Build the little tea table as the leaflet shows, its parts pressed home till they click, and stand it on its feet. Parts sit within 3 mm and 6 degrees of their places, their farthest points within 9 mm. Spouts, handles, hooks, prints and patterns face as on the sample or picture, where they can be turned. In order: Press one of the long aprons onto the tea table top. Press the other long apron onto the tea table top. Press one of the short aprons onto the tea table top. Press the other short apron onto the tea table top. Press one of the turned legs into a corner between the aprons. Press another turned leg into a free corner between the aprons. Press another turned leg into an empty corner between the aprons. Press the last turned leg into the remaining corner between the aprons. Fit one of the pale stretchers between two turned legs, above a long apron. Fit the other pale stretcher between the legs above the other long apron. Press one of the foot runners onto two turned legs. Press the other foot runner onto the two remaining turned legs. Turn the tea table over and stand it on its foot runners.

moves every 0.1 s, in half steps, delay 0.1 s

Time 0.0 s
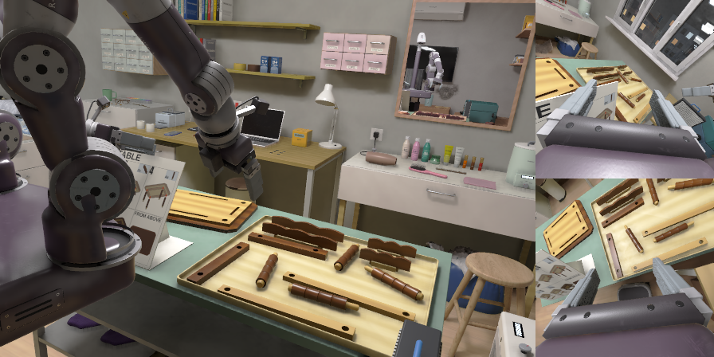C518 R487567439519581556580521443094e431474382 L430567494597520516522464409094e369488469

hold
L500490500
L501476498
L499466497
R499498497 L499462497
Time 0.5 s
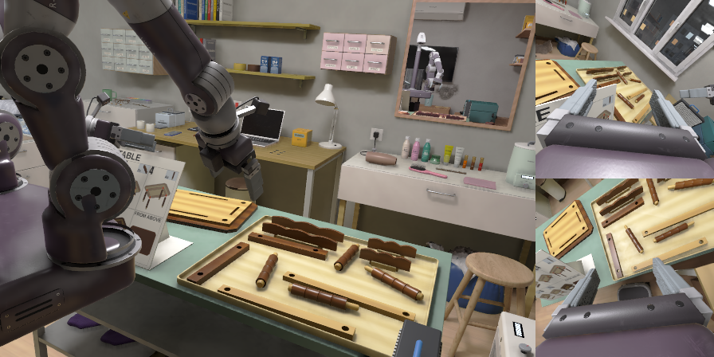C518 R487568439519581555580521443094e431474382 L430562494597520516522464409094e368485464

L500470500
L500486500
hold
hold
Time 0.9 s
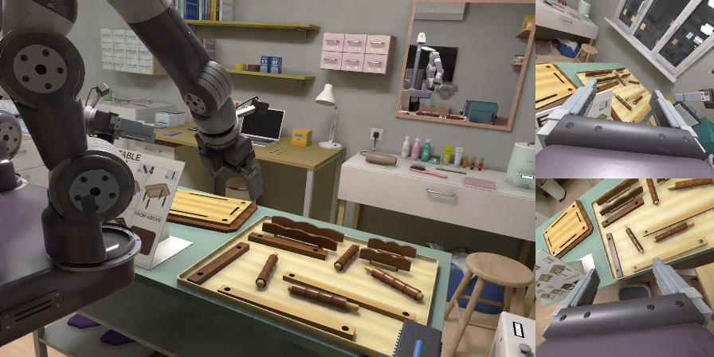C518 R487567439519581556580521443094e431474382 L430559494597520516522464409094e367483461

hold
B498502497
B494505492
B489509487
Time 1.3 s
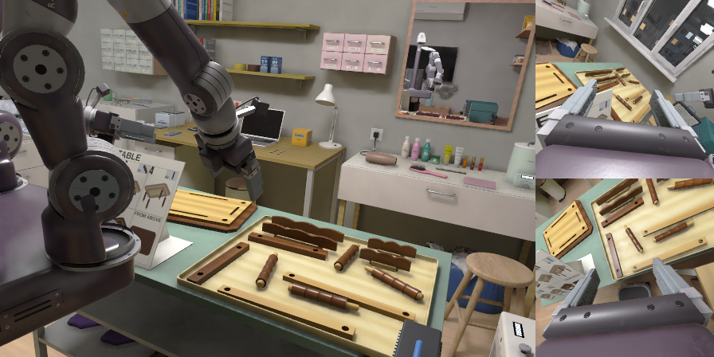C518 R486568438519581555579521442094e429474381 L430559493597520515521464409094e366483461

B485513482
B482517476
B478519472
B474523467
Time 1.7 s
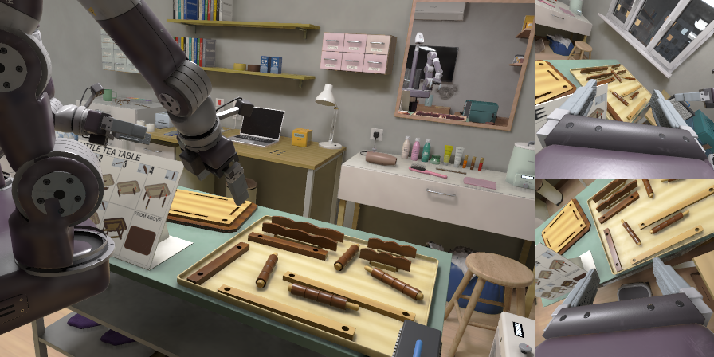C518 R478567429523581554575521437094e418474377 L426559488598520508515464408094e360483460

R498498499 B471526462
B468530457
B465533454
B462535450
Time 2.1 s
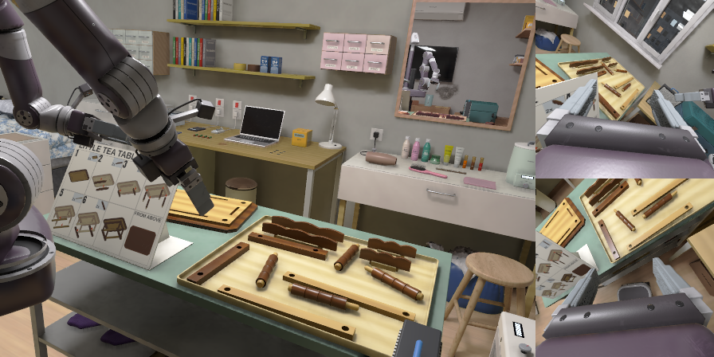C518 R465568417528581551568521429094e403474372 L420559481598520498505464407094e353483460

B459538446
B457541443
B454544439
B452546436
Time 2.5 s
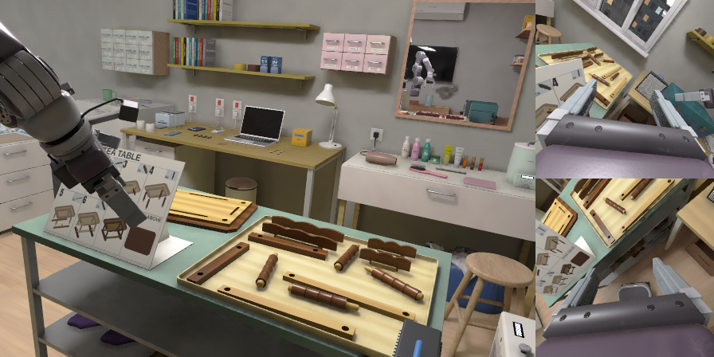C518 R443567401536581546555521419094e375474367 L408559471596520482490465407094e339483462

B450547433
B449549432
B447551430
B447551429
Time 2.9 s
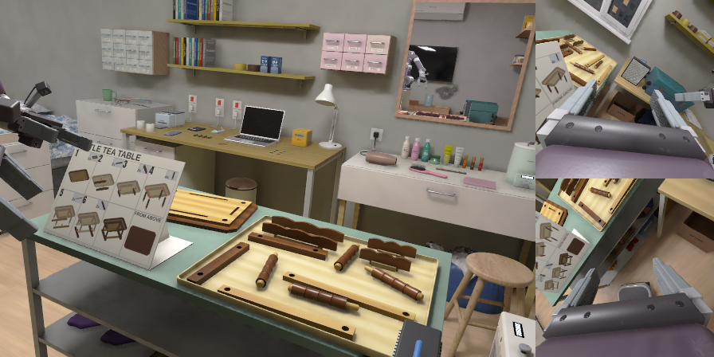C518 R412567386545581538538521410094e339474367 L392559463591520463471465411094e323483467

B447551428
B446553427
B447552428
B446553427
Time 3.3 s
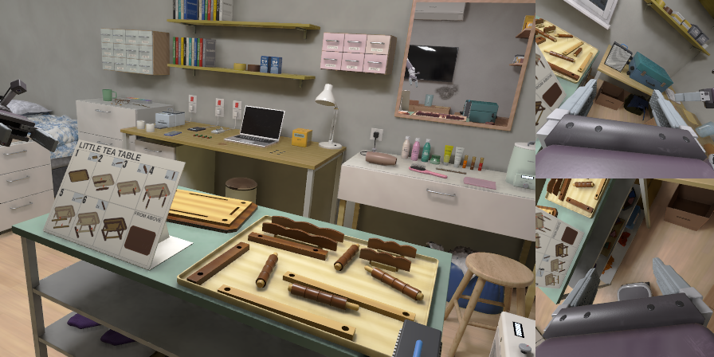C518 R376567378552581527518521404094e301474375 L373559457581520444453465419094e307483476

B446552428
B447551429
B448550430
B450548433
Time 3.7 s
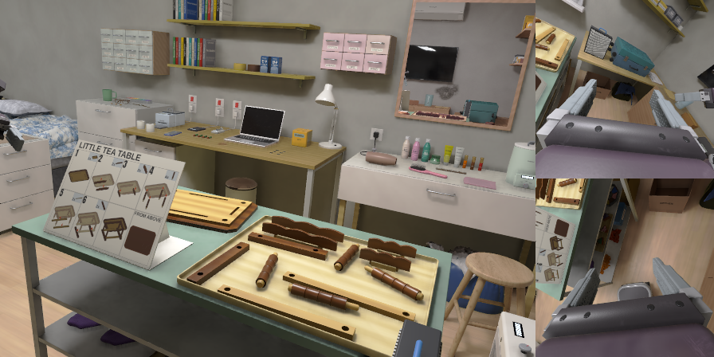C518 R340567378557581515497521402094e265474391 L354559456567520428437465431094e293483488

B450547434
B452545436
B455543440
B457541443
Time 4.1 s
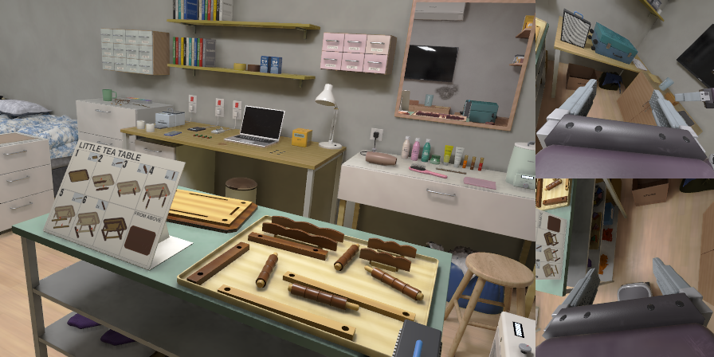C518 R307567385559581504478521405094e236474412 L336559458552520417425464445094e283483502

B459538446
B462535450
B466532454
B468530458
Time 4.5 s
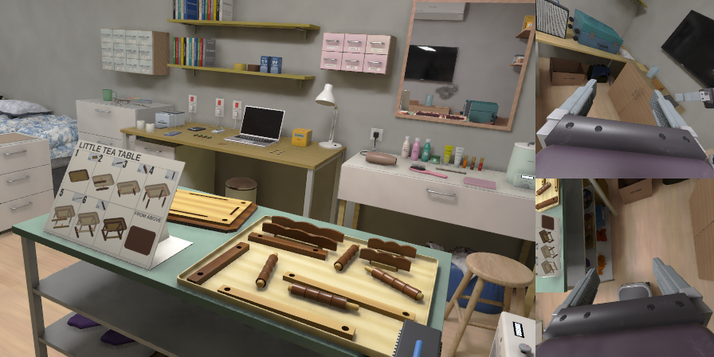C518 R282567395559581495463521409094e216474433 L323559463538520410417464457094e277483514

B471526463
B475523467
B478520471
B482516477
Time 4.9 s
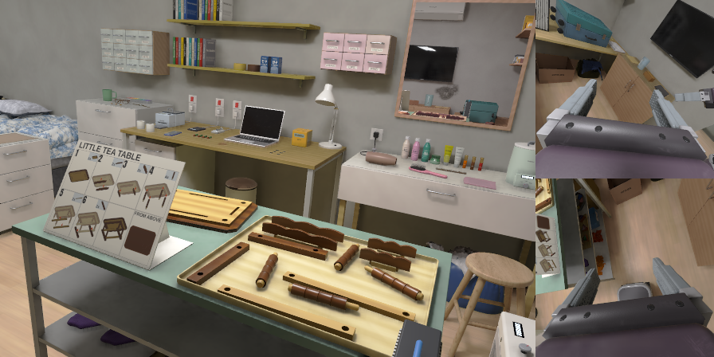C518 R265567405557581488453521414094e202474453 L313559467527520406412464468094e273483526

B486512482
B490508487
B494505493
hold
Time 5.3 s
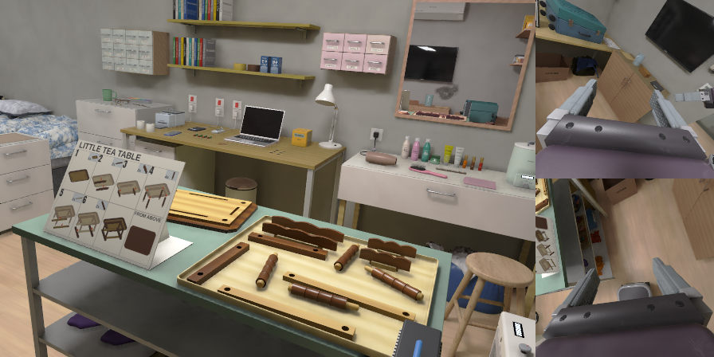C518 R259567409557581485449520416094e199474460 L310559469523520405411464471094e272483529

B500503500
B500507500
B499512500
B498517500
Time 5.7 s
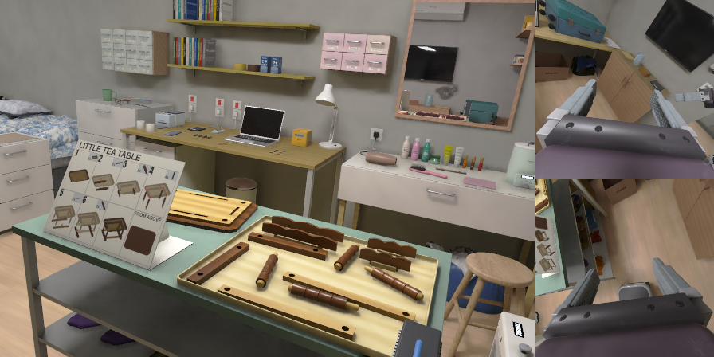C518 R261568410557581486449521416094e200474462 L311559470523520405411465471094e274483532

B498521500
B498526500
B498530500
B497535500
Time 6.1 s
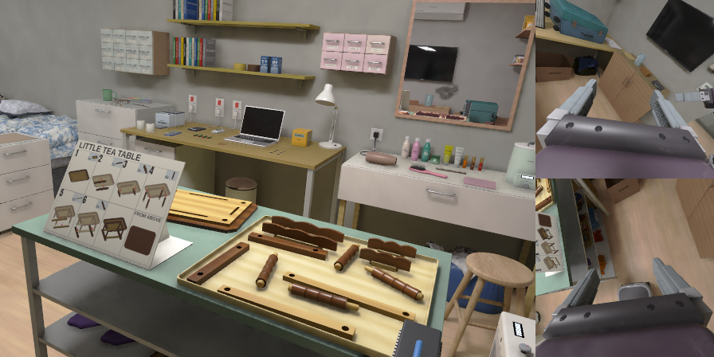C518 R265567418557581485449521416094e203474469 L315559479523520405411465471094e277483538

B497538500
B496543500
B496546500
B495550500
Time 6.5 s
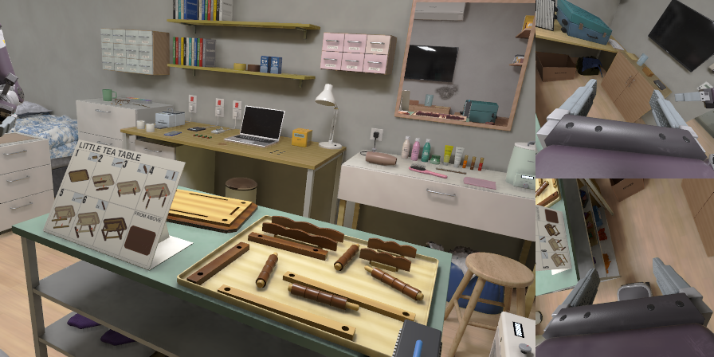C518 R273567434557581486449521416094e211474483 L323559494523520405411464471094e284483553

B495553500
B495557500
B495560500
B495562500
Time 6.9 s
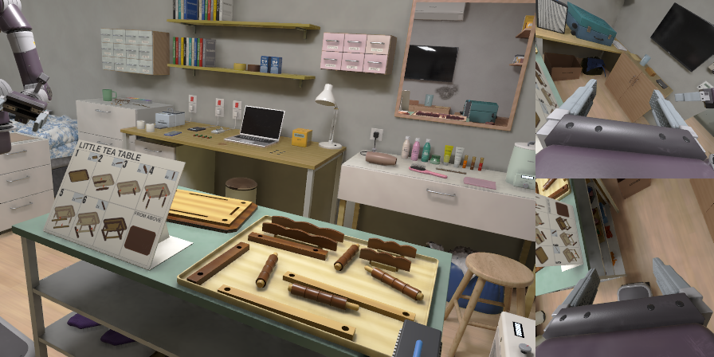C518 R285567458557581485449521416094e224474509 L335559518523520405411464471094e298483579

B495564500
B494567500
B494569500
B494572500
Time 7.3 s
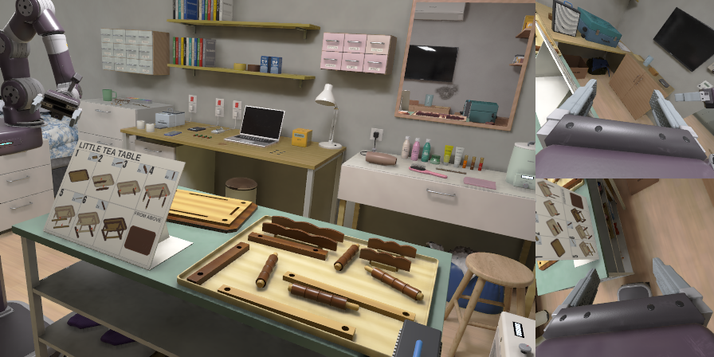C518 R298567483557581485449521416094e237474535 L348559543523520405411464471094e311483604

B494573500
B493573500
B493575500
B493575500
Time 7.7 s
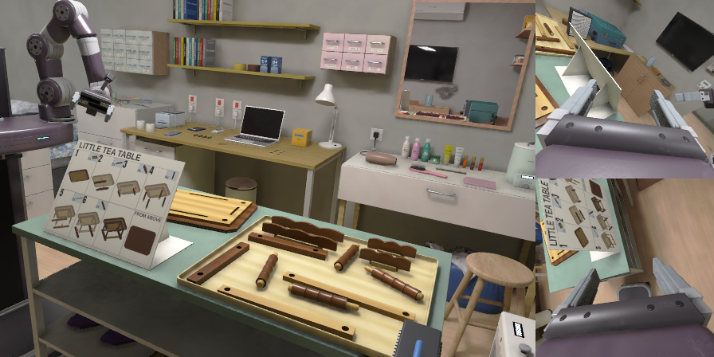C518 R311567508557581485449520416094e248474556 L361559569523520405411464471094e322483626

B494577500
B494576500
B493577500
B493575500
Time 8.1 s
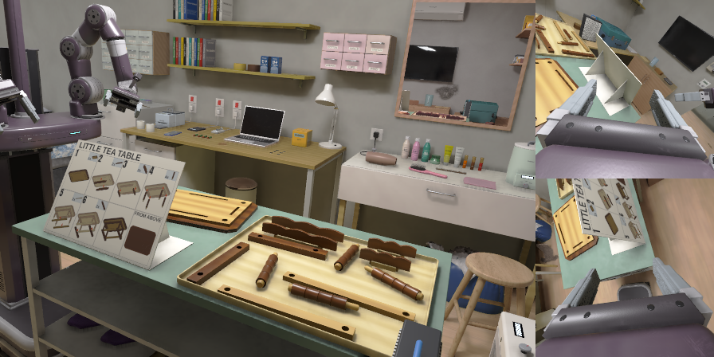C518 R328567541557581485449521416094e266474593 L378559602523520405411464471094e340483662

B494574500
B494574500
B493572501
B493570501
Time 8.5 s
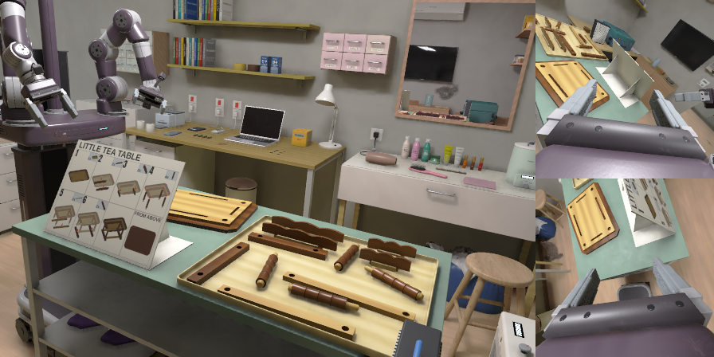C518 R340567566557581485449521416094e277474614 L391559627523520405411464471094e351483684

B494568500
B495567499
B495564500
B495562500
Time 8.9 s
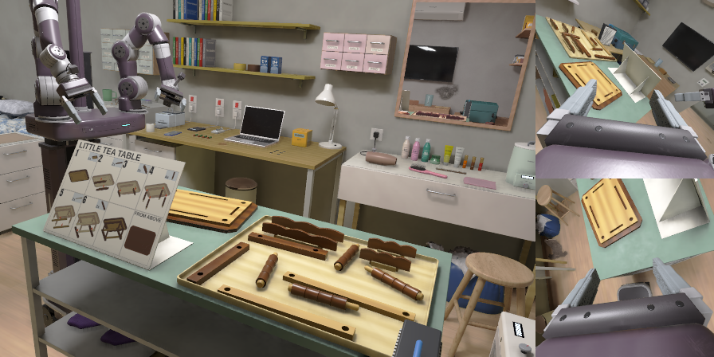C518 R353567593557581485449521416094e291474641 L404559653523520405411464471094e365483710

B495559500
B495557500
B495553500
B496549500
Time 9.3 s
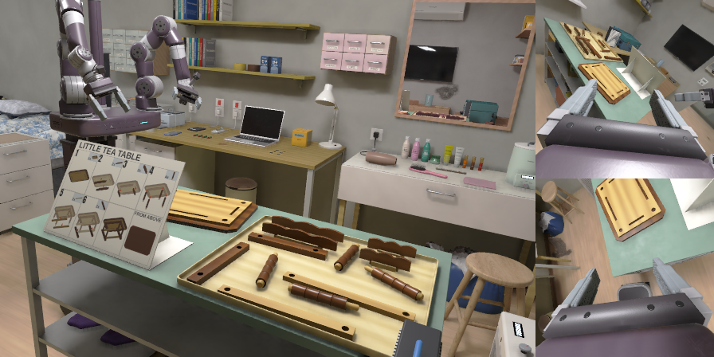C518 R365567615557581485449520416094e303474664 L416559676523520405411464471094e376483733

B496545500
B496541500
B496537500
B497533500
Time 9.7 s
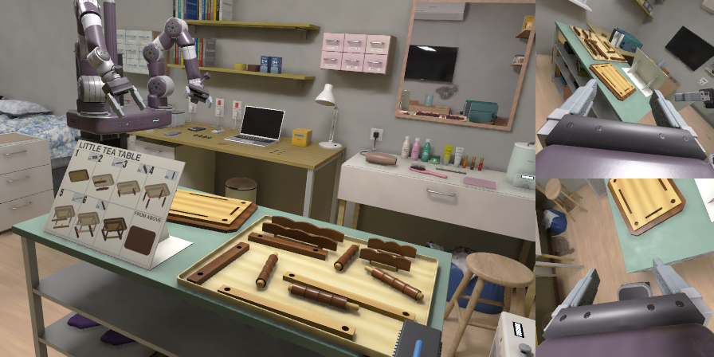C518 R374567634557581485449520416094e313474685 L425559695523520405411464471094e387483755

B498530500
B498526500
B498521500
B499516500
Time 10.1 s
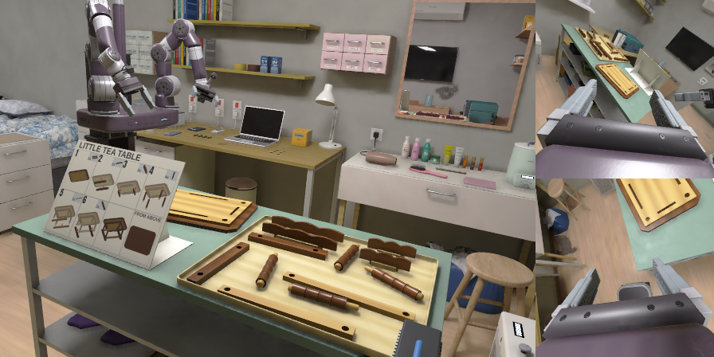C518 R379567643557581485449520416094e317474693 L430559704523520405411464471094e391483763

B499511500
B499506500
B500503500
B503503497
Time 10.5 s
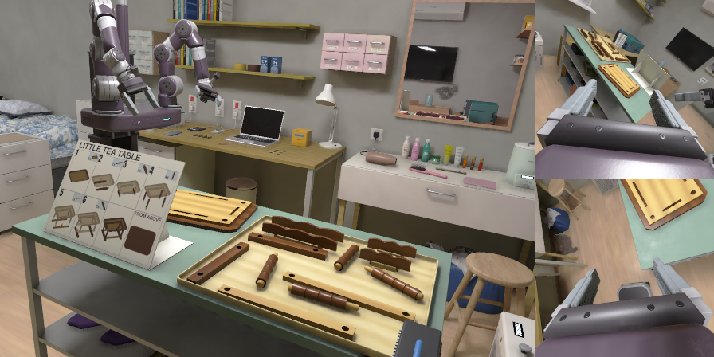C518 R381567647557581485449520416094e320474698 L432559708523520405411464471094e394483767

B506506492
B509510487
B513515481
B517519476
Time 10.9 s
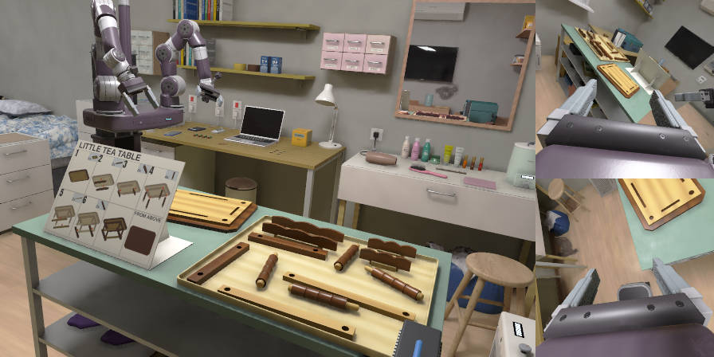C518 R382567646556581483446521418094e324474700 L435559705520520404410465474094e400483767

B520522472
B524526467
B528529462
B531532457
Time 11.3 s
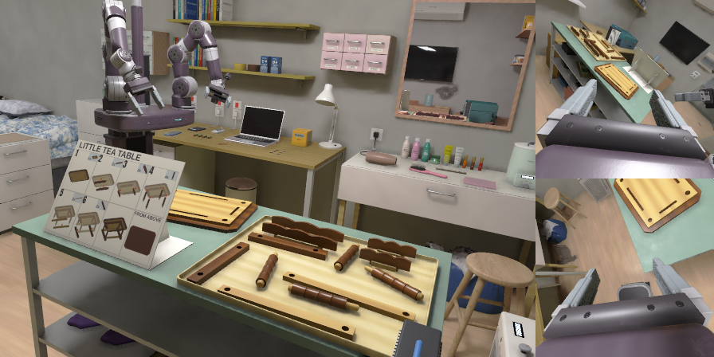C518 R387567646555581479440521423094e331474704 L444559700512520403408465482094e411483765

B533535454
B536538450
B540541446
B542543443
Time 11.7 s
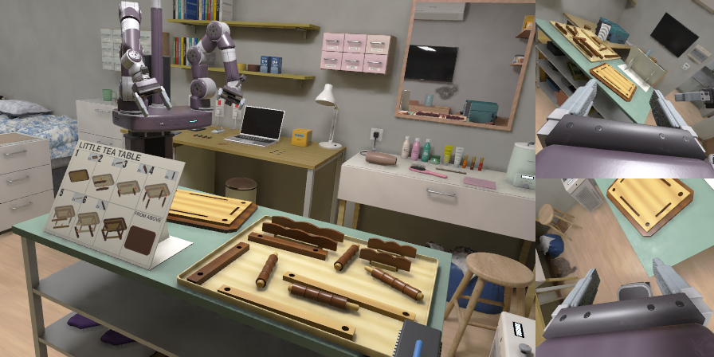C518 R394567645551581471429521432094e346474710 L458559690498520402407465495094e435483759

B544546439
B545547437
B548549435
B550551433
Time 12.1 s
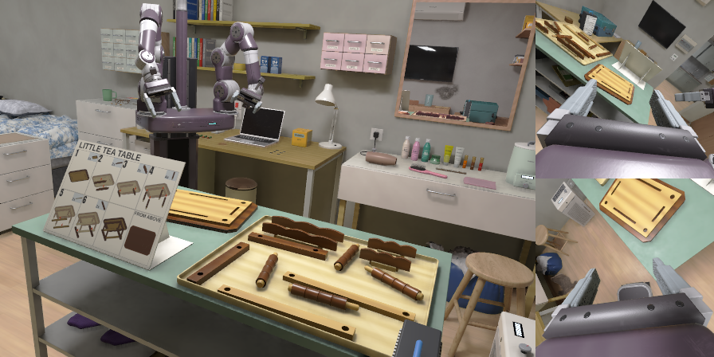C518 R403567642545581462418521446094e367474714 L475559675480520404407464512094e463483747

B551551432
B552552430
B552553429
B552553429
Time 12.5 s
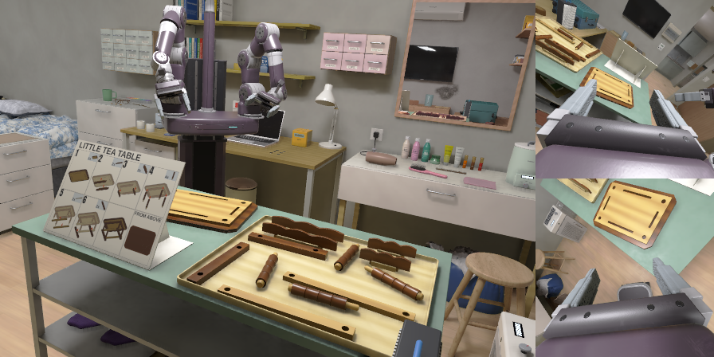C518 R414567635535581453408521467094e398474713 L491559651458520411413464533094e499483721

B554553428
B554554428
B553554428
B551552430
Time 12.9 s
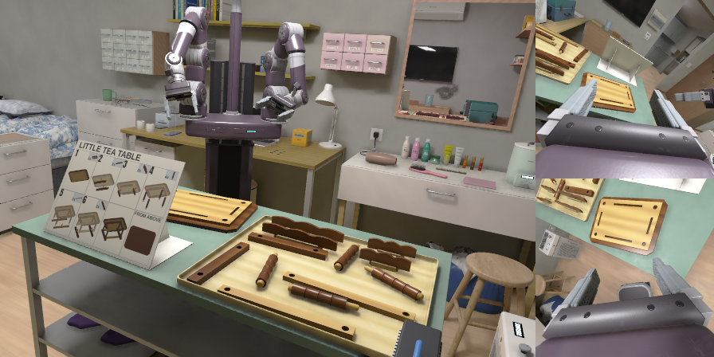C518 R421567628526581447403521485094e417474709 L499559629442520421421464549094e518483700

B551551431
B549550434
B548549435
B547547437
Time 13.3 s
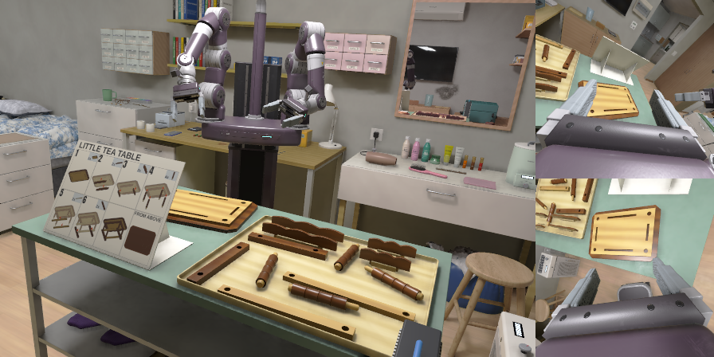C518 R427567619513581443402521507094e445474696 L504559601426520436434464566094e540483662

B544545440
B541543443
B538540447
B536538451
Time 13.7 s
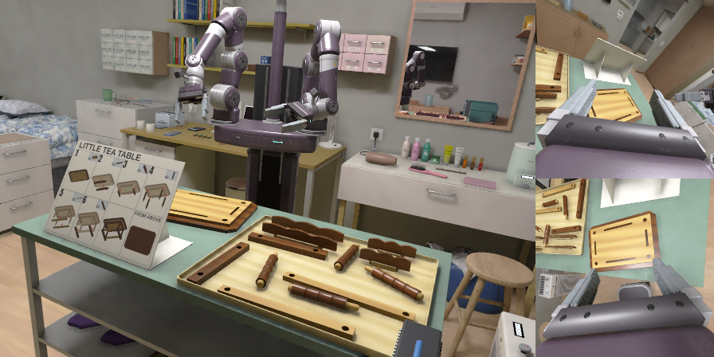C518 R430567611504581442405520522094e458474687 L504559582417520448445464575094e548483640

B533535455
B530532458
B527528463
B524525467
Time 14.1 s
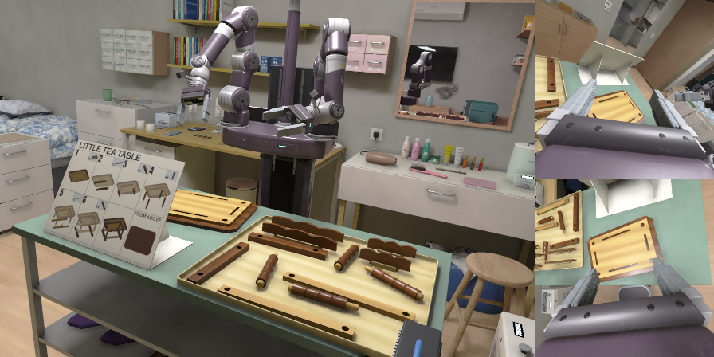C518 R432567603495581442409520536094e472474673 L500559564410520461456464582094e553483612

B520521472
B516518477
B512514482
B508509488
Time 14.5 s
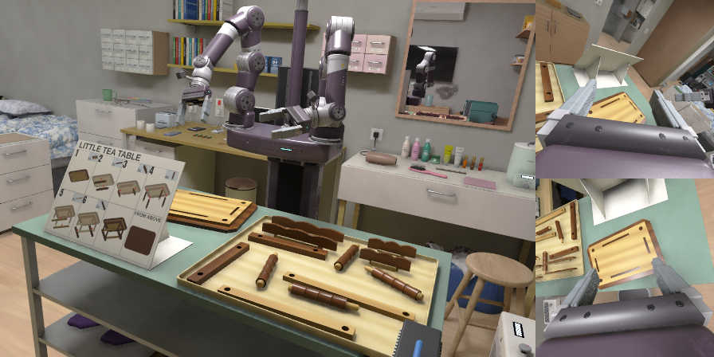C518 R432567600492581442411521542094e476474667 L498559556408520467462464585094e554483602

B505506493
hold
hold
hold
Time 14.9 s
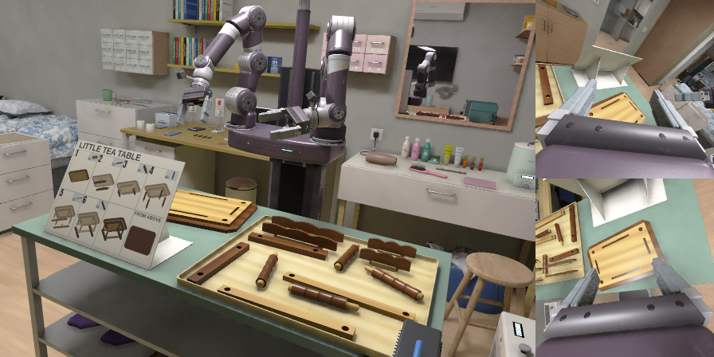C518 R432567599491581442412521543094e478474665 L497559554407520469463464586094e554483597

hold
hold
R489500507500506500500 L504504495501496496500
R475500517500512500500 L508510488503490492500e498494506
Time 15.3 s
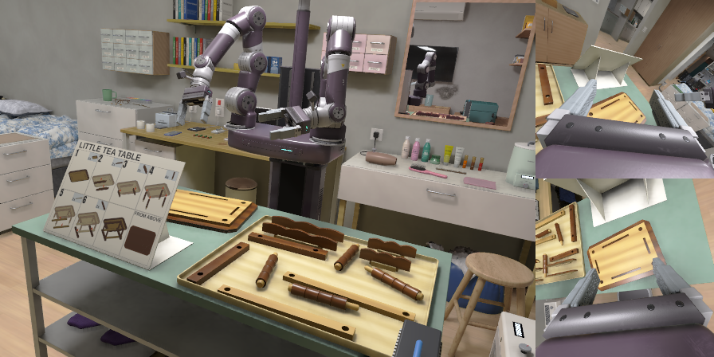C518 R432567599490581442412521543094e478474665 L497559554407520468463464586094e554483597

R457498534500522500500 L513516479504482487500e497490508
R442498548500530500500e501498496 L520524471507476479492e497484514
R438500559500534500500e510506495 L526526467510472478500
R438502566502538501500e511506493 L527528465511470479491
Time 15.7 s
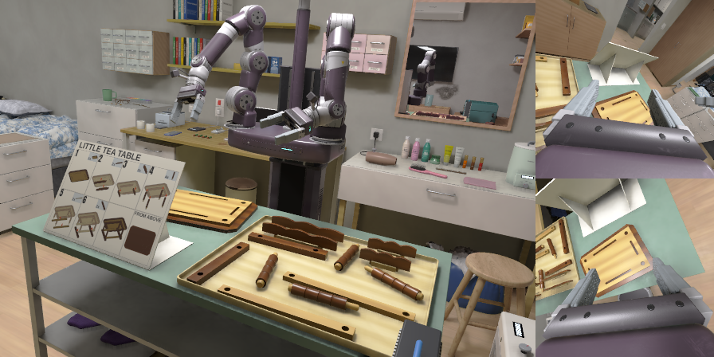C518 R422567607481581444421521558094e478473663 L501563549416532457447466578086e554481599

R440500571502538501500e505500491 L529528465513470479500
R445500575502538501500 L529528465515470480493
R450500580502540501500 L529530463516470482500
R456500582502538501500 L529528465518470483494
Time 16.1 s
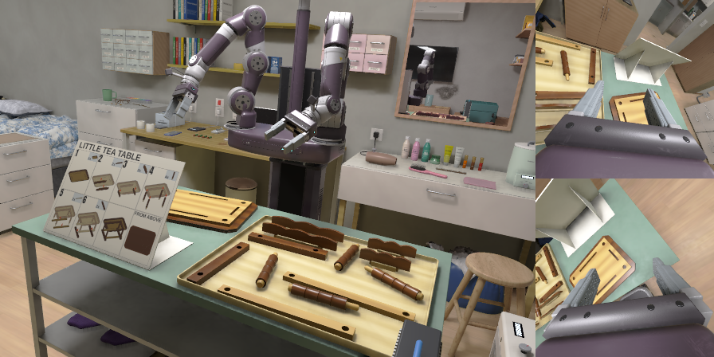C518 R409567625465581453443521579094e480474661 L507571541434550444425469559070e553480603

R463500585502538501500 L528528467520468485500
R469502587502538501500 L527526469521468488500
R476500585502538501500 L529526472523470489500
R481500582502536501500 L527526471523470489500
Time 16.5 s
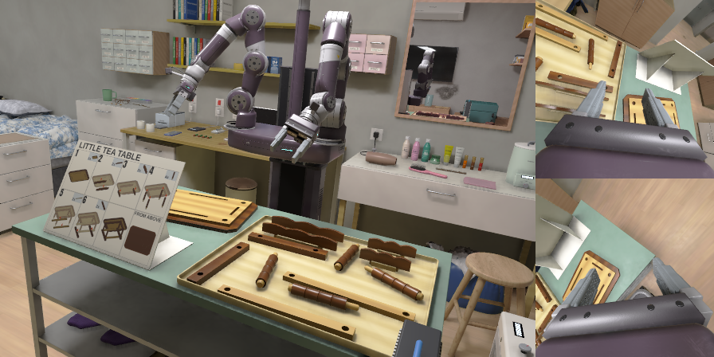C518 R402567641454581463463521591094e480474659 L513576535451563440413469539064e551479602

R487500563502526501500 L524524472522470491500
R493500540503518499500 L523522476523470493497
R497500520 L524522479523470495500
L524522479523470495500
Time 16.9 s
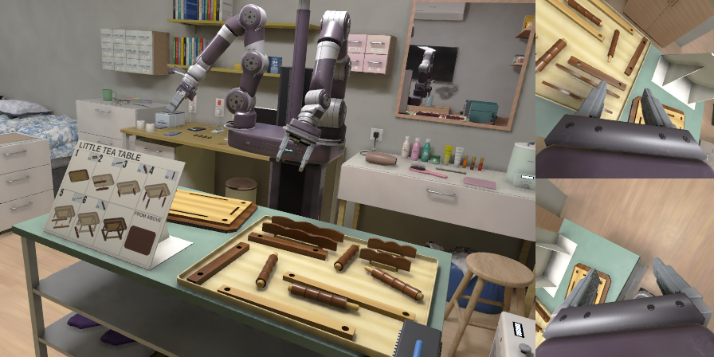C518 R400567653449581471480521596094e480474657 L518582529468576443405470513061e549480599

L522522480525470496500
R502500501 L521520482524470498500
L521520482523470499500
L521518482523470499500e494516475
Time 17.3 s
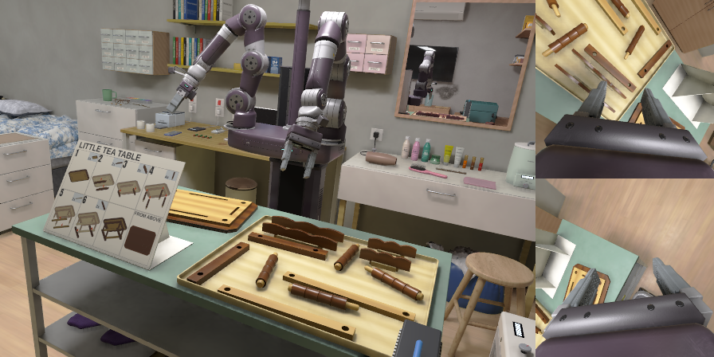C518 R400567654449581472480520596094e480474657 L522587525483587454405473483061e546481591

Re500500500 L520516484523470499500e495518477
L517516487523468501500
L517516487521470501500
L517520487523470501500
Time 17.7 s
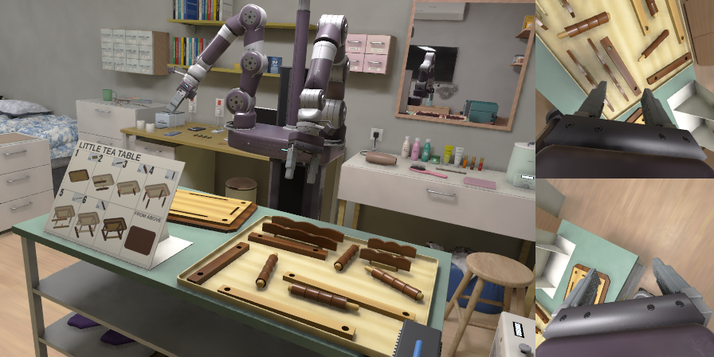C518 R400567654449581472480520596094e480474657 L526591522491593465411477461061e545484587

L515518488522470503500
L512516489521470505500
L512516489523472508500
L511516491523472508500
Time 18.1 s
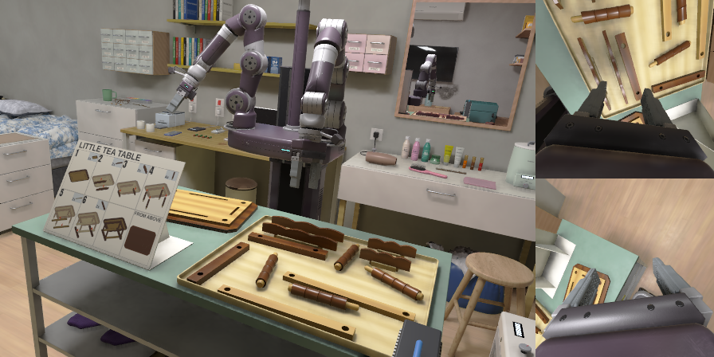C518 R400567653449581472480520596094e480474657 L529595519495598482425484436061e545489576

L509516492522472510500
L509516492523472512500
L509516492523474512500
L506516494523476514500
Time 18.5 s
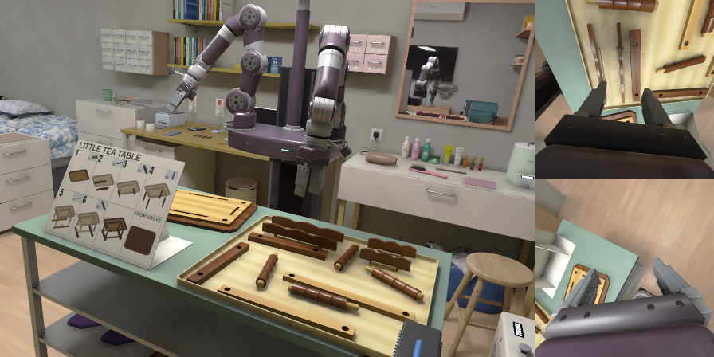C518 R400567653449581472480520596094e480474657 L530598517490599496439491422061e546492570

L504514495522476516500
L504512495521480518500
L503510499516486514500
L502506501509490510500
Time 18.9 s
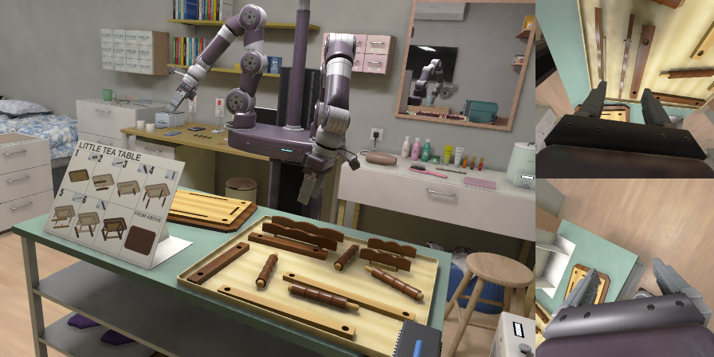C518 R400567653449581472480520596094e480474657 L531602516477597511454499411061e550500561

L500502500505494504500
hold
L499498502
hold
hold
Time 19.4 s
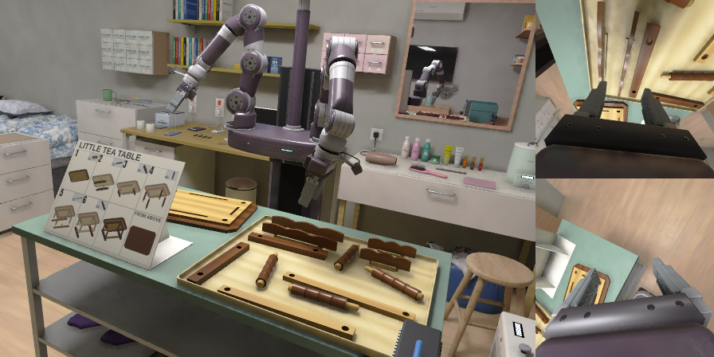C518 R400567653449581472480520596094e480474657 L531602516475596513456501410061e550501560

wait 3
L501498503
R501498504
L501498503
hold
hold
L496510505500500500467
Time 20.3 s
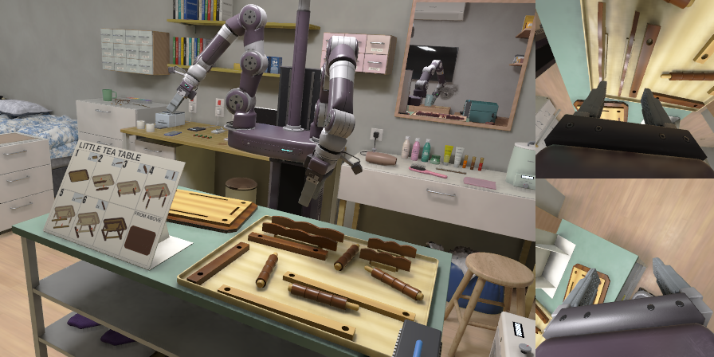C518 R400567654449581472480520596094e480474657 L531602516475596513456501410061e550500560

L489526507
L481550513
L473568516
L473578518
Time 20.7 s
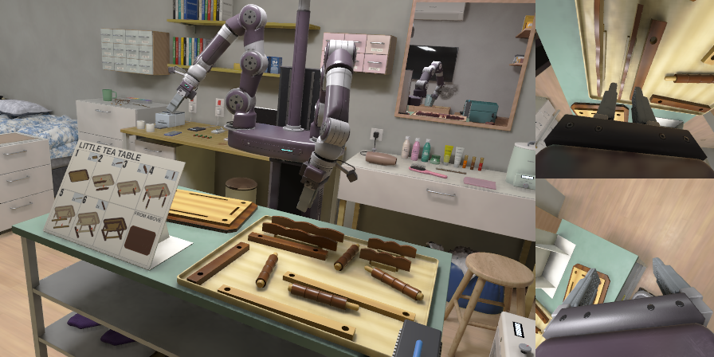C518 R400567654449581472480520596094e480474657 L528610518475596513456501410028e549503558

L478574516500498500500
L486566510
L494552504
L499536504
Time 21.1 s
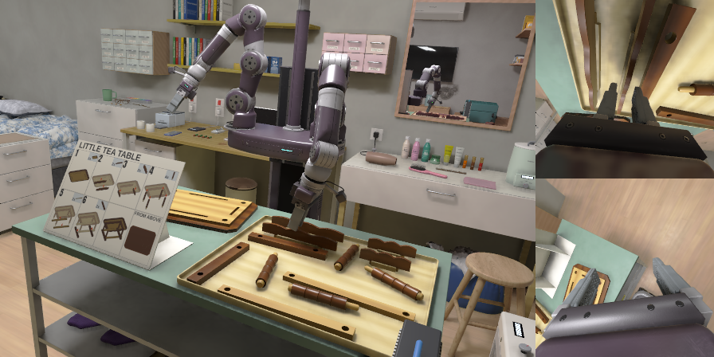C518 R400567654449581472480520596094e480474657 L524627520475596514457502410028e545515552

L499522502
hold
hold
hold
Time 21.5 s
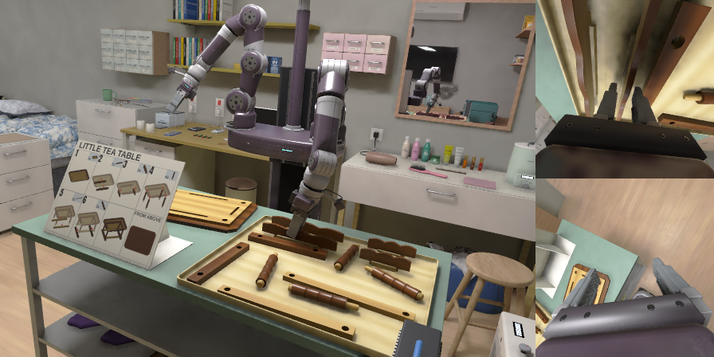C518 R400567654449581472480520596094e480474657 L524630520475596513457501410028e545517551

L502498501498500499471
hold
hold
hold
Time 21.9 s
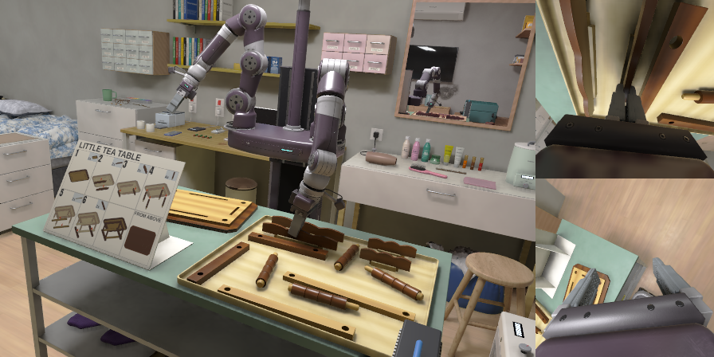C518 R400567654449581472480520596094e480474657 L524630520476596512456501410008e545517551

hold
hold
L499486504
L496468505
L486448510497494501500
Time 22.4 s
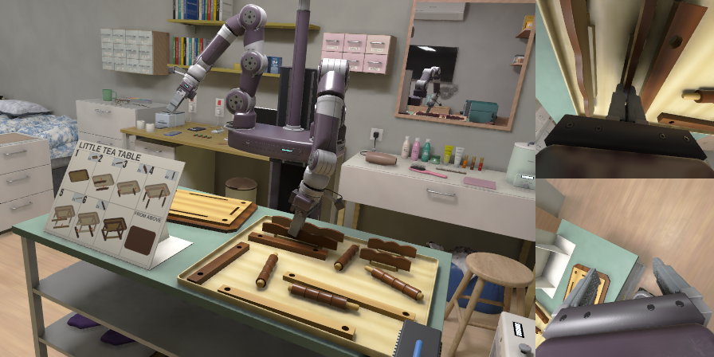C518 R400567654449581472480520596094e480474657 L524629520476596512456501410008e545516552

L469436517495490503500
L442444529496492501500
R499500502 L420460538500494500500
L409476543502496501500
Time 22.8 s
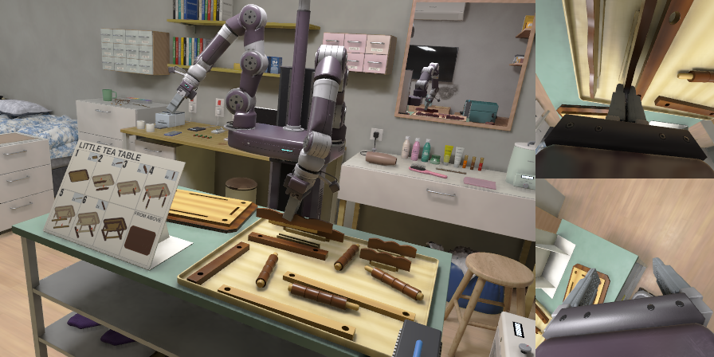C518 R400567654449581472480520596094e480474657 L515617525475596508462498408008e539505561

L407486545502496501500
L408494547502496501500
L408498547502496501500
L407502545501494503500
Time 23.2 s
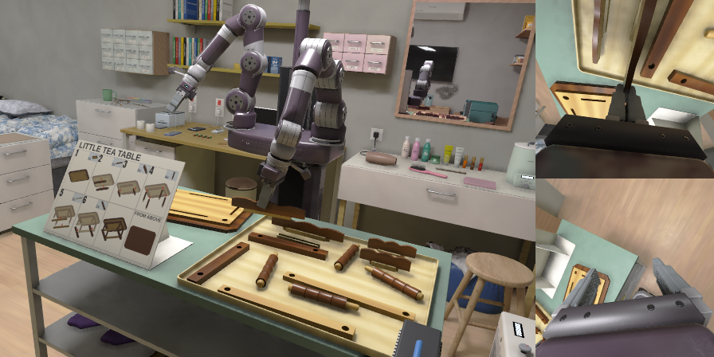C518 R400567654449581472480520596094e480474657 L498614533476597508464499407008e530503566

L407506545501494503500
L409510543501494503500
L419514540501494503500
L441516531501494503500
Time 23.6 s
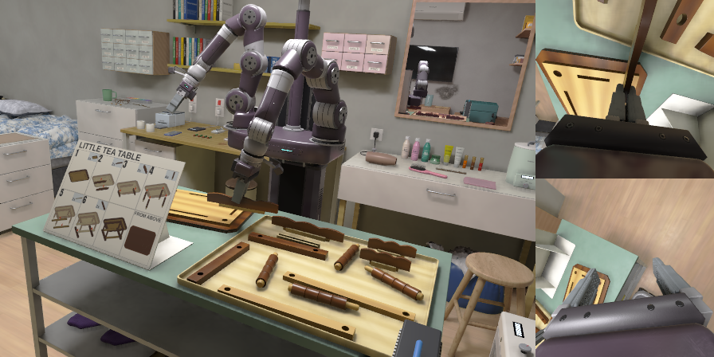C518 R400567654449581472480520596094e480474657 L476616544475597508469500405008e516506572

L464512520502496501500
L484508509502498501500
hold
hold
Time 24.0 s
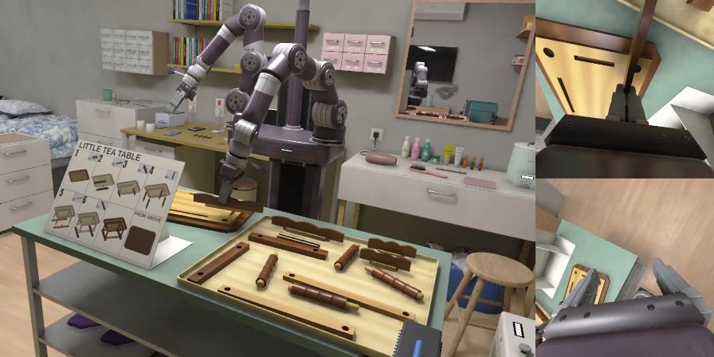C518 R400567654449581472480520596094e480474657 L469619547475596508471500404008e513508573

L502498501
hold
hold
L487498502
L469498504
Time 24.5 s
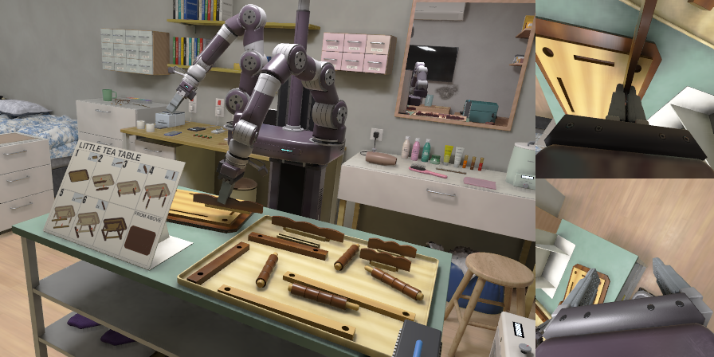C518 R400567654449581472480520596094e480474657 L469619547475596508471501404008e513508573

L444498509
L424498512
L411498514
L409498514
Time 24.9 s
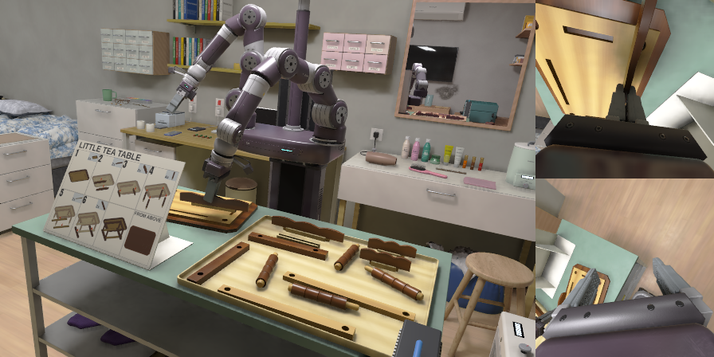C518 R400567654449581472480520596094e480474657 L453619550475597508471501404008e504513575

L411502512
L420508513
L448518510
L478524503
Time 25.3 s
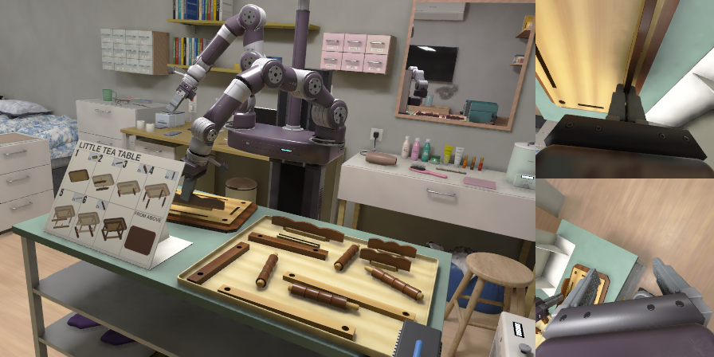C518 R400567654449581472480520596094e480474657 L437621552476597508471501404008e497520577

L496518501
L502512501
L502508501
L502508501
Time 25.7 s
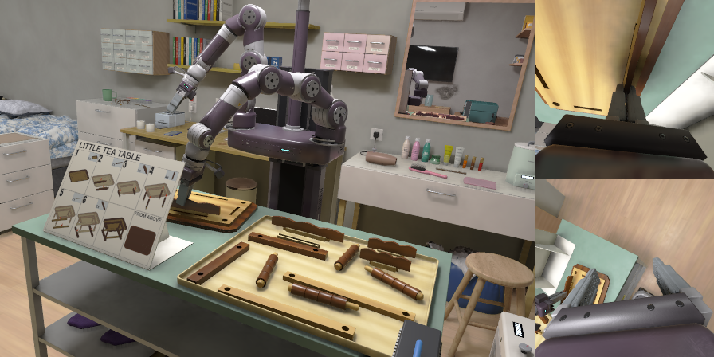C518 R400567654449581472480520596094e480474657 L436625552475596508471501404008e495524577

L502508501
L503508499
hold
hold
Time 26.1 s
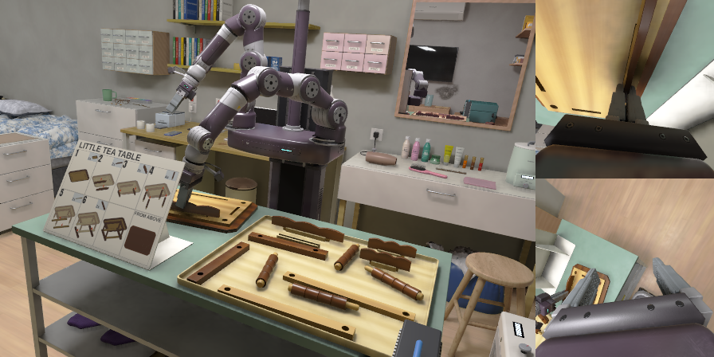C518 R400567654449581472480520596094e480474657 L436627552475596508471500404008e494526576

hold
hold
hold
L504496499
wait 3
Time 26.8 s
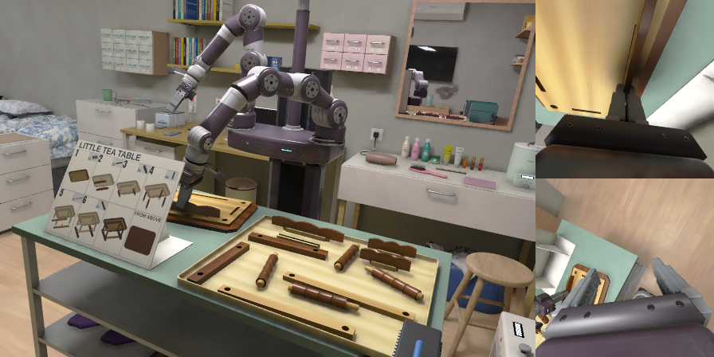C518 R400567654449581472480520596094e480474657 L436627552475596508471501404008e495526576

hold
L504504501
L504510501
L504516499
L504522499
L504528499
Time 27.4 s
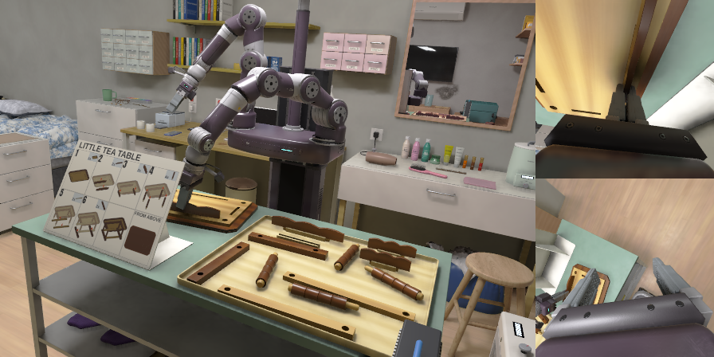C518 R400567654449581472480520596094e479474657 L436628552475596508471500404008e494527576

L504530499
L504532499
hold
hold
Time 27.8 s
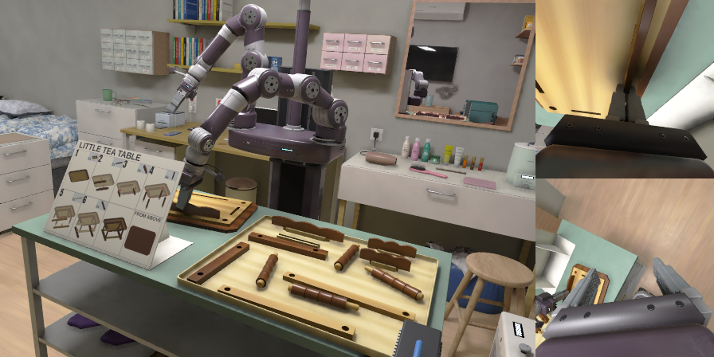C518 R400567655449581472480521596094e479474657 L436628552474596508471500404008e494527576

L504520499
L504508499
L504498499
L504490499
L504488499
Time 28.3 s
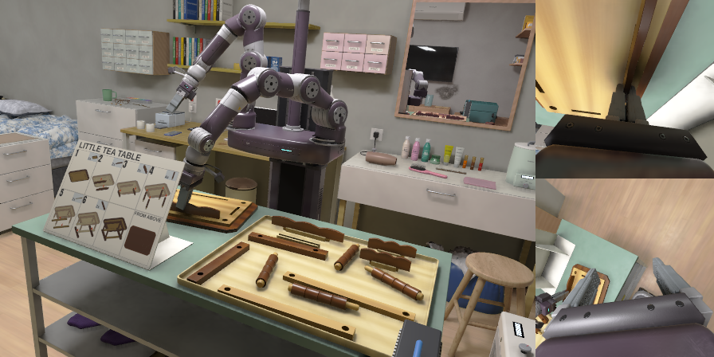C518 R399568654449581472480520596094e480474657 L436628552474596508471500404008e495526576

hold
L503490503
hold
hold
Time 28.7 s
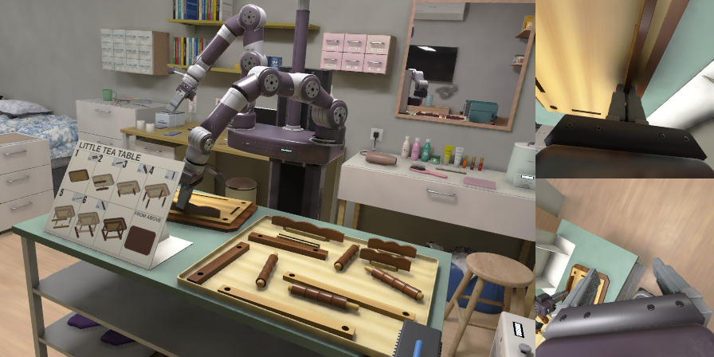C518 R400567654449581472480520596094e480474657 L436627552474596507471500404008e495526576

hold
L504498501
L504502501503500499517
L504502501
hold
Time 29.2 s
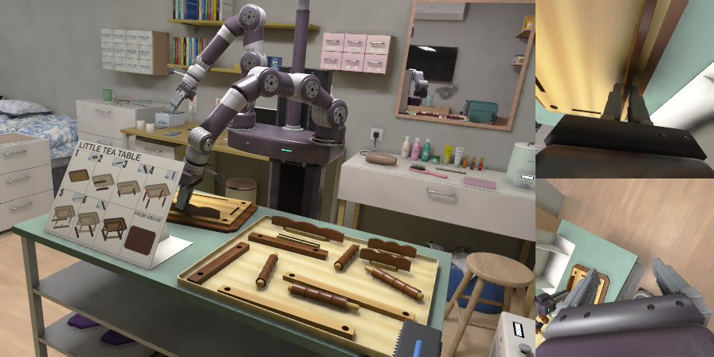C518 R400567654449581472480520596094e480474657 L436627552474596508471501404025e495526576

hold
L502498501
L502486501
L504466501
L511440499
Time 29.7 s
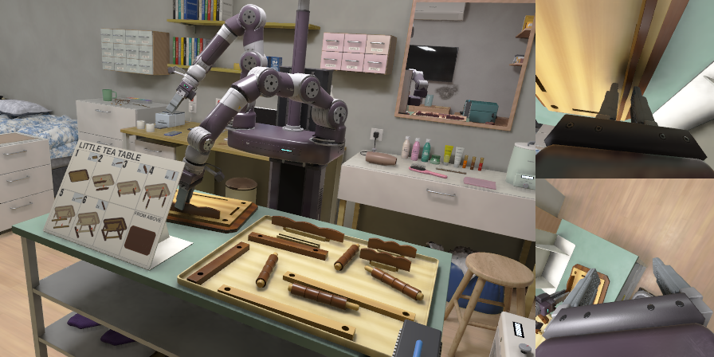C518 R400567654449581472480520596094e480474657 L436626552475596509471501404025e495524576

L522420497500502500509
L551428492500504500500
L580444487500504500516
L599462483501506498500
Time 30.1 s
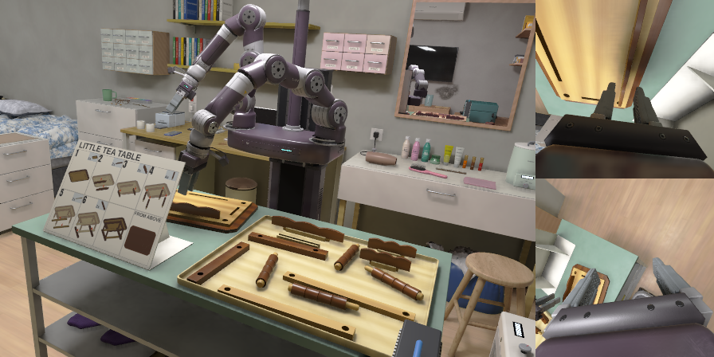C518 R399567654449581472480520596094e479474657 L441613551474596508470501405034e500514577

L602470479501506498510
L606476481501506498500
L608482481501504498506
L608484481500506500500
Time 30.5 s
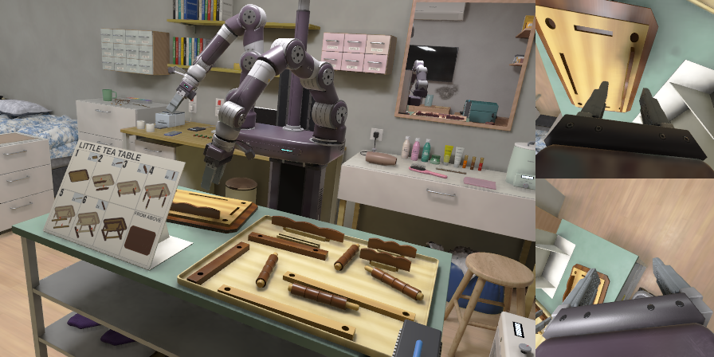C518 R400567654449581472480520596094e479474657 L462606546474596510467501406056e513503576

L608486479500506500500
L608488479501506498500e556472489
L608490479e554476489
L608492479499504497500e556482491
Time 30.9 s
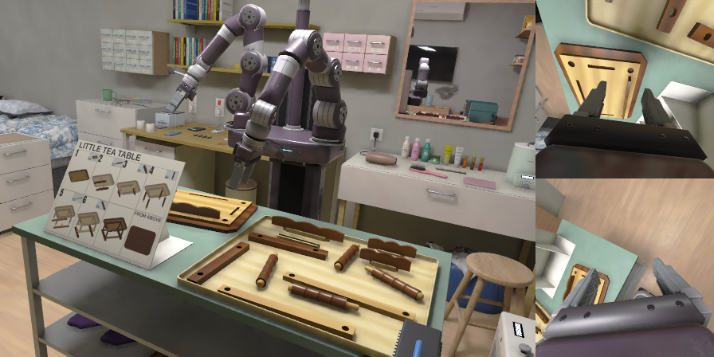C518 R400567654449581472480520596094e479473658 L486602541474596511463500407062e529495574

L608494481499506497500e553486493
L609494482501506498500e554490491
L610496480501506498500e552494490
L608498479501506498500e552498490
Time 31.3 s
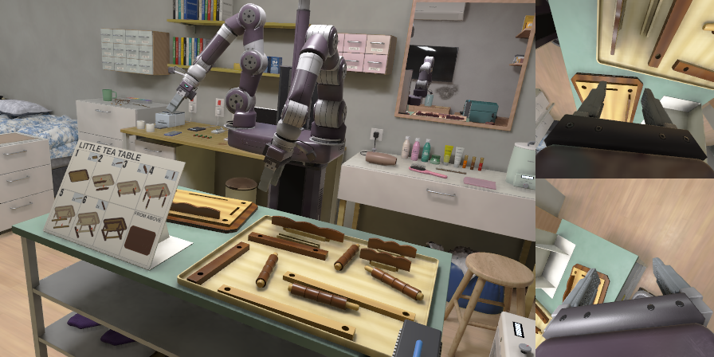C518 R400567654449581472480520596094e479473658 L509601537474596512460500408062e541492572

L606500481501506498500e550500489
L603504482e549502487
L596506484501504498500e545506486
L573506489e534506488
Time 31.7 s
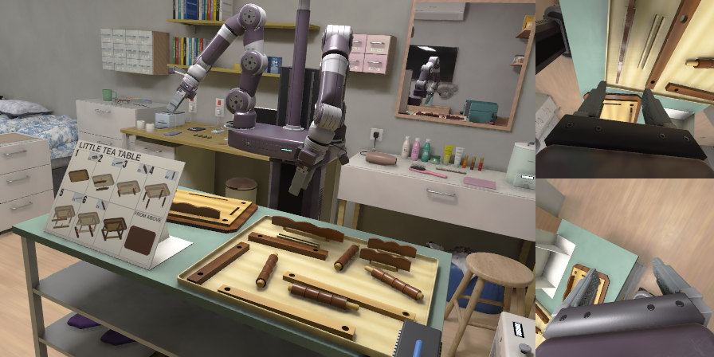C518 R400567654449581472480520596094e479473657 L530601532474596513457501410062e552493569

L547506493499502497500e522506491
L524504498499502497500e510504495
Le503502497
hold
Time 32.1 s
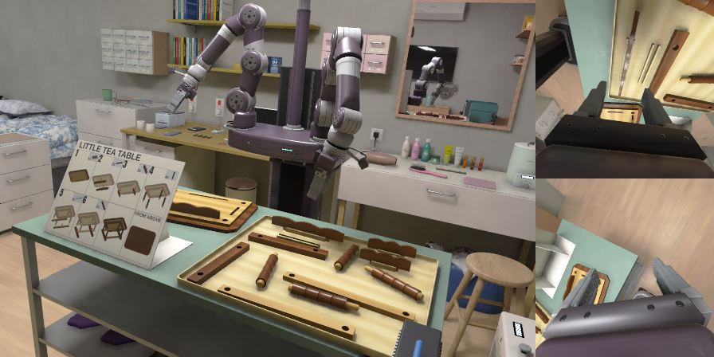C518 R400567654449581472480520596094e479473657 L539602531475596513455500411062e555494568

hold
L500500500
hold
hold
hold
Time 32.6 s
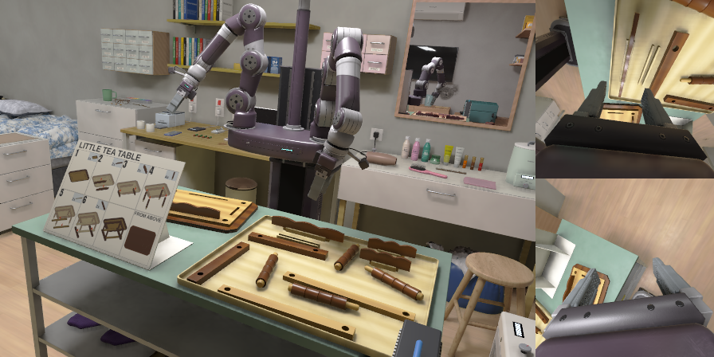C518 R400567654449581472480520596094e479473658 L539602531475596513455501411062e555494568

hold
L499498502
hold
L497500501
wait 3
L497512503500500500466
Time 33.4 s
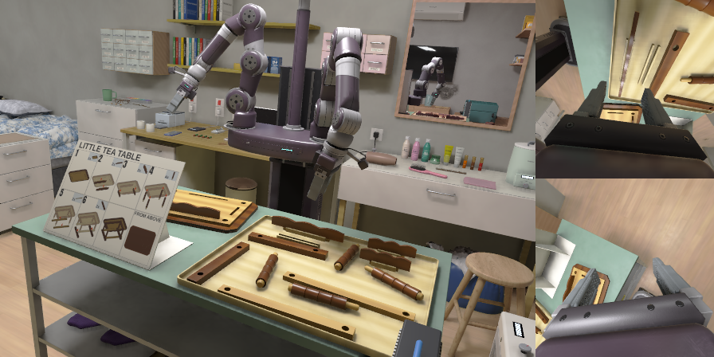C518 R400567654449581472480520596094e479473658 L538602531475596513455501411062e554494568

L494528506
L487552508
L482570509
L482578509500502500500
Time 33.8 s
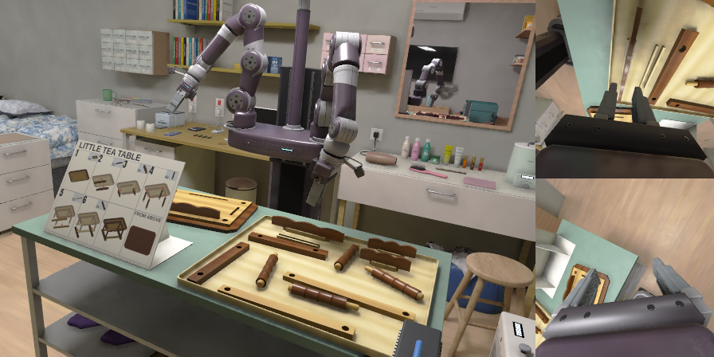C518 R400567654449581472480520596094e479473658 L536611532476596513455501411028e553497565

L485576508
L490568505
L495552503
L499534502
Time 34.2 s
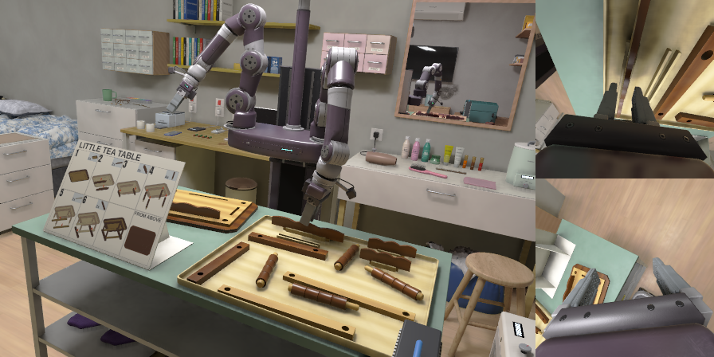C518 R400567654449581472480520596094e479473657 L533627533476596514454501411028e551510556

L501522503
L502510501
hold
hold
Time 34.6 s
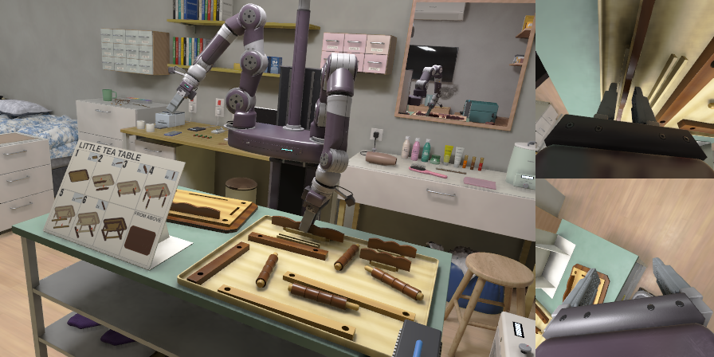C518 R400567654449581472480520596094e479473658 L534631533476596514454501411028e551512555

L499498502499500502472
hold
L500498500500500500500
hold
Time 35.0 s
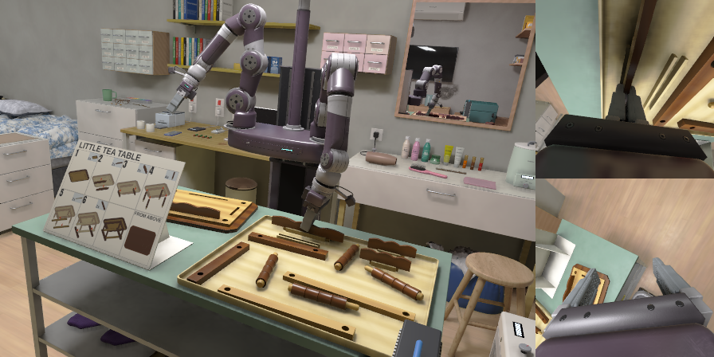C518 R400567654449581472480520596094e479473658 L534631533475596513454501411008e551512555

hold
hold
L500484500
L497468501
L486450510495494503500
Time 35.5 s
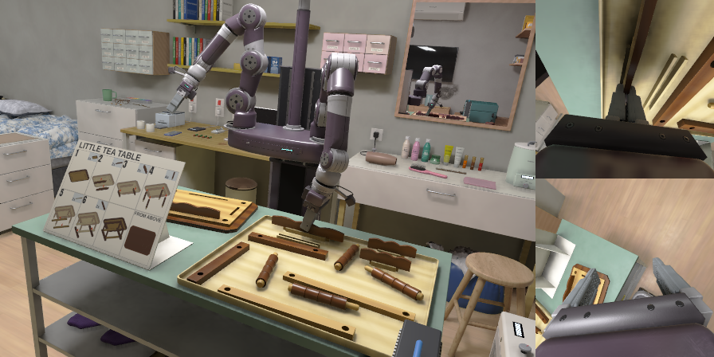C518 R400567654449581472480520596094e479473658 L534629533475596514455501411008e551510556

L471440522492488504500
L452446541497486503500
L432462557503486503500
L421476566506488502500
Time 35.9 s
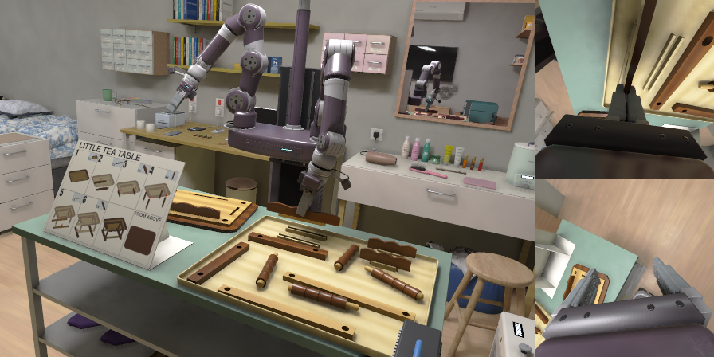C518 R400567654449581472480520596094e479473657 L528619538473596508461497408008e548502564

L420484568508490503500
L420492568506494502500
L420496568506496502500e449490532
Re503504499 L420498570e446494528
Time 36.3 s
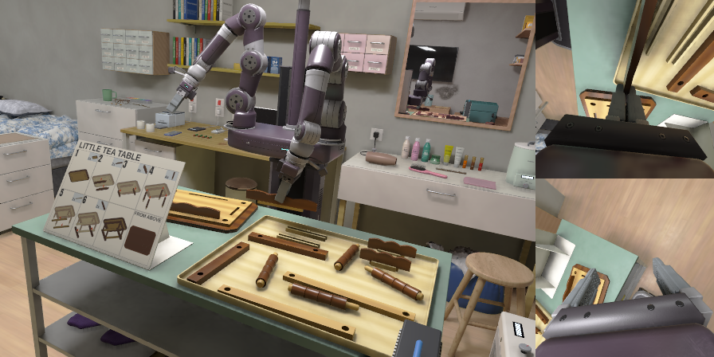C518 R400567654449581472480520596094e479473657 L511615551472596509468500405008e538497573

L420500568504498501500
L420504568
L423506567500500500500
L423512565500498500500
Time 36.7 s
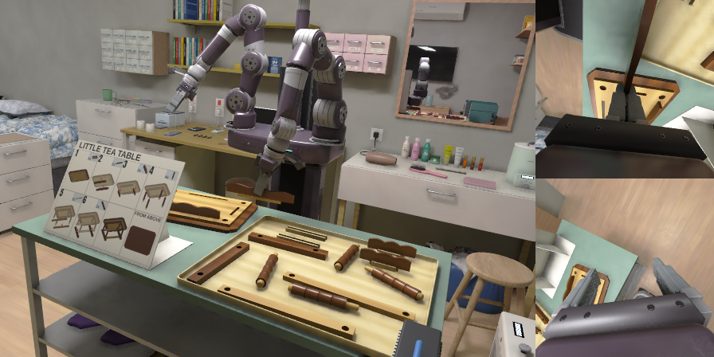C518 R400567654449581472480520596094e480474657 L494616566473596511470502405008e527496580

L430514559500498500500
L447514544500498500500
L468512527499498502500
L485506512
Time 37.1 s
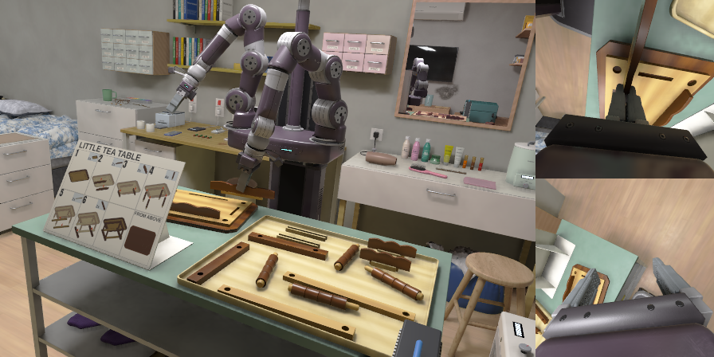C518 R400567654449581472480520596094e480474657 L480619578474596509471501404008e516499588

hold
hold
L502500501
hold
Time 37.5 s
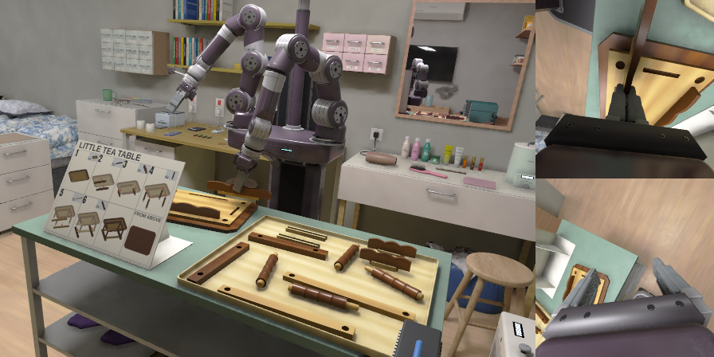C518 R400567654449581472480520596094e480474657 L478620579473596509471501404008e516500589

hold
hold
L490498505
L475498511
L455500521
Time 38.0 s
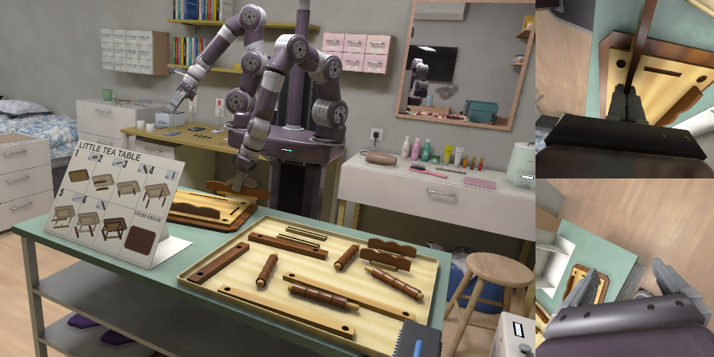C518 R400567654449581472480520596094e480474657 L476620580473596509471501404008e515500589

L435500529500500500500
L425500534
L422500533500500500500
L427504530
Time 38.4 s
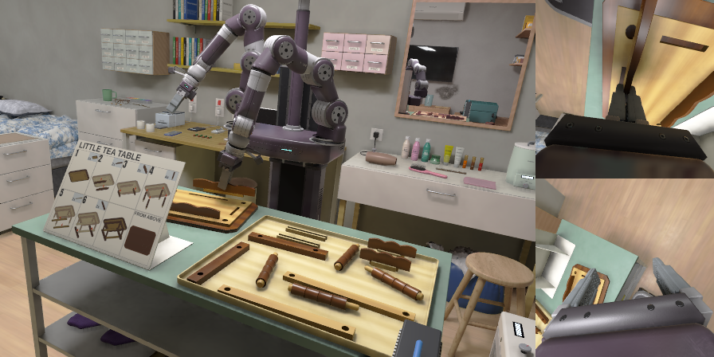C518 R400567654449581472480520596094e480474657 L461620587474596508471501404008e503502594

L434510528
L456516519
L483520507
L496516501
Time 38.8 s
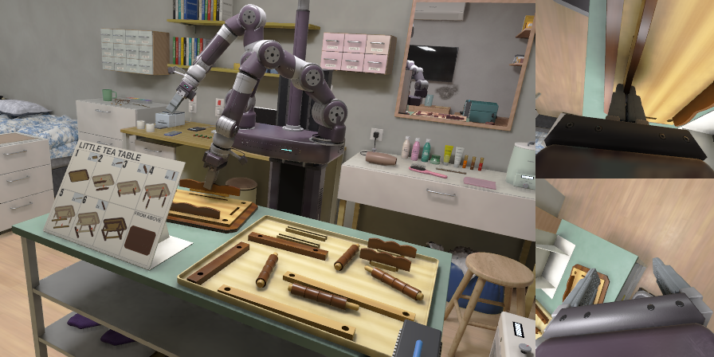C518 R399567654449581472480520596094e480474657 L451624591475596508471501404008e496505596

L501510498
L503510499
L502512501
L502518501
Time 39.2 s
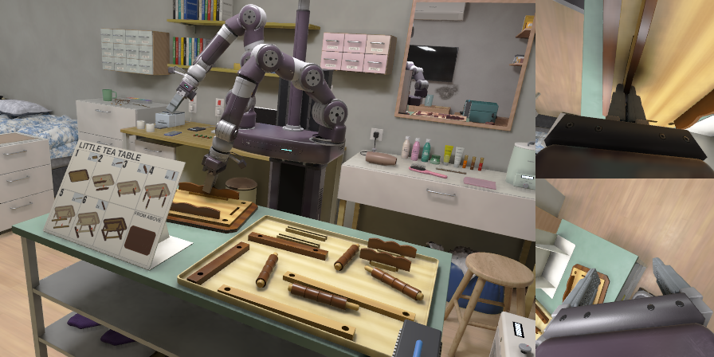C518 R400567654449581472480520596094e480474657 L451627591474596508471501404008e495508596

L502524501
L504526499
L504532501
hold
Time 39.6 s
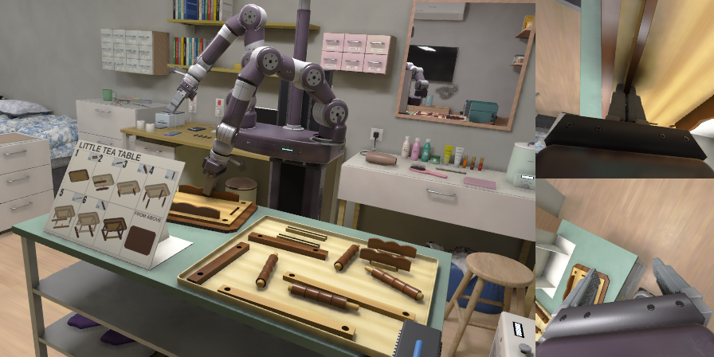C518 R400567654449581472480520596094e479473657 L451629591473596508471500404008e495511596

L504532501
hold
hold
L504522501
L504510501
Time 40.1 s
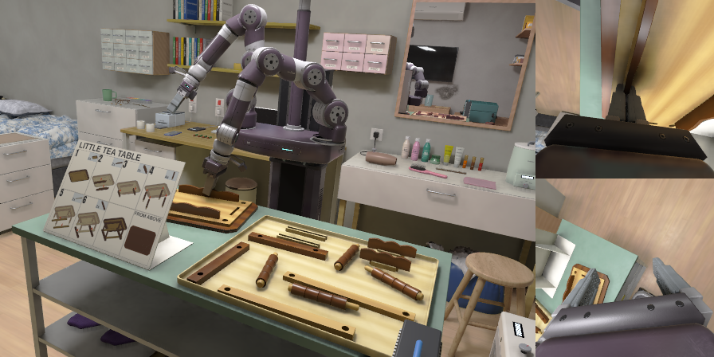C518 R400567654449581472480520596094e479474657 L451629591472596508471500404008e495511596

L504500501
L504492501
L504490501
hold
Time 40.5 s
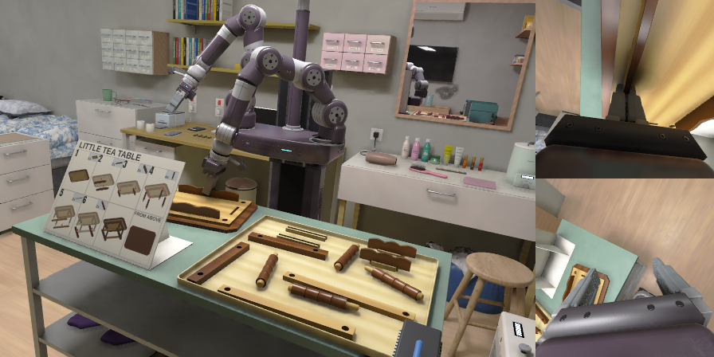C518 R400567654449581472480520596094e480474657 L451628591473596509472501404008e495510596

hold
hold
L506500500
L506504500497500497517
L506504500
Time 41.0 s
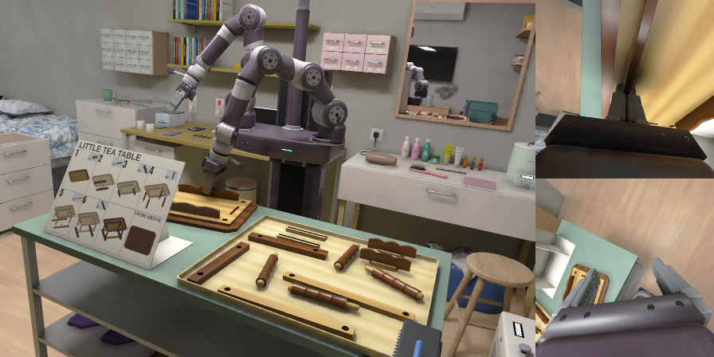C518 R400567654449581472480520596094e480474657 L450628591473596509472501404010e495510596

hold
hold
L504498501
L502482501
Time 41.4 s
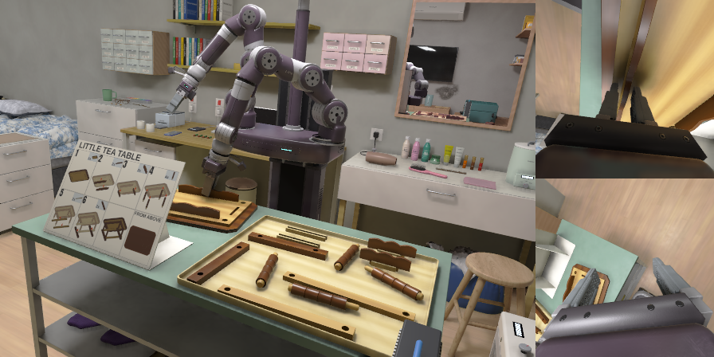C518 R400567654449581472480520596094e480474657 L451629591475596508472500404025e494510596

L504464499
L515438494
L530424485499502496507
L560436467497502491500
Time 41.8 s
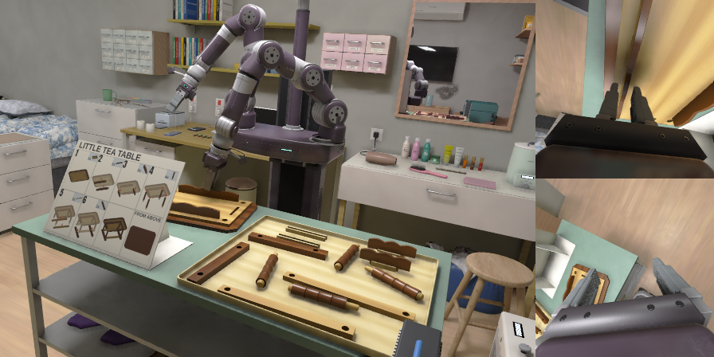C518 R400567654449581472480520596094e480474657 L452619590475596508471500404025e500500596

L586458451494502487510
L599476443494502485500
L603484440494502485508
L604488440495502484500
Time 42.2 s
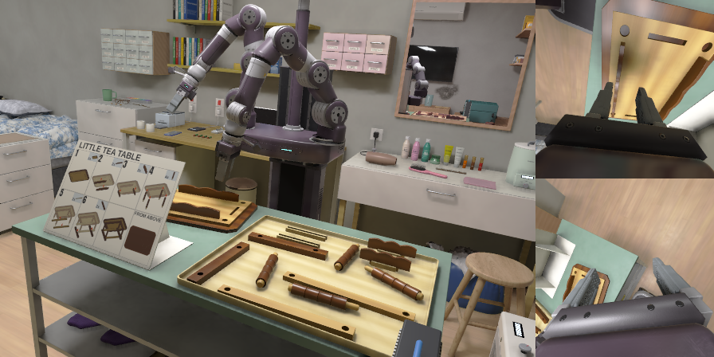C518 R400567654449581472480520596094e479474657 L470610580483598505470500405049e511492592

L604490442495502484508
L604492440492502485500
L604492440492502485504
L604494440493502483500
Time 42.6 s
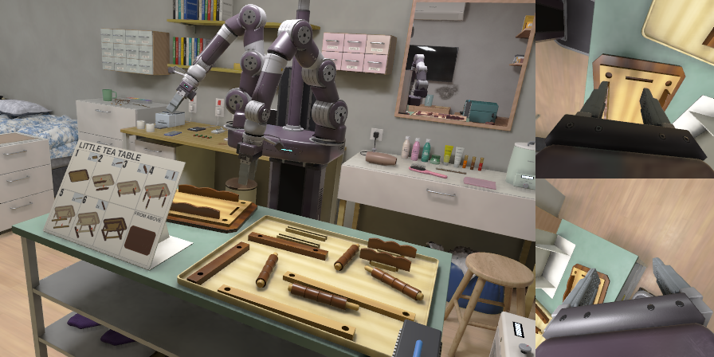C518 R400567654449581472480520596094e479474657 L491608567493600501468499405062e521488586

L604496440493502483500
L604496440495502484500
L604496440495502484500
L604496440493502483500
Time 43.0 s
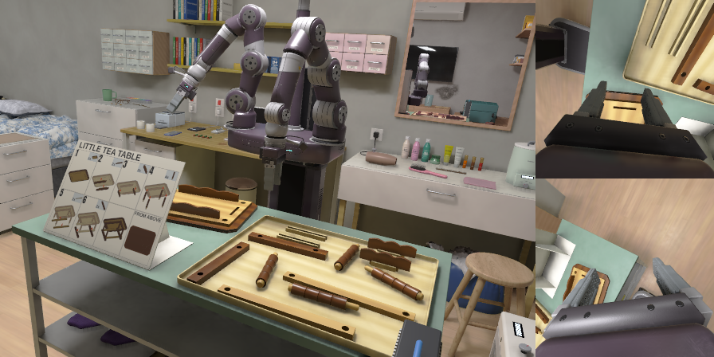C518 R400567654449581472480520596094e479474657 L510607556502600498466499406062e528487581

L604496440493502483500
L604498442493502483500
L604498442492502485500
L604498440492502485500
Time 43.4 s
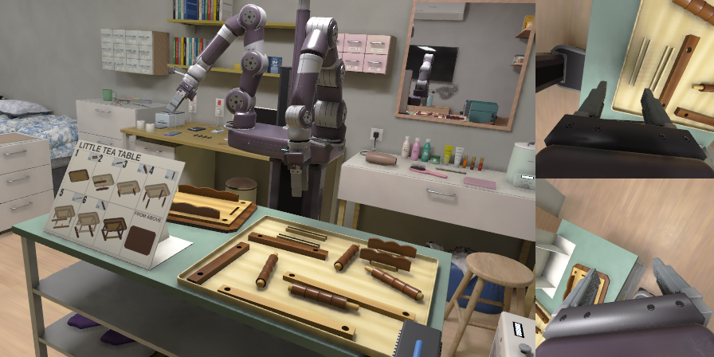C518 R400567654449581472480520596094e479474657 L532607544513599494465499406062e537487575

L603498440495502484500
L602500441495502484500
L604500440493502483500
L604500440493502483500
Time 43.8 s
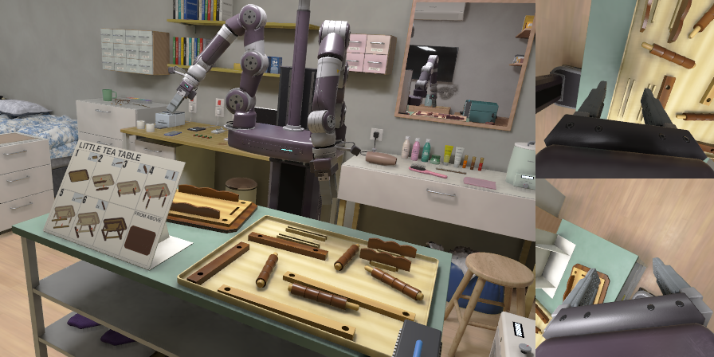C518 R400567654449581472480520596094e479474657 L555607529523597490463499407062e549491568

L604502442495502484500
L601504443495502484500
Re500502500 L594506447495502484500e537524464
L573506459496500488500
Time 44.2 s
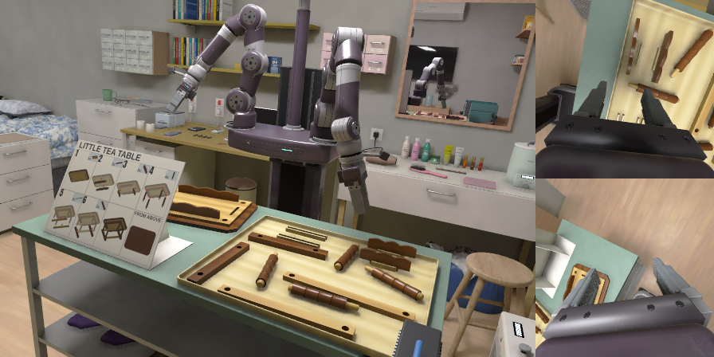C518 R400567654449581472480520596094e480474657 L577608517533593487461500408062e558496561

L547506474497500491500
L525502487
hold
hold
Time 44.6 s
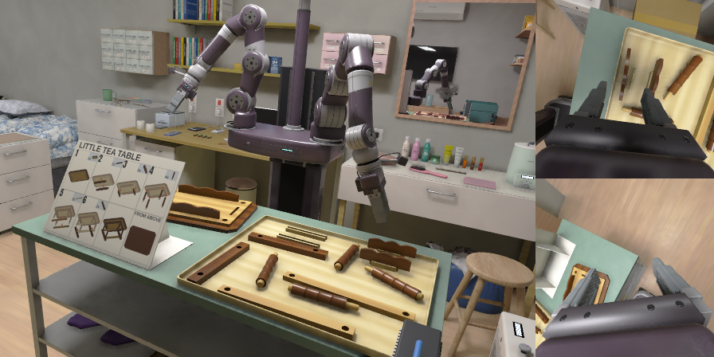C518 R400567654449581472480520596094e480474657 L585609512538591485461501408062e560498558

hold
hold
L509512497498500499467
L520528492
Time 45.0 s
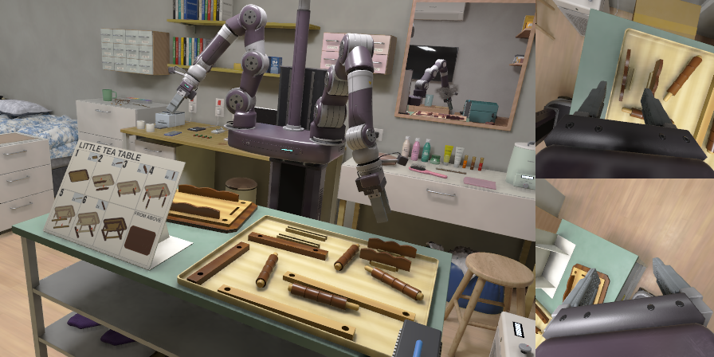C518 R400567654449581472480520596094e480474657 L585609512538591485461501408062e560498558

L534548486
L544564483500502500500
L534568486
L517560493
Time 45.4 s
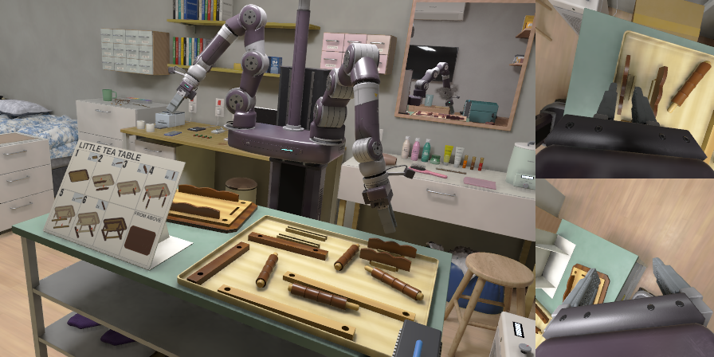C518 R400567654449581472480520596094e480474657 L592619509538591485461501408029e565506553

L505542497
L502526501
L499510502
hold
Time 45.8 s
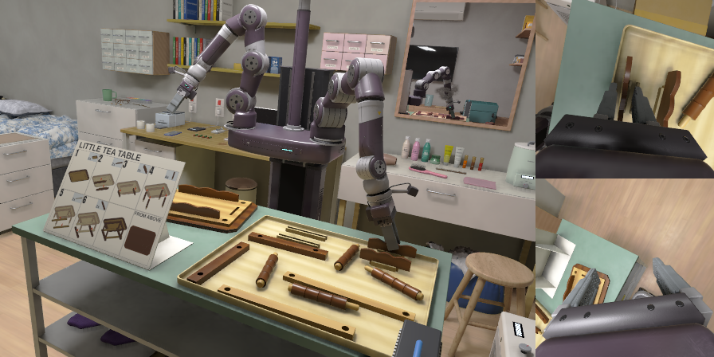C518 R400567654449581472480520596094e480474657 L594630508538591484461501408029e567515548

L499498502
hold
hold
L499498502500500500471
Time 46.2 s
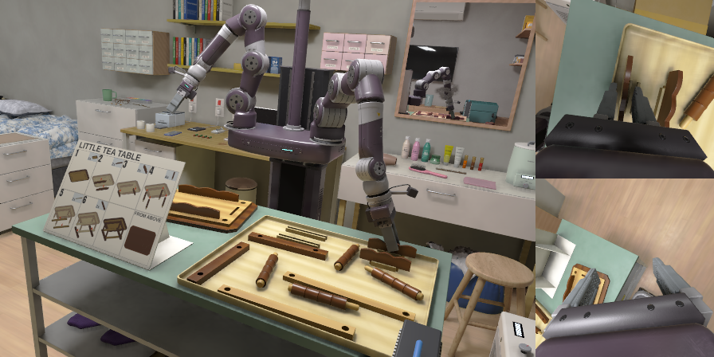C518 R400567654449581472480520596094e480474657 L594630508538591484460501408029e567515548

hold
hold
hold
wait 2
L499482502
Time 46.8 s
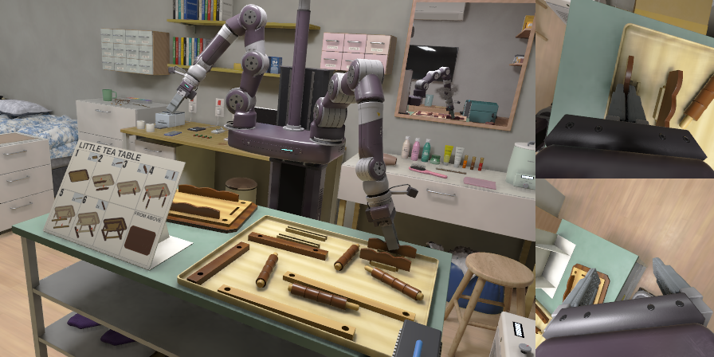C518 R400567654449581472480520596094e480474657 L594630508538591484460501408008e567515548

L495464503500502500500
L475448513501512503500
L450442523505522504500
L425450536507530504500
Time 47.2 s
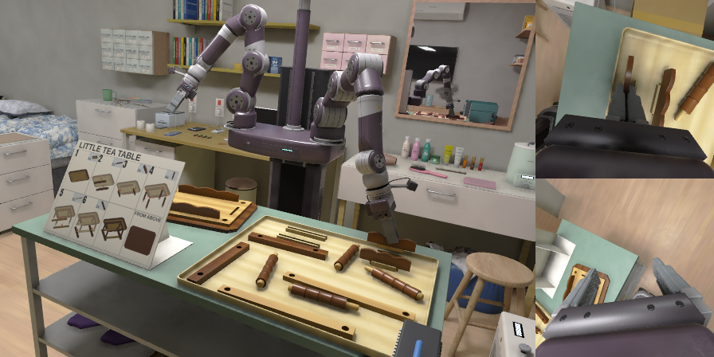C518 R400567653449581472480520596094e480474657 L592624509537591483457501410008e566509551

L408468543506532506500
L401480545506534506500
L398484546504536506500
L398488546504536506500
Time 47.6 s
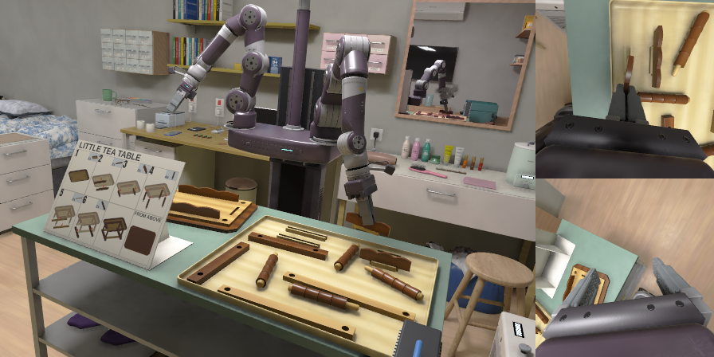C518 R400567654449581472480520596094e480474657 L572615518529593479435502424008e554497560

L396490547504536506500
L397492548503536505500
L397494548503536505500
L397496548503536505500
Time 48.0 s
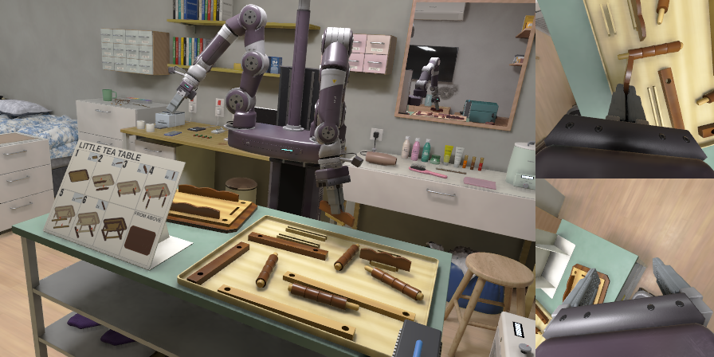C518 R400567654449581472480520596094e480474657 L550613527520594474418501444008e543493568

L397498548501536503500
L396498547499538502500
L396498545499538504500
L396498545499536504500
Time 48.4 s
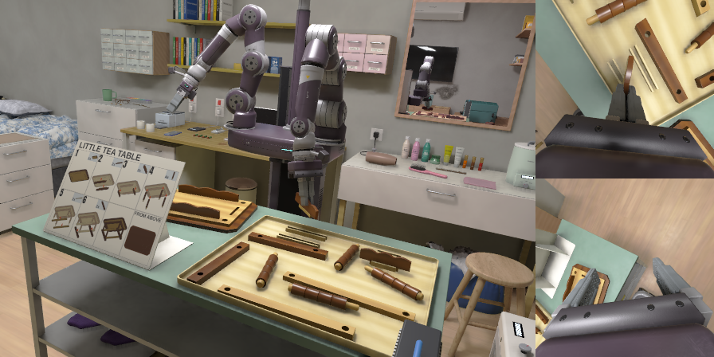C518 R400567654449581472480520596094e480474657 L529612537511594469405501467008e532492577

L398498546499536504500e451498534
L398500546497536503500e451502534
L396502545496536501500e450508536
L398502546496536501500e452512537
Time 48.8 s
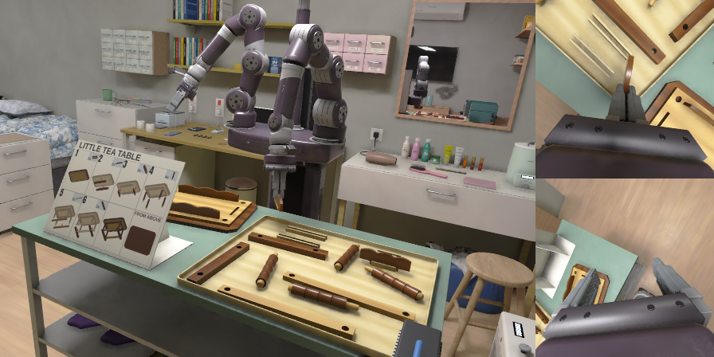C518 R400567654449581472480520596094e479473657 L510612545503594466401499490008e524493582

L398502546495536503500e452512537
L401506545493536502500e451516534
L406508540494534500500
L428508531494524500500
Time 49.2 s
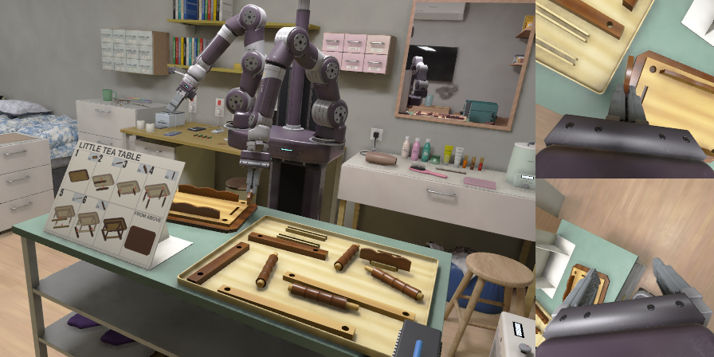C518 R400567654449581472480520596094e480474657 L486614556493592461402500519008e511496592

L455506521496516501500
L477504511
hold
hold
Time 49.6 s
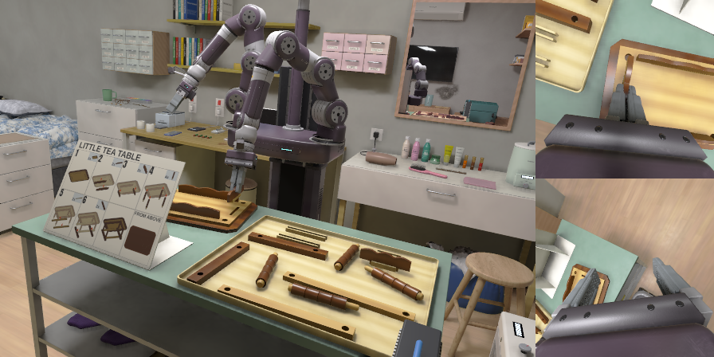C518 R400567654449581472480520596094e480474657 L478615559489591460404501528008e507498594

L503498499
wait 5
L503498499
hold
hold
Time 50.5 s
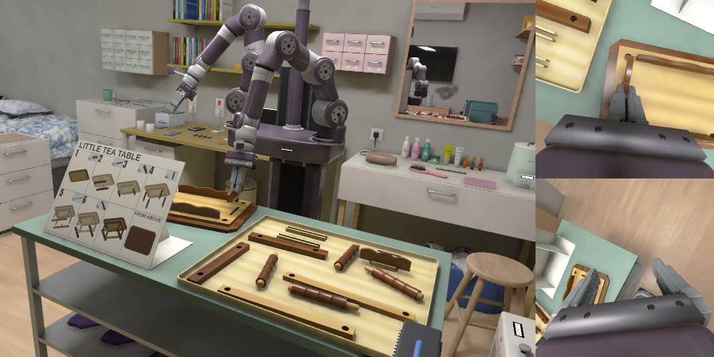C518 R400567654449581472480520596094e480474657 L478615559489591460404501528008e508498594

L502500501
hold
L502504501
L502510501
L502522501
L502534501
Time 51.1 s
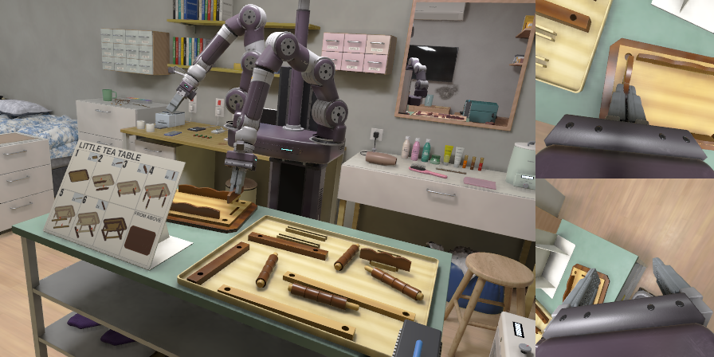C518 R400567654449581472480520596094e480474657 L478617559489591460404501528008e506500593

L500536500
L499528502502502501500
L499518502
L502510501
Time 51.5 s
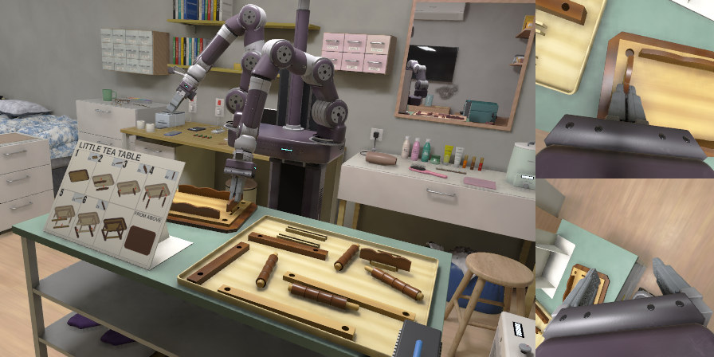C518 R400567654449581472480520596094e480474657 L478623559489591461404501529008e504505592

L503508499
L503510499
L502516501
L502522501
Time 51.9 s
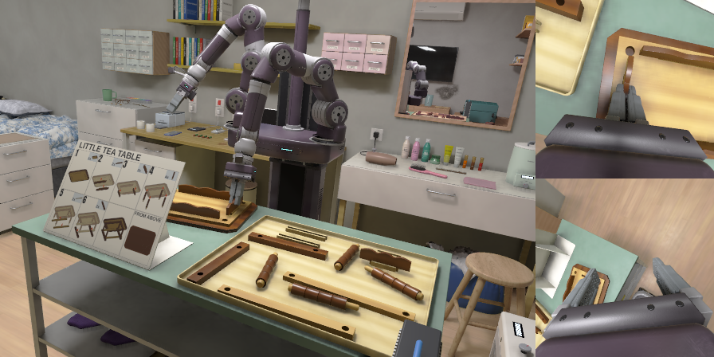C518 R400567654449581472480520596094e480474657 L478626559489591461404501529008e504508592

L502524501
L502528501
L502534501
hold
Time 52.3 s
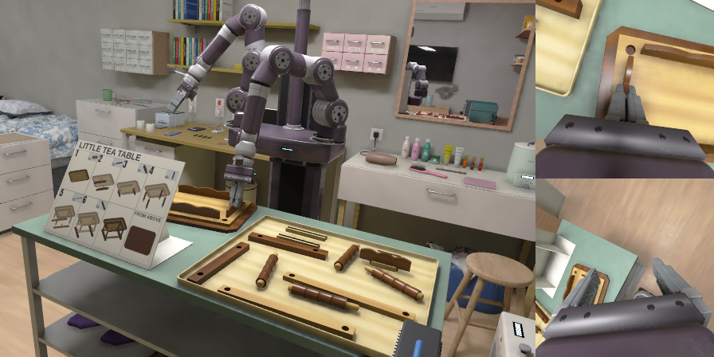C518 R400567655449581472480521596094e479473657 L478628559488590459404500529008e503510592

hold
hold
hold
L502520501
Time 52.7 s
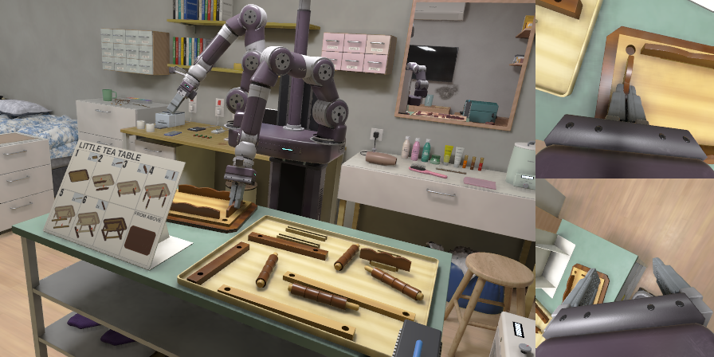C518 R400567654449581472480521596094e479474657 L478628559488590459404501529008e503510592

L502510501
L502500501
L502494501
L502490501
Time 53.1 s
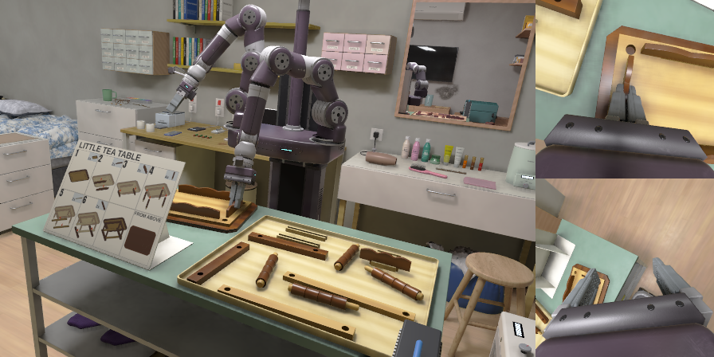C518 R400567654449581472480520596094e480474657 L478628559489591460404501529008e503509592

hold
hold
hold
L501500503
L501504503502500501517
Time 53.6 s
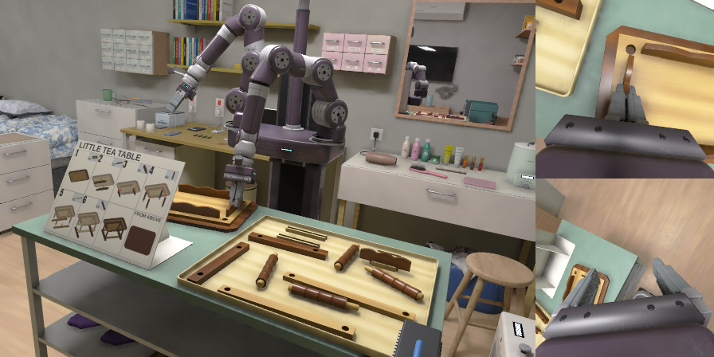C518 R400567654449581472480520596094e480474657 L477627559489591460404501529008e503509592

hold
L504502501
L504502501
L504498501
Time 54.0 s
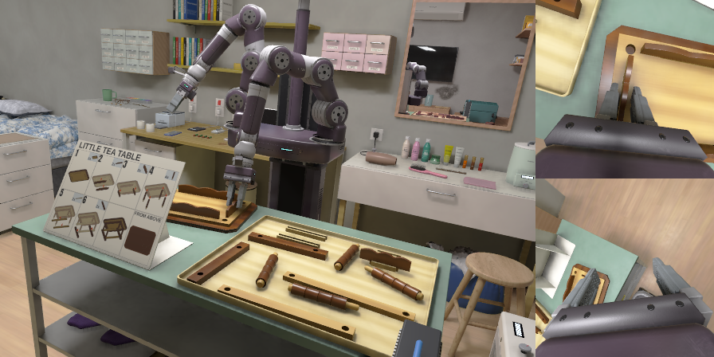C518 R400567654449581472480520596094e480474657 L477628559489591460404501529025e503509592

L504482501
L504462499502498501500
L513436494502492501500
L528422484504486501511
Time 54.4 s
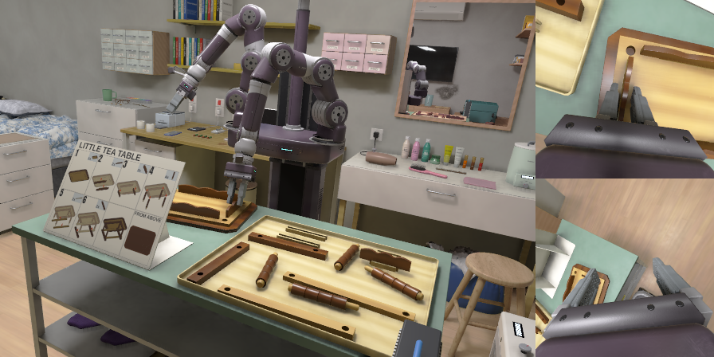C518 R400567654449581472480520596094e480474657 L478622559489592461404500528025e506502592

L556434464506476502500
L582456445508466501513
L598474436509460499500
L600482434507460498510
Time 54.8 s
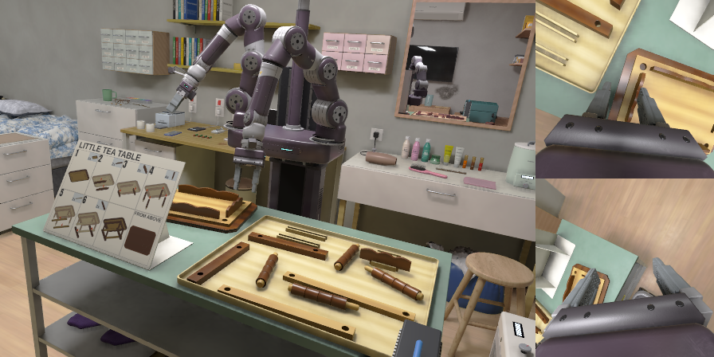C518 R400567654449581472480520596094e479474657 L491610551495593464400498508048e517492587

L600486434504462499500
L599490436503462499504
L602492435503460497500
L602492435503460497500
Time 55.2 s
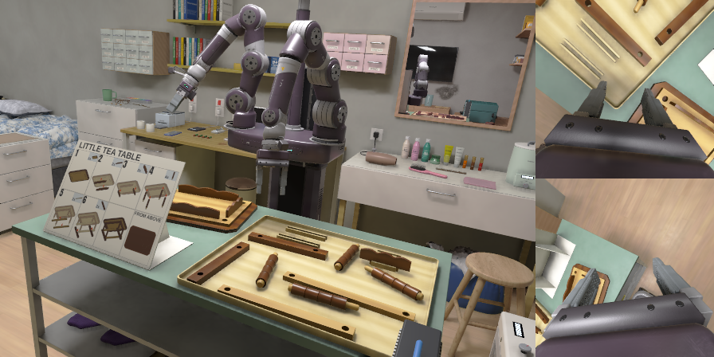C518 R400567654449581472480520596094e479474657 L509608539504595468401498484062e525490580

L602494435501460496500
L602496435499460496500
L600496434499460496500
L603496433497460495500
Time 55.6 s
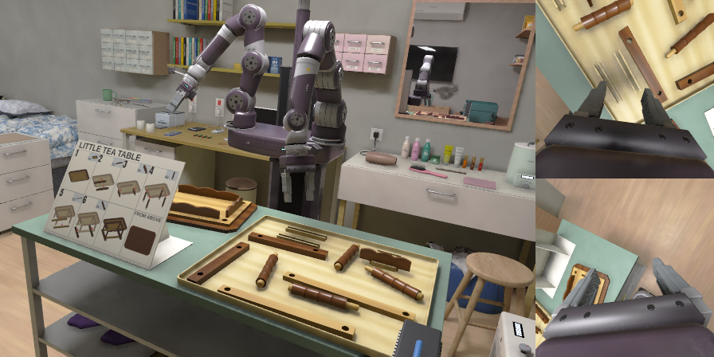C518 R400567654449581472480520596094e479474657 L532607523515595473412500453062e537491569

L599498436497460495500
L602500435496460494500
L602502435496462494500
L601504437494462492500
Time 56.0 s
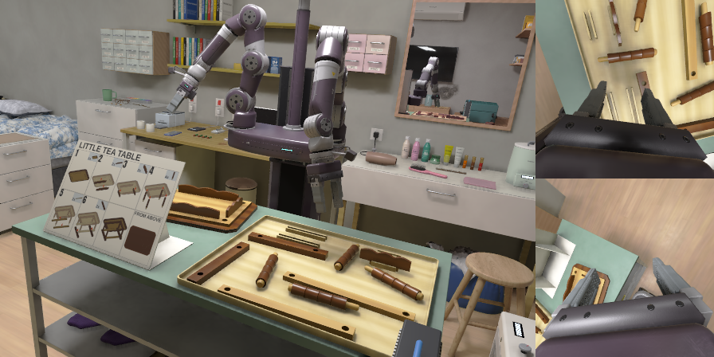C518 R400567654449581472480520596094e479474657 L550607511523594477426502432062e544494563

L599506438494462492500
L591506442492464493500
L572508457494472494500
L546508471496482494500
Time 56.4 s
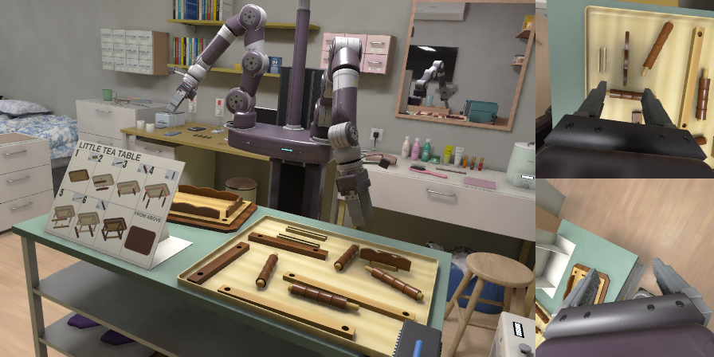C518 R400567654449581472480520596094e479474657 L570608498533593481447502415062e553502554

L523504487497490497500
hold
L502496501
hold
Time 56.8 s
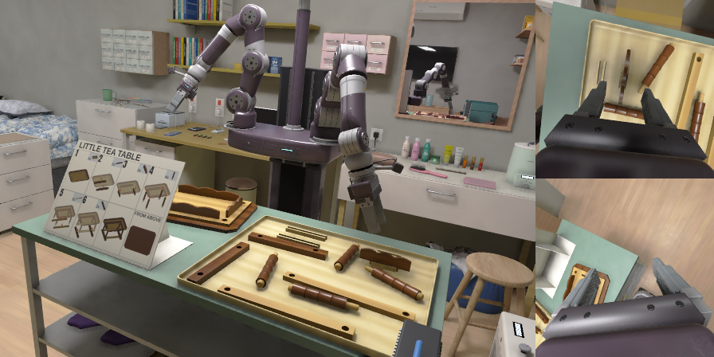C518 R400567654449581472480520596094e480474657 L576610494536592483455501411062e555506551

hold
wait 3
L499498504
hold
hold
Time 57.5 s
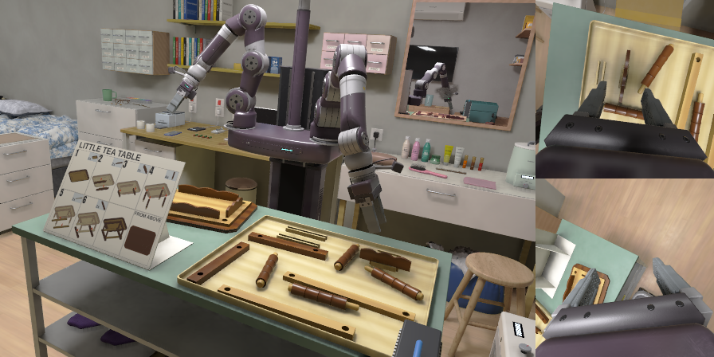C518 R400567654449581472480520596094e480474657 L576610494537591482455501411062e555506551

L499498502
hold
L501500503500500500467
L509512499
L518526491
L530548485
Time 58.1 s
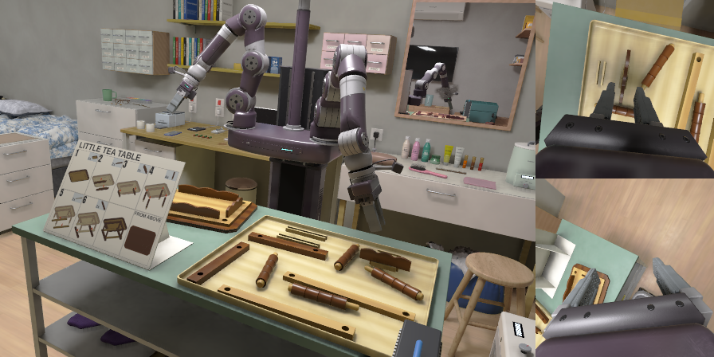C518 R400567654449581472480520596094e480474657 L577611494537591483455501411029e556507551

L537564483
L530568487
L515560492
L505542497
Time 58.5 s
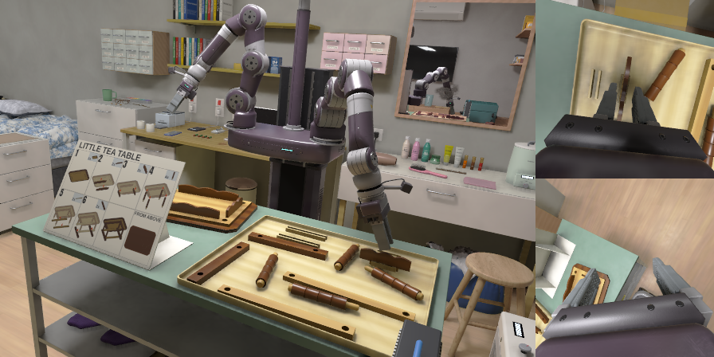C518 R400567653449581472480520596094e480474657 L584625490536592483455502411029e560520544

L499524502
L499510504
hold
hold
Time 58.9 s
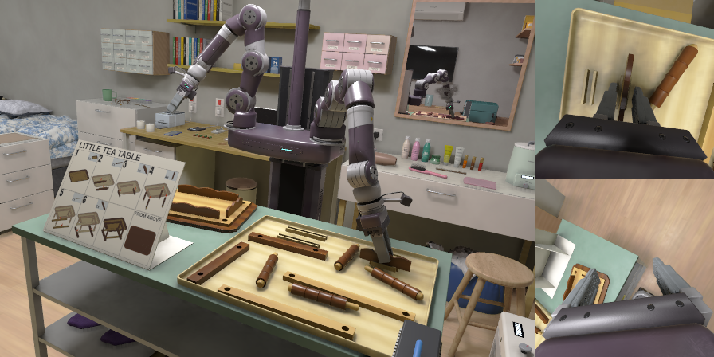C518 R400567654449581472480520596094e480474657 L584630490537591483455501411029e560522543

hold
L499498502500500500471
hold
hold
hold
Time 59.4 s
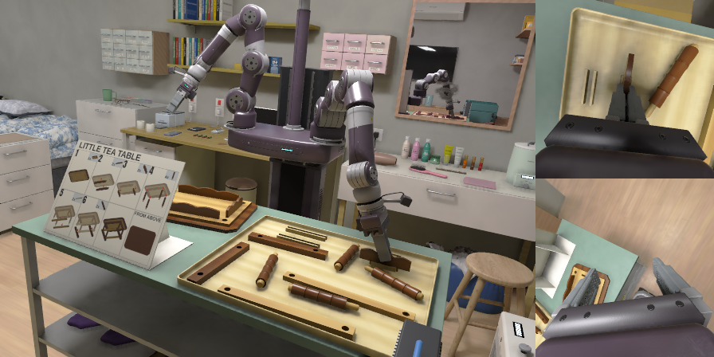C518 R400567654449581472480520596094e480474657 L584630490537591483455501411008e560522543

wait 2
L499480502
L497462503
L474446514501506503500
L446438528503514503500
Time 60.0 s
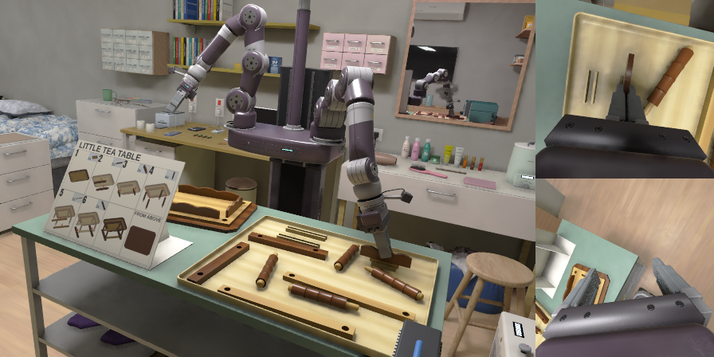C518 R400567653449581472480520596094e480474657 L584627490537591483455501411008e560520544

L421446541503522503500
L408462549505524504500
L400474553505524504500
L398482552505524504500
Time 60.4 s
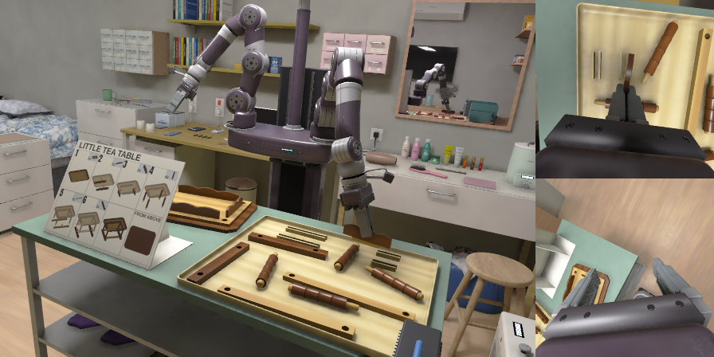C518 R400567654449581472480520596094e480474657 L569616498532592479443501418008e552507551

L398486552505524504500
L397488554505526504500
L396488554504526506500
L396490554503524505500
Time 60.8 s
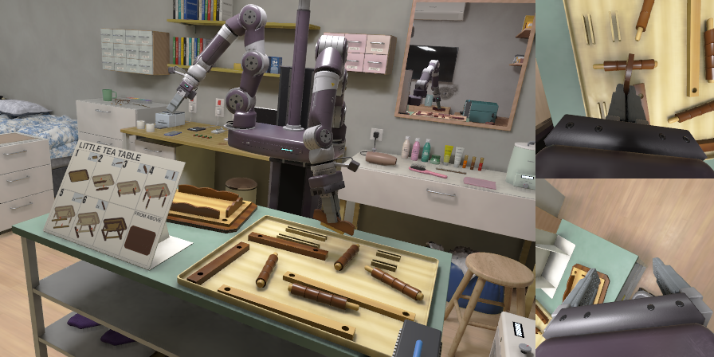C518 R400567654449581472480520596094e480474657 L547612508526594477429502430008e541500559

L397492554503524503500
L397494554503526503500
L396496554503526503500
L396496554501526504500
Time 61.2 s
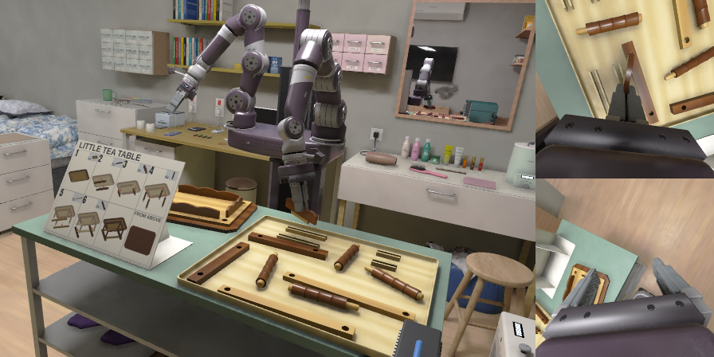C518 R400567654449581472480520596094e480474657 L526611519520594474417502444008e530496566

L396496554501526504500
L397498554501526503500
L397498554501526503500
L396498554499526502500
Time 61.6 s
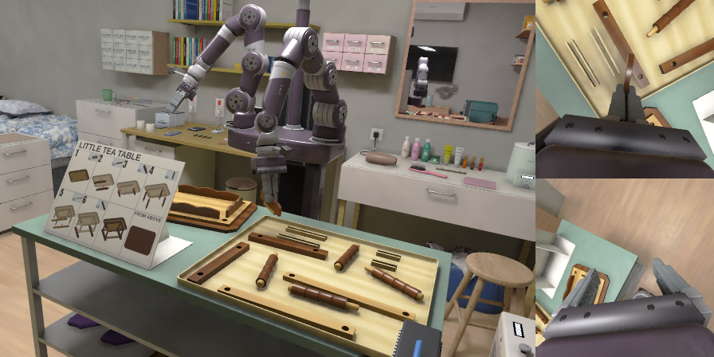C518 R400567654449581472480520596094e480474657 L501610532513595470407501462008e517496577

L398498552499526502500
L396500554499526502500
L396502554499526504500
L398502552499526504500
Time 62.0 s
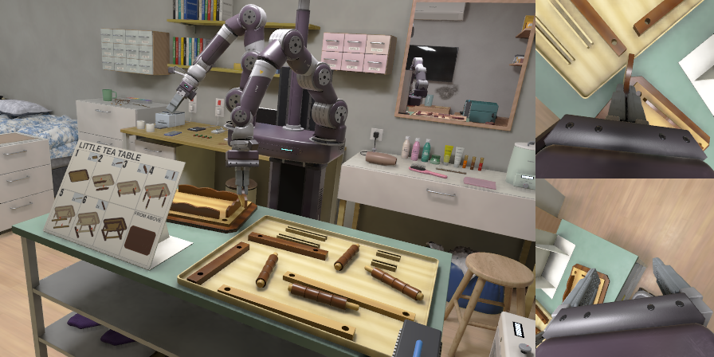C518 R400567654449581472480520596094e480474657 L482610541508594468402501478008e509498583

L398502552497526501500
L398502552497526501500
L398502552497526501500
L396504552495526503500
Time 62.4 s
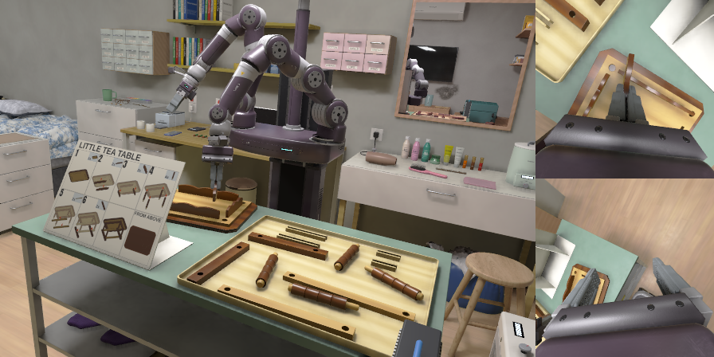C518 R400567654449581472480520596094e480474657 L460610552501594465400500496008e499502591

L398506552495524503500
L400508553496524501500
L401512551496526501500
L408514547494524500500
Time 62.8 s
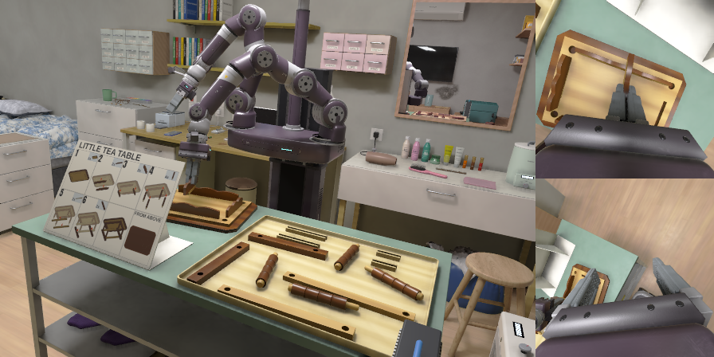C518 R400567654449581472480520596094e480474657 L436612564494592462401501516008e488513600

L428512537495518503500
L456510523497512503500
L479506512
hold
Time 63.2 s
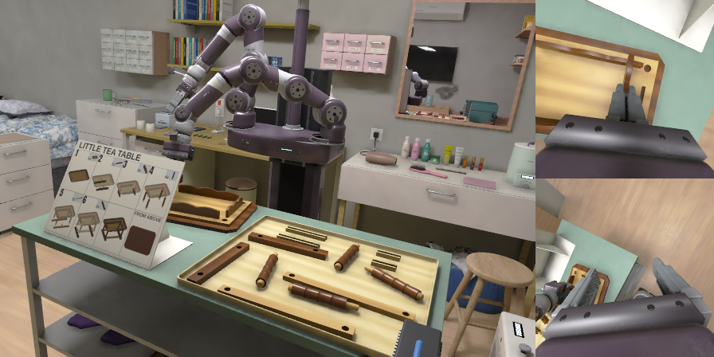C518 R399567654449581472480520596094e480474657 L423615571490591461404501527008e484520604

hold
L502498501
hold
hold
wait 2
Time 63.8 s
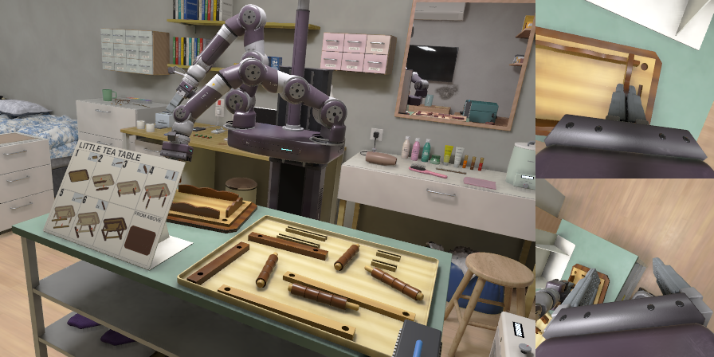C518 R400567654449581472480520596094e480474657 L422615571489591461404501528008e483520604

hold
L505498497
hold
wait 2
L494498506
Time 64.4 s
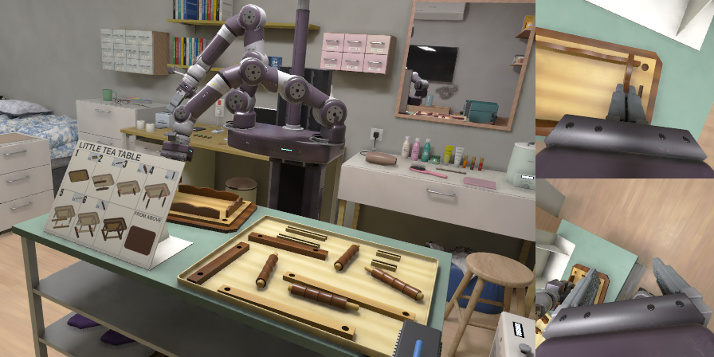C518 R400567654449581472480520596094e480474657 L423615571489591461404501528008e483520604

L484498516
L468500527
L457504534
L465524528
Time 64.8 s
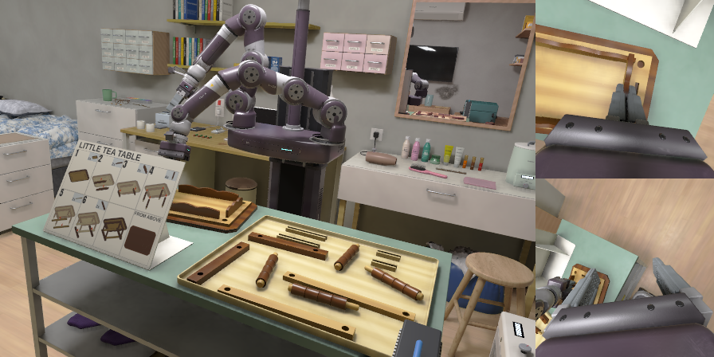C518 R400567654449581472480520596094e480474657 L417615575490591461404501528008e480526607

L479542518500502500500
L491540508
L499528502
L502516501
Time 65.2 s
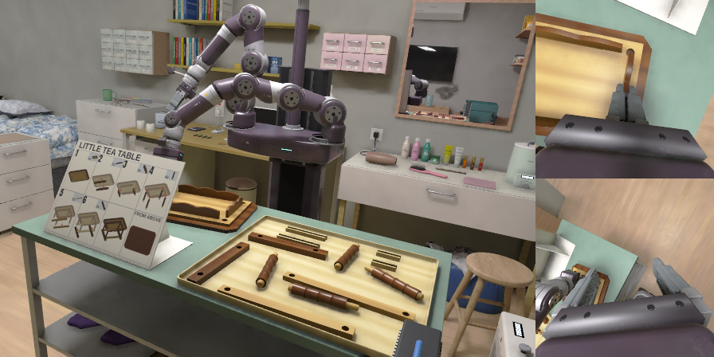C518 R400567654449581472480520596094e480474657 L413623578490591461404502528008e478535608

L502510501
L503510499
L504514499
L503520499
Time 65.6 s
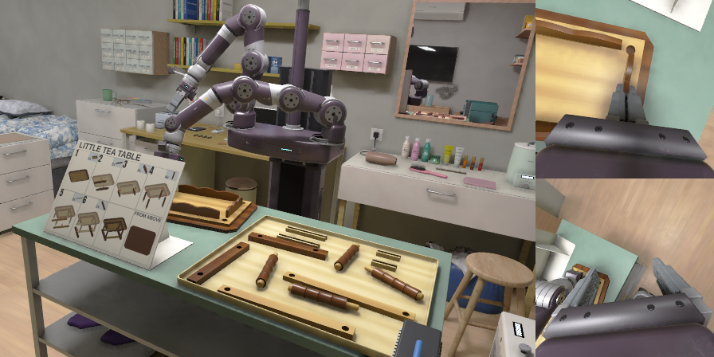C518 R400567654449581472480520596094e480474657 L413626578490591461404501529008e478536608

L504528499
L503528499
L504534499
L504536499
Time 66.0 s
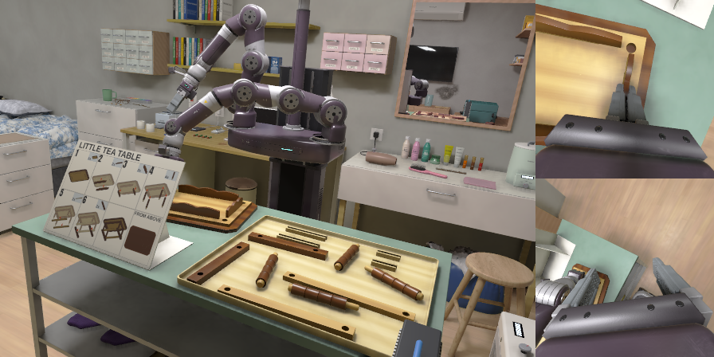C518 R400567654449581472480520596094e480473657 L413628578489591460404501528008e477539608

hold
hold
L504524499
L504512499
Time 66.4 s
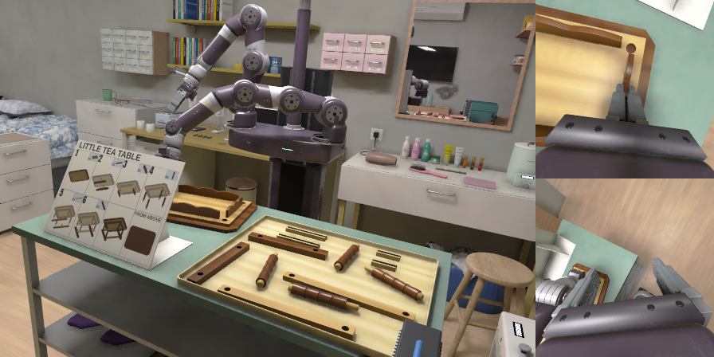C518 R400567654449581472480520596094e479474657 L413628578489591459404501528008e477539608

L504502499
L504494499
L504490499
hold
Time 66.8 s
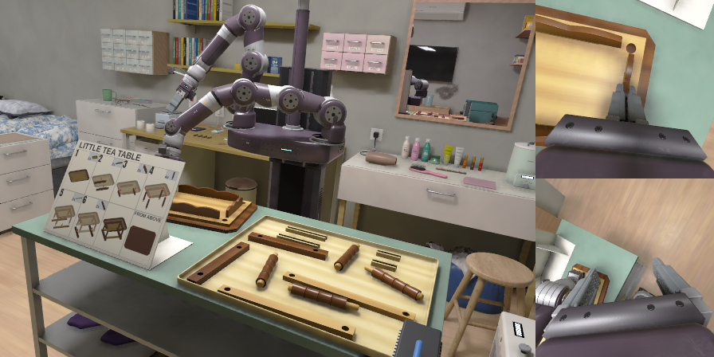C518 R399568654449581472480520596094e480474657 L413628578489591459404501528008e477538608

hold
L504492501
hold
hold
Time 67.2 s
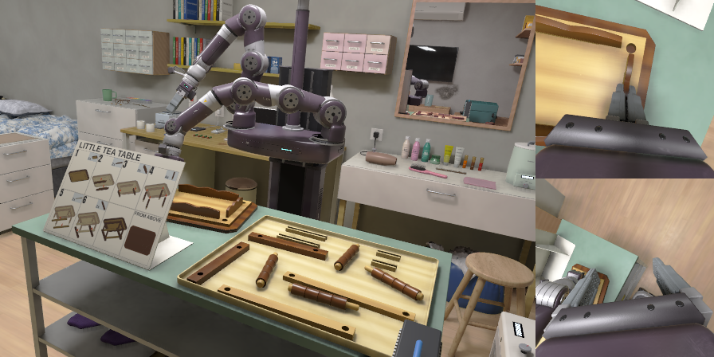C518 R400567654449581472480520596094e480474657 L413627578489591460404501528008e477537608

L504500501
L504504501503500499517
hold
hold
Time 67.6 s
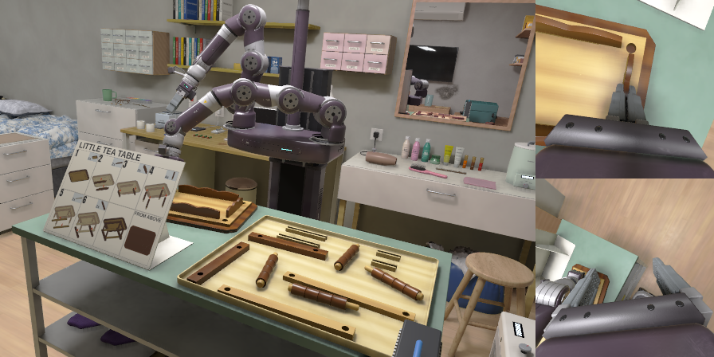C518 R400567654449581472480520596094e480474657 L413628578489591460404501528025e477538608

hold
L502498501500500500500
L502484501
L504466499
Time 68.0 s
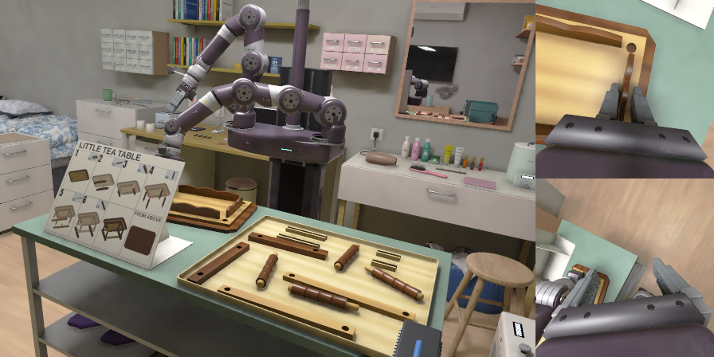C518 R400567654449581472480520596094e480474657 L413627578490591461404501528025e477537608

L514440496498502499500
L529424489497506495505
L559436475496512488500
L587458462494516479509
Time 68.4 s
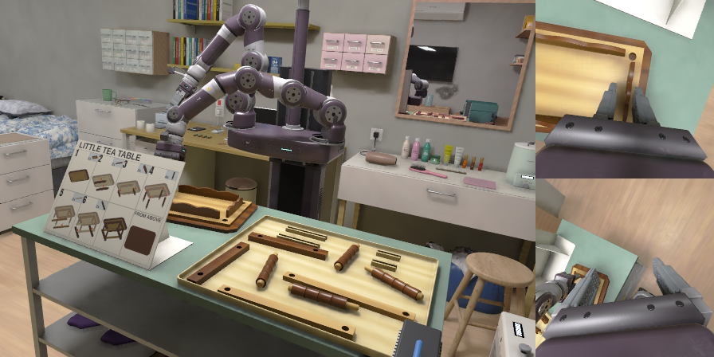C518 R400567654449581472480520596094e480474657 L419614575491591459406505533030e482523607

L601476456496518475500
L606484453498518476508
L606490453499518478500
L606492455500518481507
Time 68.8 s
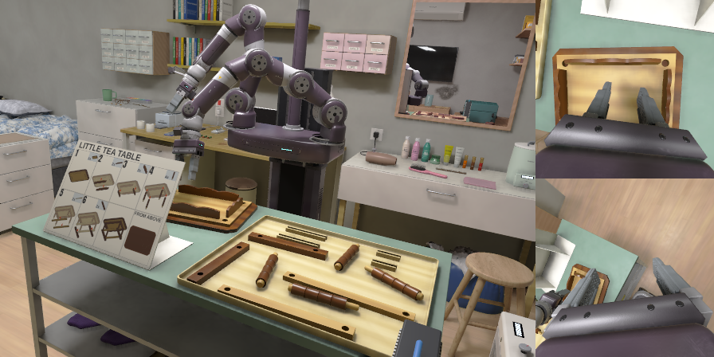C518 R400567654449581472480520596094e480474657 L438610567499591458412519544046e488513603

L606492455501516484500
L604494455503514486506
L606496455506512487500
L606498455508510490500
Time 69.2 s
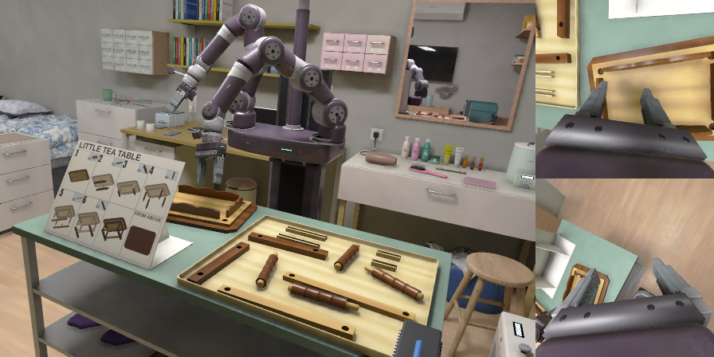C518 R400567654449581472480520596094e480474657 L462609556504592460421527555059e499501595

L606498455507508492500
L603498457508506496500
L603500457507504498500
L603500457508502501503
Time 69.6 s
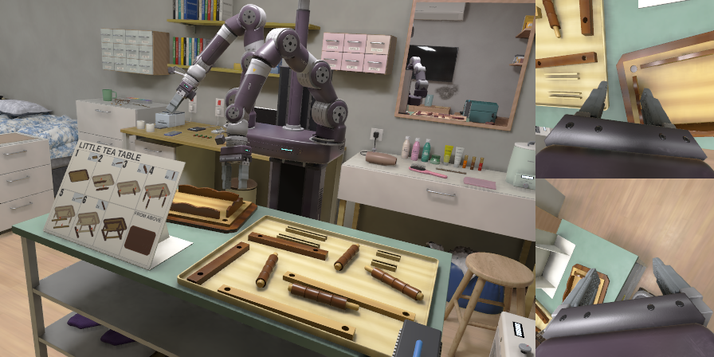C518 R400567654449581472480520596094e479474657 L481609548504594465425526560059e508496589

L601500456508498503500
L601500456507496504500
L601502456506494506500
L599502455503494509500
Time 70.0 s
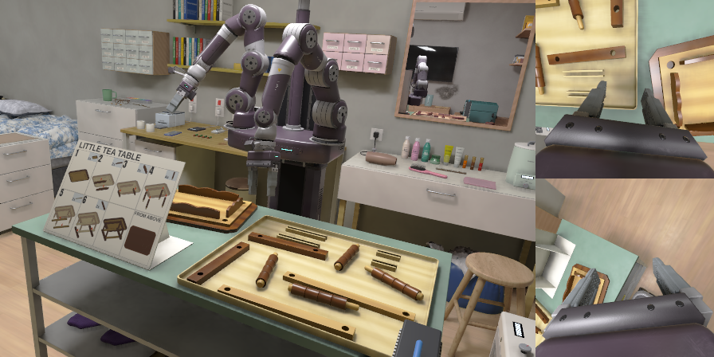C518 R400567654449581472480520596094e479474657 L504609537501596471423519561062e524492578

L599502455503492511500
L602502454501490511500
L600502453498490512500
L598502453497490514500
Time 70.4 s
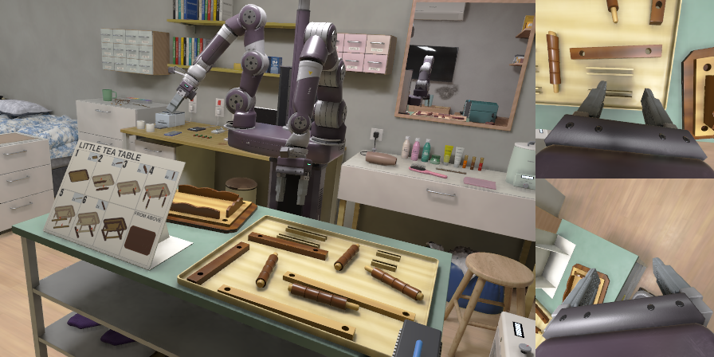C518 R400567654449581472480520596094e479474657 L523610529494596473418511557062e535491572

L598502453496492513500
L598502453493492515500
L599504451491494514500
L597504450487496513500
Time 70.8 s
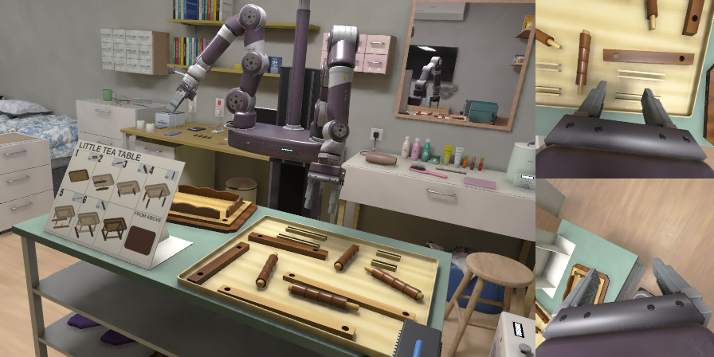C518 R400567654449581472480520596094e479474657 L543611519485594469414503551062e551493566

L596506452485498512500
L589506454484500509500
L566508465487502506500
L541506478490502505500
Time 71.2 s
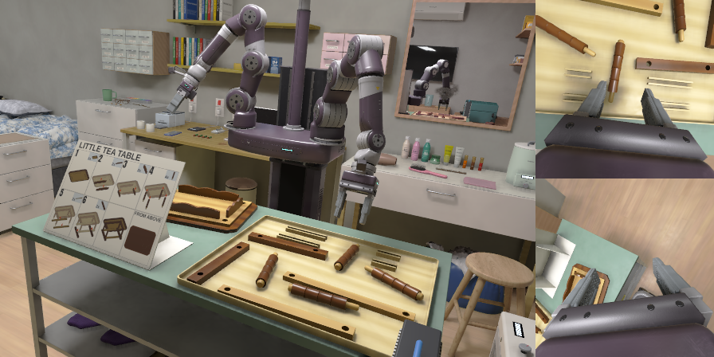C518 R400567654449581472480520596094e479474657 L562613510477589460414500551062e568498562

L521500488
hold
L500498500
hold
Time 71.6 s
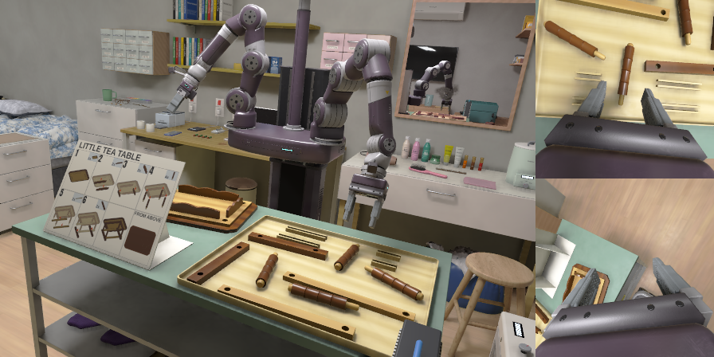C518 R400567654449581472480520596094e480474657 L566614507475587458414500552062e573501561

hold
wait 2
L497498501
L496498501
hold
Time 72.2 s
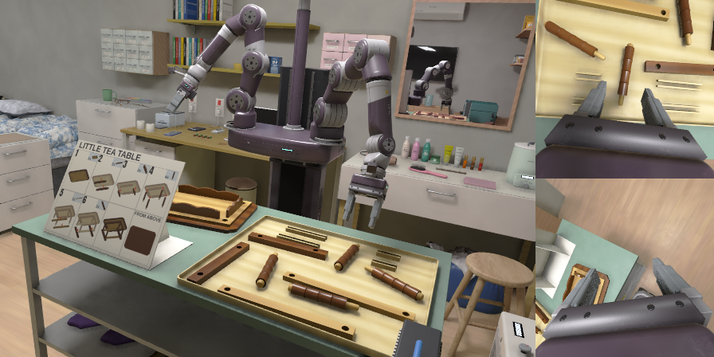C518 R400567654449581472480520596094e480474657 L566614507475587458414500551062e572501561

hold
hold
L495512496500500500475
L489528488
L484550478
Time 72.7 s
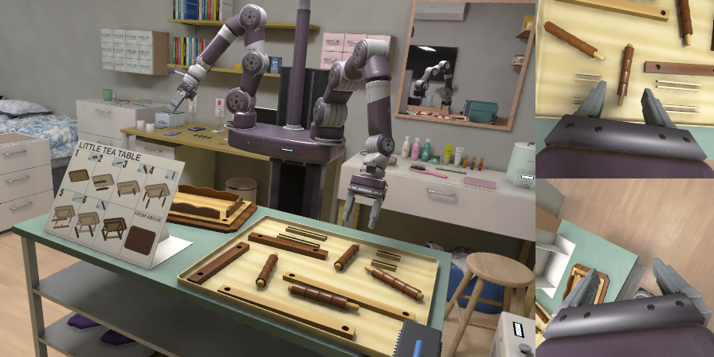C518 R400567654449581472480520596094e480474657 L565615507475587458414500552057e572502560

L482564473500502500500
L485566480
L493558489
L497540497
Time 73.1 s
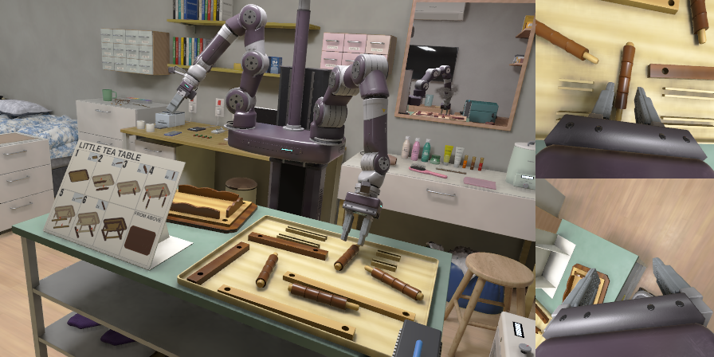C518 R400567653449581472480520596094e480474657 L562629502474587459415500552037e571516552

L499524502
L499508502
hold
L500498500
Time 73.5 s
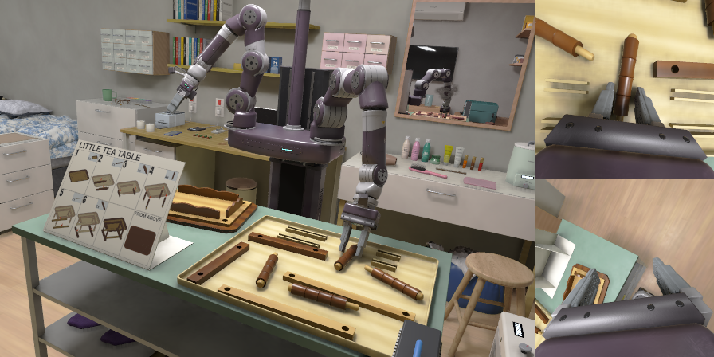C518 R400567654449581472480520596094e480474657 L562634502474587458415500552037e571519551

hold
L499498502500500500463
L499498502
hold
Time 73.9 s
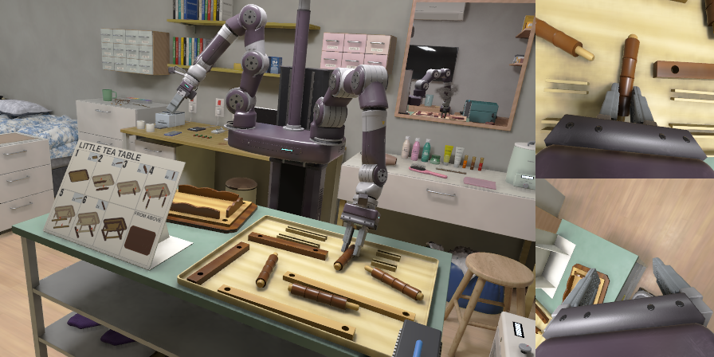C518 R400567654449581472480520596094e480474657 L562634502474587458415500552023e571519551

hold
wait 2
L499486502
L499470502
L499446502
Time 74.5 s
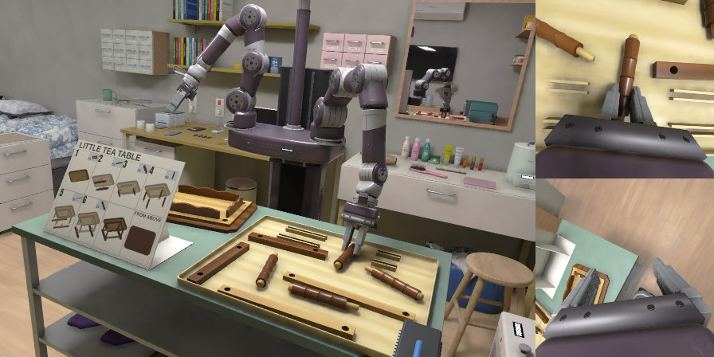C518 R400567654449581472480520596094e480474657 L562631502475587458415500552023e571516552

L499426502
L499418502
L499418502
L499438502
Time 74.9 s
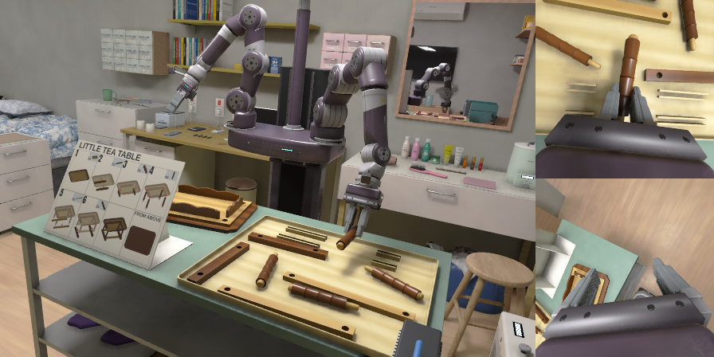C518 R400567654449581472480520596094e480474657 L562617501475587458415500552023e570507556

L499462502
L499482502
hold
hold
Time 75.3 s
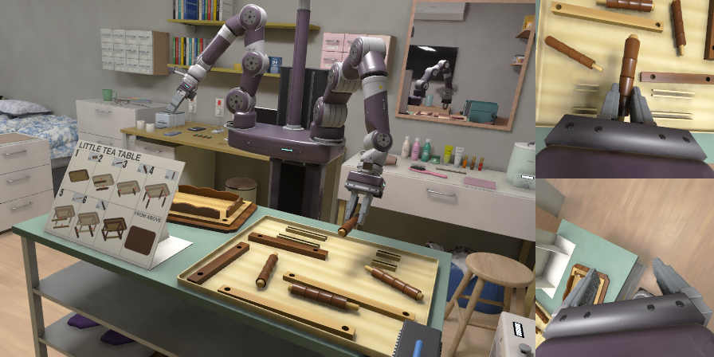C518 R400567654449581472480520596094e480474657 L562610502475587458415500552023e569500560

B500500499
B497503492
L499496502 B492508478
B487513463
B483518449
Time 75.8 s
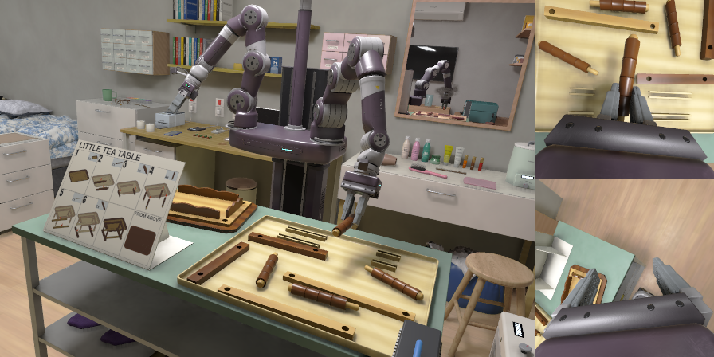C518 R402568659448581474484520597094e482474659 L558610501473587460417500556023e568500559

B480522439
L502500501 B477525432
B476526429
B477525429
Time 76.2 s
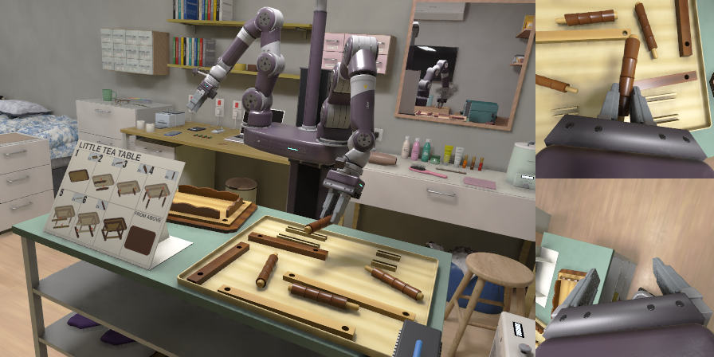C518 R422567688443581486505520598094e500474671 L540610500465587466431500572023e562500554

B478524433
B481521442
B485517454
B489512467
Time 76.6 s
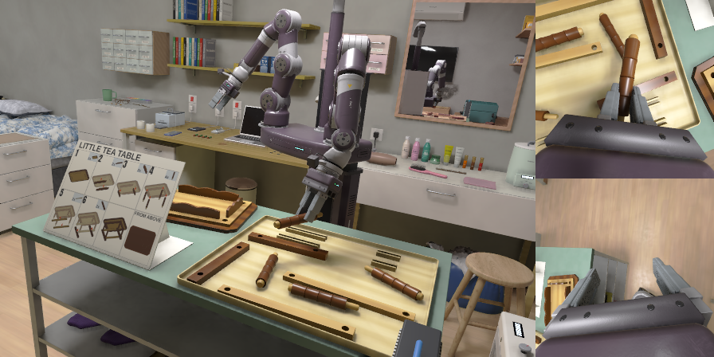C518 R442567708442581496522520595094e516474677 L525610502459587473444500583023e556500552

B494506483
B498502492
B498503491
B495506483
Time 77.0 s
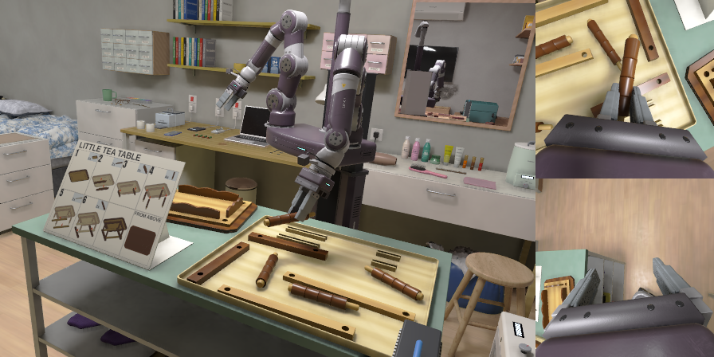C518 R446567711442581498525520595094e518474678 L522610502458587474448500585023e555500551

B492510472
B489514463
B487517455
B485520448
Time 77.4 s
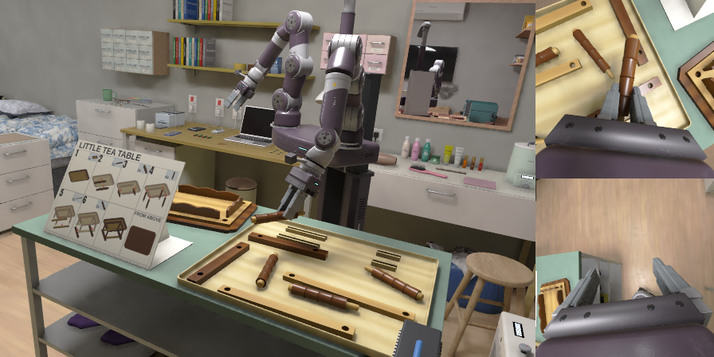C518 R457567719442581503534520592094e525474679 L514610504456587478455500590023e552500550

B484523440
B483525434
B481526429
B480529423
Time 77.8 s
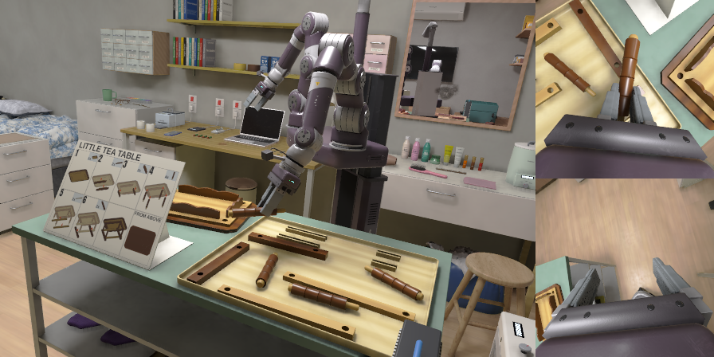C518 R482567731443581514550520584094e541474680 L498610510453587487473500596022e544500548

B479530421
B479531419
B478531418
B478531418
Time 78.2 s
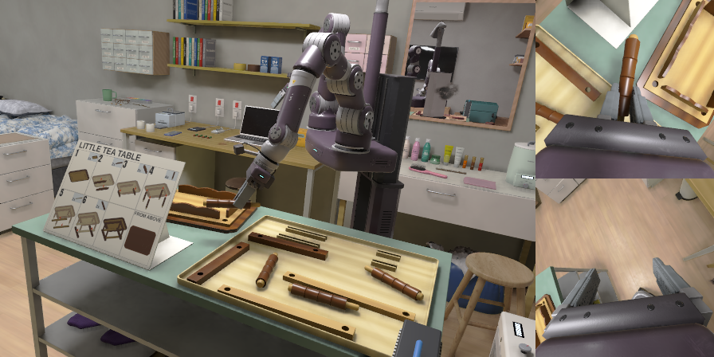C518 R517567740448581527569520570094e562474676 L480610521451587498496500600022e534500547

B478531418
B480530421
B480529425
B481527429
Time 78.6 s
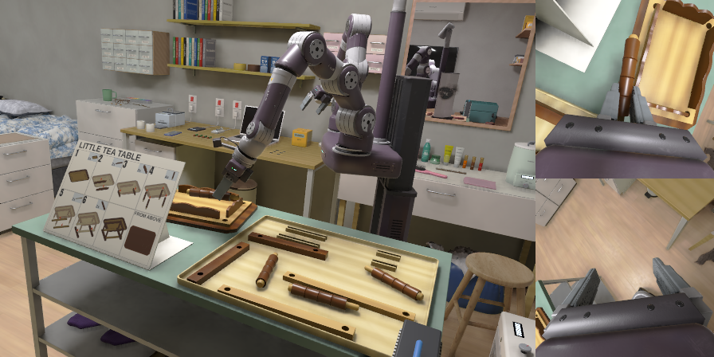C518 R554567740456581539583521551094e581474668 L465610536452587510520500598022e523500549

B483525434
B484523440
B486519448
B488516456
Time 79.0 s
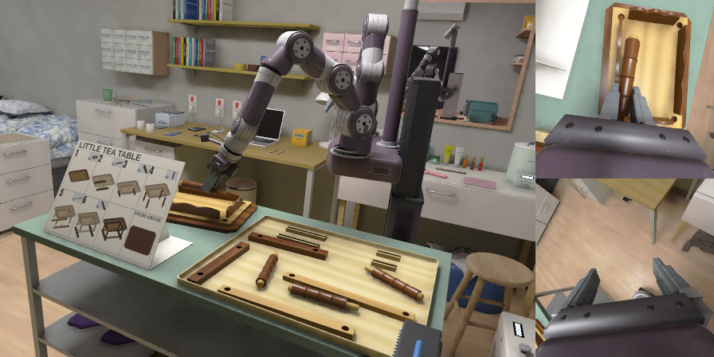C518 R584567733465581547592520533094e598474655 L455610552455587520540500592022e514500553

B490514464
B492511472
B495506482
B497503491
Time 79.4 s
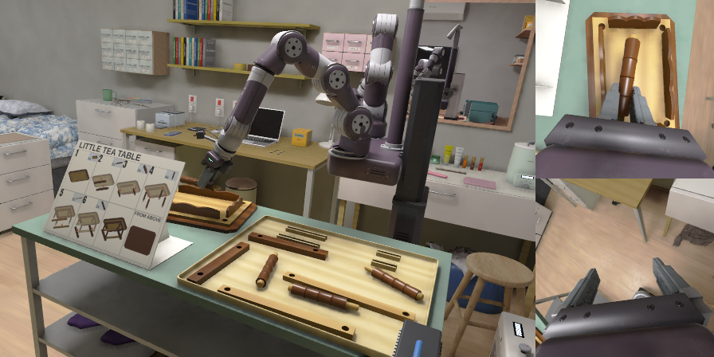C518 R596567728469581550595520525094e603474649 L452610559457587524548500588022e510500555

hold
hold
hold
hold
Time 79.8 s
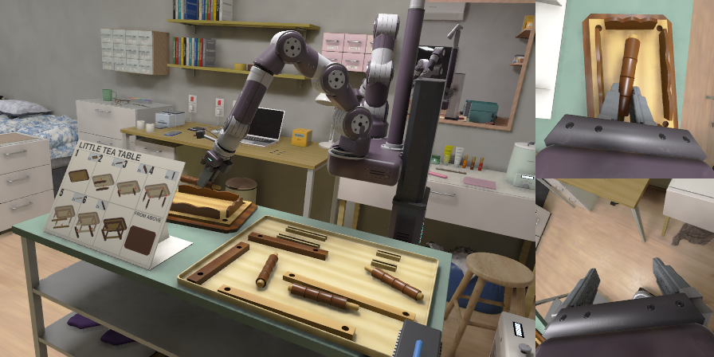C518 R597567728470581550595520524094e604474649 L452610560457587524548500587022e510500555

hold
L504496499503496497500
L508496501506490494500
L515494501512482489500
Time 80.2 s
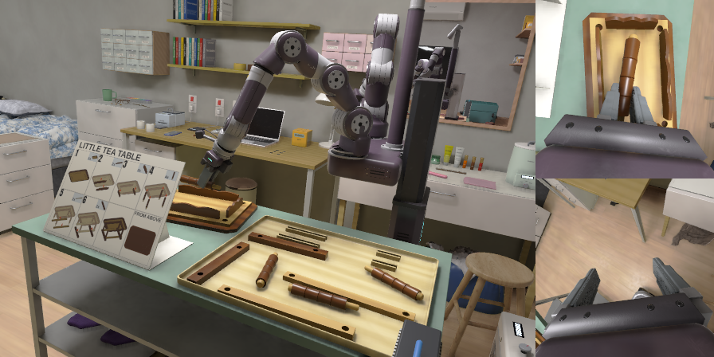C518 R597567728470581550595520524094e604474649 L452610559458588524547498589022e510500555

L517490499515476486500
L519490500516472482500
L521490501517470480500
L521490501517470480500
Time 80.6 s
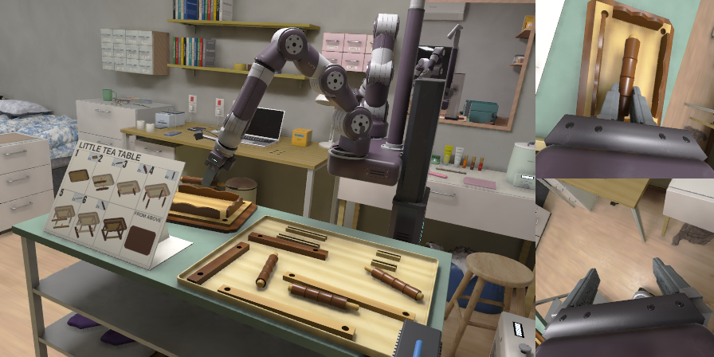C518 R597567728470581550595520524094e604474649 L456608559463589526528484595022e511498554

L519490500516470482500
L519490500516470482500
L519488500515470480500
L519488500515470480500
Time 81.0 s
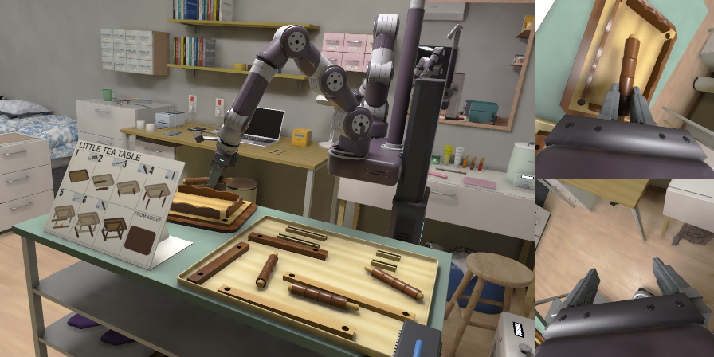C518 R597567728470581550595520524094e604474649 L460606559469590530504470595022e513496553

L519490500515468480500
L519490500513468479500
L521488501513470479500
L522488499511470479500
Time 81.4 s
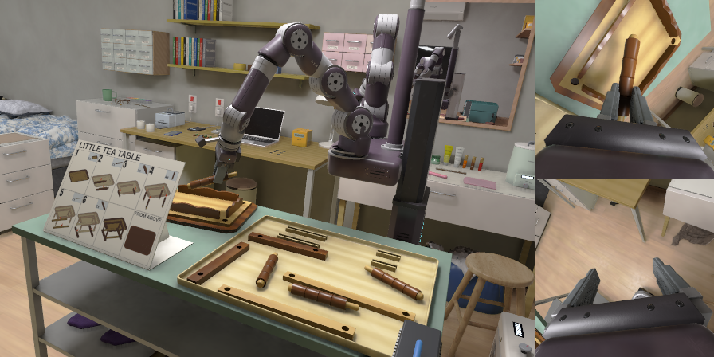C518 R597567728470581550595520524094e604474649 L463604559476592533477462590022e514494553

L520490498511470479500
L519490500511470480500
L519488500511468479500
L519488500510468478500
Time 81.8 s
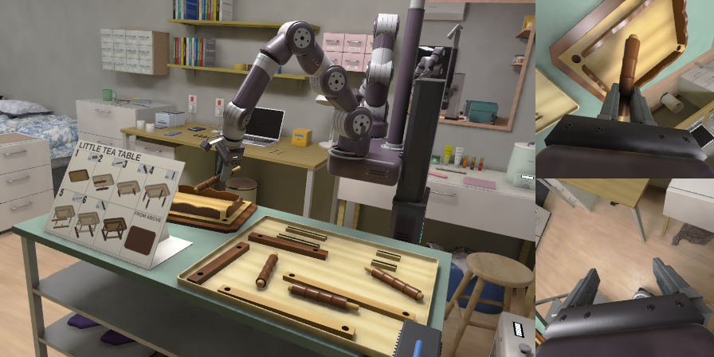C518 R597567728470581550595520524094e604474649 L468602559483592536448461576022e516493552

L519490500510470478500
L521490501510470478500
L521490501508470477500
L519490500508470477500
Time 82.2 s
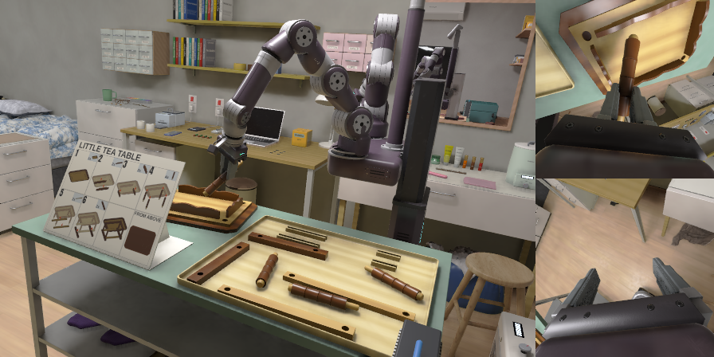C518 R597567728470581550595520524094e604474649 L471600559489592539429466561022e517492551

L519488500508470477500
L519490500506470477500
L521490501506468477500
L521490501506470477500
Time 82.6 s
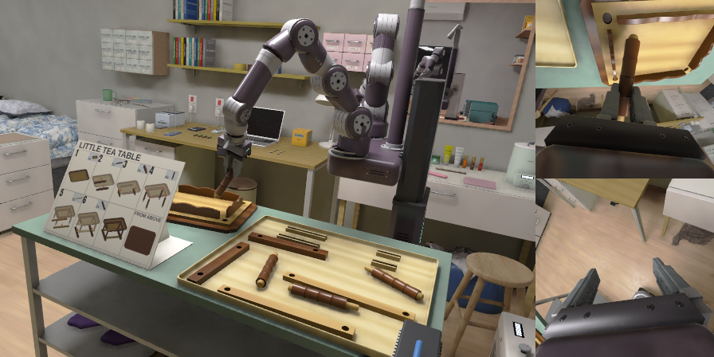C518 R597567728470581550595520524094e604474649 L475598559496591541412477541022e518492551

L522490499504470476500
L522492499504472476500
L519494500503472478500
L515496501502480482500
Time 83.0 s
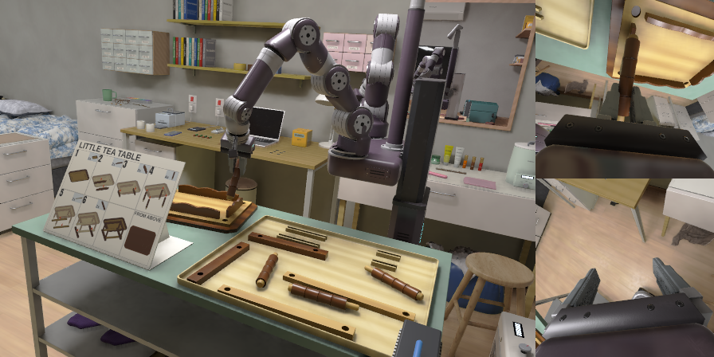C518 R597567728470581550595520524094e604474649 L480597558502590544402493520022e519491550

L510498501502486488500
hold
L504500501
L502498501
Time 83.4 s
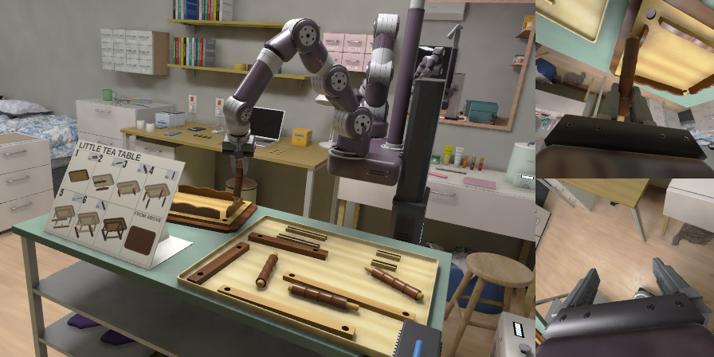C518 R597567728470581550595520524094e604474649 L481597558505589545401500511022e518491549

hold
L502498501500500500500
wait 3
L501498509506500500500
L502498520513500498500
L505498535524500498500
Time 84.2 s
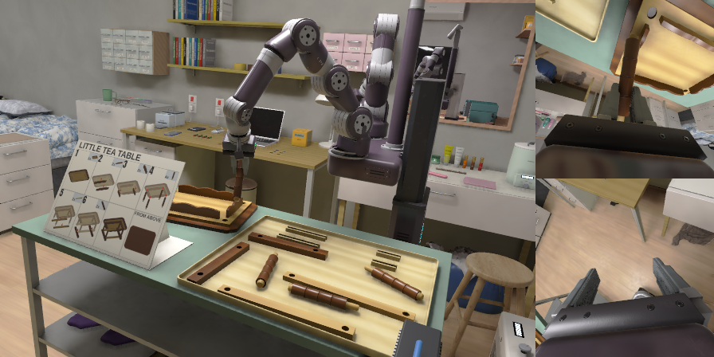C518 R597567728470581550595520524094e604474649 L481597560505588548401500511022e518492549

L506498546533500496500
L506498553537500498500
L507498555539500496500
L507496555541500497500
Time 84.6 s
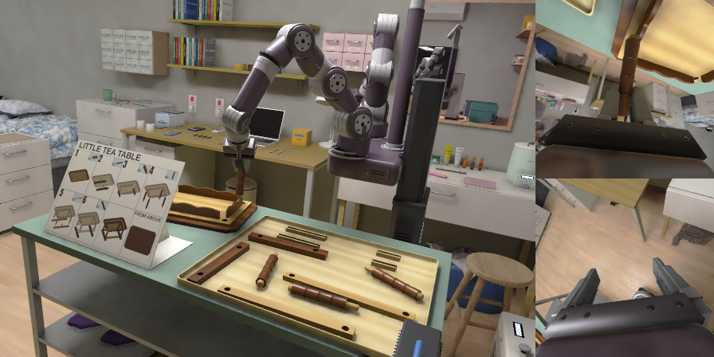C518 R597567728470581550595520524094e604474649 L482597568507577564401500511022e515496547

L507498553539500496500
L507518547535500497500
L504538537528498497500
L504544520515498499500
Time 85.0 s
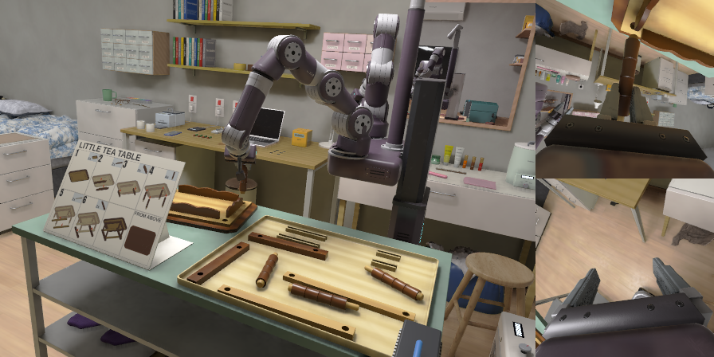C518 R597567728470581550595520524094e604474649 L484599580510554584401500511022e506508543

L504540508
L502526501
L502514501500500500500
L502510501
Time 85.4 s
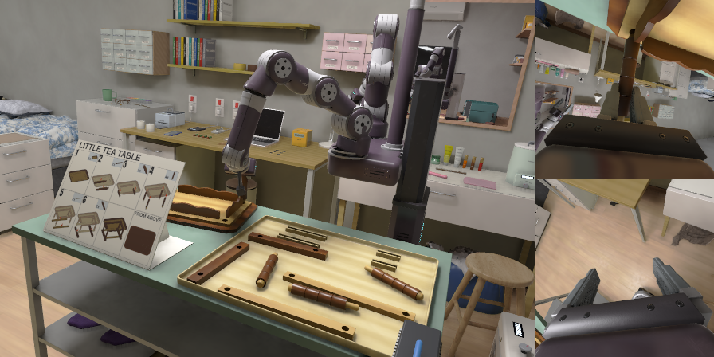C518 R597567728470581550595520524094e604474649 L484606581509550586401501510022e503514542

L502510501
L502510501
L502508501
hold
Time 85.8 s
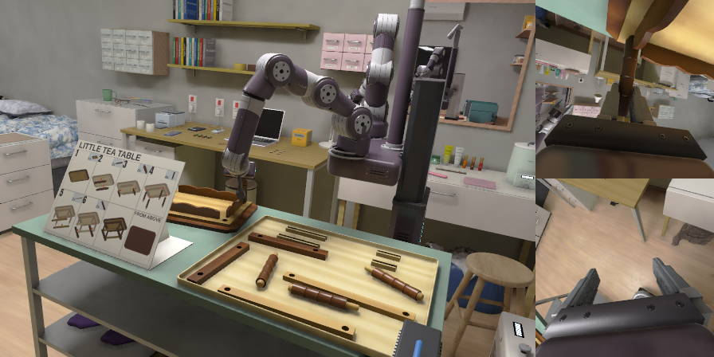C518 R597567728470581550595520524094e604474649 L484609581509550586401501511022e502516541

hold
hold
L502504501
L502512501
L502516501
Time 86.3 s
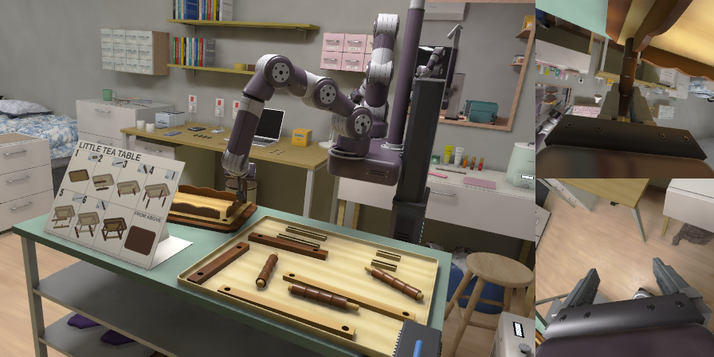C518 R597567728470581550595520524094e604474649 L484610581509550586401500511022e502517541

L501520503
L499522502
hold
hold
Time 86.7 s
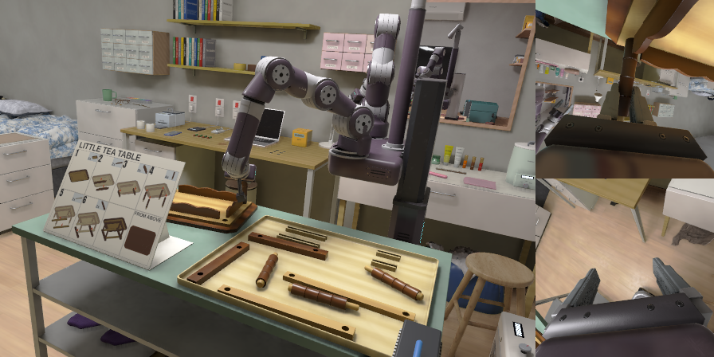C518 R597567728470581550595521524094e604473649 L484610581509548587401500510023e501518540

hold
L501512503
L501506503
L501498503
L502492501
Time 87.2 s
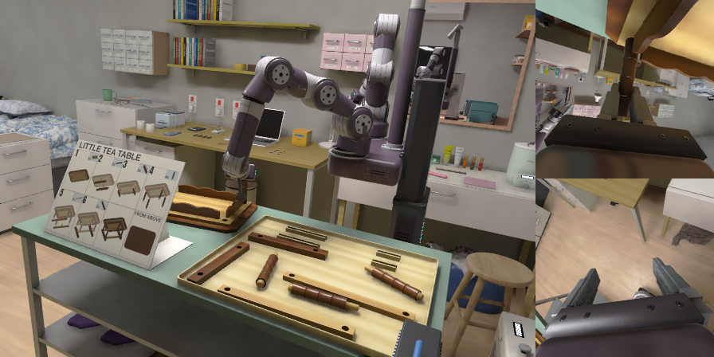C518 R597567728470581550595520524094e604474649 L484610581509549587401500510022e501518541

L502490501
L502490501
L502492501
hold
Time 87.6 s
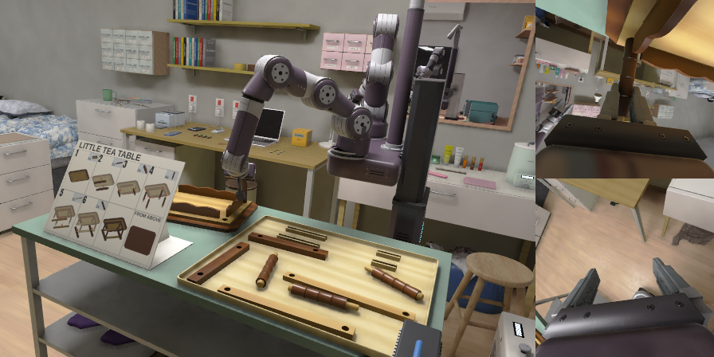C518 R596567728470581550595520524094e604474649 L484609581510549587401501510022e502516541

hold
hold
L503500499
L502504501499500504517
L502504501
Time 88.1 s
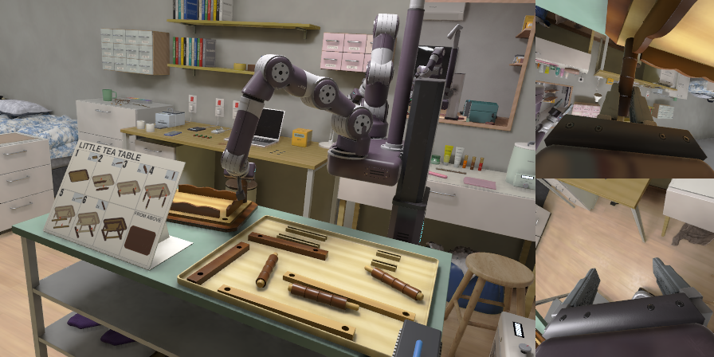C518 R596567728470581550595520524094e604474649 L484609581510549587401501510025e502517541

hold
hold
L501498498
L501486490
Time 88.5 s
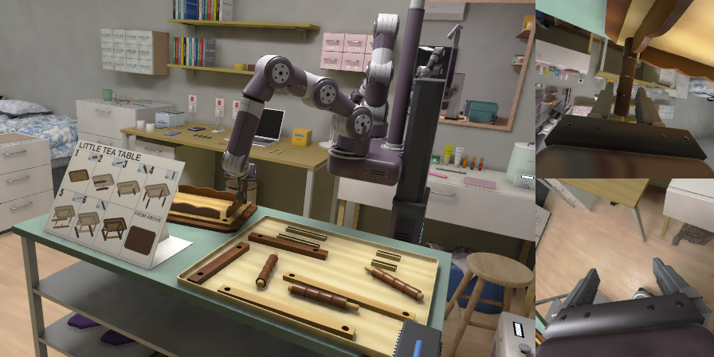C518 R597567728470581550595520524094e604474649 L484610581509550586401500510039e502517541

L499470477
L499450460497498501500
L501438441495494503500
L512450428489484507500
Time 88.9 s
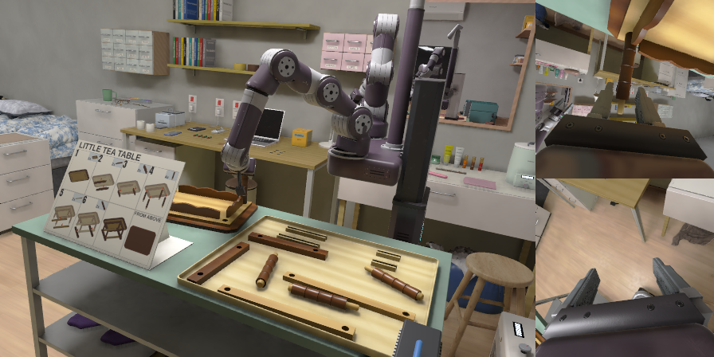C518 R596567728470581550595520524094e604474649 L483602575507551586400499509039e505512539

L521472418482476509507
L527488412478472509500
L532498412476470509510
L536502411477470507500
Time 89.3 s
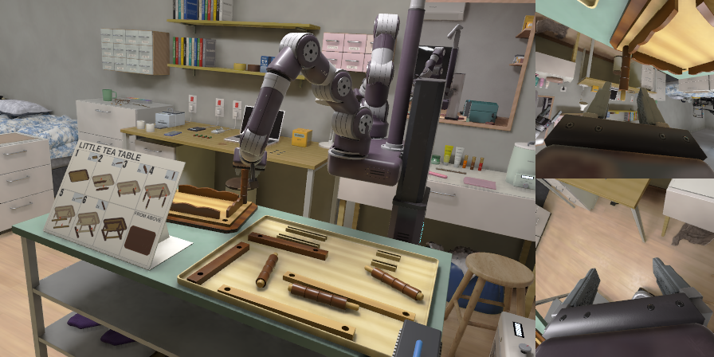C518 R597567728470581550595520524094e604474649 L487597557489562578401493491052e518502533

L538504412475472504504
L539506410473470504500
L539508410474470502505
L543510405475470498500
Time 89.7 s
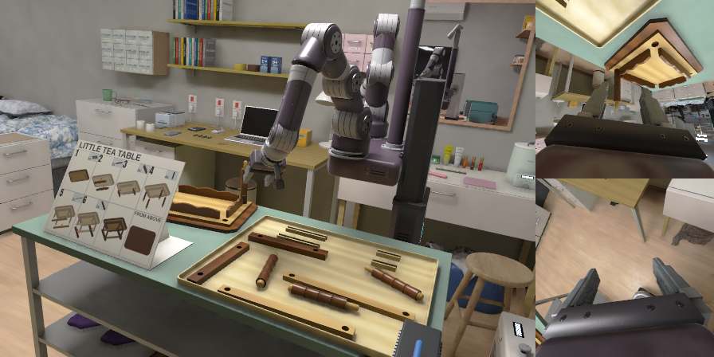C518 R597567728470581550595520524094e604474649 L496598535468574559406485469061e534494526

L544510401474470496500
L547510398474470496500
L550512396477470494500
L550514394481468494500
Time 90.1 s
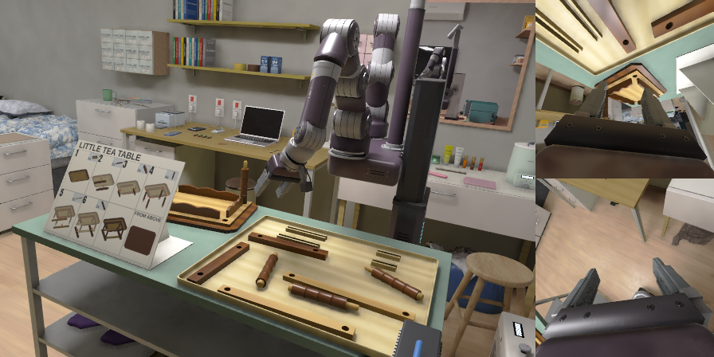C518 R597567728470581550595520524094e604474649 L506601513460583538414480452061e544492523

L552514395484468492500
L554514396488470492500
L553514398491470490500
L553516400494470492500
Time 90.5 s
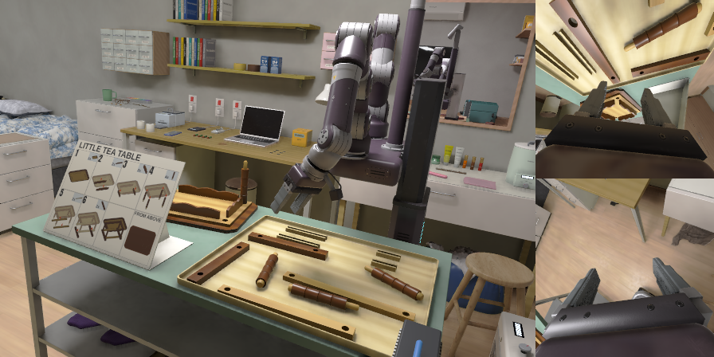C518 R597567728470581550595520524094e604474649 L516603493458588523425480438061e550494518

L552516401498472493500
L553516400502472494500
L552518401506472496500
L554520402511472497500
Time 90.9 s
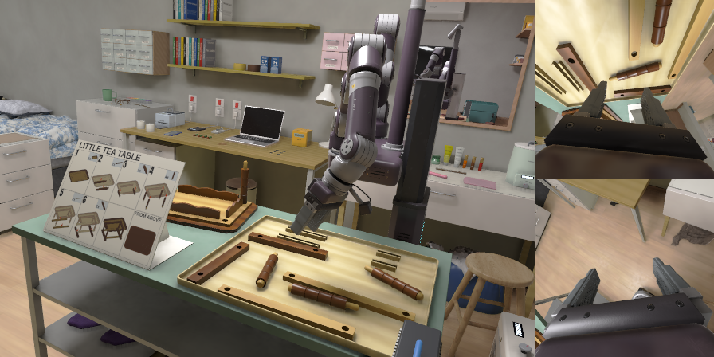C518 R597567728470581550595520524094e604474649 L528607469458589514440484421061e559504507

L553520406513474498500
L550522407518476498500
L545522416520478498500
L534520437515482501500
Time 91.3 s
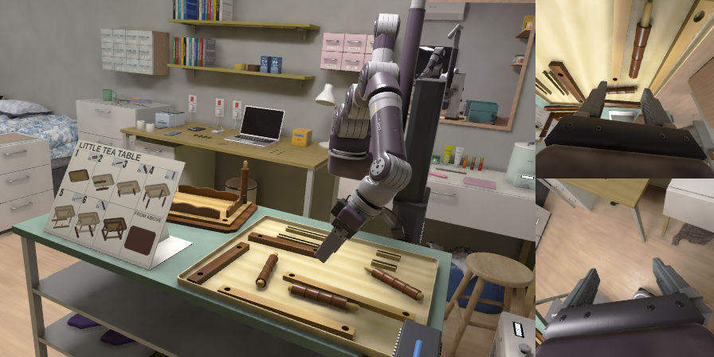C518 R597567728470581550595520524094e604474649 L538611451456588518453494412061e564516499

L522516461510488501500
L510508484
hold
hold
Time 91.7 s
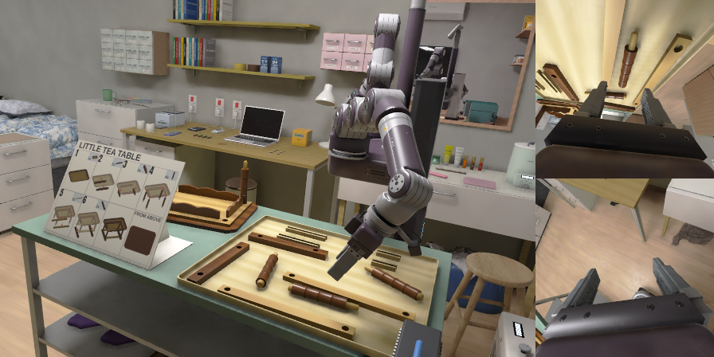C518 R597567728470581550595520524094e604474649 L542614444454587520460500409061e568531493

L497498501
hold
hold
hold
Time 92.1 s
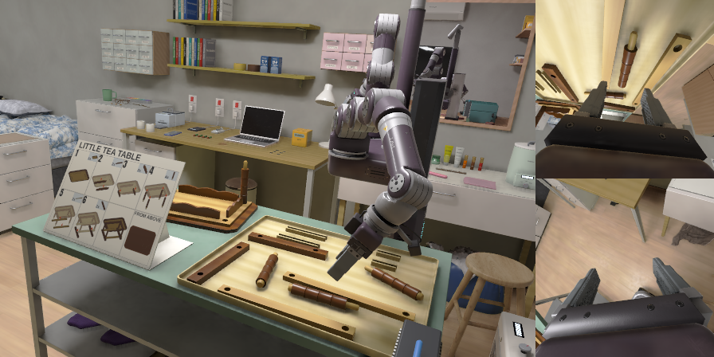C518 R597567728470581550595520524094e604474649 L542614444454587520460500409061e568531493

hold
hold
hold
L499498504
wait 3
L492508506500500500472
L484520509
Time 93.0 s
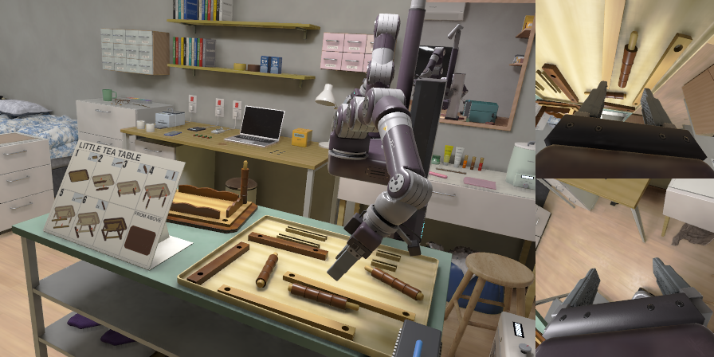C518 R597567728470581550595520524094e604474649 L541615444454587520460500409052e567531493

L477540513
L470554515
L475556513
L484548509
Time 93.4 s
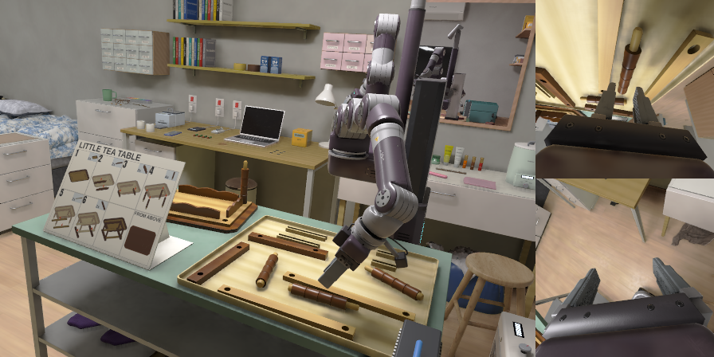C518 R597567728470581550595520524094e604474649 L536624446454587521459500409033e565535492

L492538506
L497530503
L499524504
L499516502
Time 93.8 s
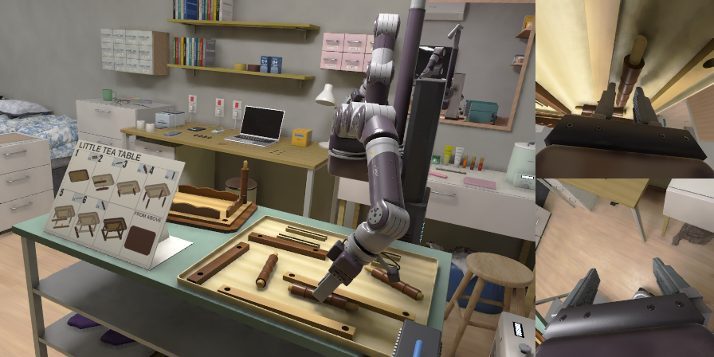C518 R597567728470581550595520524094e604474649 L535633447454587520460500409033e564542491

L499508502
hold
hold
L499498502501500498467
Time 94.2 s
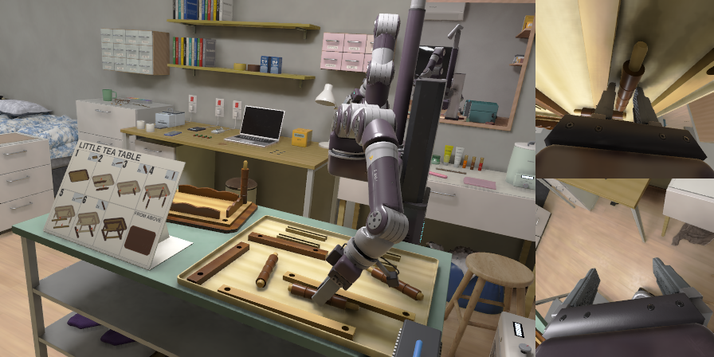C518 R597567728470581550595520524094e604474649 L535634447454587520460500409033e564543491

hold
hold
hold
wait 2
L499482502
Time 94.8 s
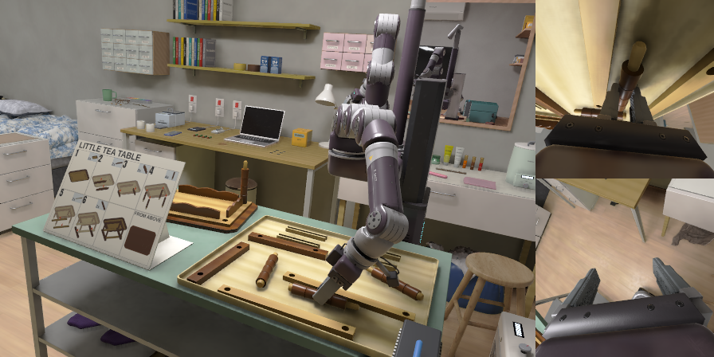C518 R597567728470581550595520524094e604474649 L535634447455587521460501409023e564543491

L496464507
L482446528501508503500
L467440554503520505500
L453448577503526503500
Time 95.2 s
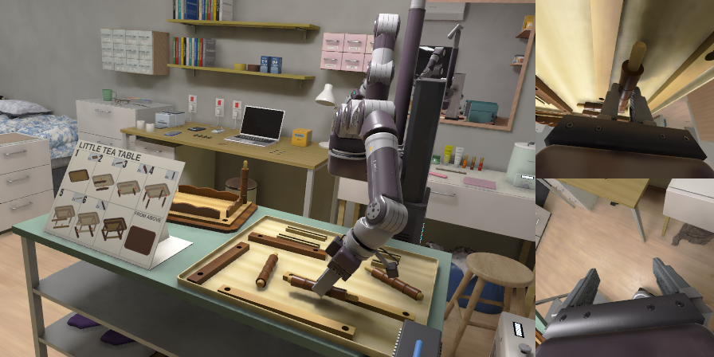C518 R597567728470581550595520524094e604474649 L533626451455586522456500410023e562532493

L444460591503528503500
L440468596501530503500
L441474594497532501500
L441476594495534503500
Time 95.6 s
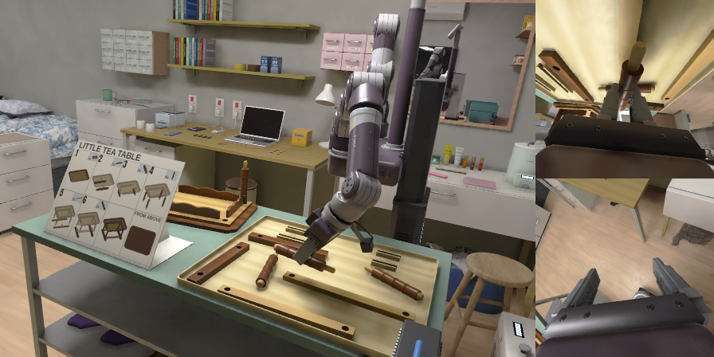C518 R597567728470581550595520524094e604474649 L523619467458585531441500419023e555521498

L440478596493536502500
L441480594491536503500
L445482589489536503500
L449484584487536502500
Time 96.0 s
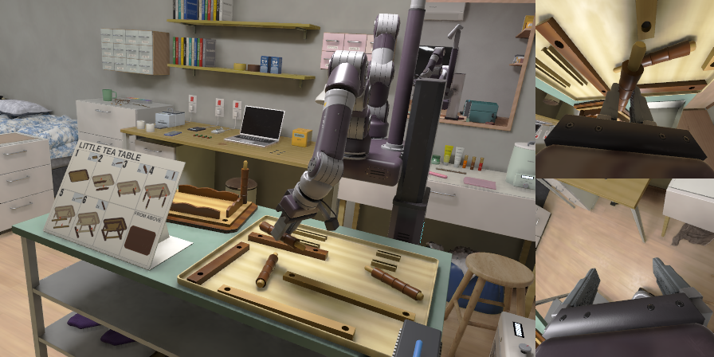C518 R597567728470581550595520524094e604474649 L509614488466587535421494439023e542508509

L450486580486536504500
L452488575486536504500
L456488569484534503500
L459488566484534505500
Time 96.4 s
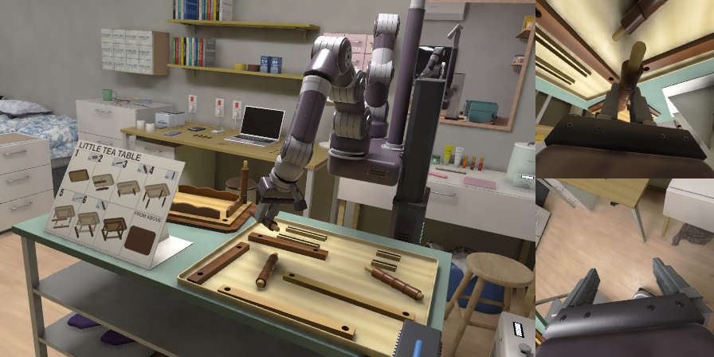C518 R597567728470581550595520524094e604474649 L500612503473590534409488460023e536503517

Re502500501 L459488566485534506500e464472543
L460488563485532508500
L461492561483532507500
L462490557483532507500
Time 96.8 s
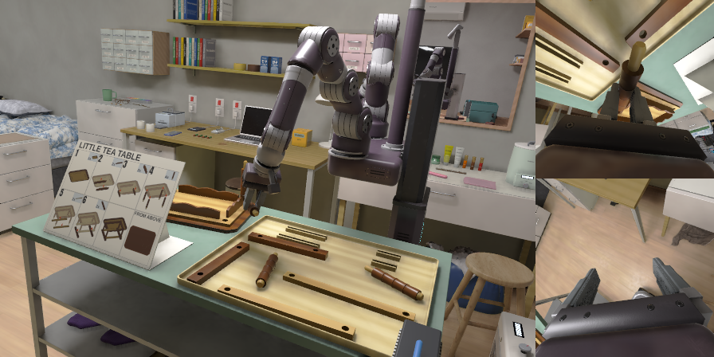C518 R597567728470581550595520524094e604474649 L490610518478593528403480489023e527496529

L462490557483534507500
L462490557485532508500
L462492557485532508500
L463492555482532509500
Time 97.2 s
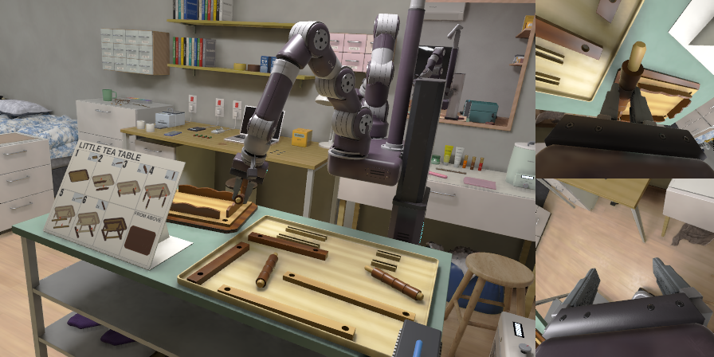C518 R597567728470581550595520524094e604474649 L482608530479595521404476516023e522493540

L463492555482532511500
L463490555484532511500
L463490555484532511500
L463490555484532511500
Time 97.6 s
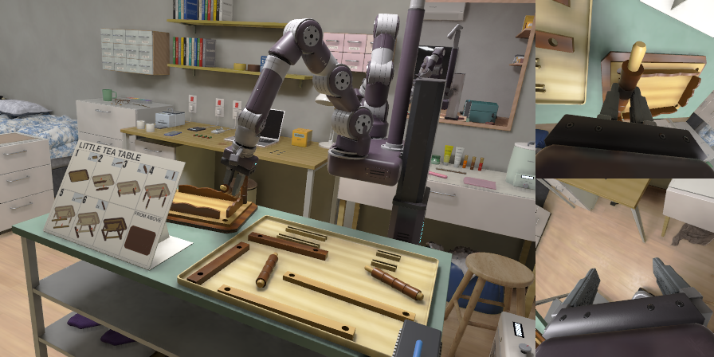C518 R597567728470581550595520524094e604474649 L474607540477596514412473539023e520492547

L461490554484530511500
L460490556483530513500
L459492558483532513500
L457490557483530513500
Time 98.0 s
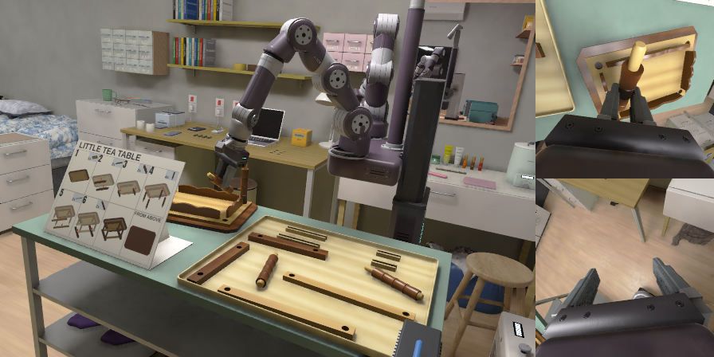C518 R597567728470581550595520524094e604474649 L466606552471596508426473562023e517491557

L457490559483530513500
L456490561482530515500
L454490563482530517500
L452488562484528518500
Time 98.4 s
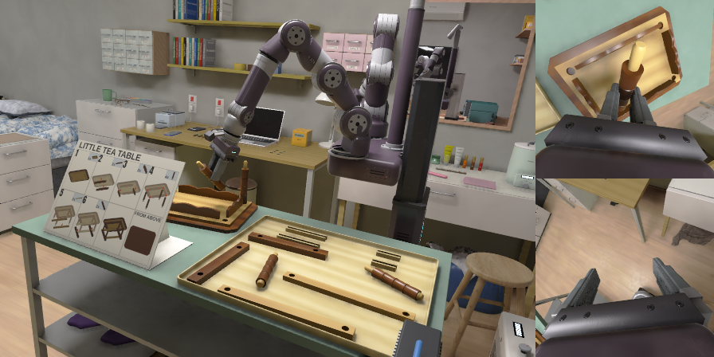C518 R597567728470581550595520524094e604474649 L457605564463593502445476580023e514492566

L452488566484528518500
L452488566483528520500
L450488568482526521500
L449488569482526521500
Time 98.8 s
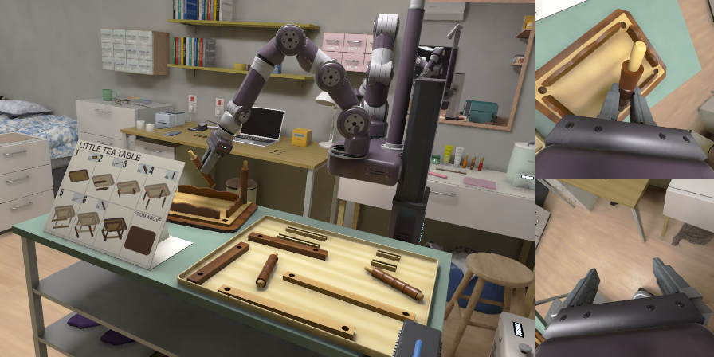C518 R597567728470581550595520524094e604474649 L447603578452588499466482592023e513495575

L449490569482524521500
L450490568480522523500
L454494561480520521500
L466496545484514516500
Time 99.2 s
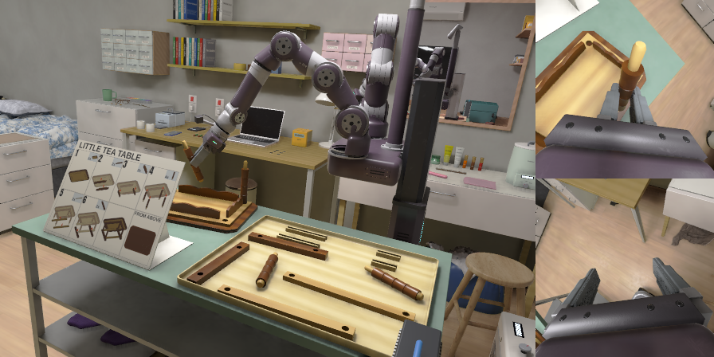C518 R597567728470581550595520524094e604474649 L435602594437578497487494599023e509501587

L478496528489508509500
L489498513494504504500
L499498504
hold
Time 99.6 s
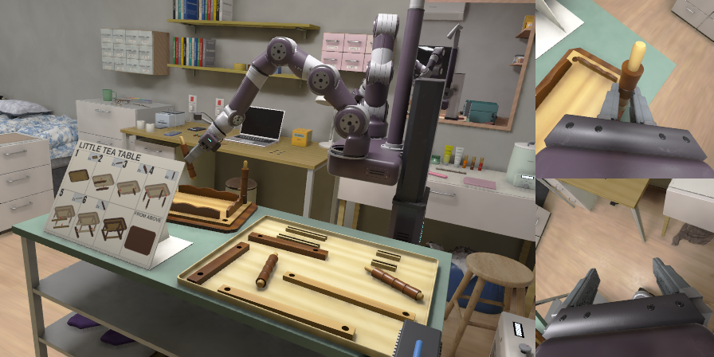C518 R596567728470581550595520524094e604474649 L431602600433574495493501600023e508503590

hold
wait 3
L503498497
L504498495
hold
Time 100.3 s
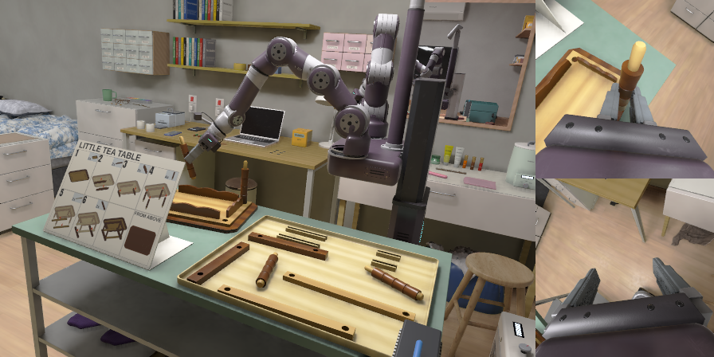C518 R597567728470581550595520524094e604474649 L431602600433574495493501600023e508503590

hold
hold
L496498499499500504500
L488498498499500510500
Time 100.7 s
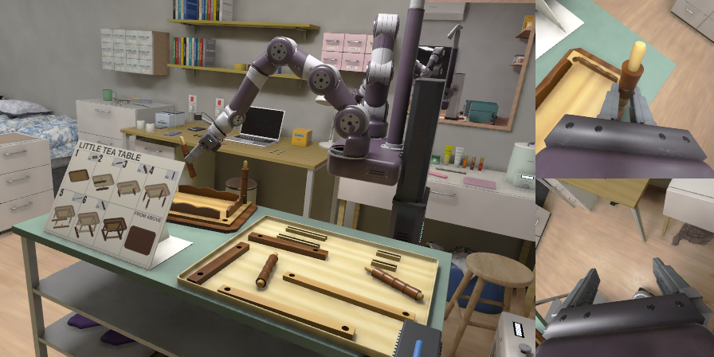C518 R597567728470581550595520524094e604474649 L431602599432573495493501600023e508503590

L478498497498500518500
L466498495498500525500
L460500495499500529500
L459504497498500531500
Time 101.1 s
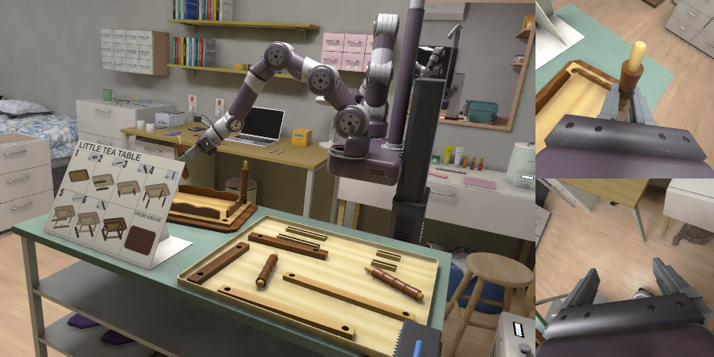C518 R597567728470581550595520524094e604474649 L424602599421561494493501600023e505508591

L469524498498500525500
L482542498499500516500
L492544497
L498532499501500504500
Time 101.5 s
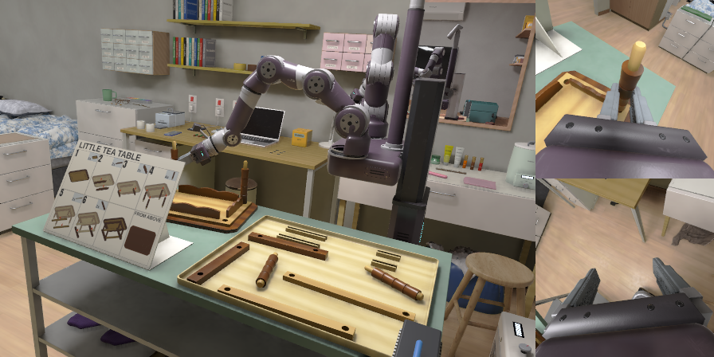C518 R596567728470581550595520524094e604474649 L418610599414551493493501600023e500519592

L503520499
L503510499
L503508499
L503510499
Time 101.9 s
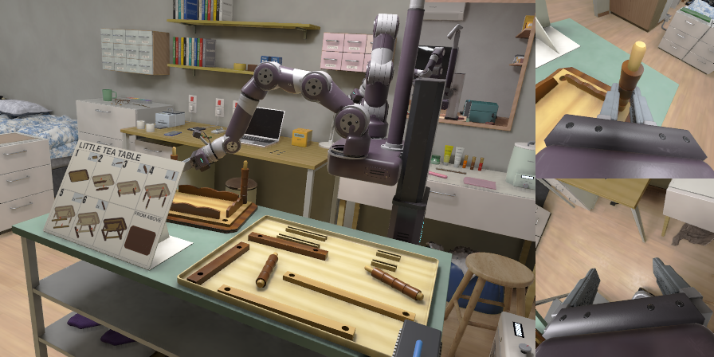C518 R597567728470581550595520524094e604474649 L418613599414550494493501600023e499522593

L503510499
L503508499
hold
hold
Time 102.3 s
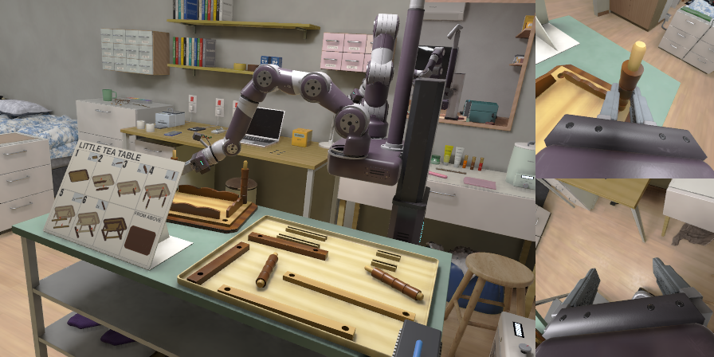C518 R596567728470581550595520524094e604474649 L419615599414550494493500600023e498524593

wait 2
L501504498
L501510498
L501516498
L503524497
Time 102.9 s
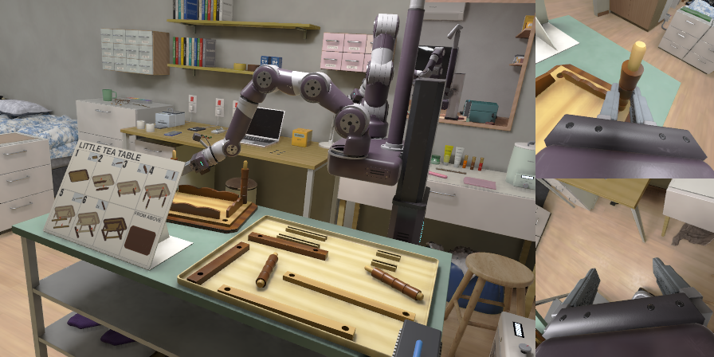C518 R597567728470581550595520524094e604474649 L418616599413550494493500600023e498525593

L501530498
L501536498
hold
hold
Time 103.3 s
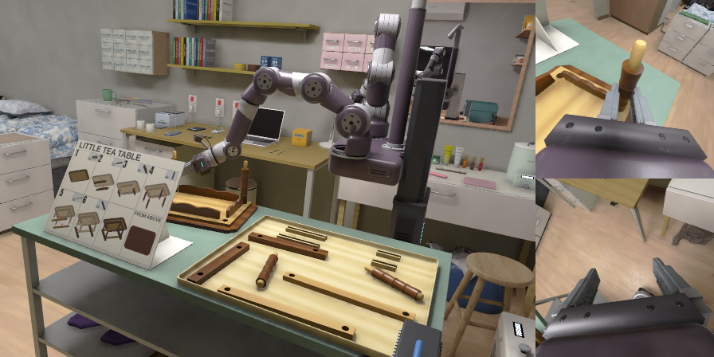C518 R598567728469581550595521524094e604474649 L419616599412547493493500600023e498527593

L501534496
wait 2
L501522496
L501510496
L501500496
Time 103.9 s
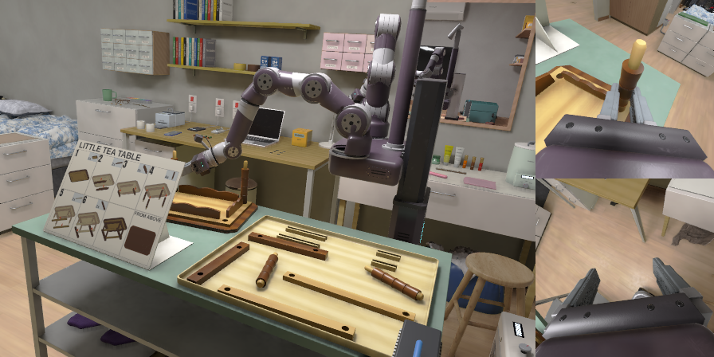C518 R597567728470581550595521524094e604474649 L419616599412547493493500600022e498526593

L501492496
L501490496
hold
hold
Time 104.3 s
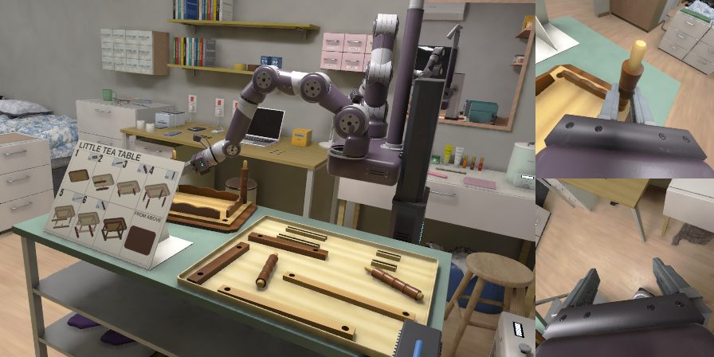C518 R596567728470581550595520524094e604474649 L418616599413549494493500600023e498525593

L504492499
hold
hold
L503500499
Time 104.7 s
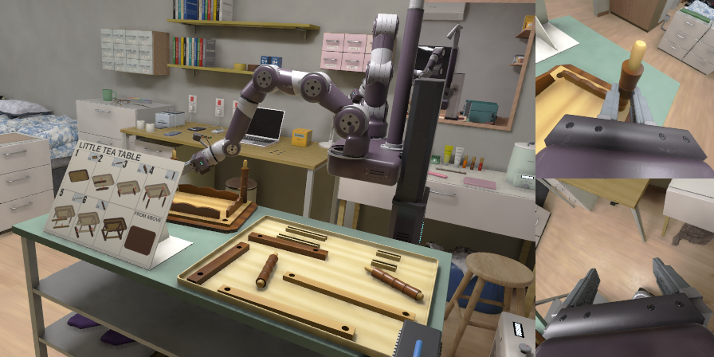C518 R596567728470581550595520524094e604474649 L418615599413549494493500600022e498524593

L503504499496500499517
hold
hold
hold
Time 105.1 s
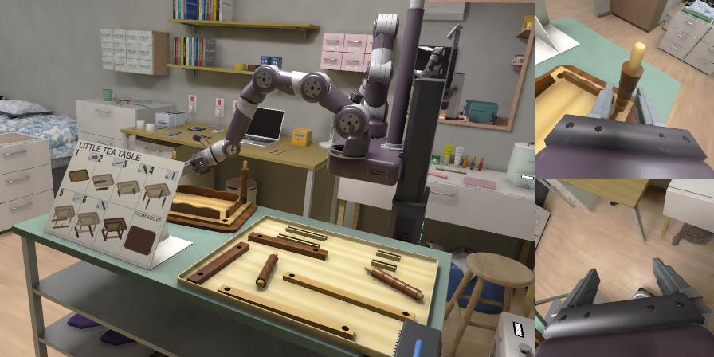C518 R597567728470581550595520524094e604474649 L418616599413549493493501600039e498525593

L504500499
L513488500
L525470502
L544444500503498499500
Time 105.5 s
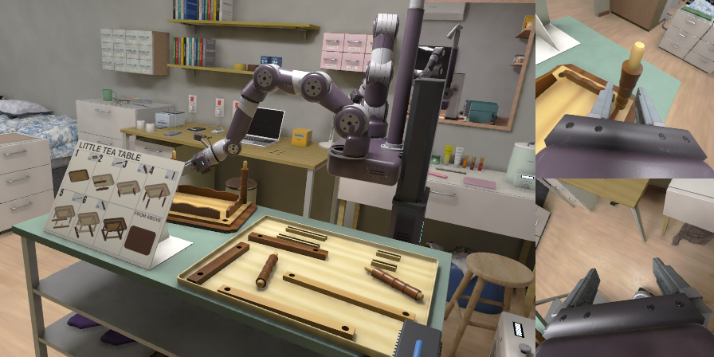C518 R596567728470581550595520524094e604474649 L420614599414550493493501600039e499524593

L559428493506496496503
L570434467510490491500
L574452438511484485506
L572470417515478482500
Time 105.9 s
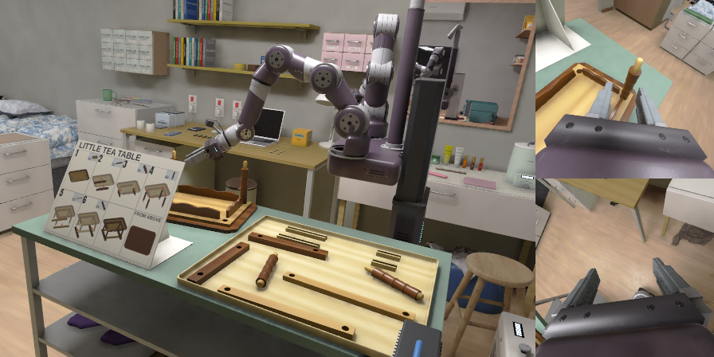C518 R597567728470581550595520524094e604474649 L433601594416554492488497599048e507509591

L574482407515476480506
L572492404515474482500
L571496401515474482505
L571500401513472481500
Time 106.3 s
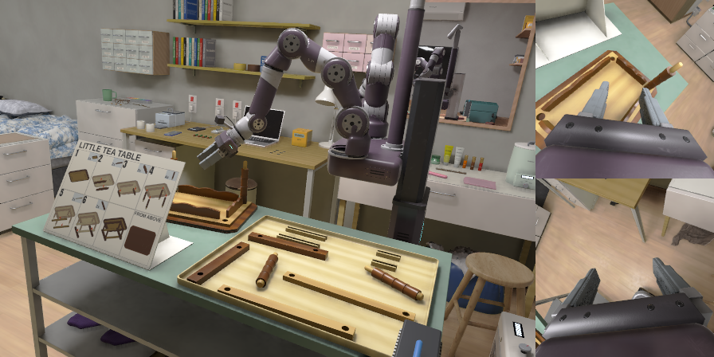C518 R597567728470581550595520524094e604474649 L450597573428567484468488594059e518494578

L571502401510472482500
L570504399510470484500
L570506399510470484500
L570508399510470484500
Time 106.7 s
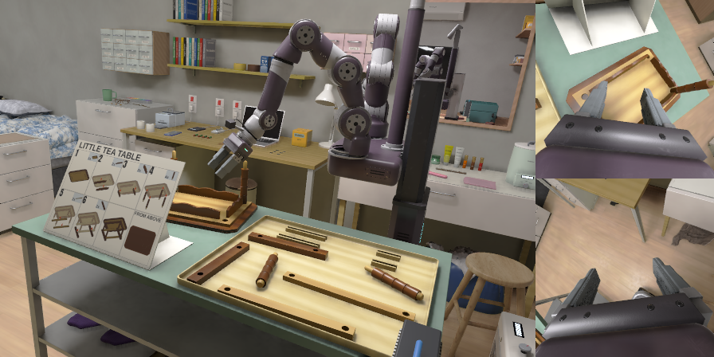C518 R597567728470581550595520524094e604474649 L464598552440577476448485584059e524489567

L569510401507470485503
L570512399504468487500
L568512398504468487500
L567514400504468487500
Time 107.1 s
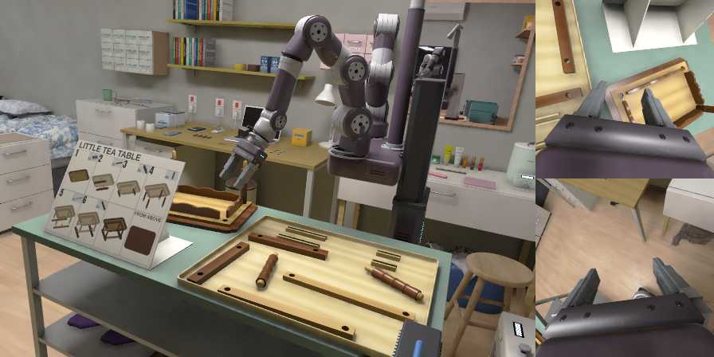C518 R597567728470581550595520524094e604474649 L478600531454583469430487570062e529488557

L567516400502468488500
L570518399500466487500
L569520401499466489500
L569524403497466491500
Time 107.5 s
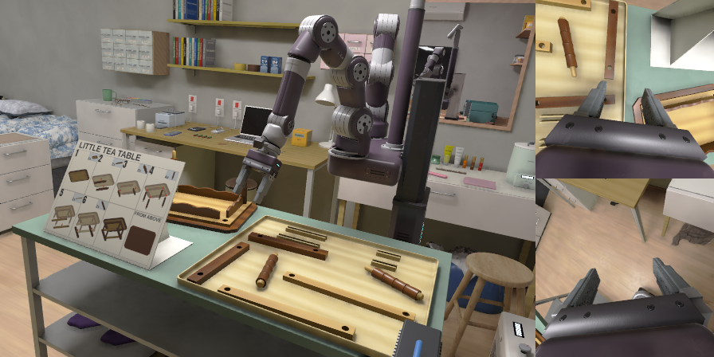C518 R597567728470581550595520524094e604474649 L492604510469587462415492552062e531489546

L569526403497466491500
L565528406497468491500
L562532415494470492500
L546530437494478494500
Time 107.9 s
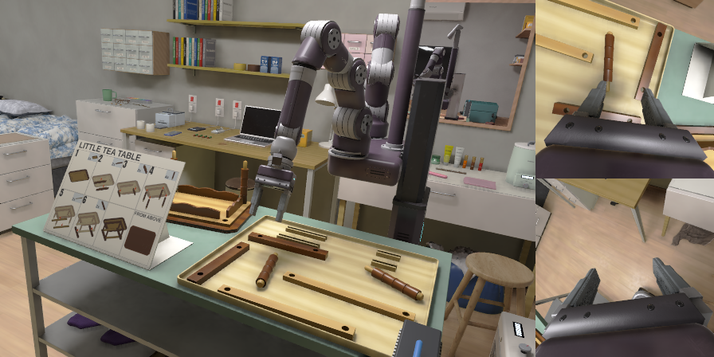C518 R597567728470581550595520524094e604474649 L504609492482588456406497533062e532493537

L530524460495486496500
L515512482499492497500
L506502496
hold
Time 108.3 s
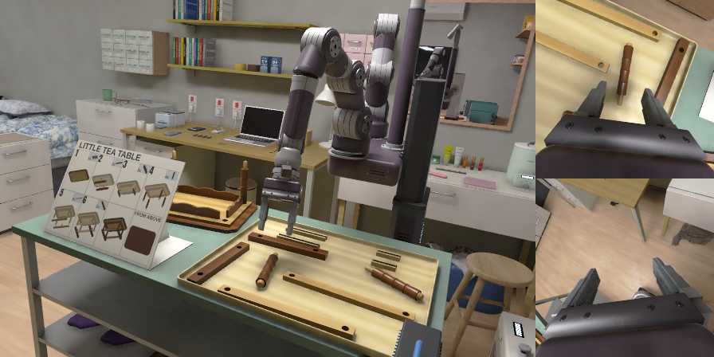C518 R597567728470581550595520524094e604474649 L509614485488587453403500525062e531498530

hold
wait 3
L499498502
L499498504
hold
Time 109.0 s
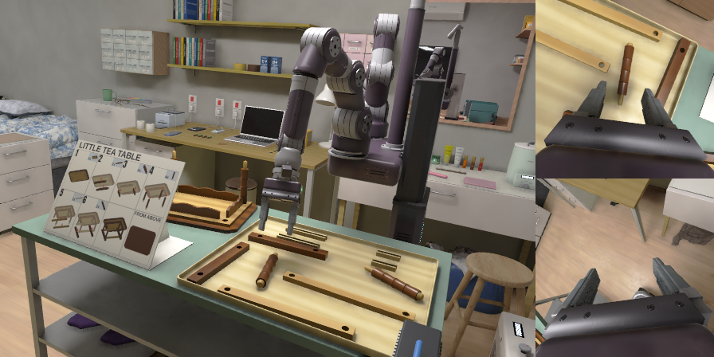C518 R597567728470581550595520524094e604474649 L509614485488587452403500524062e531498530

hold
hold
L498512493498500499475
L497528484
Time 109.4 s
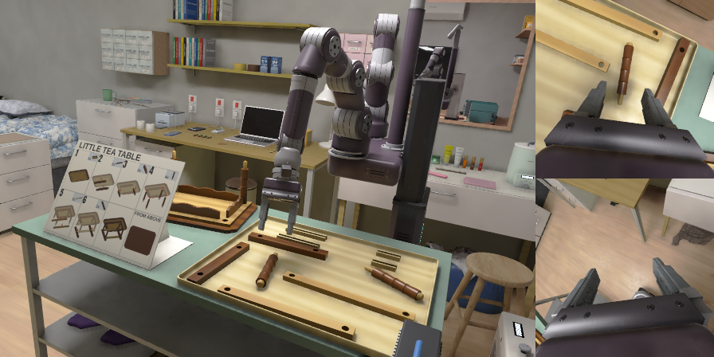C518 R597567728470581550595520524094e604474649 L509615484489587452403501524045e530499529

L494550475
L491566470
L493566477499500502500
L497556489
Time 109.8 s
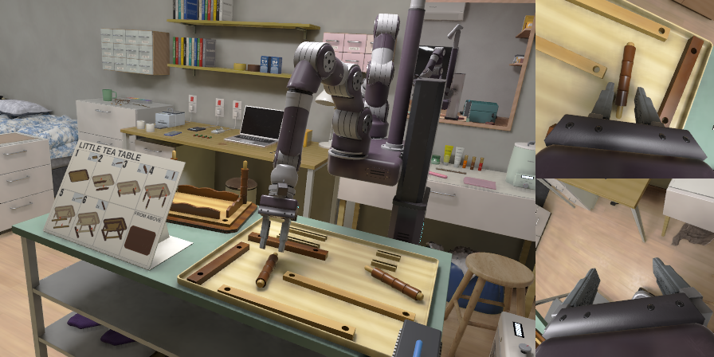C518 R597567728470581550595520524094e604474649 L507628479489587452403501524037e526510522

L501538498
L501524503
L499510502
hold
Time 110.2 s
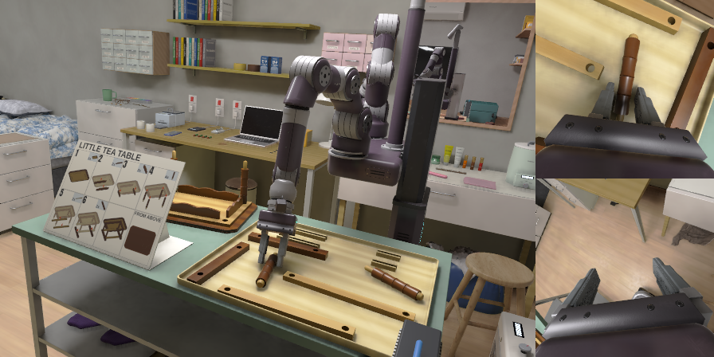C518 R597567728470581550595520524094e604474649 L507634478488587452403500524037e525516520

hold
L501496503500500500462
hold
hold
hold
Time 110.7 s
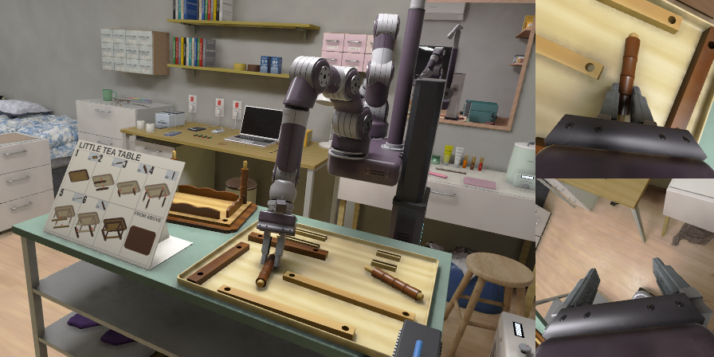C518 R597567728470581550595520524094e604474649 L507634478488587452403500524023e525516519

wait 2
L499482502
L499466502
L498456506504492508500
L496452511510484514500
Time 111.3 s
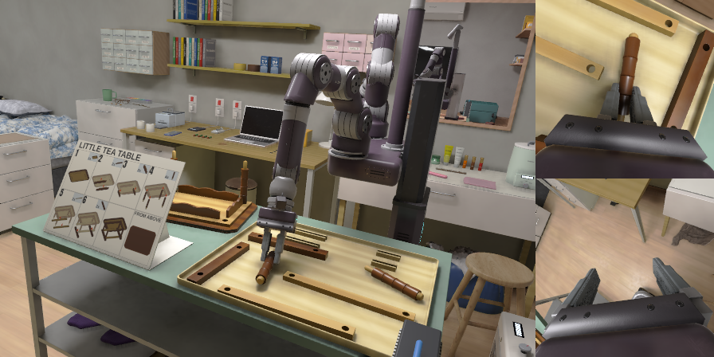C518 R597567728470581550595520524094e604474649 L507629478488587452403500524023e527511521

L491450520518480516500
L486456529523480518500
L482460534526480517500
L481464538527480515500
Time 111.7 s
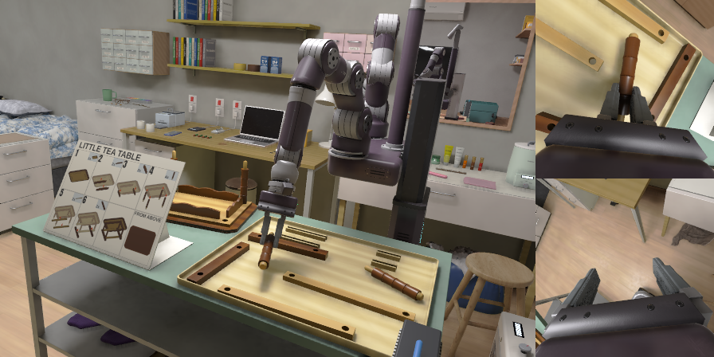C518 R597567728470581550595520524094e604474649 L505621482484590460401487511023e530504525

L478466541528480516500
L475466542530480517500
L475468542530482517500
L475470542531484515500
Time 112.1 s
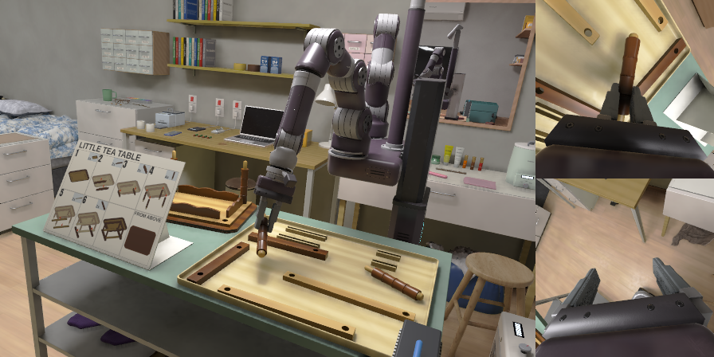C518 R597567728470581550595520524094e604474649 L501614490478595476403476492023e534497529

L476472545531484515500
L474472546532484513500
L474472546532486511500
L476474547534486511500
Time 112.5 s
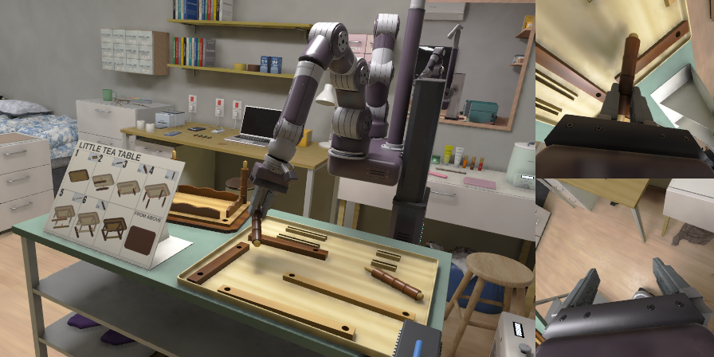C518 R597567728470581550595520524094e604474649 L495608500470595494408470474023e536494532

L476476547535486510500
L476476547535488508500
L476476547536490506500
L476478547537492504500
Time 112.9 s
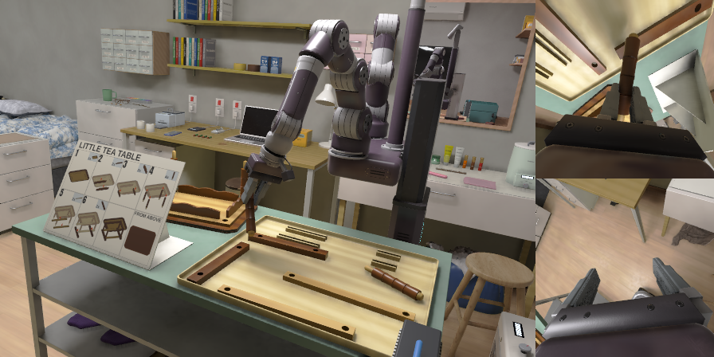C518 R597567728470581550595520524094e604474649 L490602511464592516414474456023e536492532

L476478547538492500500
L476480547537494498500
L478484545535496497500
L481488544534498494500
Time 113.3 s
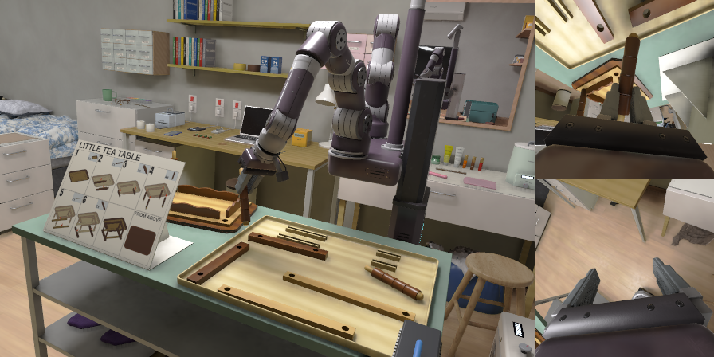C518 R597567728470581550595520524094e604474649 L485598520463585538417488446023e533494530

L487492533525500494500
L493496521516500495500
L497498509509500499500
hold
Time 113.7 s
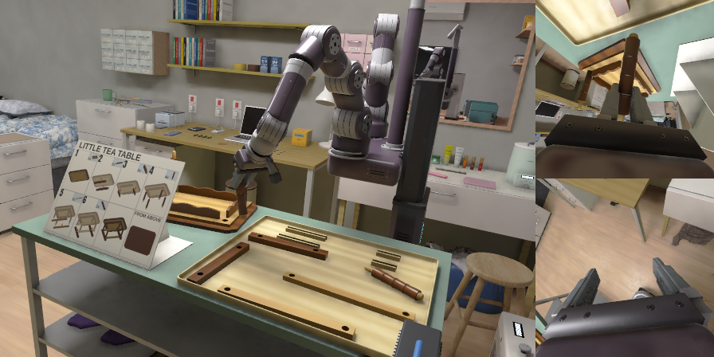C518 R597567728470581550595520524094e604474649 L482597526466579550417500444023e531497529

hold
hold
hold
L495498509503500503500
L490498518508500507500
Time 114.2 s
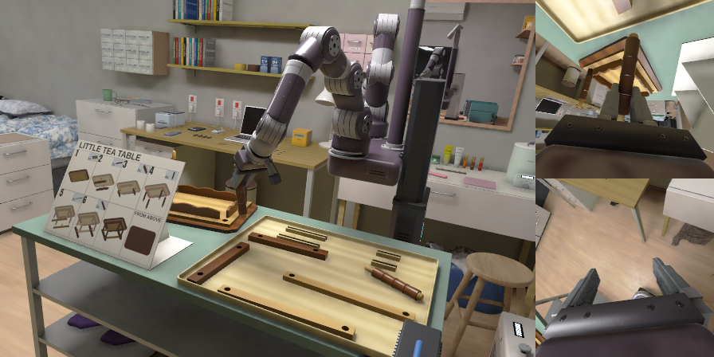C518 R597567728470581550595520524094e604474649 L482597526466578552417500444023e530497528

L481498532517500512500
L473496542524500516500
L469496549529500520500
L467498548529500520500
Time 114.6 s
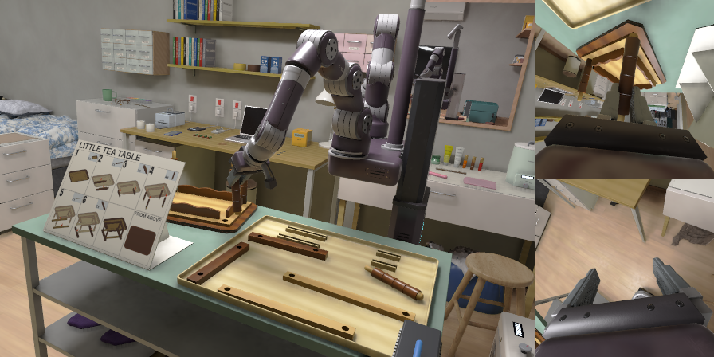C518 R597567728470581550595520524094e604474649 L477596533459567562417500445022e527502526

L472518539526500517500
L480540529519500513500
L490546516510498508500
L498538506503498503500
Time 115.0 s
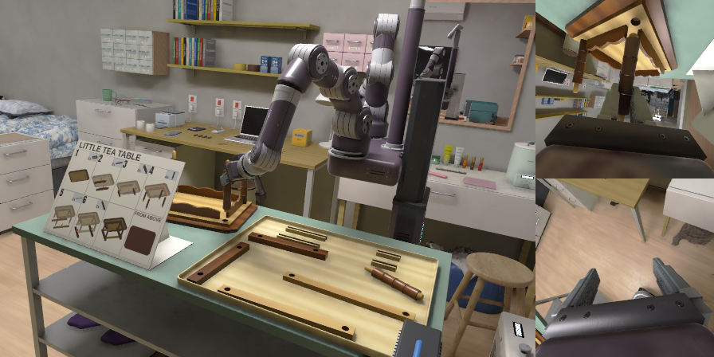C518 R597567728470581550595520524094e604474649 L472600540453552572417501445022e523510523

L501524503
L501512503
L501508503
L502510501
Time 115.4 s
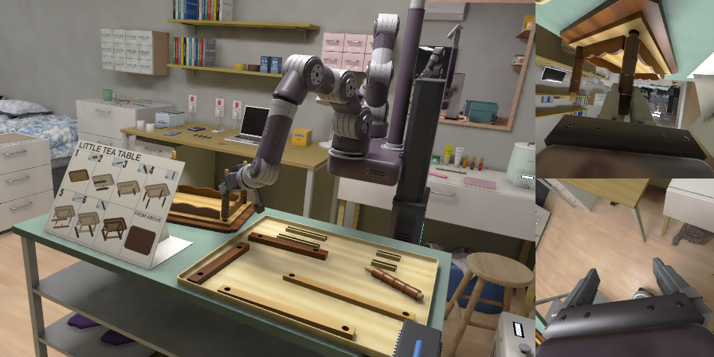C518 R597567728470581550595520524094e604474649 L471607541452550572417500444022e521516521

L502510501
L502508501
hold
hold
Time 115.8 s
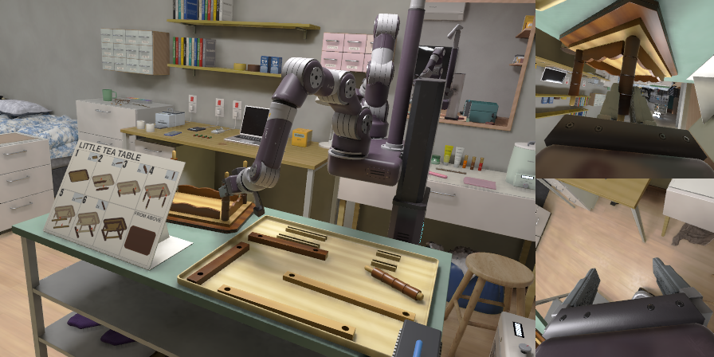C518 R597567728470581550595520524094e604474649 L472609541452550572417500444022e520517520

L501498503
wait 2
L499504502
L499512502
L502518501
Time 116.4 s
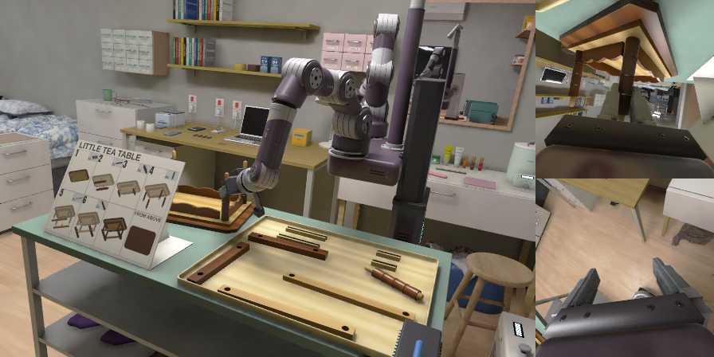C518 R597567728470581550595520524094e604474649 L472609541452550572417500444022e520518520

L499524502
L499526504
L497524503
hold
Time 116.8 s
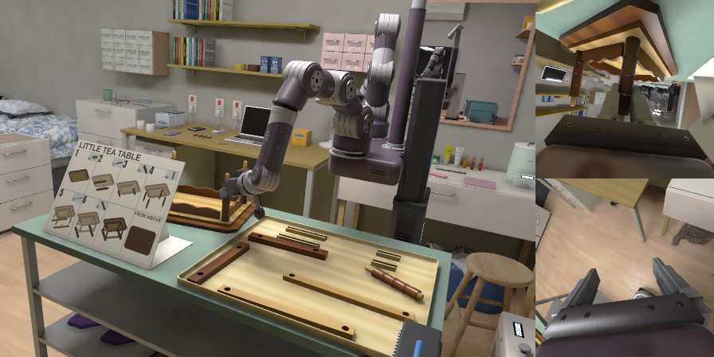C518 R597567728470581550595521524094e604473649 L472610541451548573417500444023e520520519

hold
L499516502
L499508504
L499500502
L499494502
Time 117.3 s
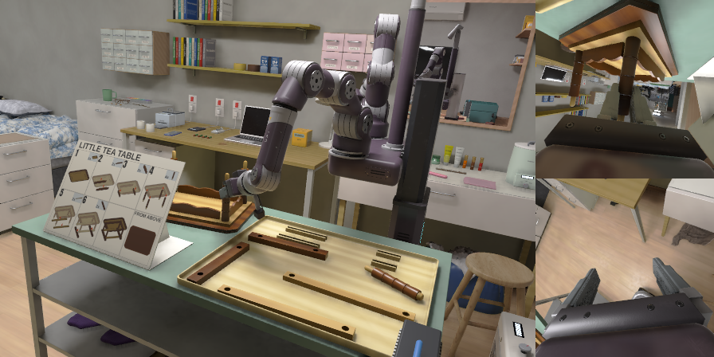C518 R597567728470581550595520524094e604474649 L472610541451549573417500444023e520519519

L499492502
hold
L501494503
hold
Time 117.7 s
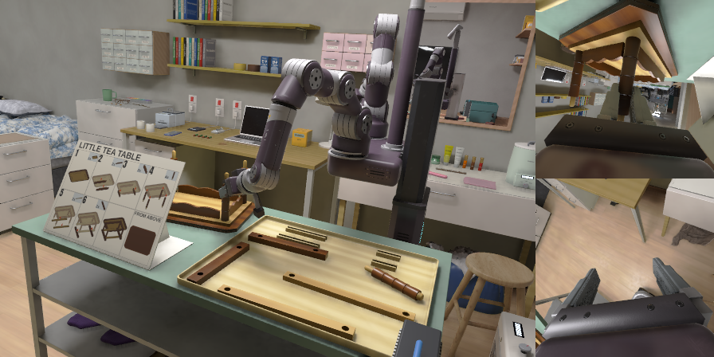C518 R597567728470581550595520524094e604474649 L472609541452549572417501444022e520518520

hold
hold
L502500501
L502504501498500499517
L501504503
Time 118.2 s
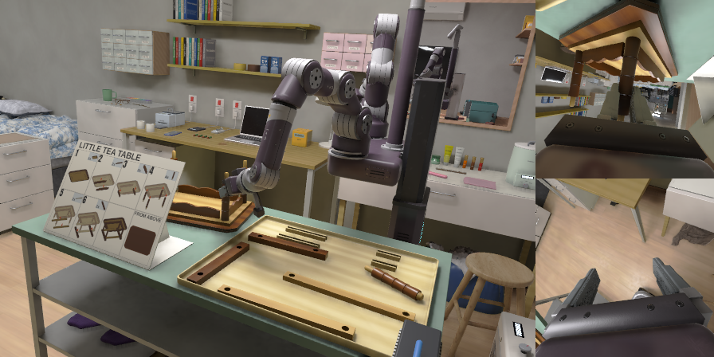C518 R597567728470581550595520524094e604474649 L472609541452549572417500444022e520518520

L501502503498500499500
hold
L503498499
L507486492
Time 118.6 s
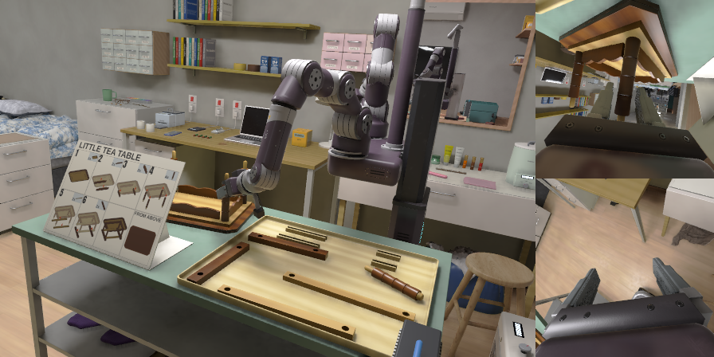C518 R597567728470581550595520524094e604474649 L472610541452550572417500444039e520518520

L515470482
L525450468496498501500
L536438457491496501500
L548452453480492502500
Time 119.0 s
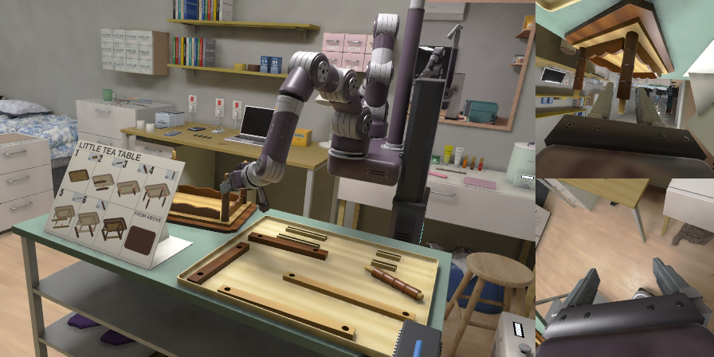C518 R597567728470581550595520524094e604474649 L475602535451551570418499443039e524513519

L558474452470488502508
L564488454464488501500
L566496455463488498505
L567502457462488494500
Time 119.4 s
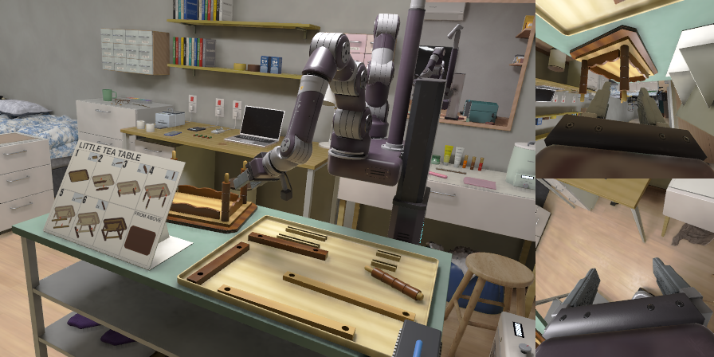C518 R597567728470581550595520524094e604474649 L487597525445564553423485438052e536501522

L567506457461488491505
L569508458462488487500
L569510458463490485504
L571510458466490482500
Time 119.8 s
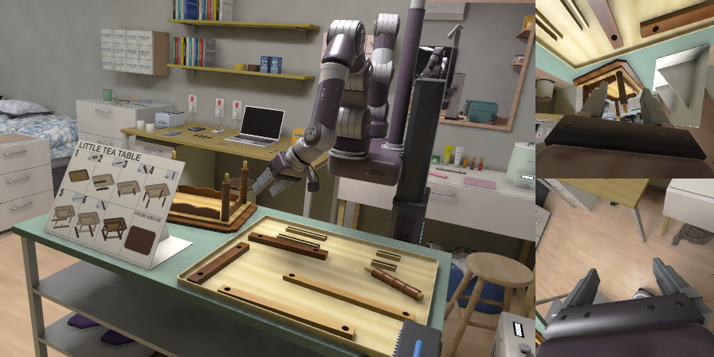C518 R597567728470581550595520524094e604474649 L502598515445579528427472437061e547492527

L571510458467490480500
L571512458467492478500
L573512459468492475500
L575512460469492473500
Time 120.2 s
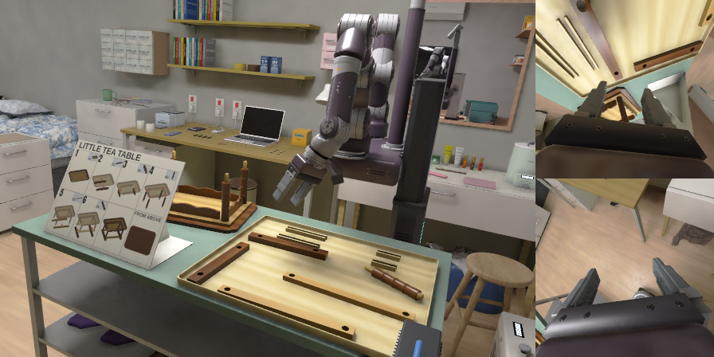C518 R597567728470581550595520524094e604474649 L517601506455589505427467440061e553488533

L577512458470492471500
L581514460473492468500
L584516458475492466500
L586516457480492466500
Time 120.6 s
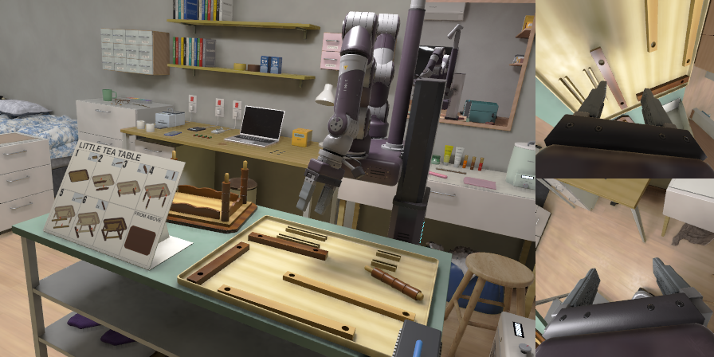C518 R597567728470581550595520524094e604474649 L534603497475595484424470443061e557486536

L592518457482492465500
L598520453486492461500
L605522451490490461500
L606528453495492465500
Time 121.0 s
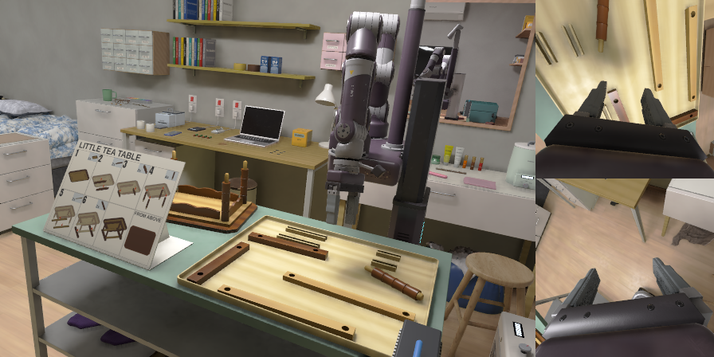C518 R597567728470581550595520524094e604474649 L553607487500596472421483441061e558487530

L602530460500492468500
L577524471502494475500
L550516483503496484500
L523508493
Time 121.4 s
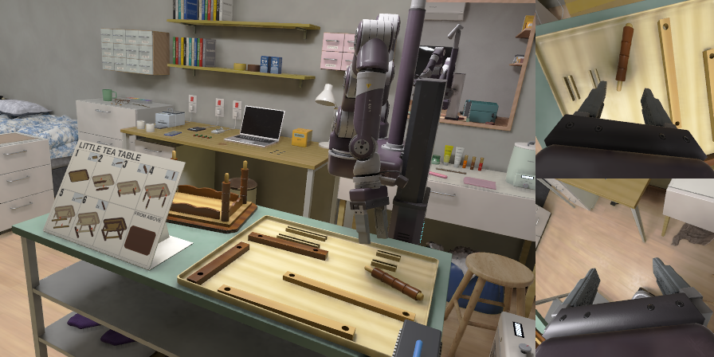C518 R597567728470581550595520524094e604474649 L572613479520594473422498438061e562492518

hold
hold
hold
hold
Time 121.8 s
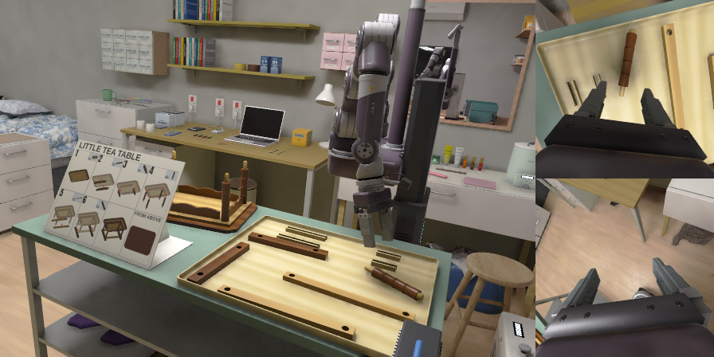C518 R597567728470581550595520524094e604474649 L574614479521594474422500437061e563493516

L501512496501500498476
L505530491
L511552487
L511568485
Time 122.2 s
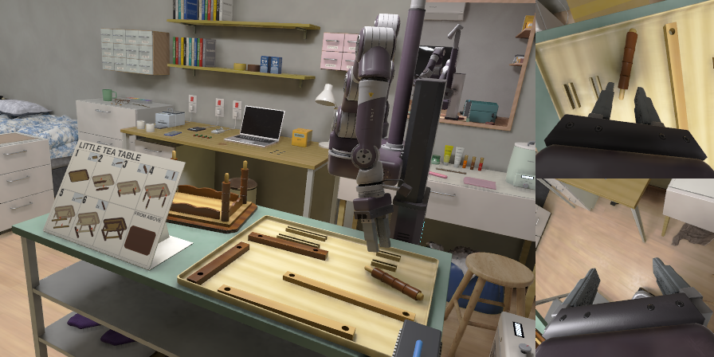C518 R597567728470581550595520524094e604474649 L575620477522594474422501437037e563499511

L508568488
L504558495
L500538500
L499522502
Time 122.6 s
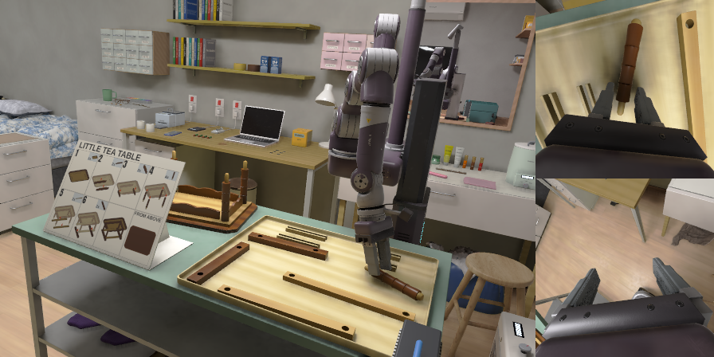C518 R597567728470581550595520524094e604474649 L576632475522594474422501437037e564509505

L499510502
hold
hold
hold
L499496502498500499462
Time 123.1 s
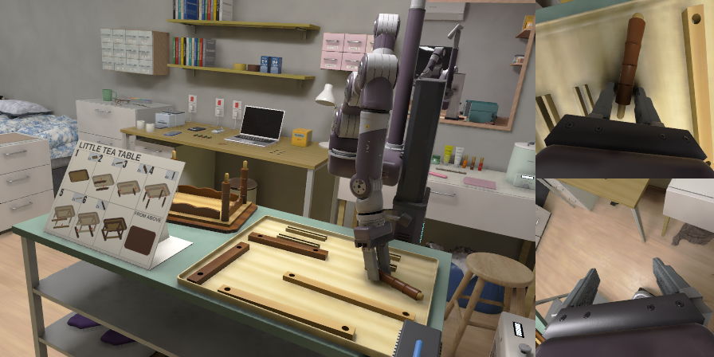C518 R597567728470581550595520524094e604474649 L576634475522594474422501437037e564512503

hold
L499498502500500500500
hold
hold
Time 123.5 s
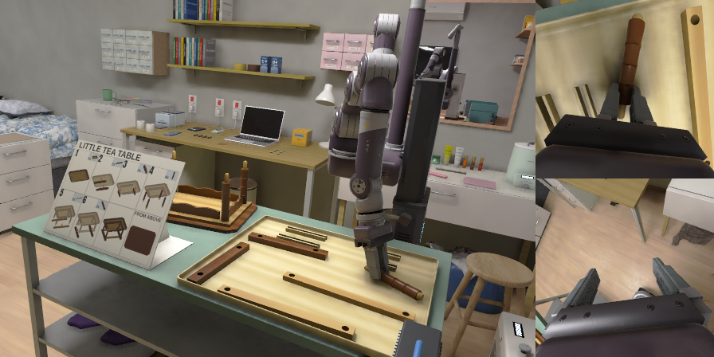C518 R597567728470581550595520524094e604474649 L576634475522594473422501437023e564512503

hold
L499482504
L494464504
L475446513496498505500
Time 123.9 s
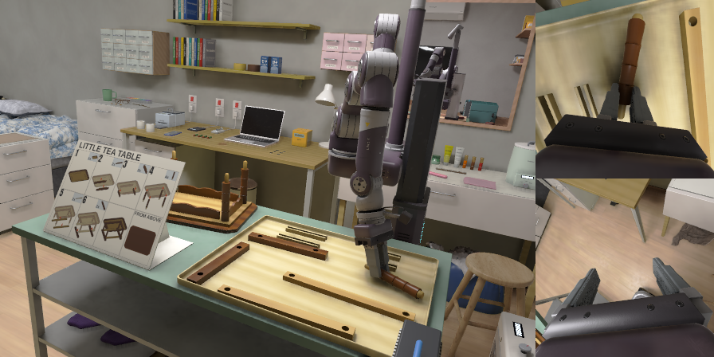C518 R597567728470581550595520524094e604474649 L576631475522594474422501437023e564508505

L451436521492498510500
L424440531492498512500
L407452538492498516500e454454548
L399462542496498520500e454464548
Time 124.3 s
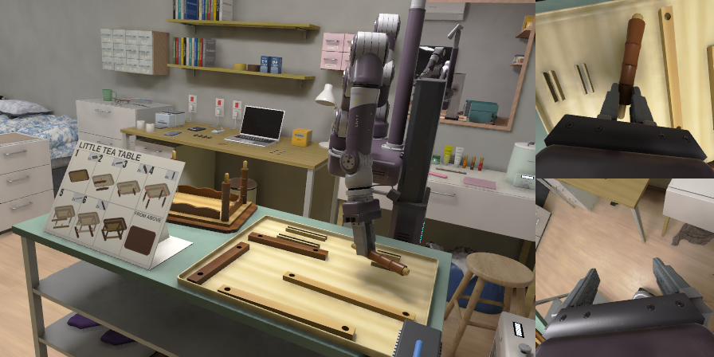C518 R597567728470581550595520524094e604474649 L564620479516594469423492436023e559499513

L397466542497500522500e460466550
L397468543500500525500
L397468543502498526500
L394470545506498525500
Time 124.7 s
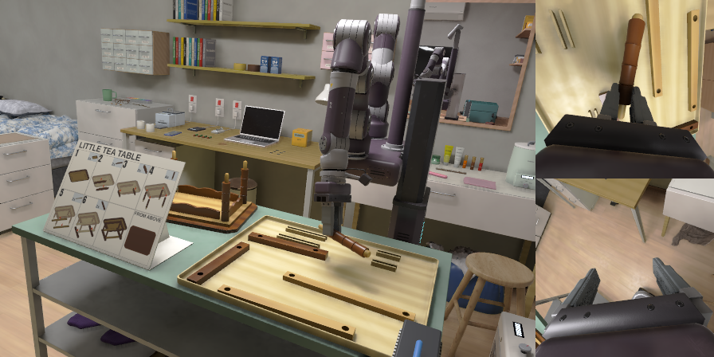C518 R597567728470581550595520524094e604474648 L540612489500594467427477435023e548491527

L392470544508500526500
L394472545512500527500
L394472547514500528500
L393472548517500525500
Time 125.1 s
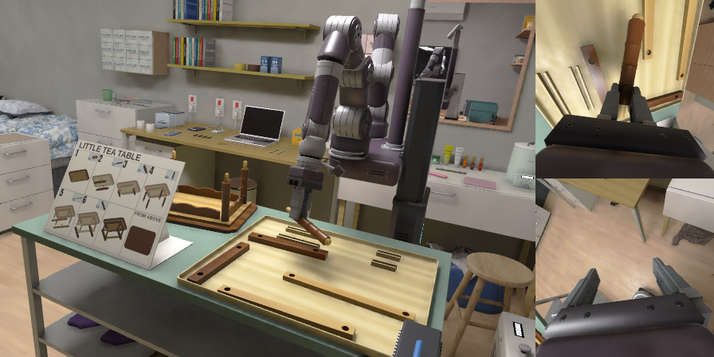C518 R597567728470581550595520524094e604474649 L521608497485595473432470433023e545489536

L391472548518500523500
L391472548520500522500
L394474547521500520500
L394474547521500518500
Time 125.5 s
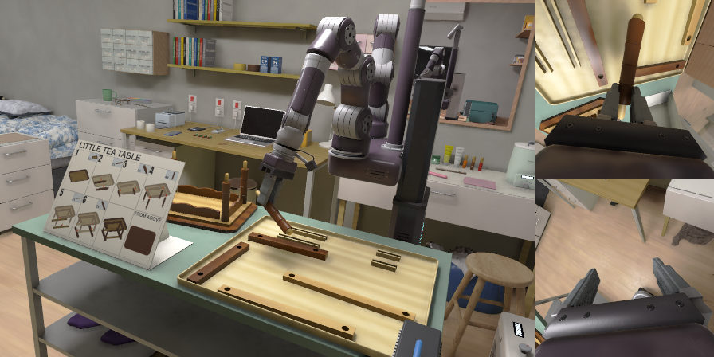C518 R597567728470581550595520524094e604474649 L499603508471594485437469428023e542489543

L395476549522502516500
L395476549523500512500
L397478550524500510500
L399478550525500508500
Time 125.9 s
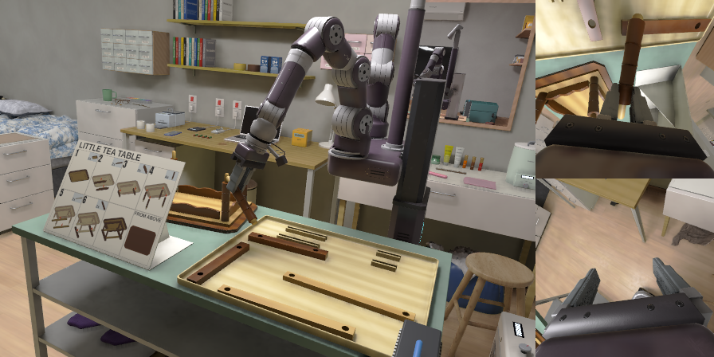C518 R597567728470581550595520524094e604474649 L474598519462592501440476423023e532490544

L399480548523500506500
L399482548523500501500
L401484549522500499500
L404486548522500499500
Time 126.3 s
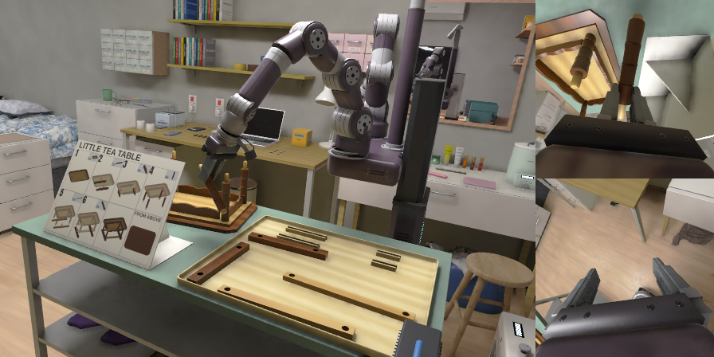C518 R597567728470581550595520524094e604474649 L456594528461591515441487420023e524493544

L409488543520498496500
L432492534514498496500
L456498523509500499500
L479498512504500499500
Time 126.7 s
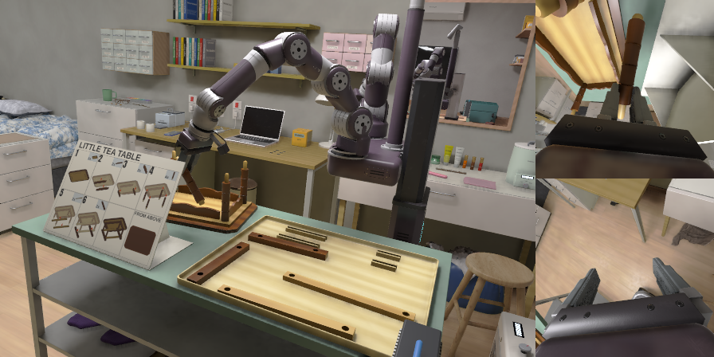C518 R596567728470581550595520524094e604474649 L439593536464590525441499419023e513501545

hold
hold
hold
hold
hold
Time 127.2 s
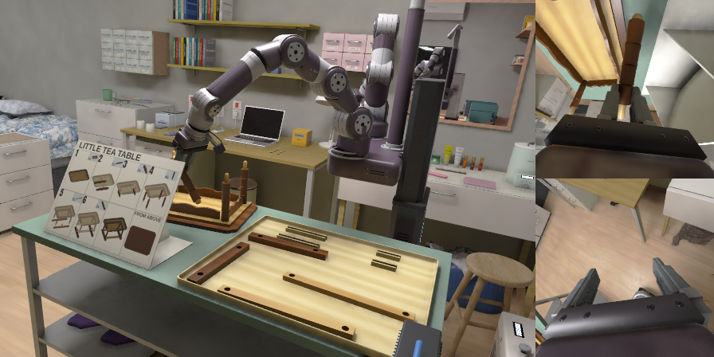C518 R597567728470581550595520524094e604474649 L437593537464590526441500419023e511503545

hold
hold
L504498501
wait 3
L494496504503500505500
L485496512508500509500
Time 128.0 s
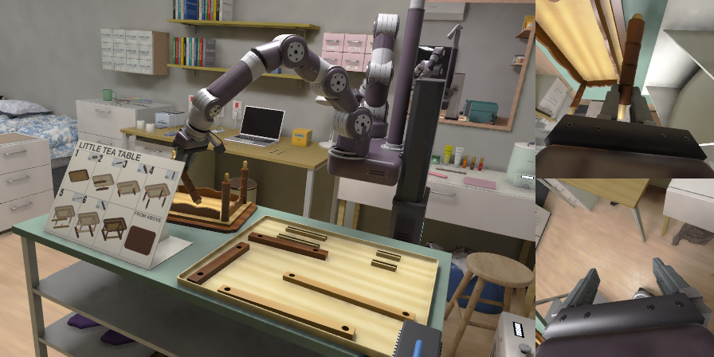C518 R597567728470581550595520524094e604474649 L438593537464590526441500419023e511502545

L471498522511500516500
L459498533516500522500
L454496537518500527500
L449496538521500530500
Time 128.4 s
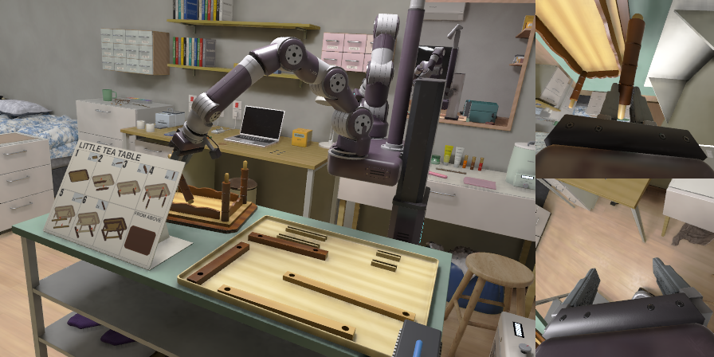C518 R597567728470581550595520524094e604474649 L432593541455583533441500419023e509505545

L450494536521500530500
L450494536521500530500
L450494536521500530500
L452492537521500530500
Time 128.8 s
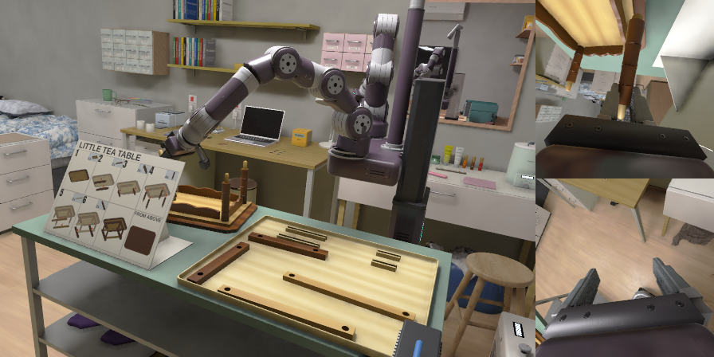C518 R597567728470581550595520524094e604474649 L421593549439566544441501419023e506512544

L452492537521500530500
L454498537520500530500
L463520530517498525500
L477540520511498518500
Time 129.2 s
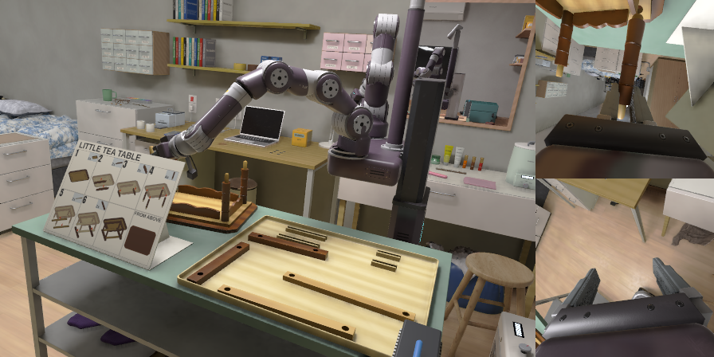C518 R597567728470581550595520524094e604474649 L410592557428545553441500419023e501522545

L489542509505500510500
L497534503503500505500
L502520501
L504510501
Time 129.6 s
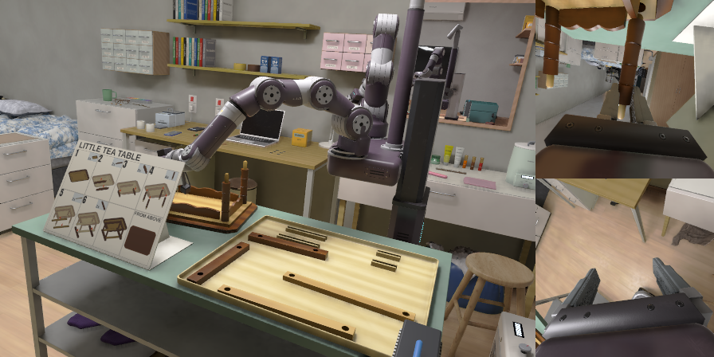C518 R596567728470581550595520524094e604474649 L406601559424536555441500419023e497533544

L504508501
L504508501
L502508501
L502506501
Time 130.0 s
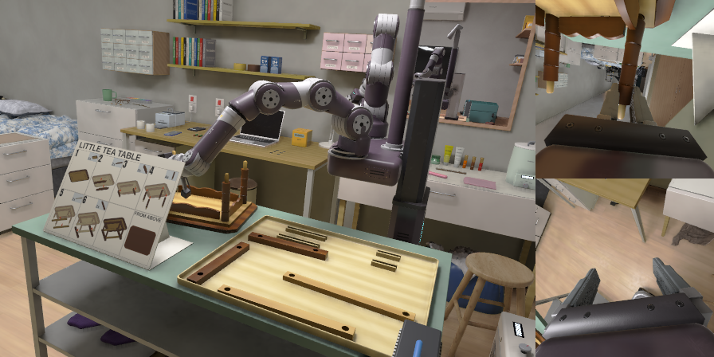C518 R596567728470581550595520524094e604474649 L406604559424535555442500419023e497536544

L502502501
hold
hold
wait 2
L502504501
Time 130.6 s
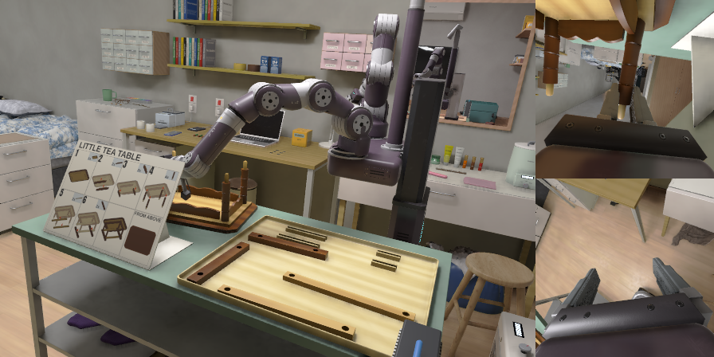C518 R596567728470581550595520524094e604474649 L406605559424535555441500419023e497536544

L502510501
L504518501
L501526503
L501534503
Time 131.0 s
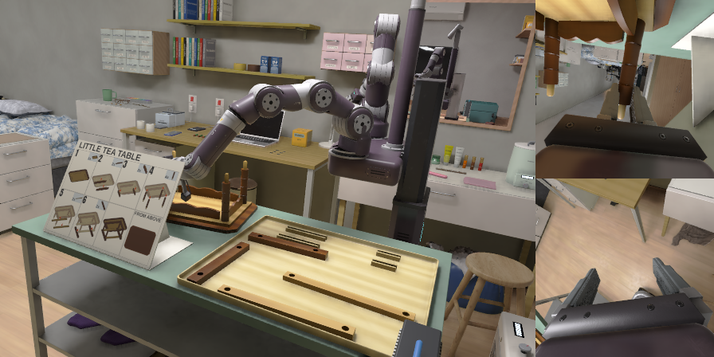C518 R597567728470581550595521524094e604474649 L407605559424533555441499419023e496538544

L499538502
L497540501
hold
hold
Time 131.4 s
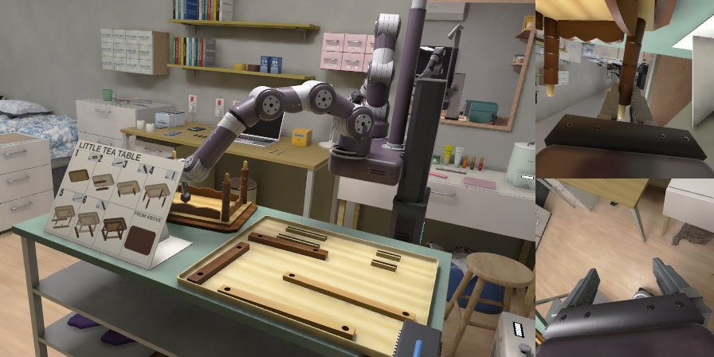C518 R598567728469581550595521524094e604474649 L406606559423532556441500419023e496539543

L501524503
L501512503
L501502503
L501494503
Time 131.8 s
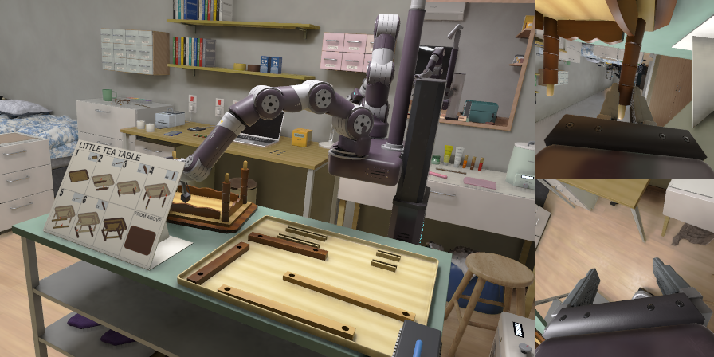C518 R597567728470581550595520524094e604474649 L406606559423533555442500419023e496539544

L501490503
hold
hold
hold
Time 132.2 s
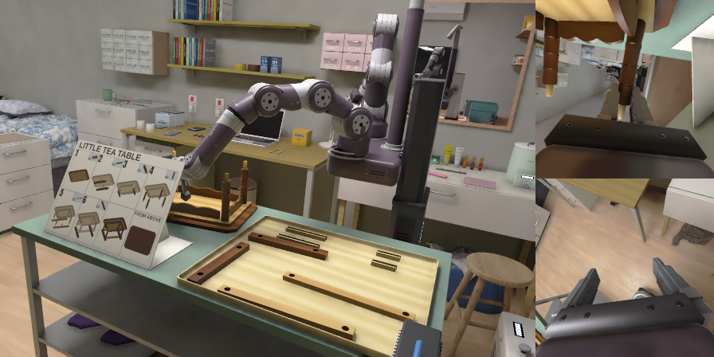C518 R596567728470581550595520524094e604474648 L406605559424535555442500419022e497536544

hold
hold
L503498499
L504502499499500497517
L504502501
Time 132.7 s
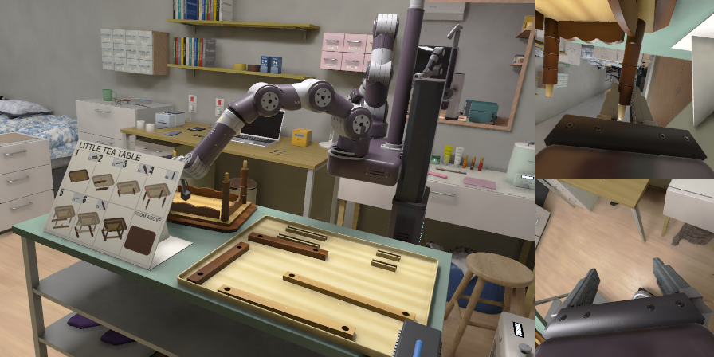C518 R596567728470581550595520524094e604474649 L406606559424535555442500419022e497537544

L504500501498500499500
hold
L504498499
L512486496
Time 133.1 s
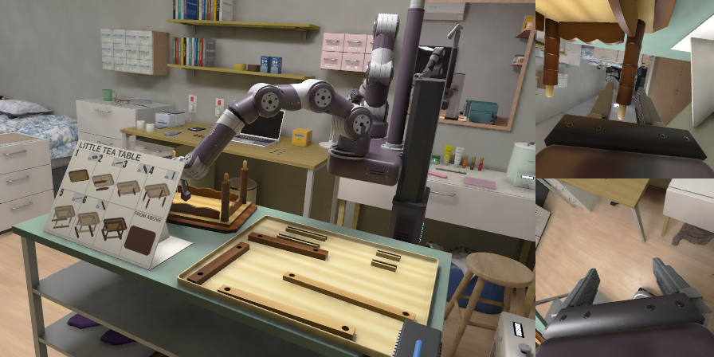C518 R597567728470581550595520524094e604474649 L406606559424535555442500419039e497537544

L521470488
L534452480501498496500
L544440470500496494500
L554450459489488494500
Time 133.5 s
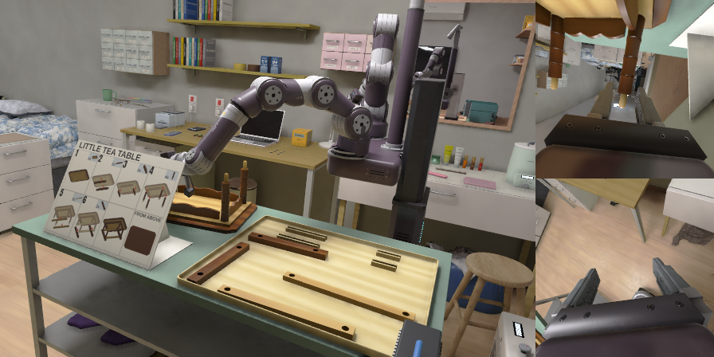C518 R596567728470581550595520524094e604474649 L410600556424536554442501418039e499530543

L561468449477482492505
L570482443472482490500
L575490441468482489504
L575494439466484489500
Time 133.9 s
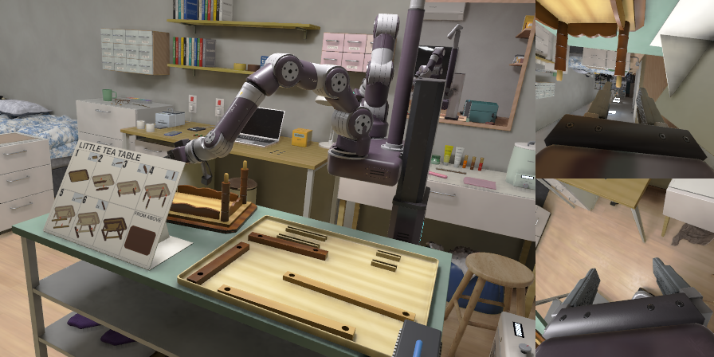C518 R597567728470581550595520524094e604474649 L425592544421548537453490412048e512510542

L574496436467484487504
L574498436467486485500
L576500437466486482504
L576502437466488482500
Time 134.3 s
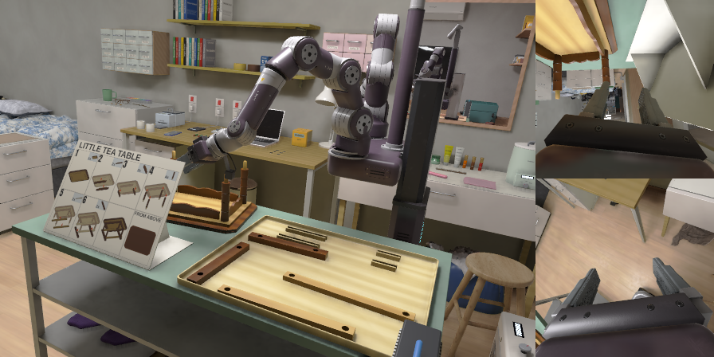C518 R597567728470581550595520524094e604474649 L438592532422560518460474412052e520502543

L579502436467488480504
L579502436467488478500
L580504436468488477500
L583504435471490473500
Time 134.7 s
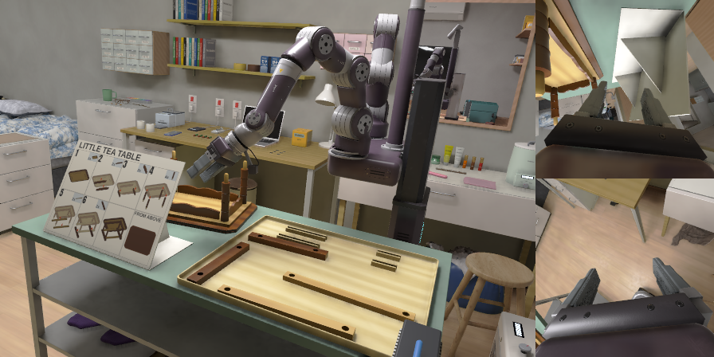C518 R597567728470581550595520524094e604474649 L455592519430571496463459417060e530496545

L583504435472490471500
L584504433472490471500
L586504434474488470500
L588504433477488467500
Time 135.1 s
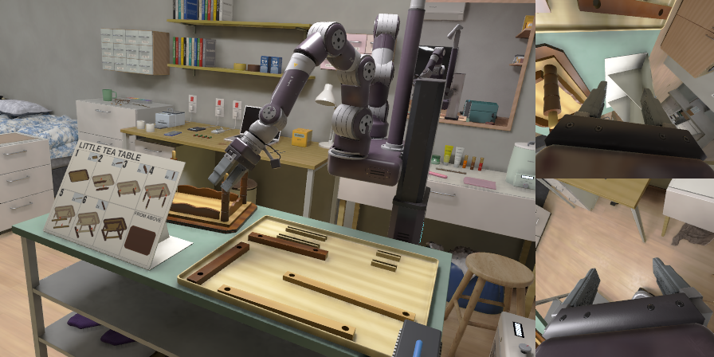C518 R597567728470581550595520524094e604474649 L472593505445580476459449424060e537493546

L588504433480488466500
L590504433480488464500
L589504435482488465500
L589506437487488464500
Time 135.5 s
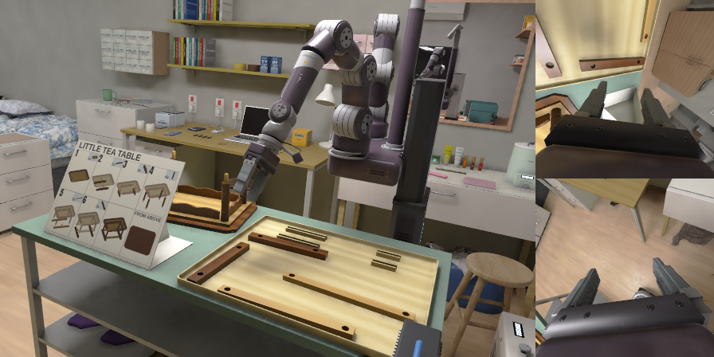C518 R597567728470581550595520524094e604474649 L491594490468586460453448429060e541491545

L589506437492488461500
L591506438496488461500
L591506438501486460500
L592508440506486462500
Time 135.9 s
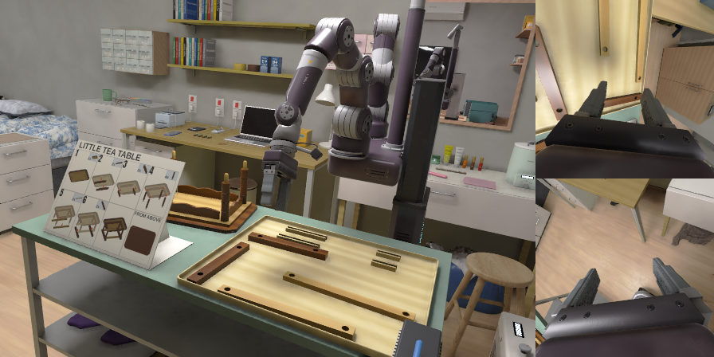C518 R597567728470581550595520524094e604474649 L512596475498588453445460427060e540491536

L594508441513486467500
L594510441520484471500
L591512444525484477500
L582514451530486487500
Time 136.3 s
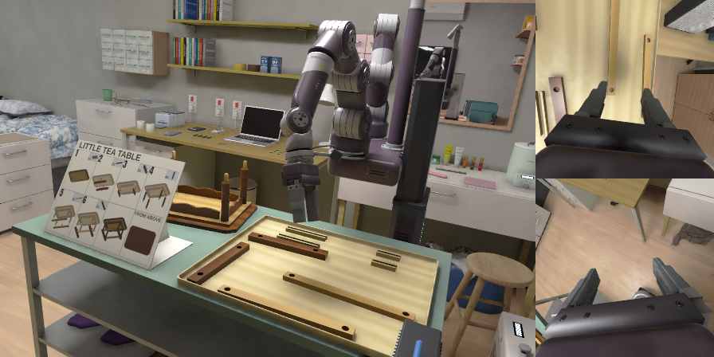C518 R597567728470581550595520524094e604474649 L529597464520590462445479419060e541494526

L568514462530488498500
L546512475524492504500
L523506487515496505500
L510500495
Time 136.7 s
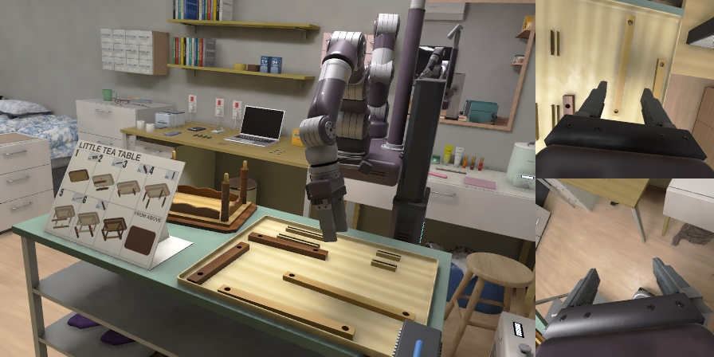C518 R597567727470581550595520524094e604474649 L543601455525596486452500412060e547501513

L502498501
L499500504500500500500
hold
hold
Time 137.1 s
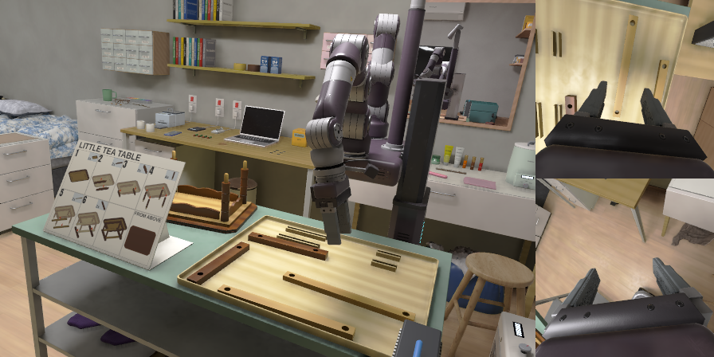C518 R597567728470581550595520524094e604474649 L544601455525596488452501412060e547502513

hold
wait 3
L499496504
hold
hold
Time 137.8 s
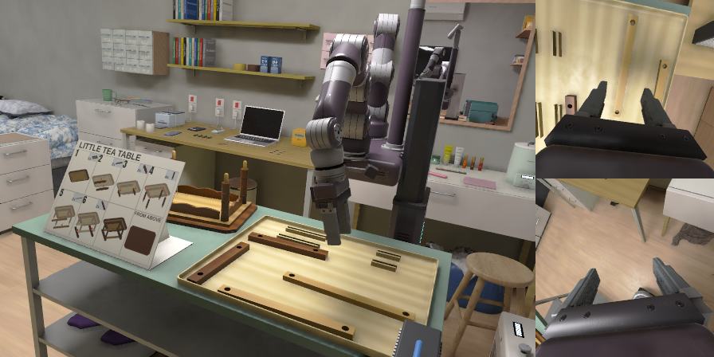C518 R597567728470581550595520524094e604474649 L544601455525596488452501412060e547502513

hold
L504510501500500500479
L509524499
L515544494
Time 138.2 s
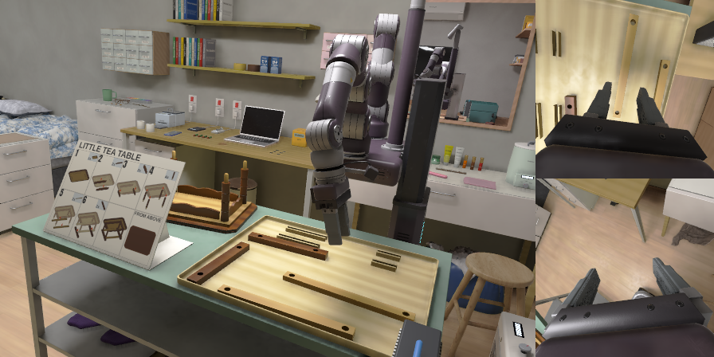C518 R597567728470581550595520524094e604474649 L544603455525596488452501412039e547502513

L520562490
L525574487
L525576487
L522572491
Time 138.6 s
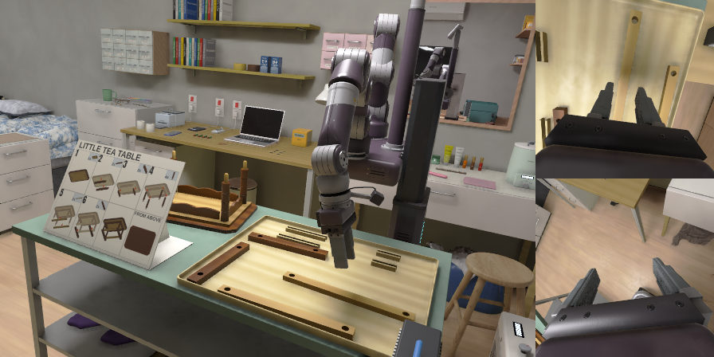C518 R597567728470581550595520524094e604474649 L549617452525596488452502412039e548510507

L516566495
L511556497
L504548499
L500532500
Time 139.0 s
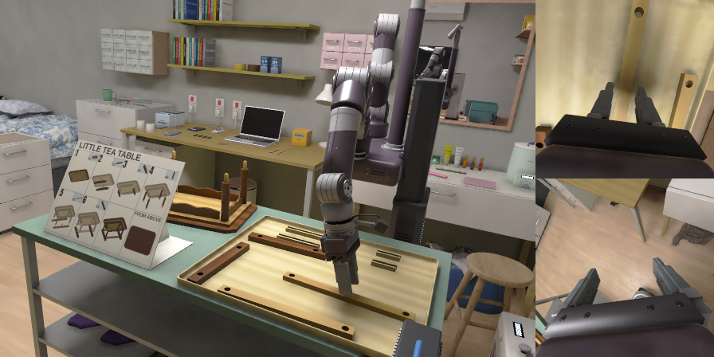C518 R597567728470581550595520524094e604474649 L552631451525596488452502412039e549521501

L499518502
L499506502
hold
hold
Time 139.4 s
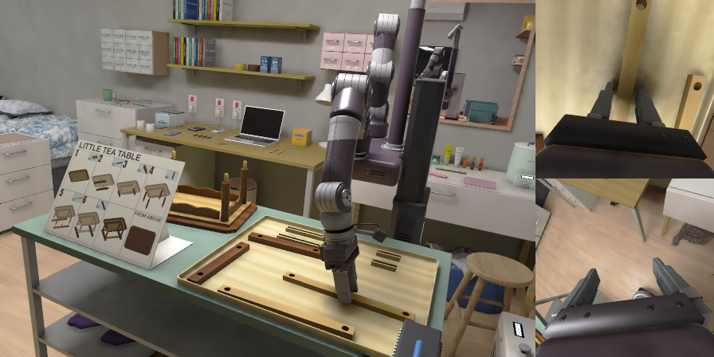C518 R597567728470581550595520524094e604474649 L552635451525596488452501412039e549524500

L499498502500500500460
hold
hold
hold
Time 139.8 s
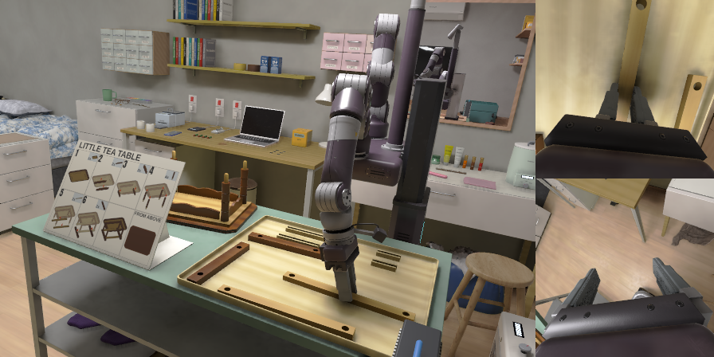C518 R597567728470581550595520524094e604474649 L552635451525596488452501412025e549525500

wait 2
L499482504
L499464504498498499500
L494448506495488503500
L489440509492476506500
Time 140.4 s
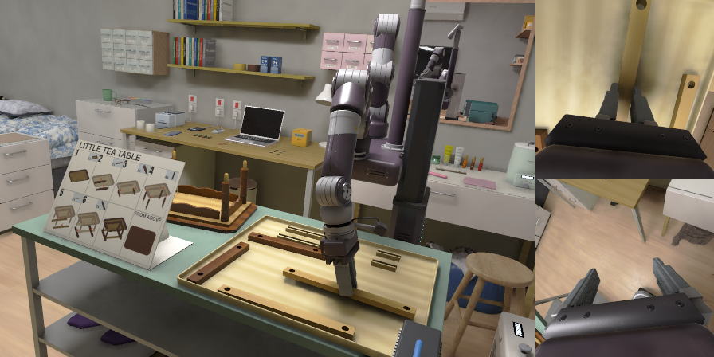C518 R597567728470581550595520524094e604474649 L552630451525596487453500411025e549522501

L480442516490468509500
L473452523492466510500
L468456525492464510500
L465460524494464511500
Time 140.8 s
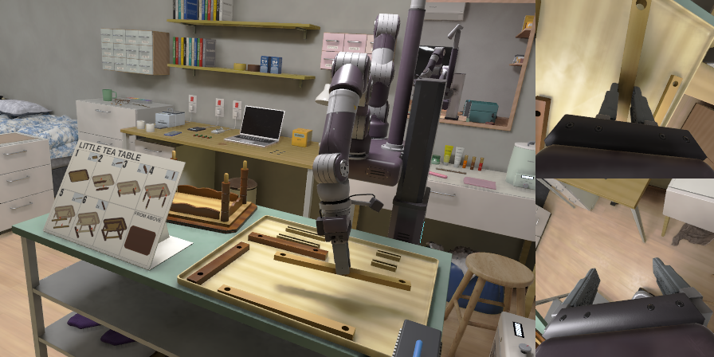C518 R597567728470581550595520524094e604474649 L546618455521597486479490403025e548510507

L464466526494464511500
L463468528495464509500
L463470530497464509500
L461470529496464511500
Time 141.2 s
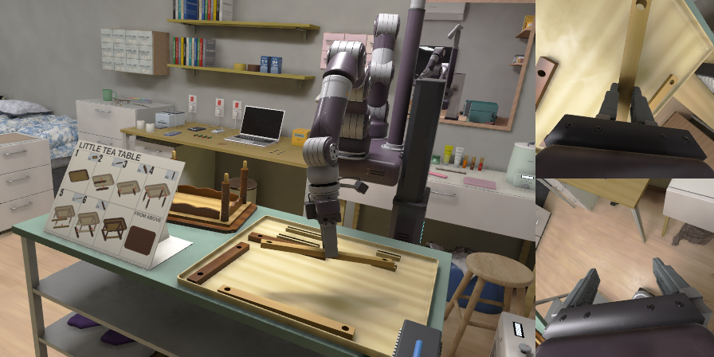C518 R597567728470581550595520524094e604474649 L539611460518598487507486401025e545504513

L461472529496464511500
L461474529496464511500
L460476531496464511500
L460476531497464509500
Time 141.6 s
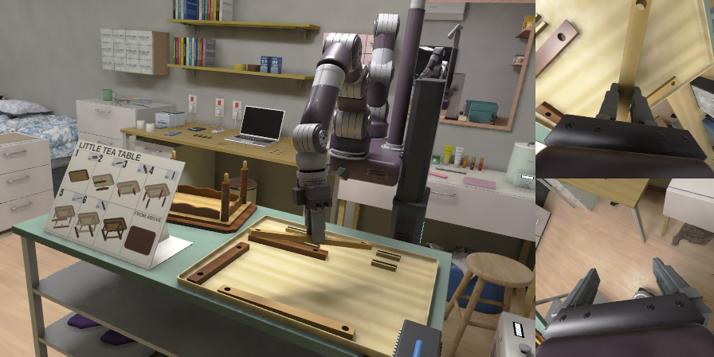C518 R597567728470581550595520524094e604474649 L531606465514598488531484406025e543501516

L461476529499464510500
L460476531498464512500
L460478531498464512500
L460478531499464510500
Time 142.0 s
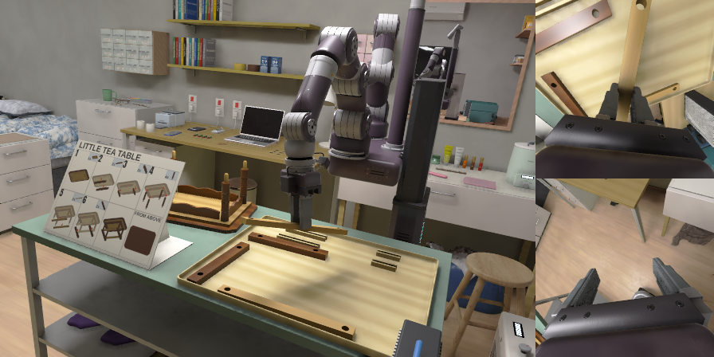C518 R597567728470581550595520524094e604474649 L523602472510599489557486419025e541497521

L458478530499464510500
L458480530501464511500
L458480530501466511500
L458480530501466511500
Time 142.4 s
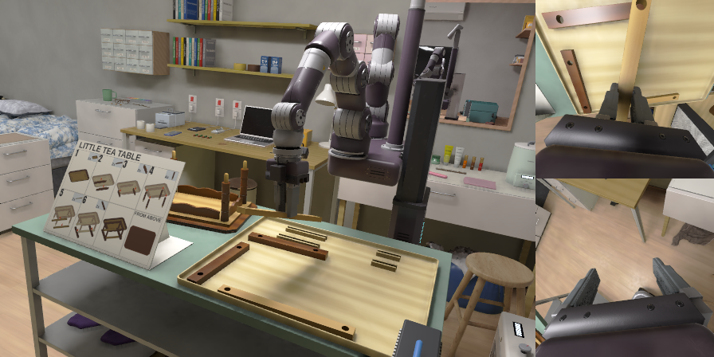C518 R597567728470581550595520524094e604474649 L514598478506599491577490438025e539494526

L459482533501464511500
L460482531501464511500
L458482530503464511500
L458482530503464511500
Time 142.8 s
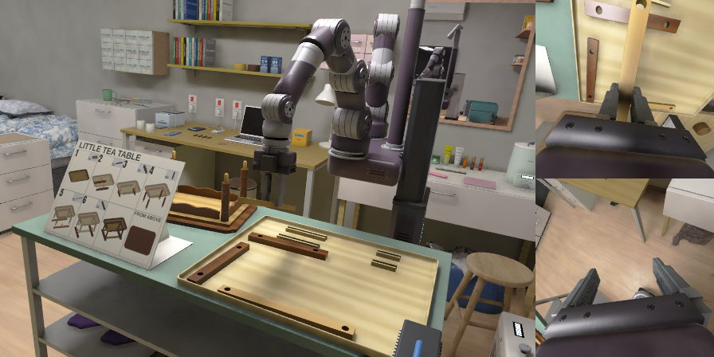C518 R597567728470581550595520524094e604474649 L505594484501600491592496460025e537492531

L458482532503464511500
L459484533504464512500
L460486531505464510500
L458486530505464510500
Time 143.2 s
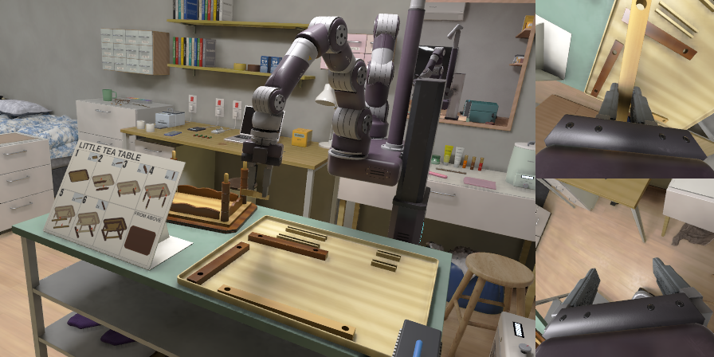C518 R597567728470581550595520524094e604474649 L496591491495600493599504488025e535490535

L458484530507466511500
L458484532507464511500
L458486530507464511500
L458486530507466511500
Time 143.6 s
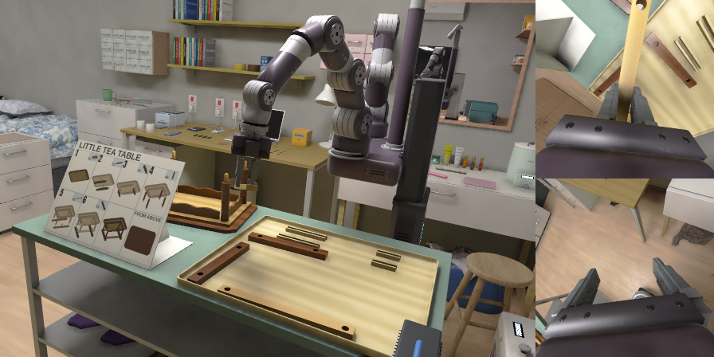C518 R597567728470581550595520524094e604474649 L487588497490599495598511515025e533489538

L458486530508466509500
L458488530509464510500
L460490531510464508500
L460490531510464508500
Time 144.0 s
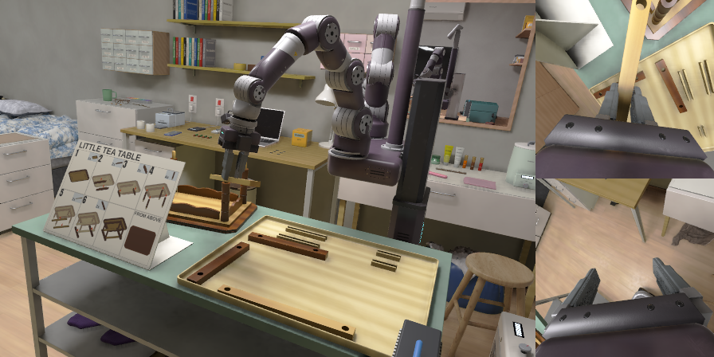C518 R597567728470581550595520524094e604474649 L477586503484599498590515541025e531489540

L459490533510466508500
L460492531512466508500
L460492531512464508500
L460492531513464506500
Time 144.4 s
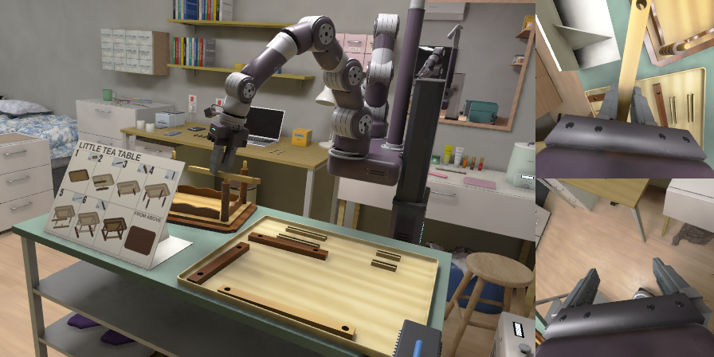C518 R597567728470581550595520524094e604474649 L469585510480598501575515565025e528490542

L462494532513466506500
L462496532513466504500
L461498529513466504500
L461500529514466503500
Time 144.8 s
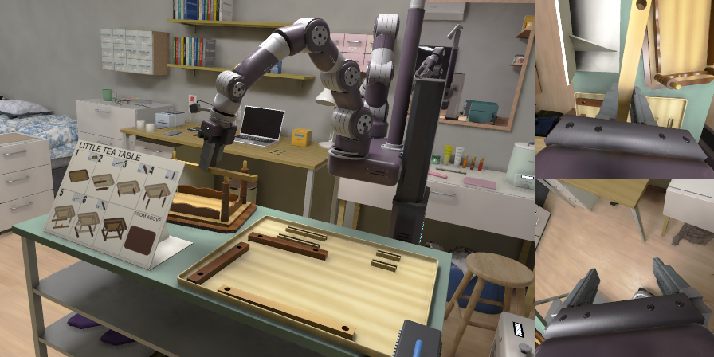C518 R597567728470581550595520524094e604474649 L460584516476597504555510583025e525491544

L463504530514466503500
L467506529512468502500
L476508521511476499500
L485506514507486498500
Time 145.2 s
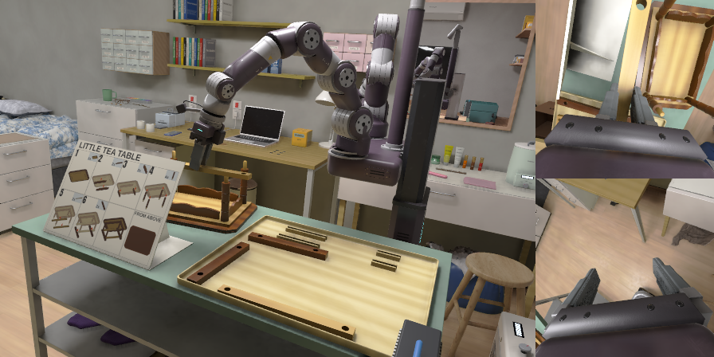C518 R597567728470581550595520524094e604474649 L452585522474596507533502595025e520494546

L494504506503492499500
hold
L502496501499500502500
L502496501
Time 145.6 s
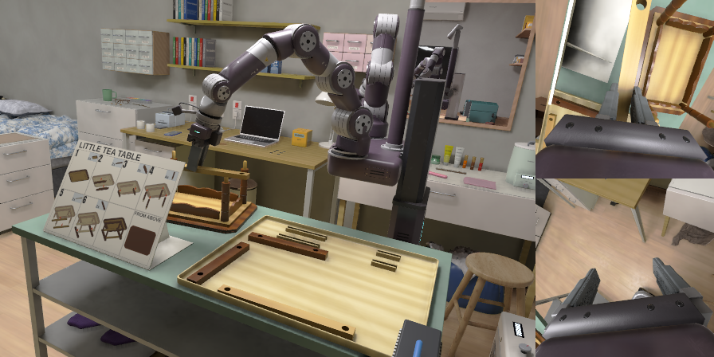C518 R597567728470581550595520524094e604474649 L450586523475596508528500596025e518495546

hold
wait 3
L504498499
hold
L502496501
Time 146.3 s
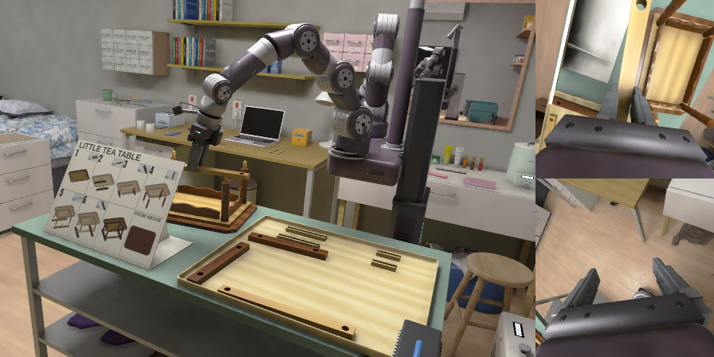C518 R597567728470581550595520524094e604474649 L451587523474596508528500596025e519495546

hold
hold
L496498511
L489498526
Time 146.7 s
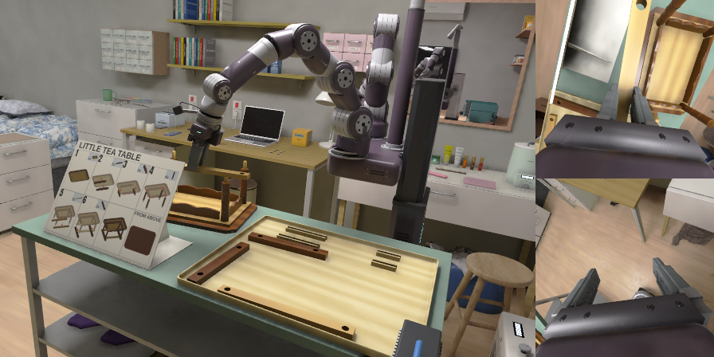C518 R597567728470581550595520524094e604474649 L451586523474596508528500596025e519495546

L480498548
L469496566
L464496575502500501500
L463496578
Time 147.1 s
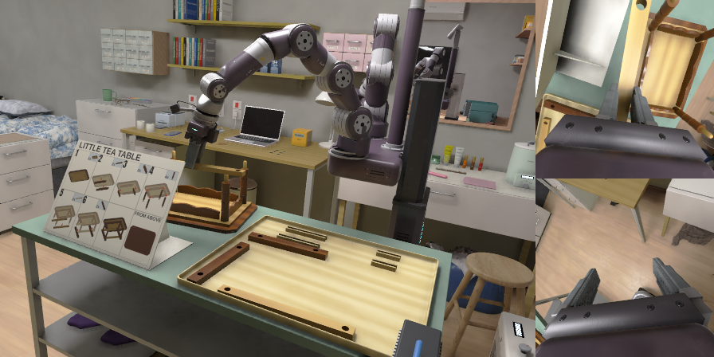C518 R597567728470581550595520524094e604474649 L446586532475596507528500596025e516495550

L466502575
L469510566
L482518542
L494522519
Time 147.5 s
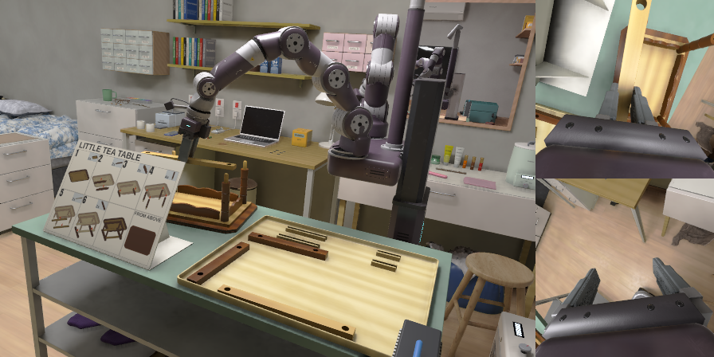C518 R597567728470581550595520524094e604474649 L439587548475596508528500596025e512497557

L501516504
L502508501
L503506499500500500500
L503508499
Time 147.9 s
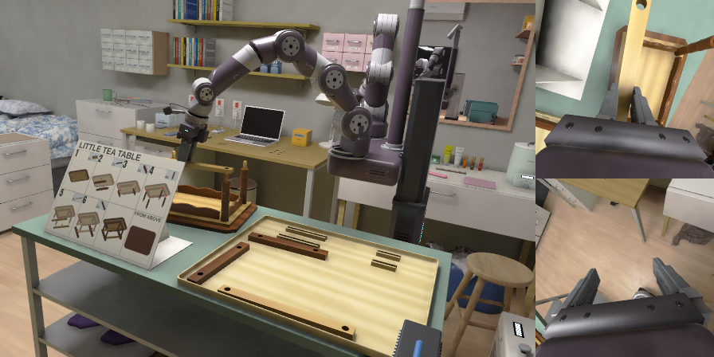C518 R597567728470581550595520524094e604474649 L438591550474596508528499596025e510499558

L502512501
L502518501
L502522501
L502524501
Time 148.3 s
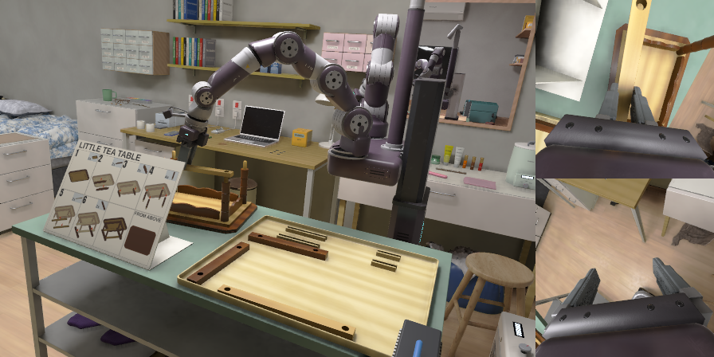C518 R597567728470581550595520524094e604474649 L438595550475596508528499596025e508501558

L502520501
L502516501
L502508501
hold
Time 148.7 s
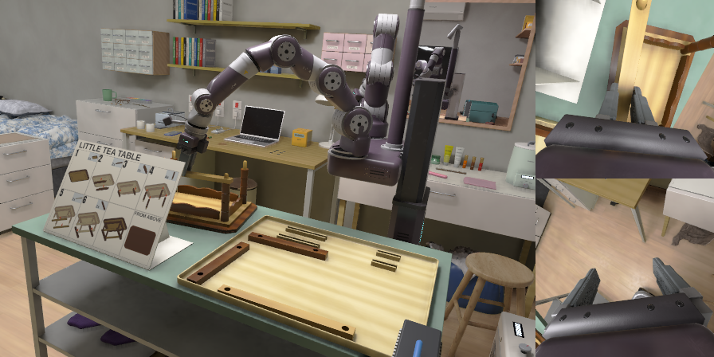C518 R597567728470581550595520524094e604474649 L438599550475596508528499596025e507503557

hold
hold
L502504501500500500517
hold
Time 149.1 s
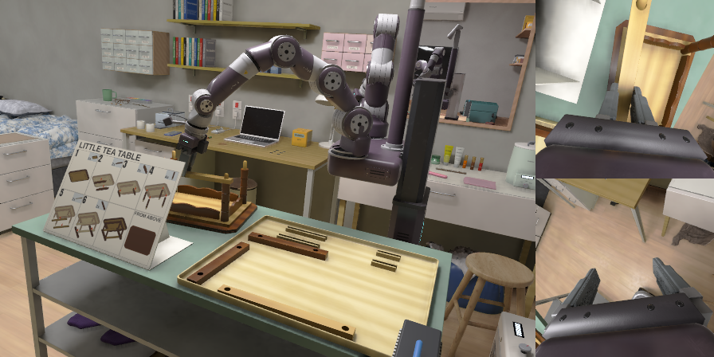C518 R597567728470581550595520524094e604474649 L438599550475596508528499596027e507503557

hold
hold
L502488501
L502472501
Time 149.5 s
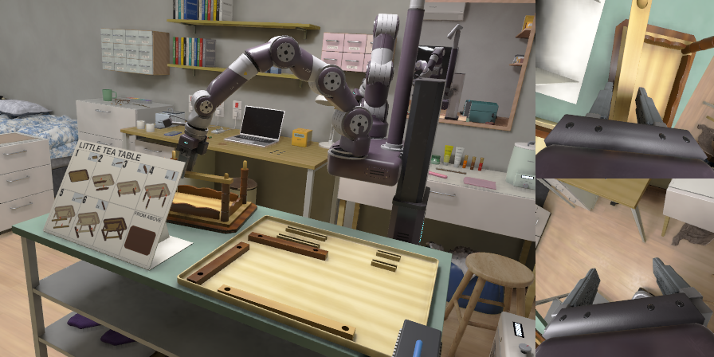C518 R596567728470581550595520524094e604474649 L438600550475596508528499596042e507503557

L503448499499500504500
L501424498497502509500
L503404491491506514500
L509396480485510518500
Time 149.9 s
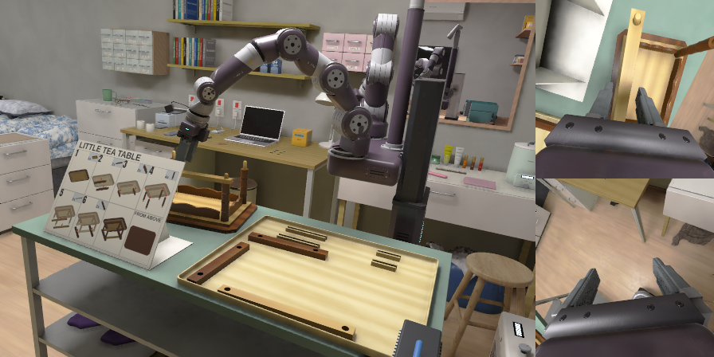C518 R596567728470581550595520524094e604474649 L437585549469595506530504595042e514495559

L515402463477514518497
L520418446472516514500
L527440433468518506497
L531458428468520502500
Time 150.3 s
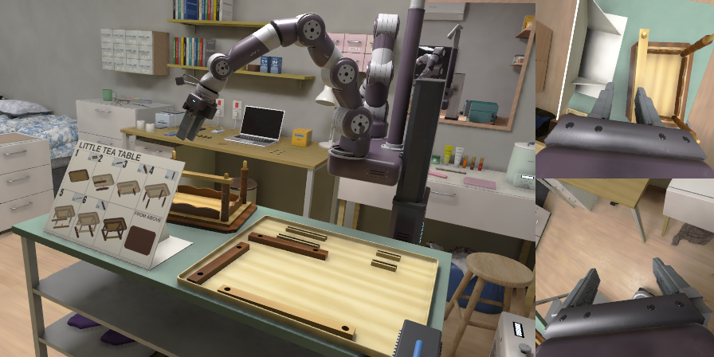C518 R597567728470581550595520524094e604474649 L440568540459591494538523590036e523487559

L531476428467520497500
L531488426466520493500
L533496427467520491495
L533502427468518489500
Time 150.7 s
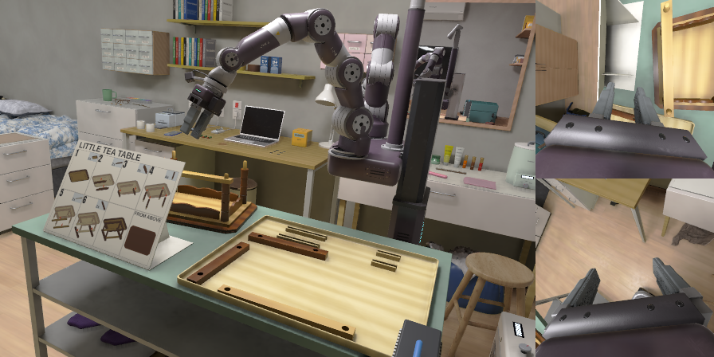C518 R597567728470581550595520524094e604474649 L447564525459589480551541575031e530484558

L533508427468518487500
L533514427472520484500
L533520427472522482500
L532524429473522480500
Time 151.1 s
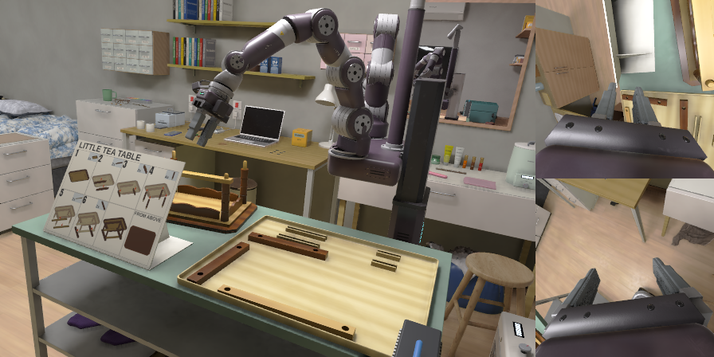C518 R597567728470581550595520524094e604474649 L454566509463587467566550557031e531484555

L532528429473522480500
L534532429475522479500
L534536429476522477500
L534538429479522476500
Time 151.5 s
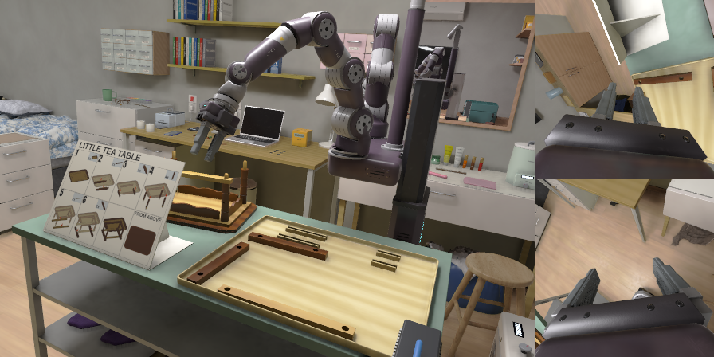C518 R597567728470581550595520524094e604474649 L461573492470585456582547533031e529487548

L534544429479522476500
L534548431480524477500e484526461
L534552431483524475500e483530456
L533556433486524474500e484536454
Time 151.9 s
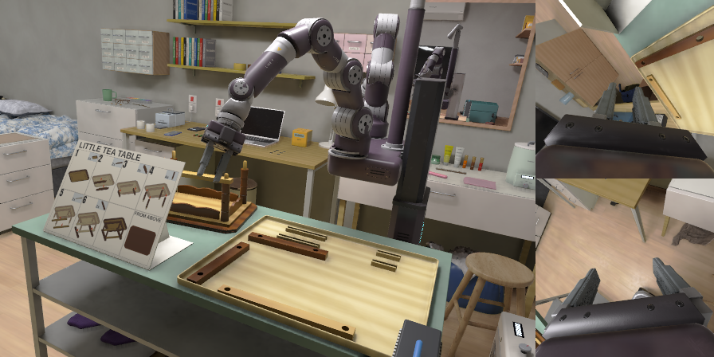C518 R597567728470581550595520524094e604473649 L467581479475583450592536514031e527491542

L533564433486526474500e482544452
L533570433486526474500e484552448
L532580435487526475500e484560446
L529586438491526476500e487566445
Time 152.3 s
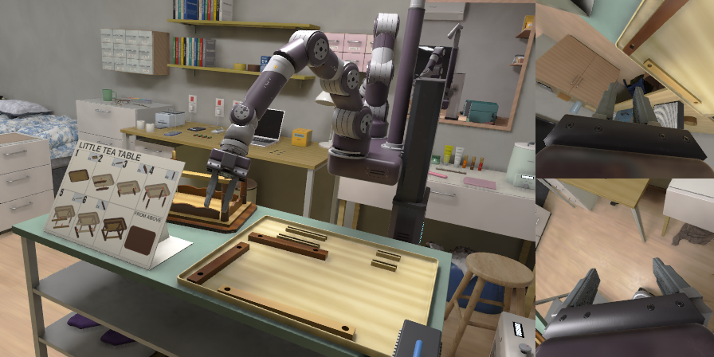C518 R597567728470581550595520524094e604473649 L475598463481582446598516490031e523503529

L527590446492524478500e486570447
L524592453494522481500
L518580466497518484500
L511560480499512489500
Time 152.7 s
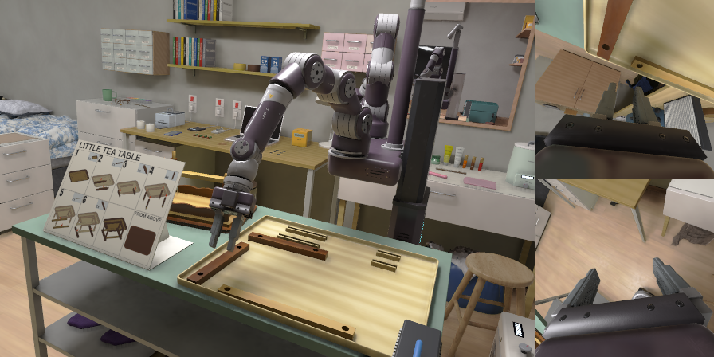C518 R597567728470581550595520524094e604473649 L479616453484583446597501474031e520517519

L507534492
L503514499
L501502503498500499500
hold
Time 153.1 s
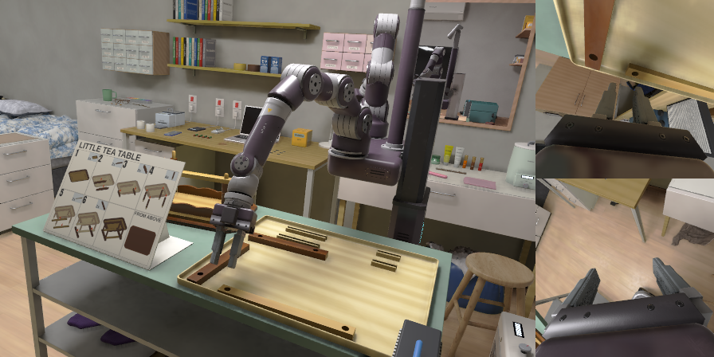C518 R597567728470581550595520524094e604473649 L480621451485583446596499472031e520521517

hold
hold
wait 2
L501506498
L498516493
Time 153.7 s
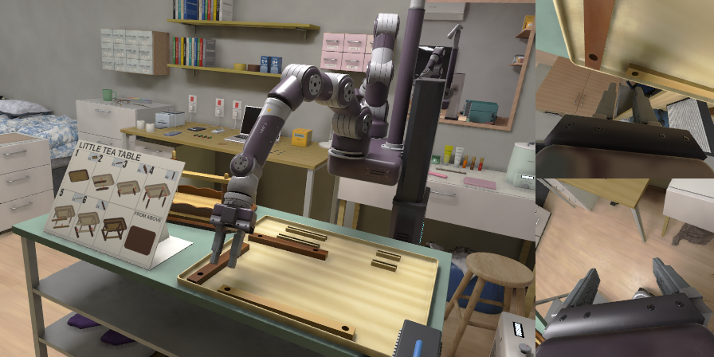C518 R597567728470581550595520524094e604473649 L480621451485583446596499472031e519521517

L496528486
L496536482
L495530484
L497520491
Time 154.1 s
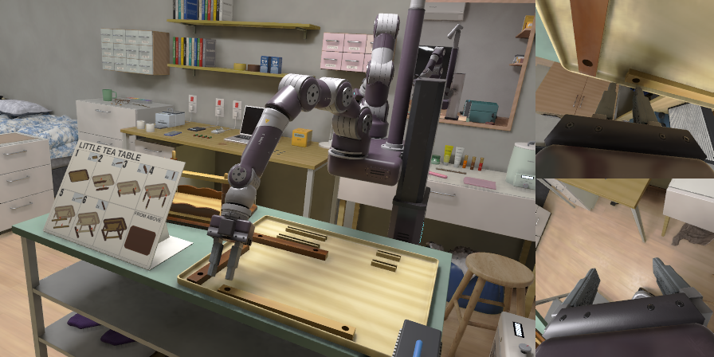C518 R597567728470581550595520524094e604473649 L479628448485583446596499472031e518528515

L499510496
L500506500
L502504501
L502504501
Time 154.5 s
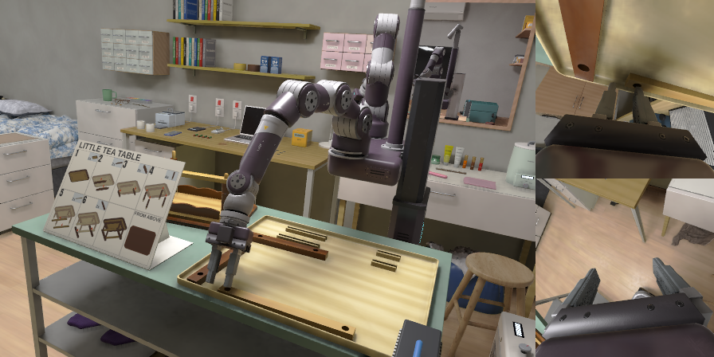C518 R597567728470581550595520524094e604473649 L479631447485583446596499472031e518531514

L502506501
L501504503
L503504505
L502504507
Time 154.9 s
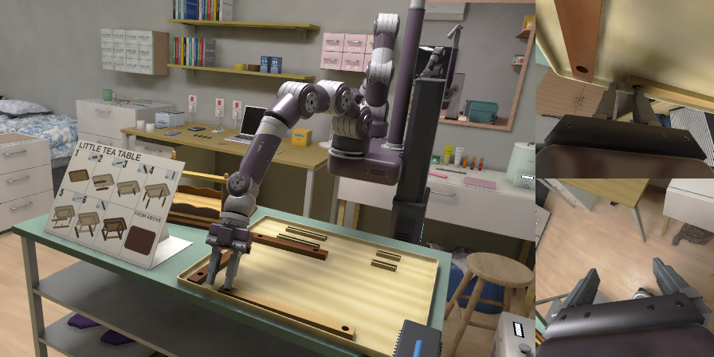C518 R597567728470581550595520524094e604473649 L479632447485583446596499472031e518532514

L503504509
L505504510502500501500
L505504510
L505504510
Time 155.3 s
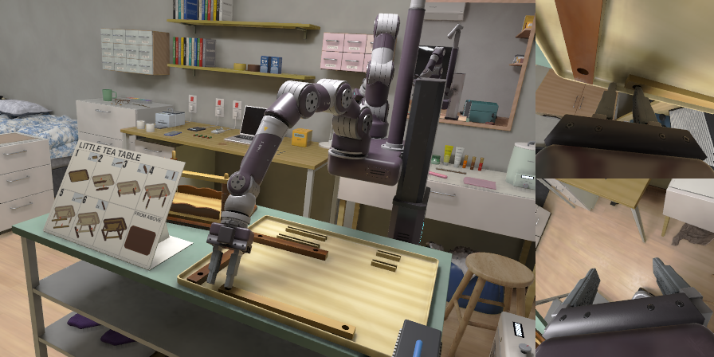C518 R597567728470581550595520524094e604473649 L479632448485583446596499472031e518532514

L509504518
L515504530
L520504541
L523504546
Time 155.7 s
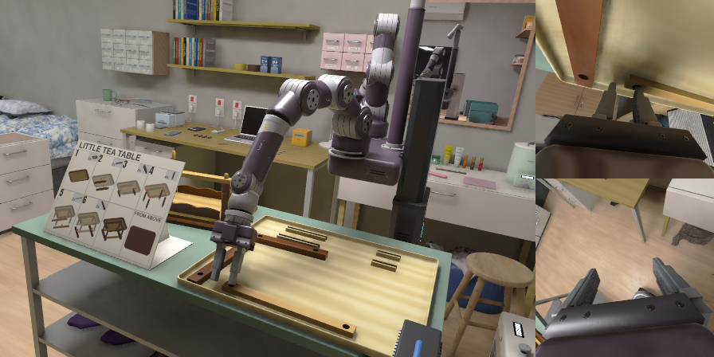C518 R597567728470581550595520524094e604473649 L482631453485583446596499472031e520530518

L522504547
L522504547
L524502548
L524500548
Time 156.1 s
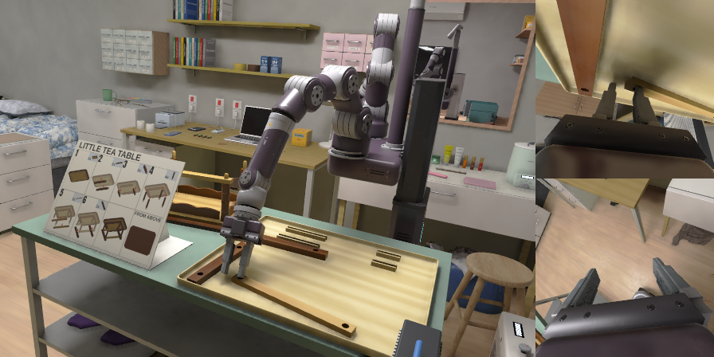C518 R597567728470581550595520524094e604473649 L486632463485583446596499472031e523528524

L520500542e512490521
L514498532e508490515
L509486518e506482508
L504474508e505474504
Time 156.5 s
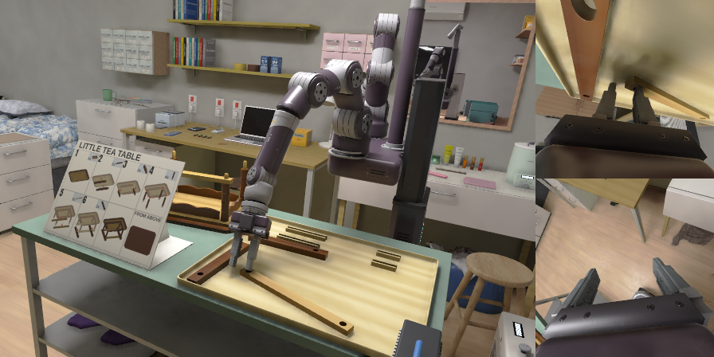C518 R597567728470581550595520524094e604473649 L490631469485583446596499472031e526525528

Re501498503 L501466503e502468501
L501468503
L502480501
hold
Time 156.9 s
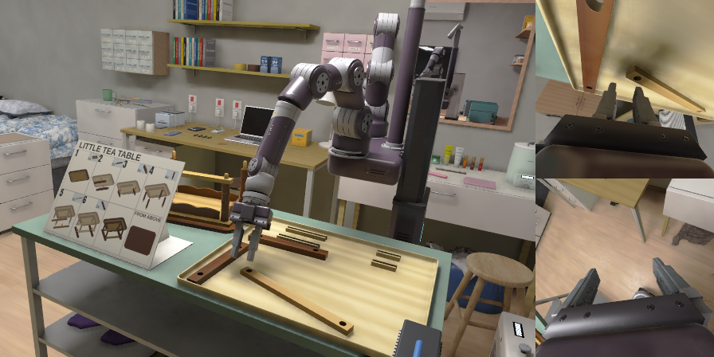C518 R597567728470581550595520524094e604473649 L490625470485583446596499472031e526521529

L500498500
hold
hold
L504494499502496501500
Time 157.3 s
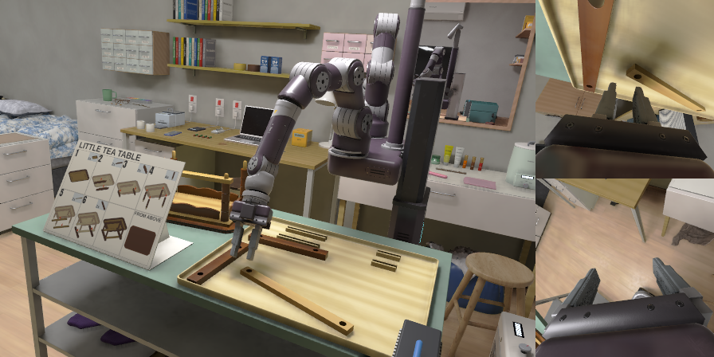C518 R597567728470581550595520524094e604473649 L490625469485583446596499472031e526520529

L510490495506490502503
L518482489509482503500
L525476483513474506512
L528470480515470507500
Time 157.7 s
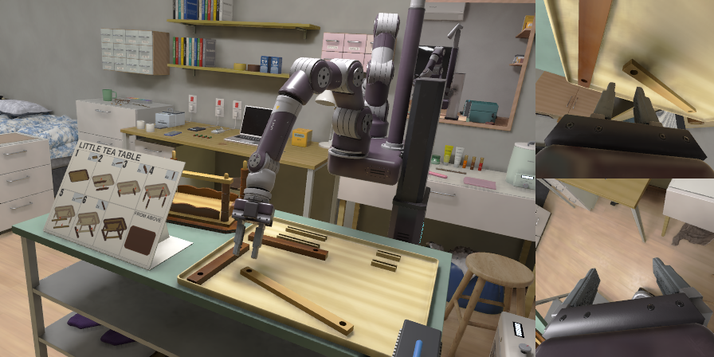C518 R597567728470581550595520524094e604473649 L493622467489586450599503484046e526515525

L528468480515468505509
L530470480516466503500
L530470480514466503507
L528468480511466504500
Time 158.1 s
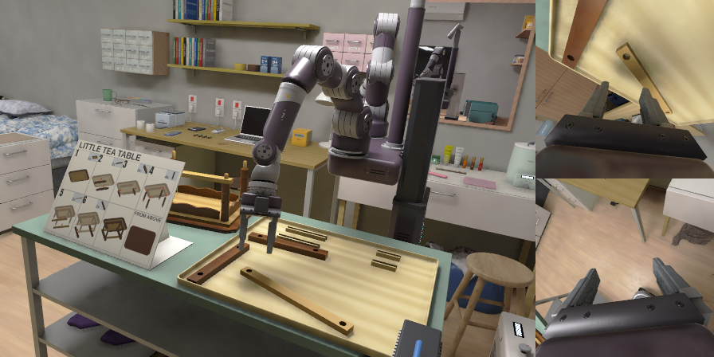C518 R597567728470581550595520524094e604473649 L498617463497590457600507506062e526509521

L528468480511464504500
L528468480512464502500
L530468480510466501500
L530468480508466501500
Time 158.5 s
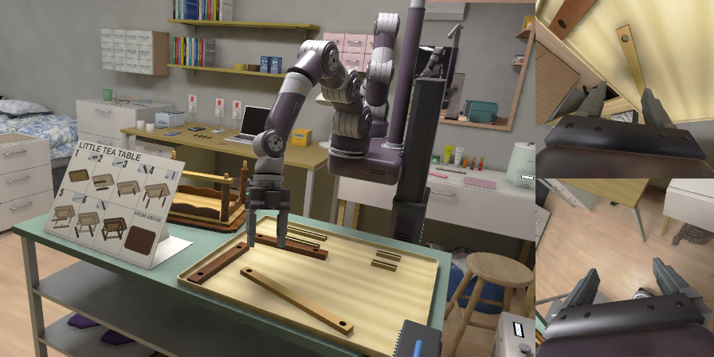C518 R597567728470581550595520524094e604473649 L504610458505594466595507532062e529506518

L530470480509464499500
L530470480509464499500
L530472480509464499500
L530474480508466496500
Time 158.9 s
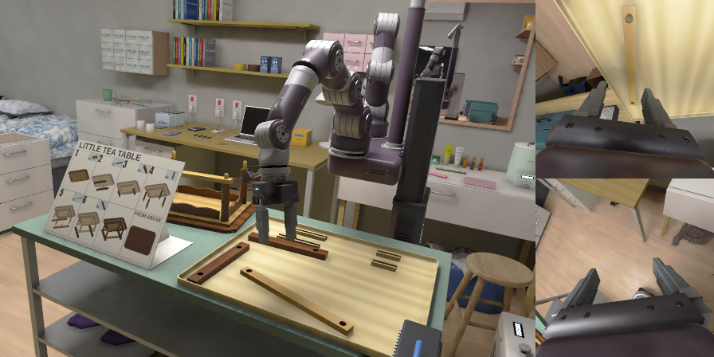C518 R597567728470581550595520524094e604473649 L511604454513596474583504556062e532506515

L530476480506468496500
L524484485503476497500
L516492491501484498500
L508498496
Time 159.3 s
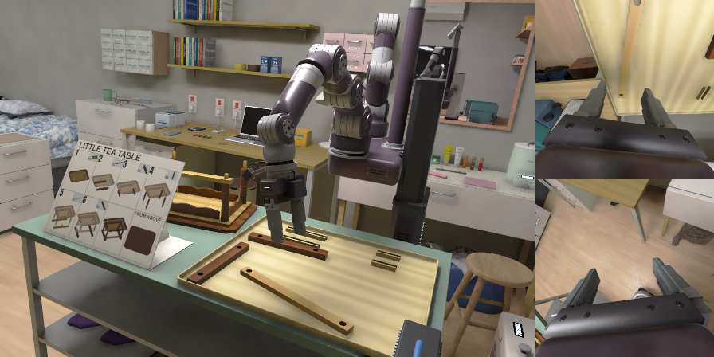C518 R597567728470581550595520524094e604473649 L516600450520596482570499572062e533508512

hold
hold
hold
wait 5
L503514499500500500478
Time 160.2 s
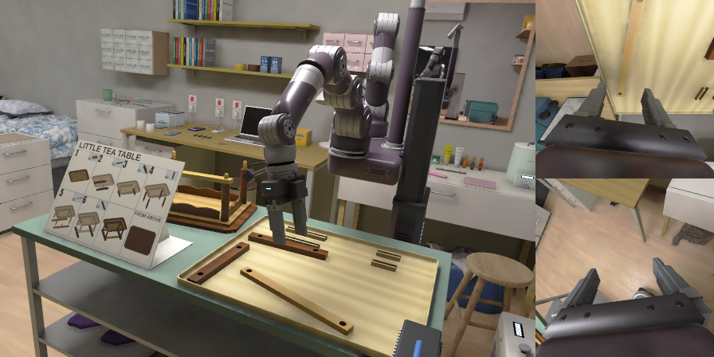C518 R597567728470581550595520524094e604473649 L516601449521596482568499573062e534509511

L506534496
L511564491
L515584488
L516592489
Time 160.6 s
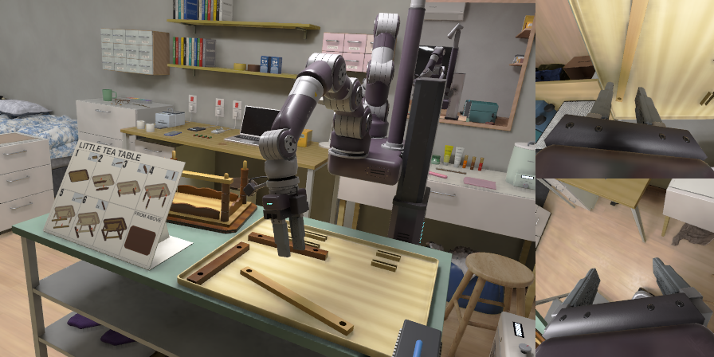C518 R597567728470581550595520524094e604473649 L518611448521596482568499573040e533514509

L516590491
L511580493498500499500
L507568498
L502548501
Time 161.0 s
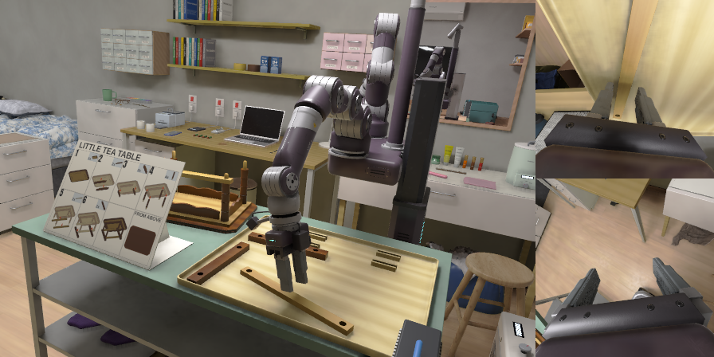C518 R597567728470581550595520524094e604473649 L521629445521596483568498573040e532527503

L501528503
L499510502
hold
hold
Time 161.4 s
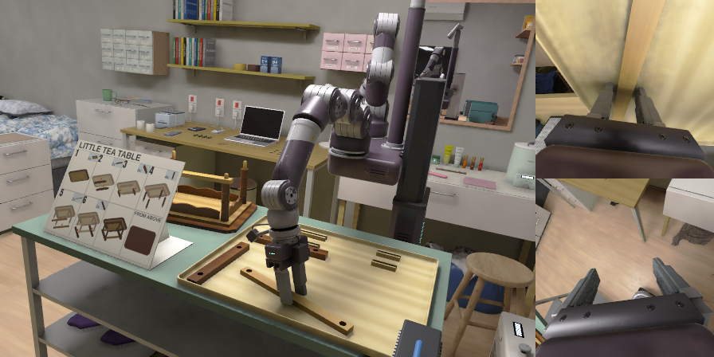C518 R597567728470581550595520524094e604473649 L521635445521596482568499573040e532533502

L499498502500500500460
hold
hold
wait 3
L501480503
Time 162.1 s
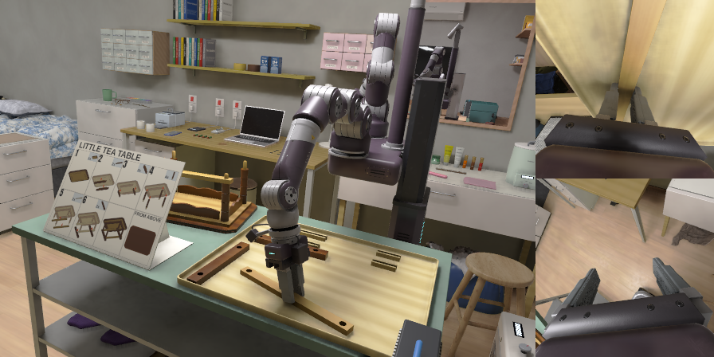C518 R597567728470581550595520524094e604473649 L521635445521596482568499573025e532533502

L501462504500502500500
L495438515500512500500
L487424532500524500500
L482426549500532500500
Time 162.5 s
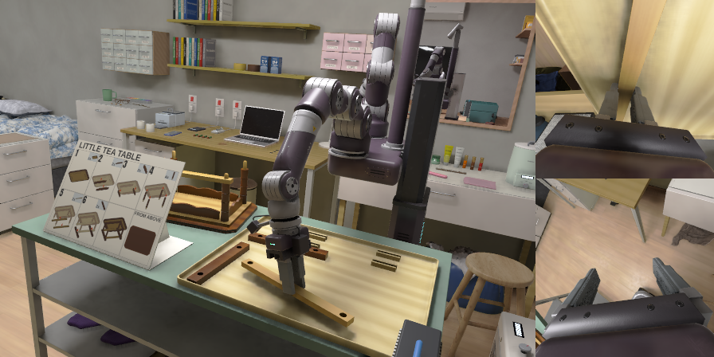C518 R597567727470581550595520524094e604473649 L520628446520596481571499571025e532526504

L476438559500536500500
L474450565502538501500
L473456567503538499500
L473462567503538499500
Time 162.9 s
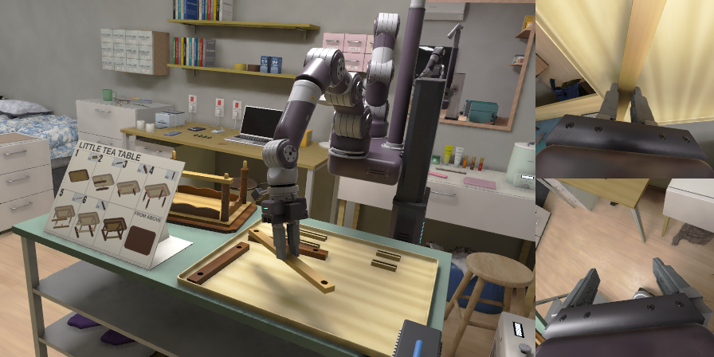C518 R597567728470581550595520524094e604473649 L516614458514596476587500550025e533509513

L473464569502538501500
L472466571502538501500
L472468571502538501500
L472472571504538501500
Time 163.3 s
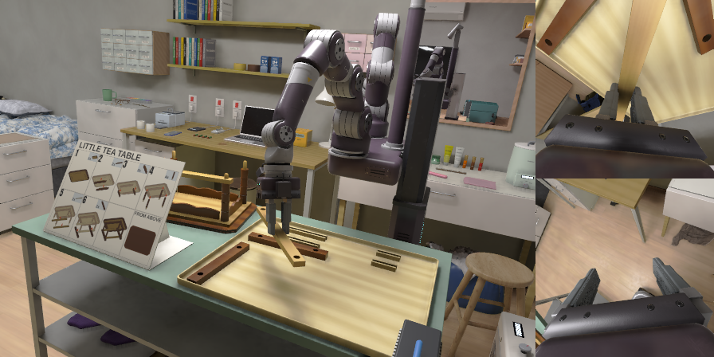C518 R597567728470581550595520524094e604473649 L509606474506596473598500521025e533496526

L471474573504538501500
L471474573504538501500
L469474572504538501500
L471476573504538501500
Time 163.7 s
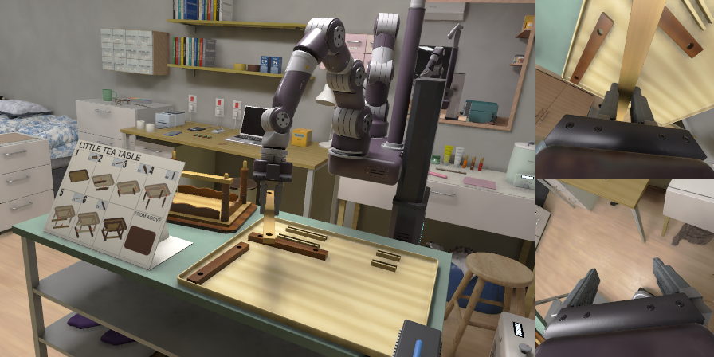C518 R597567728470581550595520524094e604473649 L504601487499597474600501496025e534490533

L471478573504538501500
L472478571503538503500
L472478571503538503500
L471480573503538503500
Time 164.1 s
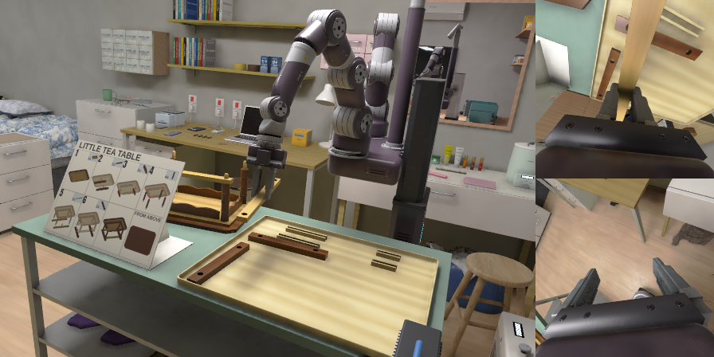C518 R597567728470581550595520524094e604473649 L498596501491597478595502469025e535485542

L471480573503538503500
L469480574503538503500
L471482575503538505500
L471482573503538505500
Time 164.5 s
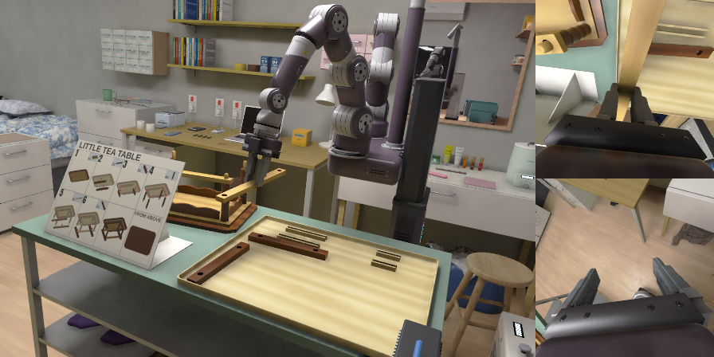C518 R597567728470581550595520524094e604473649 L492592516483597483583505444025e537481550

L471482575503538503500
L471484575503538503500
L471486575503540505500
L471486575503540505500
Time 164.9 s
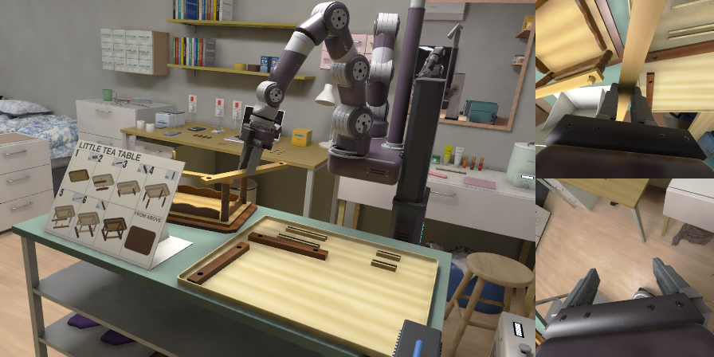C518 R597567728470581550595520524094e604473649 L486589532476597490564507424025e539479557

L472486577501538503500
L472486577501538503500
L473486575499538504500
L473488575499540504500
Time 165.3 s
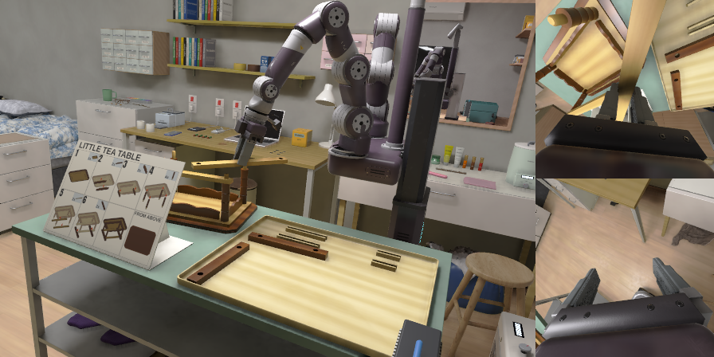C518 R597567728470581550595520524094e604473649 L480586547472596497541509409025e539478562

L473490575499538502500
L472492577497538501500
L472494577496540501500
L473496575496540501500
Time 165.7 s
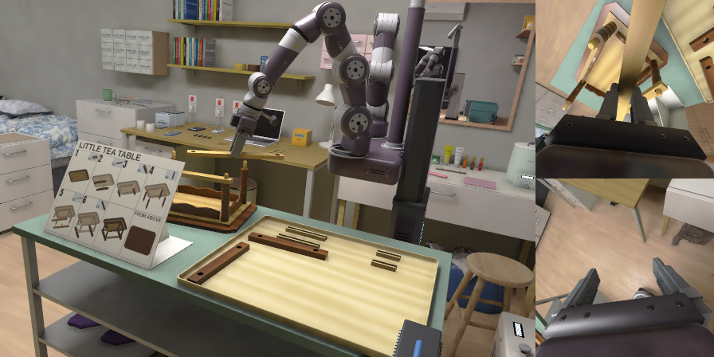C518 R597567728470581550595520524094e604473649 L475584563471596503514507401025e538478567

L475498576494538500500
L473504573494536500500
L475508570494534498500
L482510553496526499500
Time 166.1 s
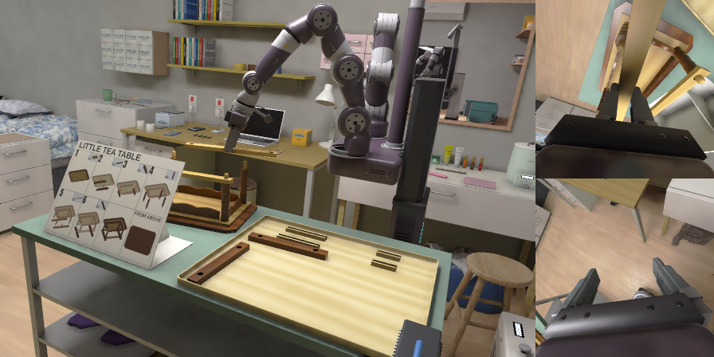C518 R597567728470581550595520524094e604473649 L469584578472596506486502401025e534479572

L490510535498518499500
L496506518
L499500504500502500500
L500498500
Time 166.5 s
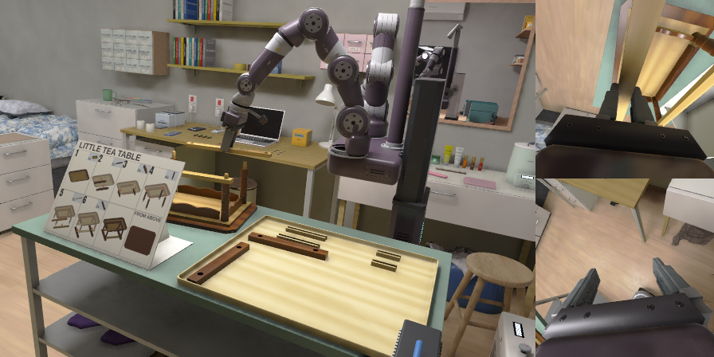C518 R597567728470581550595520524094e604473649 L466586586475596508473500404025e530481576

hold
hold
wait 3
L503498497
hold
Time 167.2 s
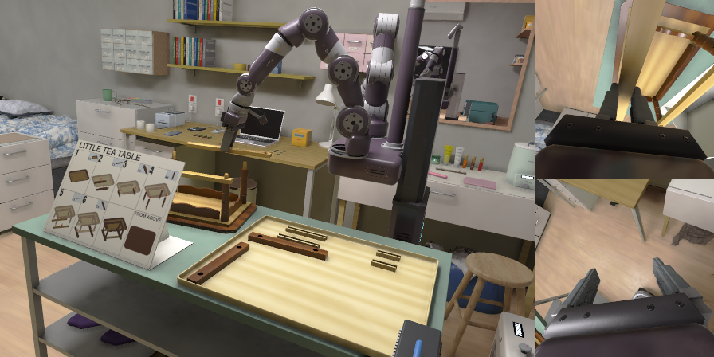C518 R597567728470581550595520524094e604473649 L466586587475596508472500404025e530481575

hold
hold
L491498501
L477498505
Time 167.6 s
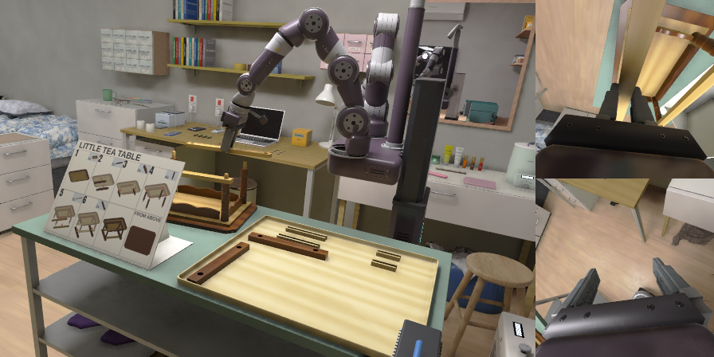C518 R597567728470581550595520524094e604473649 L466586586475596508473500404025e529482575

L457498509
L443500513
L437506513
L441512512499502502500
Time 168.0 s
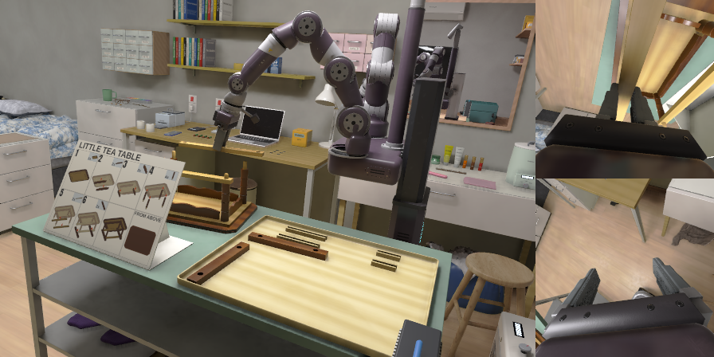C518 R597567728470581550595520524094e604473649 L458586588475597507473500404025e524485577

L464518507
L487518502499500502500
L500514500
L503508499
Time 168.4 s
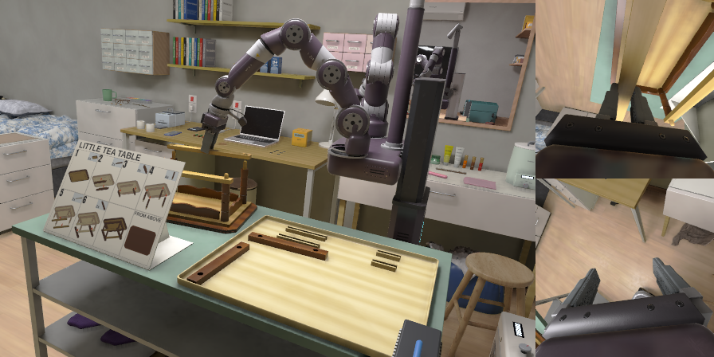C518 R596567728470581550595520524094e604473649 L449591590475596507472500404025e517490578

L503508499
L503510499
L503514499
L503516499
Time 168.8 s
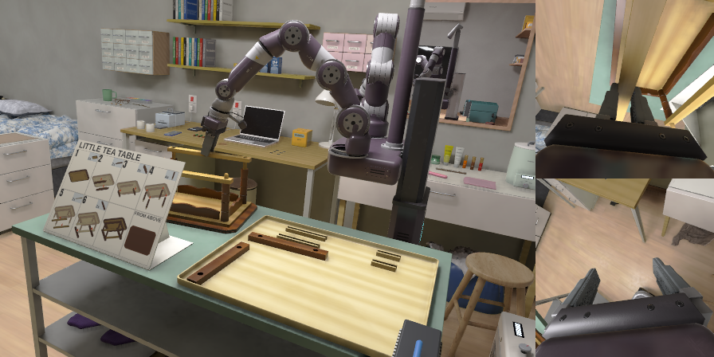C518 R597567728470581550595520524094e604473649 L450593590474596507472500404025e516491578

L502520501
L502524501
L501522498
L503518499
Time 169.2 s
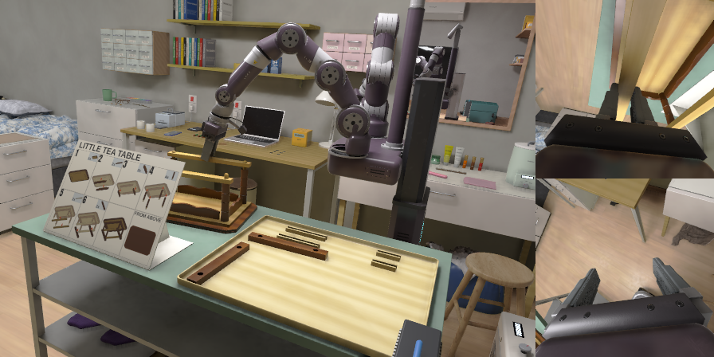C518 R597567728470581550595520524094e604473649 L450598590475596507472500404025e513494578

hold
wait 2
L503506499500500500517
hold
hold
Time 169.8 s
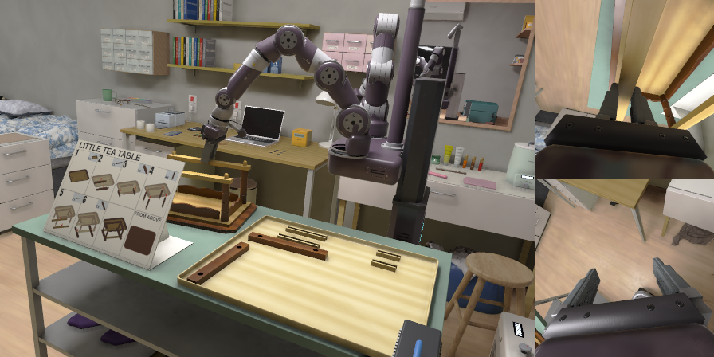C518 R597567728470581550595520524094e604473649 L450599590474596507472500404025e513494578

hold
L500502500
hold
L502494501
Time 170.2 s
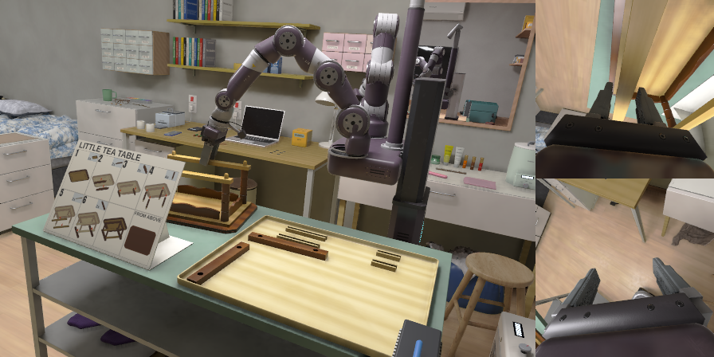C518 R596567728470581550595520524094e604473649 L449600590475596507472500404042e512495578

L502482501
L503464499
L504434495498504499500
L506414487494510500503
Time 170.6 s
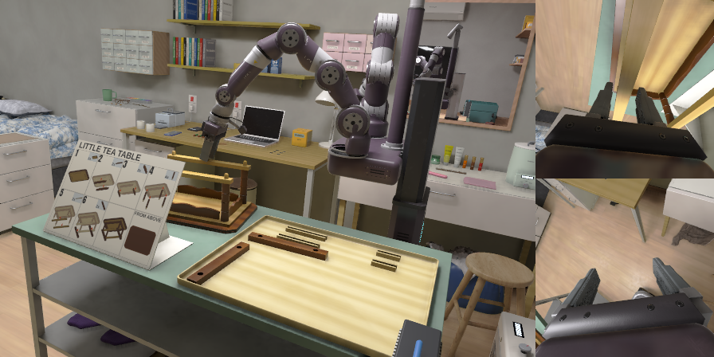C518 R596567728470581550595520524094e604473649 L450593589475596507471499404042e516491578

L512422464489520501500
L520442441485528499506
L524464428482532498500
L525480426482532498504
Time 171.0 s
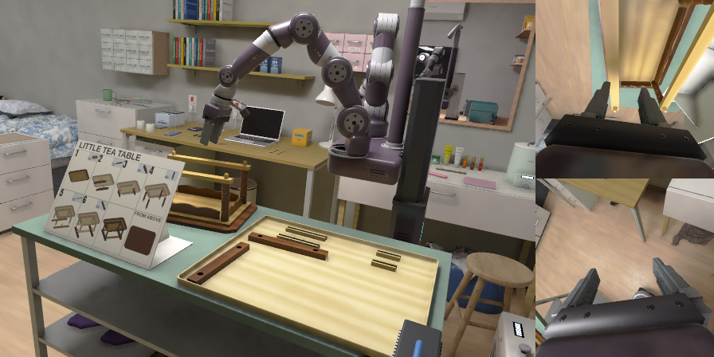C518 R597567728470581550595520524094e604473649 L452580581475597503457492410050e523485575

L524492424482534498500
L524498424482534498504
L524502424480532497500
L525506426480532497504
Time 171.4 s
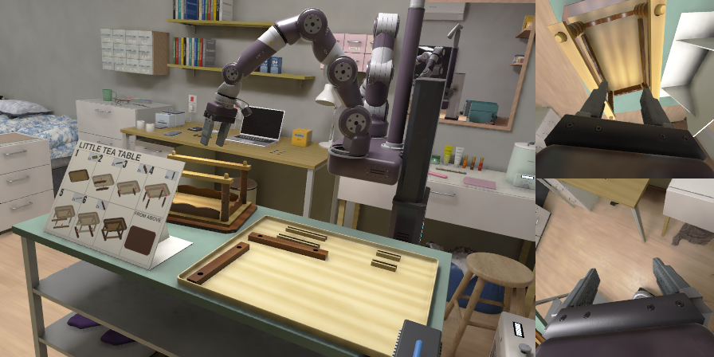C518 R597567728470581550595520524094e604473649 L457579565476597497436482426058e527483569

L525508426480534496500
L525510426481534494500
L523512425483532494500
L523514425482532496500
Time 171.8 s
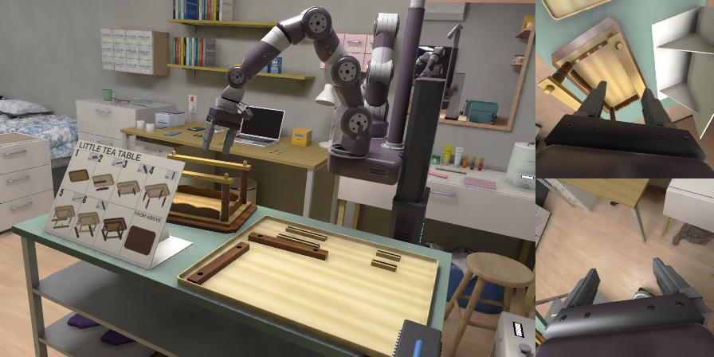C518 R597567728470581550595520524094e604473649 L462581547478597490418476449062e529482563

L523516425480534496500
L525518426481534494500
L525520426482532492500
L523520425482532492500
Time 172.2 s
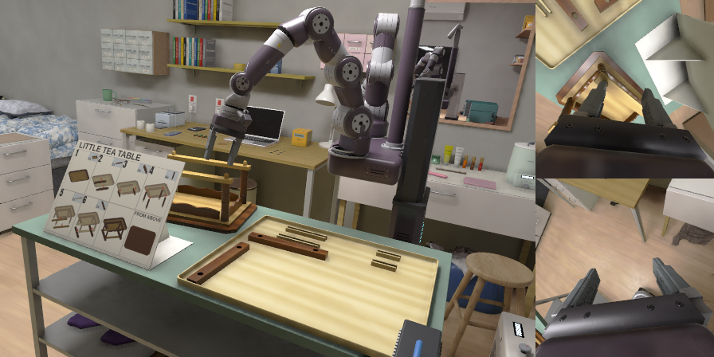C518 R597567728470581550595520524094e604473649 L467585532478596484407475474062e529483558

L522522427482532492500
L524524428482532492500
L524526428482532492500
L525526426482534490500
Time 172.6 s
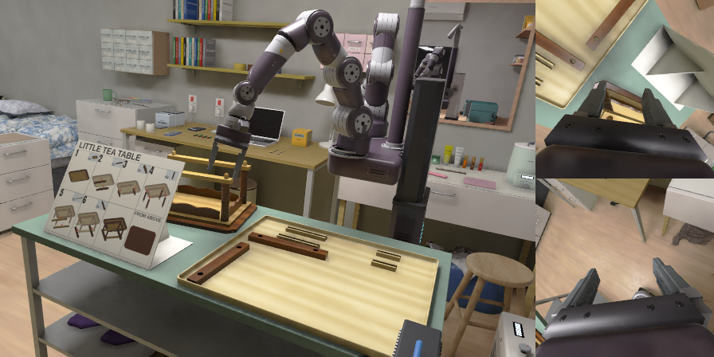C518 R597567728470581550595520524094e604473649 L472591516479595477402479500062e527486551

L522528427482532490500
L522532429482532490500
L524536430483532488500
L524538430483532488500
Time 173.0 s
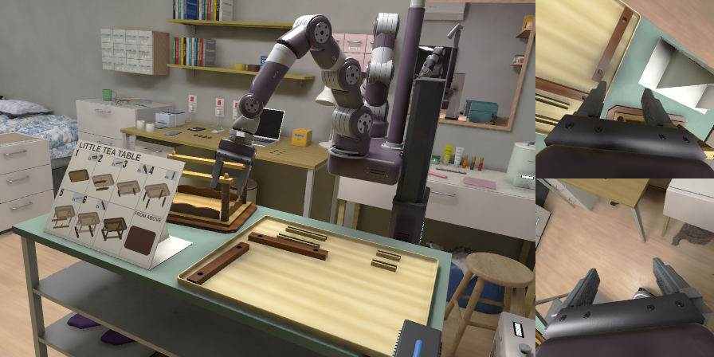C518 R597567728470581550595520524094e604473649 L476598501480594471404488526062e525491543

L523542432483530488500
L519546437483528488500
L516540453488522492500
L510528472491514495500
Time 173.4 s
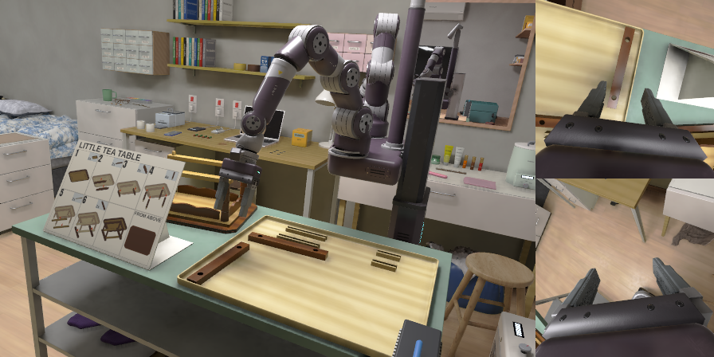C518 R597567728470581550595520524094e604473649 L480607488482592466411499545062e523498535

L504514487
L501502496498502499500
hold
hold
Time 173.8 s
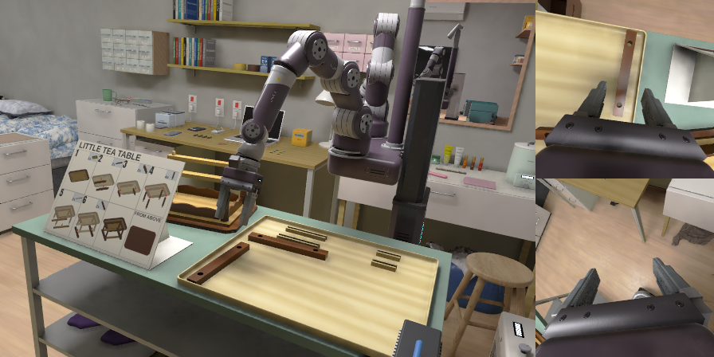C518 R597567728470581550595520524094e604473649 L481609487481592465412501548062e523500533

hold
L497508495500500500480
L494522487
L487544475
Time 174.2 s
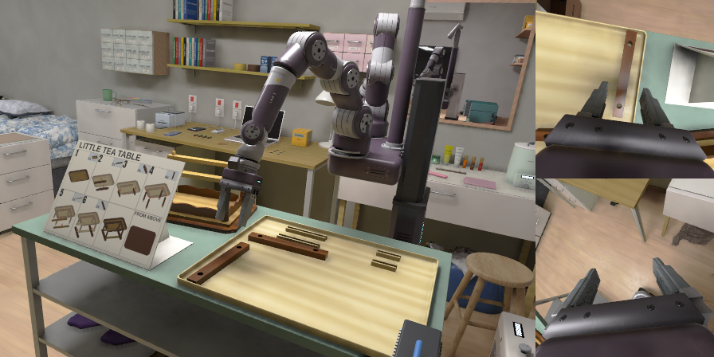C518 R597567728470581550595520524094e604473649 L480612485482592465412501548042e522502532

L482560465
L480566464
L483564469497500501500
L489558482
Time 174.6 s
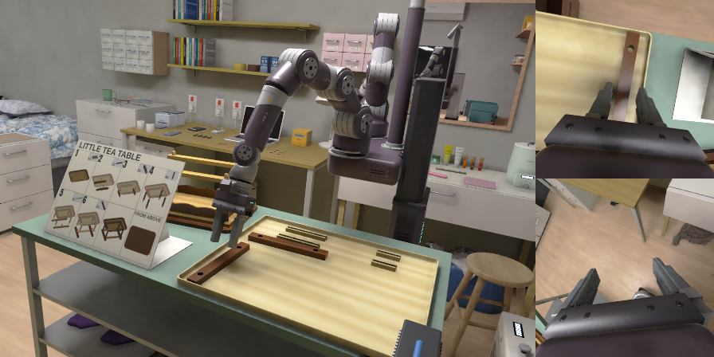C518 R597567728470581550595520524094e604473649 L476626478482592465412501548042e516515525

L494548492
L499532497
L500520500
hold
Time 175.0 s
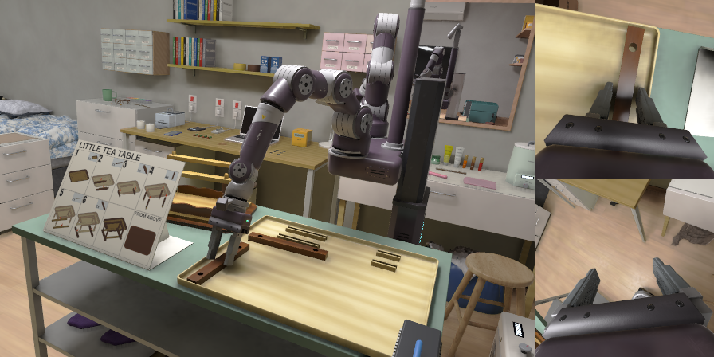C518 R597567728470581550595520524094e604473649 L476633477482592464412501548042e515522524

hold
hold
hold
L501498503500500500460
L501498503500500500460
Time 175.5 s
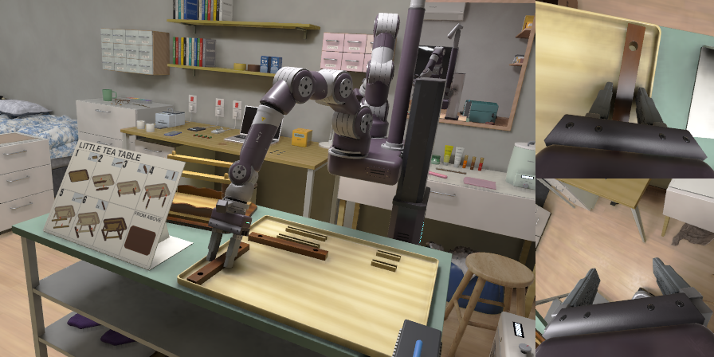C518 R597567728470581550595520524094e604473649 L476634477481592464412501548041e515524524

L502498501500500500472
hold
hold
L501498503
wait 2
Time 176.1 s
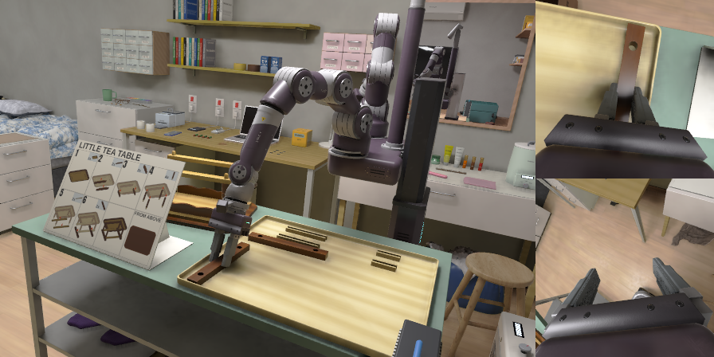C518 R597567728470581550595520524094e604473649 L476634477481592464412501548027e515524523

L501484503
L503466505
L506440519499494502500
L511422537499488502500
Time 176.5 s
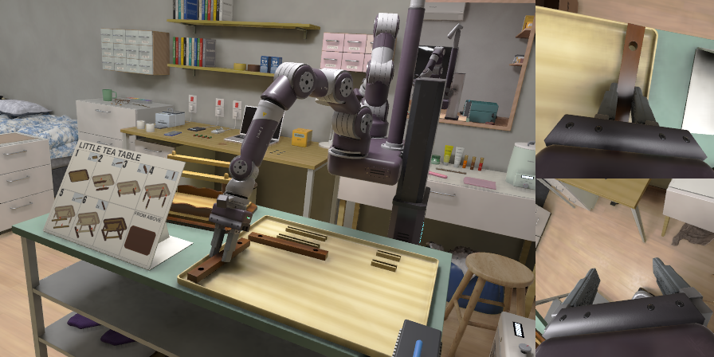C518 R596567728470581550595520524094e604473649 L476628478481591464412500547027e516517526

L516420560501484498500
L521432577504482495500
L523438588504482495500
L524444590504484495500
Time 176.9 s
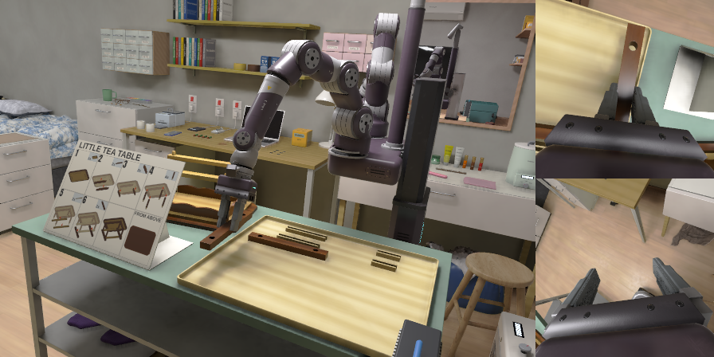C518 R597567728470581550595520524094e604473649 L479614490487592462407501537027e519506534

L526448593504486495500
L525448595503488497500
L524450597503490497500
L524452597501492496500
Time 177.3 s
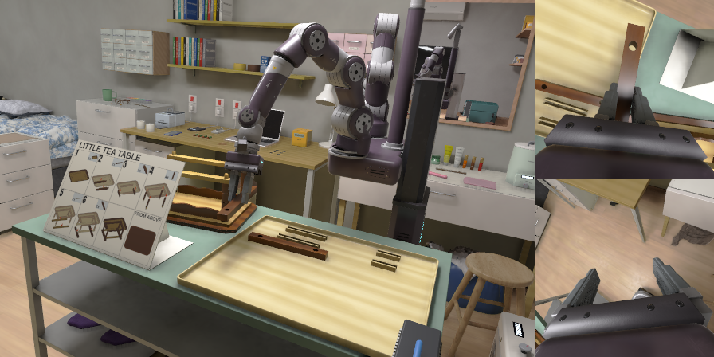C518 R597567728470581550595520524094e604473649 L484602509492592462404503528027e524494548

L523456596501494498500
L523458596500496500500
L524460599
L524462599499500502500
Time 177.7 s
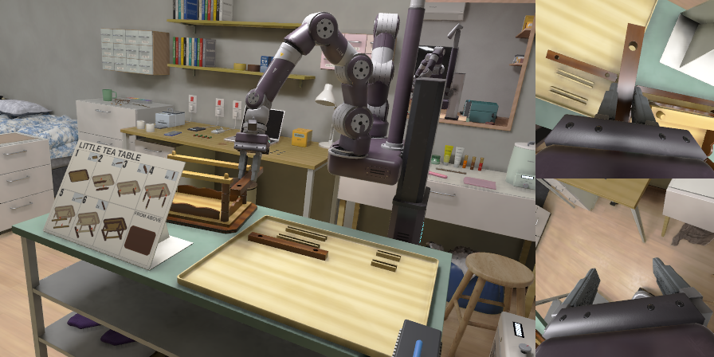C518 R597567728470581550595520524094e604473649 L490592532494592461403504524027e535484564

L522466598499504504500
L520470591501504504500
L516480571501504503500
L510492546500504500500
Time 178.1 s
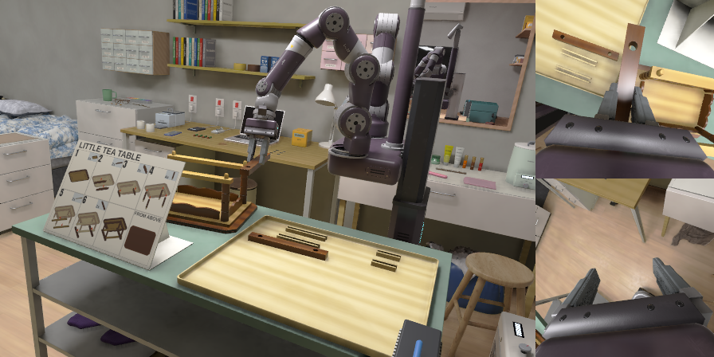C518 R597567728470581550595520524094e604473649 L494585550490591460404501527027e544480572

L503498522
hold
L500500500
hold
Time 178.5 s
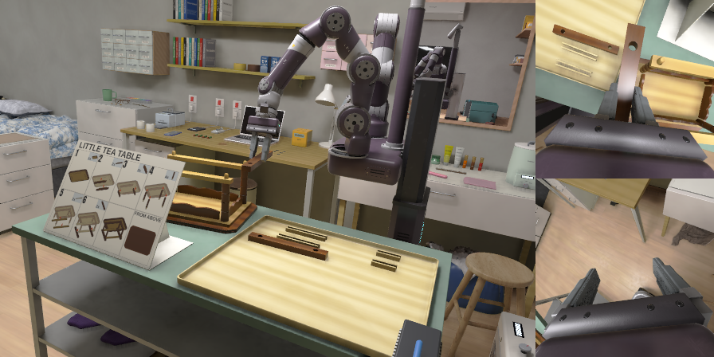C518 R597567728470581550595520524094e604473649 L494585553490591459404501528027e545480573

hold
hold
L491498503
L477498507
L456498511
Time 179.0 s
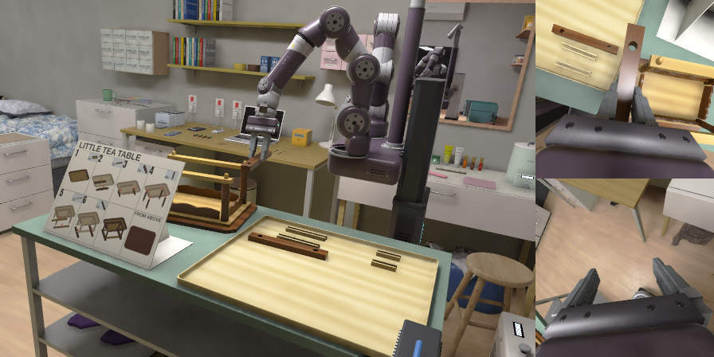C518 R597567728470581550595520524094e604473649 L492585554490591460404502528027e543480573

L439500513
L434506516
L440514516
L463520509
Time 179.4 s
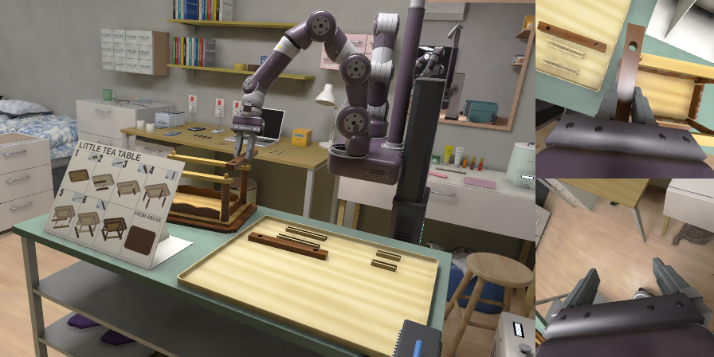C518 R597567728470581550595520524094e604473649 L479587557490591459404502528027e532484575

L486522504
L500516500502500501500
L503508499
L503506499
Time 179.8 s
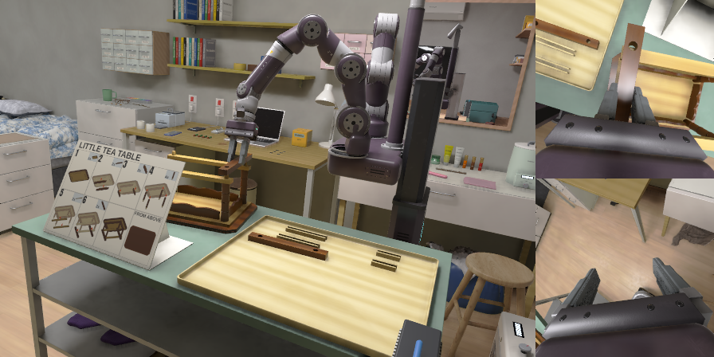C518 R597567728470581550595520524094e604473649 L477590557490591460404502528027e529486575

L500510500
L500514500
L500518500
L502522501
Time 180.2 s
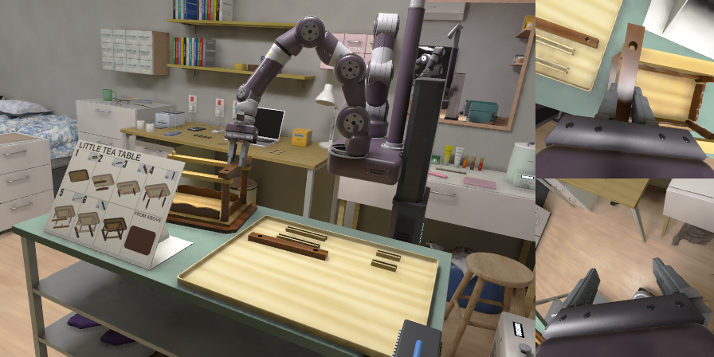C518 R597567728470581550595520524094e604473649 L477593557490591460404502528027e528487575

L502524501
L502524501
L502530501
L502532501
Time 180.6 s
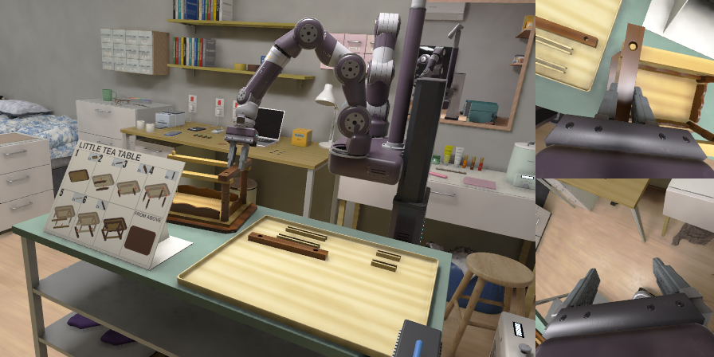C518 R598567728470581550595521524094e604473649 L477595557489590459404501528027e526489576

hold
hold
L502520501
L502510501
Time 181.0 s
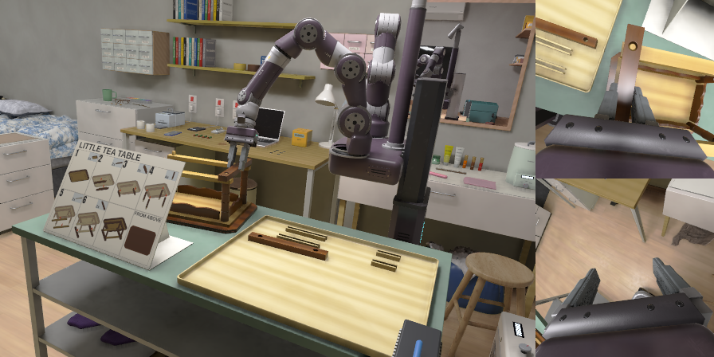C518 R597567728470581550595521524094e604473649 L477595557489590458404501528027e526489576

L502500501
L502492501
L502490501
L502488501
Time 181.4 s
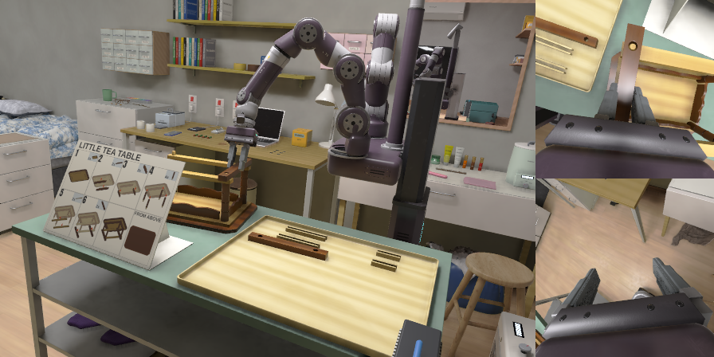C518 R596567728470581550595520524094e604473649 L477595557490591459404502528027e527489576

hold
hold
hold
L504498501
L504504501504500501517
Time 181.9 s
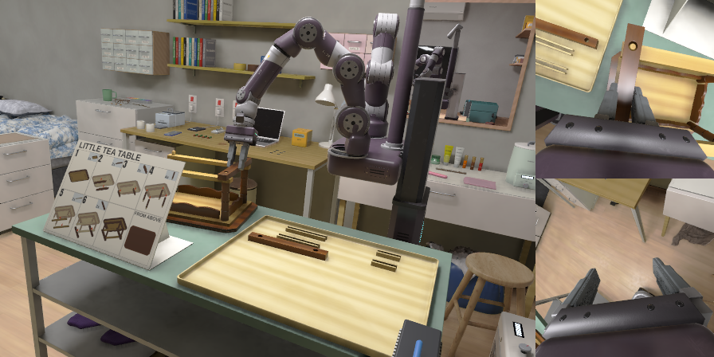C518 R596567728470581550595520524094e604473649 L477594557490591459404502528027e527488576

hold
hold
hold
hold
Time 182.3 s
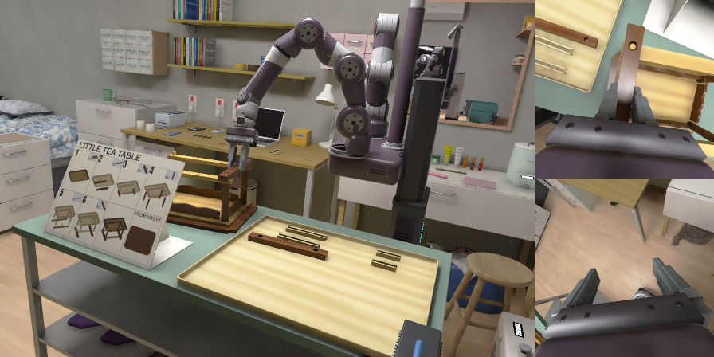C518 R597567728470581550595520524094e604473649 L477595557489591459404501528027e526488576

hold
L502498501
L500490500
L500476500
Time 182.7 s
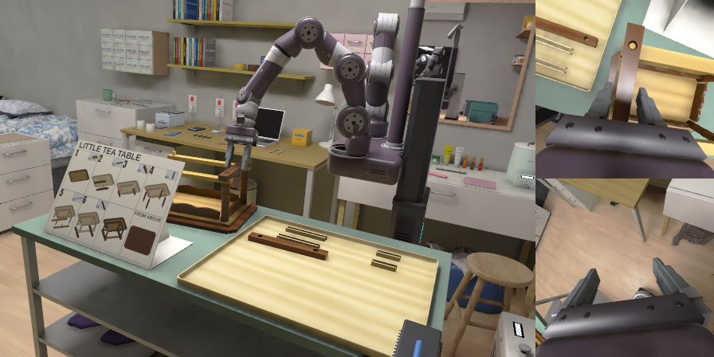C518 R597567728470581550595520524094e604473649 L477595557490591460404501528044e527488575

L503456499
L503442499
L502448501
L502466501
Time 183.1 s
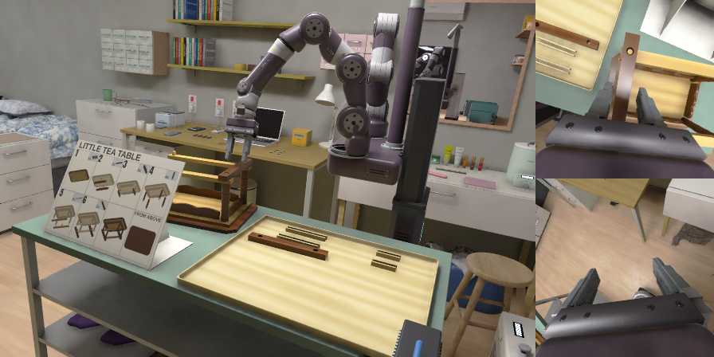C518 R597567728470581550595520524094e604473649 L477585557489591461404501528044e533483575

L503484499
L501494498
hold
hold
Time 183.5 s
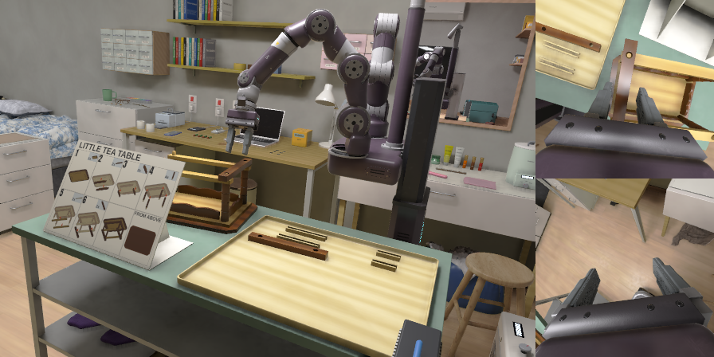C518 R597567728470581550595520524094e604473649 L477582557490591461404501528044e534482574

hold
B502498503
B505495509
B508490517
B512486524
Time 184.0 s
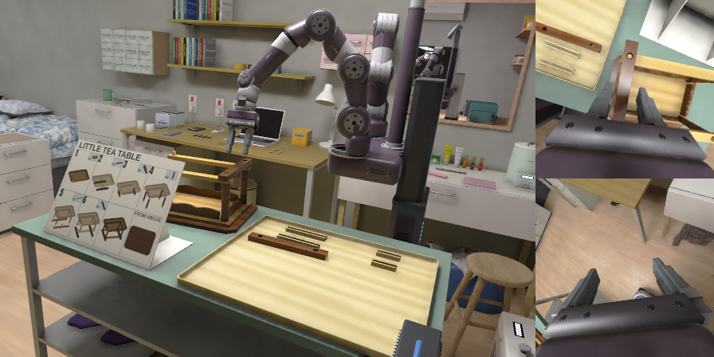C518 R595567729469581550595520525094e603473650 L478582557490591461404501527044e534482575

B516483530
B519480536
B522476543
B526473549
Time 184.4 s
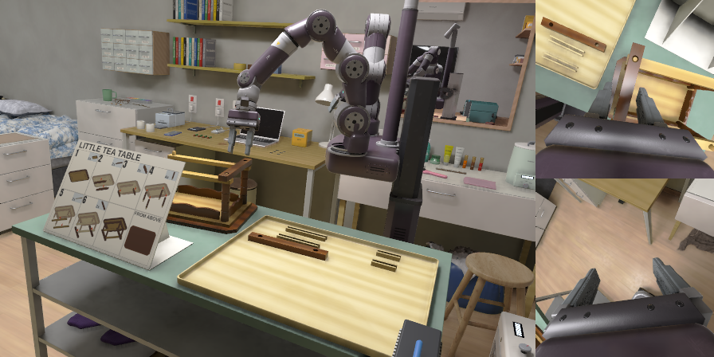C518 R579567738464581546591520535094e593473663 L480582555494591460401501517044e534482580

B529470555
B531467559
B534465564
B536463568
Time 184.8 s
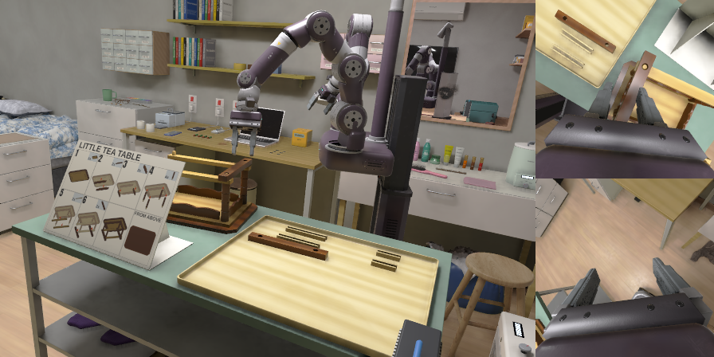C518 R551567750457581539584520550094e577473679 L484582553501591459400501500044e533482586

L497500501 B538461572
B541458577
B543457580
B545456583
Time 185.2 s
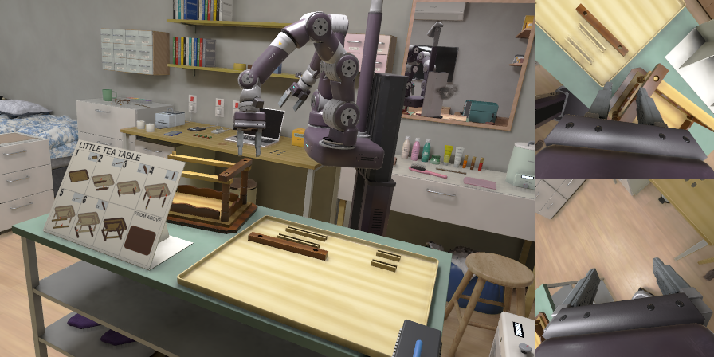C518 R517567757450581531573520565094e559473691 L489582551509591460402501481044e531482592

B545455583
B546454584
B546454585
B547454587
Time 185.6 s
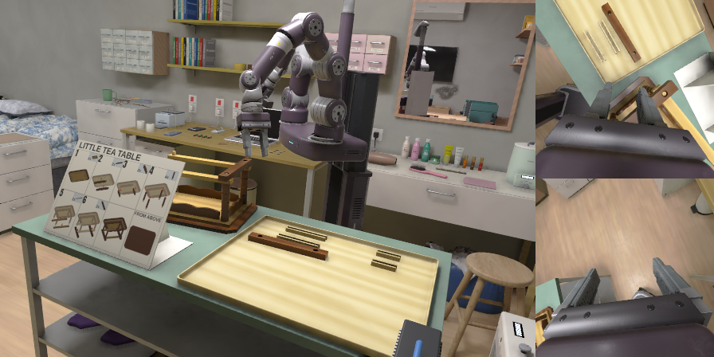C518 R471567758444581517555520581094e529473703 L495582551518591464409501458044e526482601

B546455585
B546455584
B544456582
B543456581
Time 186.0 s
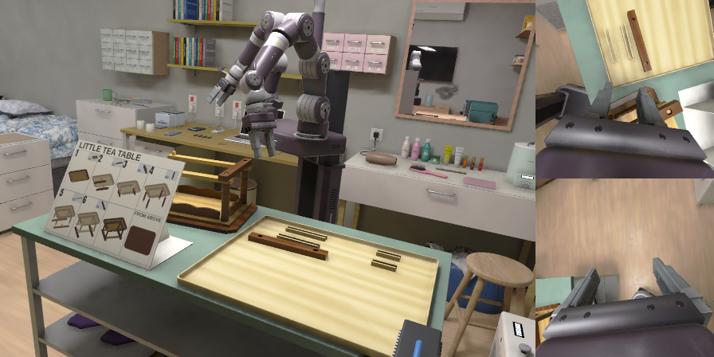C518 R421567743442581501530520593094e487473707 L502582551528591470425501434044e517482609

B542458578
B540460574
B538462571
B535464567
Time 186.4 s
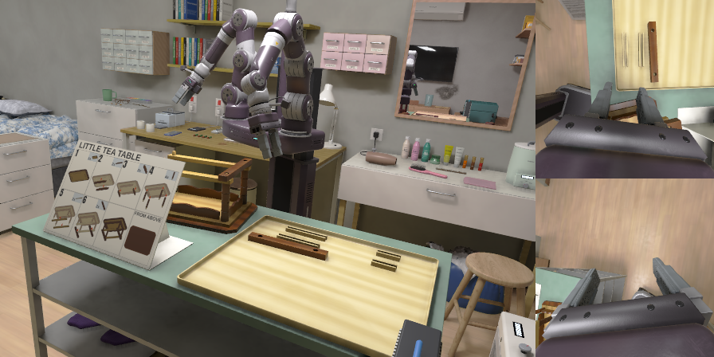C518 R384567722443581487508520598094e458473702 L507582554534591477443501418044e509482613

B533466562
B531468558
B528471553
B524475546
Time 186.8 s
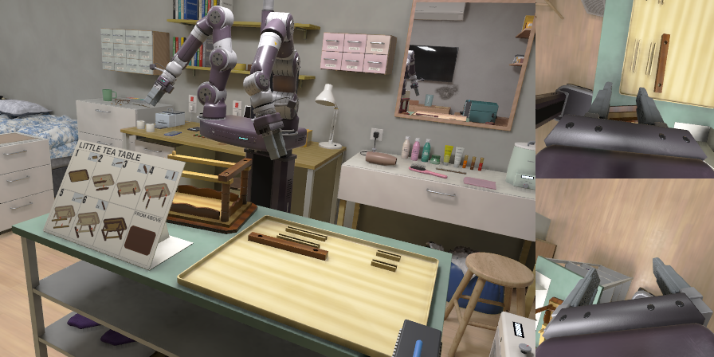C518 R362567701446581478492520598094e441473695 L511582556537591483457501410044e504482614

B520478540
B517481533
B514485526
B510488520
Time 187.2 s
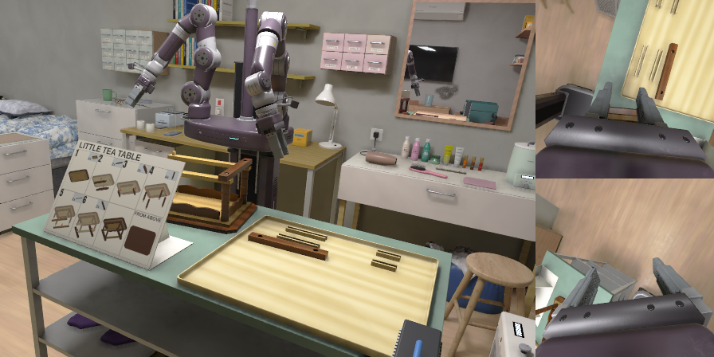C518 R348567684449581472480520596094e427473688 L513582558539591488468501405044e499482615

B506492514
B503496507
hold
hold
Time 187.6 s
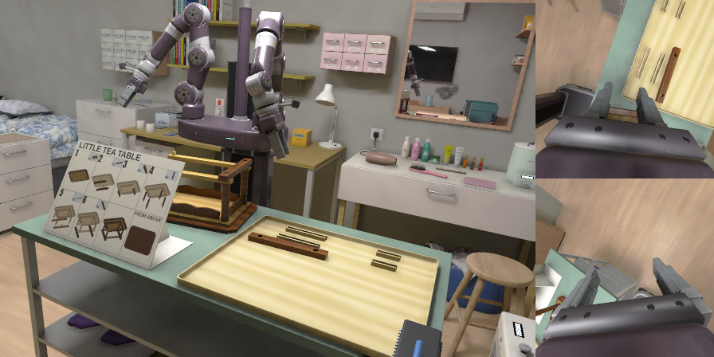C518 R343568677450581470475520595094e422473685 L514582559540591490472501404044e497482615

hold
hold
hold
L498506487
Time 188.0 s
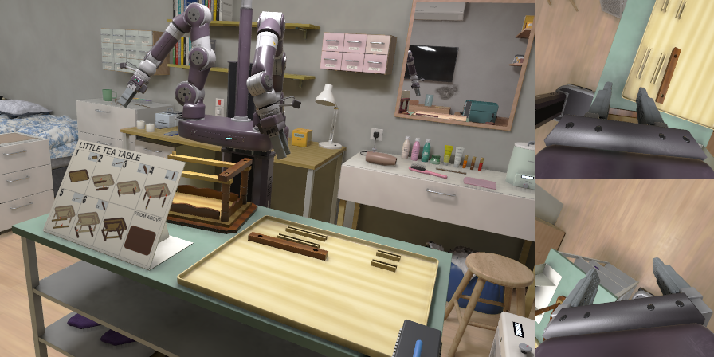C518 R344567677450581470475520595094e422473685 L515582559539591490472501404044e497482615

L498516470500502500511
L496528442500506500500
L494540418500506500507
L493546407500508500500
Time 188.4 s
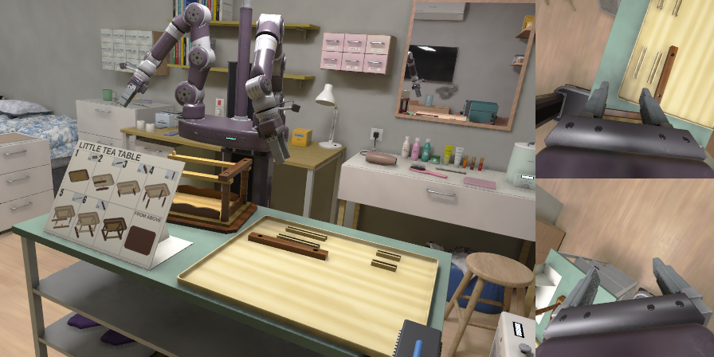C518 R344567678450581470475520595094e422473685 L514586550539591489470502405062e496489604

L493548403498508499500
L493548403497508501500
L492552404497508501500
L491554408496508499500
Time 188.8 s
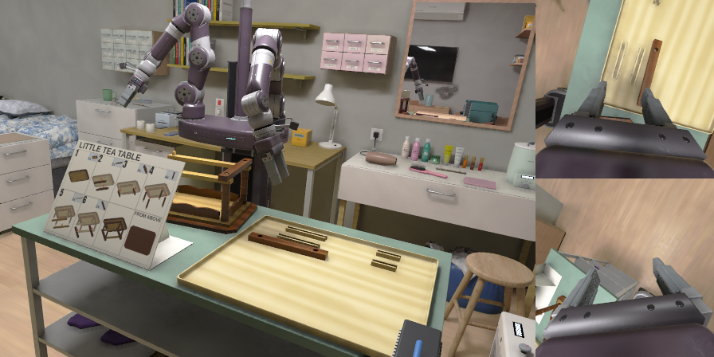C518 R344567677450581470475520595094e422473685 L512597529538592488465502406062e495503588

L492554417496508499500
L495544439
L497530465497504501500
L497514484
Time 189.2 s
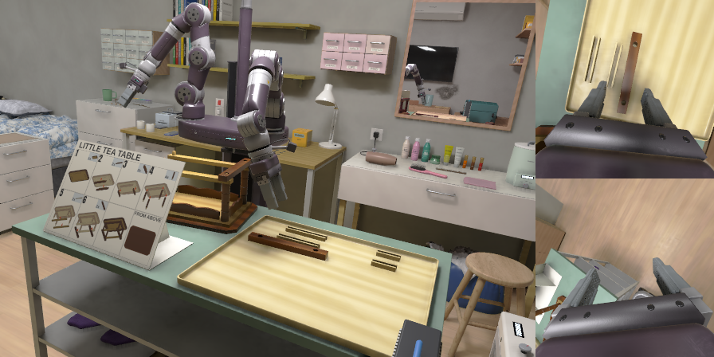C518 R344567677450581470475520595094e422473685 L511608514538591487462502408062e494517578

L499504496498502499500
L500498500498502499500
hold
hold
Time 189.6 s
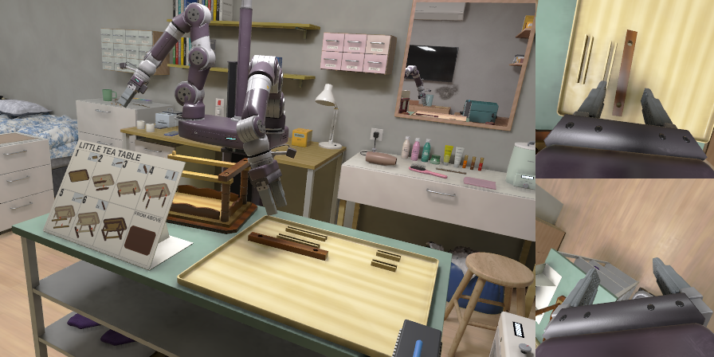C518 R344567677450581470475520595094e422473685 L511609512538591485461501408062e494518578

hold
L506508500500500500480
L516522495
L528542491
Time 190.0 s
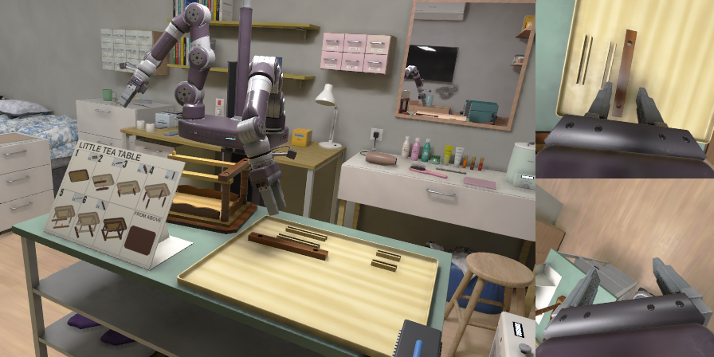C518 R344567677450581470475520595094e422473685 L512612512538591485461502408042e495520577

L539558486498502499500
L539566486
L534566488
L522560492
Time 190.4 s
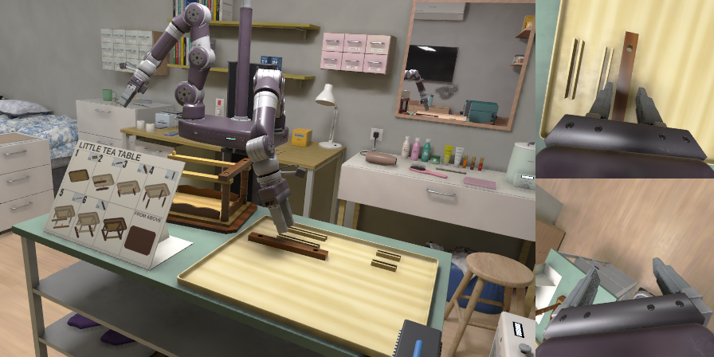C518 R344567677450581470475520595094e422473685 L519624509538591485460502408042e498528574

L509548497
L504532501
L501520503
hold
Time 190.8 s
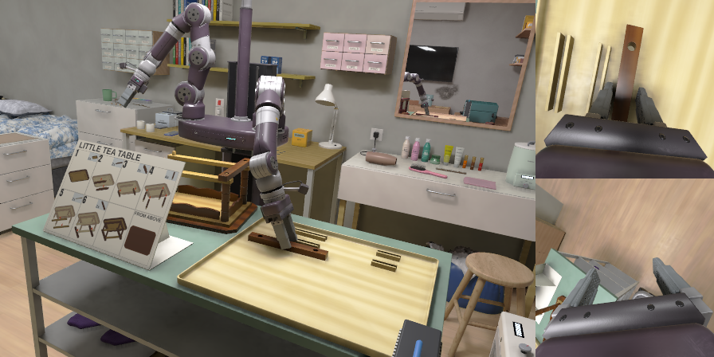C518 R344567677450581470475520595094e422473685 L521633508538591485460501408042e500537571

L500500500
L500498500500502500500
L499498502
hold
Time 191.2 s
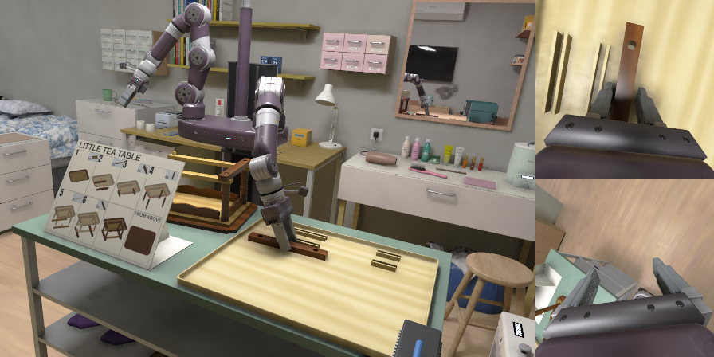C518 R344567677450581470475520595094e422473685 L521634508538591484459501409042e500538571

L499496502500500500460
L499496502500500500460
L499498502500500500473
hold
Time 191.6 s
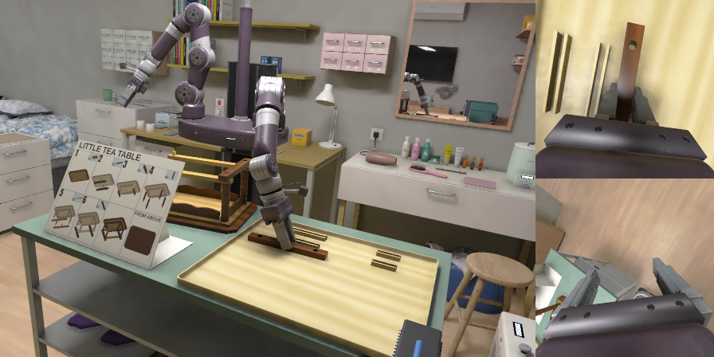C518 R344567677450581470475520595094e422473685 L521634508538591484459502409027e500538571

hold
L501498503
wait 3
L499480502
L499458502
L494426504499504502500
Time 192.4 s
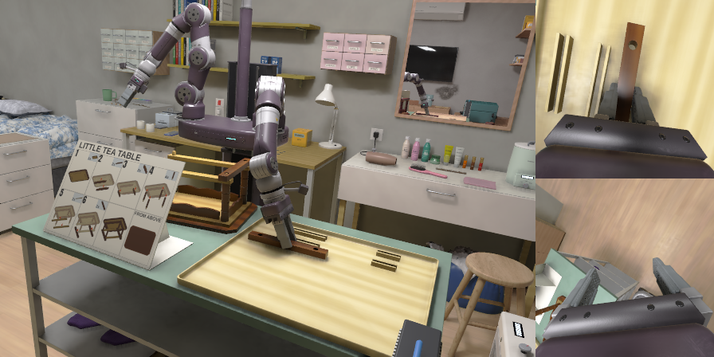C518 R344567677450581470475520595094e422473685 L521632508538591484459501409027e500537571

L488404511501508503500
L477392520503514503500
L464394526506518502500
L451398532506522502500
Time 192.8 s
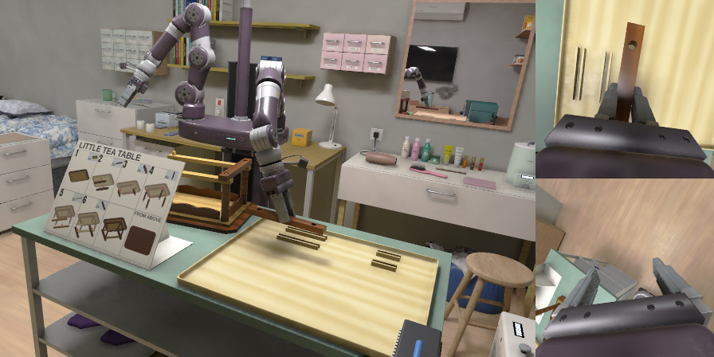C518 R344567677450581470475520595094e422473685 L516609511534592482450501413027e498516578

L441406537505526504500
L433414543507528504500
L425420547507532504500
L421428552504532506500
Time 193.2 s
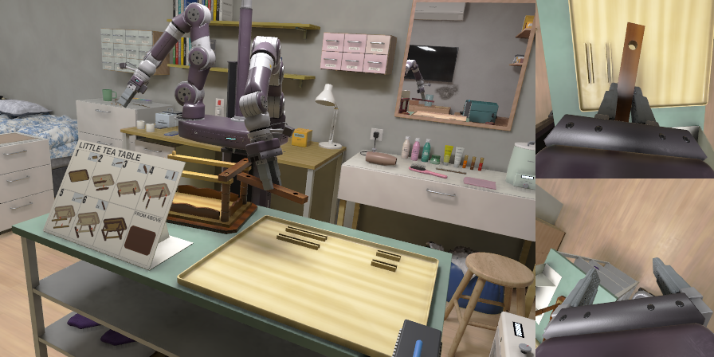C518 R344567677450581470475520595094e422473685 L502591519528594478433503426027e494500590

L416434554504534506500
L414442555505536504500
L411446557503538503500
L406452559501538504500
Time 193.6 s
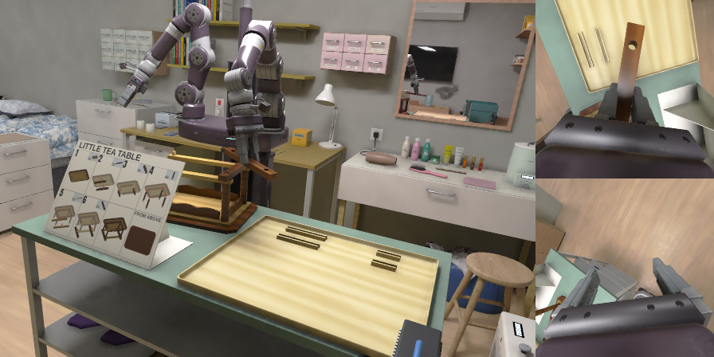C518 R344567677450581470475520595094e422473685 L487580529520595475418502443027e490491600

L404458559501538504500
L404464561501540503500
L404470561499540502500
L401478562499540502500
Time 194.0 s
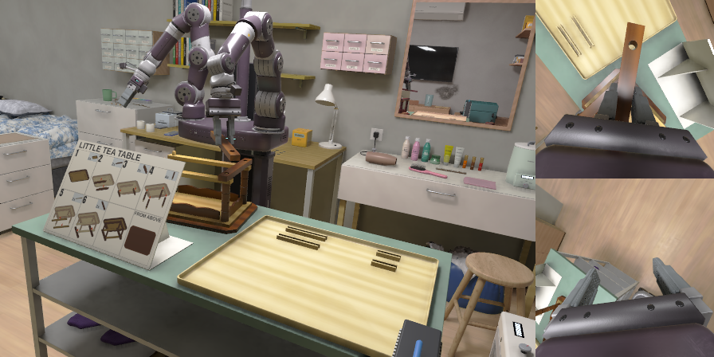C518 R344567677450581470475520595094e422473685 L467571541511595470405501468027e486483612

L401486562499540502500
L399494561497540503500
L401506562495540503500
L404518561493540502500
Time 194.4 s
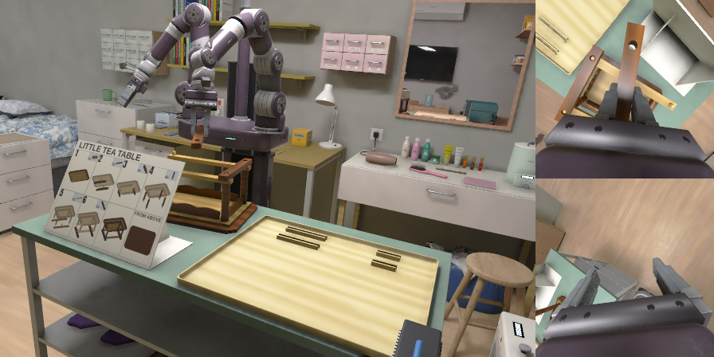C518 R343567677450581470475520595094e422473685 L446569554501594465400500496027e482480621

L406534561494538500500
L414550554494532500500
L428564545496528501500
L452560530497520501500
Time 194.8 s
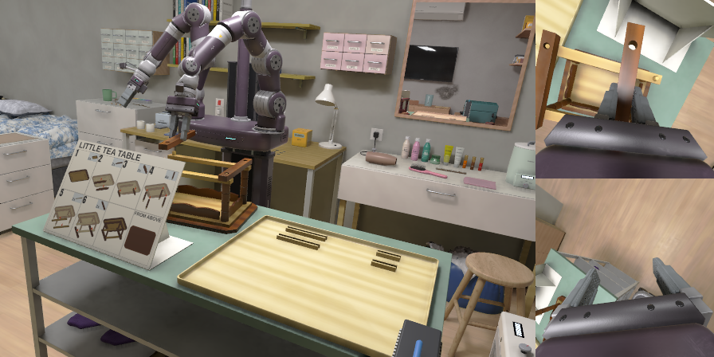C518 R343567678450581470475520595094e422473685 L428578566493592461402501521027e475482625

L475544517497512501500
L490524509
hold
hold
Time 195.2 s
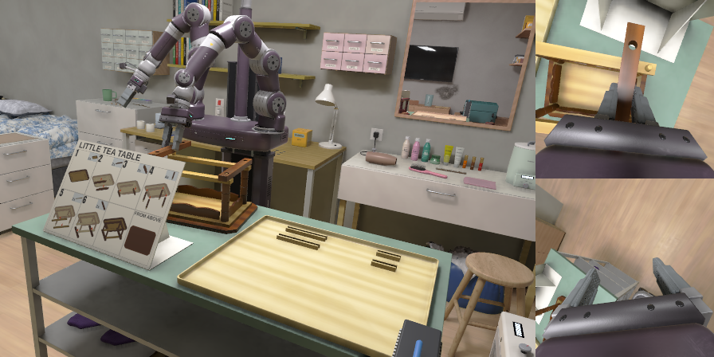C518 R343567677450581470475520595094e422473685 L422586569489591461404501528027e469486623

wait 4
L503498499
hold
hold
hold
L492498510
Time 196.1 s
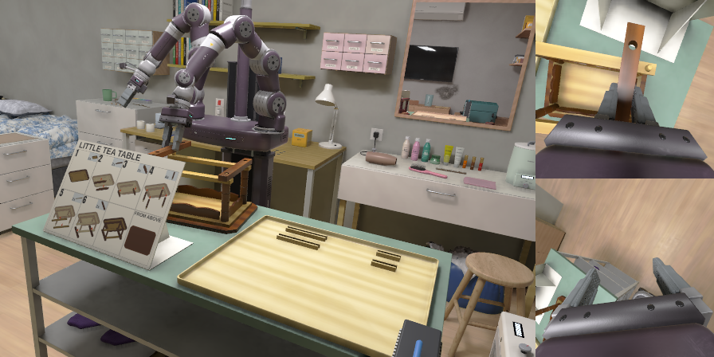C518 R343567677450581470475520595094e422473685 L422586569489591461404501528027e469486623

L478500520
L460504531
L451510538
L465518530
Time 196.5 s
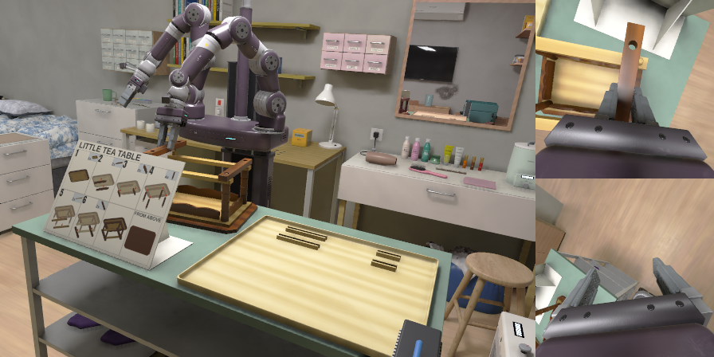C518 R343567677450581470475520595094e422473685 L415587575490591460404502528027e465488625

L485524514502502501500
L497520503
L502510501
L504508501
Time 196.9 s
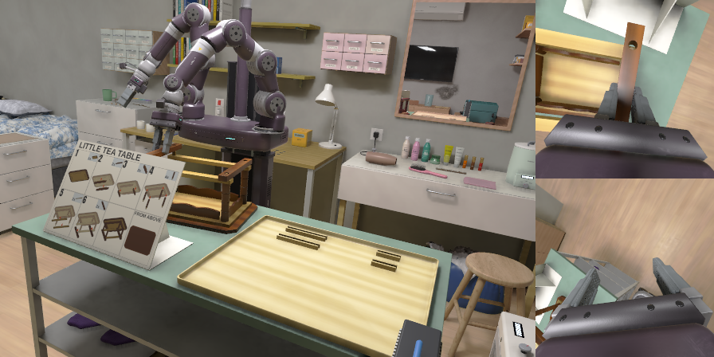C518 R343567677450581470475520595094e422473685 L413591576489592461404501529027e462490625

L502510501
L502514501
L502518501
L502522501
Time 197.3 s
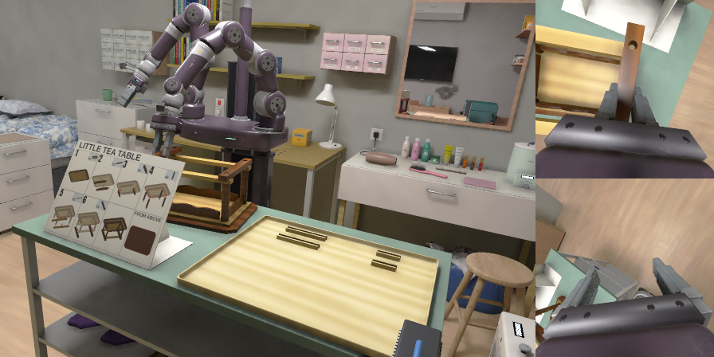C518 R343567677450581470475520595094e422473685 L413594577489592461404501529027e461492624

L503526499
L503526499
L503532499
L503534499
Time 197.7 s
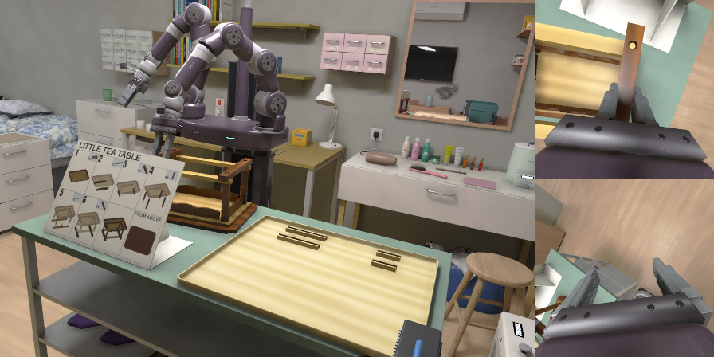C518 R344567678450581469475521595094e422473685 L412595576489591460404501529027e460493624

hold
hold
L504522499
L504510499
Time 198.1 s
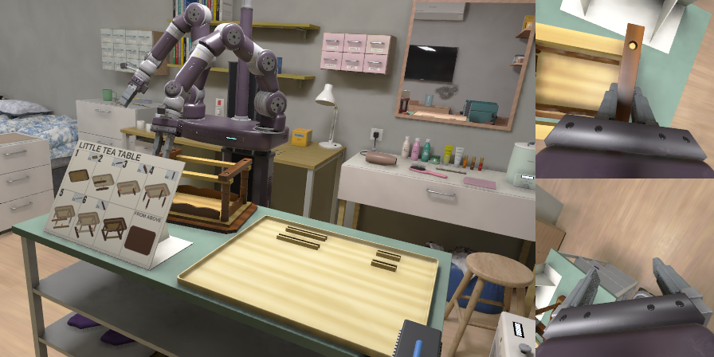C518 R344567678450581470475520595094e422473685 L412595576488591459404501529027e460493624

L504502499
L504494501
L502490501
hold
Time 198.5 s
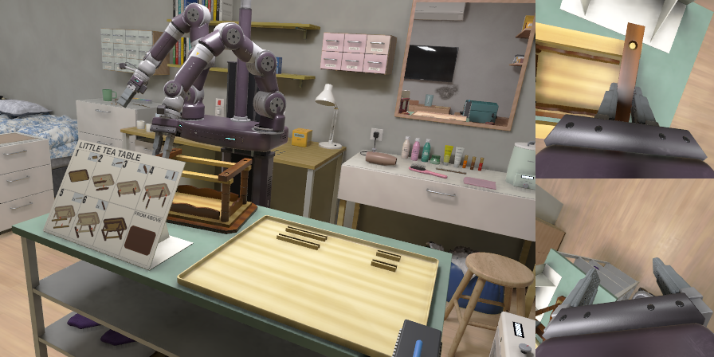C518 R343567677450581470475520595094e422473685 L412595576489591460404501529027e460493624

hold
L503492503
hold
hold
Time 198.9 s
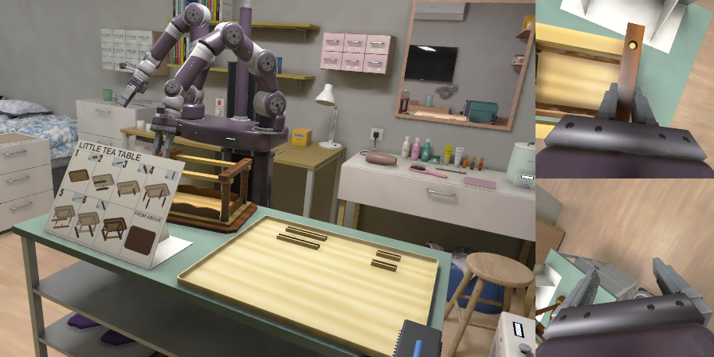C518 R343567677450581470475520595094e422473685 L413595576489591460404501528027e461492624

R499500497504494501500 L501498503
R496500492508486503500 L501504503501500498517
R494502487511480504500 L503504503
R492502485515476505500 L505500504
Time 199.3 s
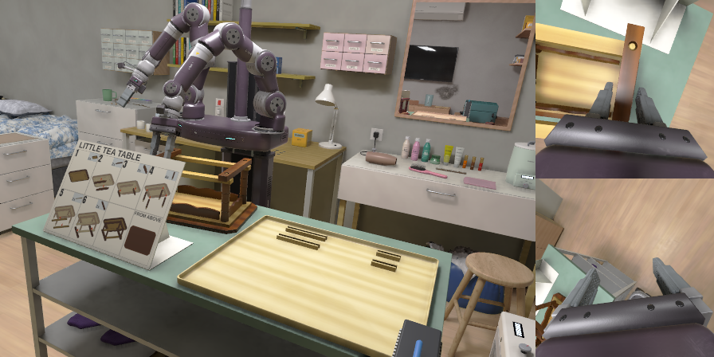C518 R342568676451582470469516594094e421473685 L412595576489591460404501528044e460493624

R492502480517472506500 L504492501
R489502477519468506500 L504482501
R489504477519468506500 L504474499
R489504477519468506500 L503470497499500502500
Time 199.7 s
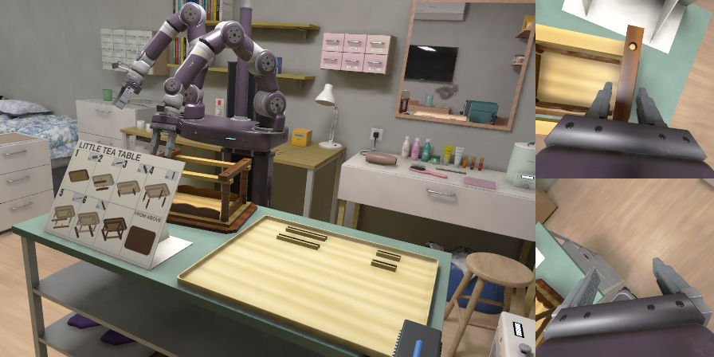C518 R340569671455584471449502586094e418473686 L413593576490591461404501528044e461491624

R489504477518468508500 L504464495498498506500
R489502475518468508500 L507460492497498509500
R491502476518468508500 L510460484496496511500
R492502474518468510500 L511466479496494513500
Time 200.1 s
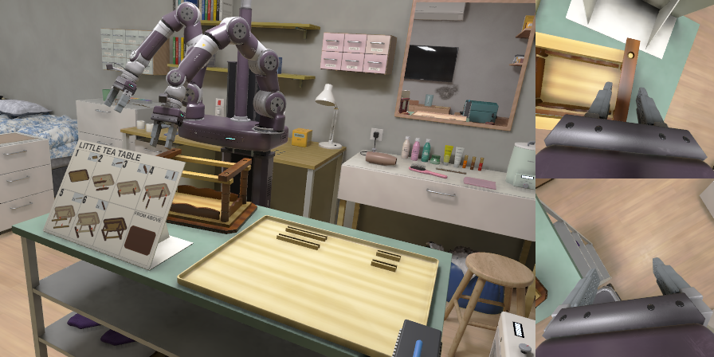C518 R337570666457586473430488571094e413473686 L413585575486590459404497527044e465488626

R492504472520468511500 L513470475494494517500
R492504472520468511500 L517474470493492521500
R492504474518468510500 L523474468493490521500
R492504472516468510500 L529472465496490520500
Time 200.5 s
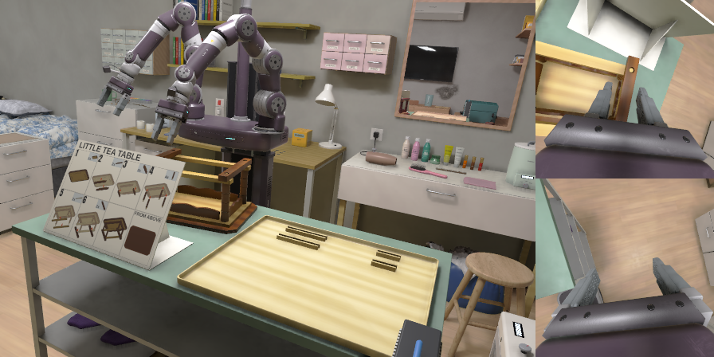C518 R334571660457587475416471546094e408473685 L416578568475585453404483522044e473484627

R493504470516468510500 L531472464496490518500
R493504470517468512495 L532474462496488520503
R495504471517468512500 L535476463497488520500
R495504471517468512500 L539478467498488518500
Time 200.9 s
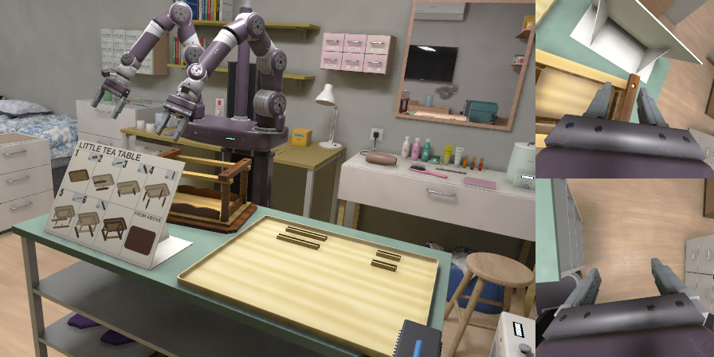C518 R333573654456587476411462524089e405473684 L422574561468580450405472515047e478483627

R495504471515468513500 L541480467498488518500
R496504469515468513496 L542482468500488519504
R496504467515468513500 L546484469500488519500
R496504467515468513497 L546486469500488519500
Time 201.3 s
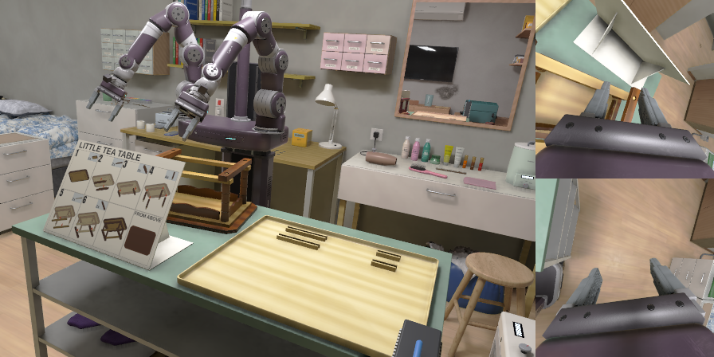C518 R331575646454585475413451494085e401474680 L432570553460574446410457506051e485481627

R498504468515468513500 L547490472500488519500
R499506466515468513500 L549494474502488518505
R499504464515468513500 L550496477502486518500
R499504464515466513495 L549496479502486518500
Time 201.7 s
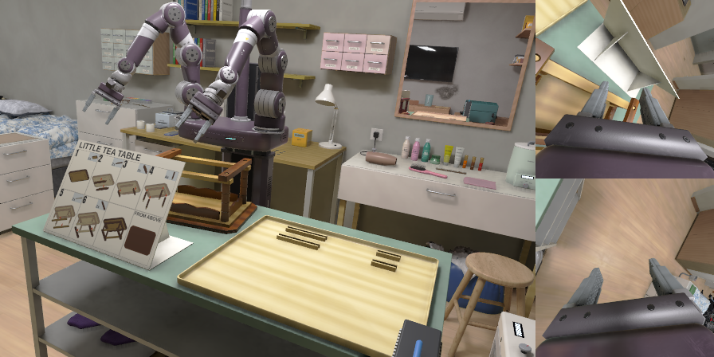C518 R330576639452583473423445468082e397475677 L441569547455569443417444497056e490480625

R499504464513466513500 L551498481504488518500
R502506463512466515500 L549502485507488517504
R504506463512468515500 L549504487507488517500
R504506463512468515495 L548504489509488518500
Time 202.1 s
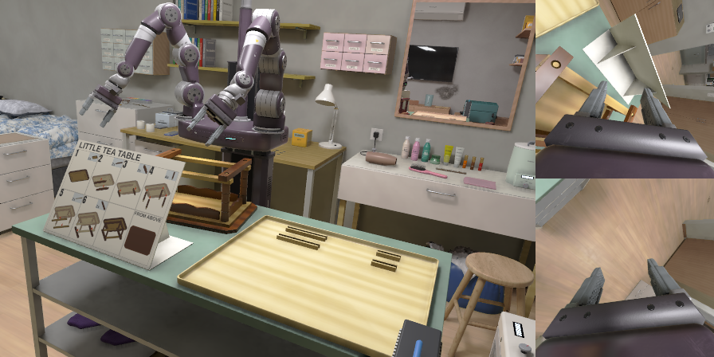C518 R330578632450581470438443447077e395476674 L450569544452566442425435489060e492480623

R503506461511466516500 L546508490509488518500
R505508461509466516497 L543508491509490516500
R506508462510466514500 L542508493511490516500
R506508462510466514500 L541510497511490516503
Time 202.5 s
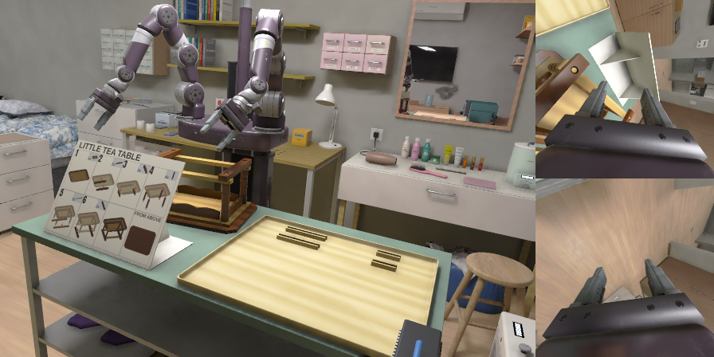C518 R331580623450578464463442427069e392478669 L461571541448564443436427476060e497480618

R507508460509466516500 L539512498511492516500
R509508461508466515495 L538512500513492517500
R510508459507466517500 L536512499514492515500
R510510459505466516500 L535512501514494515500
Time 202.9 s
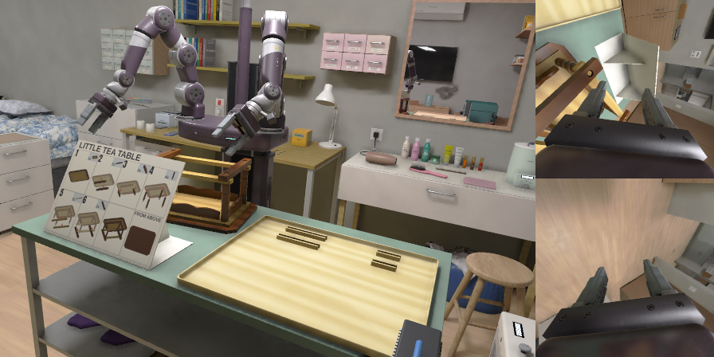C518 R332582615450576457486445418064e390480666 L468573541444562445446422467063e500481615

R511510460506466515500 L533514503514494515500
R513510460506466515500 L532514504514494515500
R514510458503464516500 L532514506516494516500
R516510459501464515497 L531516508516494516500
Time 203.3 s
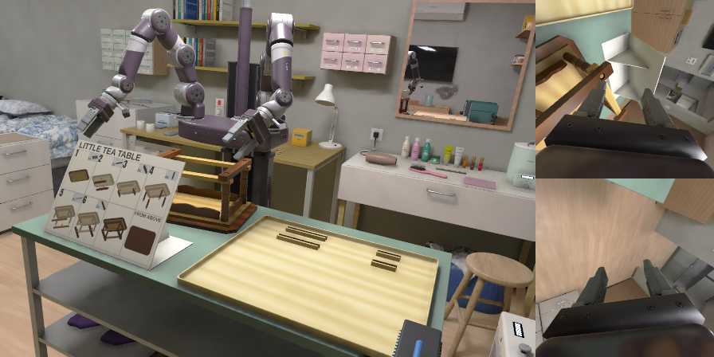C518 R334585605453572449514449415064e387483661 L475576541439561449457421456063e505484610

R516510459502466513497 L528516510516496516500
R518510460500464513500 L528516510516498516500
R520512460499464515500 L527516509516498514500
R520512458497464514500 L526516511516498514500
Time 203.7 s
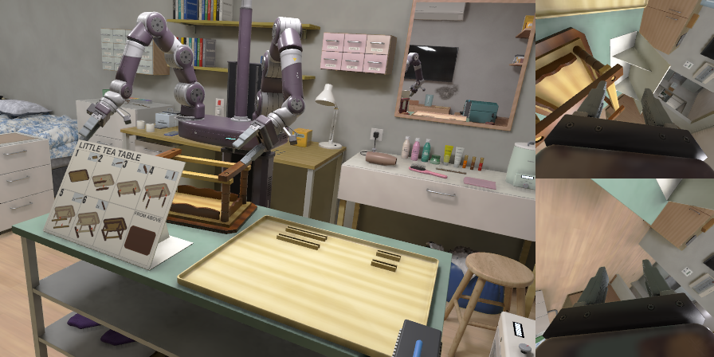C518 R338588596461568438541452422061e384486657 L481580543433559455468423445063e511487606

R522512459496464511500 L523516512516498514500
R524512460496464511500 L523518514518498515500
R523512461496464513500 L522518516518500515500
R525512462494464513500 L522518516517500512500
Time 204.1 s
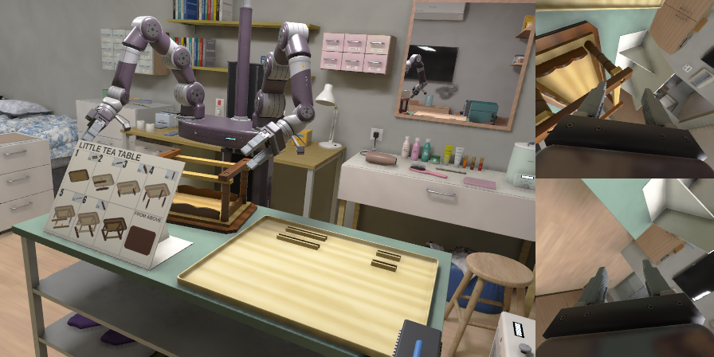C518 R343590586473564428564456437061e380491652 L486584545428557462477428435063e516491601

R527512463492464510500 L520518515517500512500
R529512463492464510500 L519518519519502513500
R529512465490464509500 L517520518519502513500
R530512466490464509500 L516520520520502511500
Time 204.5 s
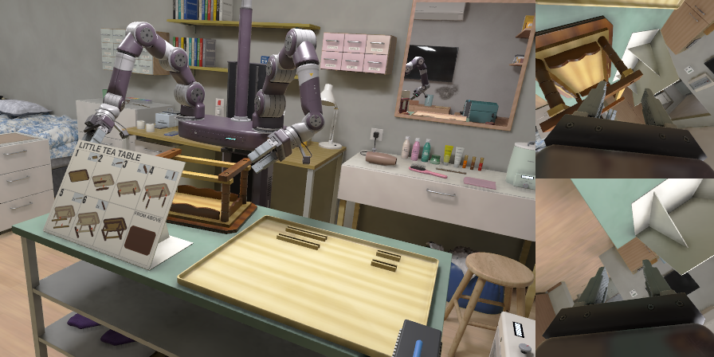C518 R350594577490557419584460462061e375498646 L490589549421554471484437424063e524497597

R532512468489464507500 L514518522520504511500
R534510469489464507500 L514518522520504511500
R534510474489464509500 L514520522520506509500
R533510477489466507500 L511518523518506508500
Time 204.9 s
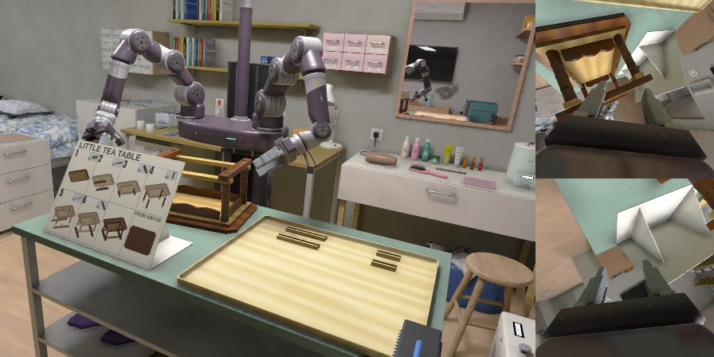C518 R358597570509551414593464489061e371504642 L494593553416552482486447416063e528502593

R522506486492478504500 L505510516511504506500
hold
hold
hold
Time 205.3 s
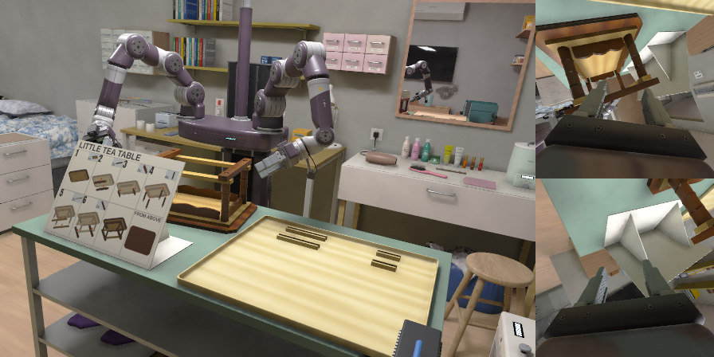C518 R360598568517548414594466499061e370507641 L494595555415550486486451414063e530504592

hold
hold
L499498504
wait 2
L499498502
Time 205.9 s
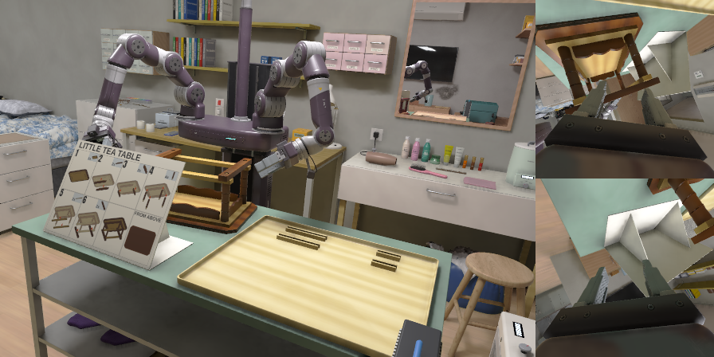C518 R360598568517548414594466499061e370507641 L494595555415551486486451414063e530504592

hold
R502500501500498500500 L499500502
R515504492495486503500 L503506511508502503500
R529508482489472507500 L506514521517506506500
R537510479487464508500 L508518526521508507500
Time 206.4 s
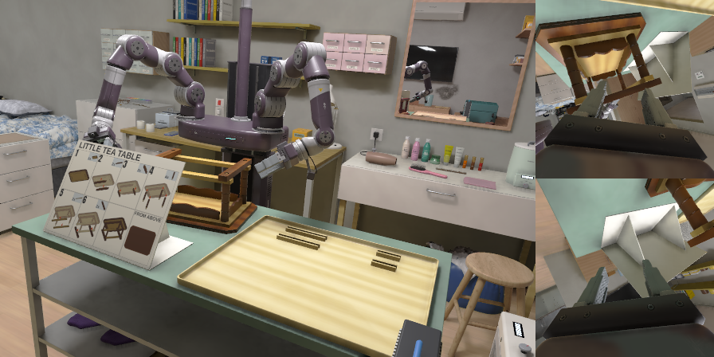C518 R363598566522547414594467507061e370508640 L494596556414550489485454412063e530505592

R538510481487464506500 L506518525519508506500
R539510486487464506500 L506518527519510506500
R539510490487464506500 L504516527519512506500
R539510492487464506500 L502516526520512504500
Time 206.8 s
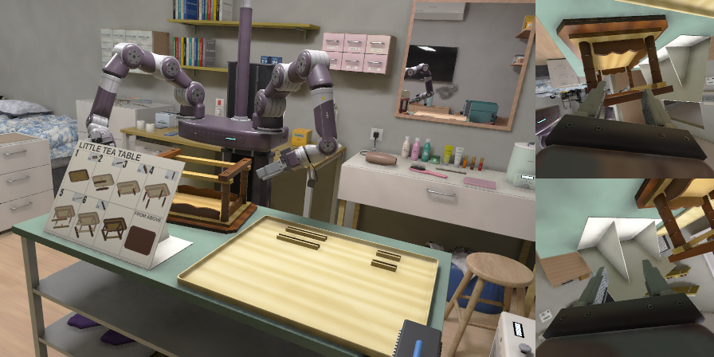C518 R371601562542541419590474534061e367515636 L496600561411546502481467407063e533511589

R538510494487464506500 L502514526520512503500
R537510496487464508500 L500514525518512502500
R539510498489464509500 L499514527518512502500
R537508502489466507500 L500512525518512502500
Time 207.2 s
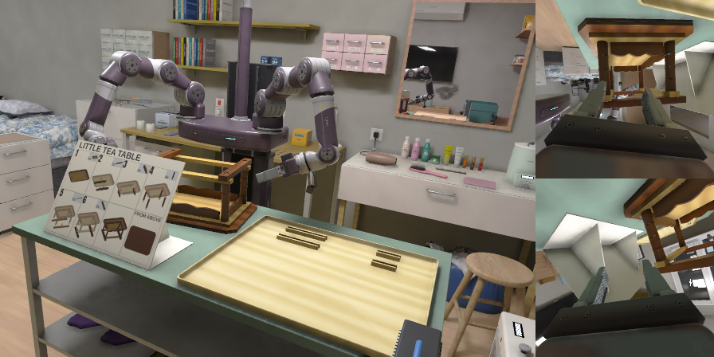C518 R381604561563536431577485562061e367524630 L496604567411542518473482406063e534518585

R539508505489466507500 L499510523516514501500
R538508506489464507500 L499510521515514499500
R537508508489464507500 L497508520515512499500
R533508509492466506500 L498506518513510500500
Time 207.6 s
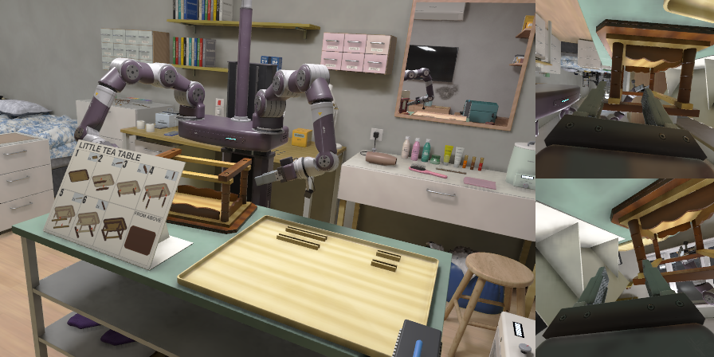C518 R388606561576535445561493579061e368529628 L496606571413540530465492407063e534521583

R528506511494468506500 L499506516510510501500
R521504511494474504500 L498504512508508501500
R516502508495482503500 L498502512507506498500
hold
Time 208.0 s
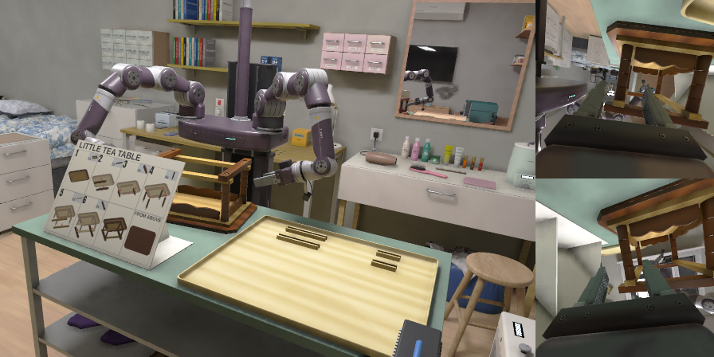C518 R394607563584536460543499590061e369533624 L496608574415537538459499409063e533525581

hold
R499498504500500500500
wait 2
R512504496 L487504508500500500497
R527510490500500500493 L474510514500500500491
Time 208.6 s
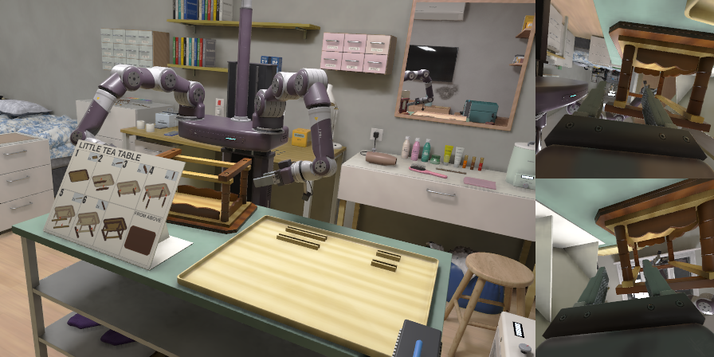C518 R395608563585536462541500591061e370534623 L496608574416537539458500409063e532525580

R546516482 L456518523
R556520477498500499496 L444522528500500500496
R554518478 L446522528
R542514482500500500496 L459516522500498500496
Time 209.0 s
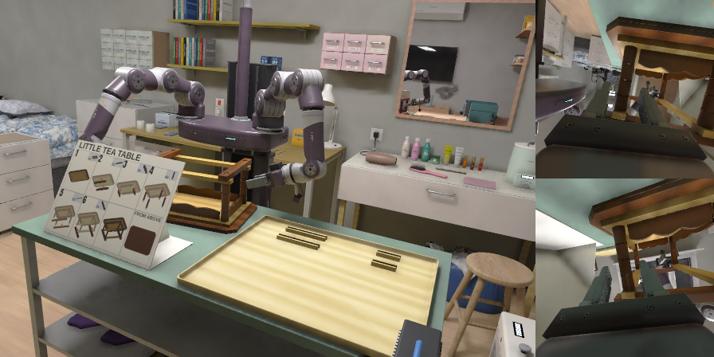C518 R404611559585536462540500592050e375536620 L487611578416537539458500409050e528526579

R529510489500500500500 L471510518
R519506494 L479506512
R511502497 L489504507
hold
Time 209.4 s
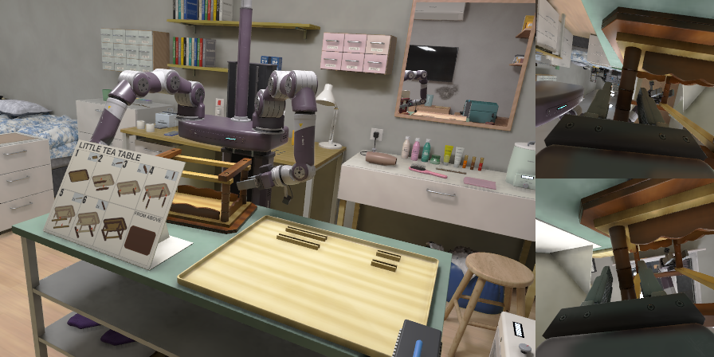C518 R411614556586536463540500592046e379539617 L480615582416537539458501409046e524527578

hold
R497498503500500500460 L499498502500500500460
R497498503500500500460 L499498502500500500460
R499498502500500500463 L499498502500500500466
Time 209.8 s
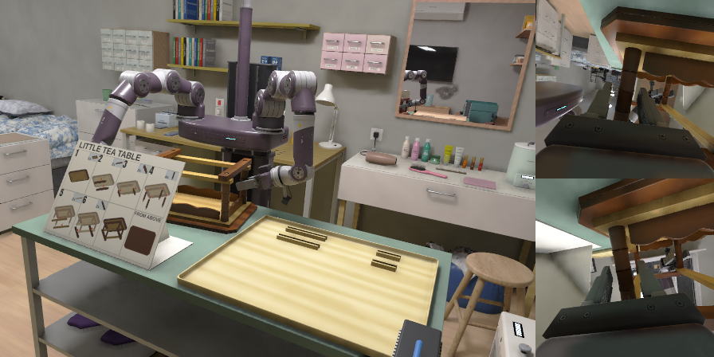C518 R411614556586536463540500592037e379539617 L480615582415537539459501409034e524527578

hold
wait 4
R499484502 L499484502
R499470502498500499500 L499470502497500501500
R499446502491500501500 L499458502491500503500
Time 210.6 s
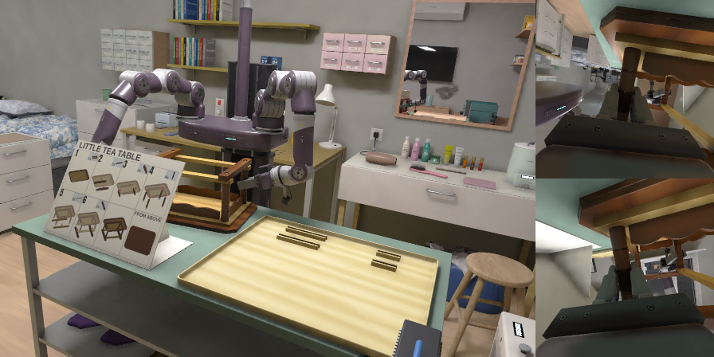C518 R411614556585536463540500592024e379538617 L480614582416537539459501409024e524526578

R500432506484500503500 L499456504485502506500
R500424506475500506500 L499462502476502509500
R502428507468498508500 L500476500467500510500
R501432509465498509500 L499486497465500511500
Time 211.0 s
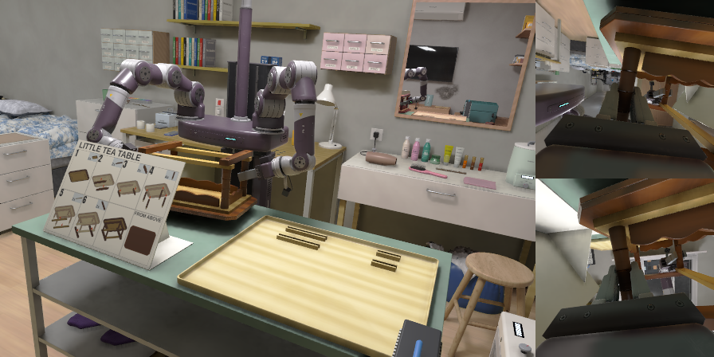C518 R411601556584534458541511591024e380527620 L480607581414538535458489410024e524518581

R503438511463498511500 L497492497465502511500
R504442514463498511500 L497496495465500511500
R504444518463498509500 L497496495465500511500
R504448520463498509500 L496498494465500511500
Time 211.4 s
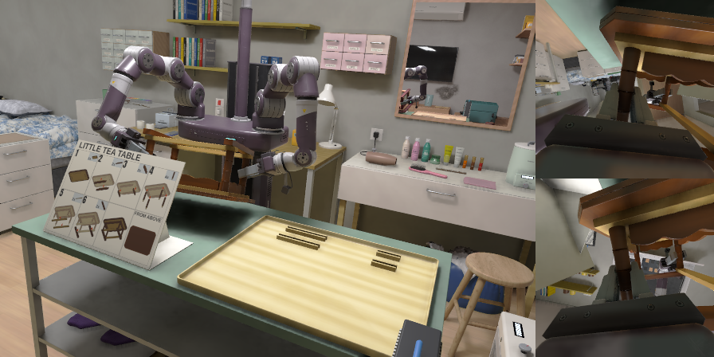C518 R411587558581527448539542582024e382514626 L480606580411539523461459418024e526516584

R506450521463498509500 L496498492463500511500
R507456523463496509500 L494500492465502511500
R506458525462494506500e496484505 L495500490466504514500e500508500
R508462528461492504500 L495502490467506516500
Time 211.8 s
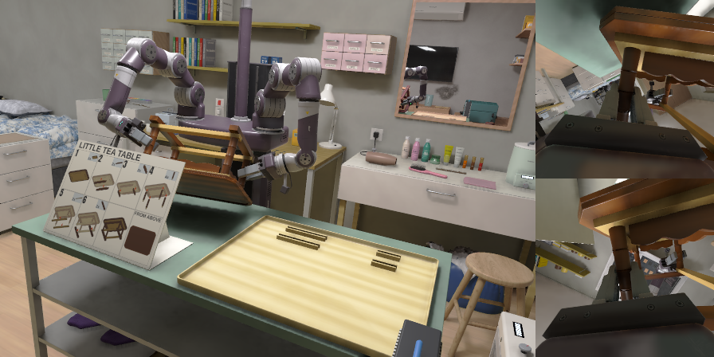C518 R412578561579519442536563569024e383510629 L479606577408537514464438430024e527517584

R509464528461488504500 L493502489469508517500
R509468528461488502500 L494502487469510517500
R509470530461486504500 L494500487469510517500
R509476530461486504500 L492500487467510516500
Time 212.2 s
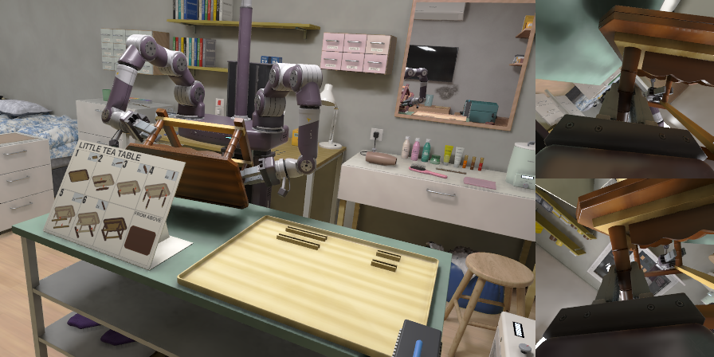C518 R413572566580506441531581550024e382508631 L478608574405530509470420449024e528523583

R509478530461486504500 L492502485468510514500
R510482533460486506500 L493500483468512514500
R510484533460486506500 L491500482468512514500
R508486532462486506500 L492498480466512514500
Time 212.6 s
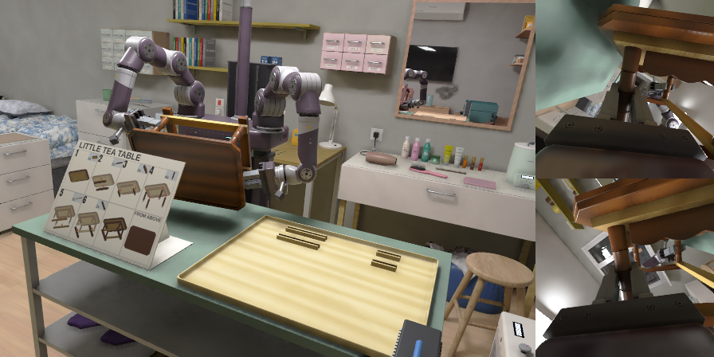C518 R415568571584494446524593527024e381509631 L477609570403523508476407472024e528529581

R509490530461486508500 L490498480466512512500
R509494530461486510500 L490498480466512512500
R509496530461486510500 L491496478466512512500
R509498528463486511500 L491494478465512509500
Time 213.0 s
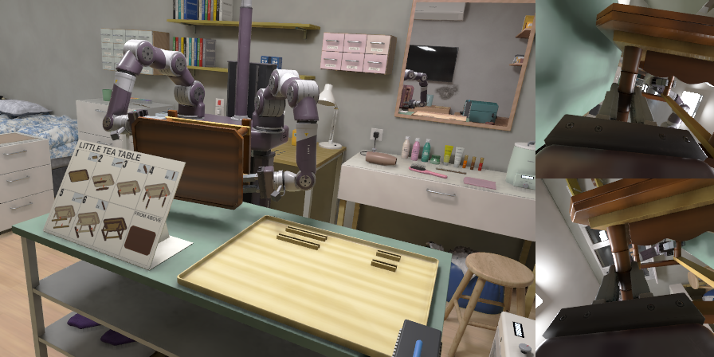C518 R416566577588485455517599501024e380512631 L475610564402516509484401497024e526535579

R508500528462488513500 L491494478465512509500
R508504528462488513500 L489492475465512509500
R506506525462488513500 L489492475464512507500
R507508523463488515500 L489490475465512505500
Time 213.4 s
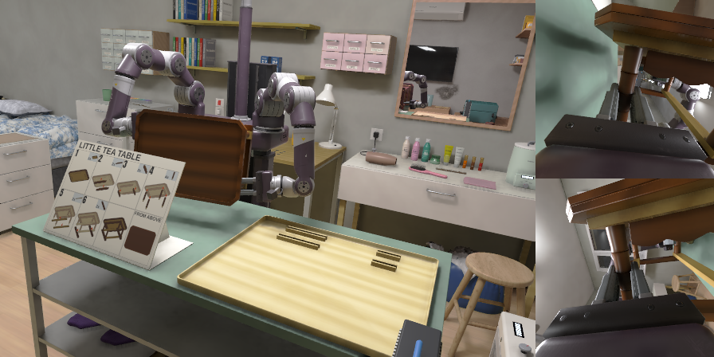C518 R418567583592481465510596475024e379515630 L473610558401511512492403523024e524539576

R507510523463488515500 L490488473464510507500
R507514523465488516500 L492488474464510507500
R506518521465488518500 L491490476465510505500
R504522518464490520500 L491488476463510502500
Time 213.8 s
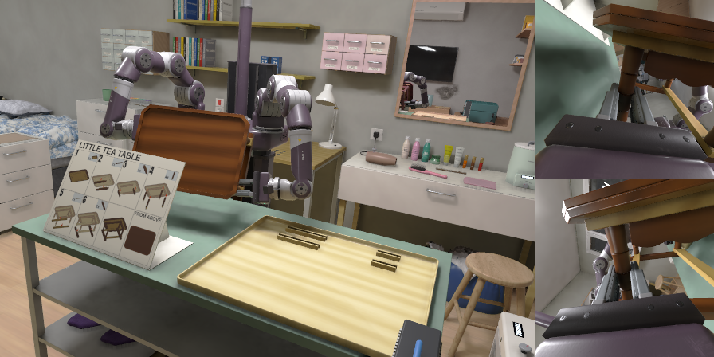C518 R419569587595482475504587451024e379518629 L471609552402510515499412548024e521542575

R502524518464490520500 L491488476463510502500
R503526516464490520500 L491488476463510502500
R504528514465492518500 L492490478463508502500
R504532514464492520500 L492488478464506501500
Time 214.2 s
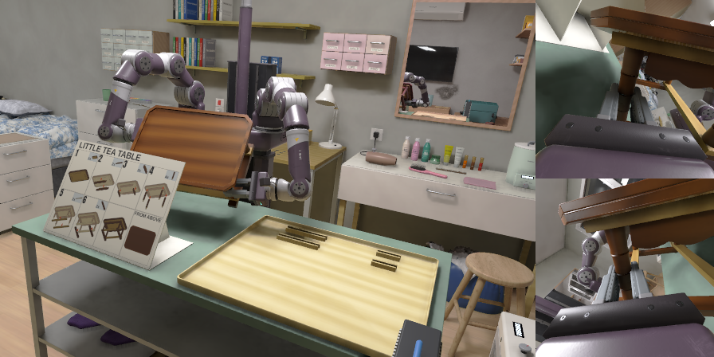C518 R420576590598489486497568427024e378522628 L469607545402511519506430571024e518544573

R502534513466494520500 L492488480464506501500
R501536511466494520500 L493490483464506501500
R501540509465494522500 L494492485462506500500
R501542509467496523500 L496494486465504499500
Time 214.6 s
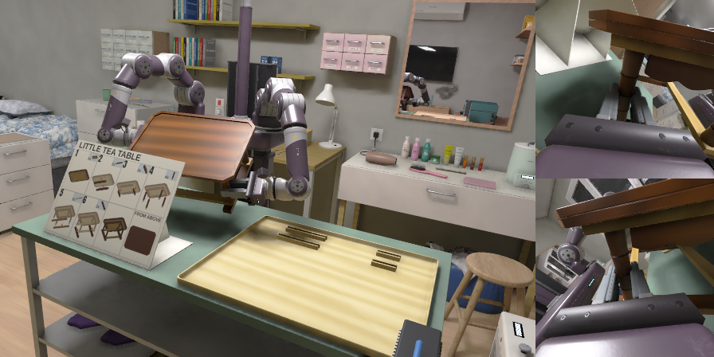C518 R421584592600498491493546412024e378525627 L468606540403514519510452587024e516544573

R502546507468498521500 L496494488465504499500
R500548506468498521500 L495494490465502499500
R498552506465498522500 L496496492463502498500
R499556504467500523500 L497502495465502499500
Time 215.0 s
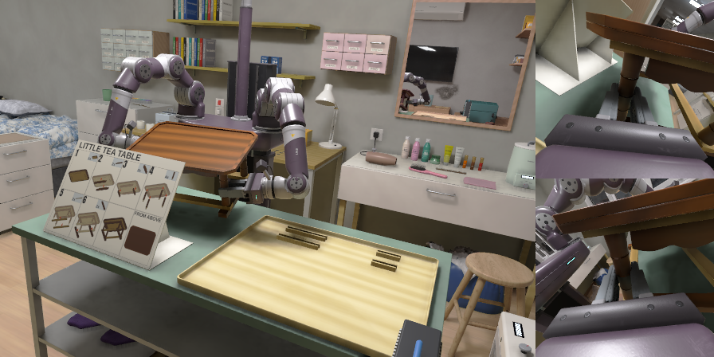C518 R421593593599508492490525404024e378528627 L467606537403517517512474596024e516544573

R497560501470500521500 L499510497467500497500
R497564501480500516500 L500528500477500499500
R499562502489502509500 L499540502488500498500
R499548502 L499538502
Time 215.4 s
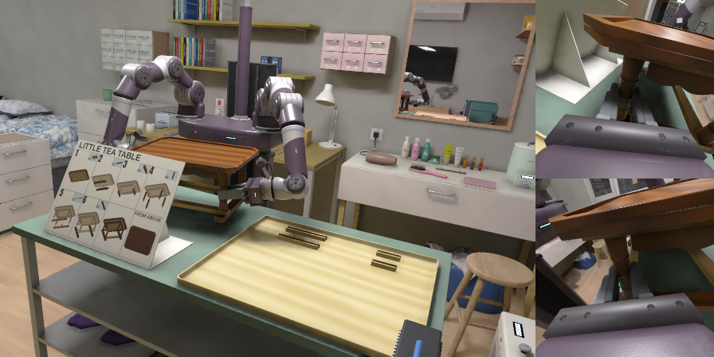C518 R421609593598518490490500401024e378537625 L467611536403520514514499599024e515548573

R499530502 L499526502499498497500
R499514502501502504500 L501514504
R499508504 L501506504
R499504502 L499504502e500494487
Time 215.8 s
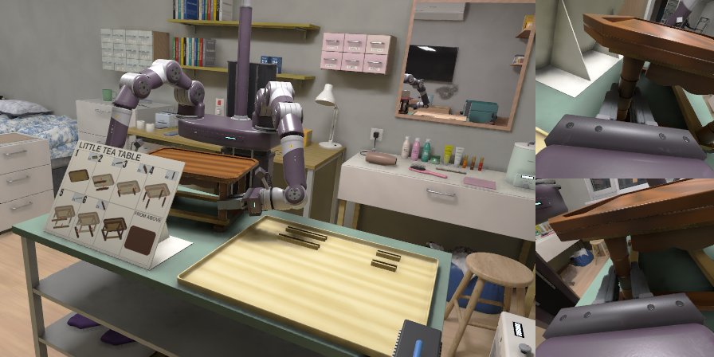C518 R421615593598518490490499401024e377541625 L467616536403520514514500599024e516552573

R497504501501504504500 L499504502
Re491494489
Re491494489
Re493496489
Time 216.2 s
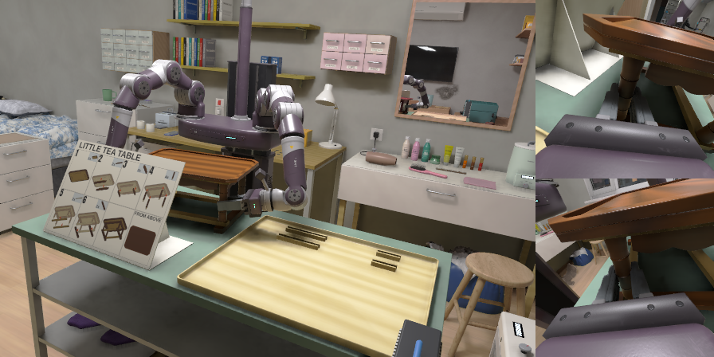C518 R421616593598519489489499401024e377542624 L467617536403521514514500599024e516552571

Re496498492
Re496498494
Re496498494
R499506502501502503532 L499504502499498497532
hold
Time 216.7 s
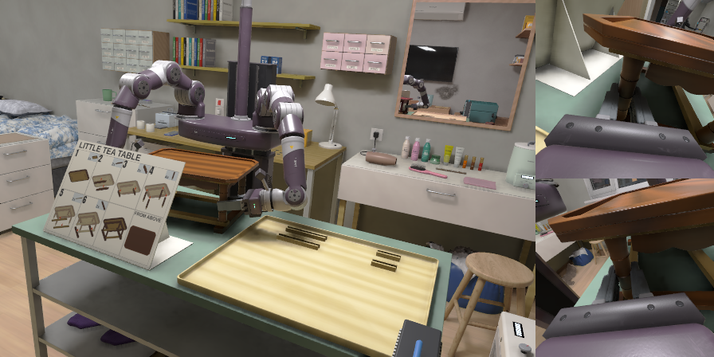C518 R421616593598519489489499401029e377542624 L467617536403521513514500599042e516552571

hold
R499498502
hold
hold
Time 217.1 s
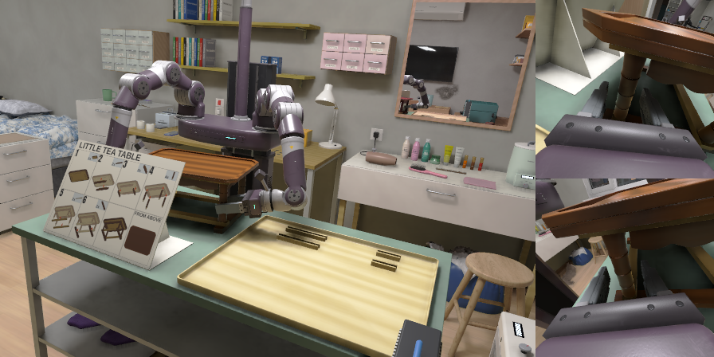C518 R421617593597520489488500401056e377542624 L467618536403522513513500599056e516552571

R497498503 L501498503
R486496504 L513496500
R471494505498500499503 L528494499500500500503
R451492509 L549490498
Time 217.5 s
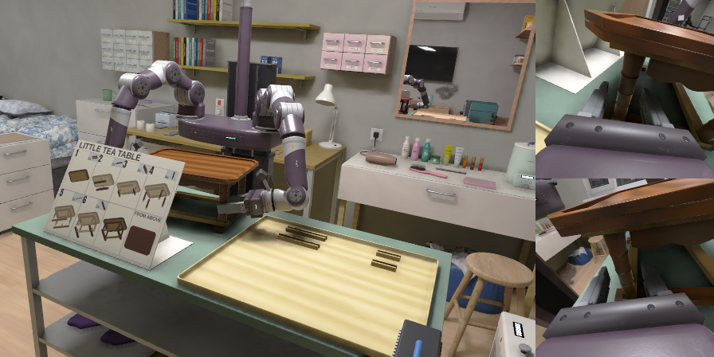C518 R419616593597520489488500401056e376541624 L469617536403522513513500599056e516552571

R433490511500500500500e459502516 L567488495
R422486512e454500516 L576484494
R424478512500500500503 L574476493500500500503
R439458511 L561458495
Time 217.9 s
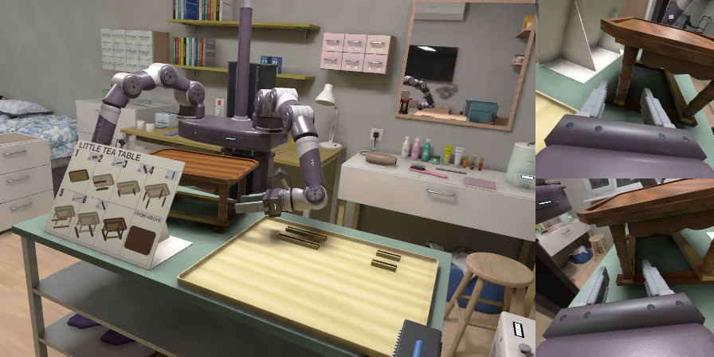C518 R403613595597520488488499401062e366541629 L485614534403522512513500599062e526554574

R455442508 L545442498
R475446506 L525444500
R491462503 L508458501
R497480501500500500500 L499478502
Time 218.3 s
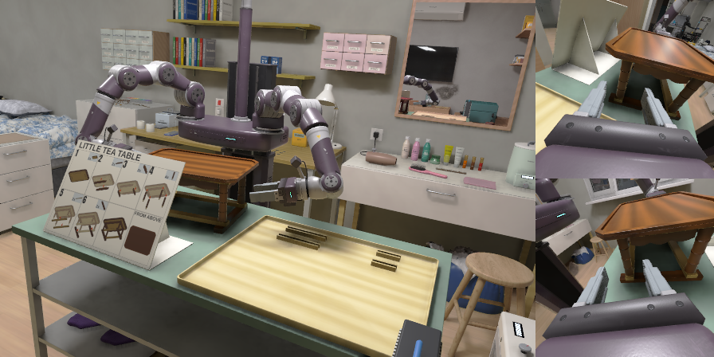C518 R397604596597520488488499401062e364535632 L492605533403522512513500599062e530548575

R499492502
hold
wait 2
L499498502
hold
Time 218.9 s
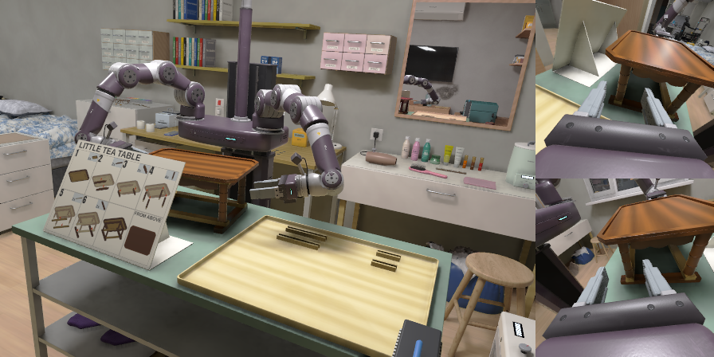C518 R397602596597520488488499401062e364533632 L491603533403521513513500599062e530546575

hold
hold
hold
hold
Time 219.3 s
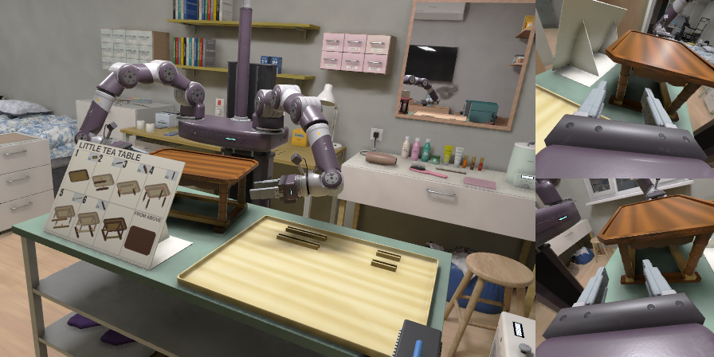C518 R397602596597520488488499401062e364533632 L491603533403521513513500599062e530546575

hold
hold
hold
hold
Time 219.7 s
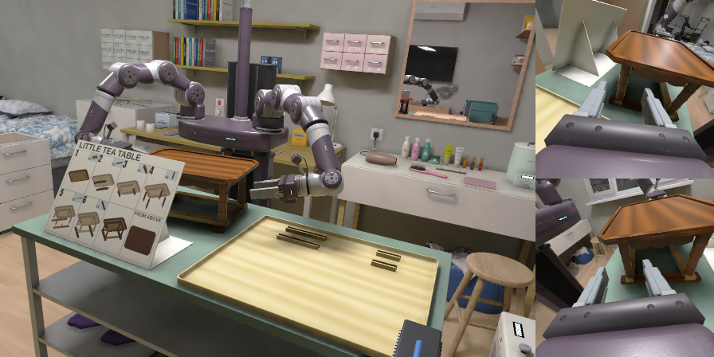C518 R397602596597520488488499401062e364533632 L491603533403521513513500599062e530546575

done
